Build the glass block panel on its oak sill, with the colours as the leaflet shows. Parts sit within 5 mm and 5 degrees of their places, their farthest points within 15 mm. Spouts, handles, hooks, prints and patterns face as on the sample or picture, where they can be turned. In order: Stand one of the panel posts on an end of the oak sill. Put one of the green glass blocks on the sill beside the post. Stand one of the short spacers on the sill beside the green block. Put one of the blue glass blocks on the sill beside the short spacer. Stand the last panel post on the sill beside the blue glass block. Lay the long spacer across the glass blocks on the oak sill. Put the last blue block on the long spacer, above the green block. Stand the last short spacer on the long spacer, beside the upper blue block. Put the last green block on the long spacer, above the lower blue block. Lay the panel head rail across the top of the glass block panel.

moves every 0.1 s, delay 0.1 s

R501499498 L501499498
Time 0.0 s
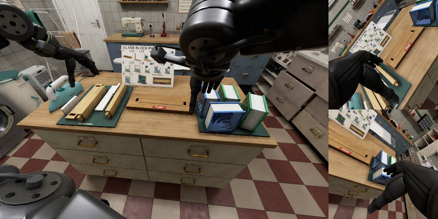C542 R523550316500600500541500591081t513490603i518589604m503590605r489590602l476588586e570489245 L431553349500600500458500409081t513510603i518411604m503410605r489410602l476412586e384531266 E525542

R504498497500499500500
R510494495500497501500
R521490491500493501500
R533486486500489502500
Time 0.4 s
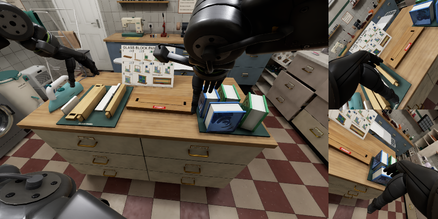C542 R525550315500600500540500592081t513490603i518589604m503590605r489590602l476588586e571489245 L431553349500600500458500409081t513510603i518411604m503410605r489410602l476412586e384531266 E525542

R546484481500485503500
R556485477499482503500e566520465
R563491475499480504500e570529460
R566499474499478504500e570538458 L500499499
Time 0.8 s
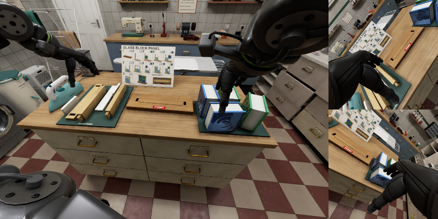C542 R539545310497600499524501597081t513490603i518589604m503590605r489590602l476588586e587492237 L431553349500600500458500409081t513510603i518411604m503410605r489410602l476412586e384531266 E525542

R563507475499479504500e564544460
R558513477499481503500e555546464
R547515481499484502500e541540471
R535514486500488501500
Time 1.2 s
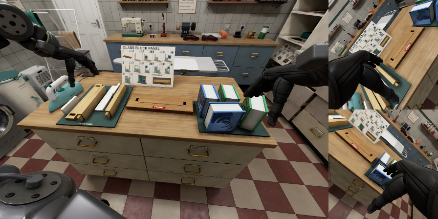C542 R558547303493600497502503600081t513490603i518589604m503590605r489590602l476588586e608505224 L431553349500600500458500409081t513510603i518411604m503410605r489410602l476412586e384531267 E525542

R522510490500492501500
R512506494
hold
hold
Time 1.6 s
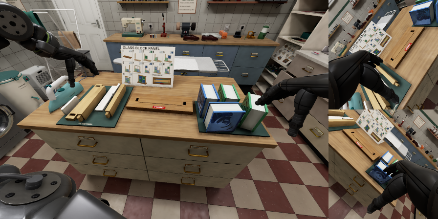C542 R565550300492600497493503600081t513490603i518589604m503590605r489590602l476588586e616513218 L431553349500600500458500409081t513510603i518411604m503410605r489410602l476412586e384531267 E525542

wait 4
R500499498
hold
hold
R501498498
R501495498e500495500 L501495498e500496500
R501488498e500489500 L501488498e500489500
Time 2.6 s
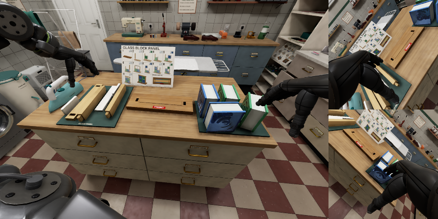C542 R565550300492600496493503600081t513490603i518589604m503590605r489590602l476588586e616514218 L431553349500600500458500409081t513510603i518411604m503410605r489410602l476412586e384531267 E525542

R500480498e499480500 L501480498e500481500
R500473498e499475500 L500472499e500475501
R500467498e499471501 L500466499e501473502
R500466498e499470501 L500465499e500471502
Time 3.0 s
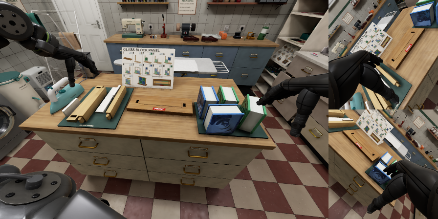C542 R565550300492600497493503600081t513490603i518589604m503590605r489590602l476588586e616513218 L431553349500600500458500409081t513510603i518411604m503410605r489410602l476412586e384531267 E525542

R501468499e499470501 L500468498e500471501
R501470499e500471501 L500470498e500471500
R501470498e500471501 L500470498e500471500
R500471498e500471501 L501470498e500471500
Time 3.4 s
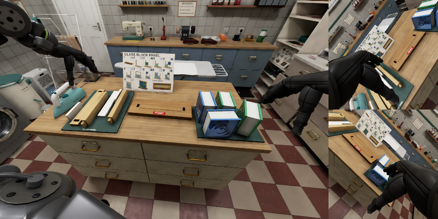C542 R565549300492600496493503600081t513490603i518589604m503590605r489590602l476588586e616513218 L431552349500600500458500409081t513510603i518411604m503410605r489410602l476412586e384531267 E525542

R500471498e500471501 L501470499e500471501
R500471498e500470501 L501470499e500471501
R500470499e500470501 L500470499e500470500
R501472499e500470500 L500472498e500470499
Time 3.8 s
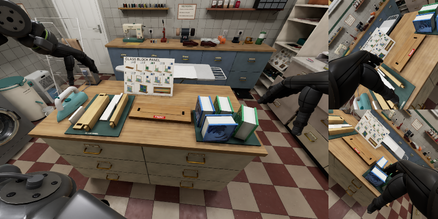C542 R565549300492600496493503600081t513490603i518589604m503590605r489590602l476588586e616513218 L431552349500600500458500409081t513510603i518411604m503410605r489410602l476412586e384531267 E525542

R501476498e501472501 L500476498e500471498
R501484498e501479500 L500483498e500479499
Re500488501
hold
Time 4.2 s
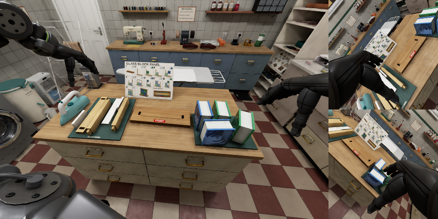C542 R565550300492600496493503600081t513490603i518589604m503590605r489590602l476588586e616514218 L431553349500600500458500409081t513510603i518411604m503410605r489410602l476412586e384531267 E525542

R500498499
hold
hold
hold
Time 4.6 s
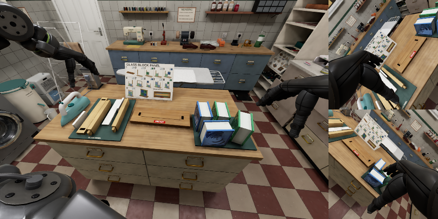C542 R565551300492600496493503600081t513490603i518589604m503590605r489590602l476588586e616514218 L431553349500600500458500409081t513510603i518411604m503410605r489410602l476412586e384531267 E525542

B503500502
B510500508
B521500518
B531500527
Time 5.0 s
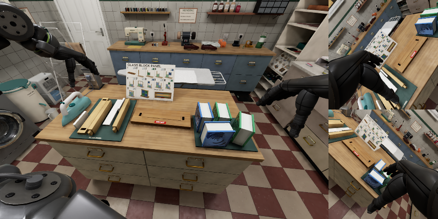C542 R565550300492600497493502600081t513490603i518589604m503590605r489590602l476588586e616514218 L431553349500600500458500409081t513510603i518411604m503410605r489410602l476412586e384531268 E525542

B541500535
B549500540
B554501545
B556501547
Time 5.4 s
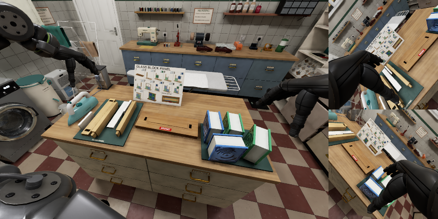C542 R565550300492600497493503600081t513490603i518589604m503590605r489590602l476588586e615514214 L431553349500600500458500409081t513510603i518411604m503410605r489410602l476412586e383531267 E525542

B556501548
B554501546
L499499497 B550501543
B544501537
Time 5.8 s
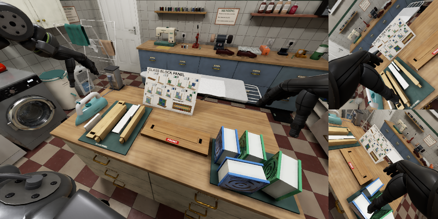C542 R565551300492600496493503600081t513490603i518589604m503590605r489590602l476588586e614513213 L431553349500600500458500409081t513510603i518411604m503410605r489410602l476412586e383531265 E525542

B536500530
B526500521
B514500512
hold
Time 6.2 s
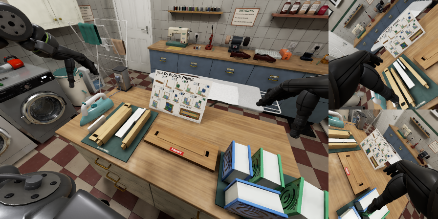C542 R565551299492600496493503600081t513490603i518589604m503590605r489590602l476588586e615513214 L430553348500600499458499409081t513510603i518411604m503410605r489410602l476412586e383531264 E525542

hold
hold
hold
hold
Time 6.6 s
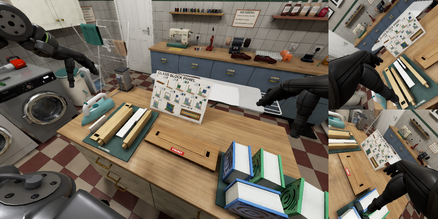C542 R565550300492600497493503600081t513490603i518589604m503590605r489590602l476588586e617514218 L431553349500600500458500409081t513510603i518411604m503410605r489410602l476412586e384531267 E525542

hold
hold
hold
hold
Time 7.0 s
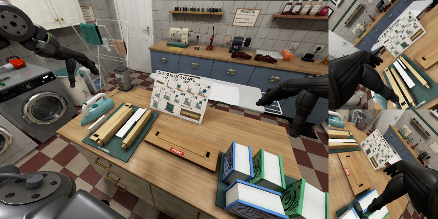C542 R565551300492600496493503600081t513490603i518589604m503590605r489590602l476588586e616513217 L431553349500600499458500409081t513510603i518411604m503410605r489410602l476412586e384531266 E525542

hold
hold
hold
L498504500501498500500t500495501i500505501m500505500r500505500l500503502
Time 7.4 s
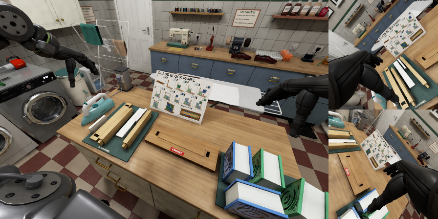C542 R565550300492600497493503600081t513490603i518589604m503590605r489590602l476588586e616514218 L431553349500600500458500409081t513510603i518411604m503410605r489410602l476412586e384531267 E525542

L494510499502496499500t500490501i500510501m500511500r500511500l500508504
L488521499505491497500t500489501i500513501m500512500r500512500l500509504
L482532501507486496500t500488500i500512500m500512500r500512500l501509504
L478543503508482494500t500488500i500511500m500512500r500512500l501508502
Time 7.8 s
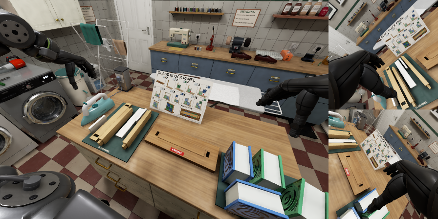C542 R565550300492600496493503600081t513490603i518589604m503590605r489590602l476588586e616513218 L429557349502600503464503407065t513500605i518423606m503422605r490422602l476420590e383531264 E525542

L475550504509480493500t500489500i500510500m500512500r500512500l500509501
L474554505509478492500t500495500i500502500m500502500r500506500l500507500
L474557506508478491500t501483498i500508499m500504499r500504500l500505500
L476558507506478489500t500497500i500503500m500503500
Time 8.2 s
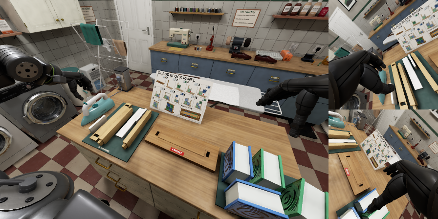C542 R565550300492600496493503600081t513490603i518589604m503590605r489590602l476588586e616514218 L421573352507599513486514402044t513488605i518433606m503432605r490433602l477431591e383530256 E525542

L478559508504479487500t500492499i500507499m500505500
L480559510503479486500t499505500i500499500m500501500
L482559511502480485500
L488559513501480485500m500499500
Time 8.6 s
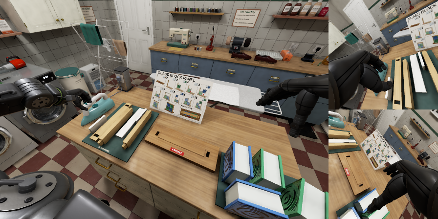C542 R565550300492600496493503600081t513490603i518589604m503590605r489590602l476588586e616514218 L414592355517596520511519402034t513483604i518438605m503436605r490435602l477433592e382532256 E525542

L495559515500479485500
L506558517500478487500
L516556520500476490500
L528553522500475493500
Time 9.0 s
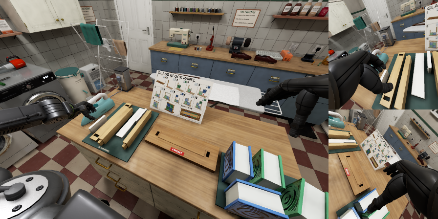C542 R565550300492600497493503600081t513490603i518589604m503590605r489590602l476588586e616514218 L413611360528593525536515408038t512486604i518436605m503435605r490435602l477433592e380544262 E525542

L537549523500474496500
L545544524499474498500
L549540524498474499500
L553536523497474499500
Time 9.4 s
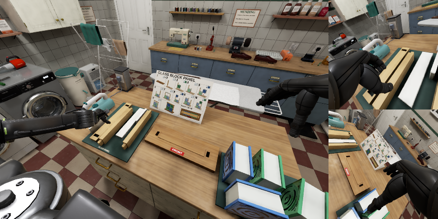C542 R565550300492600497493503600081t513490603i518589604m503590605r489590602l476588586e616514218 L424627368525592532560511421038t512486604i518436605m503435605r490435602l477433592e384555280 E525542

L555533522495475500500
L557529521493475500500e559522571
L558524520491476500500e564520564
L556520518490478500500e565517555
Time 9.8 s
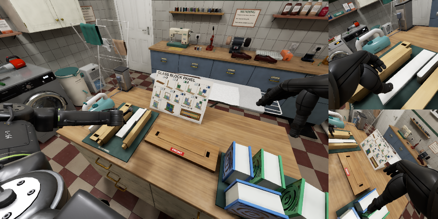C542 R565550300492600497493503600081t513490603i518589604m503590605r489590602l476588586e616513217 L440638376517593532580506440038t512486604i518436605m503435605r490435602l477433592e397563303 E525542

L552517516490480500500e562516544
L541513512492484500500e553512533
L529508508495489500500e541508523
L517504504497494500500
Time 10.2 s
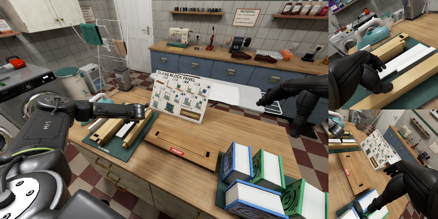C542 R565550299492600496493503600081t513490603i518589604m503590605r489590602l476588586e616513217 L455644381511596525591501458038t512486604i518436605m503435605r490435602l477433592e416568318 E525542

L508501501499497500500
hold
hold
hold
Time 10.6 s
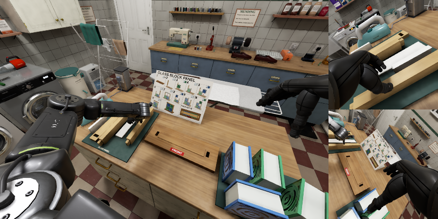C542 R565550299492600497493503600081t513490603i518589604m503590605r489590602l476588586e616513217 L458645382510597524592500462038t512486604i518436605m503435605r490435602l477433592e422569322 E525542

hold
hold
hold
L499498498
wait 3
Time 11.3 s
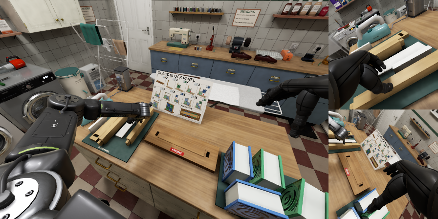C542 R565550299492600496493503600081t513490603i518589604m503590605r489590602l476588586e616513217 L458644382510597524592500461038t512486604i518436605m503435605r490435602l477433592e422568321 E525542

hold
L504501501
L507504502e512500506
L508510503e515499507
L507516503
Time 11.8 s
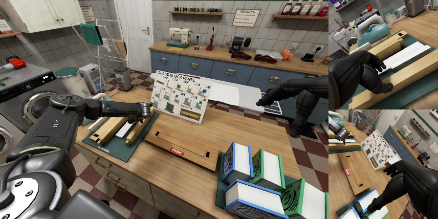C542 R565550299492600497493503600081t513490603i518589604m503590605r489590602l476588586e616513217 L459645382510597524592500461038t512486604i518436605m503435605r490435602l477433592e423569322 E525542

L504519502
L502519500
L500518499
L500516499
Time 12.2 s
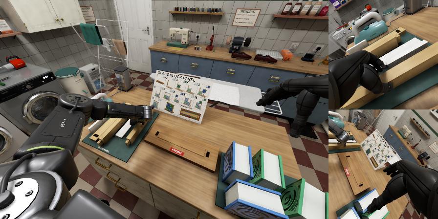C542 R565550299492600496493503600081t513490603i518589604m503590605r489590602l476588586e616513217 L461651383510597524592500462038t512486604i518436605m503435605r490435602l477433592e427570323 E525542

L500515498
L500512499t500498500i500502500m500502500r500503500l500503500
L500508499t500495500i500505500m500505500r500505500l500505500
Lr500505500l500505500
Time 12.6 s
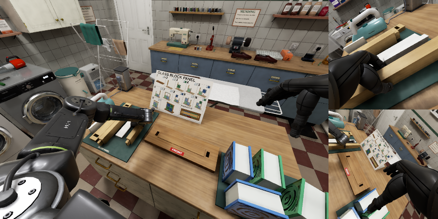C542 R565550299492600497493503600081t513490603i518589604m503590605r489590602l476588586e616513217 L461656383510597524592500461036t512485604i518437605m503436605r490437602l477434592e429573324 E525542

L500502499t500496500i500504500m500505500r500505500l500505500
L500501499t500497500i500504500m500505500r500505500l500505500
L500501499t500497500i500504500m500505500r500505500l500505500
L500501499t500502500i500505500m500499500r500501500l500505500
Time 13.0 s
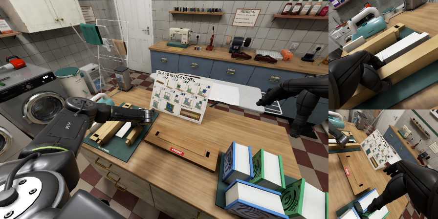C542 R565550299492600497493503600081t513490603i518589604m503590605r489590602l476588586e616513217 L461657383510597524592500462026t512481604i518442605m503442605r490442602l477441592e429573324 E525542

Lt501496500i500501500m500501500r500501500l500504500
Lt501486497i500505499m500503499r500502499
Lt502477493i500509497m500506498r500504499l500501500
Lt502476493i500510497m500506498
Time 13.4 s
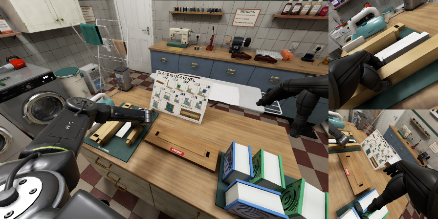C542 R565550299492600497493503600081t513490603i518589604m503590605r489590602l476588586e616513217 L461657383510597524592500461024t513480604i518444605m503443605r489444602l477444592e429574324 E525542

Lt502476492i499512496m500507498l500502500
hold
hold
L500496498
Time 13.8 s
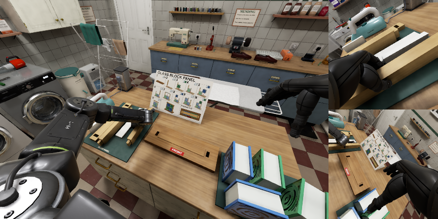C542 R565550299492600497493503600081t513490603i518589604m503590605r489590602l476588586e616513217 L461657383510597524592500461023t513479604i517444605m503444605r489444602l477445592e429574324 E525542

L501492496500500500500
L502486493
L504481490e495488501
L506476485e495483502
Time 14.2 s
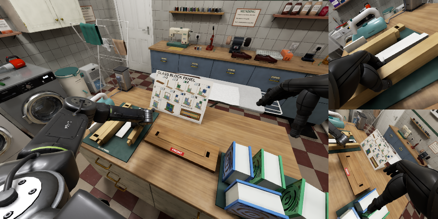C542 R565550299492600496493503600081t513490603i518589604m503590605r489590602l476588586e616513217 L461655382510597524592500461023t513479604i517444605m503444605r489445602l477446592e428573323 E525542

L507473482
L507476483t500477492l501502500
L505481487e497487501
L503488492e501491502
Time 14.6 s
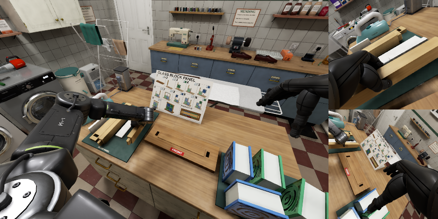C542 R565550299492600496493503600081t513490603i518589604m503590605r489590602l476588586e616513217 L463648378510597524592500461023t513479604i517444605m503444605r489445602l477446592e426568323 E525542

hold
hold
hold
hold
L500497498501502501500t499477492l500502499
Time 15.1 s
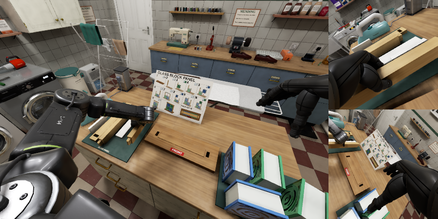C542 R565550299492600496493503600081t513490603i518589604m503590605r489590602l476588586e616513217 L464646376510597524592500461023t513479604i517444605m503444605r489445602l477446592e426566324 E525542

L501495498502505502500
L502492498504510504500
L503489497506514506500e499491501
L505487497507518508500t499477492l500501500
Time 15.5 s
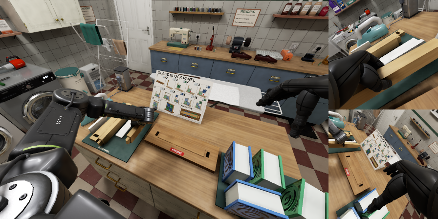C542 R565550299492600496493503600081t513490603i518589604m503590605r489590602l476588586e616513217 L464645376509596525590503456023t513479604i517444605m503444605r489445602l477447591e425565323 E525542

L505486496508520509500
L506485496508521510500
L505484496509522510500e494491498
L505484496509522510500
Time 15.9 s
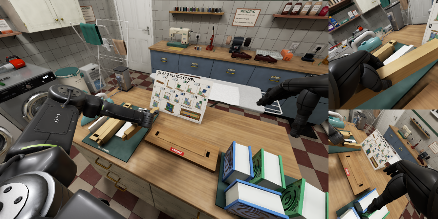C542 R565550299492600496493503600081t513490603i518589604m503590605r489590602l476588586e616513217 L466641376505595532577516438023t513479604i517444605m503444605r489445602l477446592e424562323 E525542

L506484495509523510500
L506485495508523510500
L506485495508523510500e487500493
L505485496508523510500e482503490
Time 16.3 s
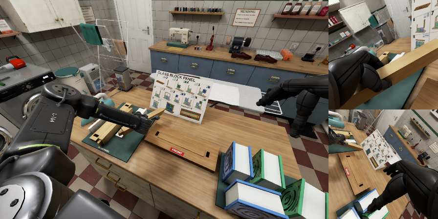C542 R565550299492600496493503600081t513490603i518589604m503590605r489590602l476588586e616513217 L467636375504592539557530423023t513479604i517444605m503444605r489445602l477446592e421560322 E525542

L505485496509522510500e480508488
L505485496509522510500e478509486
L505485496509522510500t498477492e478509485
L504484496509523510500e478507484
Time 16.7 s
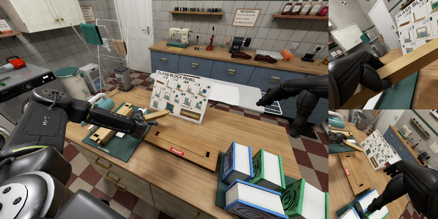C542 R565550299492600496493503600081t513490603i518589604m503590605r489590602l476588586e616514217 L469632375504589546533542416023t512479604i517444605m503444605r489445602l477446592e415561319 E525542

L504484495509523510500e477504483
L504484496509523510500e481501485
L505484496509523510500
L505485496509523510500
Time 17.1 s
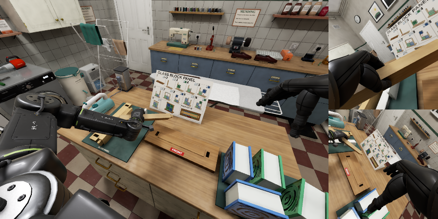C542 R565550299492600496493503600081t513490603i518589604m503590605r489590602l476588586e616513217 L471628374506585553506553415023t511480604i517444605m503444605r489445602l477446592e408563314 E525542

L505485495509523510500
L505485495509522510500
L505485496509522510500
L505485496509522511500
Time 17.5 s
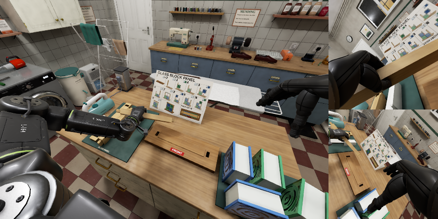C542 R565550300492600496493503600081t513490603i518589604m503590605r489590602l476588586e616513217 L473623373511580559479560422023t511480604i517444605m503444605r489445602l477446592e403562309 E525542

L505486496509522511500
L505486496510521511500
L506487495510521512500
L506487495511520512500
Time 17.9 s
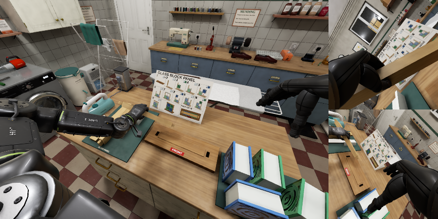C542 R565550300492600496493503600081t513490603i518589604m503590605r489590602l476588586e616513217 L474619373516576563454562437023t511480604i517444605m503444605r489445602l477446592e398560305 E525542

L507487495511520513500
L507487496511520513500
L507488496512519513500
L507489495512519513500
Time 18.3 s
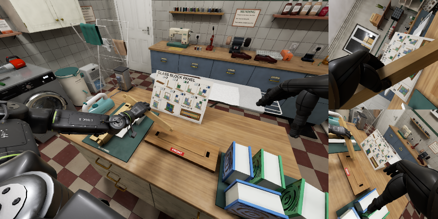C542 R565550300492600496493503600081t513490603i518589604m503590605r489590602l476588586e616513217 L477615372520570568433561456023t511480604i517444605m503444605r489445602l477446592e396560302 E525542

L507489495512518514500
L508489495513518514500t500476492i501511497l499502500
L507490495513517514500
L508490495514517514500
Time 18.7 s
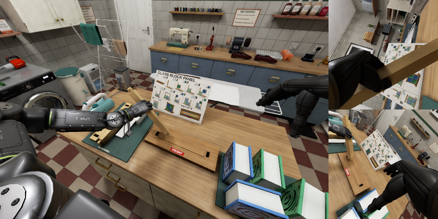C542 R565550300492600496493503600081t513490603i518589604m503590605r489590602l476588586e616513217 L479612371524564573418554479023t512480604i518444605m503444605r489445602l476446592e394559300 E525542

L508491495514517514500
L509491495515516515500t500476492i499511497l501503499
L509492494515516515500
L509492494516515515500
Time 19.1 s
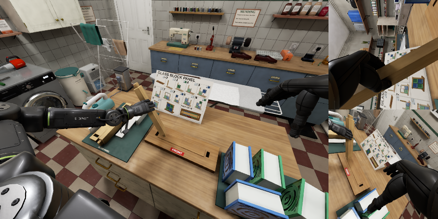C542 R565550300492600496493503600081t513490603i518589604m503590605r489590602l476588586e616513217 L482609370528557578409541503023t512480604i518444605m503444605r489445602l476446592e394559299 E525542

L509492494516515514500
L509492495516515514500
L510492495516514514500
L510494495516514515500
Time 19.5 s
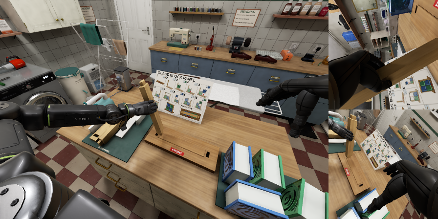C542 R565550300492600496493503600081t513490603i518589604m503590605r489590602l476588586e616513217 L485607369533548582406524524023t512480604i518444605m503444605r489445602l476446592e394558300 E525542

L509496495516514515500
L509501495516514514500
L508507495515513513500
L506513496511510510500
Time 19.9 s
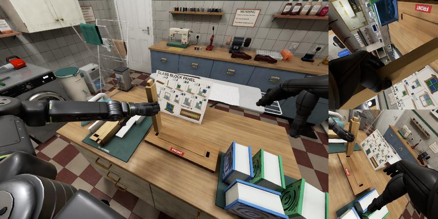C542 R565550300492600496493503600081t513490603i518589604m503590605r489590602l476588586e616513217 L488606368538539584409503540023t512479604i518444605m503444605r489445602l476446592e396556302 E525542

L504515497507506506500
L502512498
hold
hold
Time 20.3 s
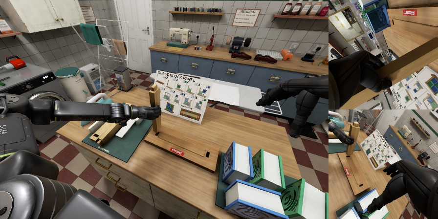C542 R565550300492600496493503600081t513490603i518589604m503590605r489590602l476588586e616513217 L489611368542535584412494546023t512479604i518444605m503444605r489445602l476446592e398556304 E525542

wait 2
L500499498
hold
L500500498
L500502497499500501500
L500505497
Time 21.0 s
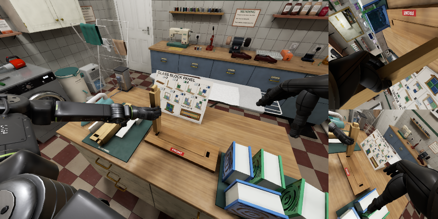C542 R565550300492600496493503600081t513490603i518589604m503590605r489590602l476588586e616513217 L489611368542535584412494546023t512479604i518444605m503444605r489445602l476446592e398556304 E525542

L500508497i499512496l501501500
L500509497499500501500
L500508498
L500506498
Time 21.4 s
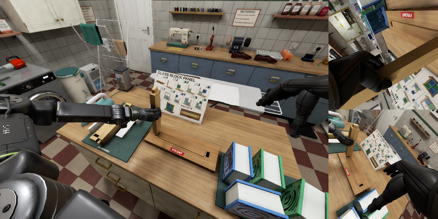C542 R565550300492600496493503600081t513490603i518589604m503590605r489590602l476588586e616513217 L489614367541536583412494547023t512479604i517444605m503444605r489445602l477446592e398557305 E525542

hold
L500501498500500500500
L500501499
hold
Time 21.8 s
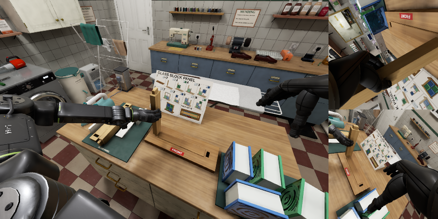C542 R565550300492600497493503600081t513490603i518589604m503590605r489590602l476588586e616514218 L489615367541537583412493547023t512479604i517444605m503444605r489445602l477446592e399558306 E525542

hold
hold
L500503499t502467486i500517494m501509497
L499505499t503465484i500518493r500503499l501502500
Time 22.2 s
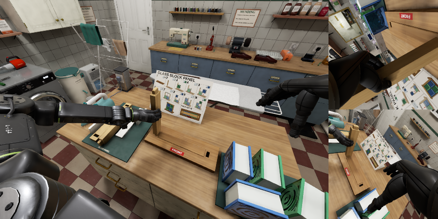C542 R565551300492600496493503600081t513490603i518589604m503590605r489590602l476588586e616514218 L489615368541537583412494547023t511479604i517444605m503444605r489445602l477446592e399558306 E525542

L499509499500500500500m501510496
L499512499
L499515499
L499517500t506465484r501504499l500503499
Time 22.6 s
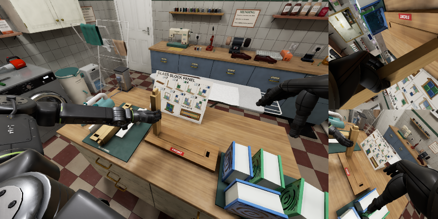C542 R565550300492600497493503600081t513490603i518589604m503590605r489590602l476588586e616514218 L489617368542536583412494547022t508479604i516444605m504444605r489444602l477445592e399559307 E525542

L499519500
L499519501499500500500t511465484
L499516500
L498514500t508473491i501514496m500507498r500503500l501502500
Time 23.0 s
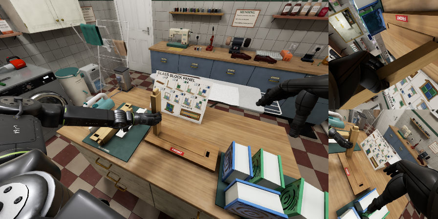C542 R565551300492600497493503600081t513490603i518589604m503590605r489590602l476588586e616514218 L489621368542536583412494547022t507479604i516444605m504444605r489444602l476446592e400560308 E525542

L498509500t502490498i500505499m500503499r500501500l500501500
L499505500t498500500i500499500m500499500r500499500l500499500
L499500500t499501500i499499500m500499500r500498500l500498500
L500497499t499501500i500498500m500498500r500498500
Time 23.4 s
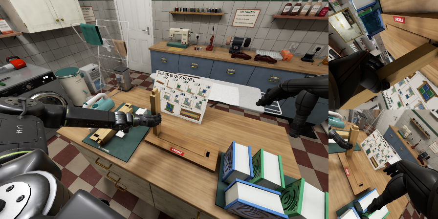C542 R565550300492600496493503600081t513490603i518589604m503590605r489590602l476588586e616514218 L489624368542537583412494547026t506481604i516443605m504443605r489444602l476445592e401561308 E525542

L500495498t500501500i500498500m500498500r500497500l500497500
L500495498t501506500i500495500m500494500r500494500l500493500
Lt504506500i501493500m500494500r500493500l500490500
Lt505504500i501495500l501492500
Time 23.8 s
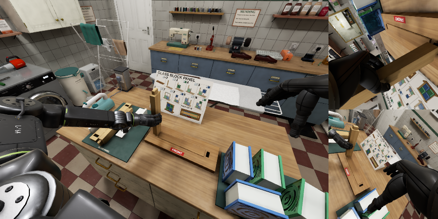C542 R565550300492600497493503600081t513490603i518589604m503590605r489590602l476588586e616513217 L489623367542537583412494547033t507485604i516439605m504439605r489439603l476439592e401561307 E525542

Lt504501500i501498500
Lt503499500
hold
hold
L497499492
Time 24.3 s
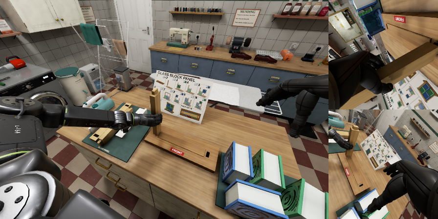C542 R565550300492600496493503600081t513490603i518589604m503590605r489590602l476588586e616513217 L489623368542537583412494547038t512486604i517435605m503436605r489435603l476433592e401561307 E525542

L494499486
L489499476
L486498468500499499500
L485492461497496497500
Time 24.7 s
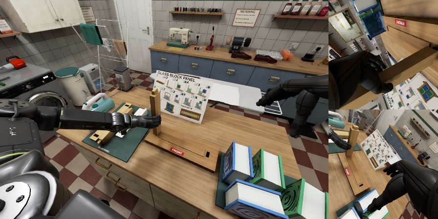C542 R565550300492600496493503600081t513490603i518589604m503590605r489590602l476588586e616513217 L487622363542537583412494547038t512486604i517435605m503436605r489435603l476433592e398561305 E525542

L488483460494492493500t501502500i500498500m500497500r500497500l500497500
L496475468491488490500
L505469479489485487500
L512467489487483486500
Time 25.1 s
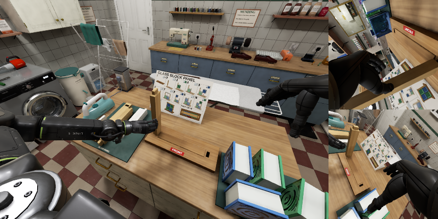C542 R565550300492600496493503600081t513490603i518589604m503590605r489590602l476588586e616514218 L484617352537539584408504539042t513488604i517434605m503433605r489433603l476431592e391560296 E525542

L514466495486483486500
L515466498486483486500
L515466499486482487500
L515466500485482487500
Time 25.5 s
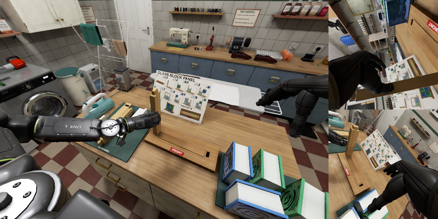C542 R565551300492600496493503600081t513490603i518589604m503590605r489590602l476588586e616513218 L487607351528546584405523519042t513488604i517433605m503433605r489432603l476431592e390559294 E525542

L514466500485482488500
L514467502485482488500
L514467503484482489500
L514468505484481490500
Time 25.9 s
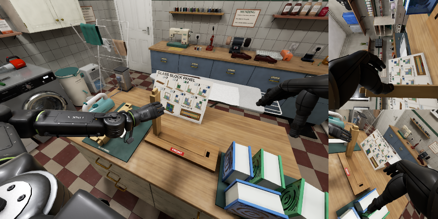C542 R565550300492600497493503600081t513490603i518589604m503590605r489590602l476588586e616513218 L492597352519557580407537495042t513488604i517433605m503433605r489432603l476431592e392559297 E525542

Re500500500 L513468506483481491500e518488524
L513469507483481492500
L512469508483482493500
L511470509483482493500
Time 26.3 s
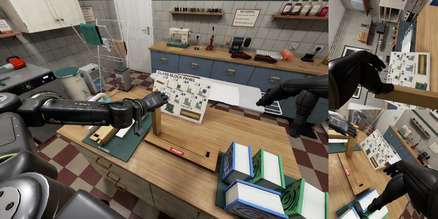C542 R565550300492600496493503600081t513490603i518589604m503590605r489590602l476588586e616513217 L496587354509569571415543469042t513488604i517433605m503433605r489432603l476431592e397556304 E525542

L510471510482482494500
L509472510481482494500
L508473510481483494500
L505474510481484494500
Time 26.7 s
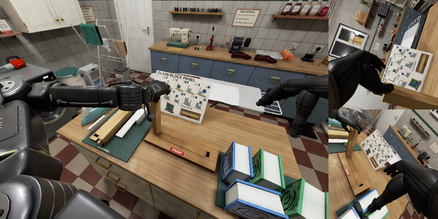C542 R565550300492600496493503600081t513490603i518589604m503590605r489590602l476588586e616513217 L498579357502582557427540445042t513488604i517433605m503433605r489432603l476431592e404550311 E525542

L502475511480484494500
L498477512479485494500e515481508
L495480513478486494500
L490485516477488494500
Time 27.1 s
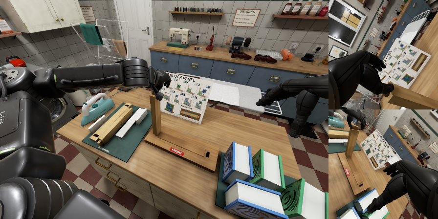C542 R565550300492600497493503600081t513490603i518589604m503590605r489590602l476588586e616513217 L499572361499593538440530426042t513488604i517433605m503433605r489432603l476431592e410545315 E525542

L485489518477490494500
L481494520478492495500
L479497520479493495500
L482500516483495496500
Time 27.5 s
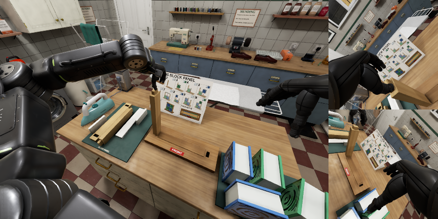C542 R565550300492600497493503600081t513490603i518589604m503590605r489590602l476588586e616513217 L494569366502599513451513414042t513488604i517433605m503433605r489432603l476431592e411542315 E525542

L486500512488497496500
L492500506
hold
hold
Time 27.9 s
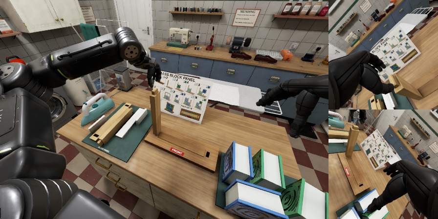C542 R565550300492600496493503600081t513490603i518589604m503590605r489590602l476588586e616513217 L490569369506600500454503411042t513488604i517433605m503433605r489432603l476431592e411542315 E525542

hold
hold
L499506499500500501500
L499512499
L499520500499500501500
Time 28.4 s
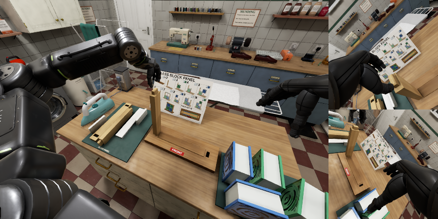C542 R565550300492600497493503600081t513490603i518589604m503590605r489590602l476588586e616513217 L490570370506600500454503411042t513488604i517433605m503433605r489432603l476431592e411543315 E525542

L499523499
L499523499
L499519499t500497500i500503500m500503500r500503500l501502500
L499514499t500494500i500505500m500505500r500505500l501504500
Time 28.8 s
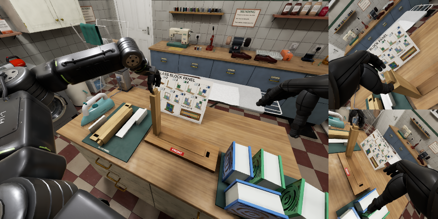C542 R565550300492600496493503600081t513490603i518589604m503590605r489590602l476588586e616513217 L490577370505600499454501411042t513488604i517433605m503433605r489432603l476431592e410545315 E525542

Lm500505500r500505500l500504500
L500504498i500505500m500505500r500506500l500504500
L500502498t500497500i500505500m500505500r500506500l500504500
L500503498t500497500i500505500m500505500r500506500l500504500
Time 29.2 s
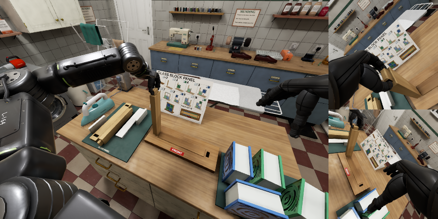C542 R565550300492600496493503600081t513490603i518589604m503590605r489590602l476588586e616513217 L490580370505600499454502411031t513482604i517439605m503439606r489439603l477436592e410546315 E525542

L500505498500499500500t500501500i501500500m500501500r500505500l500505500
L500508498t501487497i500506498m500503498l500506500
L500510498t502473491i500513496m500506497
L500513498500499500500t504464485i499518494m500509497
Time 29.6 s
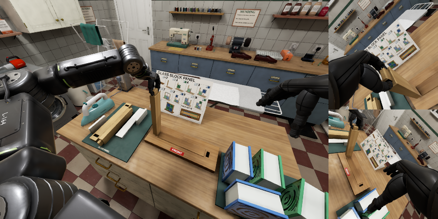C542 R565550300492600497493503600081t513490603i518589604m503590605r489590602l476588586e616513218 L490581370505600499455502411028t513481604i518441605m503441605r489445603l477442592e409547315 E525542

L499516499t503467486i499519494
L499518501500499500500t503469487i499521493m501510497r500502500l500501500
L498519501t503474489m501504499
L498517500t503473488i499525493m501504499l500501500
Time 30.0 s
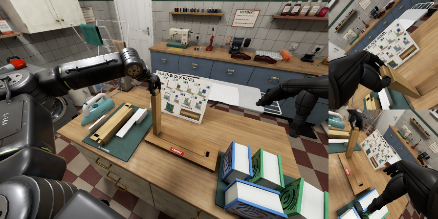C542 R565551300492600497493503600081t513490603i518589604m503590605r489590602l476588586e616514219 L490583370506600500455503411020t514474602i519436605m503448603r489446603l477444592e409547316 E525542

L498515499e499500499
hold
L499511500
hold
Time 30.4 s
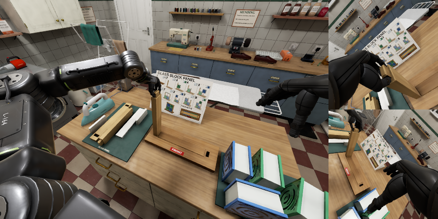C542 R565550300492600497493503600081t513490603i518589604m503590605r489590602l476588586e616513219 L490585370506600500456503410018t514473602i520435605m504449603r489447603l477445592e409547316 E525542

L499511501499500501500
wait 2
L499511500499499501500
L498511500
L496511499499498501500
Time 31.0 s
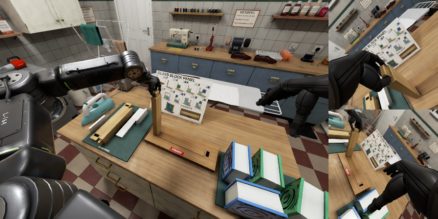C542 R565550300492600497493503600081t513490603i518589604m503590605r489590602l476588586e616514219 L490585370506600501457503410018t514473602i520435605m504450602r489447603l477445592e409547316 E525542

L495510499499498501500
L495509499499498501500
L495507499499498501500
L495505499
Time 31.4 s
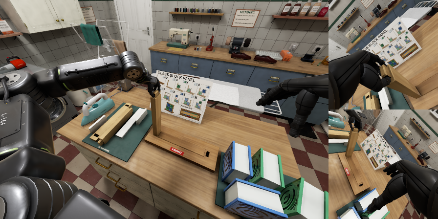C542 R565550300492600497493503600081t513490603i518589604m503590605r489590602l476588586e616513219 L489585370506600501459504409018t514473602i520435605m504450602r489447603l477445592e408547315 E525542

L496504499
hold
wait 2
L499504499499499501500
L499504499499497501500
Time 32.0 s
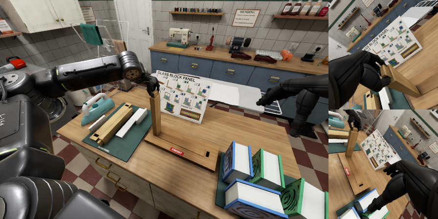C542 R565550300492600497493503600081t513490603i518589604m503590605r489590602l476588586e616513218 L488584369506600501460504409018t514473602i521435605m504450602r489447603l477445592e408547314 E525542

L500503499499493501500
L500503498499491501500
L500503498499491501500
L499504498499492501500t505472487i496528493m500504499r500503500l500503500
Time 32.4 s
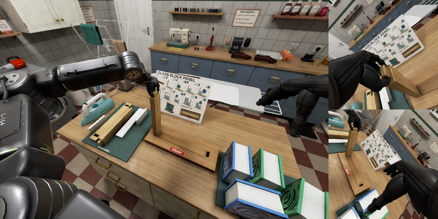C542 R565550300492600497493503600081t513490603i518589604m503590605r489590602l476588586e616513218 L488585369506600501465503407018t512473602i521435605m504450603r489447603l477445592e408547315 E525542

hold
L499504499
Lt506471486
hold
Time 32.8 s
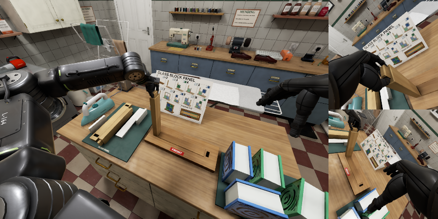C542 R565550300492600497493503600081t513490603i518589604m503590605r489590602l476588586e616513218 L488584369506600502471504404017t512473603i521436606m504451603r489450603l477447592e409547315 E525542

L499504500
hold
Lt505478491i497522495m500502500
L499503500t501492498i499508499m500501500
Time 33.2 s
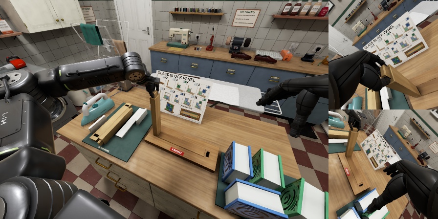C542 R565550300492600497493503600081t513490603i518589604m503590605r489590602l476588586e616513218 L488584369506600502471504404017t512473603i521435606m504451603r489450603l477448592e409547315 E525542

L499501500t500501500i500499500m500499500r500499500l500499500
L500500501m500498500r500498500l500498500
L500498502t500501500i500498500m500497500r500497500l500497500
L500498503t500502500i500498500m500497500r500497500l500497500
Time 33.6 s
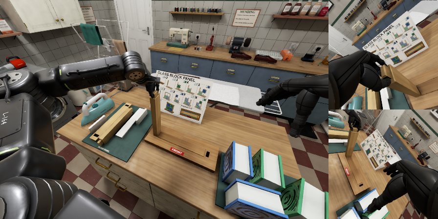C542 R565550300492600497493503600081t513490603i518589604m503590605r489590602l476588586e616513218 L488584369506600501471503404020t513475603i521434606m503450603r489449603l477446592e409547315 E525542

L500497502t499507500i500495500m500492501r500493500l500493500
L500497502t500515500i498492499m500485501r500484500l500486500
L501496501t500519501i498490499m500484502l499483500
Lt500512501i498495499m500486501r500489500l501487499
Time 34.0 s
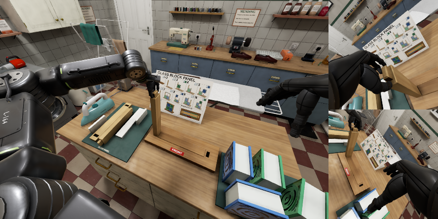C542 R565550300492600496493503600081t513490603i518589604m503590605r489590602l476588586e616513217 L488584370505600501471502404040t512486604i520427606m503438604r489437603l476435592e410546315 E525542

L501497500i498500500m500492501r500493499l501494499
Li499503500
Li499503500
Lt501500500
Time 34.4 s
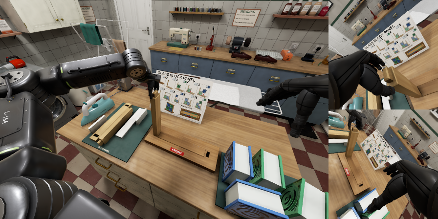C542 R565550300492600497493503600081t513490603i518589604m503590605r489590602l476588586e616513217 L489583370505600501471502404055t512494604i518426605m503428605r489428602l477426592e410546315 E525542

hold
Li500501500
hold
E498502
E482513
E455532
E431549
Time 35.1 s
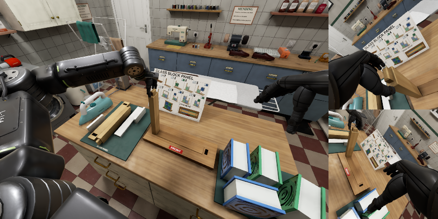C543 R563550302492600496490503599081t513490603i518589604m503590605r489590602l476588586e616513221 L484582370505600501475502403054t513494604i518427605m503428605r489427602l477426592e408545313 E523543

E424554
E441542
hold
hold
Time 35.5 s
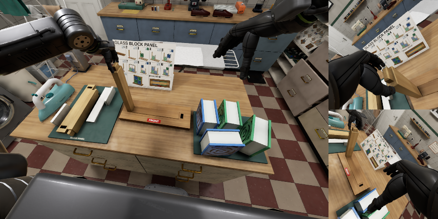C555 R540546318493600494463503593081t513490603i518589604m503590605r489590602l476588586e613509256 L445578362505600502502502400054t513494604i518427605m503428605r489427602l477426592e388541286 E507555

hold
hold
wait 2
L500493498
L500486498
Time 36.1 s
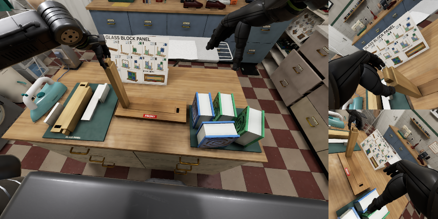C556 R537545320493600494460503591081t513490603i518589604m503590605r489590602l476588586e613508259 L441578360505600503505502400054t513494604i518427605m503428605r489427602l477426592e386541282 E505556

L499474499
L498466500500498499500
L492466503501492496500
L486473506502486494500e501488498
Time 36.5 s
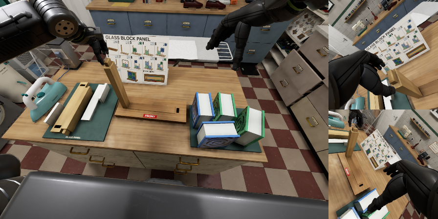C556 R537545320493600494460503591081t513490603i518589604m503590605r489590602l476588586e613508259 L441572360505600503506502400054t513494604i518427605m503428605r489427602l477426592e387539282 E505556

L480483509502480492500e499488495
L477493509502478491500
L475499510503477490500
L475501510503477490500
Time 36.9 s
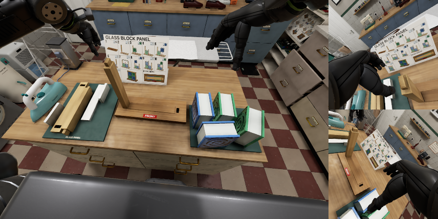C556 R537545320493600494460503591081t513490603i518589604m503590605r489590602l476588586e613508260 L436565363512599506524503403054t513494604i518427605m503428605r489427602l477426592e386536281 E505556

L476502510503478491500
L479502509502480492500
L484502506502484494500
L489501504502488496500
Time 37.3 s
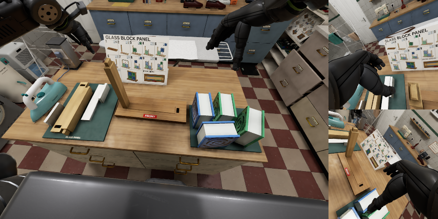C556 R537545320493600494460503591081t513490603i518589604m503590605r489590602l476588586e613508260 L429566367520597512546502411054t513494604i518427605m503428605r489427602l477426592e386537280 E505556

hold
hold
hold
L500499499
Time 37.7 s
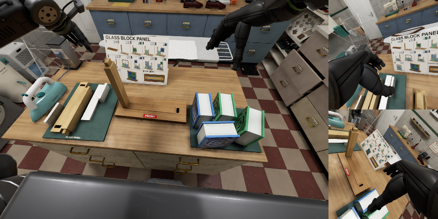C556 R537545320493600494460503591081t513490603i518589604m503590605r489590602l476588586e613508259 L426566368522596516555501417054t513494604i518427605m503428605r489427602l477426592e385538280 E505556

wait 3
R500500498499501502500
R499502499497503504500
R499504499494505508500e504510506
R498506500491508512500e506515508
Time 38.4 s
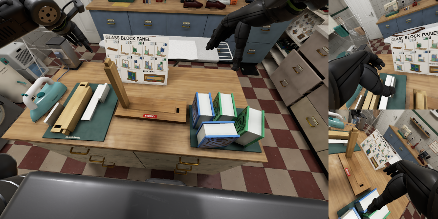C556 R537545320492599493461503592081t513490603i518589604m503590605r489590602l476588586e613509260 L426566368522596516556501417054t513494604i518427605m503428605r489427602l477426592e385538280 E505556

R498507501488511515500e508520510
R498508502485515519500e510524510
R499510503481518522500e511528510
R501511503478522525500e513533508
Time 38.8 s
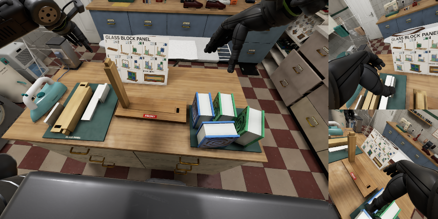C556 R536547320476596483470509595081t513490603i518589604m503590605r489590602l476588586e615514262 L426566368522596516556501417054t513494604i518427605m503428605r489427602l477426592e385538280 E505556

R504513505474525528500e514538506
R508514507470529530500e515543504
R513516509466532531500e515544500
R519518511462535532500e515547496
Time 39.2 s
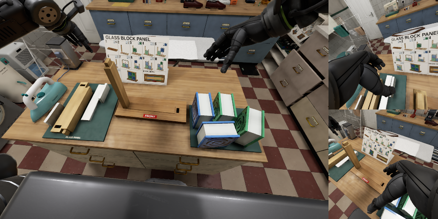C556 R535551321444577470489529595081t513490603i518589604m503590605r489590602l476588586e620525264 L426566368522596516556501417054t513494604i518427605m503428605r489427602l477426592e385538280 E505556

R525520513458538532500e516547489
R532524514454541533500e515547484
R540528515451544532500e515544477
R548533513448546531500e514541471 Le501498501
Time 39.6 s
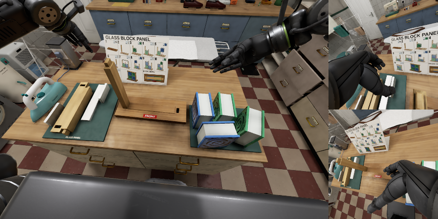C556 R541556326411538474507567574081t513490603i518589604m503590605r489590602l476588586e625540261 L426566368522596516556501417054t513494604i518427605m503428605r489427602l477426592e385538280 E505556

R556538511445548530500e512535466 Le501499501
R563543507443549529500e510528461
R569547502442550527500e509520458
R574549496441551526500e508512457 Le501501503
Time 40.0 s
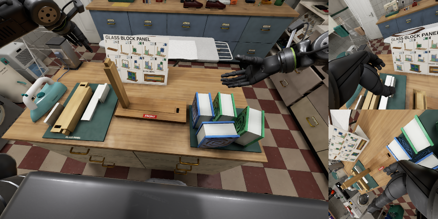C556 R556565331401500513503598519081t513490603i518589604m503590605r489590602l476588586e629552251 L426566368522596516555501417054t513494604i518427605m503428605r489427602l477426592e385537280 E505556

R576550489440551524500e505502457
R576548482440550523500e504492460
R575545476441550521500e503484464
R571540471443549519500e500480469
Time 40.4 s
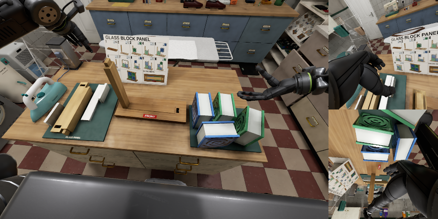C556 R581581332424501565470588463081t513490603i518589604m503590605r489590602l476588586e631554237 L426566368522596516556501417054t513494604i518427605m503428605r489427602l477426592e385538280 E505556

R566534469445548517500e499471477 Le502498501
R559528469447546515500e498466487
R552523470448545514500e496460494
R544518474449544513500e495459505
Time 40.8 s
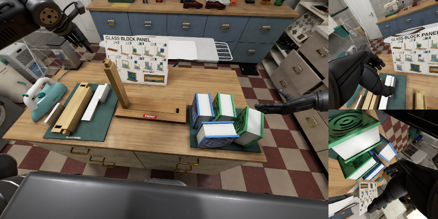C556 R604595324461537585430549447081t513490603i518589604m503590605r489590602l476588586e631547228 L426567369522596516556501417054t513494604i518427605m503428605r489427602l477426592e385538280 E505556

R533513479453541511500e494462514
R524510485456538510500e493464521
R515509489459535509500e492468527
R506509494462532508500e491473533
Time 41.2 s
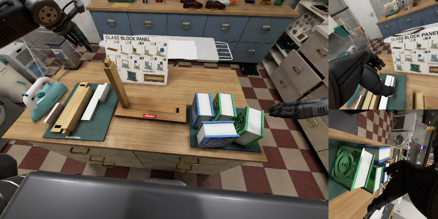C556 R618600316490575565406514470081t513490603i518589604m503590605r489590602l476588586e629533230 L426566369522596516556501417054t513494604i518427605m503428605r489427602l477426592e385538280 E505556

R499509499465530507500
R492510503467527506500
R487512505469525506500
R482513507472523506500
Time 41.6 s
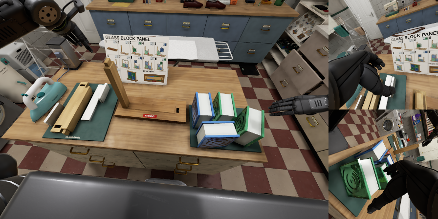C556 R619604314500595532400500501081t513490603i518589604m503590605r489590602l476588586e626525241 L426566369522596516556501417054t513494604i518427605m503428605r489427602l477426592e385538280 E505556

R480515507475520506500e491499537
R478515507477518505500e492503533
R478515506480515505500
R479514505483513504500
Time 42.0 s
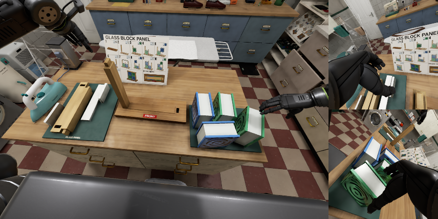C556 R613608316498600503403498524081t513490603i518589604m503590605r489590602l476588586e623523252 L426566368522596516556501417054t513494604i518427605m503428605r489427602l477426592e385538280 E505556

R481512504486511504500
R484510503489509503500
R488508502491506502500e496506514
R492505501494504502500
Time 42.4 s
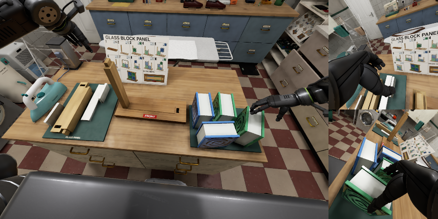C556 R607613317494599486407499537081t513490603i518589604m503590605r489590602l476588586e621524260 L426566368522596516556501417054t513494604i518427605m503428605r489427602l477426592e385538280 E505556

R496503499497502501500
hold
R499500498
hold
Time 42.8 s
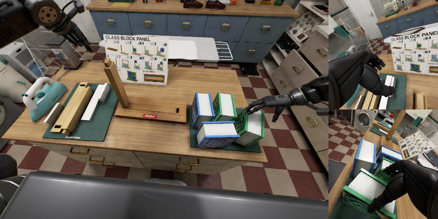C556 R605614317492598481408500540081t513490603i518589604m503590605r489590602l476588586e620526262 L426566368522596516556501417054t513494604i518427605m503428605r489427602l477426592e385538280 E505556

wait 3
R499499499
hold
hold
R499505499
R499511500
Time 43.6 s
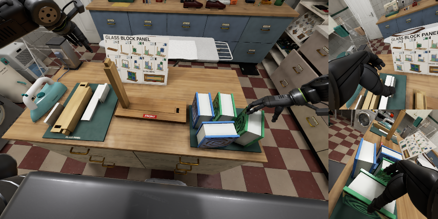C556 R605614317492598481408500540081t513490603i518589604m503590605r489590602l476588586e620526262 L426566368522596516556501417054t513494604i518427605m503428605r489427602l477426592e385538280 E505556

R500518500
R500521501
R501522500
R500521499
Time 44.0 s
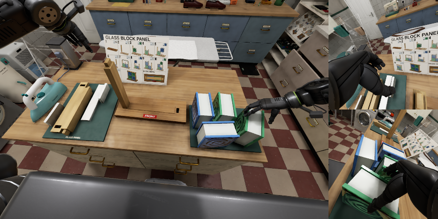C556 R605620318492598481408500540081t513490603i518589604m503590605r489590602l476588586e620529264 L426566368522596516556501417054t513494604i518427605m503428605r489427602l477426592e385538280 E505556

R500518499
R500515499t500502501i500498501m500497500r500497500l500498501
R500510499t500505501i500495501m500495500r500495500l500497502
R499506499t500504501m500495500r500495500
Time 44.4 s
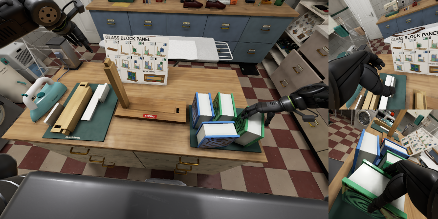C556 R605626318491598481408500540081t513491604i518588605m503588605r490588602l476587586e620533266 L426566368522596516556501417054t513494604i518427605m503428605r489427602l477426592e385538280 E505556

R499503499i500498501m500495500r500495500
R500503499i500501500m500495500r500495500l500497502
Rm500495500r500495500l500496502
R500503498t500517503i500490502m500497500r500499500l501500500
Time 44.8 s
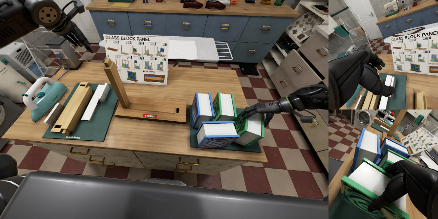C556 R605627318491598481408500540081t513491604i518587605m503583605r490583602l476584588e621534267 L426566368522596516556501417054t513494604i518427605m503428605r489427602l477426592e385538280 E505556

Rt500533502i499482503m500494500r500497501
Rt501546498i499477502m500491500r500495501l500499500
Rt500544498i499480502m500490500
Ri499479502m500489500l499499500
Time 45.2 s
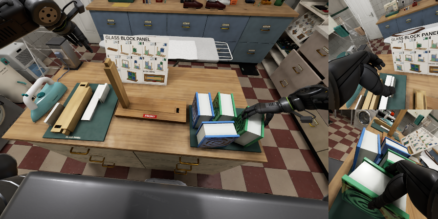C556 R605627318491598481408500540075t514496605i517584605m503583605r489583602l477584588e620534267 L426566369522596516556501417054t513494604i518427605m503428605r489427602l477426592e385538280 E505556

Rt499540498i500478502m500488500r501494501l500501500
Rl500495503
R500501499
R500497499t498540498m501488500l500498501
R500491499t498541498l500498501
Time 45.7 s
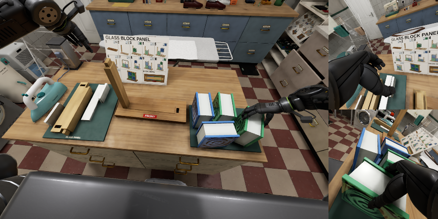C556 R605627318491598481408499540075t514495605i518584605m503583605r490583602l477584588e621534267 L426566369522596516556501417054t513494604i518427605m503428605r489427602l477426592e385538280 E505556

R499482499
R499472499
R498469498 L499499497500500499500
R499470498
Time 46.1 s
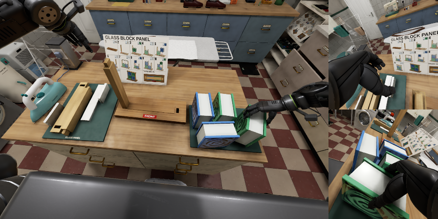C556 R605622317491598481408500540075t514496605i518584605m503583605r490583602l476584588e620531265 L426566368522596516556501417054t513494604i518427605m503428605r489427602l477426592e385538279 E505556

R499479498
Rt498540498i500479502
hold
hold
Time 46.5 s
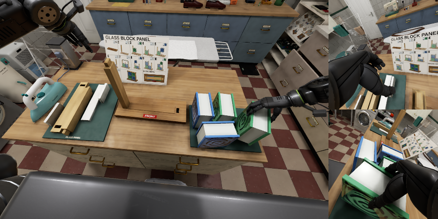C556 R605617318492598481408500540075t513496605i518584605m503583605r490583602l477585588e620527263 L426566368523596516556501417054t513494604i518427605m503428605r489427602l477426592e385538280 E505556

hold
hold
hold
hold
R501496499501502500500
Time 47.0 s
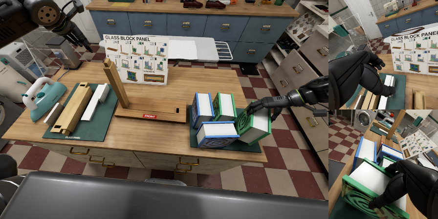C556 R605616317492598481408500540075t513496605i518584605m503583605r490583602l477585588e620527263 L426566368523596516556501417054t513494604i518427605m503428605r489427602l477426592e385538280 E505556

R504493499502505501500
R509489499503509502500
R514485497505514504500
R518481497506518506500
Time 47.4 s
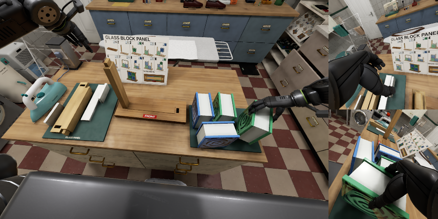C556 R607615318489598483411498546075t513496605i518584605m503583605r490583602l477585588e621527261 L426566368523596516556501417054t513494604i518427605m503428605r489427602l477426592e385538279 E505556

R520479496507521507500
R521478497508523507500
R522478497508523507500
R521478497508523507500
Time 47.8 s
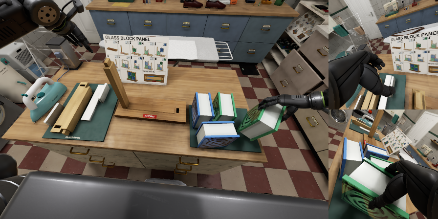C556 R613609318480598495424488564075t513496604i518584605m503583605r490583602l477585588e625527250 L426566368523596516556501417054t513494604i518427605m503428605r489427602l477426592e385538280 E505556

R521477496508523507500t497540498
R521477496508523507500
R521477496508523507500
R520477497508524507500
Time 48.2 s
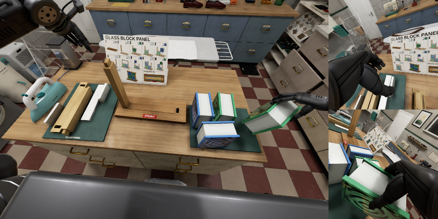C556 R620603317472596510444476579075t512496604i518584605m503583605r490583602l477585588e627528238 L426566368523596516556501417054t513494604i518427605m503428605r489427602l477426592e385538280 E505556

R519477498508524507500
R515477499508524507500
R512478501507523507500
R506478503506523508500
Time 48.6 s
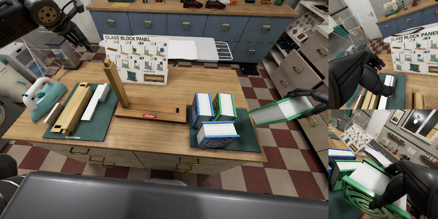C556 R626596318470592525469465588075t512495604i518584605m503583605r490583602l477585588e627526229 L426566368523596516556501417054t513494604i518427605m503428605r489427602l477426592e385538280 E505556

R501477506506524508500
R494477509506524508500t500540498l499497501
R487476513505524508500
R477477518504524509500
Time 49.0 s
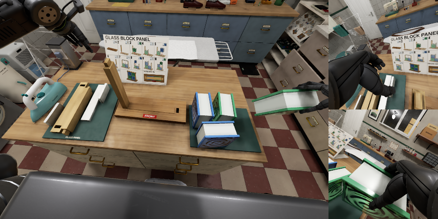C556 R627590321470587539496458591075t512495604i518583605m503583605r490583602l476585588e626524222 L426566368523596516556501417054t513494604i518427605m503428605r489427602l477426592e385538280 E505556

R467476522503524509500r500495501l499496502
R455477527502522510500
R446476530501520510500
R439477531499515510500
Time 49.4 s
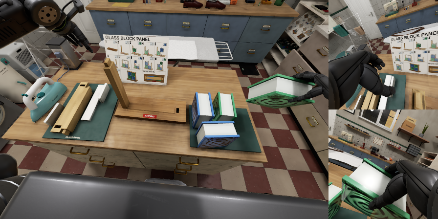C556 R617583329473583549524457587075t513495604i518583606m503582605r489583603l476584588e627530218 L426566368523596516556501417054t513494604i518427605m503428605r489427602l477426592e385538280 E505556

R436478530499511509500
R434481528498505509500
R432483527498500508500
R431486525497497508500
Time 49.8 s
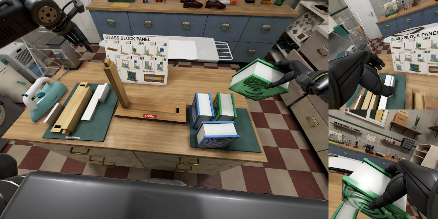C556 R597577339470581550538462584075t512495604i518583606m503582605r489583603l476584588e631544226 L426566368523596516556501417054t513494604i518427605m503428605r489427602l477426592e385538280 E505556

R431487525497495508500
R431488524497494508500
R430488525497494508500
R430488524497493508500e470534569
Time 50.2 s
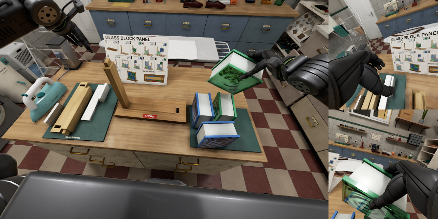C556 R575574348461581545537469588075t512495604i518583606m503583605r489583603l476584588e629562245 L426566368523596516556501417054t513494604i518427605m503428605r489427602l477426592e385538280 E505556

R429489524496494507500e466525568
R429493522496494506500
R428497519496494504500
R428505515495494501500
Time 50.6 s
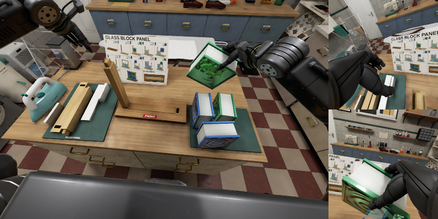C556 R553572355453580538533476591075t512495604i518583606m503583605r489583603l476584588e619571267 L426566368523596516556501417054t513494604i518427605m503428605r489427602l477426592e385538279 E505556

R428513510495494499500e457506549
R430522505494494496500e462494543
R432528500494495493500e465482540
R434533497493495491500e465475538
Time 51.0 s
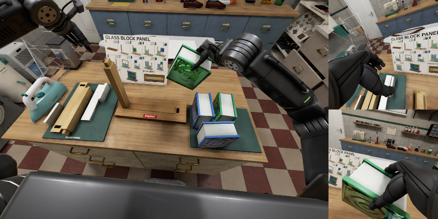C556 R530577359452583529527482595075t512495604i518583606m503583605r489583603l476584588e606574283 L426566368523596516556501417054t513494604i518427605m503428605r489427602l477426592e385538279 E505556

R436535496493495489500e460471538
R437537495493495489500e457467536
R438537495493495489500e449466535
R439537496493496489500e444472531
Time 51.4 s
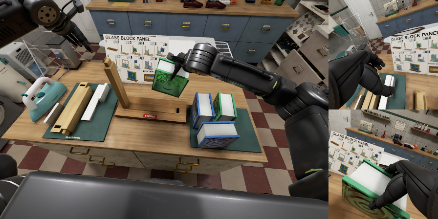C556 R509589358461590520520487597075t512495604i518583606m503583605r489583603l476584588e593566295 L426566368523596516556501417054t513494604i518427605m503428605r489427602l477426592e385538279 E505556

R439537496493496489500e437489526
R438537496493496489500m501488500r501496500l500498501
R438537496493495490500
R443535496494496491500
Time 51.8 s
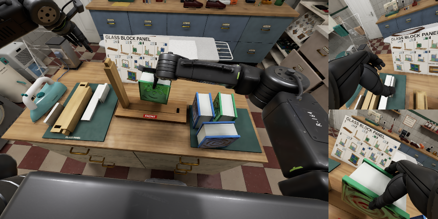C556 R489601357471595511514493599075t512495604i518583606m503583605r489583603l476584588e574560304 L426566368523596516556501417054t513494604i518427605m503428605r489427602l477426592e385538279 E505556

R450532497496497493500
R458529498497498495500
R466526499
R474522500499499499500
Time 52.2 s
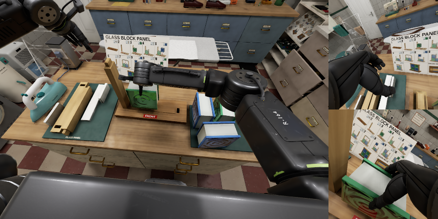C556 R473612356479598505510497599075t512495604i518583606m504583605r490583602l476584588e555564306 L426566368523596516556501417054t513494604i518427605m503428605r489427602l477426592e386538279 E505556

R482517500
R490510499
R496504499
Rt501540498m500488500r501494501l499498501
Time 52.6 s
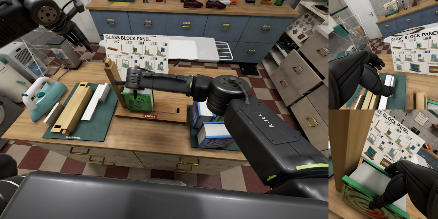C556 R467618357480598504509498600075t512495604i518583606m504583605r490583602l476584588e546568305 L426566368523596516556501417054t513494604i518427605m503428605r489427602l477426592e386538279 E505556

hold
hold
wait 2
R502497498
R503497498
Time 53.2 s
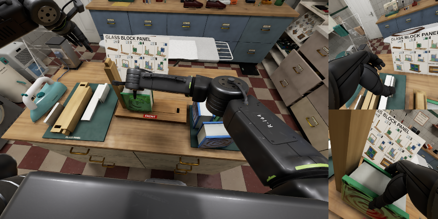C556 R467618357480598504509498600075t513495604i518583606m503583606r490583603l476584588e545568305 L426566368523596516556501417054t513494604i518427605m503428605r489427602l477426592e386538279 E505556

hold
hold
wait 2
R501500499e497499500
R500503500501501500500r500495500e493499500
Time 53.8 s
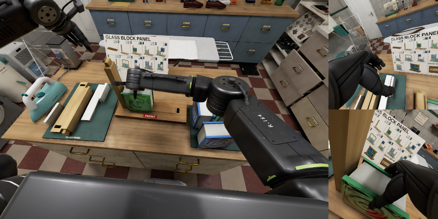C556 R467618357480598504509498600075t513495604i518583606m503583606r490583603l476584588e546568305 L426566368523596516556501417054t513494604i518427605m503428605r489427602l477426592e386538279 E505556

R498505500
R497504500
R497502499501500500500
R499500499
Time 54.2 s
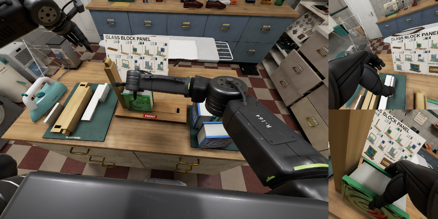C556 R466620357480598505510497599075t513495604i518583606m503583606r489583602l476584588e544568305 L426566368523596516556501417054t513494604i518427605m503428605r489427602l477426592e386538279 E505556

hold
hold
hold
R499498499
R496498499
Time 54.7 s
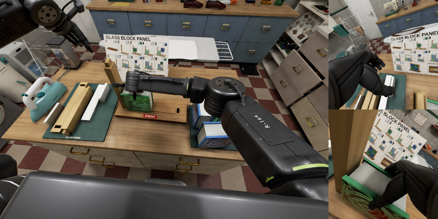C556 R466621357480598505510497599075t513495604i518583606m503583606r489583602l476584588e544569304 L426566368523596516556501417054t513494604i518427605m503428605r489427602l477426592e386538279 E505556

R495500499
R496502498
R498503498
R500505498t499530501i500485502m501491500l500499501
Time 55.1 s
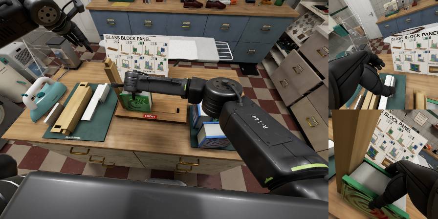C556 R464622358480598505510497599075t513495604i518583605m503583606r489583602l476584588e542569304 L426567368523596516556501417054t513494604i518427605m503428605r489427602l477426592e386538279 E505556

Rt499510501i500495501m500497500r500499500l500499500
R501506499t499499500i500500501m500501500r500501500l500501500
R501505499t499499500i500501500m500501500r500501500
R501504499t499499500m500502500r500502500l500502499
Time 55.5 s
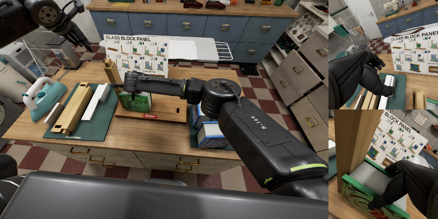C556 R464622358480598505510497599078t514494604i518586605m503584605r489584602l476585587e541570304 L426566368523596516556501417054t513494604i518427605m503428605r489427602l477426592e386538280 E505556

R501501499t499500500i500499500m500502500r500503500
R502499499t500499500i500501500m500504500r500505500l500503498
R502498499t500499500m500504500
R502497499l500501499
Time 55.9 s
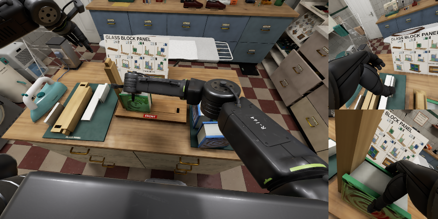C556 R464623358480598505510497599081t513489603i518589604m503587605r489587602l476587586e541570304 L426567368523596516556501417054t513494604i518427605m503428605r489427602l477426592e386538280 E505556

Ri499499500r500501500l500499501
hold
Rt499503501
R501499498l500501500
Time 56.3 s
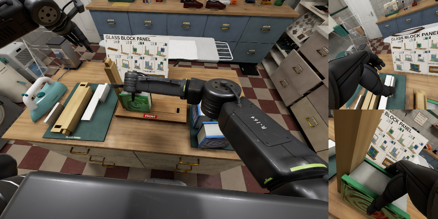C556 R464622358480598505510497599081t513487602i517589604m503589605r489590602l476588586e541570304 L426567368523596516556501417054t513494604i518427605m503428605r489427602l477426592e386538280 E505556

Rt499504501
Rl500501500
R501498498t500504502 L501500499t500497500i500503500m500503500r500503500l500503500
R501493498 L499505500500498500500t500491500i500509500m500508500r500509500l500509500
R501485498 L496514501501495498500t500487500i500512500m500512500r500512500l500512500
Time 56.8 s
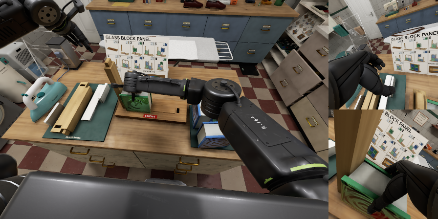C556 R464622358480598505510497599081t512488603i517588604m503589605r489590602l476588586e541570304 L426567368523596516556501417051t513493604i518429605m503429605r489429602l477428592e386538280 E505556

R502474498t500504501i501502500 L491529502501490496500t500488500i500511500m500511500r500511500l500510500
R506464498e506480506 L486544504502486494500t500492499i500504499m500502499r500505500l500504500
R521459498500499500500t500499500i500502499 L481557506502481493500t500501500i500501500m500502500l500501500
R540459496500498500500e543471509 L479565507502479491500t500501500r500501500l500501500e499517501
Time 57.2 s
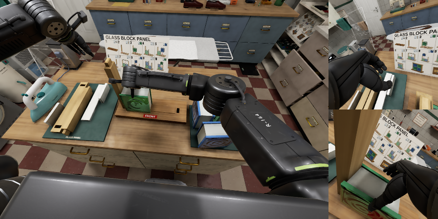C556 R465614358480598505510497599081t512492604i518589604m503589605r489590602l476588586e542567305 L423576370525595520564499423028t513480604i518440605m503439605r489440602l477439592e385541279 E505556

R557464495500497500500t500498499e560462507 L478570507503477491500t501488497i500507499m500505499e502518505
R568469493499496500500t500499500e569460502 L479571507503477491500t500499500i500501500m500502500
R574474492499496500500e573465495 L478572507503477491500t500494499i500503499m500502499
R575476491499496500500t500499500 L477572507503477491500t499504502i500498501m500499501
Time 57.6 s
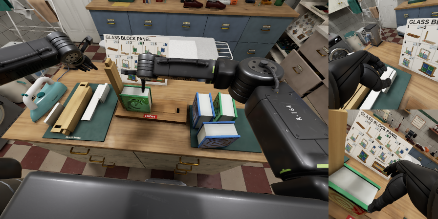C556 R481603357480598505507496600081t512490603i517589604m503589605r489590602l476588586e559556307 L416598373529591529580493441021t513476603i518443605m503443605r489441602l477440592e385546280 E505556

R575477492499496499500 L476573507503476490500
R574476492499496499500 L476572508503476490500
R575476492499496499500e566487472 L477569507503477491500
R575476492499496500500e564487467 L480563507502479492500
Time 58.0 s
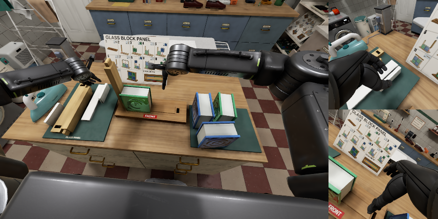C556 R504596355480598504503497600081t512489603i517589604m503589605r489590602l476588586e581549303 L408621376530587539592485463025t512479605i518442606m503442606r489441602l477440592e387554284 E505556

R575477492499496500500e560487463 L485550505502484494500
R575477492499496500500e557492459 L489535503502488496500
R571478492499496500500e550498459 L494520501
R565479492499496500500e542499461 L497508499501496499500
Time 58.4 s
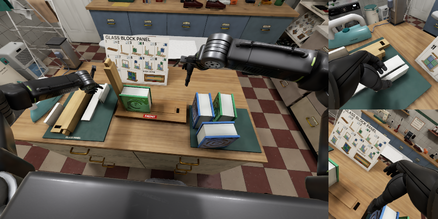C556 R527589353479598502498497600081t512489603i517589604m503589605r489590602l476588586e601546292 L403637378529584545595479479025t512479605i518442606m503442606r489441602l477440592e391561288 E505556

R552484494 L499502499
R537488495500498500500
R522493497
hold
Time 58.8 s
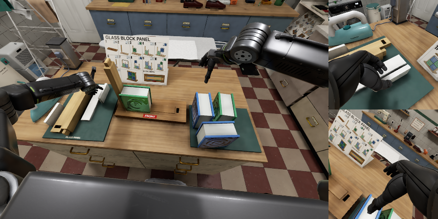C556 R543584351479598501495498600081t512489603i517589604m503589605r489590602l476588586e613545281 L402638379528584546596479481025t512479605i518442606m503442606r489441602l477440592e392563289 E505556

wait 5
R500500499
hold
hold
L501504499
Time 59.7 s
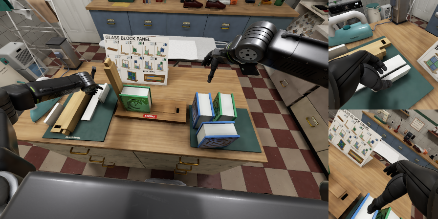C556 R544583351479598501495498600081t512489603i517589604m503589605r489590602l476588586e614545279 L402638379528584546596479481025t512479605i518442606m503442606r489441602l477440592e392563289 E505556

L501509499
L500516499
L500520500
L500521499500500501500
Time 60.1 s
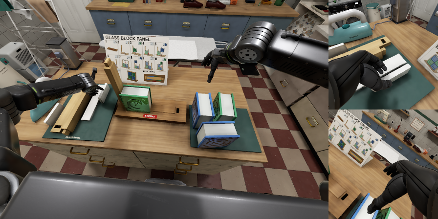C556 R544583351479598501495498600081t512489603i517589604m503589605r489590602l476588586e614545279 L402641379528584546596479481025t512479605i518442606m503442606r489441602l477440592e393564290 E505556

L500519499e510508508
L501516499
L500513499t500495500i500504500m500504500r500502500l500503500
L500509499t500493500i500506500m500506500r500504500l500505500
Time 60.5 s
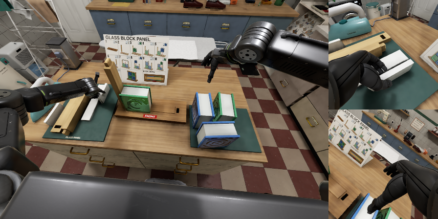C556 R544583351479598501495498600081t512489603i517589604m503589605r489590602l476588586e614545279 L402647379528584546596479481025t512479605i518442606m503442606r489441602l477440592e395567291 E505556

Lt500493500i500506500m500506500r500504500l500505500
L500502498t500494500i500506500m500506500r500504500l500505500
L500501498t500497500i500506500m500506500r500504500l500505500
L501501499t501492498i500504499m500502499r500508500l500507500
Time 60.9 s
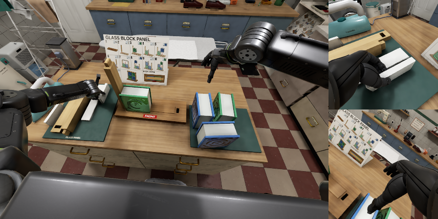C556 R544584351479598501495498600081t512489603i517589604m503589605r489590602l476588586e614545279 L402650379527584546596479481013t513473605i518448606m503448606r489446602l477445592e396568292 E505556

L501502499t501485494i499506497m500502498
Lt502479491i499508496m500504497
Lr501503499
Lt501480493i500510497m500505498r501504499l500501500
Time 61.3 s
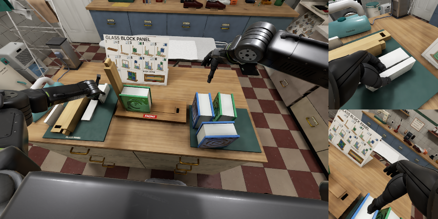C556 R544584351479598501495498600081t512489603i517589604m503589605r489590602l476588586e614545280 L402650379527584546596479481011t513472605i517449605m503449605r489450603l477452592e397568292 E505556

Lt501481493r501504498
Ll501502500
hold
L501500499
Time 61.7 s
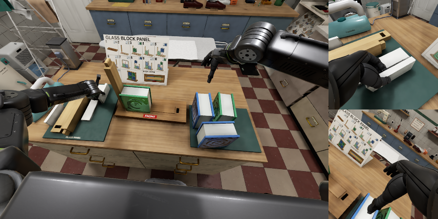C556 R544584351479598501495498600081t512489603i517589604m503589605r489590602l476588586e614545280 L402650379527584546596480481010t513472605i518449605m503449605r489450602l477452592e397568292 E505556

L501496499
L501490499
L501480499
L501472499t500481493r500502499
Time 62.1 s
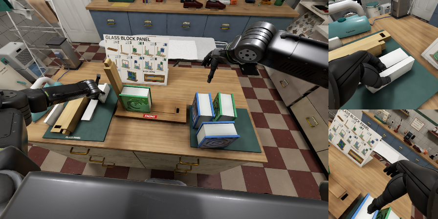C556 R544584351479598501495498600081t512489603i517589604m503589605r489590602l476588586e614545279 L402649379527584546596479481010t514471605i518448606m503449605r490451602l477453592e396568292 E505556

L501470498
L501474498
L501483498
L500490499
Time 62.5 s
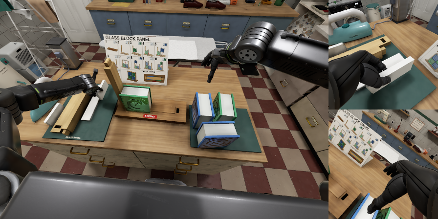C556 R544583351479598501495498600081t512489603i517589604m503589605r489590602l476588586e614545280 L402641379527584546596479481010t514471605i518448606m503449605r489451602l477453592e393564290 E505556

hold
Lt499482493i499511496
hold
hold
L502493498501502501500
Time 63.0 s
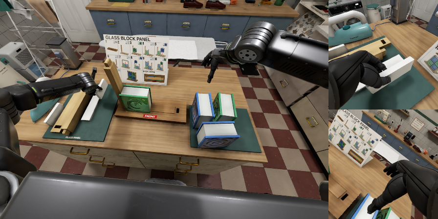C556 R544584351479598501495498600081t512489603i517589604m503589605r489590602l476588586e614545279 L402639379527584546596479481010t514471605i518448606m503449605r489451602l477453592e393563289 E505556

L504485498501505502500
L507469497501510504500e491485493
L510454496502514507500t498482493e487479488
L512440494502518509500e484476484
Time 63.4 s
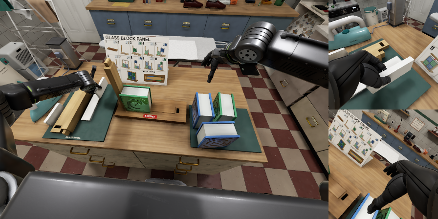C556 R544584351479598501495498600081t512489603i517589604m503589605r489590602l476588586e614545279 L403634378528585545595482475010t514471605i517448606m503449605r489451602l477453592e391561288 E505556

L515432493503521510500e483475481
L516428493503522511500e484476480
L517426493503523511500e485478481
L517426493503523511500e489480482
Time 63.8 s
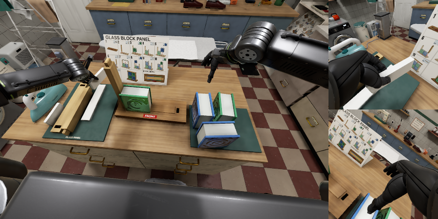C556 R544583351479598501495498600081t512489603i517589604m503589605r489590602l476588586e614545279 L408613377528587542589493454010t513471604i517448606m503449605r489451602l477453592e386553282 E505556

L517426493503523511500e491481484
L518432494503523511500e493484487
L520438494504523512500e496484491
L522447495504522513500e498487495
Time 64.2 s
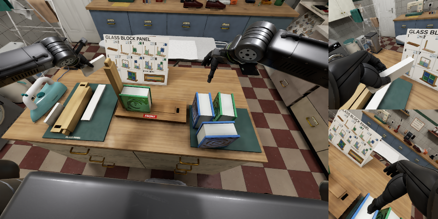C556 R544583351479598501495498600081t512489603i517589604m503589605r489590602l476588586e614545280 L413591375527589537575505434010t513471604i517448606m503449605r489451602l477453592e382547276 E505556

L524454496504522514500
L525461497504521514500
L527467498504521514500
L527472498505521514500
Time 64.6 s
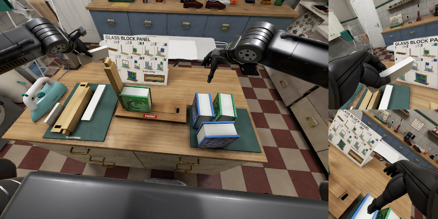C556 R544584351479598501495498600081t512489603i517589604m503589605r489590602l476588586e614545280 L420577374522591535555518418010t513471604i517448606m503449605r489451602l477453592e382544275 E505556

L528476498505521515500t497482493i500512496m501504499
L529479498505521515500
L529481499505520515500
L530482499505520515500
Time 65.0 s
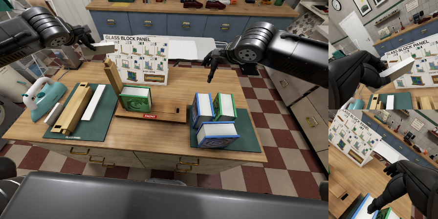C556 R544584351479598501495498600081t512489603i517589604m503589605r489590602l476588586e614545280 L428570374515592535531530410010t513471605i518449606m504449606r489450602l477453592e383542276 E505556

L531483498505520516500
L531484497505520516500
L532485496505520516500e508490510
L534487495506520516500e508488509
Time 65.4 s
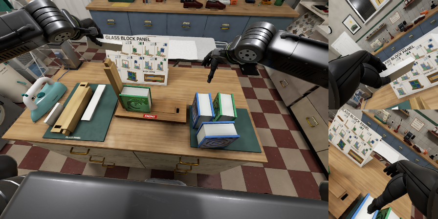C556 R544584351479598501495498600081t512489603i517589604m503589605r489590602l476588586e614545279 L438565374507592538505537407010t513471605i518449606m504449606r489450602l477453592e384540279 E505556

L535488493506519516500e509489510
L537490491507519516500e510490511
L538492489507519516500
L541494488508518516500
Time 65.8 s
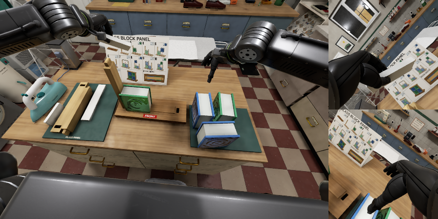C556 R544583351479598501495498600081t512489603i517589604m503589605r489590602l476588586e614545280 L449561373499590543479542412010t513471605i518449606m504449606r489450602l477453592e387536282 E505556

L542496486508518517500
L544498484508518517500
L546499482509518517500
L545502482509517517500
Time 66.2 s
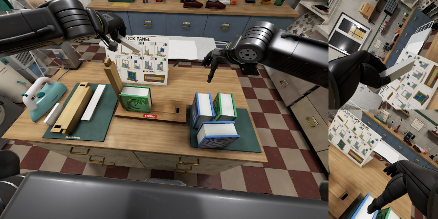C556 R544583351479598501495498600081t512489603i517589604m503589605r489590602l476588586e614545280 L461560369492585552454543422010t513471605i518449606m504449606r489450602l477453592e390534286 E505556

L545505481509517517500e519492518
L542510481509517517500e518493517
L539515482509518517500e518495516
L535523482508518517500
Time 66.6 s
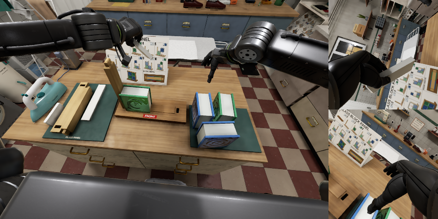C556 R544583351479598501495498600081t512489603i517589604m503589605r489590602l476588586e614545279 L475562364487577562433539437010t513471605i518449606m504449606r489450602l477453592e395532291 E505556

L531530483508518517500
L526540484507518517500
L521549484507518517500
L516557485506518518500e511521514
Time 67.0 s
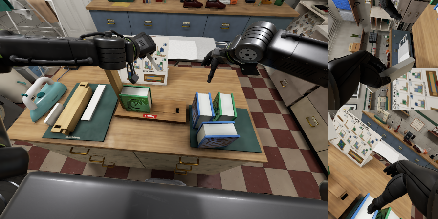C556 R544583351479598501495498600081t512489603i517589604m503589605r489590602l476588586e614545280 L485571360486569571416529455010t513471605i518449606m504449606r489450602l477453592e400533296 E505556

L512562485506517518500e510523513
L511565486506518518500e511524513
L510567486506518518500t498483494l501502499e512527513
L510567486505518518500e513527513
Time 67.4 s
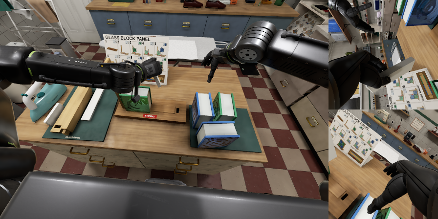C556 R544583351479598501495498600081t512489603i517589604m503589605r489590602l476588586e614545279 L489590356487561578405513473010t513471605i518449606m504449606r489450602l477453592e403539300 E505556

L509567486505517518500e515528513
Re499500501 L508566486505517517500e517529512
L506564487505516516500e516530510
L501557490504513513500e513527507
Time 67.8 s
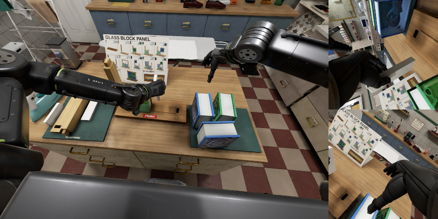C556 R544583351479598501495498600081t512489603i517589604m503589605r489590602l476588586e614545279 L492612352491554584400495492010t513472605i518449606m504449605r489450602l478453592e408548304 E505556

L496549492503510510500
L491537496502506506500
L490527497
L492516498
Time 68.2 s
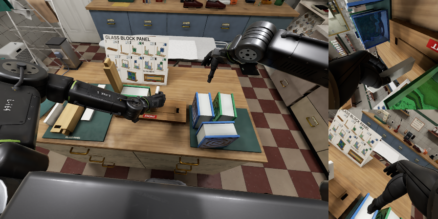C556 R544583351479598501495498600081t512489603i517589604m503589605r489590602l476588586e614545279 L492627350494551586401485503010t513472605i518449606m504449605r489450602l478453592e410557305 E505556

hold
L498502499
hold
hold
L498501499501499499500
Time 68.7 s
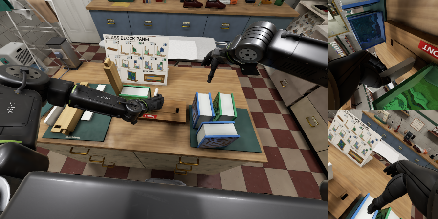C556 R544583351479598501495498600081t512489603i517589604m503589605r489590602l476588586e614545279 L490630350495550586401484503010t513472605i518449606m504449605r489450602l478453592e409560305 E505556

L496503499502498498500
L495505499502498498500
L496505499502498498500
L497506499
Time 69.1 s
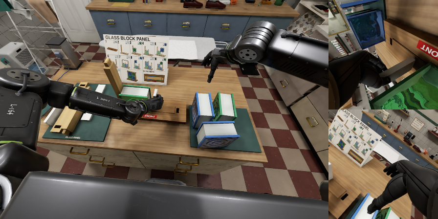C556 R544583351479598501495498600081t512489603i517589604m503589605r489590602l476588586e614545279 L489631350494549587401486501010t513472605i518449606m504449605r489450602l478453592e409561304 E505556

L499505499
hold
L500502498t499486495i499508497m500503499l500501500
Lt500495499i500503499m500501500r500501500l500501500
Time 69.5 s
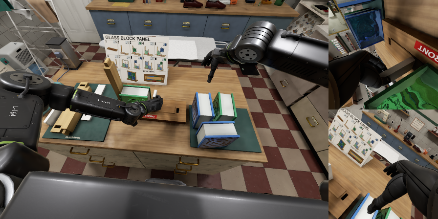C556 R544583351479598501495498600081t512489603i517589604m503589605r489590602l476588586e614545279 L489633350494549587401486500010t513472605i518449606m504449605r489450602l478453592e408564303 E505556

L500499498t500501500i500499500m500499500r500499500l500499500
Lt500501500i500499500m500499500r500498500
L500498499t500501500i500498500m500498500r500497500l500498500
L500497499t500502500i500498500m500497500r500497500l500497500
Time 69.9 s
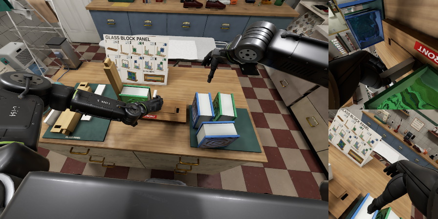C556 R544583351479598501495498600081t512489603i517589604m503589605r489590602l476588586e614545279 L489633350494549587401486500014t513474605i518447606m504448606r489449602l477452592e408564303 E505556

Lt500506500i500495500m500494500r500495500l500493500
Lt500504500i500497500m500496500l500492500
Lr500497500l500493500
L499499499l500495500
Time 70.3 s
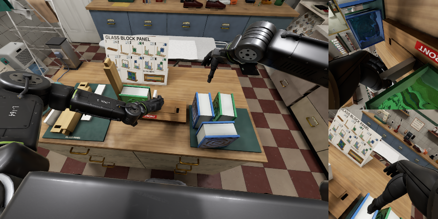C556 R544583351479598501495498600081t512489603i517589604m503589605r489590602l476588586e614545279 L489632350494549587401486500023t513478605i518443606m504443606r489444602l477445592e408563303 E505556

hold
Lt500500499m500501499
hold
Li499500500
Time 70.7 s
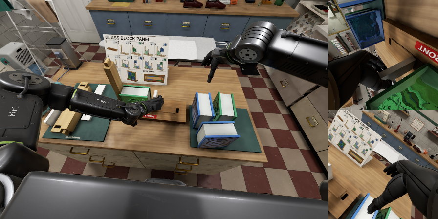C556 R544583351479598501495498600081t512489603i517589604m503589605r489590602l476588586e614545279 L489632350494549587401486500022t513478605i518443606m504443605r489443602l477441592e408563303 E505556

R500501498500498500500 L499499495
R500502498500496500500 L499499489
R501506497500492500500 L498499479
R502509496500487500500 L496499468e493504494
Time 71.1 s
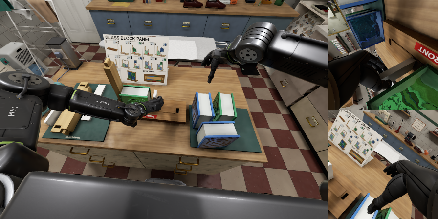C556 R544584351479598501492498600081t512489603i517589604m503589605r489590602l476588586e614545279 L488632349494549587401486500022t513478604i517443606m504444605r489443602l477441592e408563303 E505556

R503513494500481499500 L490497457500501501500e482506486
R504515493500477499500 L481494448500504504500e471506476
R504517493500475500500 L467487447500508508500e456500461
R504518493500475500500 L453480452500512513500e444489446
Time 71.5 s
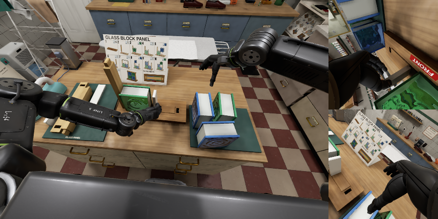C556 R545588350480598496473498596081t512489603i517589604m503589605r489590602l476588586e615547277 L485631335494549587401484502022t513478604i517443606m504444605r489443602l477441592e403565299 E505556

R503518494500474500500 L442475460500515516500e438477432
R504519494500474500500 L436472465500517518500e440471419
R504518494500475500500 L436470470499518518500e448472410
R505518494500476500500 L440470475499518517500
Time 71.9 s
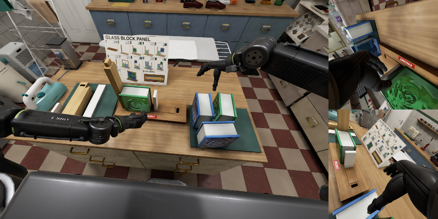C556 R547594348482598490447499585081t512489603i517589604m503589605r489590602l476588586e617550276 L467624323500549587407467518022t513478604i517443606m504444605r489443602l477441592e385560280 E505556

R505517493500476500500 L442470481500517516500
R505517494500476500500 L443469487500517515500e482492413
R504517494500476500500 L442468492500517515500e490494423
R504518494500475499500 L440467497500518516500e497493438
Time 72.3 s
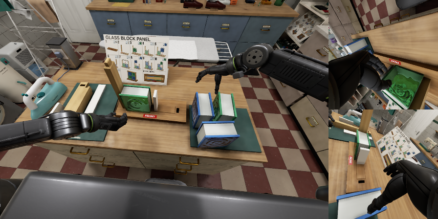C556 R548600346486598486427499568081t512489603i517589604m503589605r489590602l476588586e616555277 L449616317506550586420451534022t513478604i517443606m504444605r489443602l477441592e374554251 E505556

R504518494500475499500 L437466503500519517500e500494452
R504519493500474499500 L436465510500520518500e501496470
R504519493499474500500 L436464516500520518500e501498486
R505519493499474500500 L436465522499519518500e500500502
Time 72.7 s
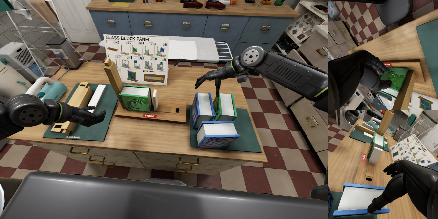C556 R550606344491598482411500545081t512489603i517589604m503589605r489590602l476588586e614558280 L429606318514553584439437549022t513478604i517443606m504444605r489443602l477441592e373552233 E505556

R504518493499474500500 L437465526500518518500
R504517493500476500500 L440467528500517517500
R504515494500478500500 L446470527500515516500
R503512495500483500500 L459476522500512512500
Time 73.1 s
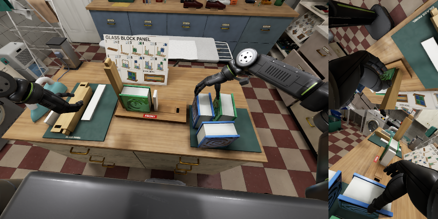C556 R551612342496598479402500519081t512489603i517589604m503589605r489590602l476588586e610562283 L410596326520557580463429560022t513478604i517443606m504444605r489443602l477441592e373552234 E505556

R503508496500488500500e492500508 L471483515500508509500
L484489508
hold
R501500498
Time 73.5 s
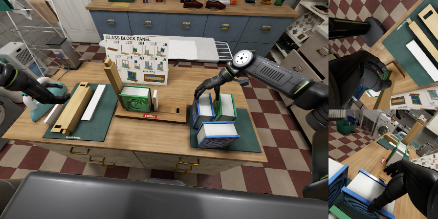C556 R552615341499598479400500506081t512489603i517589604m503589605r489590602l476588586e608563285 L401591330522559578476426563022t513478604i517443606m504444605r489443602l477441592e373551239 E505556

hold
hold
hold
hold
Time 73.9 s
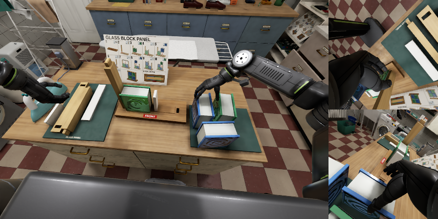C556 R552615341499598479400500506081t512489603i517589604m503589605r489590602l476588586e607563286 L400591331522559578476426563022t513478604i517443606m504444605r489443602l477441592e373551240 E505556

hold
R501505498
R502511498
R502518499
R502521499
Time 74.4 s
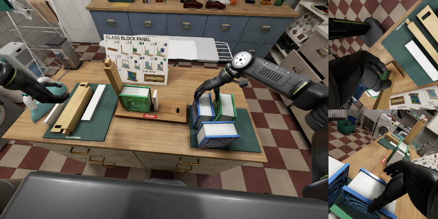C556 R552617341499598479400500506081t512489603i517589604m503589605r489590602l476588586e607563286 L400591331522559578476426563022t513478604i517443606m504444605r489443602l477441592e373551240 E505556

R502522499
R501521499
R501518499501500500500
R500515499t500503501i500493501m500498500r500497500l500498501
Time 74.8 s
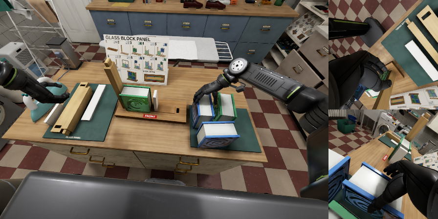C556 R552624341499598479400500506081t512489603i517589604m503589605r489590602l476588586e606567286 L400591331522559578476426563022t513478604i517443606m504444605r489443602l477441592e373551239 E505556

R501510499t500505501i500491501m500495500r500495500l500496502
R500506499i500492501r500495500l500497502
R501504498t500499500i500499501m500495500r500495500
R501503498m500495500r500495500
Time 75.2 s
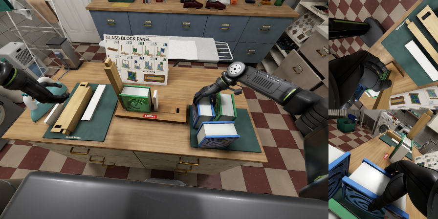C556 R552627341499598479400500506080t513492604i517584605m503585605r489585602l476585587e606569286 L400591331522559578476426563022t513478604i517443606m504444605r489443602l477441592e373551240 E505556

R502503499m500495500r500495500
R502503499t500513503i500494501m500499500r500499500
Rt500530503i500486501m500497500r500498500
Rt501543500i500480501m500493500r500496501l500498501
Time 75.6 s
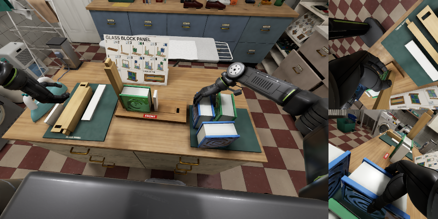C556 R552628341499598480400500506080t513490604i517583605m503583605r489582602l477585587e606569286 L400591331522559578476426563022t513478604i517443606m504444605r489443602l477441592e373551240 E505556

Rt501545498i500478501m500490500r500494501
Rt500541498i499477501m500488500r501493501l500497502
Rt499539498i499476501
Rt498539498
R500501499l500496502
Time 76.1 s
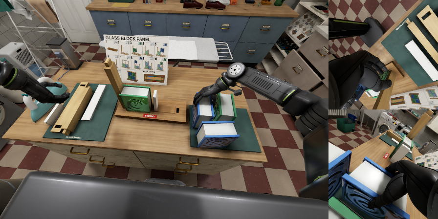C556 R553628342499598480400500506075t515495604i517583605m503583605r490583602l477585588e605569286 L400591331522559578476426563022t513478604i517443606m504444605r489443602l477441592e373551240 E505556

R500498500
R500494502
R501488506t497540498m501489500l501496502
R501482511
R501475515e491486512
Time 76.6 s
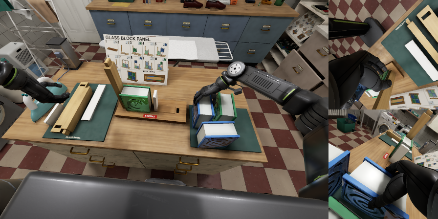C556 R553626342499598479400500506075t514495604i517583605m503583605r489583602l477584588e605569286 L400591331522559578476426563022t513478604i517443606m504444605r489443602l477441592e373551239 E505556

R501472518e488482515
R501473517t496540498i501477501e488482515
R502479513e490485512
R501486508e493490508
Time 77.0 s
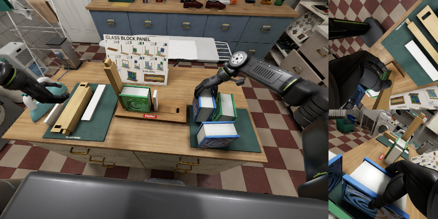C556 R553619348499598479400500506075t513495604i517583605m503583605r489583602l477584588e602564290 L400591331522559578476426563022t513478604i517443606m504444605r489443602l477441592e373551239 E505556

hold
hold
hold
hold
R498497496500502500500
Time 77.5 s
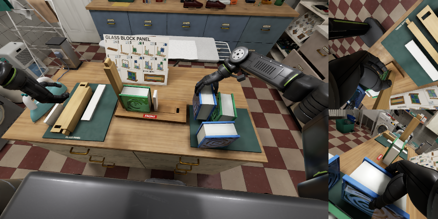C556 R553617350499598479400500506075t512495604i518583605m503583605r490583602l477585588e601562291 L400590331522559578476426563022t513478604i517443606m504444605r489443602l477441592e373551239 E505556

R496497494500505500500
R493497490500510500500
R490496486500515500500l499497502
R486495483500520500500 L501499498
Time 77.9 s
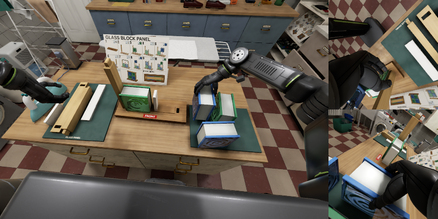C556 R552616348498598479401500510075t512495604i518583605m503583605r490583602l477585588e603561290 L400590331522559578476426563022t513478604i517443606m504444605r489443602l477441592e373551239 E505556

R483494481500522500500
R482494481500524501500
R481494482500525501500e516490485
R481494484500525501500t499539498m500488500l500496502e513488488
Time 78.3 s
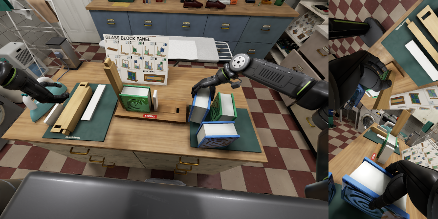C556 R547616344494598480405501532075t512495604i518583605m503583605r490583602l477585588e609560284 L400590331522559578476426563022t513478604i517443606m504444605r489443602l477441592e373551239 E505556

R480494485501525501500e510485491
R481495487501525501500e507488493
R481494489500525501500e504486497
R481494492500526501500e500487501
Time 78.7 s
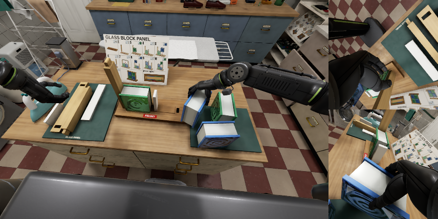C556 R540615339489598483418501557075t512495604i518583605m503583605r490583602l477584588e613556280 L400590331522559578476426563022t513478604i517443606m504444605r489443602l477441592e373551239 E505556

R481495495500526500500
R481494498500526500500
R481495500500525500500
R482495502500525501500
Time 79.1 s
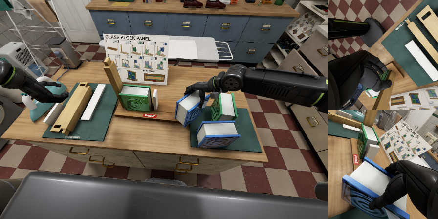C556 R534613338485598487437501578075t512495604i518583605m503583605r490583602l477584588e613552281 L400590331522559578476426563022t513478604i517443606m504444605r489443602l477441592e373551240 E505556

R482495505501526500500
R483495508501526500500
R483495511501526500500
R483495514501526500500
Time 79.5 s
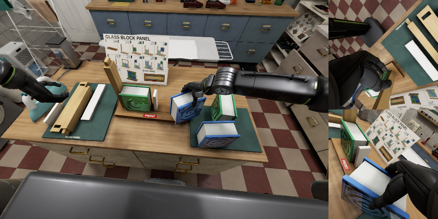C556 R528613340483598492461501592075t512495604i518583605m503583605r490583602l477584588e609553285 L400590331522559578476426563022t513478604i517443606m504444605r489443602l477441592e373551240 E505556

R483496517501526500500
R482497519501525500500
R481499521501524500500
R478504519501521500500
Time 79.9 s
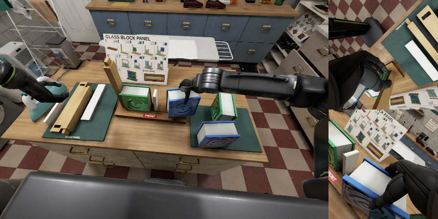C556 R523612345481598497488500599075t512495604i518583605m503583605r490583602l477584588e602555291 L400590331522559578476426563022t513478604i517443606m504444605r489443602l477441592e373551239 E505556

R477510516501517499500
R478512511501511499500
R482512506500506500500
R489507502500503500500
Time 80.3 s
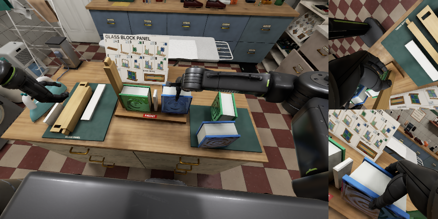C556 R516615351482598502508500600075t512495604i518583605m503583605r490583602l477584588e592559298 L400590331522559578476426563022t513478604i517443606m504444605r489443602l477441592e373551239 E505556

Rt500539499m501488500r500493501l499497502
hold
hold
R501498499
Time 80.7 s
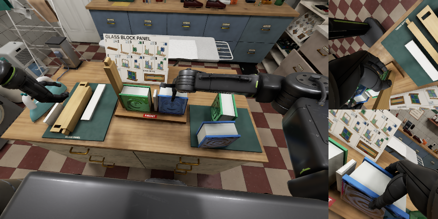C556 R513617352482598502511500599075t513495604i518583605m504583605r489583602l477584588e588561300 L401590331522559578476426563022t513478604i517443606m504444605r489443602l477441592e373551239 E505556

hold
hold
R500501499501500500500
R498504500502499500500
R495507501
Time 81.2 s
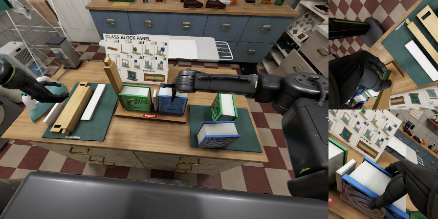C556 R512618352482598502511500599075t513495604i518582605m504582606r489582602l476584588e588561300 L400590331522559578476426563022t513478604i517443606m504444605r489443602l477441592e373551239 E505556

R492506501e489503504
R489504500501499499500e487501505
R488501500e487500505
R487500500e487501505
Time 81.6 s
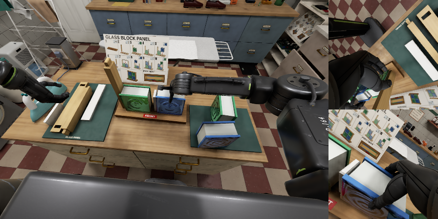C556 R510621353483598503510498600075t513495604i518582605m504582606r489582602l476584588e585563300 L400590331522559578476426563022t513478604i517443606m504444605r489443602l477441592e373551239 E505556

R487498500e487501505
R489497500e489501504
R492497499t498539499i500477501m500489500r501494501l500497502e492500503
R495497499e494500502
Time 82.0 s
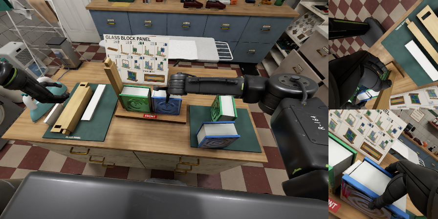C556 R506622354483599503509498600075t513495604i518582605m504582606r489582602l476584588e581563302 L401591331522559578476426563022t513478604i517443606m504444605r489443602l477441592e373551239 E505556

Re495499502
Rr500495500l500498501
hold
hold
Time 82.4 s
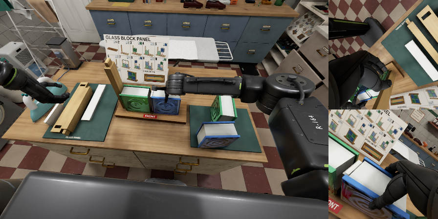C556 R504622354483599504509498600075t512495604i518582605m503583606r489583602l477585588e580564302 L401591331522559578476426563022t513478604i517443606m504444605r489443602l477441592e373551239 E505556

R499498498500501501500
R496497498r501493501
R494498499500501502500
R494498499
R495500499
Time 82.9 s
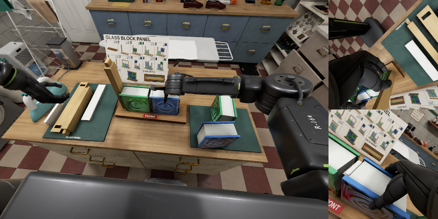C556 R503622354482598504510498599075t512495604i518582605m503583606r490583602l477585588e579564303 L401591331522559578476426563022t513478604i517443606m504444605r489443602l477441592e373551239 E505556

R497502499500500500500
R499503499
R500505498t499529501i500483502m501492500r500496501l499498501
R500505498t500510502i500494501m500497500r500499500l500499500
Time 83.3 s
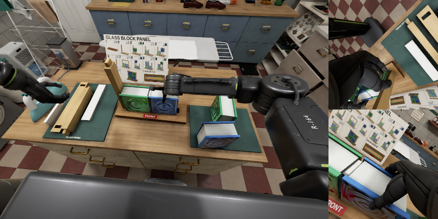C556 R502622354482598503510498599075t512495604i518582605m503583606r490583602l477585588e578565303 L401591331522559578476426563022t513478604i517443606m504444605r489443602l477441592e373551239 E505556

R501506498t500499500i500501500m500501500r500501500l500501500
R501505499t499499500i500501500m500501500r500501500
R501504499t499499500i500501500m500502500r500502500l499502499
R501501499t499500500i500501500m500502500r500503500
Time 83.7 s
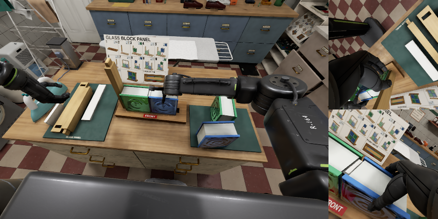C556 R502623354482598503510498599081t513491603i518585605m504584605r490584602l477586587e577565304 L401591331522559578476426562022t513478604i517443606m504444605r489443602l477441592e373551240 E505556

Rt500499500i500504500m500505500r500505500l500502499
R501498498i500504499l500502499
Rt500501501r500503500
R501498499t500503501l499500500
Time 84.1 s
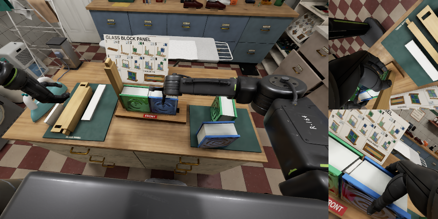C556 R502623354482598503510498599081t513487602i518590604m503588606r490589602l477588586e578565303 L401591331522559578476426563022t513478604i517443606m504444605r489443602l477441592e373551240 E505556

hold
Rt500503501i500499501
hold
hold
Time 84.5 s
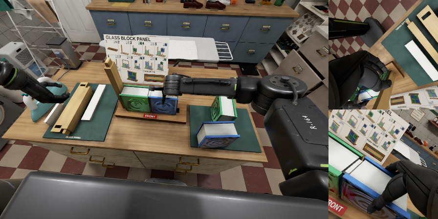C556 R502623354482598503510498599081t513489603i518591604m503589606r489590602l476588586e578565303 L401591331522559578476426563022t513478604i517443606m504444605r489443602l477441592e373551240 E505556

hold
Rt500502501
R501498499i499498501 L501499500t500503500i500496499m500496500r500496500l499496500
R501492499t500503501 L502500502500498500500t500508500i500492499m500492500r500492500l499492500
R502484499i499497501 L503501507501495498500i500493500l500493500
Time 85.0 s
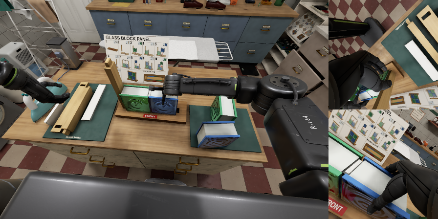C556 R502623354482598503510498599081t513489603i518590604m503589606r489590602l476588586e578565303 L401591331522559578476426563026t513480604i517441605m504442605r489441602l477439592e373551240 E505556

R503472499t500503501e503483502 L506503514502490496500
R507463501i501500500e508477501 L508504520503485494500
R522459509500498500500t500499500 L509505526503481492500
R539461517500496500500 L510506530503478491500
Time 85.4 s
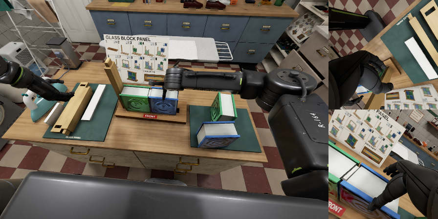C556 R503614354482598504510498599081t513492604i518588605m503589606r489590602l476588586e579561303 L402592336515557581466426558038t513486604i517436605m504436605r489435602l477433592e373551242 E505556

R555467523499494501500i500501500 L511506533504477490500
R564472525500493501500t500499500e543484480 L512507534504476490500
R570476522500493501500e545484476 L512507534504476490500
R572476517500493501500 L511507533504476490500
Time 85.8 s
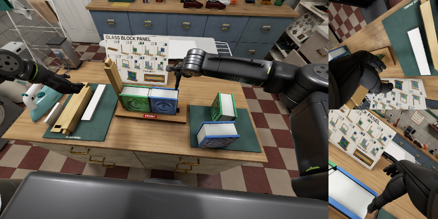C556 R519604362481598502504499600081t513490603i518589604m503589605r490590602l476588586e590555299 L404594347500553585445429544038t513486604i517436605m504436605r489435602l477433592e374551249 E505556

R573476509500493500500 L510506532504476490500
R574476501500493500500 L510506530504476490500
R573476492500493500500 L509507528504477489500
R573477483500493501500e542491457 L509507526504477488500e506499523
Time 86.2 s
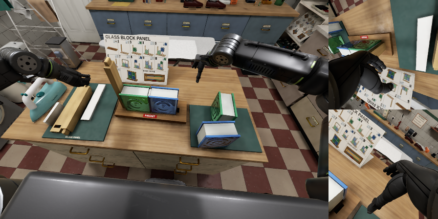C556 R541596365481598500496499600081t513490603i518588604m503589605r490590602l476588586e604550290 L406596357483551585429435525038t513486604i517436605m504436605r489435602l477433592e375550257 E505556

R570477475500493501500 L508507524503477488500e506498522
R567478468500493501500 L506507522503477487500
R561480464499493500500 L505507519503477487500
R554483464499494500500 L504508517503478487500
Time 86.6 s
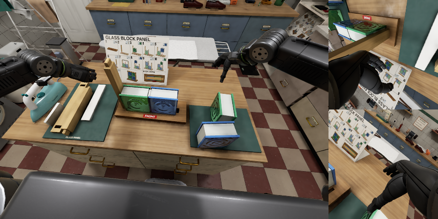C556 R563590358480598499489499599081t513490603i518588604m503589605r490590602l476588586e617548275 L408599365469551580417445503038t513486604i517436605m504436605r489435602l477433592e376551263 E505556

R541486470499495500500 L503508515503478486500
R529490478 L502508513503478486500
R516495487 L501508512503478485500
L500508511503479485500
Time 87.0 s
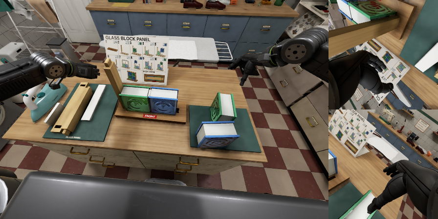C556 R576586349480598498484499599081t513490603i518588604m503589605r490590602l476588586e625548262 L408602370458554573411458481038t513486604i517436605m504436605r489435602l477433592e378552268 E505556

L500508510502479485500
L500508510502479485500
R500499499 L500508509503479485500
L500508509503479484500
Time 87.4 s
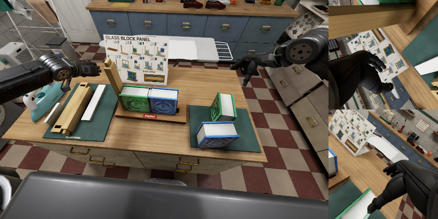C556 R577586348480598497483500599081t513490603i518588604m503589605r490590602l476588586e626548260 L408605374452560563413473459038t513486604i517436605m504436605r489435602l477433592e379554271 E505556

L499508509503479484500
L497507509503479484500
L497507508504479485500
L496507508504479485500
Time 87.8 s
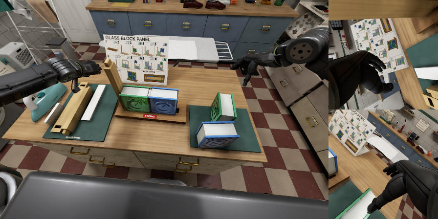C556 R577586348480598497484500599081t513490603i518588604m503589605r490590602l476588586e626548260 L407608377449567554421489440038t513486604i517436605m504436605r489435602l477433592e381556274 E505556

L495508507505479485500
L494508507505480484500e505508508
L493508507506480484500e505507508
L492507506506481485500e504506506
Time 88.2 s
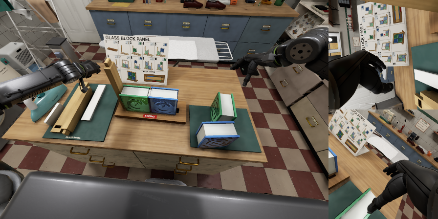C556 R577585348480598497484500599081t513490603i518588604m503589605r490590602l476588586e626548260 L405611379449573546436504423038t513486604i517436605m504436605r489435602l477433592e382559276 E505556

L495505504504486489500e503507503
Le502504502
hold
hold
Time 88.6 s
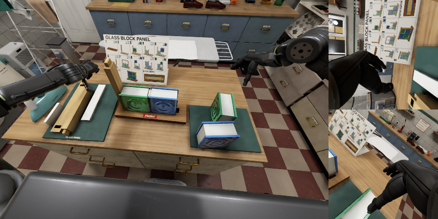C556 R577585348480598497484500599081t513490603i518588604m503589605r490590602l476588586e626548260 L404613380452577542449514415038t513486604i517436605m504436605r489435602l477433592e383560277 E505556

hold
hold
L497501501502494496500
L493504503504488491500
L491507505506483486500
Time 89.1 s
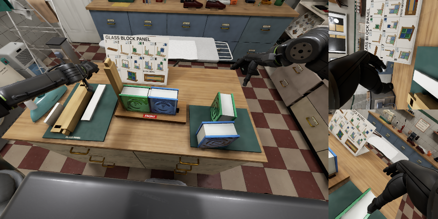C556 R577585348480598497484500599081t513490603i518588604m503589605r490590602l476588586e626548260 L403613381452578541452516414038t513486604i517436605m504436605r489435602l477433592e383561277 E505556

L490508505507481485500
L490508505507480484500
L490508504507480484500
L489508503507480484500
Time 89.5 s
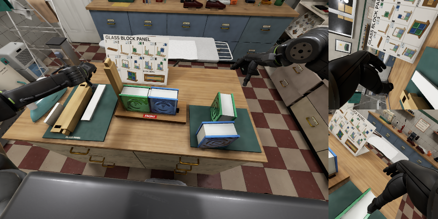C556 R577585348480598497484500599081t513490603i518588604m503589605r490590602l476588586e626548260 L400616383458583537474528408038t513486604i517436605m504436605r489435602l477433592e384564278 E505556

L488508502507480485500
L488508500506480485500
L488509497506480485500
L488509494506480485500
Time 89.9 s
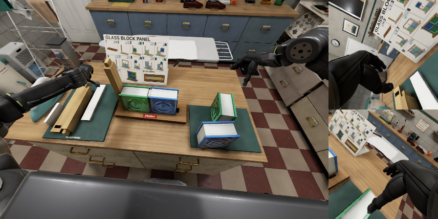C556 R577585348480598497484500599081t513490603i518588604m503589605r490590602l476588586e626548260 L397619383464587534501537407038t513486604i517436605m504436605r489435602l477433592e385567278 E505556

L488510492507480485500
L487510490507480484500
L486510487507480484500
L485510484506480484500
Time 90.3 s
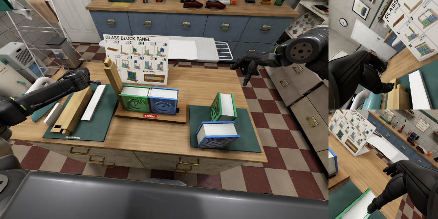C556 R577585348480598497484500599081t513490603i518588604m503589605r490590602l476588586e626548260 L393622381472590534527541413038t513486604i517436605m504436605r489435602l477433592e386570278 E505556

L485511482506480485500
L485511479506480485500
L485511478506480485500
L485511477506480485500e495499491
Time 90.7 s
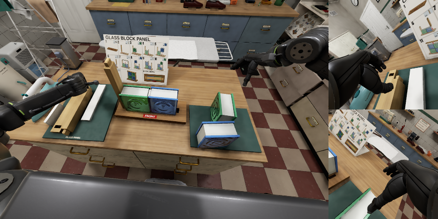C556 R577585348480598497484500599081t513490603i518588604m503589605r490590602l476588586e626548260 L389626376480592535552540425038t513486604i517436605m504436605r489435602l477433592e385572275 E505556

L485512476506480485500
L485512476506480484500
L485512476506480484500
L485512476506480484500
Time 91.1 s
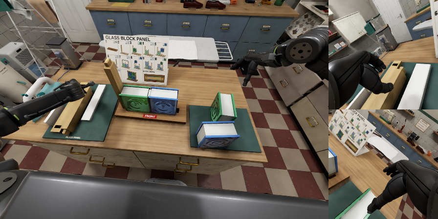C556 R577585348480598497484500599081t513490603i518588604m503589605r490590602l476588586e626548260 L384630369488592538573534441038t513486604i517436605m504436605r489435602l477433592e383571271 E505556

L485512476506480485500
L485512476505480485500
L485512476505480485500
L485512476506480484500
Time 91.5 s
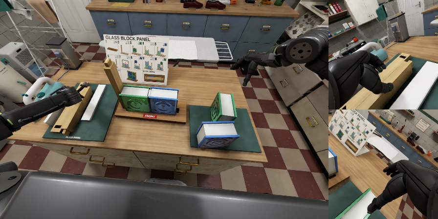C556 R577585348480598497484500599081t513490603i518588604m503589605r490590602l476588586e626548260 L380634362495591542589523461038t513486604i517436605m504436605r489435602l477433592e381571267 E505556

L485513475506480484500
L485511477506481485500
L487510479505483487500
L490508483503486490500
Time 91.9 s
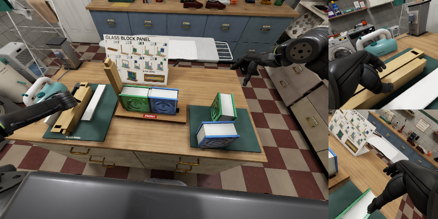C556 R577585348480598497484500599081t513490603i518588604m503589605r490590602l476588586e626548260 L375638355501588547598508482038t513486604i517436605m504436605r489435602l477433592e379570264 E505556

L493505487502490493500
L496503492501494496500
hold
hold
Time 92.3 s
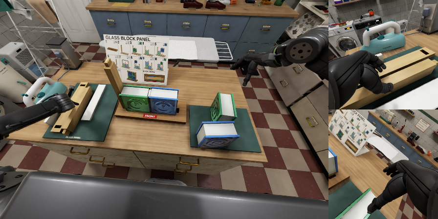C556 R577585348480598497484500599081t513490603i518588604m503589605r490590602l476588586e626548260 L373640351503587550600501493038t513486604i517436605m504436605r489435602l477433592e378569262 E505556

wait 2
L501504499500500499500
L501510499
L501516499
L500519499
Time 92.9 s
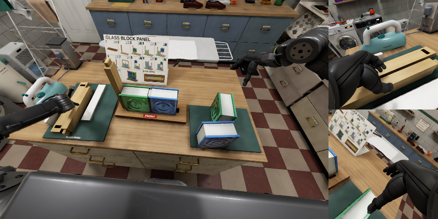C556 R577585348480598497484500599081t513490603i518588604m503589605r490590602l476588586e626548260 L373641351503587550600500494038t513486604i517436605m504436605r489435602l477433592e379569262 E505556

L500520499500499500500
L500520499
L501518499
L501515498t500497500i500503500m500502500r500503500l500502500
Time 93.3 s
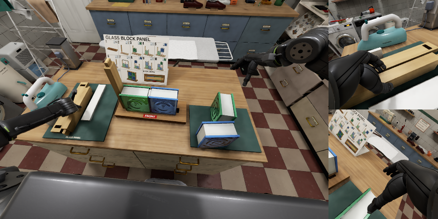C556 R577585348480598497484500599081t513490603i518588604m503589605r490590602l476588586e626548260 L373647351503587550600500494038t513486604i517436605m504436605r489435602l477433592e380573263 E505556

L501510498t500495500i500505500m500504500r500505500l500504500
L500506499i500505500m500504500
L500503499t500496500i500506500m500504500r500505500l500504500
Lt500497500i500506500m500504500r500505500l500504500
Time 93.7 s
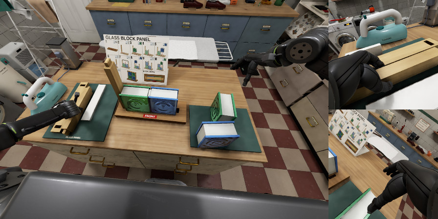C556 R577585348480598497484500599081t513490603i518588604m503589605r490590602l476588586e626548260 L373651351503587550600500494030t513482604i517440605m504439605r489439602l477437592e381575264 E505556

L501501499t500497501i500501500m500504501r500505500l500504500
L501501499t500501500m500504500r501500500l500505500
Lm500505500l500505500
Lt501490498i500507499m500501499r500501500l500506500
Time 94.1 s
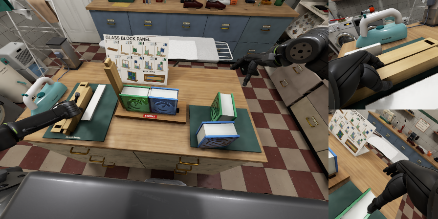C556 R577585348480598497484500599081t513490603i518588604m503589605r490590602l476588586e626548260 L373652351503587550600500494026t513482605i517442606m504443606r489443602l477442592e381576264 E505556

Lt501480495i500511497m500503498
Lt502473492i500514496m500504498r500503499l500502500
Lm500505498r500503499l500502499
Ll500503499
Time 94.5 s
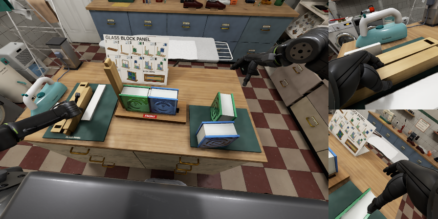C556 R577585348480598497484500599081t513490603i518588604m503589605r490590602l476588586e626548260 L373652351503587550600500494023t513480604i518445605m504444605r489444602l477445592e381576264 E505556

hold
L500494499l501502500
L500489499e497491500
L500479499
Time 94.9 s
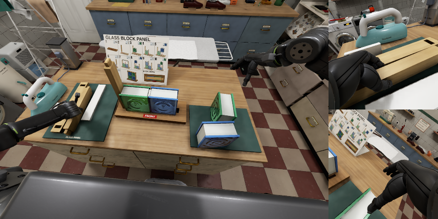C556 R577585348480598497484500599081t513490603i518588604m503589605r490590602l476588586e626548260 L373652351503587550600500494023t513480605i518445605m504444605r489444602l477446592e381576264 E505556

L500471498
L500469498
L500473498
L501481499
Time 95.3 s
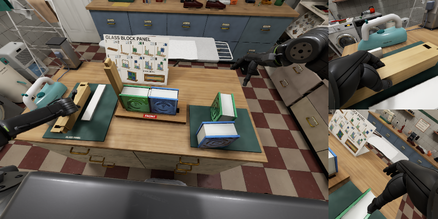C556 R577585348480598497484500599081t513490603i518588604m503589605r490590602l476588586e626548260 L373645351503587550600500494023t513480605i518444606m503444605r489444602l477446592e380571263 E505556

L500489499
hold
hold
hold
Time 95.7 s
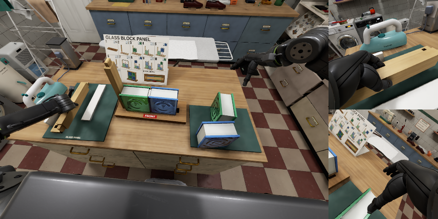C556 R577585348480598497484500599081t513490603i518588604m503589605r490590602l476588586e626548260 L373641351503587549600500494023t513480605i518444606m503444605r489444602l478446592e379569262 E505556

L505493500501502501500
L510486501502504502500
L519473504503509505500
L528462507504513507500
L536451509504516510500
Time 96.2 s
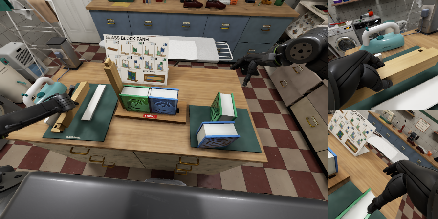C556 R577585348480598497484500599081t513490603i518588604m503589605r490590602l476588586e626548260 L375638351503586551600502491023t513480605i518444606m503444605r489444602l478446592e378568262 E505556

L542445511505519511500
L544440512505520512500
L545439512505521512500
L545439512505521512500t500476491i499514495l499502499
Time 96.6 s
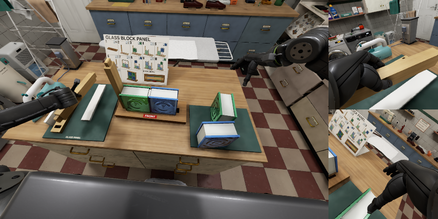C556 R577585348480598497484500599081t513490603i518588604m503589605r490590602l476588586e626548260 L387622355503584554595514472023t513480605i518444606m503444605r489445602l478446592e377564261 E505556

L544439511506521512500
L545439511506521512500
L545439512506521512500
L545439512505521512500
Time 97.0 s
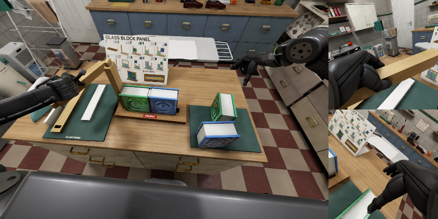C556 R577585348480598497484500599081t513490603i518588604m503589605r490590602l476588586e626548260 L401603360505582557584528453023t513480604i517445605m503444605r489445602l477446591e377561261 E505556

L545439512505521512500e505498515
L545439511506521513500l501501500e506498517
L546440511506521514500e508498521
L548443510507521514500e510499524
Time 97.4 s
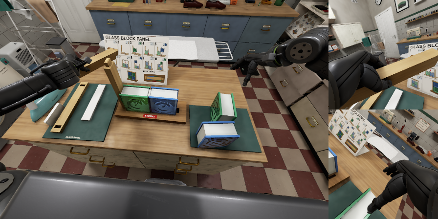C556 R577585348480598497484500599081t513490603i518588604m503589605r490590602l476588586e626548260 L415584364507580560566541437023t513480604i517445605m503444605r489445602l477446591e378561265 E505556

L549446509507520515500
L550450507508519516500
L550453506508519516500
L550456504509518517500
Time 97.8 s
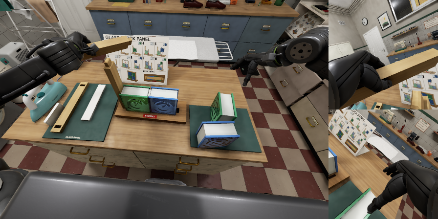C556 R577585348480598497484500599081t513490603i518588604m503589605r490590602l476588586e626548260 L430567368508577563544555428023t513480604i517445605m503444605r489445602l477446592e381560273 E505556

L550458503509518517500
L550459503509518517500
L550460503509518517500
L551460503509517518500e521490530
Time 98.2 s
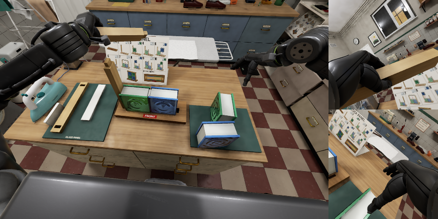C556 R577585348480598497484500599081t513490603i518588604m503589605r490590602l476588586e626548260 L446554370506573569518567428023t513480604i517445605m503444605r489445602l477446592e386561282 E505556

L550461503509517518500
L551464501509517518500
L551468499509517518500
L552475497509516518500
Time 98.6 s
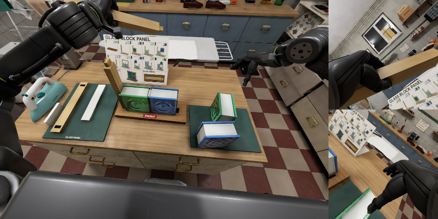C556 R577585348480598497484500599081t513490603i518588604m503589605r490590602l476588586e626548260 L462542372506567574490574433023t513480604i517445605m503444605r489445602l477446592e393557291 E505556

L553482494509515519500
L554490491509514520500e525490522
L555496488509514520500e527490521
L556504485509513521500e527493520
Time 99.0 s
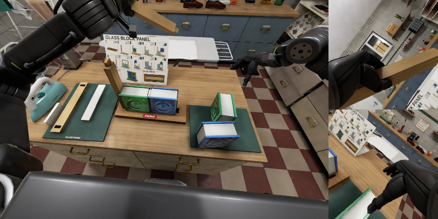C556 R577585348480598497484500599081t513490603i518588604m503589605r490590602l476588586e626548260 L479536371505561579464575444023t513480604i517445605m503444605r489445602l477446592e401554299 E505556

L556510482509513521500e529494519
L555515481509513521500e530497518
L554518480509513521500e529496517
Re499499502 L550524480508513521500
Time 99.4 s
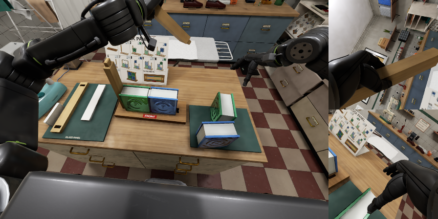C556 R577585348480598497484500599081t513490603i518588604m503589605r490590602l476588586e625548260 L496538367503555584440568458023t513480604i517445605m503444605r489445602l477446592e410552306 E505556

L546530480507513521500
L540538480505514521500
L535546480503514521500
L529555480501515521500
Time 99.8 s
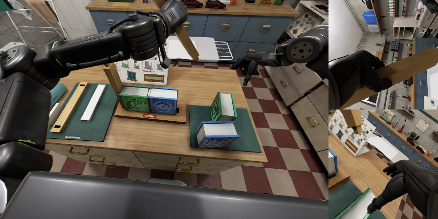C556 R577585348480598497484500599081t513490603i518588604m503589605r490590602l476588586e625547260 L512547362503548587421555472023t513480604i517445605m503444605r489445602l477446592e418551310 E505556

L524561481500515522500
L521565481499515522500e509512503
L519566482499515522500e510510503
L519567481499515521500e513509504
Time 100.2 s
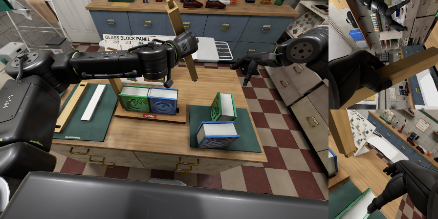C556 R577585348480598497484500599081t513490603i518588604m503589605r490590602l476588586e625547260 L521565356505549587407534487023t513480604i517445605m503444605r489445602l477446592e422555311 E505556

L518568481499515521500e518507505
L516567482498514520500e518508505
L512563484498513519500
L503555488499510515500
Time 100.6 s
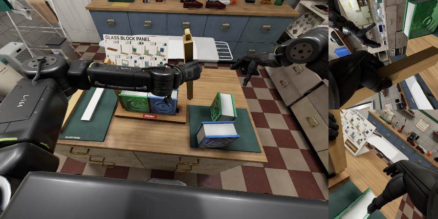C556 R577585348480598497484500599081t513490603i518588604m503589605r490590602l476588586e625547260 L527587351508551586401511502023t513480604i517444605m504444605r489445602l477446592e427558313 E505556

L494546491499508511500
L488534495499505507500
L486524497t499476492i500515495m500504499l499501500
L489513499
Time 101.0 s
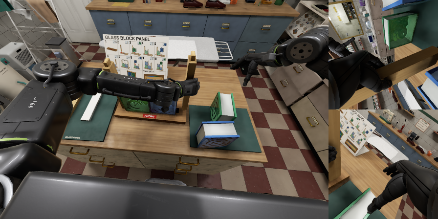C556 R577585348480598497484500599081t513490603i518588604m503589605r490590602l476588586e625547260 L528604348508553584401497512023t513479604i517444605m504444605r489445602l477446592e428562313 E505556

L493506499
hold
hold
Lt498476492l501502500
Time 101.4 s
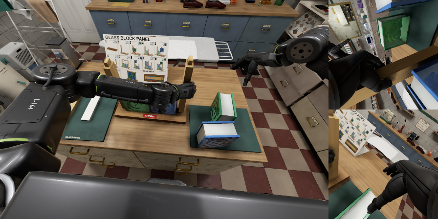C556 R577585348480598497484500599081t513490603i518588604m503589605r490590602l476588586e625547260 L525607348508554584401496512023t513479604i518444605m503444605r489444602l476446592e426563312 E505556

hold
hold
hold
L498498498
hold
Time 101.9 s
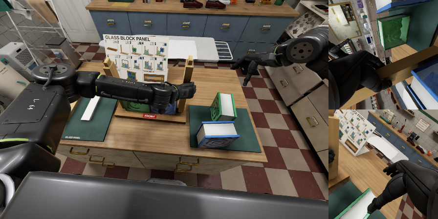C556 R577585348480598497484500599081t513490603i518588604m503589605r490590602l476588586e625547260 L525607348508554584401496512023t513480604i518444605m503444605r489444602l477446592e426563312 E505556

hold
L498498499
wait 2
L497500499502500500500
L495502500503500499500
L492504500504500499500
L490505500504500499500
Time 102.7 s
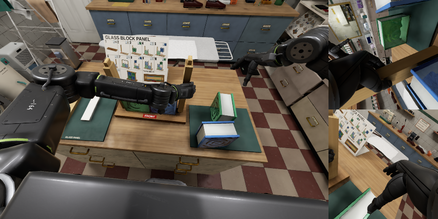C556 R577585348480598497484500599081t513490603i518588604m503589605r490590602l476588586e625547260 L524607348508553585401496512023t513480604i518444605m503444605r489444602l477446592e426564311 E505556

L489506500
L490507500
L492507500
L495507499501500500500
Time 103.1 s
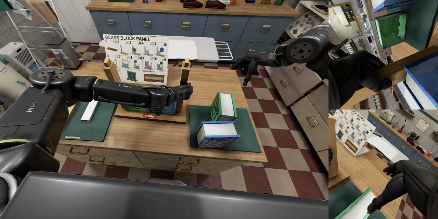C556 R577585348480598497484500599081t513490603i518588604m503589605r490590602l476588586e625547260 L522609349509550586401496512023t513480604i518444605m503444605r489444602l477446592e423567310 E505556

Lr501502500l502503499
L499502499
hold
L499501499l500501500
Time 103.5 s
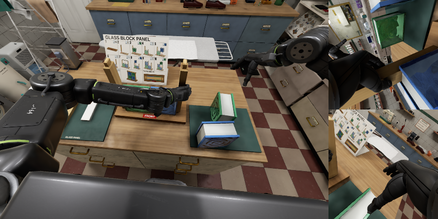C556 R577585348480598497484500599081t513490603i518588604m503589605r490590602l476588586e625547260 L521611349509549587401496512023t513480604i518444605m503444605r490444602l478446592e422568309 E505556

hold
hold
L499501499t500472490i499517494m501505499r500503499
L499503499t502466485i499520492m501507498r500504499l501502499
L499506499t502465485i499521492m500508498
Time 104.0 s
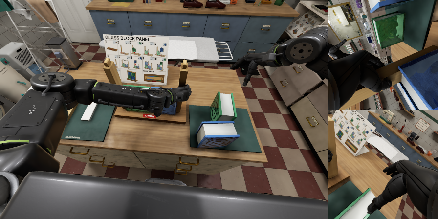C556 R577585348480598497484500599081t513490603i518588604m503589605r490590602l476588586e625547260 L521612349509549587401496512023t512479604i517444605m504444605r490444602l477445592e422568309 E505556

L499508499t502464484i500523491m500509497
L499510499r500504499l501501500
L499511499
L498511500
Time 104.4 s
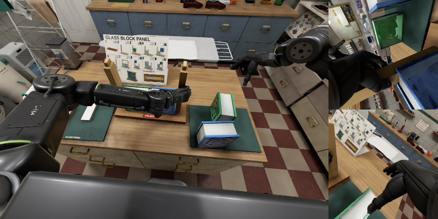C556 R577585348480598497484500599081t513490603i518588604m503589605r490590602l476588586e625547261 L521614349509549587401496512022t511480604i525446605m504445605r490445602l478446591e422570309 E505556

L498510500t505462483i491523490l500501500
hold
Lt508462483
hold
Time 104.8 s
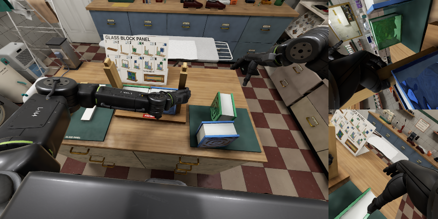C556 R577585348480598497484500599081t513490603i518588604m503589605r490590602l476588586e625547261 L521616349509549587401497512022t508480604i522445605m504445605r489445602l478445592e423572309 E505556

hold
Lt511462483
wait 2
L499503500500499500500e503499501
L499504500500498500500t511462482i495524489r501504499
L499506500500497500500
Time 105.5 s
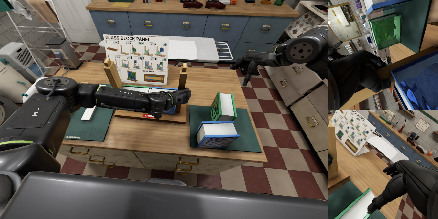C556 R577585348480598497484500599081t513490603i518588604m503589605r490590602l476588586e625547260 L521616349509549587401496512022t509480604i521445605m504445605r489445602l478445592e423572309 E505556

L499507500500496500500
L499507500500496500500t511462482i495525489l500502500
L499507500
hold
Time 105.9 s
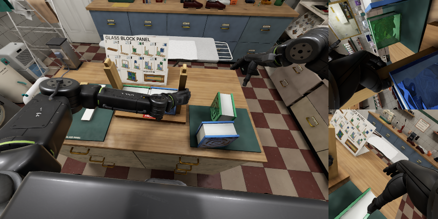C556 R577585348480598497484500599081t513490603i518588604m503589605r490590602l476588586e625547261 L521618349506549587400496509022t511480604i521445605m504445605r490445602l478446592e424573309 E505556

L498504500500498500500t509462482i498523491
hold
Li497524489l500502499
Li490526487m500507498
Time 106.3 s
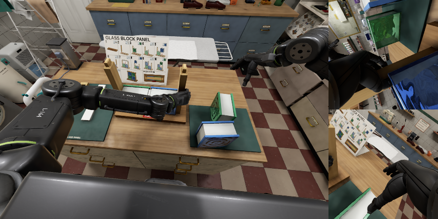C556 R577586348480598497484500599081t513490603i518588604m503589605r490590602l476588586e625547261 L521618349504549587400496507022t513480605i526446606m504445605r490446602l477446592e425574309 E505556

Li493526488l501502500
Lt510462482i499522491r500504499
L498501501500502500500
L498501501499503500500i501521492m501508497
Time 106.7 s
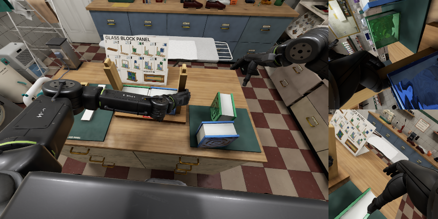C556 R577586348480598497484500599081t513490603i518588604m503589605r490590602l476588586e625547261 L521619349504549587400496507022t513480604i516446605m504445605r490445602l477446592e425574309 E505556

L498500501i503519493
L498501501499502499500t507471489i501515495m500506498r500503499
L499501500t501490498i497506498m499502499r500501500l500501500
L499500500500501499500t499501500i498500500m499500500r500499500l499499500
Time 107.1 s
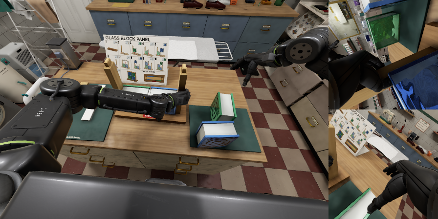C556 R577585348480598497484500599081t513490603i518588604m503589605r490590602l476588586e625547261 L521618349506549587401495510022t514480604i517445605m504445605r490446602l478446592e424573309 E505556

L499498500t499501500i499499500m500499500r500499500l500498500
L498497500t500501500i499498500m500498500r500498500l500498500
L498496500t500502500m500497500r500497500l500497500
L498495499t500505500i499495500m500495500r500494500l500493500
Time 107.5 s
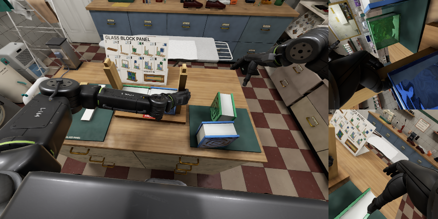C556 R577586348480598497484500599081t513490603i518588604m503589605r490590602l476588586e625547260 L521618349507549587401496510027t513482605i514443606m504443606r490444602l478445592e424573308 E505556

Lt500506500i501493500m500493500r500492500l500490500
Lt500503500i502494500l499491500
hold
Lt500499500i502499500
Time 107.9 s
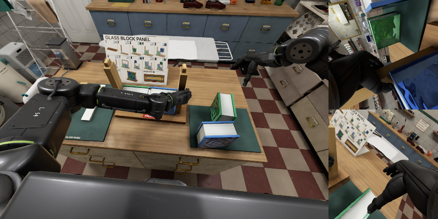C556 R577585348480598497484500599081t513490603i518588604m503589605r490590602l476588586e625547260 L521617349507549587401496511038t513487605i515436606m503436605r490436602l478435592e423572309 E505556

Li502500500
hold
L499499498
L499499492
L498499485
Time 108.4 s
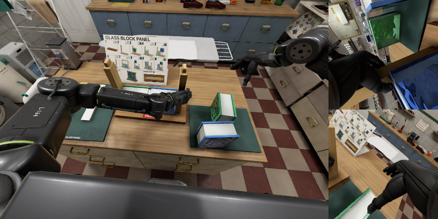C556 R577586348480598497484500599081t513490603i518588604m503589605r490590602l476588586e625547260 L521617349507549587401496510038t513486605i518436606m503435605r490435602l477433592e423572309 E505556

L496500475
L493500466500501500500
L485504457501505502500e483504492
L475509453501510503500t500502500i500497500m500498500r500497500l500498500e472501487
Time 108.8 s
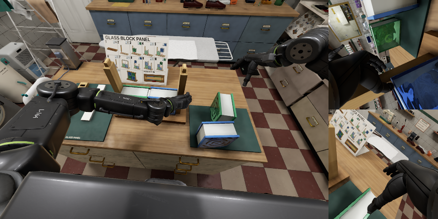C556 R577586348480598497484500599081t513490603i518588604m503589605r490590602l476588586e625547260 L520617341508549587401496511038t513486605i518436606m503435605r490435602l477433592e422574307 E505556

L465515462502516505500t500508500i500492500m500492500r500492500l500492500
L458519474502520506500t500511500i500489500m500489500r500489500l500490499
L453522486502523507500
L452523491502524508500l500497499
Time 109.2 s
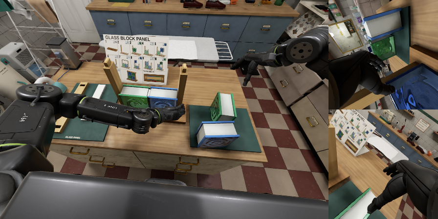C556 R577585348480598497484500599081t513490603i518588604m503589605r490590602l476588586e625547260 L510622330519548586404490527056t513495605i518427606m503427606r490426603l477424591e411573303 E505556

L452523494502525508500
L452523495502525508500
L452523496502525508500
L451523496502525508500
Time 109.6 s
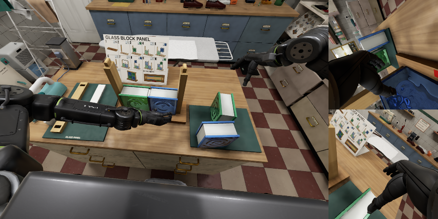C556 R577585348480598497484500599081t513490603i518588604m503589605r490590602l476588586e625547260 L497629328538548579416482551061t513498605i518424606m503424605r490424602l477422591e398567295 E505556

L451522497502525509500
L451520498502525509500
L451518500503525510500
L451515501504524511500e493486494
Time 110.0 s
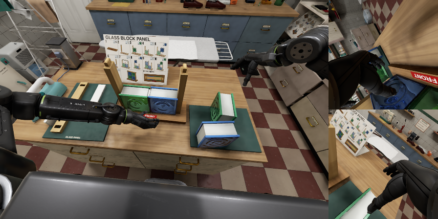C556 R577585348480598497484500599081t513490603i518588604m503589605r490590602l476588586e626547260 L482636326553550568435473571061t513498605i518424606m503424605r490424602l477422591e393560291 E505556

L451513502504524512500e493490493
L451511503505524512500e492495491
L451509504505523513500e491498489
L451506506506523513500e492499490
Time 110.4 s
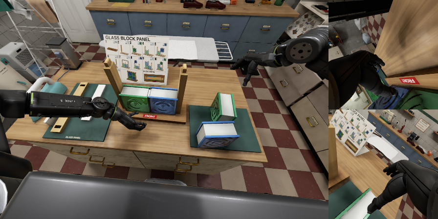C556 R577585348480598497484500599081t513490603i518588604m503589605r490590602l476588586e626547260 L468640327564554555459463583061t513498605i518424606m503424605r490424602l477422591e390557288 E505556

L451504507506522514500e492502489
L452503509507522514500e495502493
L454502510507521515500e497500496
L456501511507521515500
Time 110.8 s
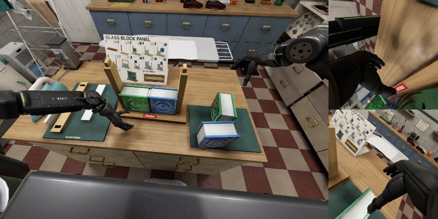C556 R577585348480598497484500599081t513490603i518588604m503589605r490590602l476588586e626547260 L453642328568560543486453587061t513498605i518424606m503424605r490424602l477422591e387557284 E505556

L458500512507521515500
L460500513506520516500
L461499515506520516500
L463498516507520517500e505497507
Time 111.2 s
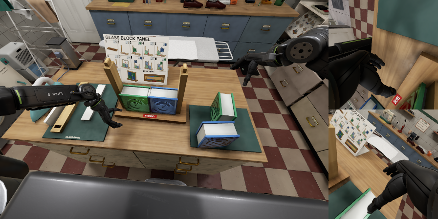C556 R577585348480598497484500599081t513490603i518588604m503589605r490590602l476588586e626547260 L440642332566568533513447584061t513498605i518424606m503424605r490424602l477422591e387555284 E505556

L464498517507520517500
L466498517507520517500
L467498518507520517500
L468497519507519517500
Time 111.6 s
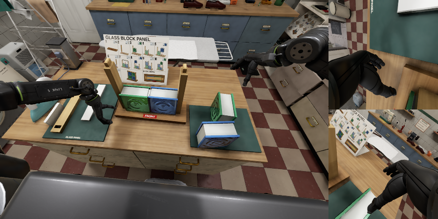C556 R577585348480598497484500599081t513490603i518588604m503589605r490590602l476588586e626547260 L429643336560577524540446574061t513498605i518424606m503424605r490424602l477422591e388554286 E505556

L468497520507519517500
L469498521506519518500
L469498522506520518500
L470498524505520518500
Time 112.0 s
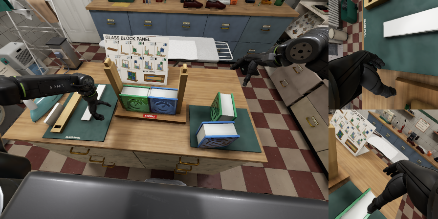C556 R577585348480598497484500599081t513490603i518588604m503589605r490590602l476588586e626547260 L419643342550585518563451560061t513498605i518424606m503424605r490424602l477422591e390553289 E505556

L471498525505520517500
L471498526505520518500
L471499526504520518500
L472499528504520518500
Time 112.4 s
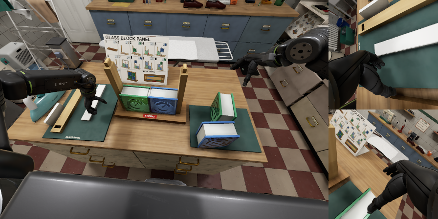C556 R577585348480598497484500599081t513490603i518588604m503589605r490590602l476588586e626547260 L409643350537592513583461541061t513498605i518424606m503424605r490424602l477422591e394552293 E505556

L472499528504520518500
L473499529504520518500e516509515
L473500530503520518500
L474500530503520518500
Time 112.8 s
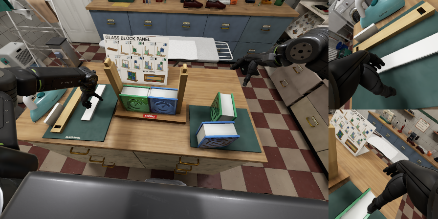C556 R577585348480598497484500599081t513490603i518588604m503589605r490590602l476588586e626547260 L400643359521597510595477520061t513498605i518424606m503424605r490424602l477422591e398553297 E505556

L475500529503519517500e514516510
L477500526503517515500e511518507
L481500520503513512500e507516503
L486499514502510509500e506512503
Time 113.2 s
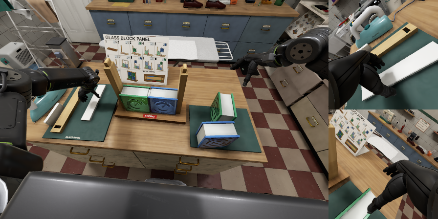C556 R577585348480598497484500599081t513490603i518588604m503589605r490590602l476588586e626547260 L392644368506599509600494500061t513498605i518424606m503424605r490424602l477422591e402557300 E505556

L492499508
L496499503501503503500
hold
hold
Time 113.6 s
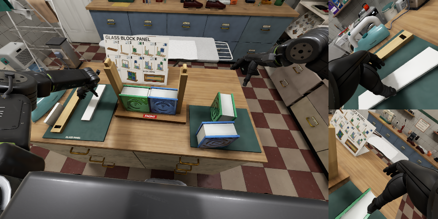C556 R577585348480598497484500599081t513490603i518588604m503589605r490590602l476588586e626547260 L389644371501599510600500493061t513498605i518424606m503424605r490424602l477422591e403560300 E505556

L500499499
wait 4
L501499499
hold
hold
hold
L500503499
L500508499
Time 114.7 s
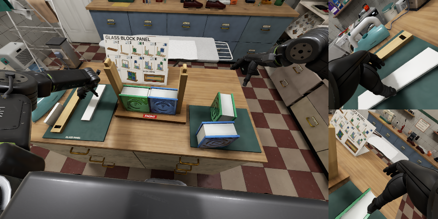C556 R577585348480598497484500599081t513490603i518588604m503589605r490590602l476588586e626547260 L389644371501599510600500493061t513498605i518424606m503424605r490424602l477422591e403560300 E505556

L500517499
L500523498
L500525498
L500522498
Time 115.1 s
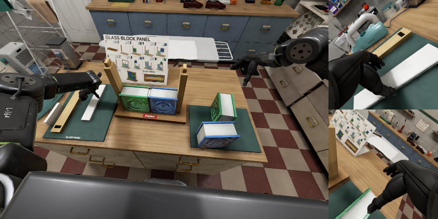C556 R577585348480598497484500599081t513490603i518588604m503589605r490590602l476588586e626547260 L389649371501599510600500493061t513498605i518424606m503424605r490424602l477422591e405563301 E505556

L500518499
L500513499t500498500i500502500m500503500r500502500l500503501
L500509499t500496500i500504500m500505500r500504500l500505501
Lt500496500m500505500r500504500
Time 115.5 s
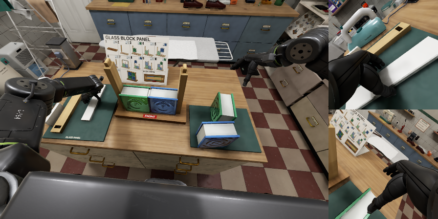C556 R577585348480598497484500599081t513490603i518588604m503589605r490590602l476588586e626547260 L389655371501599510600500493059t513497605i518425606m503426605r490425602l477424591e408568302 E505556

L500502499t500496500i500504500m500505500r500505500l500505500
L500501498t500496500i500504500m500505500r500505500l500505500
L500501498t500496500i500504500m500505500r500505500l500505500
L500501498t499500500i500504500m500499500r500505500l500504500
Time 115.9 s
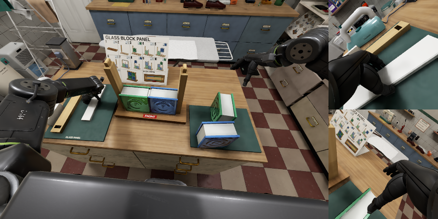C556 R577585348480598497484500599081t513490603i518588604m503589605r490590602l476588586e626547260 L389656371501599510600500493049t513493605i518430606m503431606r490431602l477431592e409569302 E505556

Lt499501500i500504500r500502500l500504500
Lt500496500i500501500m500502500
L500500499t501487499i500504499m500505499
Lt501478498i500508499m500507499r500502499
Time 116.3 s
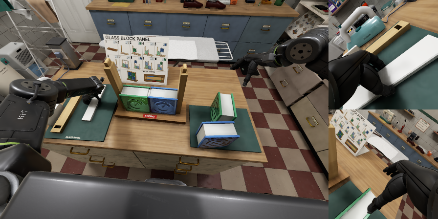C556 R577585348480598497484500599081t513490603i518588604m503589605r490590602l476588586e626547260 L389657371501599510600500493049t513493605i518432606m504432606r490433602l477435592e409569302 E505556

Lt501477497i500510499r500503499
Lt501477496i500512498m500508498l500501500
Ll500502500
L500495499
L500489499
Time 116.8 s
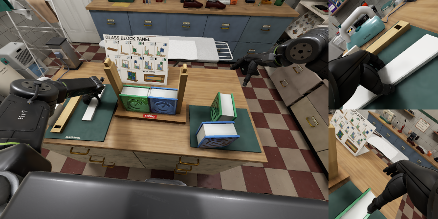C556 R577585348480598497484500599081t513490603i518588604m503589605r490590602l476588586e626547260 L389657371501599510600500493046t513491605i518433605m503433605r490432602l477437592e409569302 E505556

L500479498
L500472498
L501470498
L500474498
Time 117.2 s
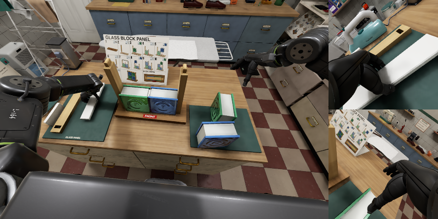C556 R577585348480598497484500599081t513490603i518588604m503589605r490590602l476588586e626547260 L389651371500599511600500493046t514491605i518433605m503433605r489433602l477437592e407566301 E505556

L501482499
L500490499
hold
hold
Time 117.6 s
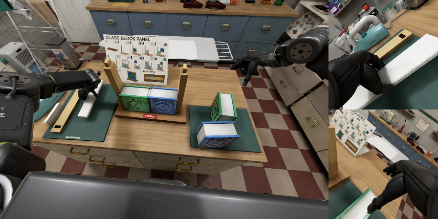C556 R577585348480598497484500599081t513490603i518588604m503589605r490590602l476588586e626547260 L389646371501599511600500493046t514491605i518433605m503433605r489433602l477437592e404561300 E505556

hold
L500492498500502500500
L500483498500504500500
L500466498500508500500
L500451498500512500500
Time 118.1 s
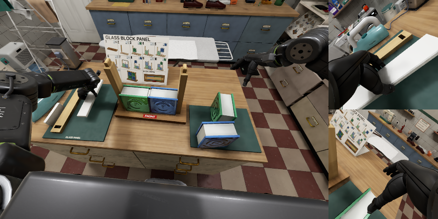C556 R577585348480598497484500599081t513490603i518588604m503589605r490590602l476588586e626547260 L389644371501599510600500492046t514491605i518433605m503433605r489433602l477437592e403560300 E505556

L500437498500516500500
L500428498500519500500
L500424498500520500500
L500422499500521500500
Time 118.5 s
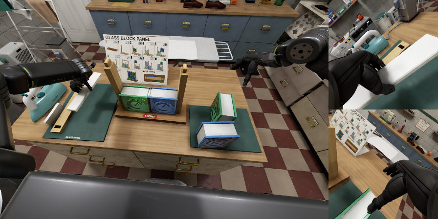C556 R577585348480598497484500599081t513490603i518588604m503589605r490590602l476588586e626547260 L389627371502599510597500477046t514491605i518433605m503433605r489433602l477437592e395550293 E505556

L500422499500521500500e481472473
L500422498500521500500
L503422497500521500500
L507422497500522500500t499478496
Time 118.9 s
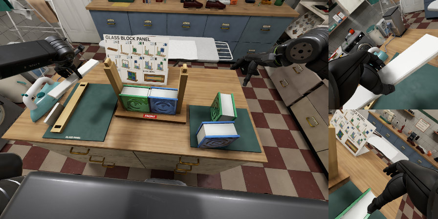C556 R577585348480598497484500599081t513490603i518588604m503589605r490590602l476588586e626547260 L389602371504599510589500455046t514491605i518433605m503433605r489433602l477437592e388541284 E505556

L516426495500523500500
L526430494500525500500
L539439492500526500500
L550449490500526500500
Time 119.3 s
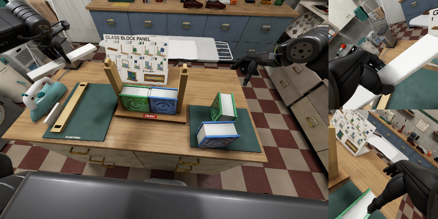C556 R577585348480598497484500599081t513490603i518588604m503589605r490590602l476588586e626547260 L393579370507599508576500435046t513491604i518433605m503433605r489433602l477437592e384536278 E505556

L560463489500526500500e504485500
L568474487500525500500
L573485487500524499500
L576493486500522499500
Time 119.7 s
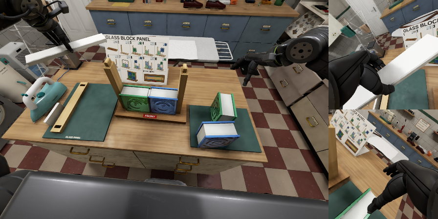C556 R577585348480598497484500599081t513490603i518588604m503589605r490590602l476588586e626547260 L410565367508599506554501416046t513491604i518433605m503433605r489433602l477437592e385532277 E505556

L577498486499521499500
L578501486499521500500e518487520
L578502486499521500500e521486522
L578503486499521499500e524486524
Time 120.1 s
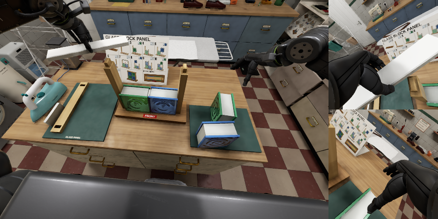C556 R577585348480598497484500599081t513490603i518588604m503589605r490590602l476588586e626547260 L434564363509599504533501406046t513491604i518433605m503433605r489433602l477437592e388528281 E505556

L578504486499521499500e527487526
L577504486499522499500e530488527
L576506487499522499500
L573508487499521499500
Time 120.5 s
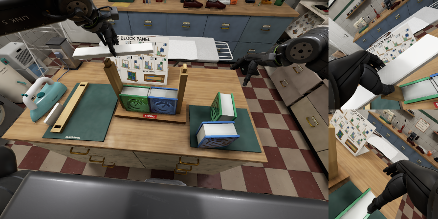C556 R577585348480598497484500599081t513490603i518588604m503589605r490590602l476588586e626547260 L458565360510600501510500401046t513491604i518433605m503433605r489433602l477437592e396524288 E505556

L561516489499517499500t501477496
L547522492499513499500
L529526494499508499500
L515524496500505499500
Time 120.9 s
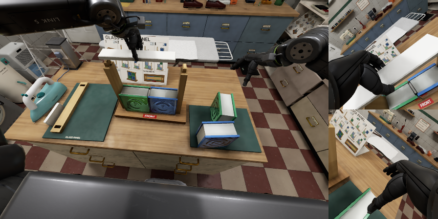C556 R577585348480598497484500599081t513490603i518588604m503589605r490590602l476588586e625547260 L478568356509600498490499401046t513491604i518433605m503433605r489433602l477437592e405522296 E505556

L505517498
L501509498
hold
hold
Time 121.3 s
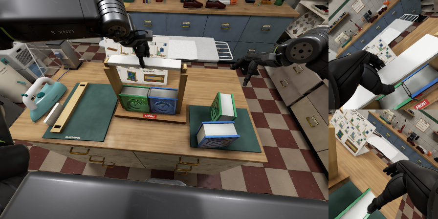C556 R577585348480598497484500599081t513490603i518588604m503589605r490590602l476588586e625547260 L482575356510599498486499401046t513491604i518433605m503433605r489433602l477437592e407525298 E505556

hold
hold
L500502499500499500500
L499505499
L499510499
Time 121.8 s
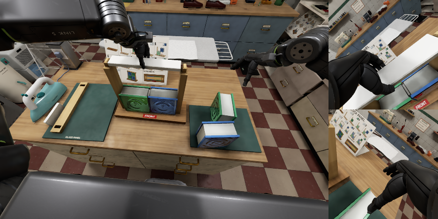C556 R577585348480598497484500599081t513490603i518588604m503589605r490590602l476588586e625547260 L482575356510599498486499401046t513491604i518433605m503433605r489433602l477437592e407525298 E505556

L499513499500499500500
L499516499
L499519499e503505504
L499525499
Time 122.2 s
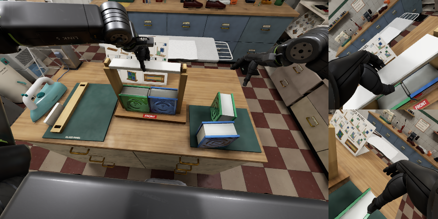C556 R577585348480598497484500599081t513490603i518588604m503589605r490590602l476588586e625547260 L482579356510599498487499401046t513491604i518433605m503433605r489433602l477437592e407527299 E505556

L499531498
L499537498
L499541498
L499543498
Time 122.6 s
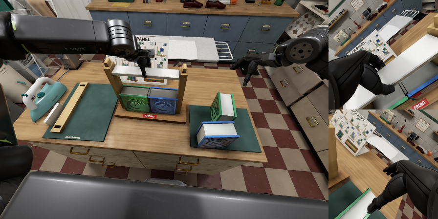C556 R577585348480598497484500599081t513490603i518588604m503589605r490590602l476588586e625547260 L482588356510599498487499401046t513491604i518433605m503433605r489433602l477437592e407530301 E505556

L499544498
L499544498
L500542498
L500536499
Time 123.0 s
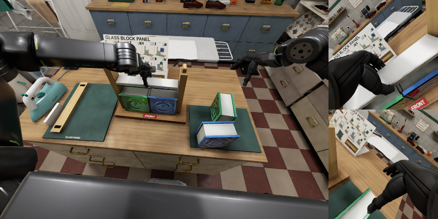C556 R577585348480598497484500599081t513490603i518588604m503589605r490590602l476588586e625547260 L482602356510599497487499401046t513491604i518433605m503433605r489433602l477437592e408537303 E505556

L500529499e507512506
L499521499e505508504
L499515498e504506503
L499510498e502506502
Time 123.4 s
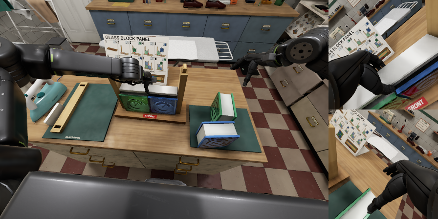C556 R577585348480598497484500599081t513490603i518588604m503589605r490590602l476588586e625547260 L482613356510599497487499401046t513491604i518433605m503433605r489433602l477437592e410542305 E505556

L499507498
L499504499
L499503499t501483498i499509499m500506499r500502500
Lt500494500i500503500m500502500r500501500
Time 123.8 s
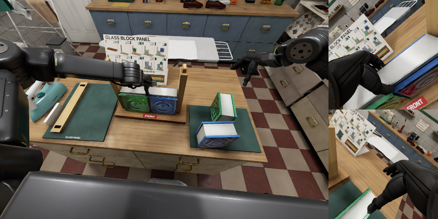C556 R577585348480598497484500599081t513490603i518588604m503589605r490590602l476588586e625547260 L482616356510599498487499401046t513491604i518433605m503433605r489433602l477437592e410543305 E505556

L499500499t500501500i500499500m500499500r500499500l500499500
Li500499500m500498500r500498500l500498500
L499499499t500501500i500498500m500497501r500497500l500497500
L499498499t500501500i500497500m500496501r500497500l500497500
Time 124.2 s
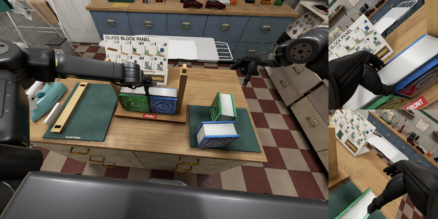C556 R577585348480598497484500599081t513490603i518588604m503589605r490590602l476588586e625547260 L482616356510599498487499401049t513494605i518432605m503432605r489432602l477437592e410544306 E505556

Lt500503500i500496500m500495501r500496500l500496500
Lm500495500
Lm500496500
Lm500498500
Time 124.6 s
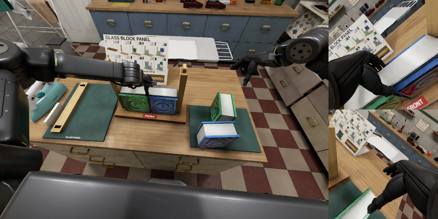C556 R577585348480598497484500599081t513490603i518588604m503589605r490590602l476588586e625547260 L482616356510599498487499401056t513496605i518428605m503428605r489428602l477432592e410543305 E505556

Lt500499500m500501500l500495500
Lm500501500
Lt500498500
L499498499
L500494499l500499500
L500487499
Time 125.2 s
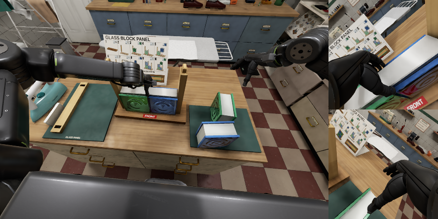C556 R577585348480598497484500599081t513490603i518588604m503589605r490590602l476588586e625547260 L482616356510599498487499401056t513495605i517427605m503427605r489427602l477427592e410543305 E505556

L500478499l500498500
L498469498
L493458496
L487449494
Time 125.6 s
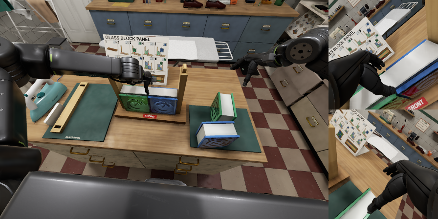C556 R577585348480598497484500599081t513490603i518588604m503589605r490590602l476588586e625547260 L482610356510599498487499401055t513495605i517427605m503427605r489427602l477424592e409541304 E505556

L479443491
L472442488
L467442485e472477469
L464442485
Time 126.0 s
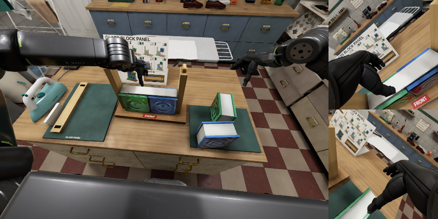C556 R577585348480598497484500599081t513490603i518588604m503589605r490590602l476588586e625547260 L477594354510599498487499401055t513495605i517427605m503427605r489427602l477425592e402533298 E505556

L464442484
L464442484
L464442484
L464443485
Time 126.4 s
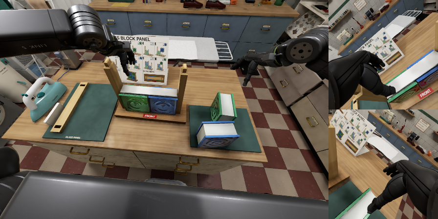C556 R577585348480598497484500599081t513490603i518588604m503589605r490590602l476588586e626547260 L466576349510599498487499401055t513495605i517427605m503427605r489427602l477425592e393528287 E505556

L466446486
L469452487
L476462489
L483473492
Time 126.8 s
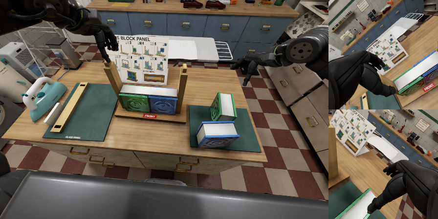C556 R577585348480598497484500599081t513490603i518588604m503589605r490590602l476588586e626547260 L456558345510599498487499401055t513495605i517427605m503427605r489427602l477425592e387527278 E505556

L491485495
hold
hold
hold
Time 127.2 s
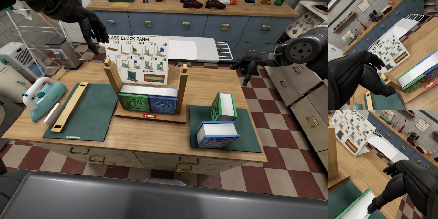C556 R577585348480598497484500599081t513490603i518588604m503589605r490590602l476588586e626547260 L452552344510599498487499401055t513495605i517427605m503427605r489427602l477425592e386526276 E505556

hold
B499503499
B497510495
B494521489
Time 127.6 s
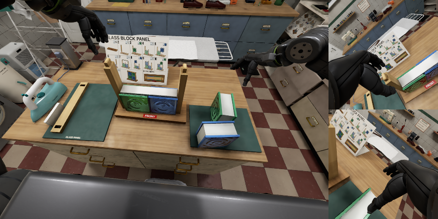C556 R577585348480598497484500599081t513490603i518588604m503589605r490590602l476588586e625547260 L451552343510600498487499401055t513495605i517427605m503427605r489427602l477425592e385526275 E505556

B491533483
B487544478
B485552474
B484558470
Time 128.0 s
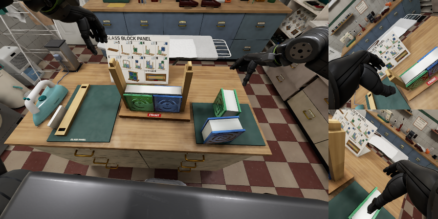C556 R576585348480598497484500599081t513490603i518588604m503589605r490590602l476588586e626547262 L451552343510600497487499401055t513495605i517427605m503427605r489427602l477425592e386527274 E505556

L499499499 B483562468
B482564467
B482564467
B483562468
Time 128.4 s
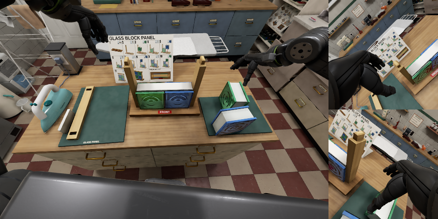C556 R577585348480598497484500599081t513490603i518588604m503589605r490590602l476588586e628547263 L451552344510599498487499401055t513495605i517427605m503427605r489427602l477425592e388526275 E505556

B484558471
B486551474
B488543478
B491533483
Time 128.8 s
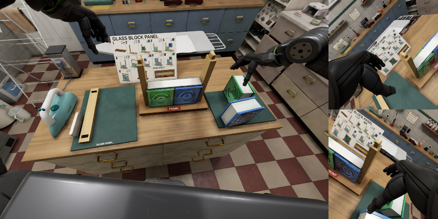C556 R577585349480598497484500599081t513490603i518588604m503589605r490590602l476588586e629547263 L452552344510599498487499401055t513495605i517427605m503427605r489427602l477425592e389526276 E505556

B494521489
B497510495
hold
hold
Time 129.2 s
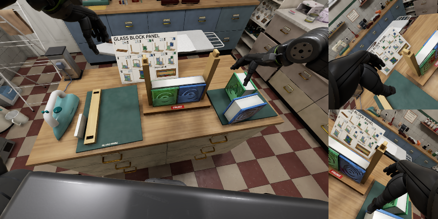C556 R578585348480598497484500599081t513490603i518588604m503589605r490590602l476588586e627547260 L452552344510599498487499401055t513495605i517427605m503427605r489427602l477425592e387526276 E505556

hold
hold
hold
hold
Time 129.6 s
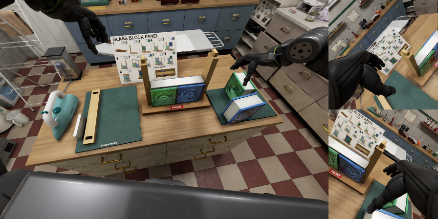C556 R577585348480598497484500599081t513490603i518588604m503589605r490590602l476588586e625547260 L451552343510599498487499401055t513495605i517427605m503427605r489427602l477425592e385526276 E505556

hold
hold
R505503498
R509508498500499500500
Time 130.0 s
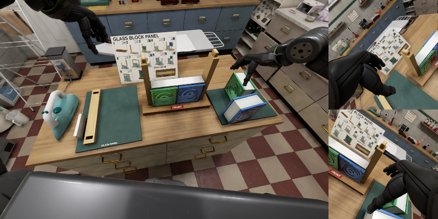C556 R577585348480598497484500599081t513490603i518588604m503589605r490590602l476588586e626547260 L451552344510599498487499401055t513495605i517427605m503427605r489427602l477425592e386526276 E505556

R518516497500498500500
R528525496500497500500
R538534495500496500500
R545540495500495500500
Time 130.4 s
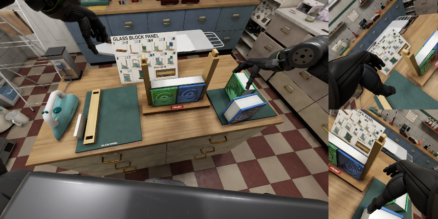C556 R583591348480598496481500598081t513490603i518588604m503589605r490590602l476588586e627549258 L451552344510599498487499401055t513495605i517427605m503427605r489427602l477425592e386526276 E505556

R549544495500495500500
R549544495500495500500
R547542495501495500500
R541537495501496500500
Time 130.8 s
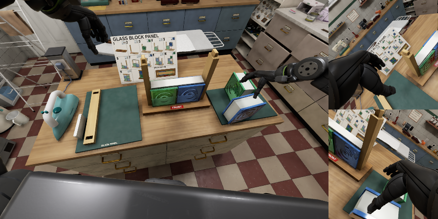C556 R598604347480598495476500597081t513490603i518588604m503589605r490590602l476588586e628553254 L451552344510599498487499401055t513495605i517427605m503427605r489427602l477425592e385526276 E505556

R532529495501497500500
R522520496500498500500
R513511497
hold
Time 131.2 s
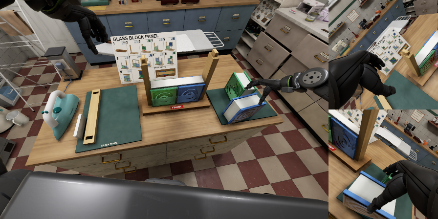C556 R608614345479598495472500596081t513490603i518588604m503589605r490590602l476588586e628556253 L451552344510599498487499401055t513495605i517427605m503427605r489427602l477425592e385526276 E505556

hold
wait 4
R499499500
R498499500
hold
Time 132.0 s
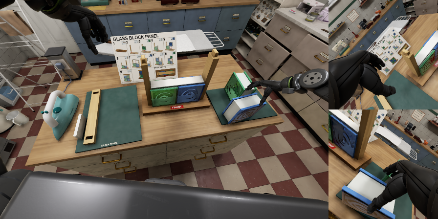C556 R609615345480598494472500596081t513490603i518588604m503589605r490590602l476588586e628557253 L451552344510599498487499401055t513495605i517427605m503427605r489427602l477425592e386526276 E505556

hold
hold
R499504498
R500510498500499499500
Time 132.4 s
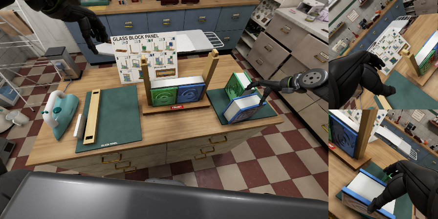C556 R609615346480598494472500596081t513490603i518588604m503589605r490590602l476588586e628557254 L451552344510599498487499401055t513495605i517427605m503427605r489427602l477425592e386526276 E505556

R500517497
R500521498
R499522498
R499520499e497505506
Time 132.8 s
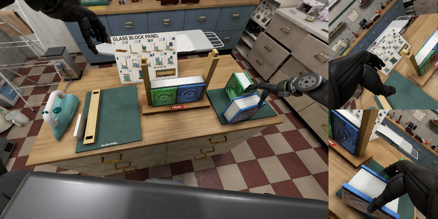C556 R609620345480598494471500596081t513490603i518588604m503589605r490590602l476588586e627558254 L451552344510599498487499401055t513495605i517427605m503427605r489427602l477425592e386526276 E505556

R499518499e497504506
R499514499t500504501i500497501m500498500r500497500l501498501e498502505
R500511498t500506501i500495501m500495500r500495500l501497502
R500506498t500506501i500495501
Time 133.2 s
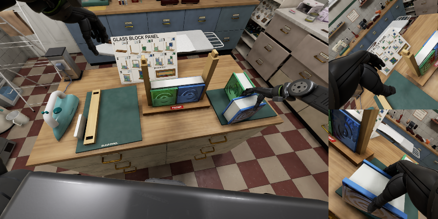C556 R609626345480598494471500596081t513491604i518587605m503588605r490588603l476587586e627560256 L451552344510599498487499401055t513495605i517427605m503427605r489427602l477425592e385526276 E505556

R500504498t500501501i500501500m500496500r500496500
Rm500496500r500496500l500497502
R500505499m500495500r500496500l500496502
R500504499t500509502i499495501m500499500r500501500
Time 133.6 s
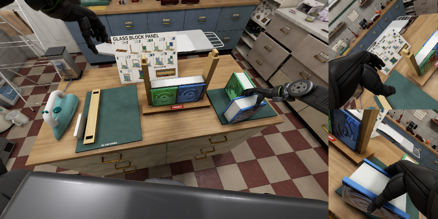C556 R609626345480598494471500596081t513490603i518587605m504584605r490583602l477584588e627559256 L451551344510599498487499401055t513495605i517427605m503427605r489427602l477425592e386526276 E505556

Rt499525504i499487503m500496500r500498500l500501500
Rt500540502i499480503m500493500r500496500l499500500
Rt500543501i499479503m500491500l500499501
Rr500495500l500498501
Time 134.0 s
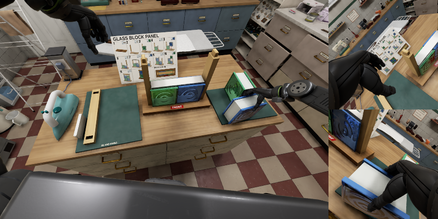C556 R609626346481598494471500596079t513492604i518586605m503582605r490582602l477583588e627560257 L451551344510599498487499401055t513495605i517427605m503427605r489427602l477425592e386526276 E505556

hold
Rr500495500
R500502499
R500498498
R501492496
R502482491
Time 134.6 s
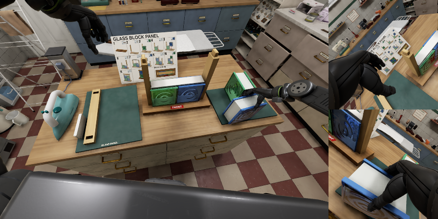C556 R609626345480598494471500596079t513492604i517585605m503581605r489581602l477583589e627560256 L451551344510599498487499401055t513495605i517427605m503427605r489427602l477425592e386526276 E505556

R504473486
R503469484t499539500i500480503m500490500r501493501l500498501
R503471485
R501480490i500485502m501488500r501491501l500498501
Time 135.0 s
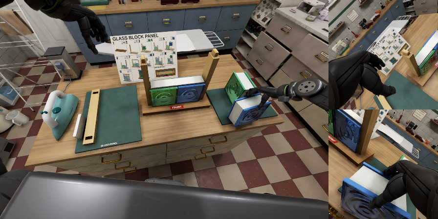C556 R610621342480598494471500596074t513496605i517581606m503583606r489583602l477581589e628557251 L451551343510599497487499401055t513495605i517427605m503427605r489427602l477425592e385526275 E505556

Rt503526494i500491498m500492499r500495500l500498501
R500497499500500500500t505534480i500470488m500473496r500496500
Rt500501500i501483497m500495500r500499499l500498501
Rt499489505i500492499m500498500r500496500l500496502
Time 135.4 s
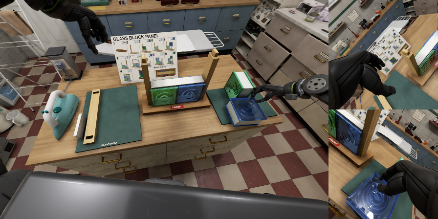C556 R610616340481598494471500596004t514542600i518553606m503564605r490573603l477579590e629556249 L451551344510599498487499401055t513495605i517427605m503427605r489427602l477425592e386526276 E505556

Rt499488506m500501501r500495500l500496501
Rt500496502i499494499m500495500l500496501
Rt500501501i500496500r500495500l500494500
Rt500503500i500497500m500495500r500495500
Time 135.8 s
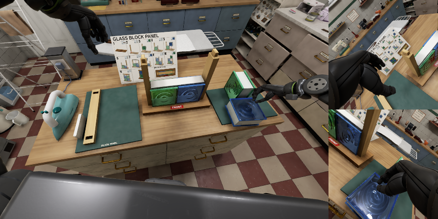C556 R610616340480598494471500596006t513533604i518545605m503559605r490568602l477574592e629556249 L451551344510599498487499401055t513495605i517427605m503427605r489427602l477425592e386526276 E505556

Rt500502500i500499500m500493500r500493500l499493500
R500500499499499499500t500490500i500511500m500499500r500490500l500487500
R501500497499498498500t500484500i500515500m500507500r500497500l500494500
R502501496497496495500t500484500i500517500m500510500r500503500l500501500
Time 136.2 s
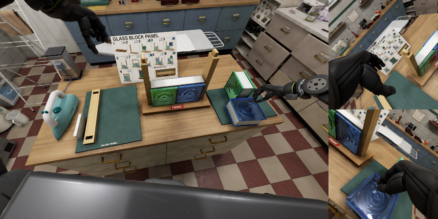C556 R610616340481598494471500596004t513532605i518545606m503552605r490560603l477564592e629556249 L451551344510599498487499401055t513495605i517427605m503427605r489427602l477425592e386526276 E505556

R504502494495494492500i500512500l500504500
R505503492492492489500
R507505490490490486500
R508505489489489484500
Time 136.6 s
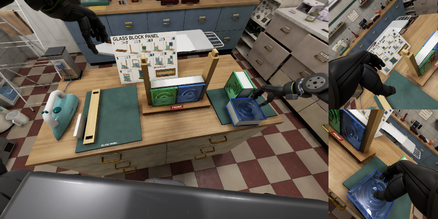C556 R612617338488599489466507594032t512517605i518562606m503562605r490563603l477564592e629555250 L451551344510599498487499401055t513495605i517427605m503427605r489427602l477425592e386526276 E505556

R508506488488488483500
R508506487488488483500
R508506487488488483500
R508507488488488483500
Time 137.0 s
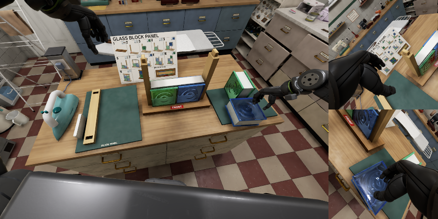C556 R615619335507597476457525587033t512517605i518563606m503562605r490563603l477564592e628555253 L451551344510599498487499401055t513495605i517427605m503427605r489427602l477425592e386526276 E505556

R509507487488488483500
R508507488488488484500
R507506489489489486500
R506505491491491488500
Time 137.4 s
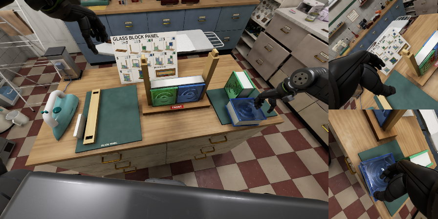C556 R619621331528590466453544577033t512517605i518563606m503562605r490563603l477564592e627555257 L451551344510599498487499401055t513495605i517427605m503427605r489427602l477425592e386526276 E505556

R504504493493493491500
R502502495
R501500497498498497500
hold
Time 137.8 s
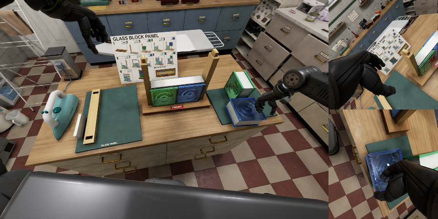C556 R621623328541583462452555568033t512517605i518563606m503562605r490563603l477564592e626555259 L451551344510599498487499401055t513495605i517427605m503427605r489427602l477425592e386526276 E505556

hold
hold
B498499503
B495495511
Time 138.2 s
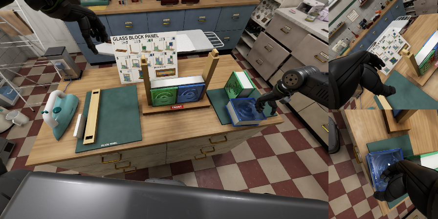C556 R621623328542582461452556568033t512517605i518563606m503562605r490563603l477564592e626555260 L451551344510599498487499401055t513495605i517427605m503427605r489427602l477425592e386526276 E505556

B489489523
R500499497 B483482535
B478477546
B475473555
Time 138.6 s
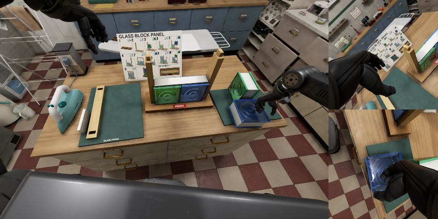C556 R621623327542582461452556567033t512517605i518563606m503562605r490563603l477564592e627555258 L452552343510599497487499401055t513495605i517427605m503427605r489427602l477425592e386526274 E505556

B471469563
B468465570
B466462576
B465460579
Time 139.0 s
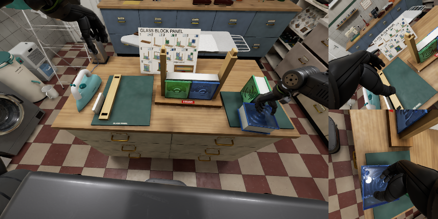C556 R621623328542582461452556568033t512517605i518563606m503562605r490563603l477564592e626555259 L451551343510599498487499401055t513495605i517427605m503427605r489427602l477425592e386526275 E505556

B463459580
B463459580
B465460579
B467462575
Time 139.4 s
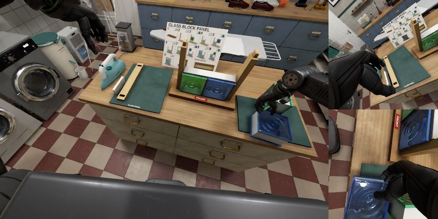C556 R621623328542582461452556568033t512517605i518563606m503562605r490563603l477564592e626555260 L451551344510599498487499401055t513495605i517427605m503427605r489427602l477425592e386526276 E505556

B468465569
B471469562
B475473554
B480478545
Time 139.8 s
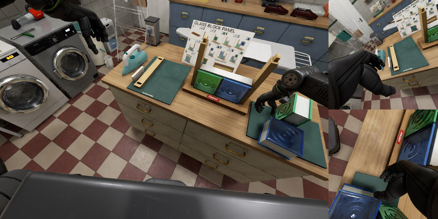C556 R621623328542582461452556568033t512517605i518563606m503562605r490563603l477564592e625555260 L451551344510599498487499401055t513495605i517427605m503427605r489427602l477425592e386526276 E505556

B484484534
B490490522
B495495510
hold
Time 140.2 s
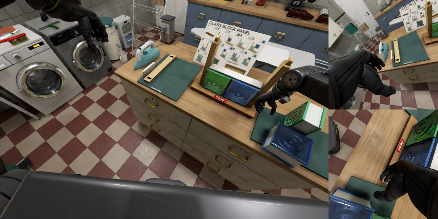C556 R621623329542582461452556568033t512517605i518563606m503562605r490563603l477564592e625555261 L451551344510599498487499401055t513495605i517427605m503427605r489427602l477425592e385526277 E505556

hold
hold
hold
R500499497
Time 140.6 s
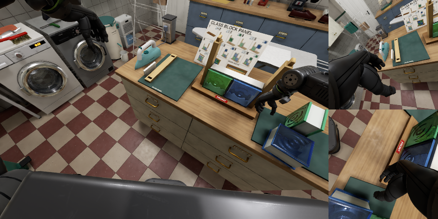C556 R621623328542582461452556568033t512517605i518563606m503562605r490563603l477564592e626555259 L451552344510599497487499401055t513495605i517427605m503427605r489427602l477425592e386526275 E505556

hold
hold
hold
hold
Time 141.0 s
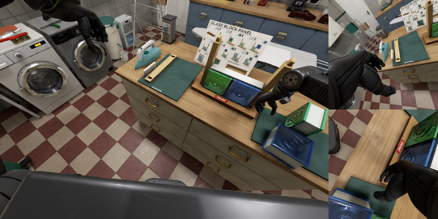C556 R621623328542582461452556568033t512517605i518563606m503562605r490563603l477564592e626555260 L451551344510599498487499401055t513495605i517427605m503427605r489427602l477425592e386526276 E505556

hold
hold
R500501497499499499500
R500503495498498497500
R500507490495495494500
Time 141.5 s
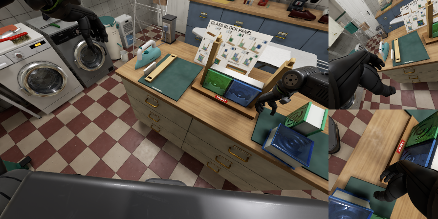C556 R621623328542582461452557567033t512517605i518563606m503562605r490563603l477564592e626555259 L451551344510599498487499401055t513495605i517427605m503427605r489427602l477425592e386526276 E505556

R500511486493493491500
R501514483490490489500
R503515481489489487500
R504514482488488485500e495498512
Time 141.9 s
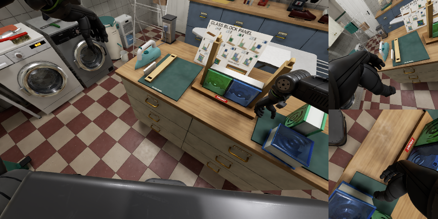C556 R622626324553574459453566558033t512517605i518563606m503562605r490563603l477564592e625556260 L451551344510599498487499401055t513495605i517427605m503427605r489427602l477425592e386526276 E505556

R506513483488488484500e494494515
R508510485488487484500e493492517
R510507486488487483500e493493516
R513504486488488483500e493493515
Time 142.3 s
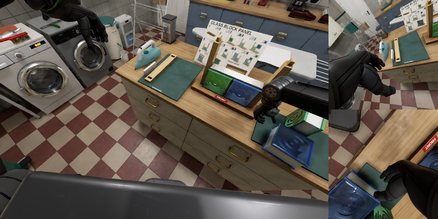C556 R625630319570558458459580543033t512517605i518563606m503562605r490563603l477564592e624555264 L451551344510599498487499401055t513495605i517427605m503427605r489427602l477425592e386526276 E505556

R514502487489488483500e494494512
R515500488490489484500e494493512
R513499489491490486500e494492512
R511498492493492489500e495491510
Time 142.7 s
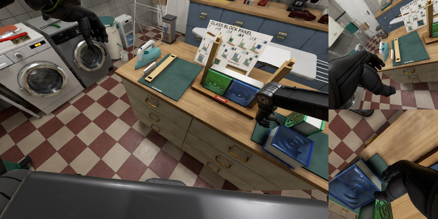C556 R630631315584539463470591528033t512517605i518563606m503562605r490563603l477564592e622553267 L451552344510599498487499401055t513495605i517427605m503427605r489427602l477425592e386526276 E505556

R508498494495495492500e495493510
R505498496497497495500
hold
hold
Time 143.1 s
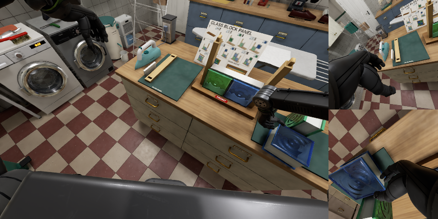C556 R632630313589530466477595521033t512517605i518563606m503562605r490563603l477564592e621550270 L451551344510599498487499401055t513495605i517427605m503427605r489427602l477425592e386526276 E505556

hold
hold
R499505499
R499511499
R499518499
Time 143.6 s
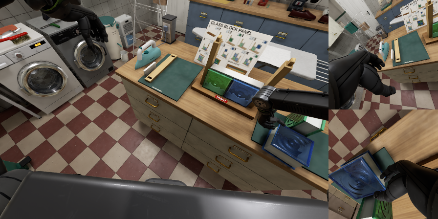C556 R632630313589529466477595521033t512517605i518563606m503562605r490563603l477564592e621550270 L451551344510599498487499401055t513495605i517427605m503427605r489427602l477425592e386526276 E505556

R500523499
R500526499
R501526498
R503520495
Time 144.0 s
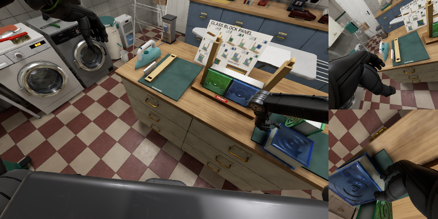C556 R632638313589529466477595520033t512517605i518563606m503562605r490563603l477564592e619554273 L451551344510599498487499401055t513495605i517427605m503427605r489427602l477425592e386526276 E505556

R507513492
R510506490
R512503488
R511500489
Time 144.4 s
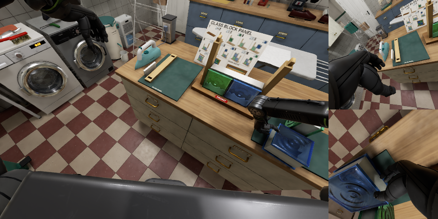C556 R635642311589529466477595521033t512517605i518563606m503562605r490563603l477564592e619556273 L451551343510599498487499401055t513495605i517427605m503427605r489427602l477425592e386526275 E505556

R509500490
hold
R503499496
hold
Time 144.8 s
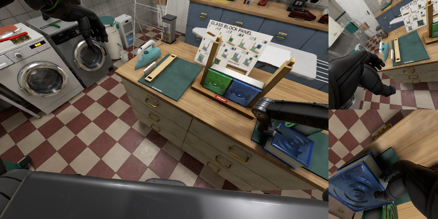C556 R637642309589529466477595521033t512517605i518563606m503562605r490563603l477564592e620556270 L451551344510599498487499401055t513495605i517427605m503427605r489427602l477425592e386526276 E505556

Rt500505500i500496500m500497500r500497500l500498500
Rt500507500i500494500m500495500r500494500l500496500
Ri500493500m500495500l500496500
Rt500501499i500496499m500498500r500495500l500495500
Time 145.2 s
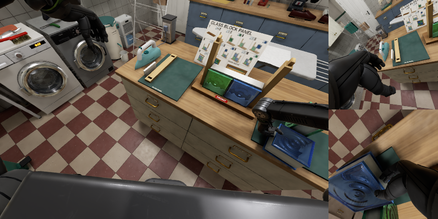C556 R638642309589529466477595521025t512521605i518560606m503559605r490559603l477562592e621556270 L451551343510599498487499401055t513495605i517427605m503427605r489427602l477425592e386526276 E505556

Rt501508498i500494499m500498500
Rt501515496i499492498m500497499
Rt502521493i499489497m500495498
Rt501511497i500495499m500498499r500496500l500496500
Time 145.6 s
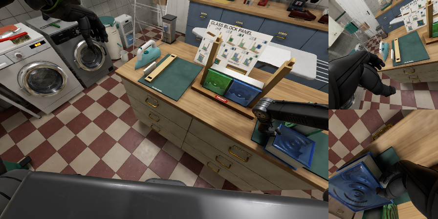C556 R638642309589529466477595521014t513527604i517553605m503555605r490556603l477558592e621556270 L451551344510599498487499401055t513495605i517427605m503427605r489427602l477425592e386526276 E505556

Rm500499500r500495500l500495500
R500500499t501506498i500501500
Rt500504499m500501501
Rt500502500i500503501
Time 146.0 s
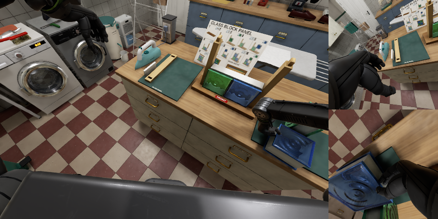C556 R638642309589529466477595521011t513528604i517550604m503554604r490551603l477553592e621556270 L451551344510599498487499401055t513495605i517427605m503427605r489427602l477425592e386526276 E505556

R500499499t500501500i500503501m500502500
Rt501500500i500503501
Rm500501500
R500499499t500495501i500502501m500500501r500505500l499504500
Rt499495501
hold
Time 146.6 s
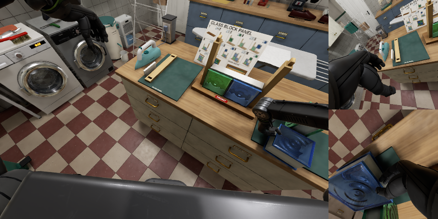C556 R638642309589529466477595521016t513527604i517554605m503556605r490552603l477554592e621556269 L451551344510599498487499401055t513495605i517427605m503427605r489427602l477425592e386526276 E505556

Rt500499500
hold
R501497498501500501500
R502495497502500502500
R505489494505500505500
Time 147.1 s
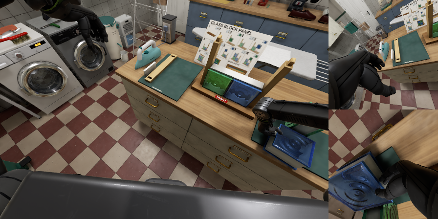C556 R638641309589529466477595521019t513523605i517555606m503555605r490556603l476557592e621556269 L451551344510599498487499401055t513495605i517427605m503427605r489427602l477425592e386526276 E505556

R509483491507500508500
R513477487509500510500
R515474485511500512500i501497499
R516473483512500513500
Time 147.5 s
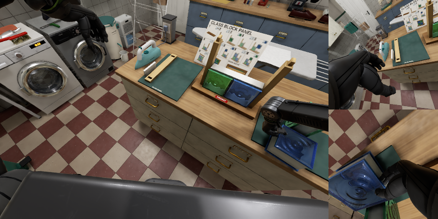C556 R640638307587538468470592527021t513523605i517558606m503556606r490556603l476557592e625553261 L451551343510599497487499401055t513495605i517427605m503427605r489427602l477425592e386526275 E505556

R518473482513500514500
R518475482512500513500
R518477482512500512500
R516482485510500510500i499500500
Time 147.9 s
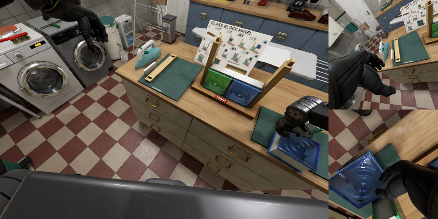C556 R645630302580554474457582538019t513523605i518555605m503556606r490556603l476557592e630552242 L451551344510599498487499401055t513495605i517427605m503427605r489427602l477425592e386526276 E505556

R512487488507500508500
R508492492
hold
R501498498
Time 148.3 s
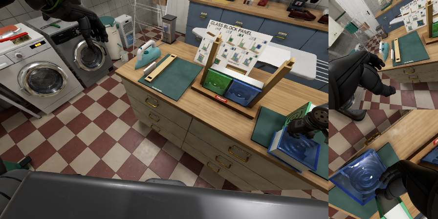C556 R649626299574564480449573545019t513523605i517555605m503556606r490556603l476557592e631553230 L451551344510599498487499401055t513495605i517427605m503427605r489427602l477425592e386526276 E505556

hold
hold
hold
E489496
E463489
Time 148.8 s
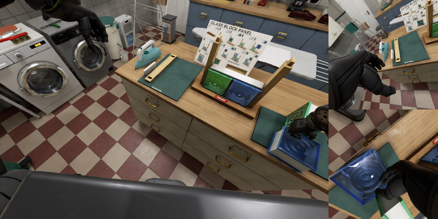C556 R650625298574564480449573545019t513523605i517555605m503556606r490556603l476557592e631553230 L451551344510599498487499401055t513495605i517427605m503427605r489427602l477425592e386526276 E505556

R499499499 E429480
E396471
E374465
E367463
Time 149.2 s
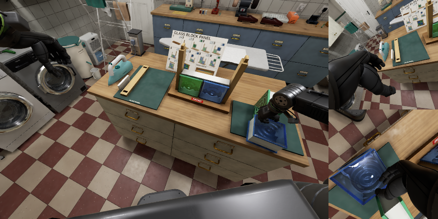C551 R623627338576564503438573528019t513523605i517555605m503556606r490556603l476557592e626555267 L420553323510599501517499401055t513495605i517427605m503427605r489427602l477425592e378528238 E488551

E376465
E401472
E437482
hold
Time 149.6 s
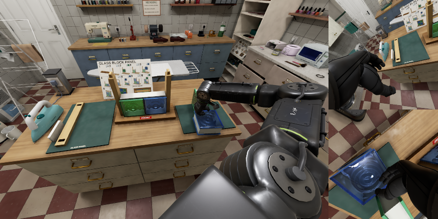C543 R556630381566564539432573495019t513523605i517555605m503556606r490556603l476557592e593558320 L386556270509599505562499422055t513495605i517427605m503427605r489427602l477425592e389531176 E459543

hold
hold
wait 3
R497500499499502500500t500498500i500502500m500502500r500502500l500503500
R494501498496504500500t500492500i500508500m500507500r500508500l500508500
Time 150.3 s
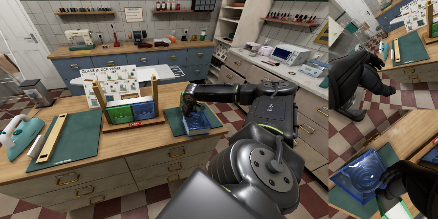C542 R545630385563564544432573490019t513523605i517555605m503556606r490556603l476557592e586558326 L383556262508599506568499426055t513495605i517427605m503427605r489427602l477425592e393531168 E455542

R487503498492508500500t500487500i500513500m500513500r500510500l500510500
R481506497488511500500t500486500i500514500m500514500r500514500l501511500
R477510497486513500500
R477514497486513500500
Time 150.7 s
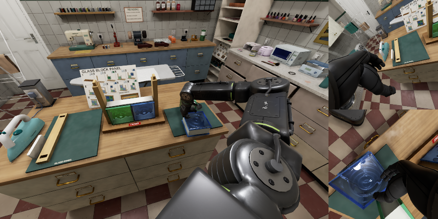C542 R542631384566567535432572489043t513512605i517567605m503567606r490566603l477567592e581557330 L383556262508599506568499426055t513495605i517427605m503427605r489427602l477425592e393531168 E455542

R483521497489511500500l500503500
R490526498493508500500
R499530499
R505530499
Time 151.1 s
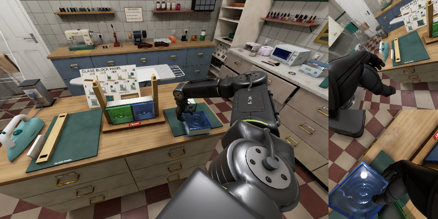C542 R537637383569570517431571489052t513507605i517571605m503572606r490572603l477573592e571556337 L383557262508599506568499426055t513495605i517427605m503427605r489427602l477425592e393531168 E455542

R513522500
R519513502500500501500e506508496
R525505503
R528502503
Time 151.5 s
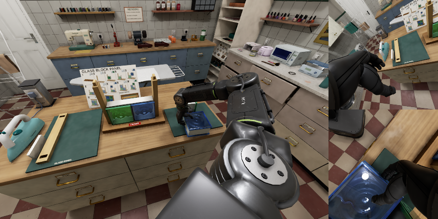C542 R539645383569570515430571489052t513507605i517571605m503572606r490572603l477573592e569558338 L383556262508599506568499426055t513495605i517427605m503427605r489427602l477425592e393531168 E455542

R530500503
R529500503
R529499504
R528499504m501499500
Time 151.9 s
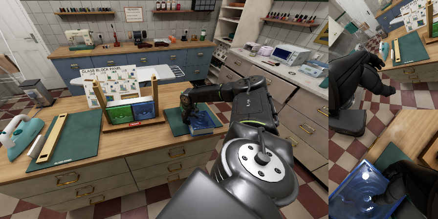C542 R548646385569571515430570489052t513507605i517572605m503572605r490572603l477573592e574559335 L383556262508599506568499426055t513495605i517427605m503427605r489427602l477425592e393531168 E455542

R526499503
R522499502i501500501
R516499501m500499499
Ri501499500
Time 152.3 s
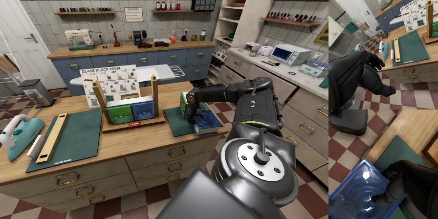C542 R556646386569571515430570489053t513507605i518572605m504572606r490572603l477573592e577559333 L383556262508599506568499426055t513495605i517427605m503427605r489427602l477425592e393531168 E455542

hold
hold
hold
R506500500i499499500
R511500502i499498500m499499501
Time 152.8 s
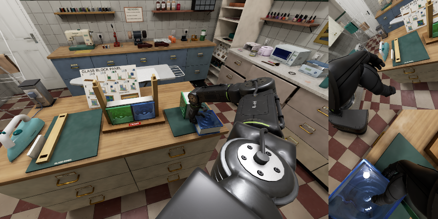C542 R558646386569571515430570489053t513507605i518572605m504572605r490572603l477573592e578559332 L383556262508599506568499426055t513495605i517427605m503427605r489427602l477425592e393531168 E455542

R518500504
R522499505
R525499505
R525499505
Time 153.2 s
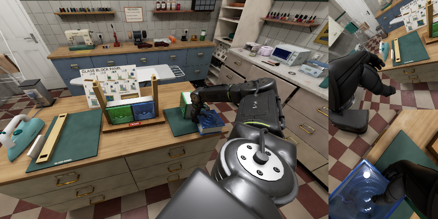C542 R562646388569571515430570489052t513507605i518572605m503571605r490572603l477573592e579560332 L383556262508599506568499426055t513495605i517427605m503427605r489427602l477425592e393531168 E455542

R523499505
R520499504
Rm501500500
R508499501
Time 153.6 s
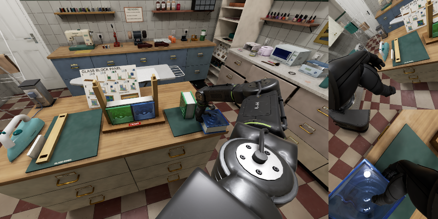C542 R569646389569571515430570489052t513507605i518571605m503571606r490572603l477573592e580560331 L383556262508599506568499426055t513495605i517427605m503427605r489427602l477425592e393531168 E455542

hold
R501499499
hold
hold
R495499498 L497498494
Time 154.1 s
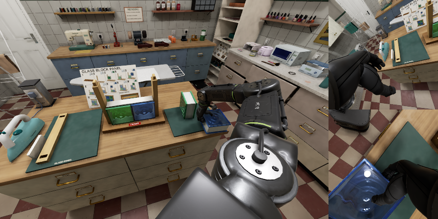C542 R571646390569571515430571489052t513507605i518571605m504571606r490572603l477573592e581560331 L383556262508599506568499426055t513495605i517427605m503427605r489427602l477425592e393531168 E455542

R491497497 L491496489e503500492
R489486497 L481491478e506501485
R490473497t500497500i500504500m500503500r500503500l500502499 L472488469
R493458497502500503500t500492500i500510500m500509500r500508500l500508497 L466485462
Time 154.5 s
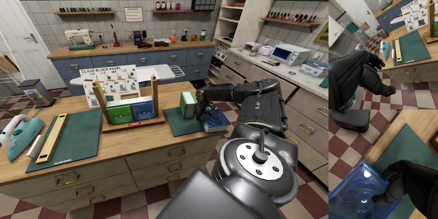C542 R569644389569571515430571489052t513507605i517571605m504571606r490572603l477573592e581559330 L380555258508599506568499426055t513495605i517427605m503427605r489427602l477425592e394531165 E455542

R496449495504501506500t500487500i500514500m500514500r500513499l499512495 L465485460
R500452494507502511500t500486499i500514499m500515500r500515499l499512495 L470487466
R502461493509503515500t500490498 L478490475
R504473493509503517500r500505500 L488494485
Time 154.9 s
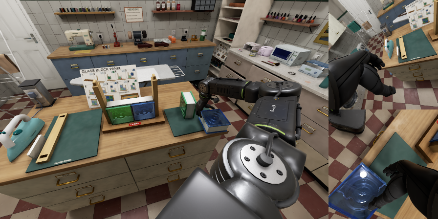C542 R567630389564575518425566493081t512493604i518587605m504587606r490588602l476586587e588558325 L370551247508599506568499426055t513495605i517427605m503427605r489427602l477425592e396535159 E455542

R504480494509503516500e524506471
R503487495507502513500
R502491496505502509500
R501495497503501505500
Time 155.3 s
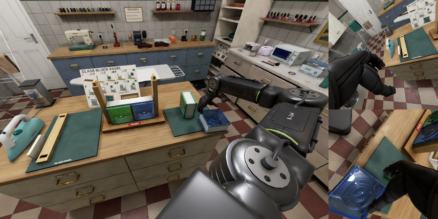C542 R567624387551583523415552500081t512489603i518588605m504590606r490590602l476588586e596559316 L367549245508599506568499426055t513495605i517427605m503427605r489427602l477425592e396536158 E455542

hold
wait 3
R500499499
R499499499 B500500499
R497499499500499501500 B501500498
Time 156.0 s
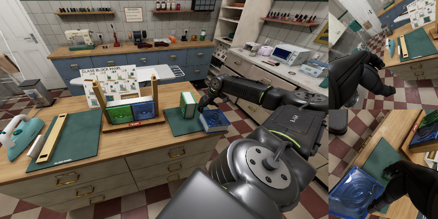C542 R568623387549584524413550502081t512489603i518588605m504590606r490590602l476588586e598559314 L367549245508599506568499426055t513495605i517427605m503427605r489427602l477425592e396536158 E455542

R496499499 B501500496
R495500500 B501499495
R493500500500499500500 B501499495
R493500500500498500500 B502499494
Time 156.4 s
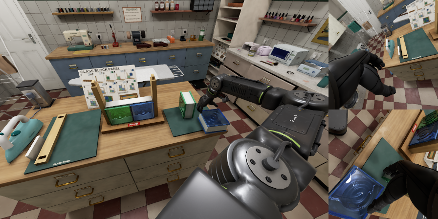C542 R566623387548584525413549501081t512489603i518588605m504590606r490590602l476588586e598559314 L367550245508599506568499426055t513495605i517427605m503427605r489427602l477425592e396536158 E455542

R491499500 B502499493
R489499500500498500500 B502499492
R488499500500498500500 B502499491
R488499499500497500500 B503499490
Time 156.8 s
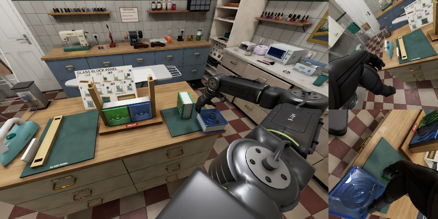C542 R564623388548584526413549500081t512489603i518588605m504590606r490590602l476588586e596559315 L367549245508599506568499426055t513495605i517427605m503427605r489427602l477425592e396536158 E455542

R486499499500497500500 B503499490
R485499500500497500500 B503499489
R483499500500497500500 B503499488
R483499500501496500500 B504498487
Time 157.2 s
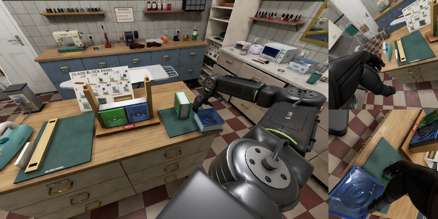C542 R559623388547584527413549497081t512489603i518588605m504590606r490590602l476588586e595559317 L367549245508599506568499426055t513495605i517427605m503427605r489427602l477425592e396536158 E455542

R481499500501496500500 B504498486
R480500500500496500500 B504498485
R479500499500496500500 B504499484
R478499498500496500500 B504498484
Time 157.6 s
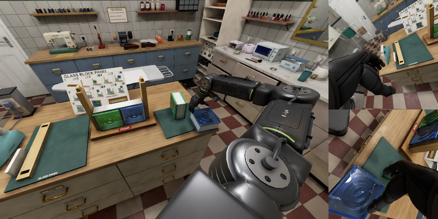C542 R553623388546584529413550494081t512489603i518588605m504590606r490590602l476588586e593558320 L367549245508599506568499426055t513495605i517427605m503427605r489427602l477425592e396536158 E455542

R476499498500496500500 B505498483
R476499498500495500500 B505498482
R475500499500495501500 B505498481
R474499498500495501500 B505498481
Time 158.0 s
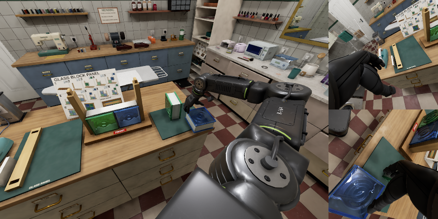C542 R546623388545584531414550490081t512489603i518588605m504590606r490590602l476588586e590558323 L367549245508599506568499426055t513495605i517427605m503427605r489427602l477425592e396536158 E455542

R473499497500495501500 B505498480
R472499496500494500500 B505498480
R471499496500494500500 B506497479
R471499495500494500500 B506497479
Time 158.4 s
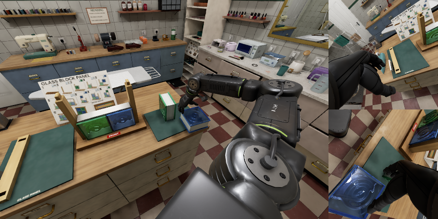C542 R537623388542584534414549485081t512489603i518588605m504590606r490590602l476588586e587557326 L367549245508599506568499426055t513495605i517427605m503427605r489427602l477425592e396536158 E455542

R470500496500494500500 B506497478
R469500495500494500500 B506498477
R469499494500494500500 B506498477
R468499493500494500500 B506497476
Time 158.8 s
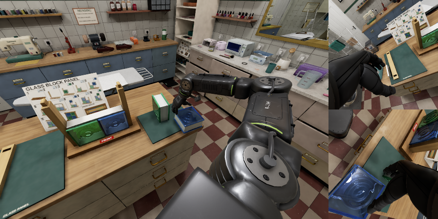C542 R528623387540584536416550479081t512489603i518588605m504590606r490590602l476588586e582557330 L367549245508599506568499426055t513495605i517427605m503427605r489427602l477425592e396536158 E455542

R467499492500494500500 B507497476
R468499492500494500500e482496512 B507497476
R467500492500493501500e480496513 B507497476
R466499490500493501500e481496512 B506497475
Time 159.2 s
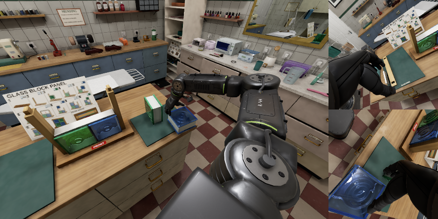C542 R517623385538584539417550474081t512489603i518588605m504590606r490590602l476588586e576556334 L367549245508599506568499426055t513495605i517427605m503427605r489427602l477425592e396536158 E455542

R467499489500493501500e480497512 B507497474
R467499488500493500500e479497511 B507497474
R466499488500493500500e478497511 B507497475
R466500488500493500500e476498510 B506497475
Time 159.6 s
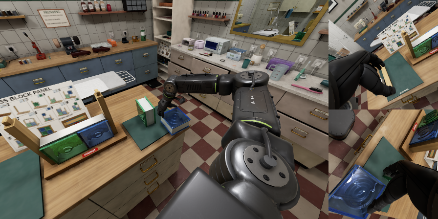C542 R507624382535584542419549467081t512489603i518588605m504590606r490590602l476588586e570555337 L367550245508599506568499426055t513495605i517427605m503427605r489427602l477425592e396536158 E455542

R466500487500493500500e475498510 B507497474
R467499486500493500500e475498510 B507497474
R467499485500493500500e475497509 B507497474
R466499485500493501500 B507497474
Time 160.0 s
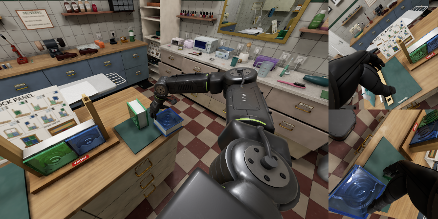C542 R496624378532584544422550461081t512489603i518588605m504590606r490590602l476588586e563554341 L367550245508599506568499426055t513495605i517427605m503427605r489427602l477425592e396536158 E455542

R467499484500493501500 B507497473
R467499484500493501500 B507497474
R468499483500493500500 B507497474
R468499482500493500500 B507497474
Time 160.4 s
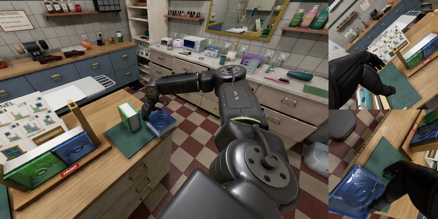C542 R485623374528584546425549455081t512489603i518588605m504590606r490590602l476588586e556554343 L367550245508599506568499426055t513495605i517427605m503427605r489427602l477425592e397536158 E455542

R469500482500493500500 B507497474
R470500481500493500500 B507497475
R470500481500493500500e472498504 B507497475
R471499480500493501500e474497503 B507497475
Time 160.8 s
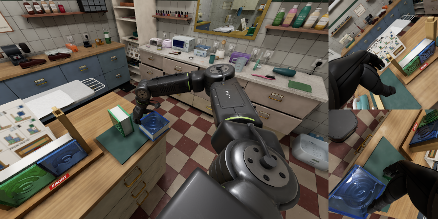C542 R475623368525584548429550450081t512489603i518588605m504590606r490590602l476588586e548554345 L367550245508599506568499426055t513495605i517427605m503427605r489427602l477425592e397536158 E455542

R471499480500493501500 B507497475
R472499480500493501500 B506497475
R473499480500494500500 B506497476
R474499480500494500500 B506497476
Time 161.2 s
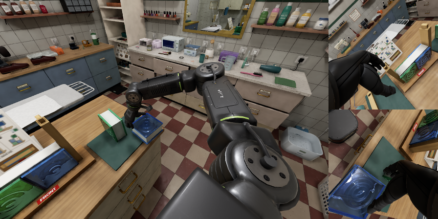C542 R465623362521584550433549445081t512489603i518588605m504590606r490590602l476588586e540553345 L368550245508599506568499426055t513495605i517427605m503427605r489427602l477425592e397536158 E455542

R475500479500494500500 B507497477
R475500480500494500500 B506498477
R476500480500494500500 B506498477
R477499479500494501500 B506498478
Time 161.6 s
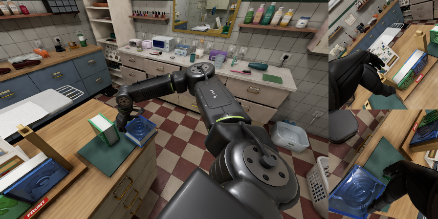C542 R456623356518584552437550440081t512489603i518588605m504590606r490590602l476588586e532553345 L368549245508599506568499426055t513495605i517427605m503427605r489427602l477425592e397536158 E455542

R478499479500494501500e478499498 B506497479
R479499480500494501500e477499497 B505497479
R480500480500494500500e478499497 B505497479
R482500480500494500500e478500496 B506498480
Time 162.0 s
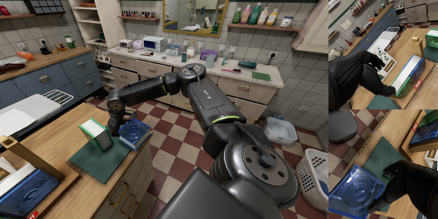C542 R449624350514584553441550437081t512489603i518588605m504590606r490590602l476588586e526554345 L368550245508599506568499426055t513495605i517427605m503427605r489427602l477425592e397536157 E455542

R482499480500495500500e479500496 B506498481
R482500481500495500500e481501496 B505498482
R483499482500495500500e482502496 B504498483
R485499482500495500500e482500495 B504498483
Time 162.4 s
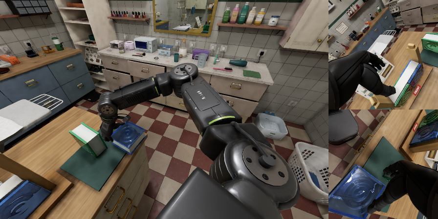C542 R442624344511584553445550433081t512489603i518588605m504590606r490590602l476588586e519553344 L368550245508599506568499426055t513495605i517427605m503427605r489427602l477425592e397536157 E455542

R486499482500496501500 B504498484
R487499483500496501500 B504498485
R487499484499496500500 B504499485
R488500485499496500500 B504499486
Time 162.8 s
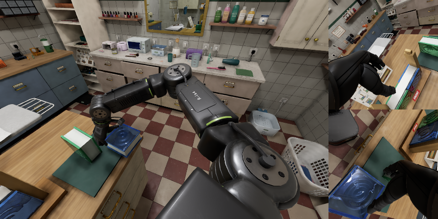C542 R437623338508584554448550431081t512489603i518588605m504590606r490590602l476588586e514553342 L368550245508599506568499426055t513495605i517427605m503427605r489427602l477425592e397536158 E455542

R489500486500496500500 B504499487
R490500486 B504498488
R491499487500497500500 B503498489
R492499488500497500500 B502499490
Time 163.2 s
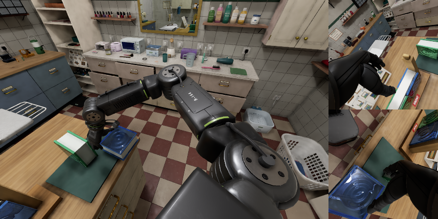C542 R433623334506584554451550428081t512489603i518588605m504590606r490590602l476588586e510553341 L368550245508599506568499426055t513495605i517427605m503427605r489427602l477425592e397536158 E455542

R493499489500497500500 B502499490
R494499489 B503499491
R494499490500498501500 B502499492
R495500492500498501500 B502499493
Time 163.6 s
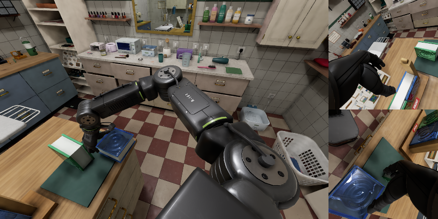C542 R430623330504584554453550427081t512489603i518588605m504590606r490590602l476588586e506554340 L368549245508599506568499426055t513495605i517427605m503427605r489427602l477425592e397536158 E455542

R496500493 B502499494
R498499494500498500500 B502500495
R498499495 B501500496
R499499496
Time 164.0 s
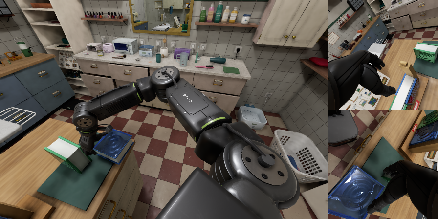C542 R428623327503584554454549426081t512489603i518588605m504590606r490590602l476588586e504554339 L368549245508599506568499426055t513495605i517427605m503427605r489427602l477425592e397536158 E455542

R500499497 B500500498
R501500498
hold
hold
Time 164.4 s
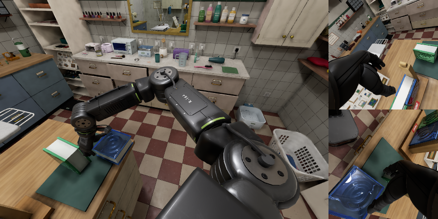C542 R428623327503584554455550426081t512489603i518588605m504590606r490590602l476588586e504554339 L368550245508599506568499426055t513495605i517427605m503427605r489427602l477425592e397536158 E455542

hold
E502500
E518499
E547498
E582497
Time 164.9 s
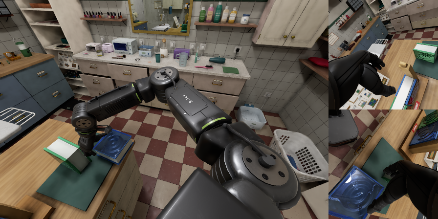C542 R429623328504584554454550426081t512489603i518588605m504590606r490590602l476588586e505554338 L368550247508599506566499425055t513495605i517427605m503427605r489427602l477425592e396536159 E456542

E611495
E626495
E623495
E603496
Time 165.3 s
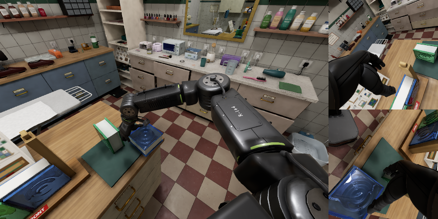C541 R473624348524584549429550450081t512489603i518588605m504590606r490590602l476588586e548554328 L386550297510599502532499405055t513495605i517427605m503427605r489427602l477425592e377537205 E479541

E568497
hold
hold
hold
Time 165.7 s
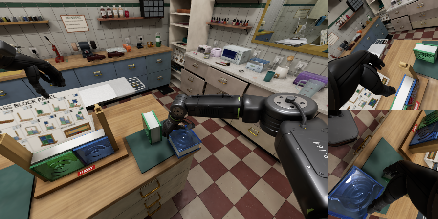C540 R517624350540584537416550478081t512489603i518588605m504590606r490590602l476588586e580555306 L417550333510599499497499400055t513495605i517427605m503427605r489427602l477425592e377537250 E499540

hold
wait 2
R500498499501501502500 L500497498502500501500
R498497498502502504500 L497495499504499501500
R495496498505503509500 L493490499508498503500
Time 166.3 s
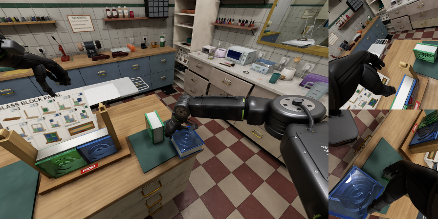C540 R519624350540584536416549479081t512489603i518588605m504590606r490590602l476588586e581555305 L419550334510599499496499400055t513495605i517427605m503427605r489427602l477425592e378537252 E500540

R493495497507505513500 L489487499511497504500
R490494497509507517500 L485482500515496506500
R488493497510508519500 L483480500518496507500
R487493497511508521500 L481478501520495508500
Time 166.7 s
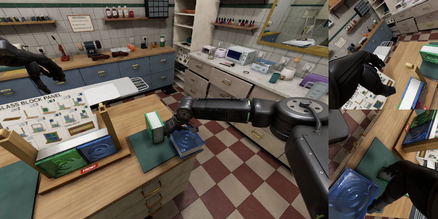C540 R516623350532586540409540487081t512489603i518588605m504590606r490590602l476588586e585556303 L415547335506599509498509400055t513495605i517427605m503427605r489427602l477425592e377539249 E500540

R487493498511508521500 L480478501521495508500
R487493497511508522500 L479478501522495508500
R487493497511508522500 L480478501521495508500
R489493497511508522500 L481480500520495507500
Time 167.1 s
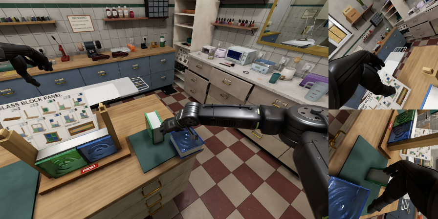C540 R511621350517586548402520499081t512489603i518588605m504590606r490590602l476588586e591559300 L408540337497595531502531405055t513495605i517427605m503427605r489427602l477425592e375543245 E500540

R490493498511508522500 L484482500517496506500
R492493498510507523500 L488487500513497505500
R493493499510506523500 L492490500509498504500
R496493500510506523500
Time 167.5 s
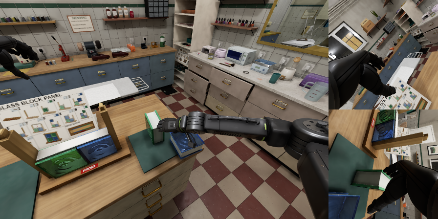C540 R507619350501582557400496509081t512489603i518588605m504590606r490590602l476588586e597568296 L402534338489587548503549413055t513495605i517427605m503427605r489427602l477425592e374547241 E500540

R497493500510505524500 L499497499503499501500
R499493501509505524500
R501493501508504524500 L501499499501500500500
R504493500508504524500
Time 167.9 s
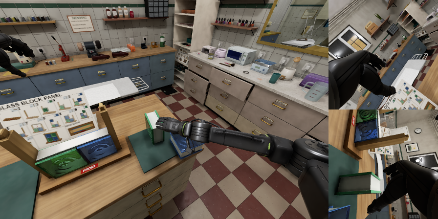C540 R504616350485574565406469513081t512489603i518588605m504590606r490590602l476588586e601581289 L401533338486584552503553415055t513495605i517427605m503427605r489427602l477425592e373548240 E500540

R506493499508503525500
R508494498508502525500
R511495496508502525500
R514496494508502524500
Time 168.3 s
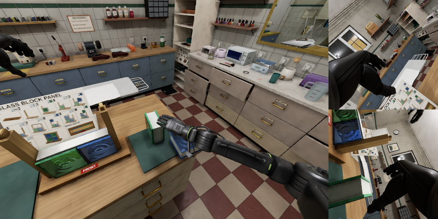C540 R505613350468563571418444512081t512489603i518588605m504590606r490590602l476588586e602596278 L401533338486584553503553415055t513495605i517427605m503427605r489427602l477425592e373548240 E500540

R517497492508502524500
R520497490509501524500
R523498487509501525500
R526499484509500525500
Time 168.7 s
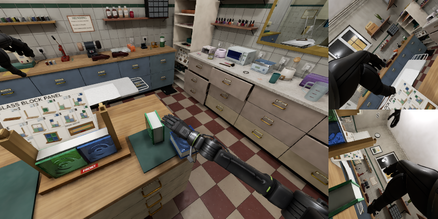C540 R509611349454547576435424508081t512489603i518588605m504590606r490590602l476588586e599610264 L401533338486584553503553415055t513495605i517427605m503427605r489427602l477425592e373548241 E500540

R530500482509500525500
R533500479509500525500
R537500477509501525500
R541501474510501524500
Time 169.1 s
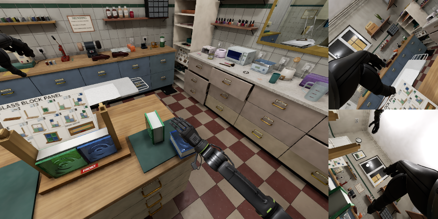C540 R516610343444526579458409499081t512489603i518588605m504590606r490590602l476588586e595619250 L401533338486584553503553415055t513495605i517427605m503427605r489427602l477425592e373548241 E500540

R546501471510500524500
R552502468511500524500
R556502466511500524500
R556503466511500523500
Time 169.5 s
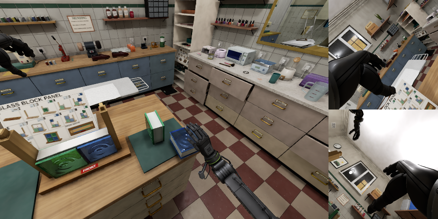C540 R530610335440503580482402490081t512489603i518588605m504590606r490590602l476588586e593622238 L401533338486584553503553415055t513495605i517427605m503427605r489427602l477425592e373548241 E500540

R553503468510500521500
R543503474508500517500
R531502481506501512500
R519501489504501508500
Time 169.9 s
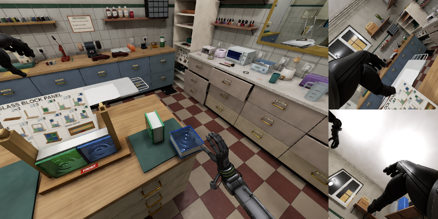C540 R546610325441481578504402480081t512489603i518588605m504590606r490590602l476588586e594622230 L401533339486584553503553415055t513495605i517427605m503427605r489427602l477425592e373548241 E500540

hold
hold
hold
hold
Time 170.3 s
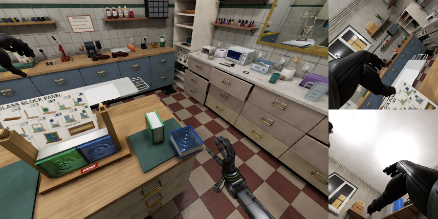C540 R550610322443475578510403476081t512489603i518588605m504590606r490590602l476588586e593622228 L401533339486584553503553415055t513495605i517427605m503427605r489427602l477425592e373548241 E500540

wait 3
R501500499 L501499498
R502500499
hold
hold
R501500499
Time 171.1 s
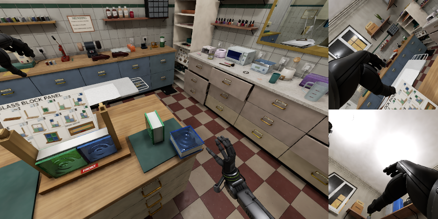C540 R551610322443474578511403476081t512489603i518588605m504590606r490590602l476588586e593622228 L401533338486584553503553415055t513495605i517427605m503427605r489427602l477425592e373548241 E500540

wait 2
R500501499 L501501499
R500505499e498507500 L501505499e500505500
R501512499e499514500 L501512499e500511500
R501520499e499522500 L501519498e500520500
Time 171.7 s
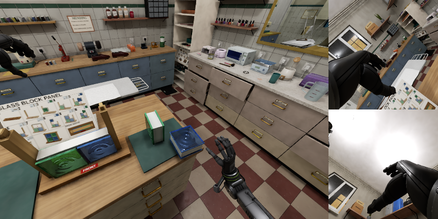C540 R551611323443474578511403476081t512489603i518588605m504590606r490590602l476588586e593622228 L401533338486584553503553415055t513495605i517427605m503427605r489427602l477425592e373547241 E500540

R501527499e499526500 L501526499e500526500
R501534499e498529501 L501533499e500531499
R501533499e499529501 L501533499e500531499
R500531499e499529501 L501530498e500530499
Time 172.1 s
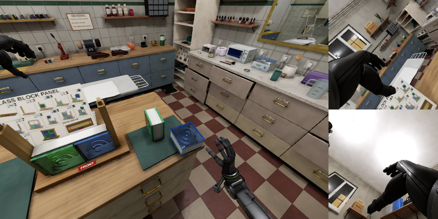C540 R551612322443475578511403476081t512489603i518588605m504590606r490590602l476588586e593621228 L401534339486584552503553415055t513495605i517427605m503427605r489427602l477425592e373547241 E500540

R500528499e500528501 L501528498e500528500
R501528499e500528500 L501527498e500528500
R501528499e500528500 L501528499e500528500
R501527499e500528500 L501526499e500527501
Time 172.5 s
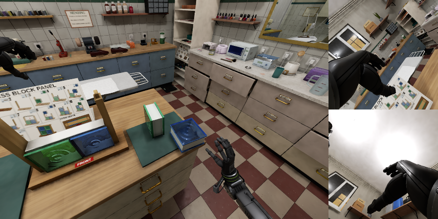C540 R551612322443474578511403476081t512489603i518588605m504590606r490590602l476588586e592622228 L401535338486584553503553415055t513495605i517427605m503427605r489427602l477425592e373547240 E500540

R500527499e500528500 L501526499e500527501
R500526499e500528500 L501526499e500527501
R501527499e500528500 L501527499e500528500
R501527499e500528500 L501527498e500528500
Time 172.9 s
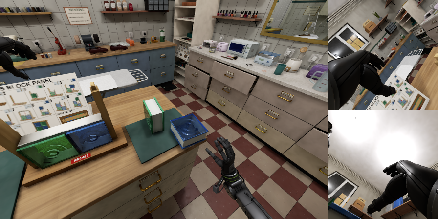C540 R551612322443474578511403476081t512489603i518588605m504590606r490590602l476588586e592622228 L401535339486584553503553415055t513495605i517427605m503427605r489427602l477425592e373547240 E500540

R501528499e500528500 L501527498e500528500
R501528499e500528500 L501527498e500528500
R501525499e501528500 L501524499e500526501
R500520499e502526499 L501519499e501523502
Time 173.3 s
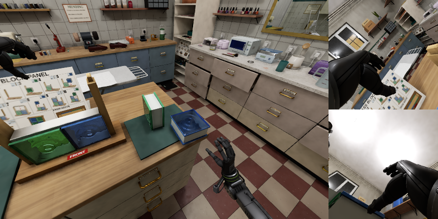C540 R551612322443475578511403476081t512489603i518588605m504590606r490590602l476588586e592622228 L401535338486584553503553415055t513495605i517427605m503427605r489427602l477425592e373547240 E500540

R500512499e502518499 L500512499e501516502
Re501510499
hold
R501501499
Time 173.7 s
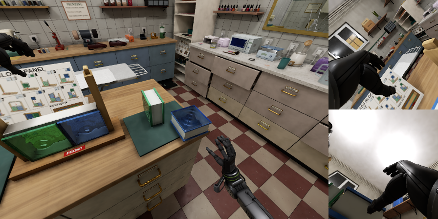C540 R551610322443474578511403476081t512489603i518588605m504590606r490590602l476588586e593622228 L401533338486584553503553415055t513495605i517427605m503427605r489427602l477425592e373547241 E500540

hold
hold
R502502504
R504503510
R507506519
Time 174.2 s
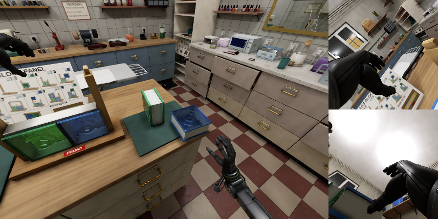C540 R551611323443475578511403476081t512489603i518588605m504590606r490590602l476588586e593622228 L401533338486584553503553415055t513495605i517427605m503427605r489427602l477425592e373547241 E500540

R509508527
R511509532500500499500
R510510533
R507508530
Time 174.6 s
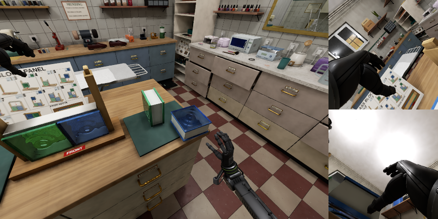C540 R554613332443474578510403476081t512489603i518588605m504590606r490590602l476588586e592623235 L401533338486584553503553415055t513495605i517427605m503427605r489427602l477425592e373547241 E500540

R503506525
R499504520
R496502517
R495501513500500500500
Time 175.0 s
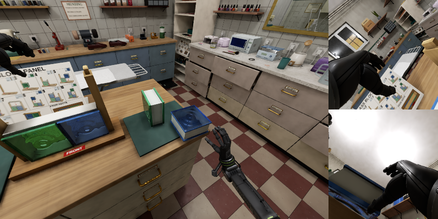C540 R554615340443475578510403476081t512489603i518588605m504590606r490590602l476588586e589624244 L401533338486584553503553415055t513495605i517427605m503427605r489427602l477425592e373547241 E500540

R496500511
R497500507
R498499505
hold
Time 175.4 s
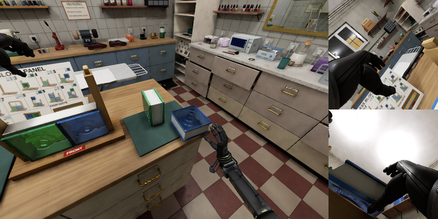C540 R553615343443475578510403476081t512489603i518588605m504590606r490590602l476588586e587624248 L401533338486584553503553415055t513495605i517427605m503427605r489427602l477425592e373547241 E500540

hold
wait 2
R500499500
R500499501
R499498502
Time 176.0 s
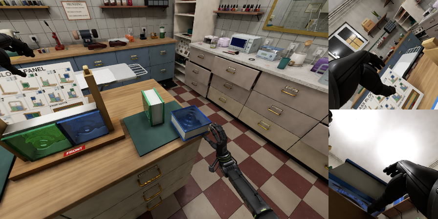C540 R553615344443475578510403476081t512489603i518588605m504590606r490590602l476588586e587624249 L401533338486584553503553415055t513495605i517427605m503427605r489427602l477425592e373548241 E500540

R499497502
R499496502
R499496503
R497496506t500502501 L501499499
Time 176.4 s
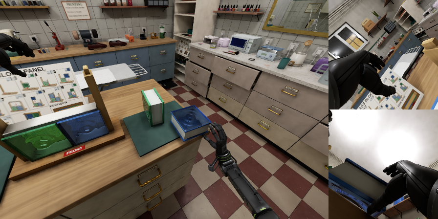C540 R552615345443475578510403476081t513488603i518588605m504590606r490590602l476588586e587624250 L401533338486584553503553415055t513495605i517427605m503427605r489427602l477425592e373548241 E500540

R496497509t500503501
R495498511
R495499512t499505502
R494500511501500501500t498506502
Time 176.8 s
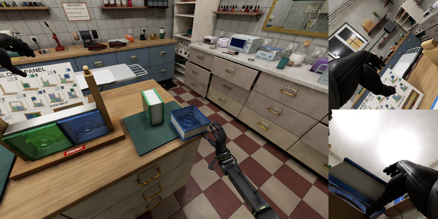C540 R552614347442476578509403478081t514485602i518588605m504590606r490590602l476588586e586624252 L401532339486584553503554416055t513495605i517427605m503427605r489427602l477425592e373547242 E500540

Rt497507503
Rt497508503
Rt497508503
Rt497508503
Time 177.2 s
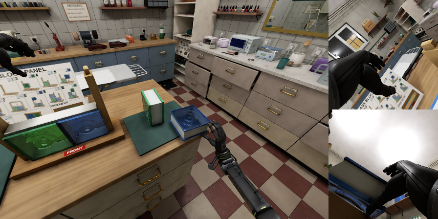C540 R551614347442478579509402480081t514487602i518588605m504590606r490590602l476588586e587623252 L401532339486584553503554416055t513495605i517427605m503427605r489427602l477425592e373548242 E500540

Rt496509503
hold
R496500507t496510503
R497500505
R498501502
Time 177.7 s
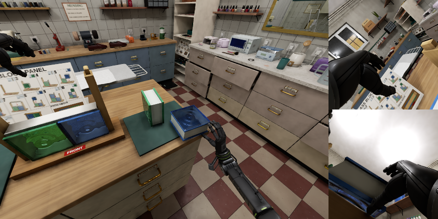C540 R551614347442479579509402480081t513488603i518588605m504590606r490590602l476588586e587623251 L401532339486584553503554416055t513495605i517427605m503427605r489427602l477425592e373548242 E500540

R499501500t497510502
R500500499
R500499498
R500498498
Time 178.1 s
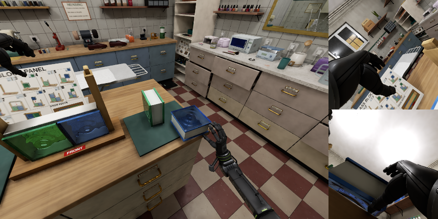C540 R552615345442478579509403479081t512490603i518588605m504590606r490590602l476588586e587624249 L401533339486584553503553415055t513495605i517427605m503427605r489427602l477425592e373547241 E500540

R500496498
R500495499t499506502
R500494499
R500495499
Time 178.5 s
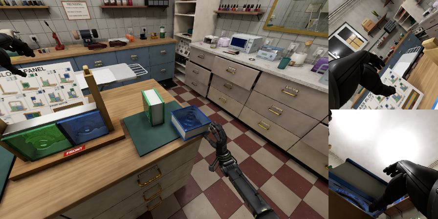C540 R552614345443476578510403477081t510492604i518588605m504590606r490590602l476588586e587624249 L401533338486584552503553415055t513495605i517427605m503427605r489427602l477425592e373547241 E500540

R500496499t501505502
R501497499t501504501
Rt502504501
hold
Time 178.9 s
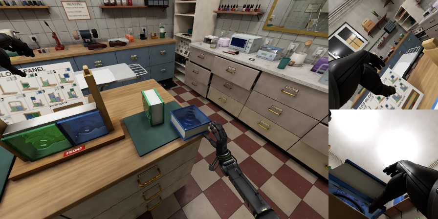C540 R552613345443475578510403477081t511490603i518588605m504590606r490590602l476588586e587624249 L401533338486584553503553415055t513495605i517427605m503427605r489427602l477425592e373547241 E500540

Rt502504502
Rt501498500
Rt500495499
R501499499
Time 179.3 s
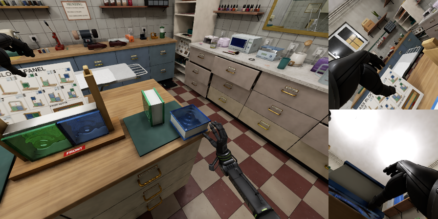C540 R552613345443475578510403477081t513494604i518588605m504590606r490590602l476588586e587624249 L401533338486584553503553415055t513495605i517427605m503427605r489427602l477425592e373547241 E500540

R502495495t500497499
R504489492
R505479490496501498500
R505469491492501496500
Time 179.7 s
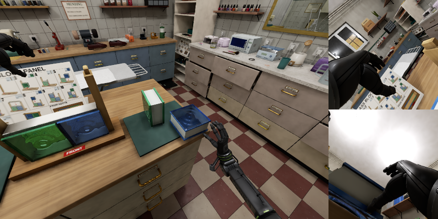C540 R553611343443475578510403477081t513490603i518588605m504590606r490590602l476588586e588623248 L401533338486584553503553415055t513495605i517427605m503427605r489427602l477425592e373547241 E500540

R502460495487501493500
R499454499483502491500
R495453505481502489500
R492454509479502488500
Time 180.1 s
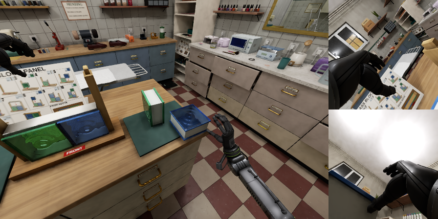C540 R553600343443491582502400491081t513490603i518588605m504590606r490590602l476588586e596620241 L401533338486584553503553415055t513495605i517427605m503427605r489427602l477425592e373547241 E500540

R489458514479502487500
R487462518478502487500
R484467522478502487500
R482471526478503488500
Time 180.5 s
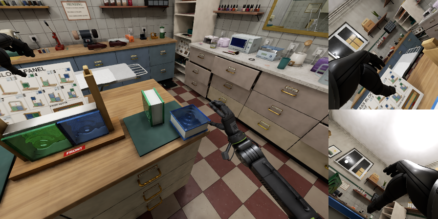C540 R550588348445518581488402514081t513489603i518588605m504590606r490590602l476588586e605613242 L401533338486584553503553415055t513495605i517427605m503427605r489427602l477425592e373547241 E500540

R479475530478503488500
R477479534478503488500
R475483538478503487500
R474487541478503487500
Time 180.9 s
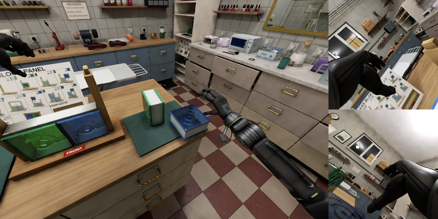C540 R543581357451544575477410538081t513489603i518588605m504590606r490590602l476588586e610604255 L401533338486584553503553415055t513495605i517427605m503427605r489427602l477425592e373547241 E500540

R472491544478503487500
R471494546478502487500
R470497547478502487500
R470499546478502486500
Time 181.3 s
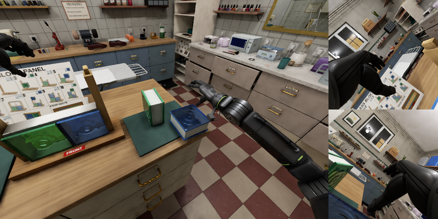C540 R534580371461567563467426558081t513489603i518588605m504590606r490590602l476588586e608592274 L401533338486584553503553415055t513495605i517427605m503427605r489427602l477425592e373547241 E500540

R470501544478502486500
R472504542478502487500
R473508538478503487500
R476513535478503487500
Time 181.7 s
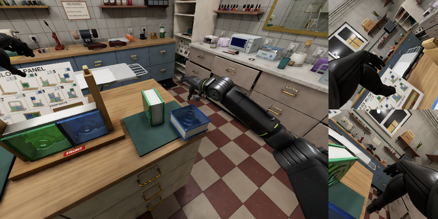C540 R526582384473585545459448575081t513489603i518588605m504590606r490590602l476588586e596581292 L401533338486584553503553415055t513495605i517427605m503427605r489427602l477425592e373547240 E500540

R480521529478503487500
R484529523479502487500
R490538515480502488500
R494544508482502489500
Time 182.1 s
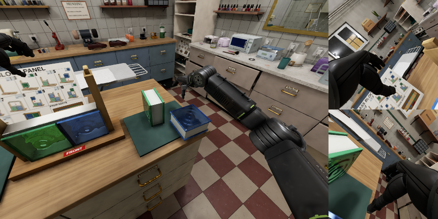C540 R520589393487596523456473586081t513489603i518588605m504590606r490590602l476588586e580573303 L401533338486584553503553415055t513495605i517427605m503427605r489427602l477425592e373547240 E500540

R498549503484501490500
R500549500487501492500
R501547499490500494500
R501542498493500496500
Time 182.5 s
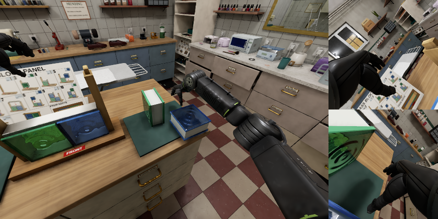C540 R519605394497600506455494589081t513489603i518588605m504590606r490590602l476588586e569572306 L401533338486584553503553415055t513495605i517427605m503427605r489427602l477425592e373547240 E500540

R502538497495500498500
R502534496
R503526495
R504518492
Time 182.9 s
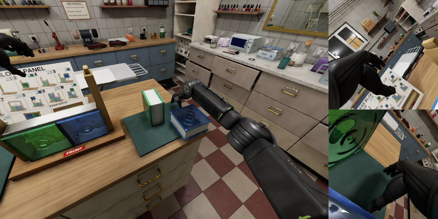C540 R519617393499600500455500589081t513489603i518588605m504590606r490590602l476588586e565576306 L401533338486584553503553415055t513495605i517427605m503427605r489427602l477425592e373547240 E500540

R505509490
R506504488
R507501487
R507500487
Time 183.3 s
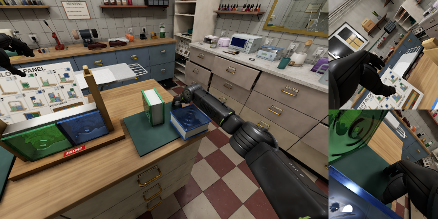C540 R521621391500600500455500589081t513491604i518588605m504590606r490590602l476588586e567579305 L401533338486584553503553415055t513495605i517427605m503427605r489427602l477425592e373547240 E500540

R507500488t500497499
R505500490
R504499493t500496499
R502499496500500500500
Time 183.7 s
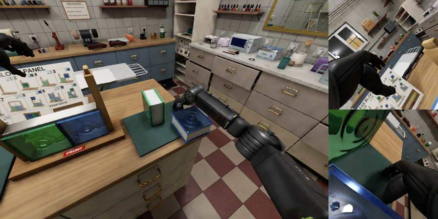C540 R522621387500600500455500589081t513491604i518588605m504590606r490590602l476588586e572581303 L401533338486584553503553415055t513495605i517427605m503427605r489427602l477425592e373548240 E500540

hold
hold
hold
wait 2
Rt499498499
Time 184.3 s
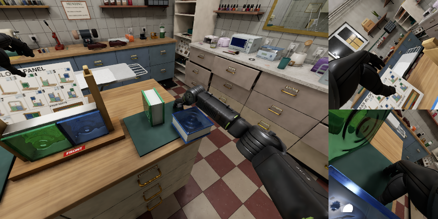C540 R522621387500600500455500589081t513489603i518588605m504590606r490590602l476588586e573581303 L401533338486584553503553415055t513495605i517427605m503427605r489427602l477425592e373548240 E500540

R502498498
hold
Rt500499500
R501499499
Rt501501501
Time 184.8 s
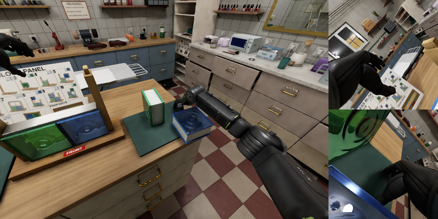C540 R523621387500600500455500589081t512488602i518588605m504590606r490590602l476588586e573581303 L401533338486584553503553415055t513495605i517427605m503427605r489427602l477425592e373547240 E500540

hold
Rt500502501
R499497502
R498492506
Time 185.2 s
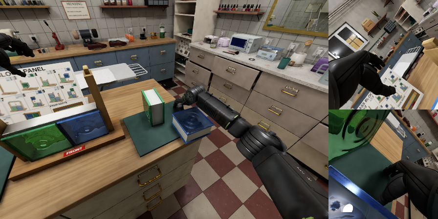C540 R523621387500600500455500589081t513489603i518588605m504590606r490590602l476588586e573581303 L401533338486584553503553415055t513495605i517427605m503427605r489427602l477425592e373547240 E500540

R497480507
R497467505e494480508
R499453502e499474508
R502443498501500500500
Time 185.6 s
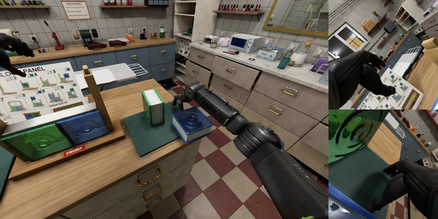C540 R521616389500600500455500589081t513490603i518588605m504590606r490590602l476588586e571578304 L401533338486584553503553415055t513495605i517427605m503427605r489427602l477425592e373547240 E500540

R507441488505500503500
R513445478510499506500
R519458467515499509500
R524469461519499511500
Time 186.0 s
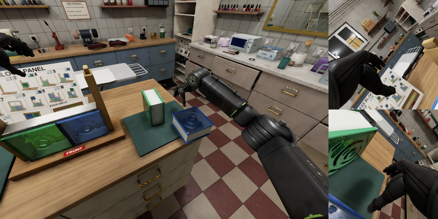C540 R523599387498600504455495589081t513490603i518588605m504590606r490590602l476588586e577572304 L401533338486584553503553415055t513495605i517427605m503427605r489427602l477425592e374547240 E500540

R526479456521498512500
R526482455521498513500
R525484454521498513500
R525486454521498513500
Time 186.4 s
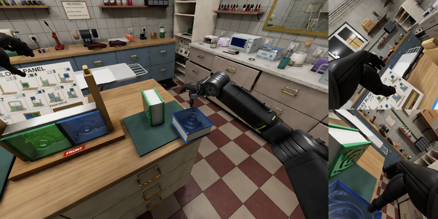C540 R529590376486596526456470585081t513490603i518588605m504590606r490590602l476588586e596578293 L401532338486584553503553415055t513495605i517427605m503427605r489427602l477425592e373547240 E500540

R524488455522498513500
R524491457522497513500
R523494459522497513500
R522498461522497513500
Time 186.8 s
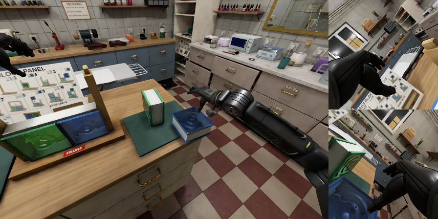C540 R537585363472584547461446574081t513490603i518588605m504590606r490590602l476588586e611583277 L401533338486584553503553415055t513495605i517427605m503427605r489427602l477425592e373547240 E500540

R520502463522497513500
R518506464522497513500
R516510466522497512500
R516515468522498512500
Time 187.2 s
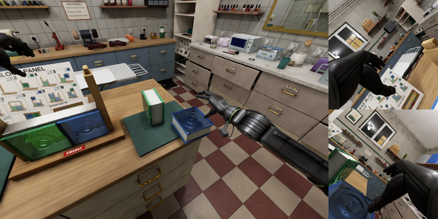C540 R543584353460566564468425557081t513490603i518588605m504590606r490590602l476588586e619589259 L401532338486584553503553415055t513495605i517427605m503427605r489427602l477425592e373547241 E500540

R517520471522498512500
R517524473522499512500
R517529475522499512500
R516533477522499513500
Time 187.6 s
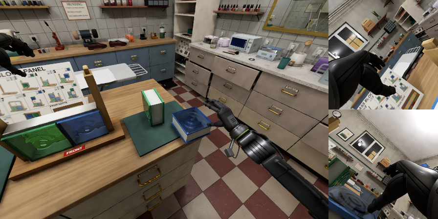C540 R547588344450543576478410537081t513490603i518588605m504590606r490590602l476588586e613605241 L401533338486584553503553415055t513495605i517427605m503427605r489427602l477425592e373547241 E500540

R514538479522499513500e448543465
R512541481522499513500
R510545483522499513500
R507547486522499512500
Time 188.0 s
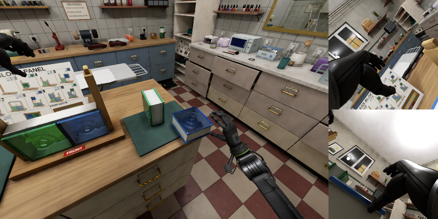C540 R551598338445516582491401514081t513490603i518588605m504590606r490590602l476588586e599619230 L401533338486584553503553415055t513495605i517427605m503427605r489427602l477425592e373547241 E500540

R503545493521499511500
R499539501519499510500
R496529506515499508500
R495519508511500505500
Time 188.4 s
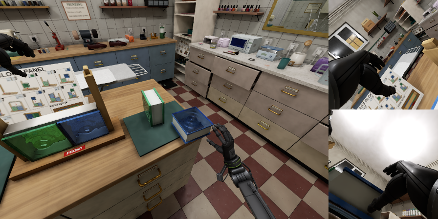C540 R553611336444490582504400491081t513490603i518588605m504590606r490590602l476588586e585626231 L401533338486584553503553415055t513495605i517427605m503427605r489427602l477425592e373547241 E500540

R496511506506500503500
hold
R500501500
R501500499
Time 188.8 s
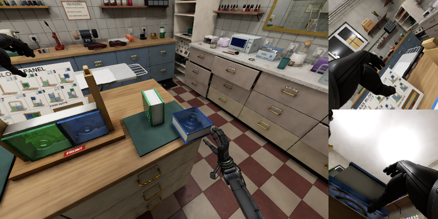C540 R552615338444480580508402481081t513490603i518588605m504590606r490590602l476588586e580628238 L401533338486584553503553415055t513495605i517427605m503427605r489427602l477425592e373547241 E500540

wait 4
R500500499
hold
hold
R499501503
R497501507
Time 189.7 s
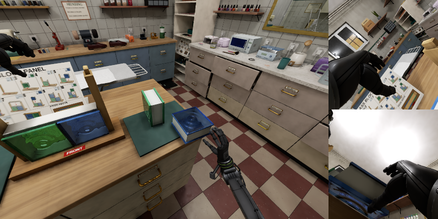C540 R551615338444480580508402481081t513490603i518588605m504590606r490590602l476588586e580628238 L401533338486584553503553415055t513495605i517427605m503427605r489427602l477425592e373547241 E500540

R495501512500499500500
R494500513
R495499512498500499500
R497498508495500498500
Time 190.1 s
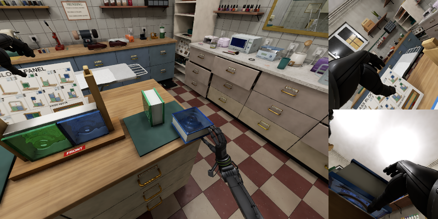C540 R550616341444480580509402481081t513490603i518588605m504590606r490590602l476588586e578629241 L401533338486584553503553415055t513495605i517427605m503427605r489427602l477425592e373547241 E500540

R498498506492500496500
R499498504490500495500
R498498504489500495500
R498498504489500495500
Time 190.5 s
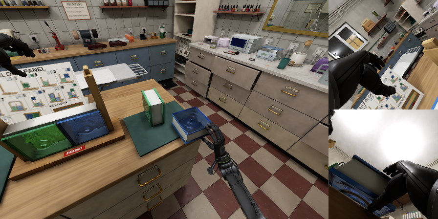C540 R549616344443487581505401488081t513490603i518588605m504590606r490590602l476588586e580628241 L401533338486584553503553415055t513495605i517427605m503427605r489427602l477425592e373548241 E500540

R499498503491500496500
R499499502494500497500
hold
R500499500i500501500
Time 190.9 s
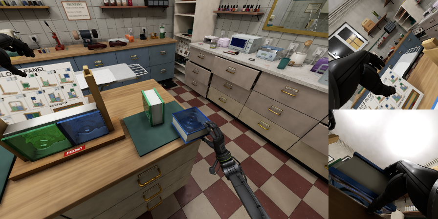C540 R548616345443499582500400499081t513490603i518589604m504590606r490590602l476588586e583627239 L401533338486584553503553415055t513495605i517427605m503427605r489427602l477425592e373547241 E500540

R500500500499500500500
Rt500506501m500497500r500497500l500498501
Rt500509501m500495499r500495500l500497502
R501499499r500495500
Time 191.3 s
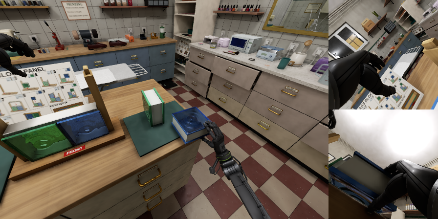C540 R548616345443500582500400500081t513491604i518590604m504589606r490589602l476587586e584627239 L401533338486584552503553415055t513495605i517427605m503427605r489427602l477425592e373547241 E500540

Rt500501500i500499500m500495500r500495500
Rt500508502i500493503m500498501r500499500l501500500
Rt500517502i500489503m500497501r500498500l500499500
Rt500524501i500488503m500496500r500497501
Rm500495500l500501500
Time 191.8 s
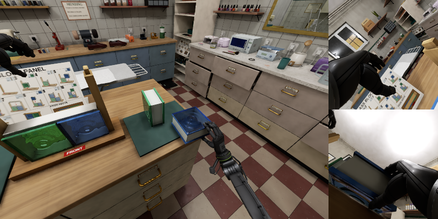C540 R548616345443500582500400500078t513496605i518587605m504586605r490586602l477586587e584627239 L401533338486584553503553415055t513495605i517427605m503427605r489427602l477425592e373547241 E500540

R500499500l500502499
Rl500501500
Rm500494501
hold
hold
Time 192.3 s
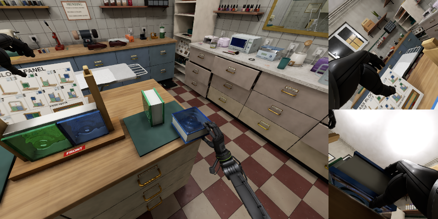C540 R548616345443500582500400500077t513497604i518587605m504586605r490586602l477587586e584627239 L401533338486584553503553415055t513495605i517427605m503427605r489427602l477425592e373547241 E500540

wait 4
R500497500499500499500
R499495501497500498500
R499491502495500497500
R499488503492500496500
R498484503489500495500
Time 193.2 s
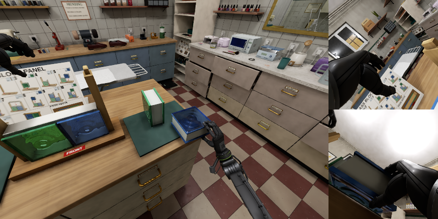C540 R548615346443503582498400502076t513497604i518587605m504586606r490586602l477587586e585626239 L401533338486584553503553415055t513495605i517427605m503427605r489427602l477425592e373547241 E500540

R498481504487500495500
R497480505486501494500
R497480506486500494500
R496480508486500493500
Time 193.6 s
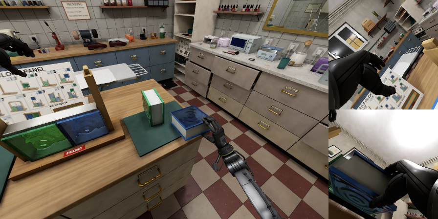C540 R547610348443517581493401515076t513497604i518587605m504585606r490586602l477587586e591623238 L401533338486584553503553415055t513495605i517427605m503427605r489427602l477425592e373547241 E500540

R496480508486500493500
R496480509486500493500
R496481509486500493500
R495482510486500493500
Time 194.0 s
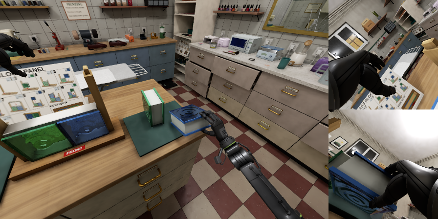C540 R545605350445533577486406530076t513497604i518587605m504585606r490586602l477587586e600617242 L401533338486584553503553415055t513495605i517427605m503427605r489427602l477425592e373547241 E500540

R495483510486500494500
R495484510487500494500
R496486509489500495500
R497489507491500495500
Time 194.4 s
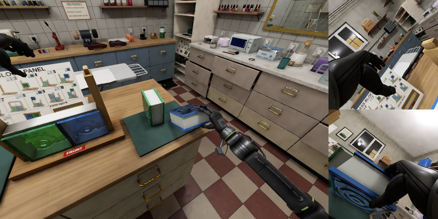C540 R543600354448548570479413545076t513497604i518587605m504585606r490586602l477587586e610606250 L401533338486584553503553415055t513495605i517427605m503427605r489427602l477425592e373547241 E500540

R499492505494500497500
R500495502
hold
hold
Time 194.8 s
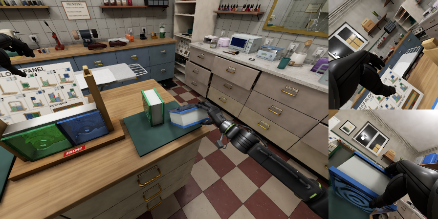C540 R543598356450556566476418552076t513497604i518587605m504585606r490585602l477587586e614599255 L401533338486584553503553415055t513495605i517427605m503427605r489427602l477425592e373547240 E500540

hold
R499497500499500499500
R498495502497500498500
R496492506494500497500
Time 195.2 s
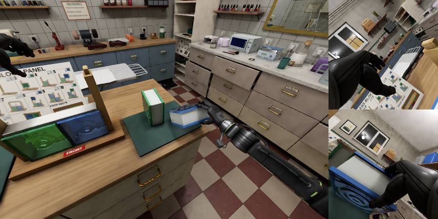C540 R542598356451557566475418552076t513497604i518587605m504585606r490585602l477587586e614598256 L401533338486584553503553415055t513495605i517427605m503427605r489427602l477425592e373548240 E500540

R495490509491500496500
R494489512488500494500
R494488514486500493500
R494488516485500493500i499490502m500495500l500499501
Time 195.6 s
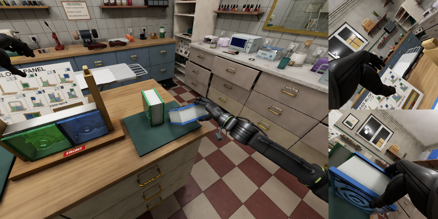C540 R541595359453566559472425560076t513497604i518587605m504585606r490585602l477587586e617590262 L401533338486584553503553415055t513495605i517427605m503427605r489427602l477425592e373548240 E500540

R494488517485500493500
R493489517485500492500
R493489518485500492500
R492490518485500492500
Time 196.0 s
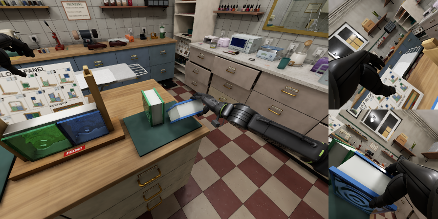C540 R539593365459578547466439572076t513497604i517587605m503586605r490586602l477586587e617577273 L401533338486584553503553415055t513495605i517427605m503427605r489427602l477425592e373548241 E500540

R492491519484500493500e484471530
R491493519484500493500e481473530
R491494519484500493500e478476530
R491496519485500493500e475480530
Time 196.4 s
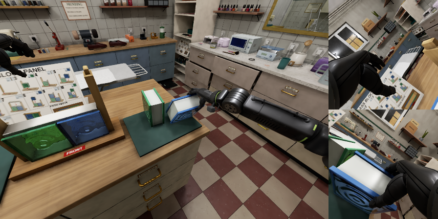C540 R536591371466588533462455581076t513498604i517587605m503586605r490586602l477586587e612567282 L401533338486584553503553415055t513495605i517427605m503427605r489427602l477425592e373548240 E500540

R491497519485500493500
R491498519485500493500
R491499520485500492500
R490500520485500492500
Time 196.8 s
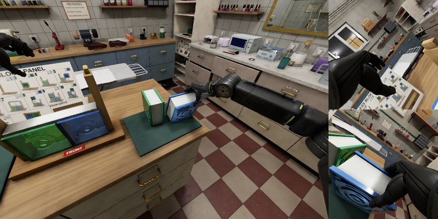C540 R533589377473595517459472587076t513498604i517587605m503586605r490586602l477586587e605561291 L401532338486584553503553415055t513495605i517427605m503427605r489427602l477425592e373547241 E500540

R491502519485500493500t499521501i500489503m501493501r501496501
R491503518486501493500
R492503516487501494500
R494503512490500495500
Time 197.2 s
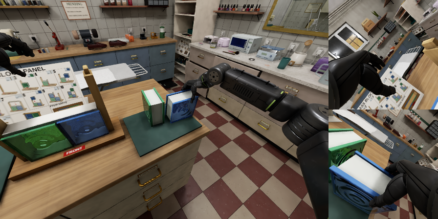C540 R531590382481598501457491590077t513498605i517588604m504586606r490586602l477586587e593557299 L401533338486584553503553415055t513495605i517427605m503427605r489427602l477425592e373547240 E500540

R496502508493500497500
R498502504496500498500
hold
R500501500
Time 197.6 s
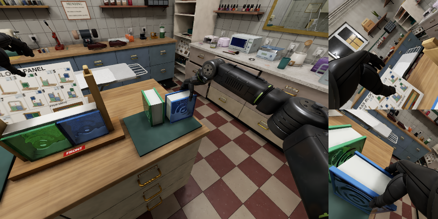C540 R529590385485599493457500590077t513497605i517588605m504586606r490586602l477586587e585556303 L401532338486584553503553416055t513495605i517427605m503427605r489427602l477425592e373547240 E500540

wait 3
Rt499516501i500492502m500496500r500498500
R501500499t500505501i500497501m500498500r500499500
Rt500499500i500501500m500501500r500501500l500501500
R501499499t500499500m500501500r500501500
Rt500499500i500501499m500502500r500502500
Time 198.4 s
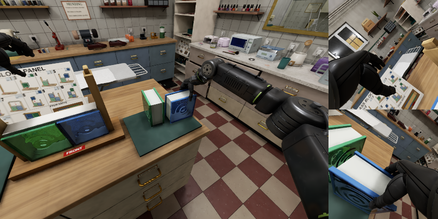C540 R529590385485599493457500590081t512495604i518589604m504587606r490587602l477586587e584555304 L401532338486584553503553415055t513495605i517427605m503427605r489427602l477425592e373547240 E500540

R500498499t500499500r500502500
R497499497500500501500t500499500
R493499496i500502499
R488500493499500502500t501500500i500503499
R484500492499500503500t501501500
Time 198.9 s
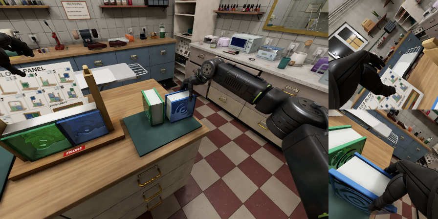C540 R528590385484598493457500591081t512492604i517588605m504588606r490589602l477586587e584555303 L401532338486584553503553415055t513495605i517427605m503427605r489427602l477425592e373547240 E500540

R485501493i500503499
R488502494499500502500t501503501i500497501m500498500r500497500l500497501
R493503496t500503501i500494502m500496500r500495500l500496502
Rl500498501
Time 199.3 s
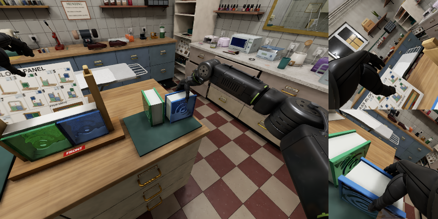C540 R523590383482598492457500591081t512492603i517590604m504588606r490588602l477585588e583556304 L401532338486584553503553415055t513495605i517427605m503427605r489427602l477425592e373547240 E500540

R499503498i500494501m500496500r500495500l499500500
R500503499i501500500m500496500r500495500l500501500
R500504499i500501500m500496500r500495500
R501504499m499500500r499500500
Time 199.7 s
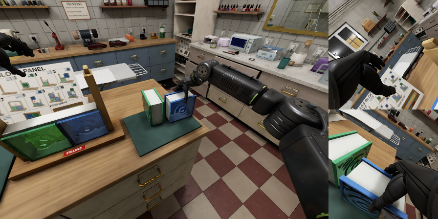C540 R522591383482598491457500590080t513491603i517584605m504583605r490582602l477583588e583556304 L401532338486584553503553416055t513495605i517427605m503427605r489427602l477425592e373547241 E500540

Rt500519503i500490502m500498500r500498500
Rt501534502i500481503m500493500r500497500
Rt501545499i499475502m500489500r500494501
Ri499478502m500489500r500493501
Rm500488500l500499501
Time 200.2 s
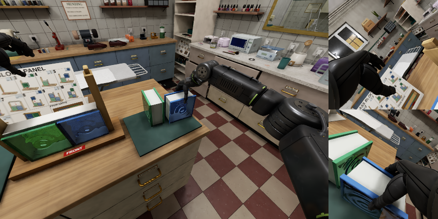C540 R522591383481598491457500590076t513494604i517583606m503582605r489582602l477584588e583557304 L401532338486584553503553416055t513495605i517427605m503427605r489427602l477425592e373547241 E500540

hold
R501502500l500497501
R501501500t500542498l500496502
R501499500
R501497500
R502495499
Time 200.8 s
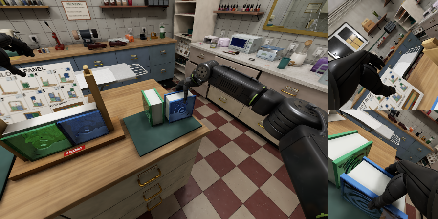C540 R522591383482598491457500590075t514494604i517583606m503582605r489581602l477583588e583557304 L401532338486584553503553415055t513495605i517427605m503427605r489427602l477425592e373547241 E500540

R502491499t498542498r501494501
R502488498
R501485498
R501486498
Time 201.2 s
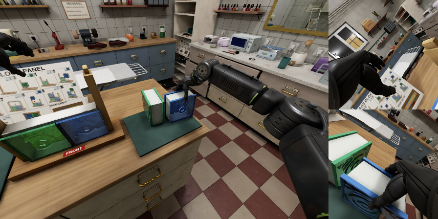C540 R522590382482598491457500590075t514495604i517583606m503582606r489582603l477583588e583556303 L401532338486584552503553415055t513495605i517427605m503427605r489427602l477425592e373547240 E500540

R501487498t497541498
hold
hold
hold
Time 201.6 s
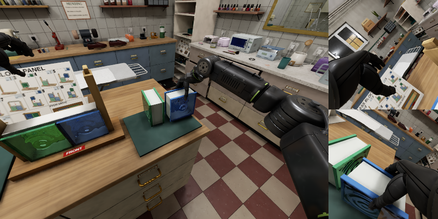C540 R522587382482598491457500591075t512495604i517583606m503582606r489582603l477583588e583554304 L401532338486584553503553415055t513495605i517427605m503427605r489427602l477425592e373547240 E500540

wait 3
Re498497501
hold
hold
R501498497
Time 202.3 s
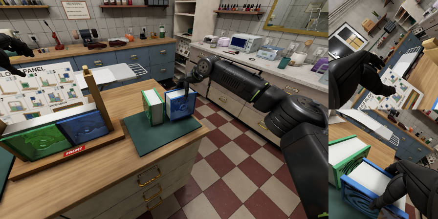C540 R522587382482598491457500591075t512494604i517583606m503582606r489582603l477584588e583554304 L401533338486584553503553415055t513495605i517427605m503427605r489427602l477425592e373548240 E500540

hold
hold
hold
R502490499
R503482498
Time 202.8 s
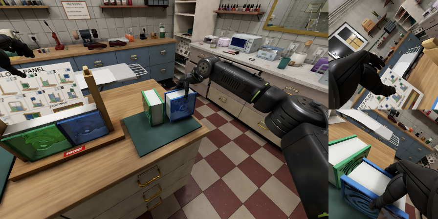C540 R522587382482598491457500590075t512494604i517583606m503582606r489582603l477584588e583554304 L401533338486584552503553415055t513495605i517427605m503427605r489427602l477425592e373548240 E500540

R506468492500501500500
R509456482500502500500
R513449467500505500500t498541498m502488499r502494500l499496502e526476485
R516448454500506500500e535474478
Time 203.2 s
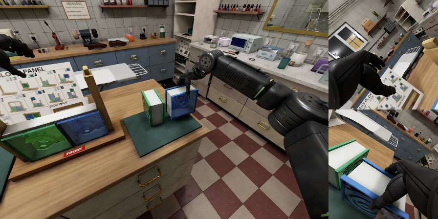C540 R524580380481598491458500591075t512494604i517583606m503582606r489582603l477584588e585551303 L401533338486584552503553415055t513495605i517427605m503427605r489427602l477425592e373548239 E500540

R517448445500508500500
R517447442500508501500e536472472
R513446443500509500500e530461469
R508444445499509500500e522452468
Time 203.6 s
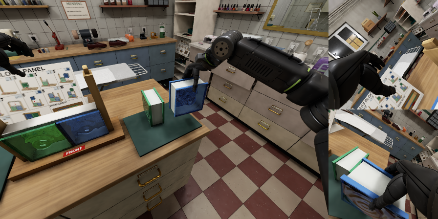C540 R528564366481598493465499594075t512494604i517583606m504582606r490582602l476583588e596542296 L401532338486584553503553415055t513495605i517427605m503427605r489427602l477425592e373547240 E500540

R498444453499509500500e508444471
R489446463499509500500e496443475
R484457477499507500500e487451483
R484469488499506500500e484465492
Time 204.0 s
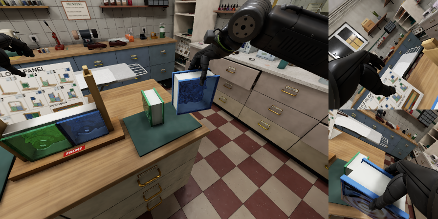C540 R528547351480598495475499597075t512494604i517583606m504582606r490582602l476583588e601527287 L401533338486584553503553415055t513495605i517427605m503427605r489427602l477425592e373548240 E500540

R489481496e488481497
Re493491500
hold
hold
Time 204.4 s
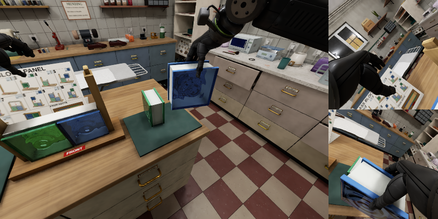C540 R524540349480598495480501598075t512494604i517583606m504582606r490582602l476583588e597518284 L401533338486584552503553415055t513495605i517427605m503427605r489427602l477425592e373547240 E500540

hold
hold
Rt500540498r500493501l500496502
R501495498 L501496499
R501489498e499491500 L501490499e500490501
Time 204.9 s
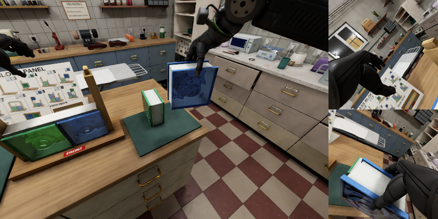C540 R524540349480598495480500598075t512494604i517583606m504582606r490582602l476583588e597518284 L401533338486584553503553415055t513495605i517427605m503427605r489427602l477425592e373548240 E500540

R501481498e499483500 L501482498e500483501
R501473498e499475500 L501474498e500475501
R501466498e498471500 L501468497e501470502
R501465498e498471501 L501466498e501469503
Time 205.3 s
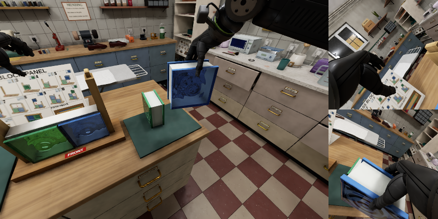C540 R524539349480598495480500598075t512495604i517583606m504582606r490582602l476583588e597518284 L401532338486584553503553415055t513495605i517427605m503427605r489427602l477425592e373547240 E500540

R501465498e498470501 L501466498e501469502
R501467498e499471501 L501468499e500469502
R501468499e499470501 L501470499e500469501
R501468498e499470501 L501470498e500469500
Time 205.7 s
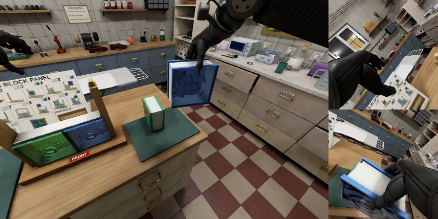C540 R524538349480598495480500598075t512495604i517583606m504582606r490582602l476583588e596517284 L401531338486584552503553415055t513495605i517427605m503427605r489427602l477425592e373547241 E500540

R501467498e499470500 L501469498e500469501
R502469498e499471500 L501470498e500471501
R502470498e499472500 L501471498e500471501
R501471498e499473501 L501472498e500472501
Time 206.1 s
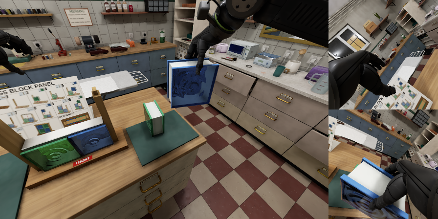C540 R524538349480598495480500598075t512495604i517583606m504582606r490582602l476583588e596517284 L401531338486584552503553415055t513495605i517427605m503427605r489427602l477425592e373547241 E500540

R501470498e499473501 L501471498e500472501
R501471498e499473501 L501472498e500472501
R501471498e499473501 L501473498e500472501
R501472498e500473501 L501473498e500473500
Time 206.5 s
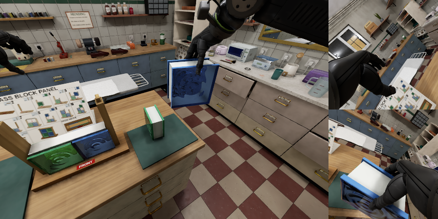C540 R524538349480598495480500598075t512495604i517583606m504582606r490582602l476583588e596517284 L401531338486584552503553415055t513495605i517427605m503427605r489427602l477425592e373547241 E500540

R501475498m500488500r500494500l501496502e501473501 L501476498e500474499
R501480498e501478501 L501482498e500479499
L501489498
hold
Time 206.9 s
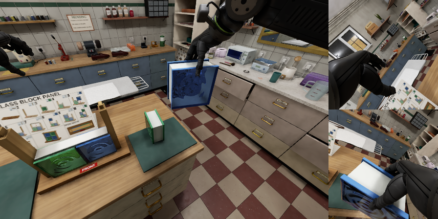C540 R524539349480598495480500598075t512495604i517583606m503582606r490582602l477583588e597518284 L401532338486584553503553416055t513495605i517427605m503427605r489427602l477425592e373547240 E500540

hold
R501497499
hold
hold
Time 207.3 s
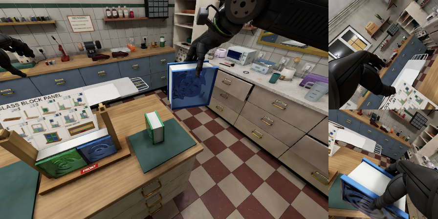C540 R524540349480598495480500598075t512495604i517583606m503582606r489582602l477583588e597518284 L401533338486584552503553415055t513495605i517427605m503427605r489427602l477425592e373548240 E500540

hold
B499503504
B497509515
B495518530
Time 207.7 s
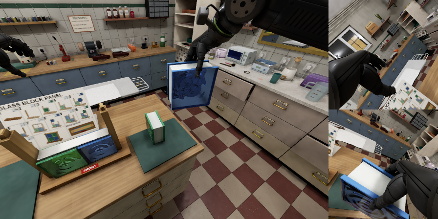C540 R524540349479598495480500598075t512495604i517583606m503582606r489582602l477583588e597518283 L401533338486584552503553415055t513495605i517427605m503427605r489427602l477425592e373548240 E500540

B492528545
B489536557
B486541566
B485544572
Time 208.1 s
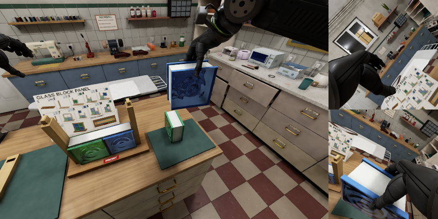C540 R523540348479598495480501598075t512495604i517583606m503582606r489582602l477583588e599517282 L400533337486584552503553415055t513495605i517427605m503427605r489427602l477425592e375548242 E500540

B484545575
B484544574
B485542569
B487538562
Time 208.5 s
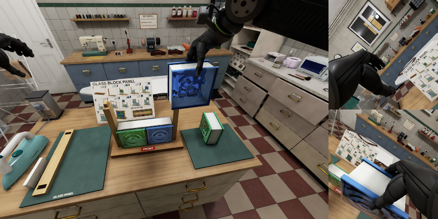C540 R524540348480598495480500598075t512495604i517583606m503582606r489582602l477583588e602518282 L401533338487584553503553415055t513495605i517427605m503427605r489427602l477425592e377548243 E500540

Rt500539499i500479502r500493501l500496502 B490531551
B493523538
B496514523
hold
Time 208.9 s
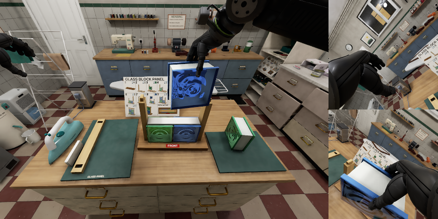C540 R525540349480598495480500598075t513494604i517583606m503582606r489582602l477583589e601518284 L402533338487584553503553416055t513495605i517427605m503427605r489427602l477425592e377547242 E500540

R507498499
hold
hold
hold
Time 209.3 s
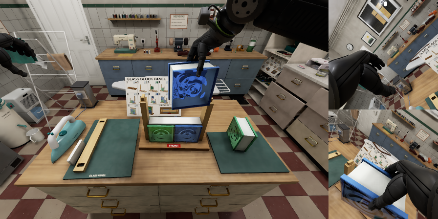C540 R524540349479598495480500598075t513494604i517583606m503582606r489581603l477583589e596518284 L401532338486584552503553415055t513495605i517427605m503427605r489427602l477425592e372547240 E500540

hold
hold
hold
hold
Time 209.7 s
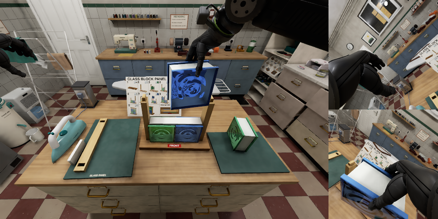C540 R524540349480598495480500598075t513494604i517583606m503582606r489581603l477583589e598518284 L401533338487584553503553415055t513495605i517427605m503427605r489427602l477425592e374548240 E500540

hold
hold
Rt498540498m501489499l500497501
hold
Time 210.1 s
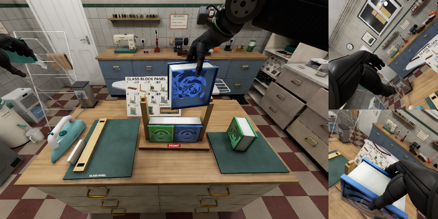C540 R524540349480598495480500598075t513494604i517583606m503582606r489581603l477583589e597518284 L401533338486584552503553415055t513495605i517427605m503427605r489427602l477425592e373548240 E500540

hold
R500502500r501494500l500496502
R499508504500501500500
R494520511500503500500
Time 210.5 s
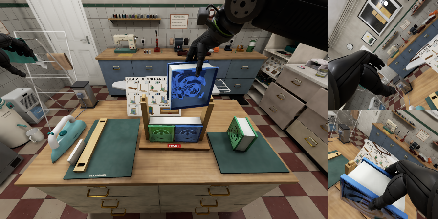C540 R524540349480598495480500598075t513494604i517582606m503581606r489581602l477582589e597518284 L401533338486584553503553415055t513495605i517427605m503427605r489427602l477425592e373548240 E500540

R489533518501506500500
R484546525501507501500
R481554529501508501500e480515523
R479559532501509501500l499497501e476517525
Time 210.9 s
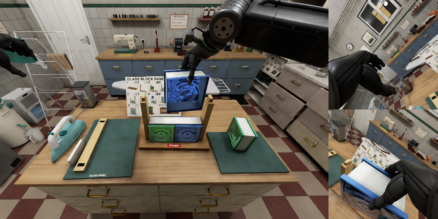C540 R520551355479598497486500599075t513494604i517582606m503582606r490581602l477582589e594521288 L401533338486584553503553415055t513495605i517427605m503427605r489427602l477425592e373548240 E500540

R479561532502509501500e472519526
R477559529502509501500e470521526
R476554525502508501500t497540499l500496502e469521524
R474545518e469519521
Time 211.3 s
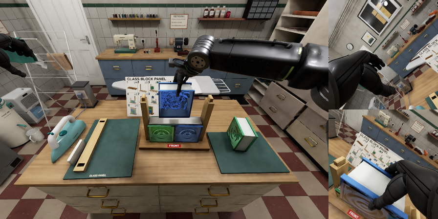C540 R513571366479598500495499600075t513494604i517582606m503582606r490581602l476582589e587526295 L401533338486584552503553415055t513495605i517427605m503427605r489427602l477425592e373548240 E500540

R474536512501504501500e471517518
R475527506e474513514
R479519502r500493501l500497501
R486511500
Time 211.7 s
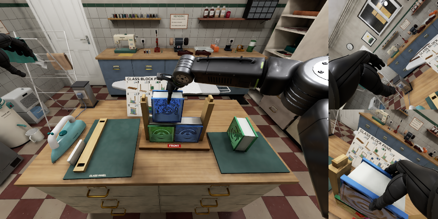C540 R505583370478598501499498600075t511494604i517582606m503581606r490581602l476582589e578532301 L401533338486584552503553415055t513495605i517427605m503427605r489427602l477425592e373548240 E500540

R492504499
hold
Rt499540499r501495500l500496502
hold
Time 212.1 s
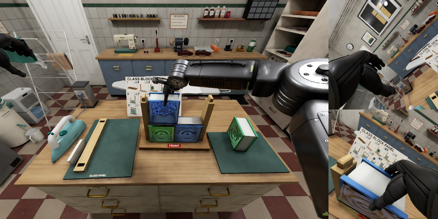C540 R502585371478598502500498600075t511493604i517582606m504581606r489581603l477582589e574533303 L401533338486584553503553415055t513495605i517427605m503427605r489427602l477425592e374548240 E500540

hold
R500501498501500499500r500494501l499497501
R499504499
R496506499501500498500
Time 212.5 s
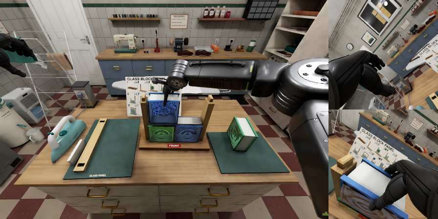C540 R501586371478598502500498600075t511494604i517582606m504581606r489581603l476582589e574533303 L401533338486584553503553415055t513495605i517427605m503427605r489427602l477425592e373548240 E500540

R495505499
R496502499501500499500
hold
Rt500540499r500495500
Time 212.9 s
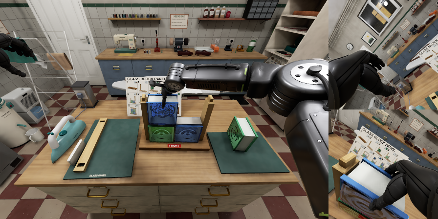C540 R500588371480598503500497600075t511494604i517582606m504581606r489581603l476582589e572534304 L401533338486584552503553415055t513495605i517427605m503427605r489427602l477425592e374548240 E500540

hold
hold
R499498498
R496499498
R496501498
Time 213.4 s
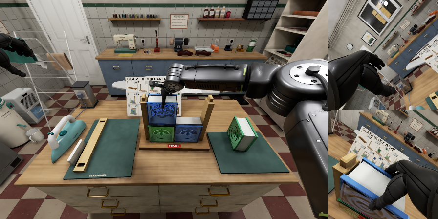C540 R499588371480598503500497600075t512494604i517582606m504581606r489581603l476582589e572534304 L401533338486584553503553415055t513495605i517427605m503427605r489427602l477425592e373548240 E500540

R496503498
R499504498
R500505498t499531501i501485502m500492500r500496500l500498501
R501505498500499500500t500510502i500495501m500497500r500499500l500499500
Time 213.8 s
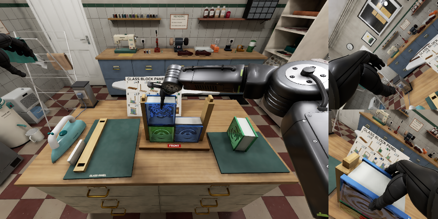C540 R498589371480598503500496600075t512493604i517582606m504581606r489581603l476582589e570535305 L401533338486584553503553415055t513495605i517427605m503427605r489427602l477425592e374548240 E500540

R501506498t500499500i500501500m500501500r500501500l500501500
R501505499t500499500m500501500r500501500
R501504499t499499500i500501500m500502500r500502500l499502499
R501502498t499500500m500503500r500503500l499502499
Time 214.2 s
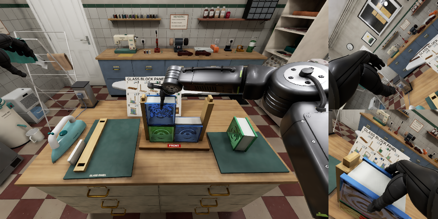C540 R498590371480598503499496600081t513490603i517585605m503583606r489582602l477583588e570535305 L401533338486584553503553415055t513495605i517427605m503427605r489427602l477425592e373548240 E500540

R501500498t500499500i500501500m500506500r500505500l499504498
R501499498i501502500r500506500l500504498
R501498499t500501501m500504500l500505497
Rt500503501i501501500l500502499
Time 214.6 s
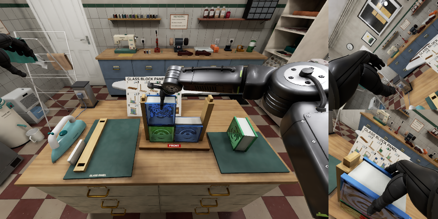C540 R498590371480598503499497600081t512487602i517589604m503588606r489588602l476587586e570535305 L401533338486584553503553415055t513495605i517427605m503427605r489427602l477425592e373548240 E500540

hold
R501499498t501505502
hold
hold
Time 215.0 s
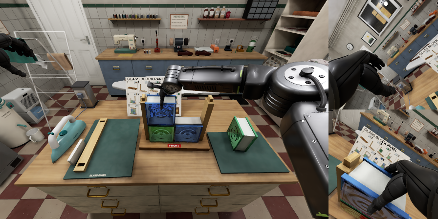C540 R498590371480598503499497600081t512489603i518590604m503590606r489590602l476588585e570535305 L401533338486584553503553415055t513495605i517427605m503427605r489427602l477425592e373548240 E500540

Rt501503501
hold
hold
R501500500i500499501
R502500500
Ri500498501
Rt500502500
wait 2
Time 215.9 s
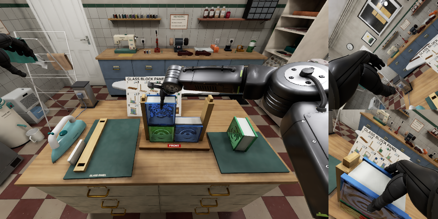C540 R498590371480598503499497600081t513490603i518589604m503590606r489590602l476588585e571535305 L401533338486584553503553415055t513495605i517427605m503427605r489427602l477425592e374548240 E500540

Rt499501500i499499500
Rt499500500
hold
Ri500501500
Rt499501500
hold
Rt499502500
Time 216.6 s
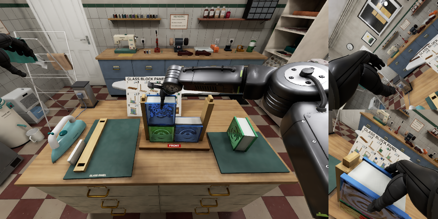C540 R498590371480598503499497600081t513491603i517589604m503590606r489590602l476588585e571535305 L401533338486584553503553415055t513495605i517427605m503427605r489427602l477425592e374548240 E500540

hold
hold
Rt500502500
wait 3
Rt501502501
hold
hold
Ri501499500
hold
hold
Rt500501500i500501500
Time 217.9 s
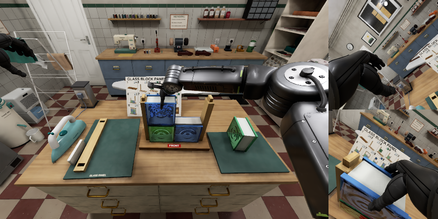C540 R498590371480598503499497600081t513493603i518588604m503590606r489590602l476588585e570535305 L401533338486584553503553415055t513495605i517427605m503427605r489427602l477425592e373548240 E500540

hold
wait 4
Ri499499500
Rt501501500
R501498499 L501500499t499497500i500504500m500503500r500503500l499502500
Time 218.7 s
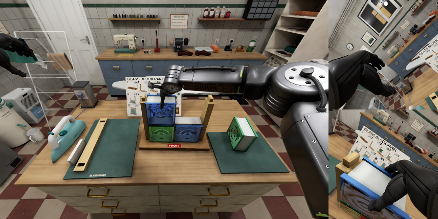C540 R498590371480598503499497600081t513493603i518589604m503590606r489590602l476588585e570535305 L401533338486584553503553415055t513495605i517427605m503427605r489427602l477425592e374548240 E500540

R501493499 L500503498500501498500t499492500i500509500m500508500r500509500l499508500
R501485499 L499508498500501495500t500488500i500512500m500512500r500512500l499510500
R501474499e497487497 L496517497500503490500t500489500i500511500m500512500r500511500l500508499
R503464498500501500500 L494525497500504485500t500491500i500505500m500506500r500505500l500507499
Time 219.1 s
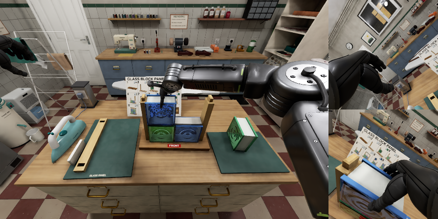C540 R498587371480598503499497600081t514493603i517589604m503590606r489590602l476588585e570535305 L401534338489584553504553415037t513486605i517437605m503436606r489437602l477435592e373548240 E500540

R515461497500506500500t500501500 L491534497500506480500t500497500i500503500m500504500r500503500l500504500
R530464496500512501500t499498500 L489539496500507477500t500501500i500501500m500501500l500503500
R549474496501518501500t499497500 L489542496500507475500t500495498i500504499m500503499
R563485496501522501500t499497500e535488483 L489543496500507475500t500498500i500501500m500501500r500501500
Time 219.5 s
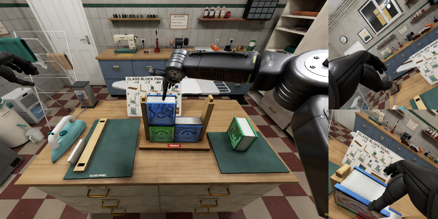C540 R503576371480598505506497600081t513492603i517589604m503590606r489590602l476588585e573529302 L398545337511584552509552415027t513481605i517442605m503441605r489441602l477440592e373556234 E500540

R573493495501523501500e539491481 L489544496500506475500t500494499i500502500m500502500
R577497495501524501500e541494479 L488545497500506475500t501490498i500504499m500503499
R577499495500525501500e540498479 L487547496500504474500t500501500i500499500m500499500e504523481
R577500495500525502500e538501479 L487550496501503474500e505523483
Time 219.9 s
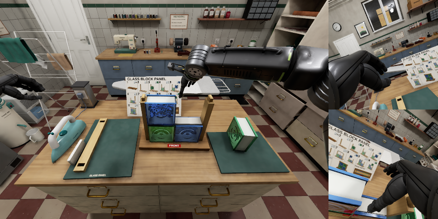C540 R525573370480597511531495595081t513490603i517589604m503590606r489590602l476588585e585526297 L395559337537578551517548414015t513473603i517446604m503444605r489442602l477440592e373564226 E500540

R577501495501525501500e536503479 L487553496501500474500e505524484
R578502495501525501500e534504478 L487556496501497475500t500503501e507524486
R578503495501525501500e531506479 L487558495500494475500e508527487
R578504495500525501500e529507479 L487559495500491476500e511533488
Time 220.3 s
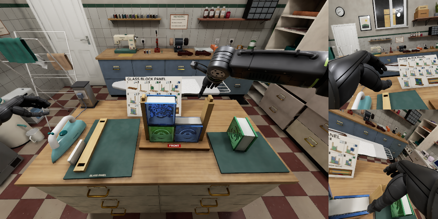C540 R548574370482597517555496583081t513490603i517589604m503590606r489590602l476588585e597526290 L392576336557564551530542414024t513479604i517443605m503442605r489442602l477440592e375572221 E500540

R578506495500525501500e527509480 L488559494499487478500e512532488
R578507495500525501500e524510481 L489558495499484480500
R577508495501525501500e522510482 L490556495498481483500e509517488
R576508495501524501500e519511484 L491553494498479485500e500495492
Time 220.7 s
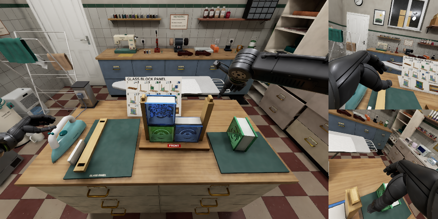C540 R573575369486597522576497565081t513490603i517589604m503590606r489590602l476588585e606529283 L387594335564549560550532420024t513479605i517443605m503442605r489442602l477440592e379582217 E500540

R572509495501523501500e516509486 L491549494497478488500
R566509496501521501500 L493546494497477490500e481445516
R552508497501517500500 L494544495496476491500e480441531
R538506498500512500500 L494543496496475492500e484451542
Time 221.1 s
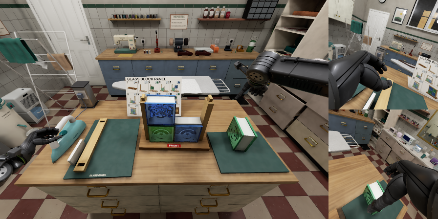C540 R595578368490596526589497545081t513490603i517589604m503590606r489590602l476588585e612532278 L384609334554542573572522434024t513479605i517442605m503442605r489442602l477440592e377577215 E500540

R522504498500507500500 L494542496495475493500e489464548
L495540496494475494500e493476551
L495538496494475495500
L496538496494474495500
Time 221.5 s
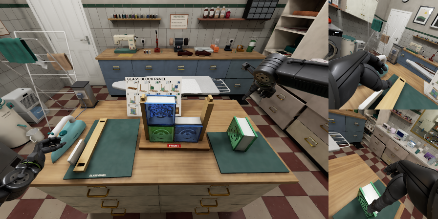C540 R602580368492596526593498538081t513490603i517589604m503590606r489590602l476588585e613533277 L381622333537542583588512455024t513479605i517442605m503442605r489442602l477440592e373563228 E500540

L496537496494474495500e505499552
L496537497494474495500e508507548
R500499499 L496535498494476495500e509513542
L497532498495478495500e510515537
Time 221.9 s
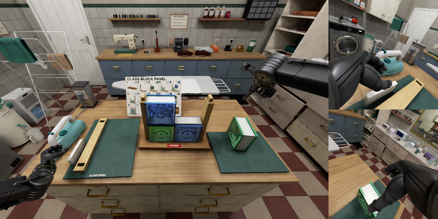C540 R602579368492596527593497537081t513490603i517589604m503590606r489590602l476588585e613533276 L379634332515546588598505480024t513479605i517442605m503442605r489442602l477440592e373561243 E500540

L499525498496483496500e509515528
L499518498497487498500e507511520
Le504507511
L500504499499496499500
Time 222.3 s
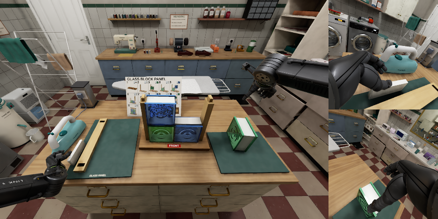C540 R602580368492596527593497537081t513490603i517589604m503590606r489590602l476588585e613533276 L378642332501549587600501498024t513479605i517442605m503442605r489442602l477440592e376566253 E500540

hold
hold
hold
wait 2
L500499500
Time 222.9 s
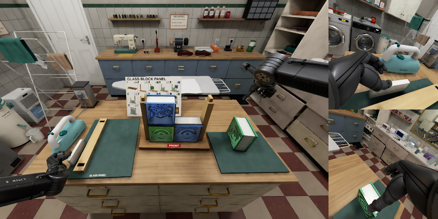C540 R602579368492596527593497537081t513490603i517589604m503590606r489590602l476588585e613533276 L377643332499550587600500501024t513479605i517442605m503442605r489442602l477440592e376566254 E500540

hold
R500499498
hold
hold
hold
R500500499
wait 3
L501504499
L501509499
L501517499e505512508
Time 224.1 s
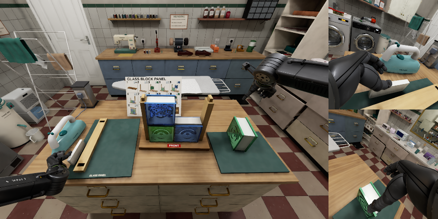C540 R602579368492596527593497537081t513490603i517589604m503590606r489590602l476588585e613533276 L377643332500550587600500501024t513479605i517442605m503442605r489442602l477440592e376567254 E500540

L501522499
L501523499
L501521498
L501517498
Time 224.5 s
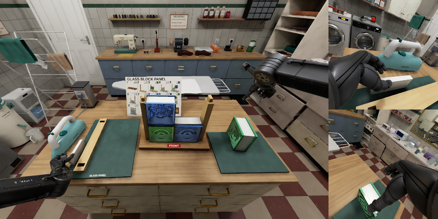C540 R602580368492596527593497537081t513490603i517589604m503590606r489590602l476588585e613533276 L378650332500550587600500501024t513479605i517442605m503442605r489442602l477440592e378571257 E500540

L501513498t500496500i500501500m500503500r500502500l500503500
L500509499t500494500i500504500m500505500r500505500l500505500
Lm500505500l500505500
L500503499t500495500i500504500m500505500r500505500l500505500
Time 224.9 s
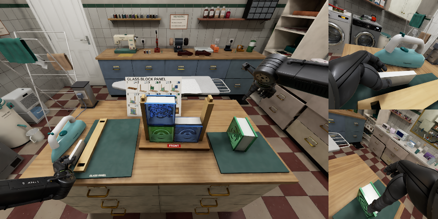C540 R602580368492596527593497537081t513490603i517589604m503590606r489590602l476588585e613533276 L378654332500550587600500501020t513476605i517444605m503444605r489444602l477443592e380574259 E500540

Lt500495500i500504500m500505500r500505500l500505500
L501501499t500497500i500504500m500505500r500505500l500505500
L501501499t500500499i500504500m500500499r500499500l500505500
Lt500494498i500501500m500502499r500501500
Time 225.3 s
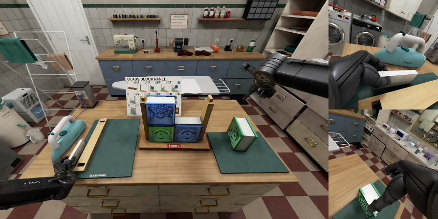C540 R602580368492596527593497537081t513490603i517589604m503590606r489590602l476588585e613533276 L378655332499550587600500501012t513473605i517448605m503449606r489449602l477449592e380574260 E500540

Lt500487496i500503499m500503499r500502499
Lt501481493i500506497m500506498
L500500499t501481493i500509496r501504499
Lm501507497
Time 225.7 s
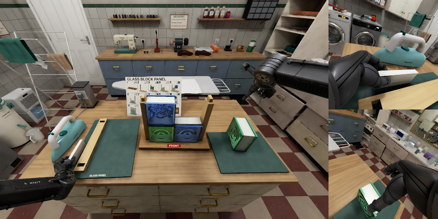C540 R602580368492596527593497537081t513490603i517589604m503590606r489590602l476588585e613533276 L378656332499550587600500501010t513471604i518448605m503448606r489449602l477452592e380574260 E500540

Li499509497
hold
L500498500
L500494499
L501488499500500500500
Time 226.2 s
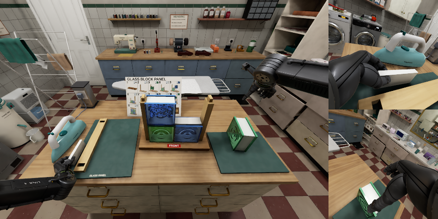C540 R602580368492596527593497537081t513490603i517589604m503590606r489590602l476588585e613533276 L378656332500550587600500501010t514471604i517449605m504449606r490449603l477453592e380574260 E500540

L501479499
L500472499
L500471499
L500475499t499483494i500510497
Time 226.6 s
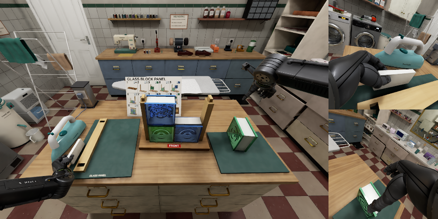C540 R602580368492596527593497537081t513490603i517589604m503590606r489590602l476588585e613533276 L378651332499550586600500501009t514471604i517448605m504449605r490450602l477453592e378571257 E500540

L501484499
hold
hold
hold
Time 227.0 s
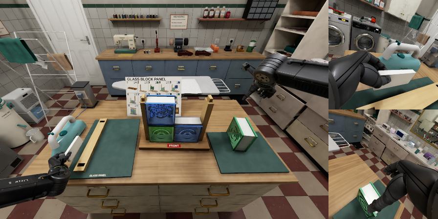C540 R602580368492596527593497537081t513490603i517589604m503590606r489590602l476588585e613533276 L378645332499550586600500501009t514471604i517448605m504449605r490450602l477453592e376568254 E500540

hold
L500499499
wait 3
Lt498483494
L501498499
L504494501501500498500
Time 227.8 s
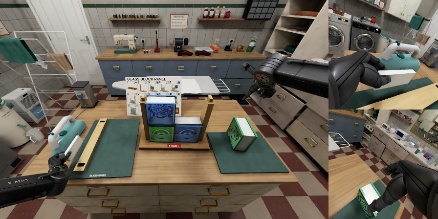C540 R602580368492596527593497537081t513490603i517589604m503590606r489590602l476588585e613533276 L378645332500550587600500501009t514471605i517448605m504449605r490450602l477453592e376568254 E500540

L510486505501499494500
L519475510503498488500
L527465515504497483500
L533456519505496479500
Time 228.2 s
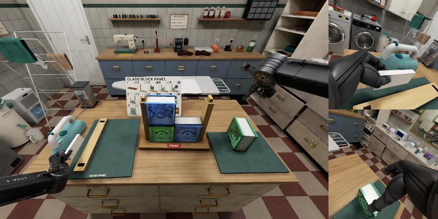C540 R602580368492596527593497537081t513490603i517589604m503590606r489590602l476588585e614533276 L380641334501549587600495501010t514471605i517448605m504449605r490450602l477453592e376567253 E500540

L537451521505496477500
L540448523505496476500
L541448523505496475500
L541448523505496474500
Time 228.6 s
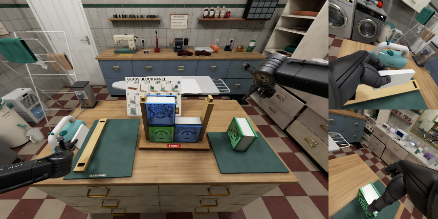C540 R602580368492596527593497537081t513490603i517589604m503590606r489590602l476588585e613533276 L391627340508543590596471506010t514471605i517448605m504449605r490450602l477453592e375563251 E500540

L541448524506496474500
L542448524506496475500e504486518
L542448524506495475500
L543449524506494475500
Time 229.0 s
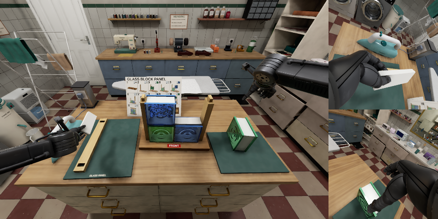C540 R602580368492596527593497537081t513490603i517589604m503590606r489590602l476588585e613533276 L404611348514535593583445508010t514471605i517448605m504449605r490450602l477453592e376560254 E500540

L543450525506494475500
L544451525506493475500t497483493m500505498r500503499
L545451526506493475500
L545452526506493476500
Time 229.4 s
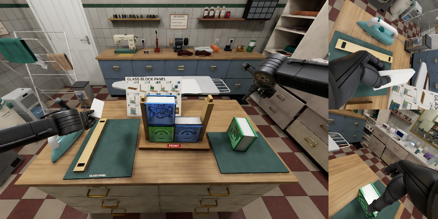C540 R602580368492596527593497537081t513490603i517589604m503590606r489590602l476588585e613533276 L418595357516525596565424509010t514471605i517448605m504449605r490450602l477453592e379556263 E500540

L545452526506493476500
L546453525506493476500
L546452525506492475500
L546453525506492475500
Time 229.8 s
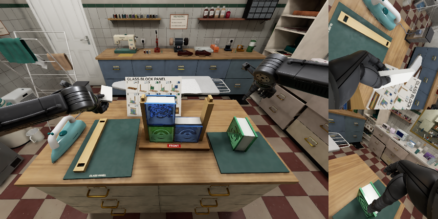C540 R602580367492596527593497537081t513490603i517589604m503590606r489590602l476588585e613533276 L432580366513515598542410508010t513471604i517449605m504449605r490451602l477453592e385552274 E500540

L546454525505492475500
L548458523504492475500e533485533
L551464520502491476500e536483532
L554471515500491476500e538481530
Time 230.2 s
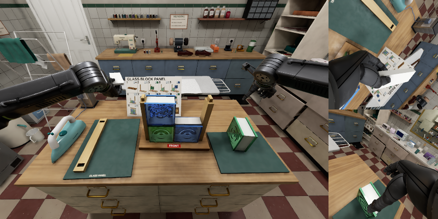C540 R602580367492596527593497537081t513490603i517589604m503590606r489590602l476588585e613533276 L446565374507507600515401506010t513471604i517449605m504449605r490450602l477453592e394548284 E500540

L556478511497490476500e541482529
L557486507495490476500e542482526
L557493505492490477500e543482523
L558497502491491478500e544487522
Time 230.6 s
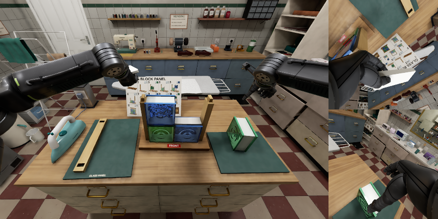C540 R602580367492596527593497537081t513490603i517589604m503590606r489590602l476588585e613533276 L463557379498508600488401508010t513471604i517449605m504449605r490450602l477453592e406542294 E500540

L558500501490491478500e545492521
L558502500489491478500
L558503500489491478500
L557503499489491478500
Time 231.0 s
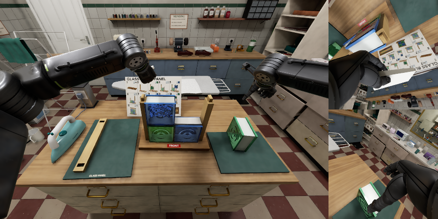C540 R602580367492596527593497537081t513490603i517589604m503590606r489590602l476588585e613533276 L481558380491520598464408515010t513471604i517449605m504449605r490450602l477453592e419538300 E500540

L557503499489491478500
L557503499489491478500
L557503499489491478500
L557503499489491478500
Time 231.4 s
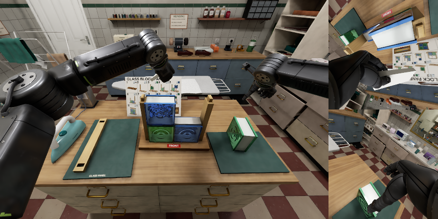C540 R602580367492596527593498537081t513490603i517589604m503590606r489590602l476588585e613533276 L499559381487535593441422521010t513471604i517449605m504449605r490450602l477453592e434540305 E500540

L555503499489491478500
L551505497489491478500
L545508495488491479500
L537513492486490480500e528509499
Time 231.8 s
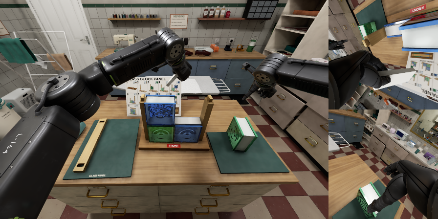C540 R602580367492596527593498537081t513490603i517589604m503590606r489590602l476588585e613533276 L517561381488549586422441523010t513471604i517449605m504449605r490450602l477453592e448542307 E500540

L529516489485490481500
L521521486483490483500
L514524483482490484500
L508527481481490485500
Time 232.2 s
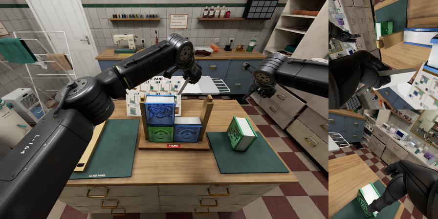C540 R602580367492596527593498537081t513490603i517589604m503590606r489590602l476588585e613533276 L528566378491565576410463521010t513471604i517449605m504449605r490450602l477453592e455545307 E500540

L502530479481490486500
L497532478481491486500
L492534478481492488500
L487535481484493490500
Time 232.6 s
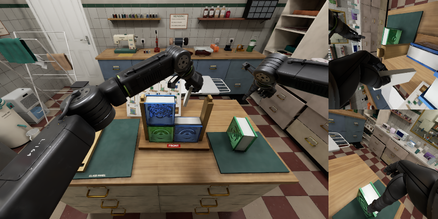C540 R602580367492596527593498538081t513490603i517589604m503590606r489590602l476588585e613533276 L531576372495580560403481517010t513471604i517449605m504449605r490450602l477453592e453552308 E500540

L485533485487494492500
L485528489491496495500
L487521493495498497500
L491513496
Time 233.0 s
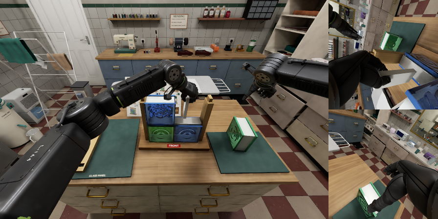C540 R602580367492596527593498538081t513490603i517589604m503590606r489590602l476588585e613533276 L527587367500588547401493511010t513471604i517449605m504449605r490450602l477453592e446561308 E500540

hold
hold
hold
hold
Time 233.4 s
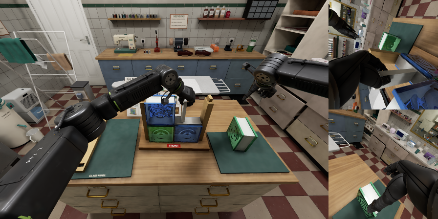C540 R602580367492596527593498537081t513490603i517589604m503590606r489590602l476588585e613533276 L526591366500589545401495511010t513471604i517449605m504449605r490450602l477453592e444563308 E500540

hold
hold
L497499498t498483494i500510496m500504499r500504498
hold
L497499498
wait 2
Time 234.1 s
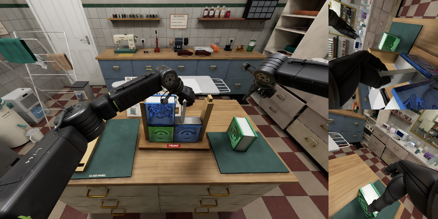C540 R602580367492596527593498537081t513490603i517589604m503590606r489590602l476588585e613533276 L525591366500589545401495511010t513472605i518449605m503450606r489451602l477453592e443563308 E500540

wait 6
L498499497501499500500
L497501497502498500500
L497502496503496500500
L496503497504495500500e494498500
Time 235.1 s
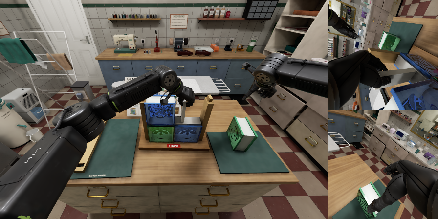C540 R602580367492596527593498537081t513490603i517589604m503590606r489590602l476588585e613533276 L525591366500589546401494510010t513472605i518449605m503450606r489451602l477453592e443563308 E500540

L497504497504496500500
L497504498
L498504498
L499503498
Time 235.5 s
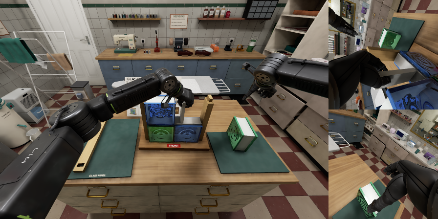C540 R602580367492596527593498537081t513490603i517589604m503590606r489590602l476588585e613533276 L524592365497587549400494506010t513472605i518449605m503450606r489451602l477453592e440563308 E500540

L499503498
Lt499487496i499507498m500503499r501502499
Lt499495499i500502500m500501500r500501500
L498499499t500501500i500499500m500499500r500499500l500499500
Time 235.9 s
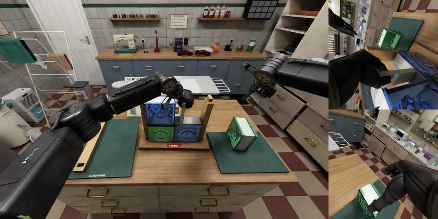C540 R602580367492596527593498537081t513490603i517589604m503590606r489590602l476588585e613533276 L524593365498587549400494506010t513472605i518449605m503449606r490451602l477453592e440563308 E500540

L498498499t500501500m500499500r500499500l500498500
Lt500502500i500498500m500498500r500498500l500497500
L499497499t500502500i500498500m500497500r500497500l500497500
Lt500505500i500495500m500495500r500494500l500494500
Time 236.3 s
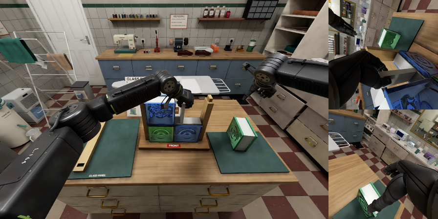C540 R602580367492596527593498537081t513490603i517589604m503590606r489590602l476588585e613533276 L524593365497587549400494505015t513474605i518447605m503448606r489449602l477450592e440563307 E500540

Lt500504499l500493500
L499498498i500498500l500493500
hold
Lm500500499
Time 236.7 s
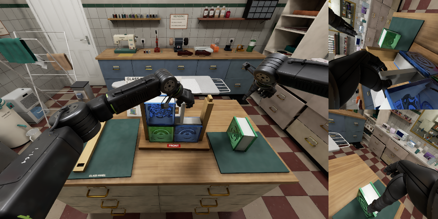C540 R602579367492596527593498537081t513490603i517589604m503590606r489590602l476588585e613533276 L524593365497587549400494505023t513478604i518443605m503443606r489443602l477442592e440563308 E500540

hold
hold
hold
hold
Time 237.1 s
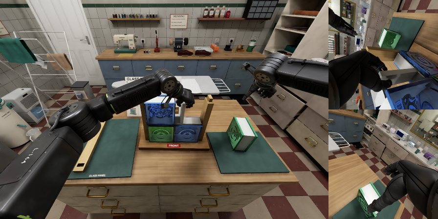C540 R602580367492596527593498537081t513490603i517589604m503590606r489590602l476588585e613533276 L524593365497587549400494506023t513478604i518444605m503443605r489443602l477441592e440563308 E500540

hold
hold
hold
hold
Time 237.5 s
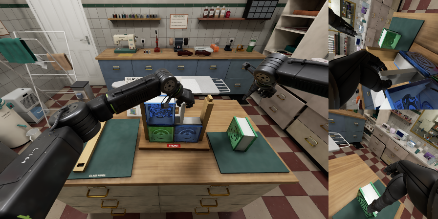C540 R602580367492596527593498537081t513490603i517589604m503590606r489590602l476588585e613533276 L524593365497587549400494506023t513478604i518444605m503443605r489443602l477441592e440563308 E500540

hold
hold
hold
hold
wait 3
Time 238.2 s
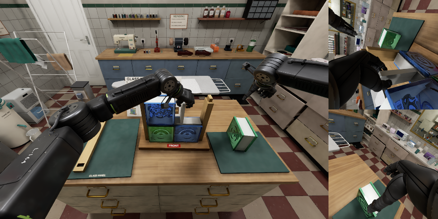C540 R602580367492596527593498537081t513490603i517589604m503590606r489590602l476588585e613533276 L524593365497587549400494505023t513478604i518444605m503443605r489443602l477441592e440563308 E500540

hold
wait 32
L499499493
L499500486500499501500
L500501476
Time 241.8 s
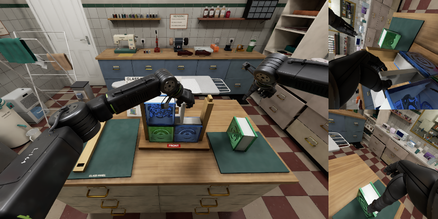C540 R602580367492596527593498537081t513490603i517589604m503590606r489590602l476588585e613533276 L524592364497587549400494505023t513478604i518444605m503443605r489443602l477441592e440563307 E500540

L502504471500498503500
L510512477500496507500
L518521487500493513500
L526530496500490518500
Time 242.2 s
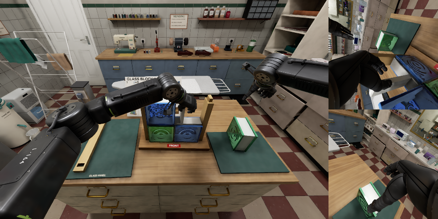C540 R602579367492596527593497537081t513490603i517589604m503590606r489590602l476588585e613533276 L526595357492587549401489503023t513478604i518444605m503443605r489443602l477441592e439563307 E500540

L530533502500489520500
L527530509501490518500
L520523517501492515500
L510514527
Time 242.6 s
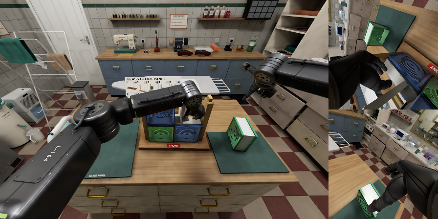C540 R602580367492596527593498537081t513490603i517589604m503590606r489590602l476588585e612533276 L534605359469583547405470492023t513479604i518444605m503443605r489443602l477441592e455562308 E500540

R497498498 L502506534501497505500
L495502532
L491500526
L488499515
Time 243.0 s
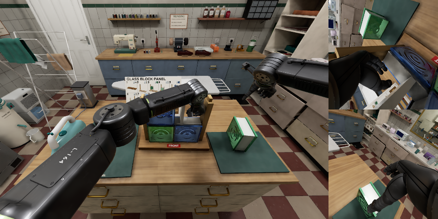C540 R602579367492596527593497537081t513490603i517589604m503590606r489590602l476588585e613533276 L535607369462581545408464488023t513479604i518444605m503443605r489443602l477441592e468562305 E500540

L487499507
L486499502
L486499500
L485499499
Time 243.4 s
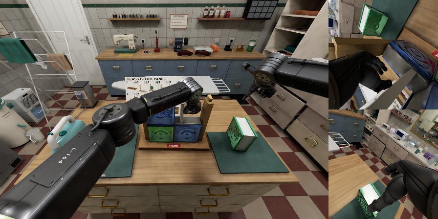C540 R602579367492596527593498537081t513490603i517589604m503590606r489590602l476588585e613533276 L531608372462581546408464488023t513478604i518444605m503443605r489443602l477441592e468562306 E500540

L486499498
L486499498
L487499498
L486499499e489499502
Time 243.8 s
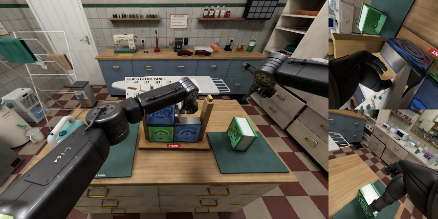C540 R602579367492596527593498537081t513490603i517589604m503590606r489590602l476588585e613533276 L527607372463581546408464488022t513478604i518444605m503443605r489443602l477441592e463563307 E500540

L487499499t500500501e489498501
L487499499
L490499499
Lt499500500
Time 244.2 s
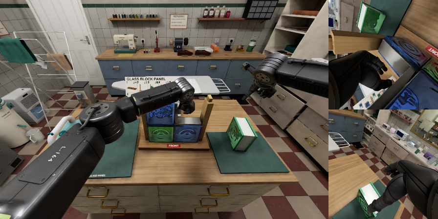C540 R602580367492596527593498537081t513490603i517589604m503590606r489590602l476588585e613533276 L524608372463580546408464488022t513478605i518444605m503443605r489443602l477441592e459562307 E500540

hold
L498499498
Lt500501500
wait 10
Lt501502499
hold
Lt501502500
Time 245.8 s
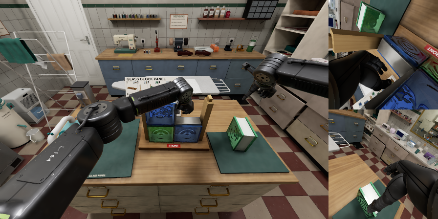C540 R602580367492596527593498537081t513490603i517589604m503590606r489590602l476588585e613533276 L523608372462581546408464488021t513477604i518444605m503443605r489443602l477441592e457562308 E500540

hold
Lt500503501
hold
hold
hold
Lt499502500
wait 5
Lt500501501
hold
hold
R500504498500502500500 L504499495500500499500
R502510498500504500500 L509499489500501499500
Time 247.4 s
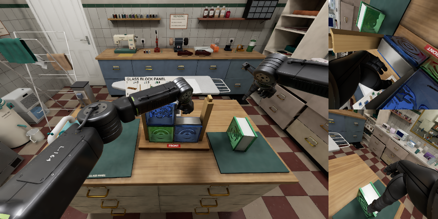C540 R602580367492596527593498537081t513490603i517589604m503590606r489590602l476588585e613533276 L523608372462581546408464488023t513479605i518444605m503443605r489443602l477441592e457562308 E500540

R506523498500509500500 L513499475t500499499
R510534499501513500500 L512499461500500499500
R513547499501517501500 L500499448500497497500
R515555498501520501500 L485499441499494494500e457501502
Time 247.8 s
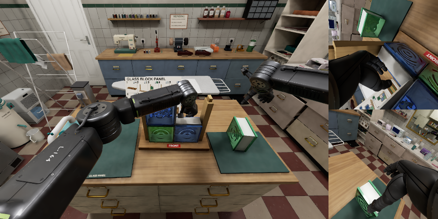C540 R604587367494596527596498528081t513490603i517589604m503590606r489590602l476588585e612535277 L527607364463581546407465489022t513478604i518444605m503443605r489443602l477441592e457563308 E500540

R516561498501521501500 L464500443498490491500e440494500
R516562498501522501500 L447500449497486488500e429494495
R515558498501521501500 L436501455496484487500e422499488
R513551498500518500500 L432502458496483486500
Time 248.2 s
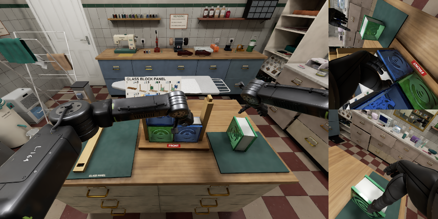C540 R610606367499596529600499506081t513490603i517589604m503590606r489590602l476588585e610542283 L517607348467585542406474479022t513478604i518444605m503443605r489443602l477441592e440562308 E500540

R511540497500514500500 L430501461496482486500
R508528497500510500500 L429501463496482486500
R504515498501506500500 L427501467495482486500
R501506498 L425501471495482486500
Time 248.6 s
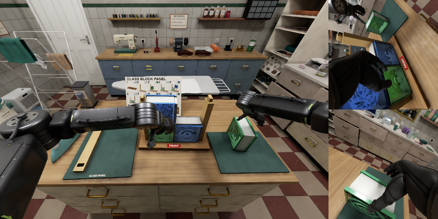C540 R614619367503596529600500490081t513490603i517589604m503590606r489590602l476588585e607549287 L496608335474591533408487462022t513478604i518444605m503443605r489443602l477441592e415564300 E500540

L423501477496481486500
L422501483496481486500
L421502489496481486500
L420502495496481486500
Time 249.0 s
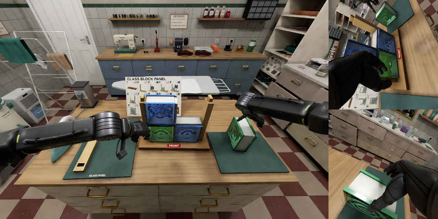C540 R614620367504596529599500488081t513490603i517589604m503590606r489590602l476588585e607550288 L473609328483595525416500445022t513478604i518444605m503443605r489443602l477441592e393567283 E500540

L420502501496481486500
L421501506497482486500
L422501511497482486500
L423501514497483486500
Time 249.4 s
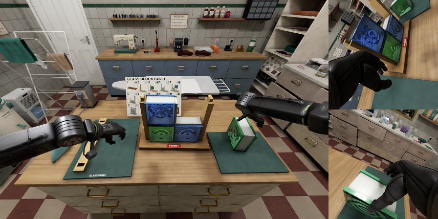C540 R614620367504596529599500489081t513490603i517589604m503590606r489590602l476588585e607550289 L449610329494598519430509429022t513478604i518444605m503443605r489443602l477441592e378564260 E500540

L426501515497483487500
L432501514498485488500
L446500511499487491500
L461500508499491494500
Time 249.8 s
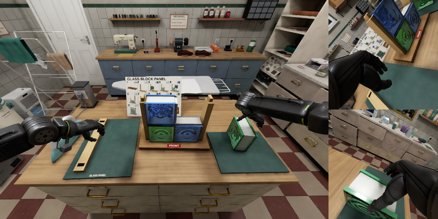C540 R614620367504596529599500489081t513490603i517589604m503590606r489590602l476588585e607550289 L426610333506599515445516418022t513478604i518444605m503443605r489443602l477441592e374560245 E500540

L478500504
hold
hold
L499499499500499500500
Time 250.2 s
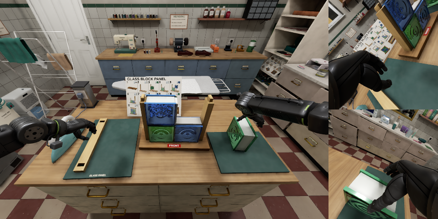C540 R614620367504596529599500489081t513490603i517589604m503590606r489590602l476588585e607550289 L419610335509598515451517415022t513478604i518444605m503443605r489443602l477441592e373559242 E500540

L500499499
hold
hold
hold
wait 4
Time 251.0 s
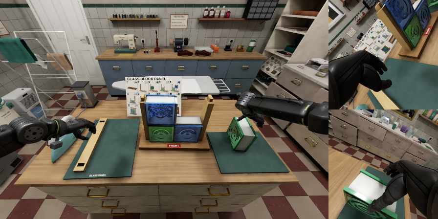C540 R614620367504596529599500489081t513490603i517589604m503590606r489590602l476588585e607550289 L419610335509598515451517414022t513478604i518444605m503443605r489443602l477441592e373559242 E500540

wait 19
R501505500
R501511500e494503506
R501517500
R501521500500500501500
R501522500
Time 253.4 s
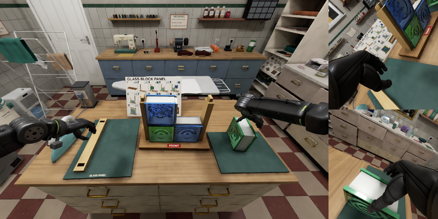C540 R614623368504596529599500488081t513490603i517589604m503590606r489590602l476588585e606551290 L419610335509598515451517414022t513478604i518444605m503443605r489443602l477441592e373559242 E500540

R501521499
R501518499500500500500
R500515499t500508501i500494501m500497499r500498500l500498501
R500510499t500510501i500491501m500495499r500495500l500496502
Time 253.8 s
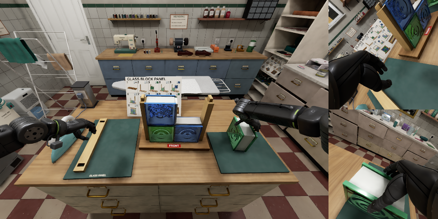C540 R615630368503596529599500488081t513490603i517589604m503590606r489590602l476588585e604555291 L419611335509598515451517414022t513478604i518444605m503443605r489443602l477441592e373559242 E500540

R500506499t500509501i500492501m500496500
Rt500502501i500498501m500494500r500496500l500501499
R501504498m500499500r500496500l500502499
Rt499518502i500488502m500497501r500499500
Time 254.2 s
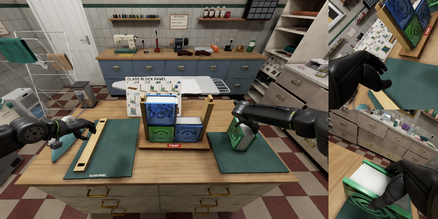C540 R615632368503596529599500489078t514495604i517585604m503585605r489585602l476586586e604556292 L419611335509598515451517414022t513478604i518444605m503443605r489443602l477441592e373559242 E500540

R500503499t500535499i500481502m500494501r500498500l500500501
Rt502547494i500475500m500490500r500496501l500498501
Rt502544494i499476501m500489500r501495501
R502503498i499475501r501494501l500497502
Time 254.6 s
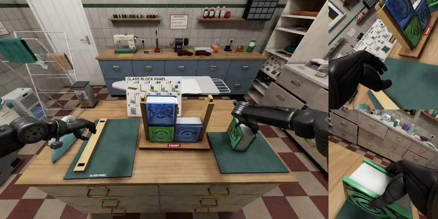C540 R615633368503596529599500489075t514497604i518584605m503584605r489584602l476588586e604557292 L419611335509598515451517414022t513478604i518444605m503443605r489443602l477441592e373559242 E500540

Rt499543494
Rt497542494r500495501
hold
R502502498
R502500498
R502497498
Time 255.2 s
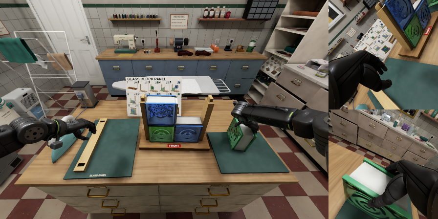C540 R615633368504596529599499489074t516497604i517584605m503584605r489583603l477587586e604557292 L419611335509598515451517414022t513478604i518444605m503443605r489443602l477441592e373559242 E500540

R502492498t496543494m501489500
R502488498
R501484499
R499483498
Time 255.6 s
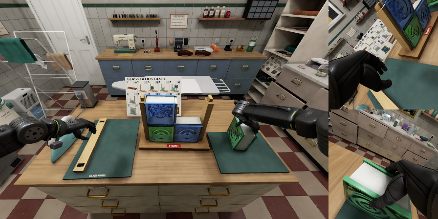C540 R615631367503596529599500489074t513497604i517584605m503584605r489584603l476587586e603556291 L419610335509599515451517414022t513478604i518444605m503443605r489443602l477441592e373559241 E500540

R499486498
hold
R500493498
Rt501543495l500499501
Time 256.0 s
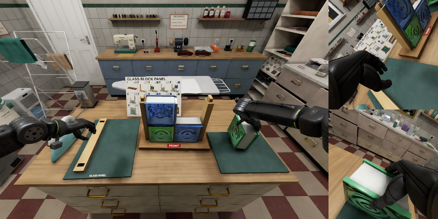C540 R615628368503596529599500489074t512497604i517584605m503584605r489584603l476587586e605554290 L419610335509598515451517414022t513478604i518444605m503443605r489443602l477441592e373559242 E500540

hold
hold
R499497498t502543495i500476501r501496501
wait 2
R498497498
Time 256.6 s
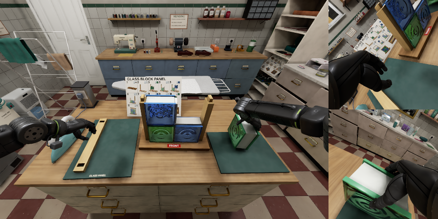C540 R615628368503596529599500489074t512497604i517584605m504584605r489584603l476587586e605554290 L419610335509598515451517414022t513478604i518444605m503443605r489443602l477441592e373559242 E500540

Rt502543495
hold
hold
hold
R497491500500498500500
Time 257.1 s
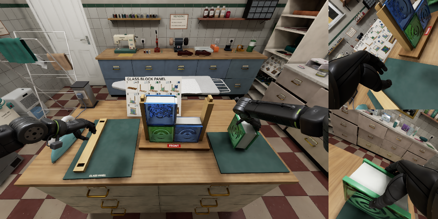C540 R614627367503596529599500489074t513497604i517584605m504584605r489584603l476587586e605554290 L419611335509598515451517414022t513478604i518444605m503443605r489443602l477441592e373559241 E500540

R494484502500496500500
R489470505499491499500e500483498
R483458508499486499500e500477498
R478446511499482499500
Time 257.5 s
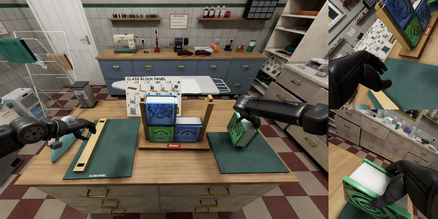C540 R612623369502596529600500494074t513497604i517584605m504584605r489584603l476587586e605552289 L419611335509598515451517414022t513478604i518444605m503443605r489443602l477441592e373559241 E500540

R474438513499480499500t502543495m500489500
R472433514499478498500
R471431514499477498500
R471431515498477498500e494473498
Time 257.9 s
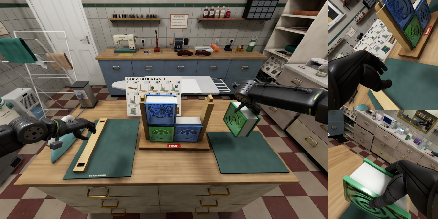C540 R604604373497596527599498516074t514497604i517584605m503584605r489584603l476587586e606543288 L419610335509598515451517414022t513478604i518444605m503443605r489443602l477441592e373559241 E500540

R472431515498477499500e491473500
R471431515498477499500e488473501
R471431515499477499500e487475502
R471430514499477498500e484477505
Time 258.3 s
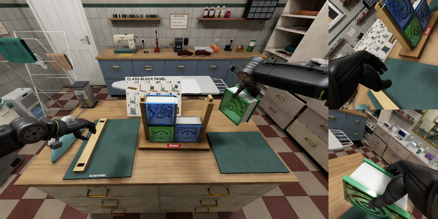C540 R595583379492597523592498540074t514497604i517584605m503584605r489584603l476587586e604535287 L419610335509598515451517414022t513478604i518444605m503443605r489443602l477441592e373558241 E500540

R471431514499477498500e482478506
R471431514499477498500e478479507
R469432513499476499500e475480509
R466436510499476499500e473480509
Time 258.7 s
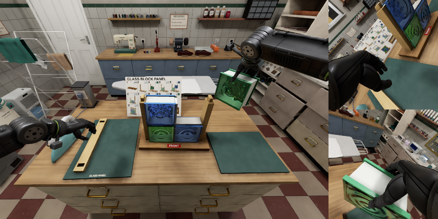C540 R586562384489597519579497562074t514497604i517584605m503584605r489584603l476587586e599528288 L419611335509598515451517414022t513478604i518444605m503443605r489443602l477441592e373559241 E500540

R462441506499475498500e471477507
R458448501499475498500e473478506
R455455497499475498500e475482505
R452464491499475498500e480486504
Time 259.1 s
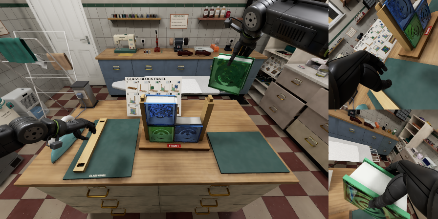C540 R574545386486598514559497581074t514497604i517584605m503584605r489584603l476587587e591521290 L419610335509598515451517414022t513478604i518444605m503443605r489443602l477441592e373559241 E500540

R449472487498475498500e483489501
R446480481498475497500e486486498
R442486477498475497500e489487497
R439494472498475497500t499543494i500475501r500497500e493490496
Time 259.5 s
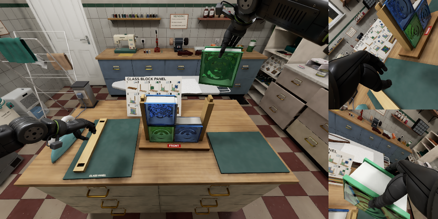C540 R557537382485599508535498594074t514497604i517584605m503584605r489584603l476586587e586516290 L419611335509598515451517414022t513478604i518444605m503443605r489443602l477441592e373559241 E500540

R439501469498475498500e495494498
R445511471498478498500e498499499
R455519475498482499500i500474501r500495501e500502501
R469526482499488499500
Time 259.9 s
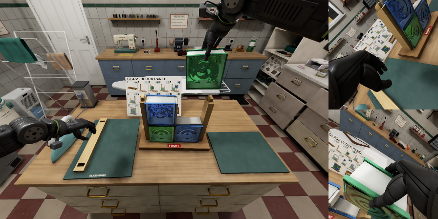C540 R539538374487599502509499600074t513497604i517584604m503584605r489585603l476587587e585513289 L419611335509598515451517414022t513478604i518444605m503443605r489443602l477441592e373559242 E500540

R481530487499492500500
R491529492
R498524495
R501514497
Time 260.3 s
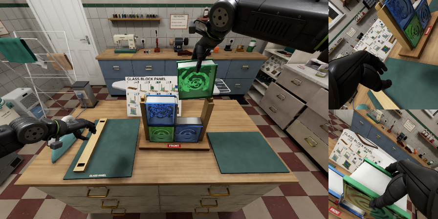C540 R532547370488599500500500600074t513497604i517584605m503584605r489584603l476587587e587515289 L419611335509598515451517414022t513478604i518444605m503443605r489443602l477441592e373559241 E500540

hold
R501501498
hold
Rt502543495r500496500l499500500
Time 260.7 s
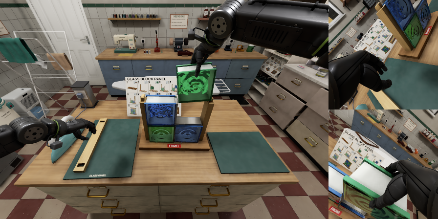C540 R532551370487599500500500600074t513497604i517584605m503584605r489584603l476587587e588517290 L419611335509598515451517414022t513478604i518444605m503443605r489443602l477441592e373559241 E500540

hold
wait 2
Rr500495501
R503497497
hold
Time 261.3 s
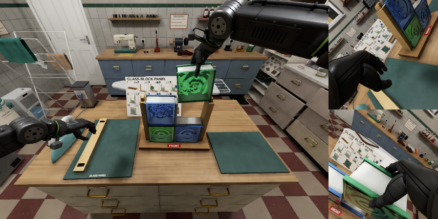C540 R532551370487599500500500600074t513497604i517584605m503584605r489584602l476587587e588517290 L419611335509598515451517414022t513478604i518444605m503443605r489443602l477441592e373559241 E500540

hold
hold
hold
R501500498
R501502498500499500500
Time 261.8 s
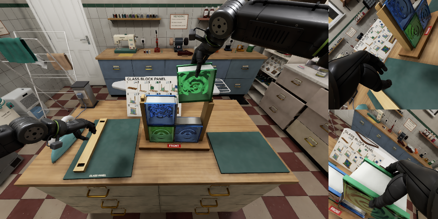C540 R532551370487599500500500600074t513497604i517584605m503584605r489584603l476587587e588517290 L419611335509598515451517414022t513478604i518444605m503443605r489443602l477441592e373559241 E500540

R501504497
R502505497
R502506497
R502506498
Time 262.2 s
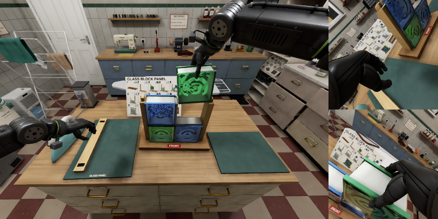C540 R532552370487599500499500600074t514497604i517584605m503584605r489584603l476587587e589518290 L419611335509598515451517414022t513478604i518444605m503443605r489443602l477441592e373559241 E500540

R501504498
R501502498
R500501498
hold
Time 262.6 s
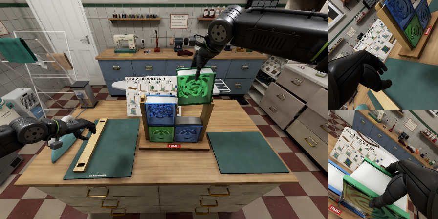C540 R532555370487599500499500600074t514497604i517584605m503584605r489584603l476587587e589519290 L419611335509598515451517414022t513478604i518444605m503443605r489443602l477441592e373559241 E500540

R500500498
R499499498t501543494l500501499
R499499498
R498498498
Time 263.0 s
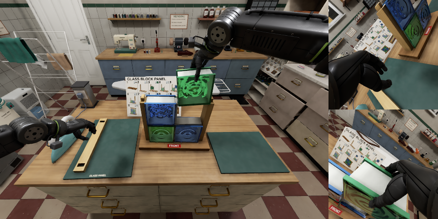C540 R532555370487599500499500600074t514497604i517584604m503584605r489584603l476587586e589519290 L419611335509598515451517414022t513478604i518444605m503443605r489443602l477441592e373559241 E500540

R498498498
R498498498
hold
hold
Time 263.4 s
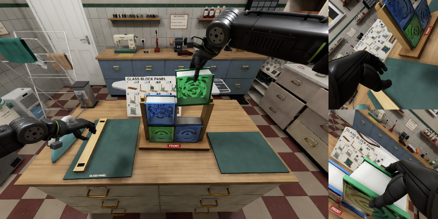C540 R531556370487599500499500600074t514497604i517584605m503584605r489584603l477587586e589519290 L419611335509598515451517414022t513478604i518444605m503443605r489443602l477441592e373559241 E500540

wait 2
R501498498
R502499498
R502500498
R503502498500500501500
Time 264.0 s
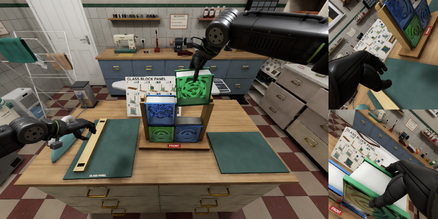C540 R531556370487599500499500600074t514498604i517584605m503584605r489584603l477587586e589519290 L419611335509598515451517414022t513478604i518444605m503443605r489443602l477441592e373559241 E500540

R503503497
R504504497500500502500e503502499
R505505497500500503500e504503499
R506505498500500503500e505504499
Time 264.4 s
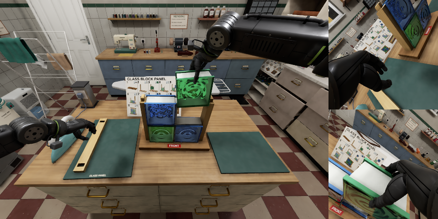C540 R532558370486599499499500600074t513497604i517584604m503584605r489584603l477587586e590520290 L419611335509598515451517414022t513478604i518444605m503443605r489443602l477441592e373559241 E500540

R505504498e504504500
Re502503501
hold
hold
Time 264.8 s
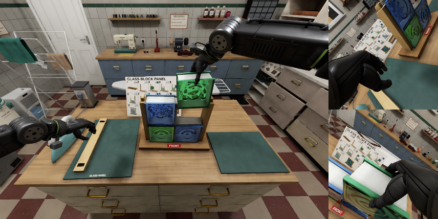C540 R533560370484599499499501600074t513497604i517584605m503584605r489584603l476587586e591521290 L419611335509598515451517414022t513478604i518444605m503443605r489443602l477441592e373559241 E500540

hold
R502501498500500502500r501495501l499502499
R504505498500500504500
R506511498500500506500
R507516498500500507500l501498501
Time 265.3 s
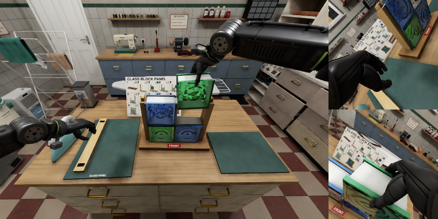C540 R533561370482598499499501600074t513498604i518584605m503584605r489585603l476589585e592522290 L419611335509598515451517414022t513478604i518444605m503443605r489443602l477441592e373559242 E500540

R506521498500501506500
R504525498e507511501
R503529498e505511502
R502531498e503511503
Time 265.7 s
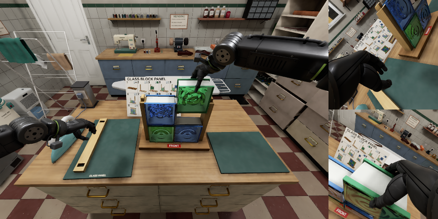C540 R534568370476597499500501600074t513498604i518584605m503584605r490585603l477587586e596526290 L419611335509598515451517414022t513478604i518444605m503443605r489443602l477441592e373559241 E500540

R501532498e502512504
R501532498t504543495r500495501l499500500e501513505
R501531498e500512505
R501529498e500512505
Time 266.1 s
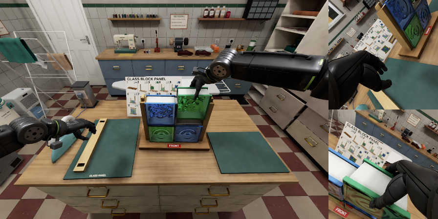C540 R534579370476597499500501600074t513497604i518584605m503584605r489585603l476587586e597529290 L419611335509598515451517414022t513478604i518444605m503443605r489443602l477441592e373559241 E500540

R501523498e499508504
R501517498
R500512498
R500510498
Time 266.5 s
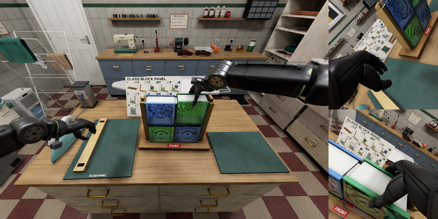C540 R534587370476597499500501600074t514498604i518584605m503584605r489585603l476587586e597532292 L419611335509598515451517414022t513478604i518444605m503443605r489443602l477441592e373559241 E500540

R501508498
R501507498t501533498i500480502m500491500r500497501
R501505498t500511501i500493501m500497500r500499500
Rt500499500i500501500m500501500r500501500
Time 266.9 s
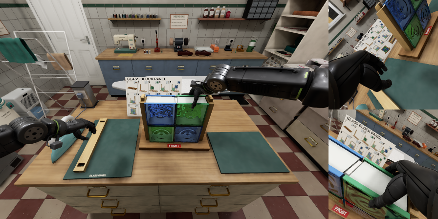C540 R534590370476597500500500600075t514497604i518584604m503585605r489585603l476587586e597533292 L419611335509598515451517414022t513478604i518444605m503443605r489443602l477441592e373559242 E500540

Rt500499500i500501500m500501500r500501500
R501503499t500498500i500501500m500502500r500502500
R501501499t500498500i500501500m500502500
R501499498t499495499i500503500m500503500r500502500
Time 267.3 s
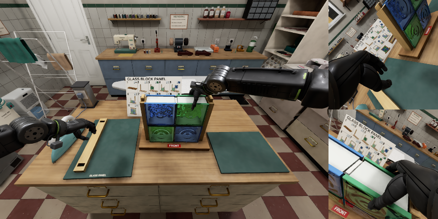C540 R534590370476597500500500600081t514494604i518588604m503587605r489587603l476588586e597534293 L419611335509598515451517414022t513478604i518444605m503443605r489443602l477441592e373559242 E500540

R501498498t499495499r500502500
R501497498t499496499l501499501
Rt499499500i500498501r500501499
hold
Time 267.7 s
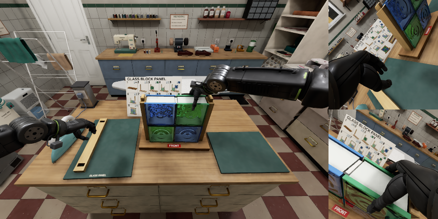C540 R534590370476597499500501600081t513488603i518591603m503589605r489589603l476587586e597534292 L419611335509598515451517414022t513478604i518444605m503443605r489443602l477441592e373559242 E500540

Ri500498501l500501500
Ri500498501r500501500
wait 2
Rt500501500i500498500
Rl500502499
R500500499
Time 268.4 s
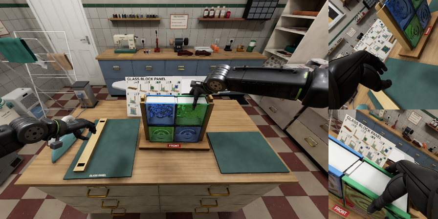C540 R534590370476597499500501600081t513489603i518589604m503589605r489590602l477587586e597534292 L419611335509598515451517414022t513478604i518444605m503443605r489443602l477441592e373559242 E500540

Ri500501500
hold
Ri500501500
Rl500499500
hold
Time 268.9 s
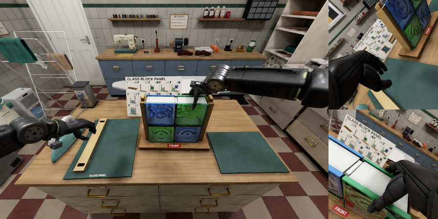C540 R534590370476597499500501600081t513489603i518589604m503589605r489590602l477589585e597534293 L419611335509598515451517414022t513478604i518444605m503443605r489443602l477441592e373559242 E500540

hold
Rl500499501
hold
hold
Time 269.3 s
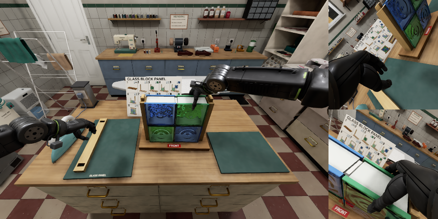C540 R534590370476597499500501600081t513490603i518589604m503589605r489590602l477588586e597534293 L419611335509598515451517414022t513478604i518444605m503443605r489443602l477441592e373559242 E500540

Rl500501500
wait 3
Rl499501499
hold
hold
Rl499502499
hold
Rl499503498
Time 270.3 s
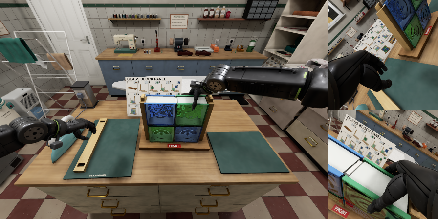C540 R534590370476597499500501600081t513489603i518589604m503589605r489590602l477587586e597534293 L419611335509598515451517414022t513478604i518444605m503443605r489443602l477441592e373559242 E500540

Rl500501499
hold
Rl500501500
hold
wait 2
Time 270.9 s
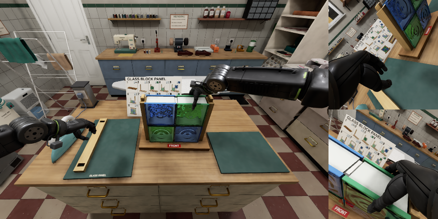C540 R534590370476597499500501600081t513489603i518589604m503589605r489590602l476588585e597534293 L419611335509598515451517414022t513478604i518444605m503443605r489443602l477441592e373559242 E500540

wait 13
Rt500505501i500496501m500499500r500498500l500499501
Rt500511502i500491501m500495500r500495500l500496502
Rr500495500
Rt500503501i500499501m500495500r500495500
Rm500495500r500495500l500503499
Rm500495500r500495500
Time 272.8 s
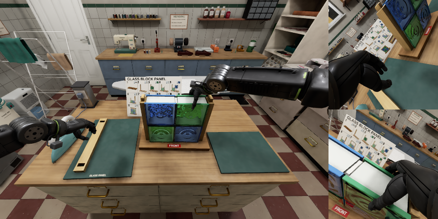C540 R534590370476597499500501600079t513493604i518585605m503585605r489584602l477585587e597534293 L419611335509598515451517414022t513478604i518444605m503443605r489443602l477441592e373559242 E500540

Rt500516502i500489502m500499500r500499500l500502499
R501500498t501532501i499481502m500496500r500497500
Rt502546497i499475502m500491500r501495501l500499501
Rm500489500r501493501
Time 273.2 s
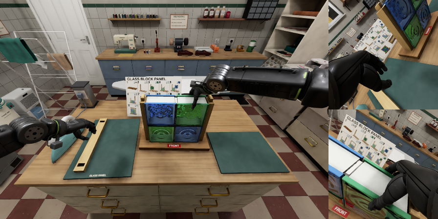C540 R534590370476597499500501600076t513495604i518584605m503584605r489583602l476588586e597534293 L419611335509598515451517414022t513478604i518444605m503443605r489443602l477441592e373559242 E500540

R501501499t501541497m500488500r501492501
Rl500498501
hold
R501500499
R501499499500500501500l500498501
R501498499
hold
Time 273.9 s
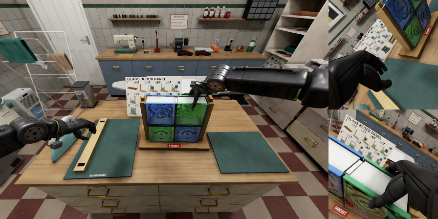C540 R534590370476597500500500600075t514496604i518585605m503584605r489583602l477586587e597534293 L419611335509598515451517414022t513478604i518444605m503443605r489443602l477441592e373559242 E500540

R502498499
R503498499
R503499498500500500500t499541496
R503500498
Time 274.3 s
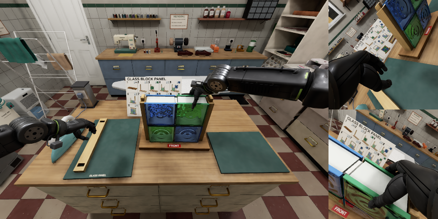C540 R535590370475597500500500600075t514496604i517585605m503584605r489583602l477586587e597534292 L419611335509598515451517414022t513478604i518444605m503443605r489443602l477441592e373559242 E500540

R502501498
Rt498535498i500480502m501490500r500494501
R501502499t499515502i500492502m500496501r500497500l500499500
R501503499t500499500i500501500m500501500r500501500l500501500
R501502499t500499500
Rt500500501i500501500m500502500r500502500l500502499
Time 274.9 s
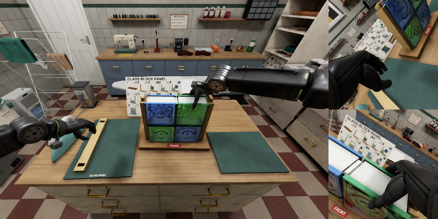C540 R535590370476597500499500600078t514494604i518586605m503584605r489584602l477586587e598534292 L419611335509598515451517414022t513478604i518444605m503443605r489443602l477441592e373559242 E500540

R501500498t500499500i500501500m500502500r500503500
R501498498t500498500i500502500m500504500r500505500l500502499
Rt499498499r500505500
R501497499t498497499
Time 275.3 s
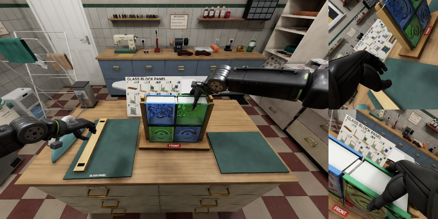C540 R535590370475597499500500600081t515491604i518590604m503587605r489587602l477588585e598534292 L419611335509598515451517414022t513478604i518444605m503443605r489443602l477441592e373559242 E500540

Rm500501500r500501500l500499500
Rt499500500i500498501
R501498498
hold
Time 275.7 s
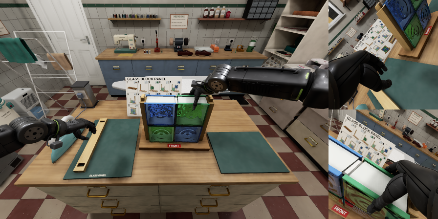C540 R535590370475597499500501600081t513488603i518590604m503589605r489591602l477588585e598534292 L419611335509598515451517414022t513478604i518444605m503443605r489443602l477441592e373559242 E500540

hold
Ri500498501
Lt500503500i500497500m500497500r500497500l500497500
R501495498 L499500500500498499500t500508500i500492500m500492500r500492500l500492500
R501488498 L498501502500496499500t500513500i500487500m500487500r500489500l500488500
R501478498 L495502505500491498500t500516500i500484500m500484500r500487501l500485499
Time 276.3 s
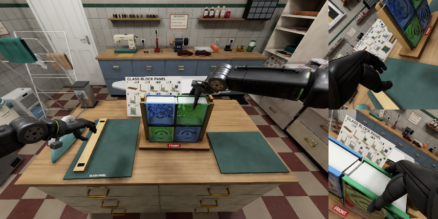C540 R535589370475597499500501600081t513490603i518589604m503589605r489591602l477588585e598534292 L419611335509598515452518414032t513483604i518438605m503438605r489438602l477436592e373559242 E500540

R502468498e498487496 L493504508500487498500t500513500i500488500m500488500r500487500l500489498
R511459497i500501500e504484490 L490505511500483497500i500493500
R524452494 L488507513500479497500
R540452491 L487508514500477496500
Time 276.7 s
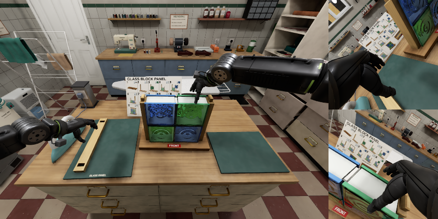C540 R537579370475597500500500600081t513490603i518588605m503589605r489591602l477588585e598530290 L416612338510598516465518408061t513497604i518424605m503424605r489424602l478425591e373559243 E500540

R552457488 L487509514500475496500l499497499
R561465486 L487509514500475496500
R566472485e531504468 L487510514500475496500
R569479484e530507468 L487511515500475496500
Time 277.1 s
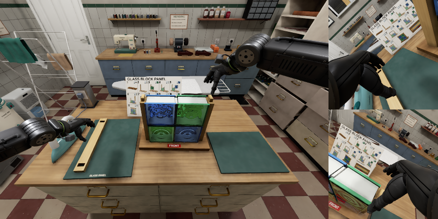C540 R552566367475597500500500600081t513490603i518588605m503589605r489591602l477588585e606529283 L411616343510598518491518402062t513498604i518424605m503424605r489423602l477424591e374561245 E500540

R570484484e528510468 L487512514500474496500
R571488483e526513470 L488513514500474496500
R571490484e523515471 L488513513500474496500
R572491483e520514474 L488514513500475496500e506509519
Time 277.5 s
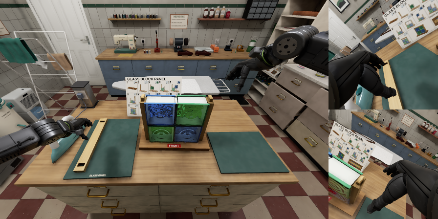C540 R574561362475597500500500600081t513490603i518588605m503589605r489591602l477588585e616531272 L407620348509598520520518404062t513498604i518424605m503424605r489423602l477423591e375564249 E500540

R571492483e516512478 L488514512500475496500
R568492484 L488515512500475496500
R562493485 L489515512500475496500
R550494488 L489517511500475496500
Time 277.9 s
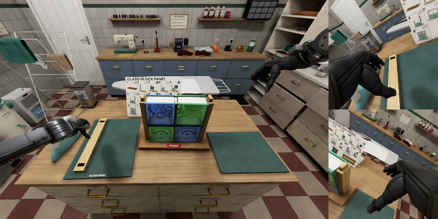C540 R596558358475597500499500600081t513490603i518588605m503589605r489591602l477588585e621536264 L403624352508597522546516413062t513498604i518424605m503424605r489423602l477423591e376567255 E500540

R537496491 L489517511500474497500
R521497494 L489518511500474497500
R510498496 L489518510500475496500
L490518510500475496500
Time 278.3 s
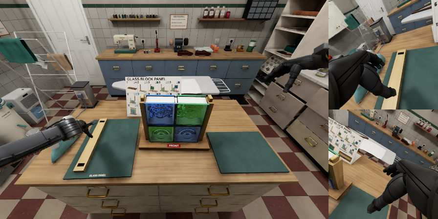C540 R608557355475597499499500600081t513490603i518588605m503589605r489591602l477588585e623538261 L399630356506597523569513429062t513498604i518424605m503424605r489423602l477423591e380571262 E500540

L490519509500475496500
L491520509499475496500
L491521509500475496500e519513525
L491520509500475496500
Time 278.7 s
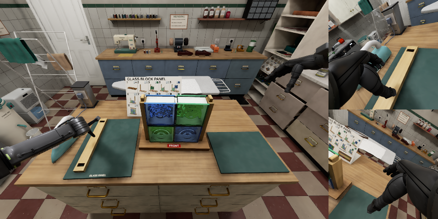C540 R608557355475597499500501600081t513490603i518588605m503589605r489591602l477588585e624538261 L396636359504597524586509450062t513498604i518424605m503424605r489423602l477423591e384576268 E500540

L491520509500475496500
L491520509499475496500
L491521509499475496500
L492520508500476496500
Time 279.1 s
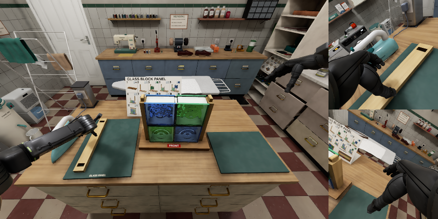C540 R608557355475597499500501600081t513490603i518588605m503589605r489591602l477588585e623538261 L393643363502597524597504475062t513498604i518424605m503424605r489423602l477423591e390580275 E500540

L492518508500478497500
L494514506500482498500
L496510504500487498500
L498505502500492499500
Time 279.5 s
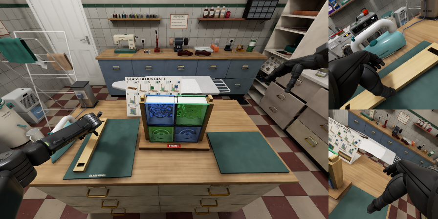C540 R608557355475597499500501600081t513490603i518588605m503589605r489591602l477588585e623538261 L391648365500597524600501498062t513498604i518424605m503424605r489423602l477423591e398584282 E500540

L499502500
hold
hold
hold
hold
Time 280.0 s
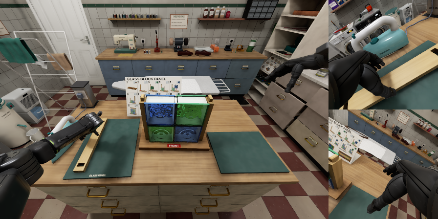C540 R608557355475597499500501600081t513490603i518588605m503589605r489591602l477588585e623538261 L390650366499597524600500503062t513498604i518424605m503424605r489423602l477423591e401585284 E500540

hold
R499499499
R498499499 L500500500
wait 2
L500499499
hold
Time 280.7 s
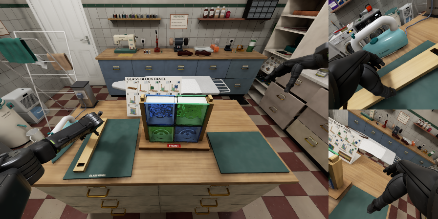C540 R608557355475597499499501600081t513490603i518588605m503589605r489591602l477588585e623538261 L391650366499597524600500503062t513498604i518424605m503424605r489423602l477423591e401585284 E500540

hold
L500503498
L499509498
L498517497
L497522497
L497523497
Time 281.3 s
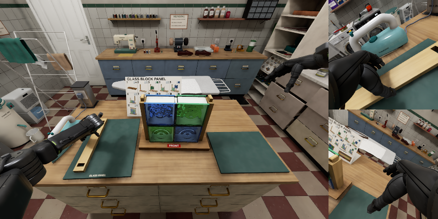C540 R608557355475597499500501600081t513490603i518588605m503589605r489591602l477588585e623538261 L390653366499597524600500503062t513498604i518424605m503424605r489423602l477423591e402586284 E500540

L498521497500499500500
L499517498
L500513498t500496500i500503500m500503500r500503500l500503501
L500509499t500494500i500505500m500505500r500505500l500505501
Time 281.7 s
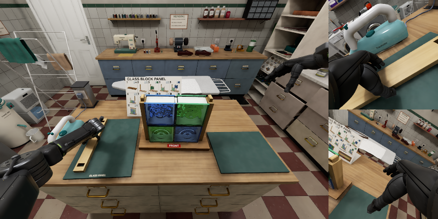C540 R608557355475597499500501600081t513490603i518588605m503589605r489591602l477588585e623538261 L390660366499597524600500504062t513498604i518424605m503424605r489423602l477423591e405589285 E500540

Lt500494500i500505500m500505500r500505500l500505500
L499502499t500494500i500505500m500505500r500505500l499502499
L500501499t500495500i500505500m500505500r500505500l499495499
L500502499t500500501i500505500m500505500r500505500
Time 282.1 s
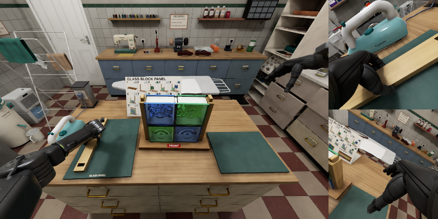C540 R608557355475597499500501600081t513490603i518588605m503589605r489591602l477588585e623538261 L390661366499597524600500504050t513492604i518430605m503430605r489429602l478430593e406591285 E500540

Lt500494500i500502500m500501500r500505500l500498499
Lt501484499i500506500m500502500r500501500l500501500
Lt502473495i499509499m500503499r500502500
Lt502473495i499511499m500505499
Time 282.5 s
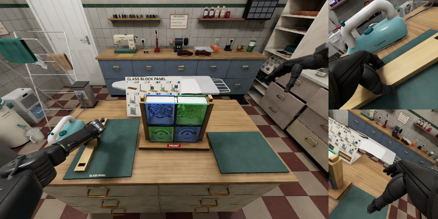C540 R608557355475597499500501600081t513490603i518588605m503589605r489591602l477588585e623538261 L390662366499597524600500504048t513492605i518431605m503431605r489431602l478428593e407591286 E500540

Lt501474495i499513498m500508499
Li500514498
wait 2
L499495498
L499489498
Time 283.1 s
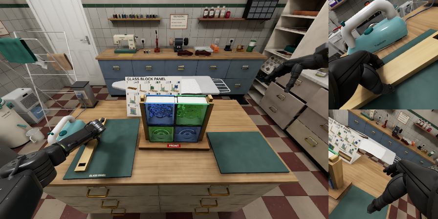C540 R608557355475597499500501600081t513490603i518588605m503589605r489591602l477588585e623538261 L390662366499597524600500504047t513490605i518431605m503431605r489431602l478429593e407591286 E500540

L499480499
L499472499e488486498
L500470498e488485499
L500474498
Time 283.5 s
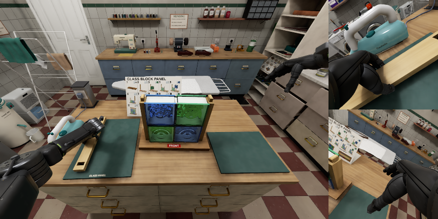C540 R608557355475597499500501600081t513490603i518588605m503589605r489591602l477588585e624538260 L390657366499597524600500504047t513490605i518431605m503431605r489431602l478429593e404589285 E500540

L500482499
hold
L500496499
hold
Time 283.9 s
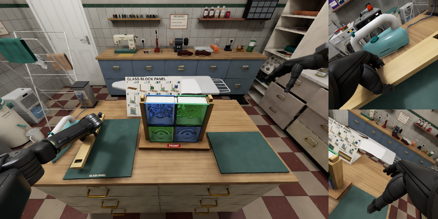C540 R608557355475597499500501600081t513490603i518588605m503589605r489591602l477588585e623538261 L390651366499597524600500504047t513490605i518431605m503431605r489431602l478428593e401586284 E500540

Lt499475494
hold
L500498498
L502493499501502500500
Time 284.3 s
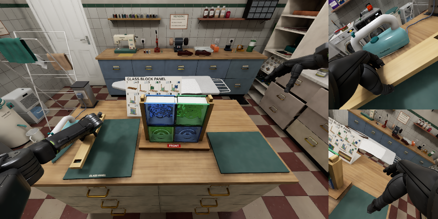C540 R608557355475597499500501600081t513490603i518588605m503589605r489591602l477588585e623538261 L390651365499597524600500504047t512490604i518431605m503431605r489431603l477428592e401585284 E500540

L505486499501504499500
L511472499501508498500
L516459499501512497500e481476494
L522447500501516497500t502475495m501508498r501504499e478463494
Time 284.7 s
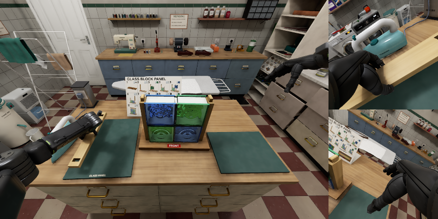C540 R608557355475597499500501600081t513490603i518588605m503589605r489591602l477588585e623538260 L392646366501597525600499499047t512490604i518431605m503431605r489431603l477427592e399584283 E500540

L526440499501519496500e477453494
L528435499501521496500e480450495
L529434499501521496500e483451493
L530434499501521496500e487451494
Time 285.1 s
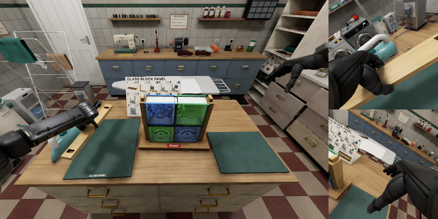C540 R608557355475597499499501600081t513490603i518588605m503589605r489591602l477588585e624538261 L400628366510596525598496479047t513490604i518431605m503431605r490431602l477427592e392572281 E500540

L531434500501521496500e492451497
L534435502501522496500e498452498
L536436504501522497500e502458502
L539438505501523498500e506461504
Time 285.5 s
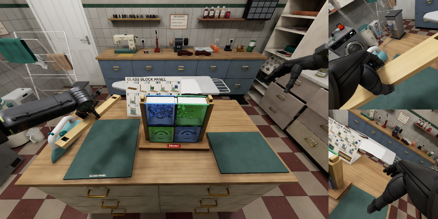C540 R608557355475597499499501600081t513490603i518588605m503589605r489591602l477588585e624538261 L411608367519595523590493457047t513490604i518431605m504431605r490431602l477427592e388557279 E500540

L542439506500523499500e509467506
L545442507500523500500e513471510
L549446507501523500500e517471513
L553451506501523501500e520471514
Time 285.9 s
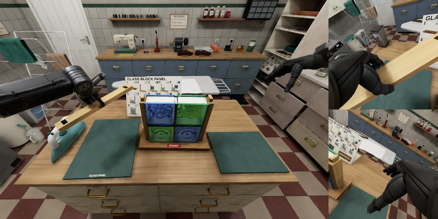C540 R608557355475597499499501600081t513490603i518588605m503589605r489591602l477588585e623538261 L424589369525595518577492436047t513490604i518431605m504431605r490431602l477427592e390545280 E500540

L557455506501523501500e523474516
L561460505501523501500e526478518
L564465504501523500500e529483521
L566471503501522500500e531486521
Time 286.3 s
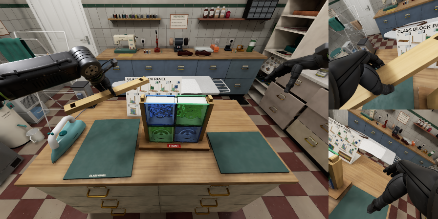C540 R608557355475597499500501600081t513490603i518588605m503589605r489591602l477588585e623538261 L442575372528595512558493419047t513490604i518431605m504431605r490431602l477427592e397537285 E500540

L568476502501522501500e533489522
L570482500501521501500e535492522
L571487498501520502500e538492522
L571493496502519502500e539495521
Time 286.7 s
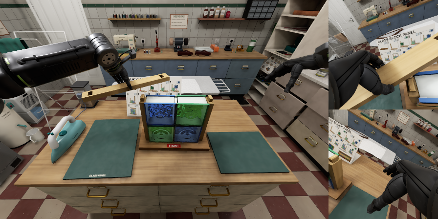C540 R608557355475597499500501600081t513490603i518588605m503589605r489591602l477588585e623538261 L464568373529596506538495407047t513490604i518431605m504431605r490431602l477427592e406532291 E500540

L572498495502518502500e541497520
L572501494502517502500e544499520
L572503493502517502500e546500519
L571504493503517503500e547502517
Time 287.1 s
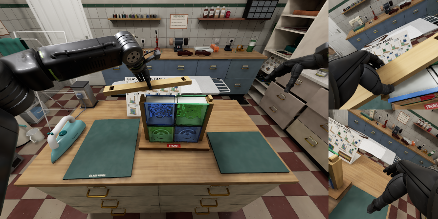C540 R608557355475597499500501600081t513490603i518588605m503589605r489591602l477588585e623538260 L487567372527596502519497402047t513490604i518431605m504431605r490431602l477427592e419531298 E500540

L569505493503517502500e548503515
L561509494503514502500e544509513
L550513494502512501500e536513511
L533516496501508501500
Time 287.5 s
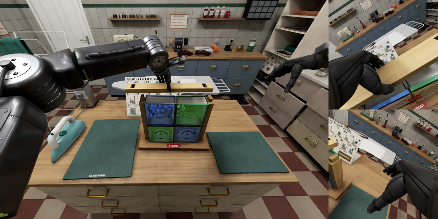C540 R608557355475597499500501600081t513490603i518588605m503589605r489591602l477588585e623538260 L508570370524597500502500400047t513490604i518431605m504431605r490431602l477427592e433531303 E500540

L518516497
L507512498501502500500
hold
hold
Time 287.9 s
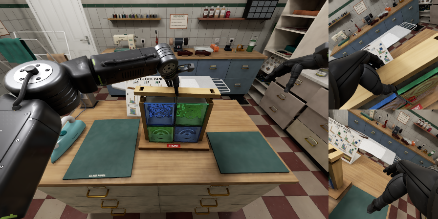C540 R607557355475597499500501600081t513490603i518588605m503589605r489591602l477588585e623538260 L515575370523597499496500400047t513490604i518431605m504431605r490431602l477427592e439535305 E500540

hold
hold
hold
hold
L497499498t502474495r499503500
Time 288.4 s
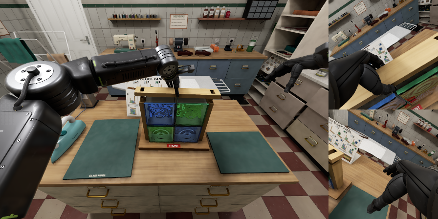C540 R608557355475597499500501600081t513490603i518588605m503589605r489591602l477588585e623538260 L515575370523597500496501400047t513490604i518431605m504431605r490431602l477427592e439535305 E500540

hold
L497498498
hold
hold
hold
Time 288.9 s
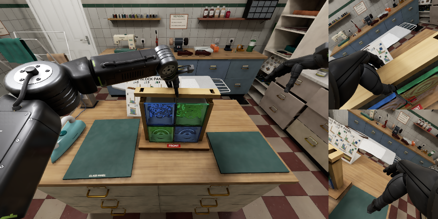C540 R608557355475597499499501600081t513490603i518588605m503589605r489591602l477588585e623538260 L515575370523597500496501400047t513490604i518431605m504431605r489431602l477427592e439535305 E500540

L498502499500499500500
L498505499500499499500
L498510499
L499511499
L499511499
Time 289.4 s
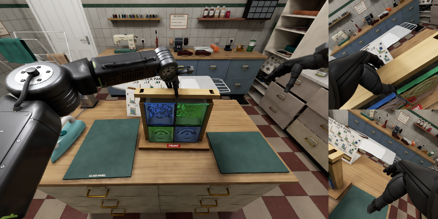C540 R608557355475597499500501600081t513490603i518588605m503589605r489591602l477588585e623538260 L515577370524597500496501400047t513490604i518431605m504431605r489431602l477427592e438536305 E500540

L499508499
hold
L498504499
hold
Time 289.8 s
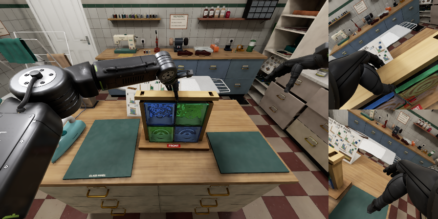C540 R607557355475597499500501600081t513490603i518588605m503589605r489591602l477588585e623538261 L515580370524597500497501400047t514490604i518431605m504431605r489431602l477427592e438538306 E500540

hold
hold
L499501498t500474495r501504500
L498503498
L498505498
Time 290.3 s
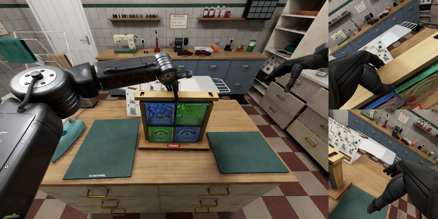C540 R607557355475597499500501600081t513490603i518588605m503589605r489591602l477588585e623538260 L515580370524597500497501400047t514490604i518431605m504431605r489431602l477427592e438538306 E500540

L498506498
L498506498
L498506498
hold
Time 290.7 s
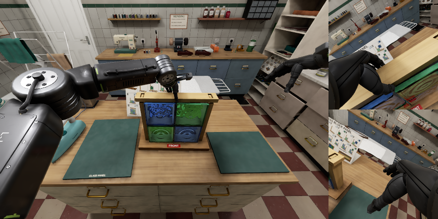C540 R607557355475597499500501600081t513490603i518588605m503589605r489591602l477588585e623538260 L515582370524597500497501400047t513490604i518431605m504431605r489431602l477427592e438539306 E500540

L499503498t499481497i500510499m500506499r501503500
Lt500493500i500503500m500502500r500501500l500499500
L499501499t500501500i500499500m500499500r500499500
Lt500501500i500499500m500499500l500499500
L499500499t500501500i500498500m500498500r499498500l500498499
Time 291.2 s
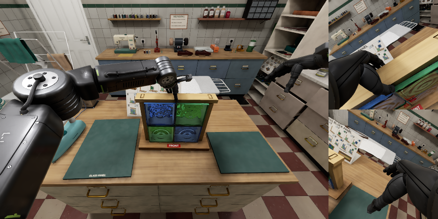C540 R608557355475597499500501600081t513490603i518588605m503589605r489591602l477588585e623538261 L515583370524597500497501400050t513493604i518430605m503430605r490431602l477426592e438539306 E500540

L499499498t500502500i500498500m500497500r499497500l500497499
Lt500506500i500495500m500494500r500493500l500495498
Lt500504500i500497500r500493500l499495498
L499499499t499501500m500499500r500494500
Ll499498500
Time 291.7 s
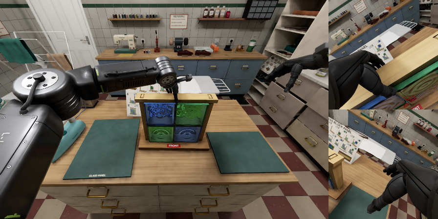C540 R607557355475597499499501600081t513490603i518588605m503589605r489591602l477588585e623538261 L515583370524597500497501400060t513497604i518426605m503424605r489424602l478424591e438539306 E500540

Lr500501500l499499500
Lr500503500
Ll500501500
L499498498
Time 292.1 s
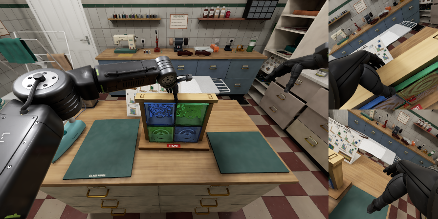C540 R608557355475597499500501600081t513490603i518588605m503589605r489591602l477588585e623538261 L515583370524597500497501400058t513496604i518426605m503426605r489424602l477423591e438539306 E500540

L499493498
L498486498l500501500
L496479498l500501501
L491475497
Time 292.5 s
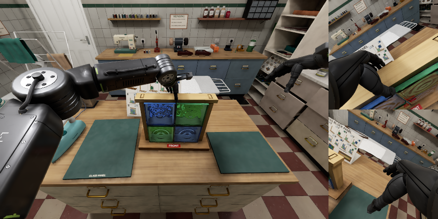C540 R608557355475597499500501600081t513490603i518588605m503589605r489591602l477588585e623538260 L515581370524597500497501400058t513496604i518426605m503426605r489425602l477425591e438539306 E500540

L476480493e481489494
L460488489l500499500e464491490
L445495485
L438499483
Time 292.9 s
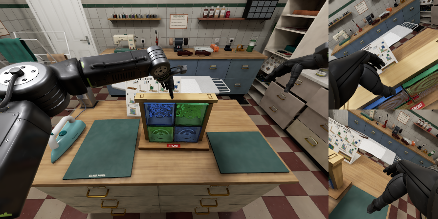C540 R607557355475597499499501600081t513490603i518588605m503589605r489591602l477588585e623538261 L507575368524597500497501400058t513496604i518426605m503426605r489425602l477424592e432535304 E500540

L437500482
L441501483
L455506487
L470512491e477505489
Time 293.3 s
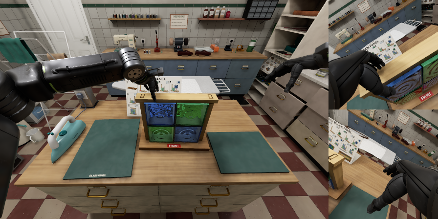C540 R608557355475597499499501600081t513490603i518588605m503589605r489591602l477588585e623538261 L489575363524597501497501400058t512496604i518426605m503426605r489425602l477424591e415536298 E500540

L485515495
L493516497
L497515498
L498514498
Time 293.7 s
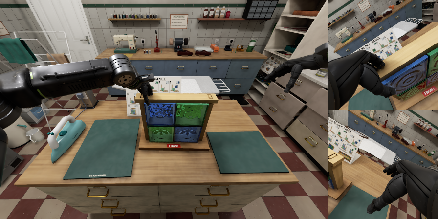C540 R608557355475597499500501600081t513490603i518588605m503589605r489591602l477588585e623538261 L484579362524597501497502400058t512496604i518426605m504426605r489425602l477424591e409538295 E500540

L499512498
L499508499
L499499500m499502501r499502501
L501489500r499503501
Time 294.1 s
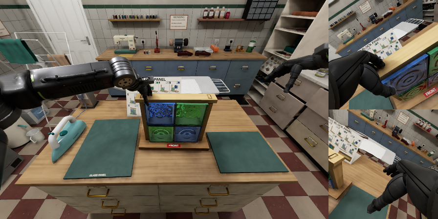C540 R608557355475597499499500600081t513490603i518588605m503589605r489591602l477588585e623538262 L483580362523597503497504400059t512496604i518426605m504424604r490424601l477424591e408539296 E500540

L510485500
L522483498m499501501
L539487496r500499500
L553492495e543491518
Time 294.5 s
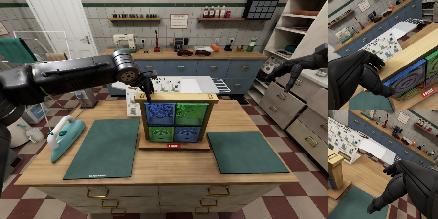C540 R608557355475597499500501600081t513490603i518588605m503589605r489591602l477588585e623538260 L488576362524597500497501400058t512496604i518426605m503426606r489426602l477424591e411537295 E500540

L563497497m500500499e553492520
L567499498e558493518
L567500498e561496516
L567500497
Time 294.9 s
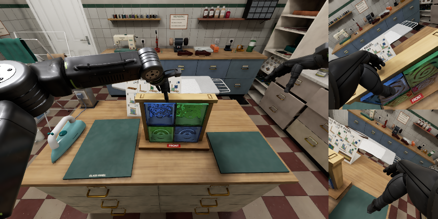C540 R608557355475597499500501600081t513490603i518588605m503589605r489591602l477588585e623538261 L507575362524597500497500400058t512496604i518426605m503426605r489425602l477424591e425534302 E500540

L567499496
L567500496
L567500496
L566500497e570505497
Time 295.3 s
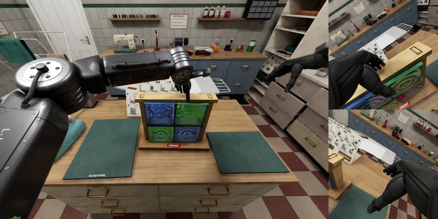C540 R608557355475597499500501600081t513490603i518588605m503589605r489591602l477588585e623538261 L528575361523597499497500400058t512496604i518426605m503426605r489425602l477424591e445534305 E500540

L562500497
L555501497
L540506497
L524512497e528519496
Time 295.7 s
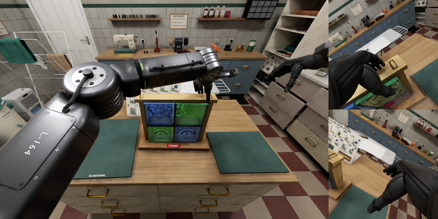C540 R607557355475597499500501600081t513490603i518588605m503589605r489591602l477588585e623538261 L548576361523597499497500400058t512496604i518426605m503426605r489425602l477424591e465535304 E500540

L510515498
L502516499
L499514499
L499514498
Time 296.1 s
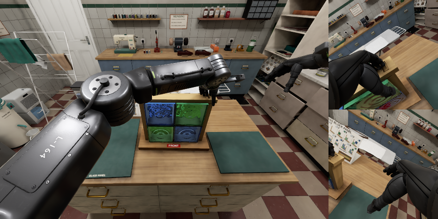C540 R607557355475597499500501600081t513490603i518588605m503589605r489591602l477588585e623538261 L552579361524597500497501400058t512496604i518426605m503426605r490425602l477424591e472540303 E500540

L499515499m500499501
L500516500r499501501
L500516501r499502501
Lm499501502
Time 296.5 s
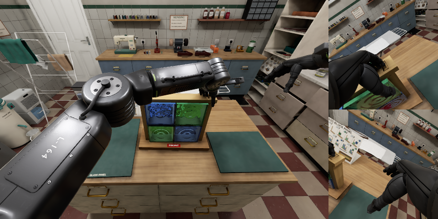C540 R607557356475597500499500600081t513489603i518588605m503589605r489591602l477588585e623538263 L552580362523597503497504400058t512496604i518426605m504425604r491424601l477424591e472541305 E500540

Lr498503502
hold
L500515500m498501503
Lr497503502
Lm498501503
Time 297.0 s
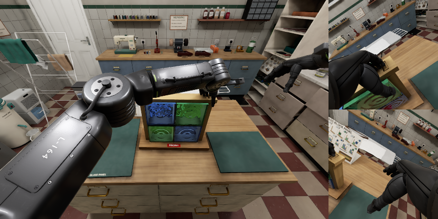C540 R608557356475597500499500600081t513489603i518588605m503589605r489591602l477588585e623538263 L553580362523597505497506400058t512496604i518426605m504426604r490424601l477424591e473541305 E500540

Lm498501503r497503502
L499510500
L499505500m499501503r497504502
L499496501m499501503
L499486500
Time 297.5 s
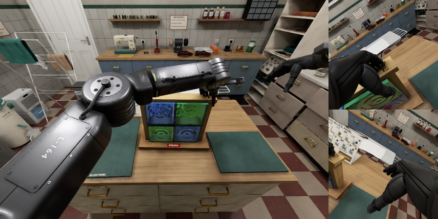C540 R608557356475597499500500600081t513489603i518588605m503589605r489591602l477588585e623538263 L553579362523597504497505400058t512496604i518426605m503426605r489425603l477424591e472541305 E500540

L499475499
L498465495t500502500i499498500m500496500r500497500l500498499
L498459482t500507500i499492500m501491498r502490499l500494498
L498458468t500512500i500488500m501486498r502487499l500490495e494470493
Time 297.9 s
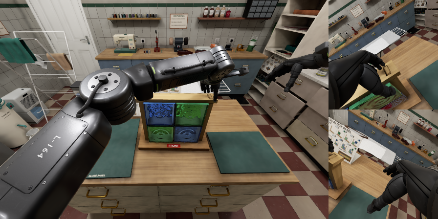C540 R607557355475597499500501600081t513489603i518588605m503589605r489591602l477588585e622538260 L552572360524597500497501400060t512497604i518424605m502425607r487426604l477424591e472538302 E500540

L498465454t500512499i500489499m501487498r502486499l500491496e489464492
L499473445i500494499r501492499e487460489
L499481443r500496499l499494497e488461487
L499485446
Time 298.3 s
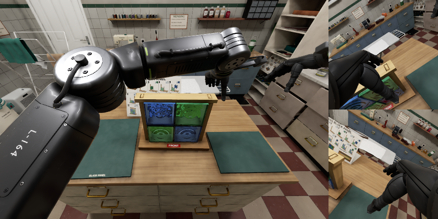C540 R607557355475597499499501600081t513489603i518588605m503589605r489591602l477588585e623538261 L553561347524597501497501400081t512510603i518412605m504411605r490411602l477415587e469528300 E500540

L498489457i500499500r500499500
L498493469
L498496482
hold
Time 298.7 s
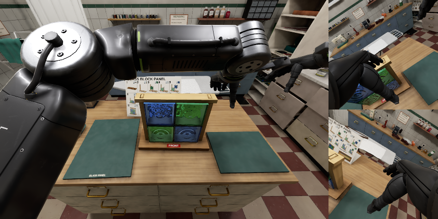C540 R607557355475597499499501600081t513489603i518588605m503589605r489591602l477588585e623538261 L553558335524597501497501400081t512510603i517412605m504410605r489410602l476412586e466519297 E500540

hold
hold
hold
hold
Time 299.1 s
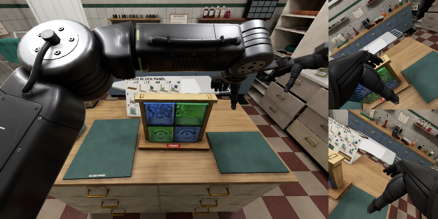C540 R607557355475597499500501600081t513489603i518588605m503589605r489591602l477588585e623538261 L553558333524597500497501400081t512510603i517412605m504410605r490410602l476412586e465519297 E500540

hold
hold
hold
hold
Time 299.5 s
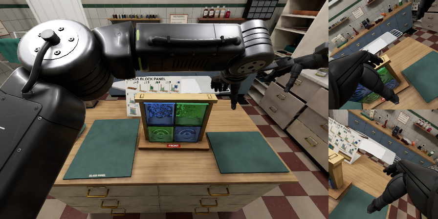C540 R607557355475597499500501600081t513489603i518588605m503589605r489591602l477588585e623538261 L553558333524597500497501400081t512510603i517412605m504410605r490410602l476412586e465519297 E500540

hold
hold
hold
hold
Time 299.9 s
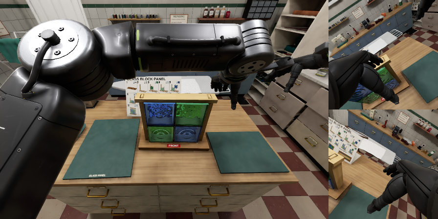C540 R607557355475597499500501600081t513489603i518588605m503589605r489591602l477588585e623538261 L553558333524597500497501400081t512510603i517412605m504410605r490410602l476412586e465519297 E500540

done
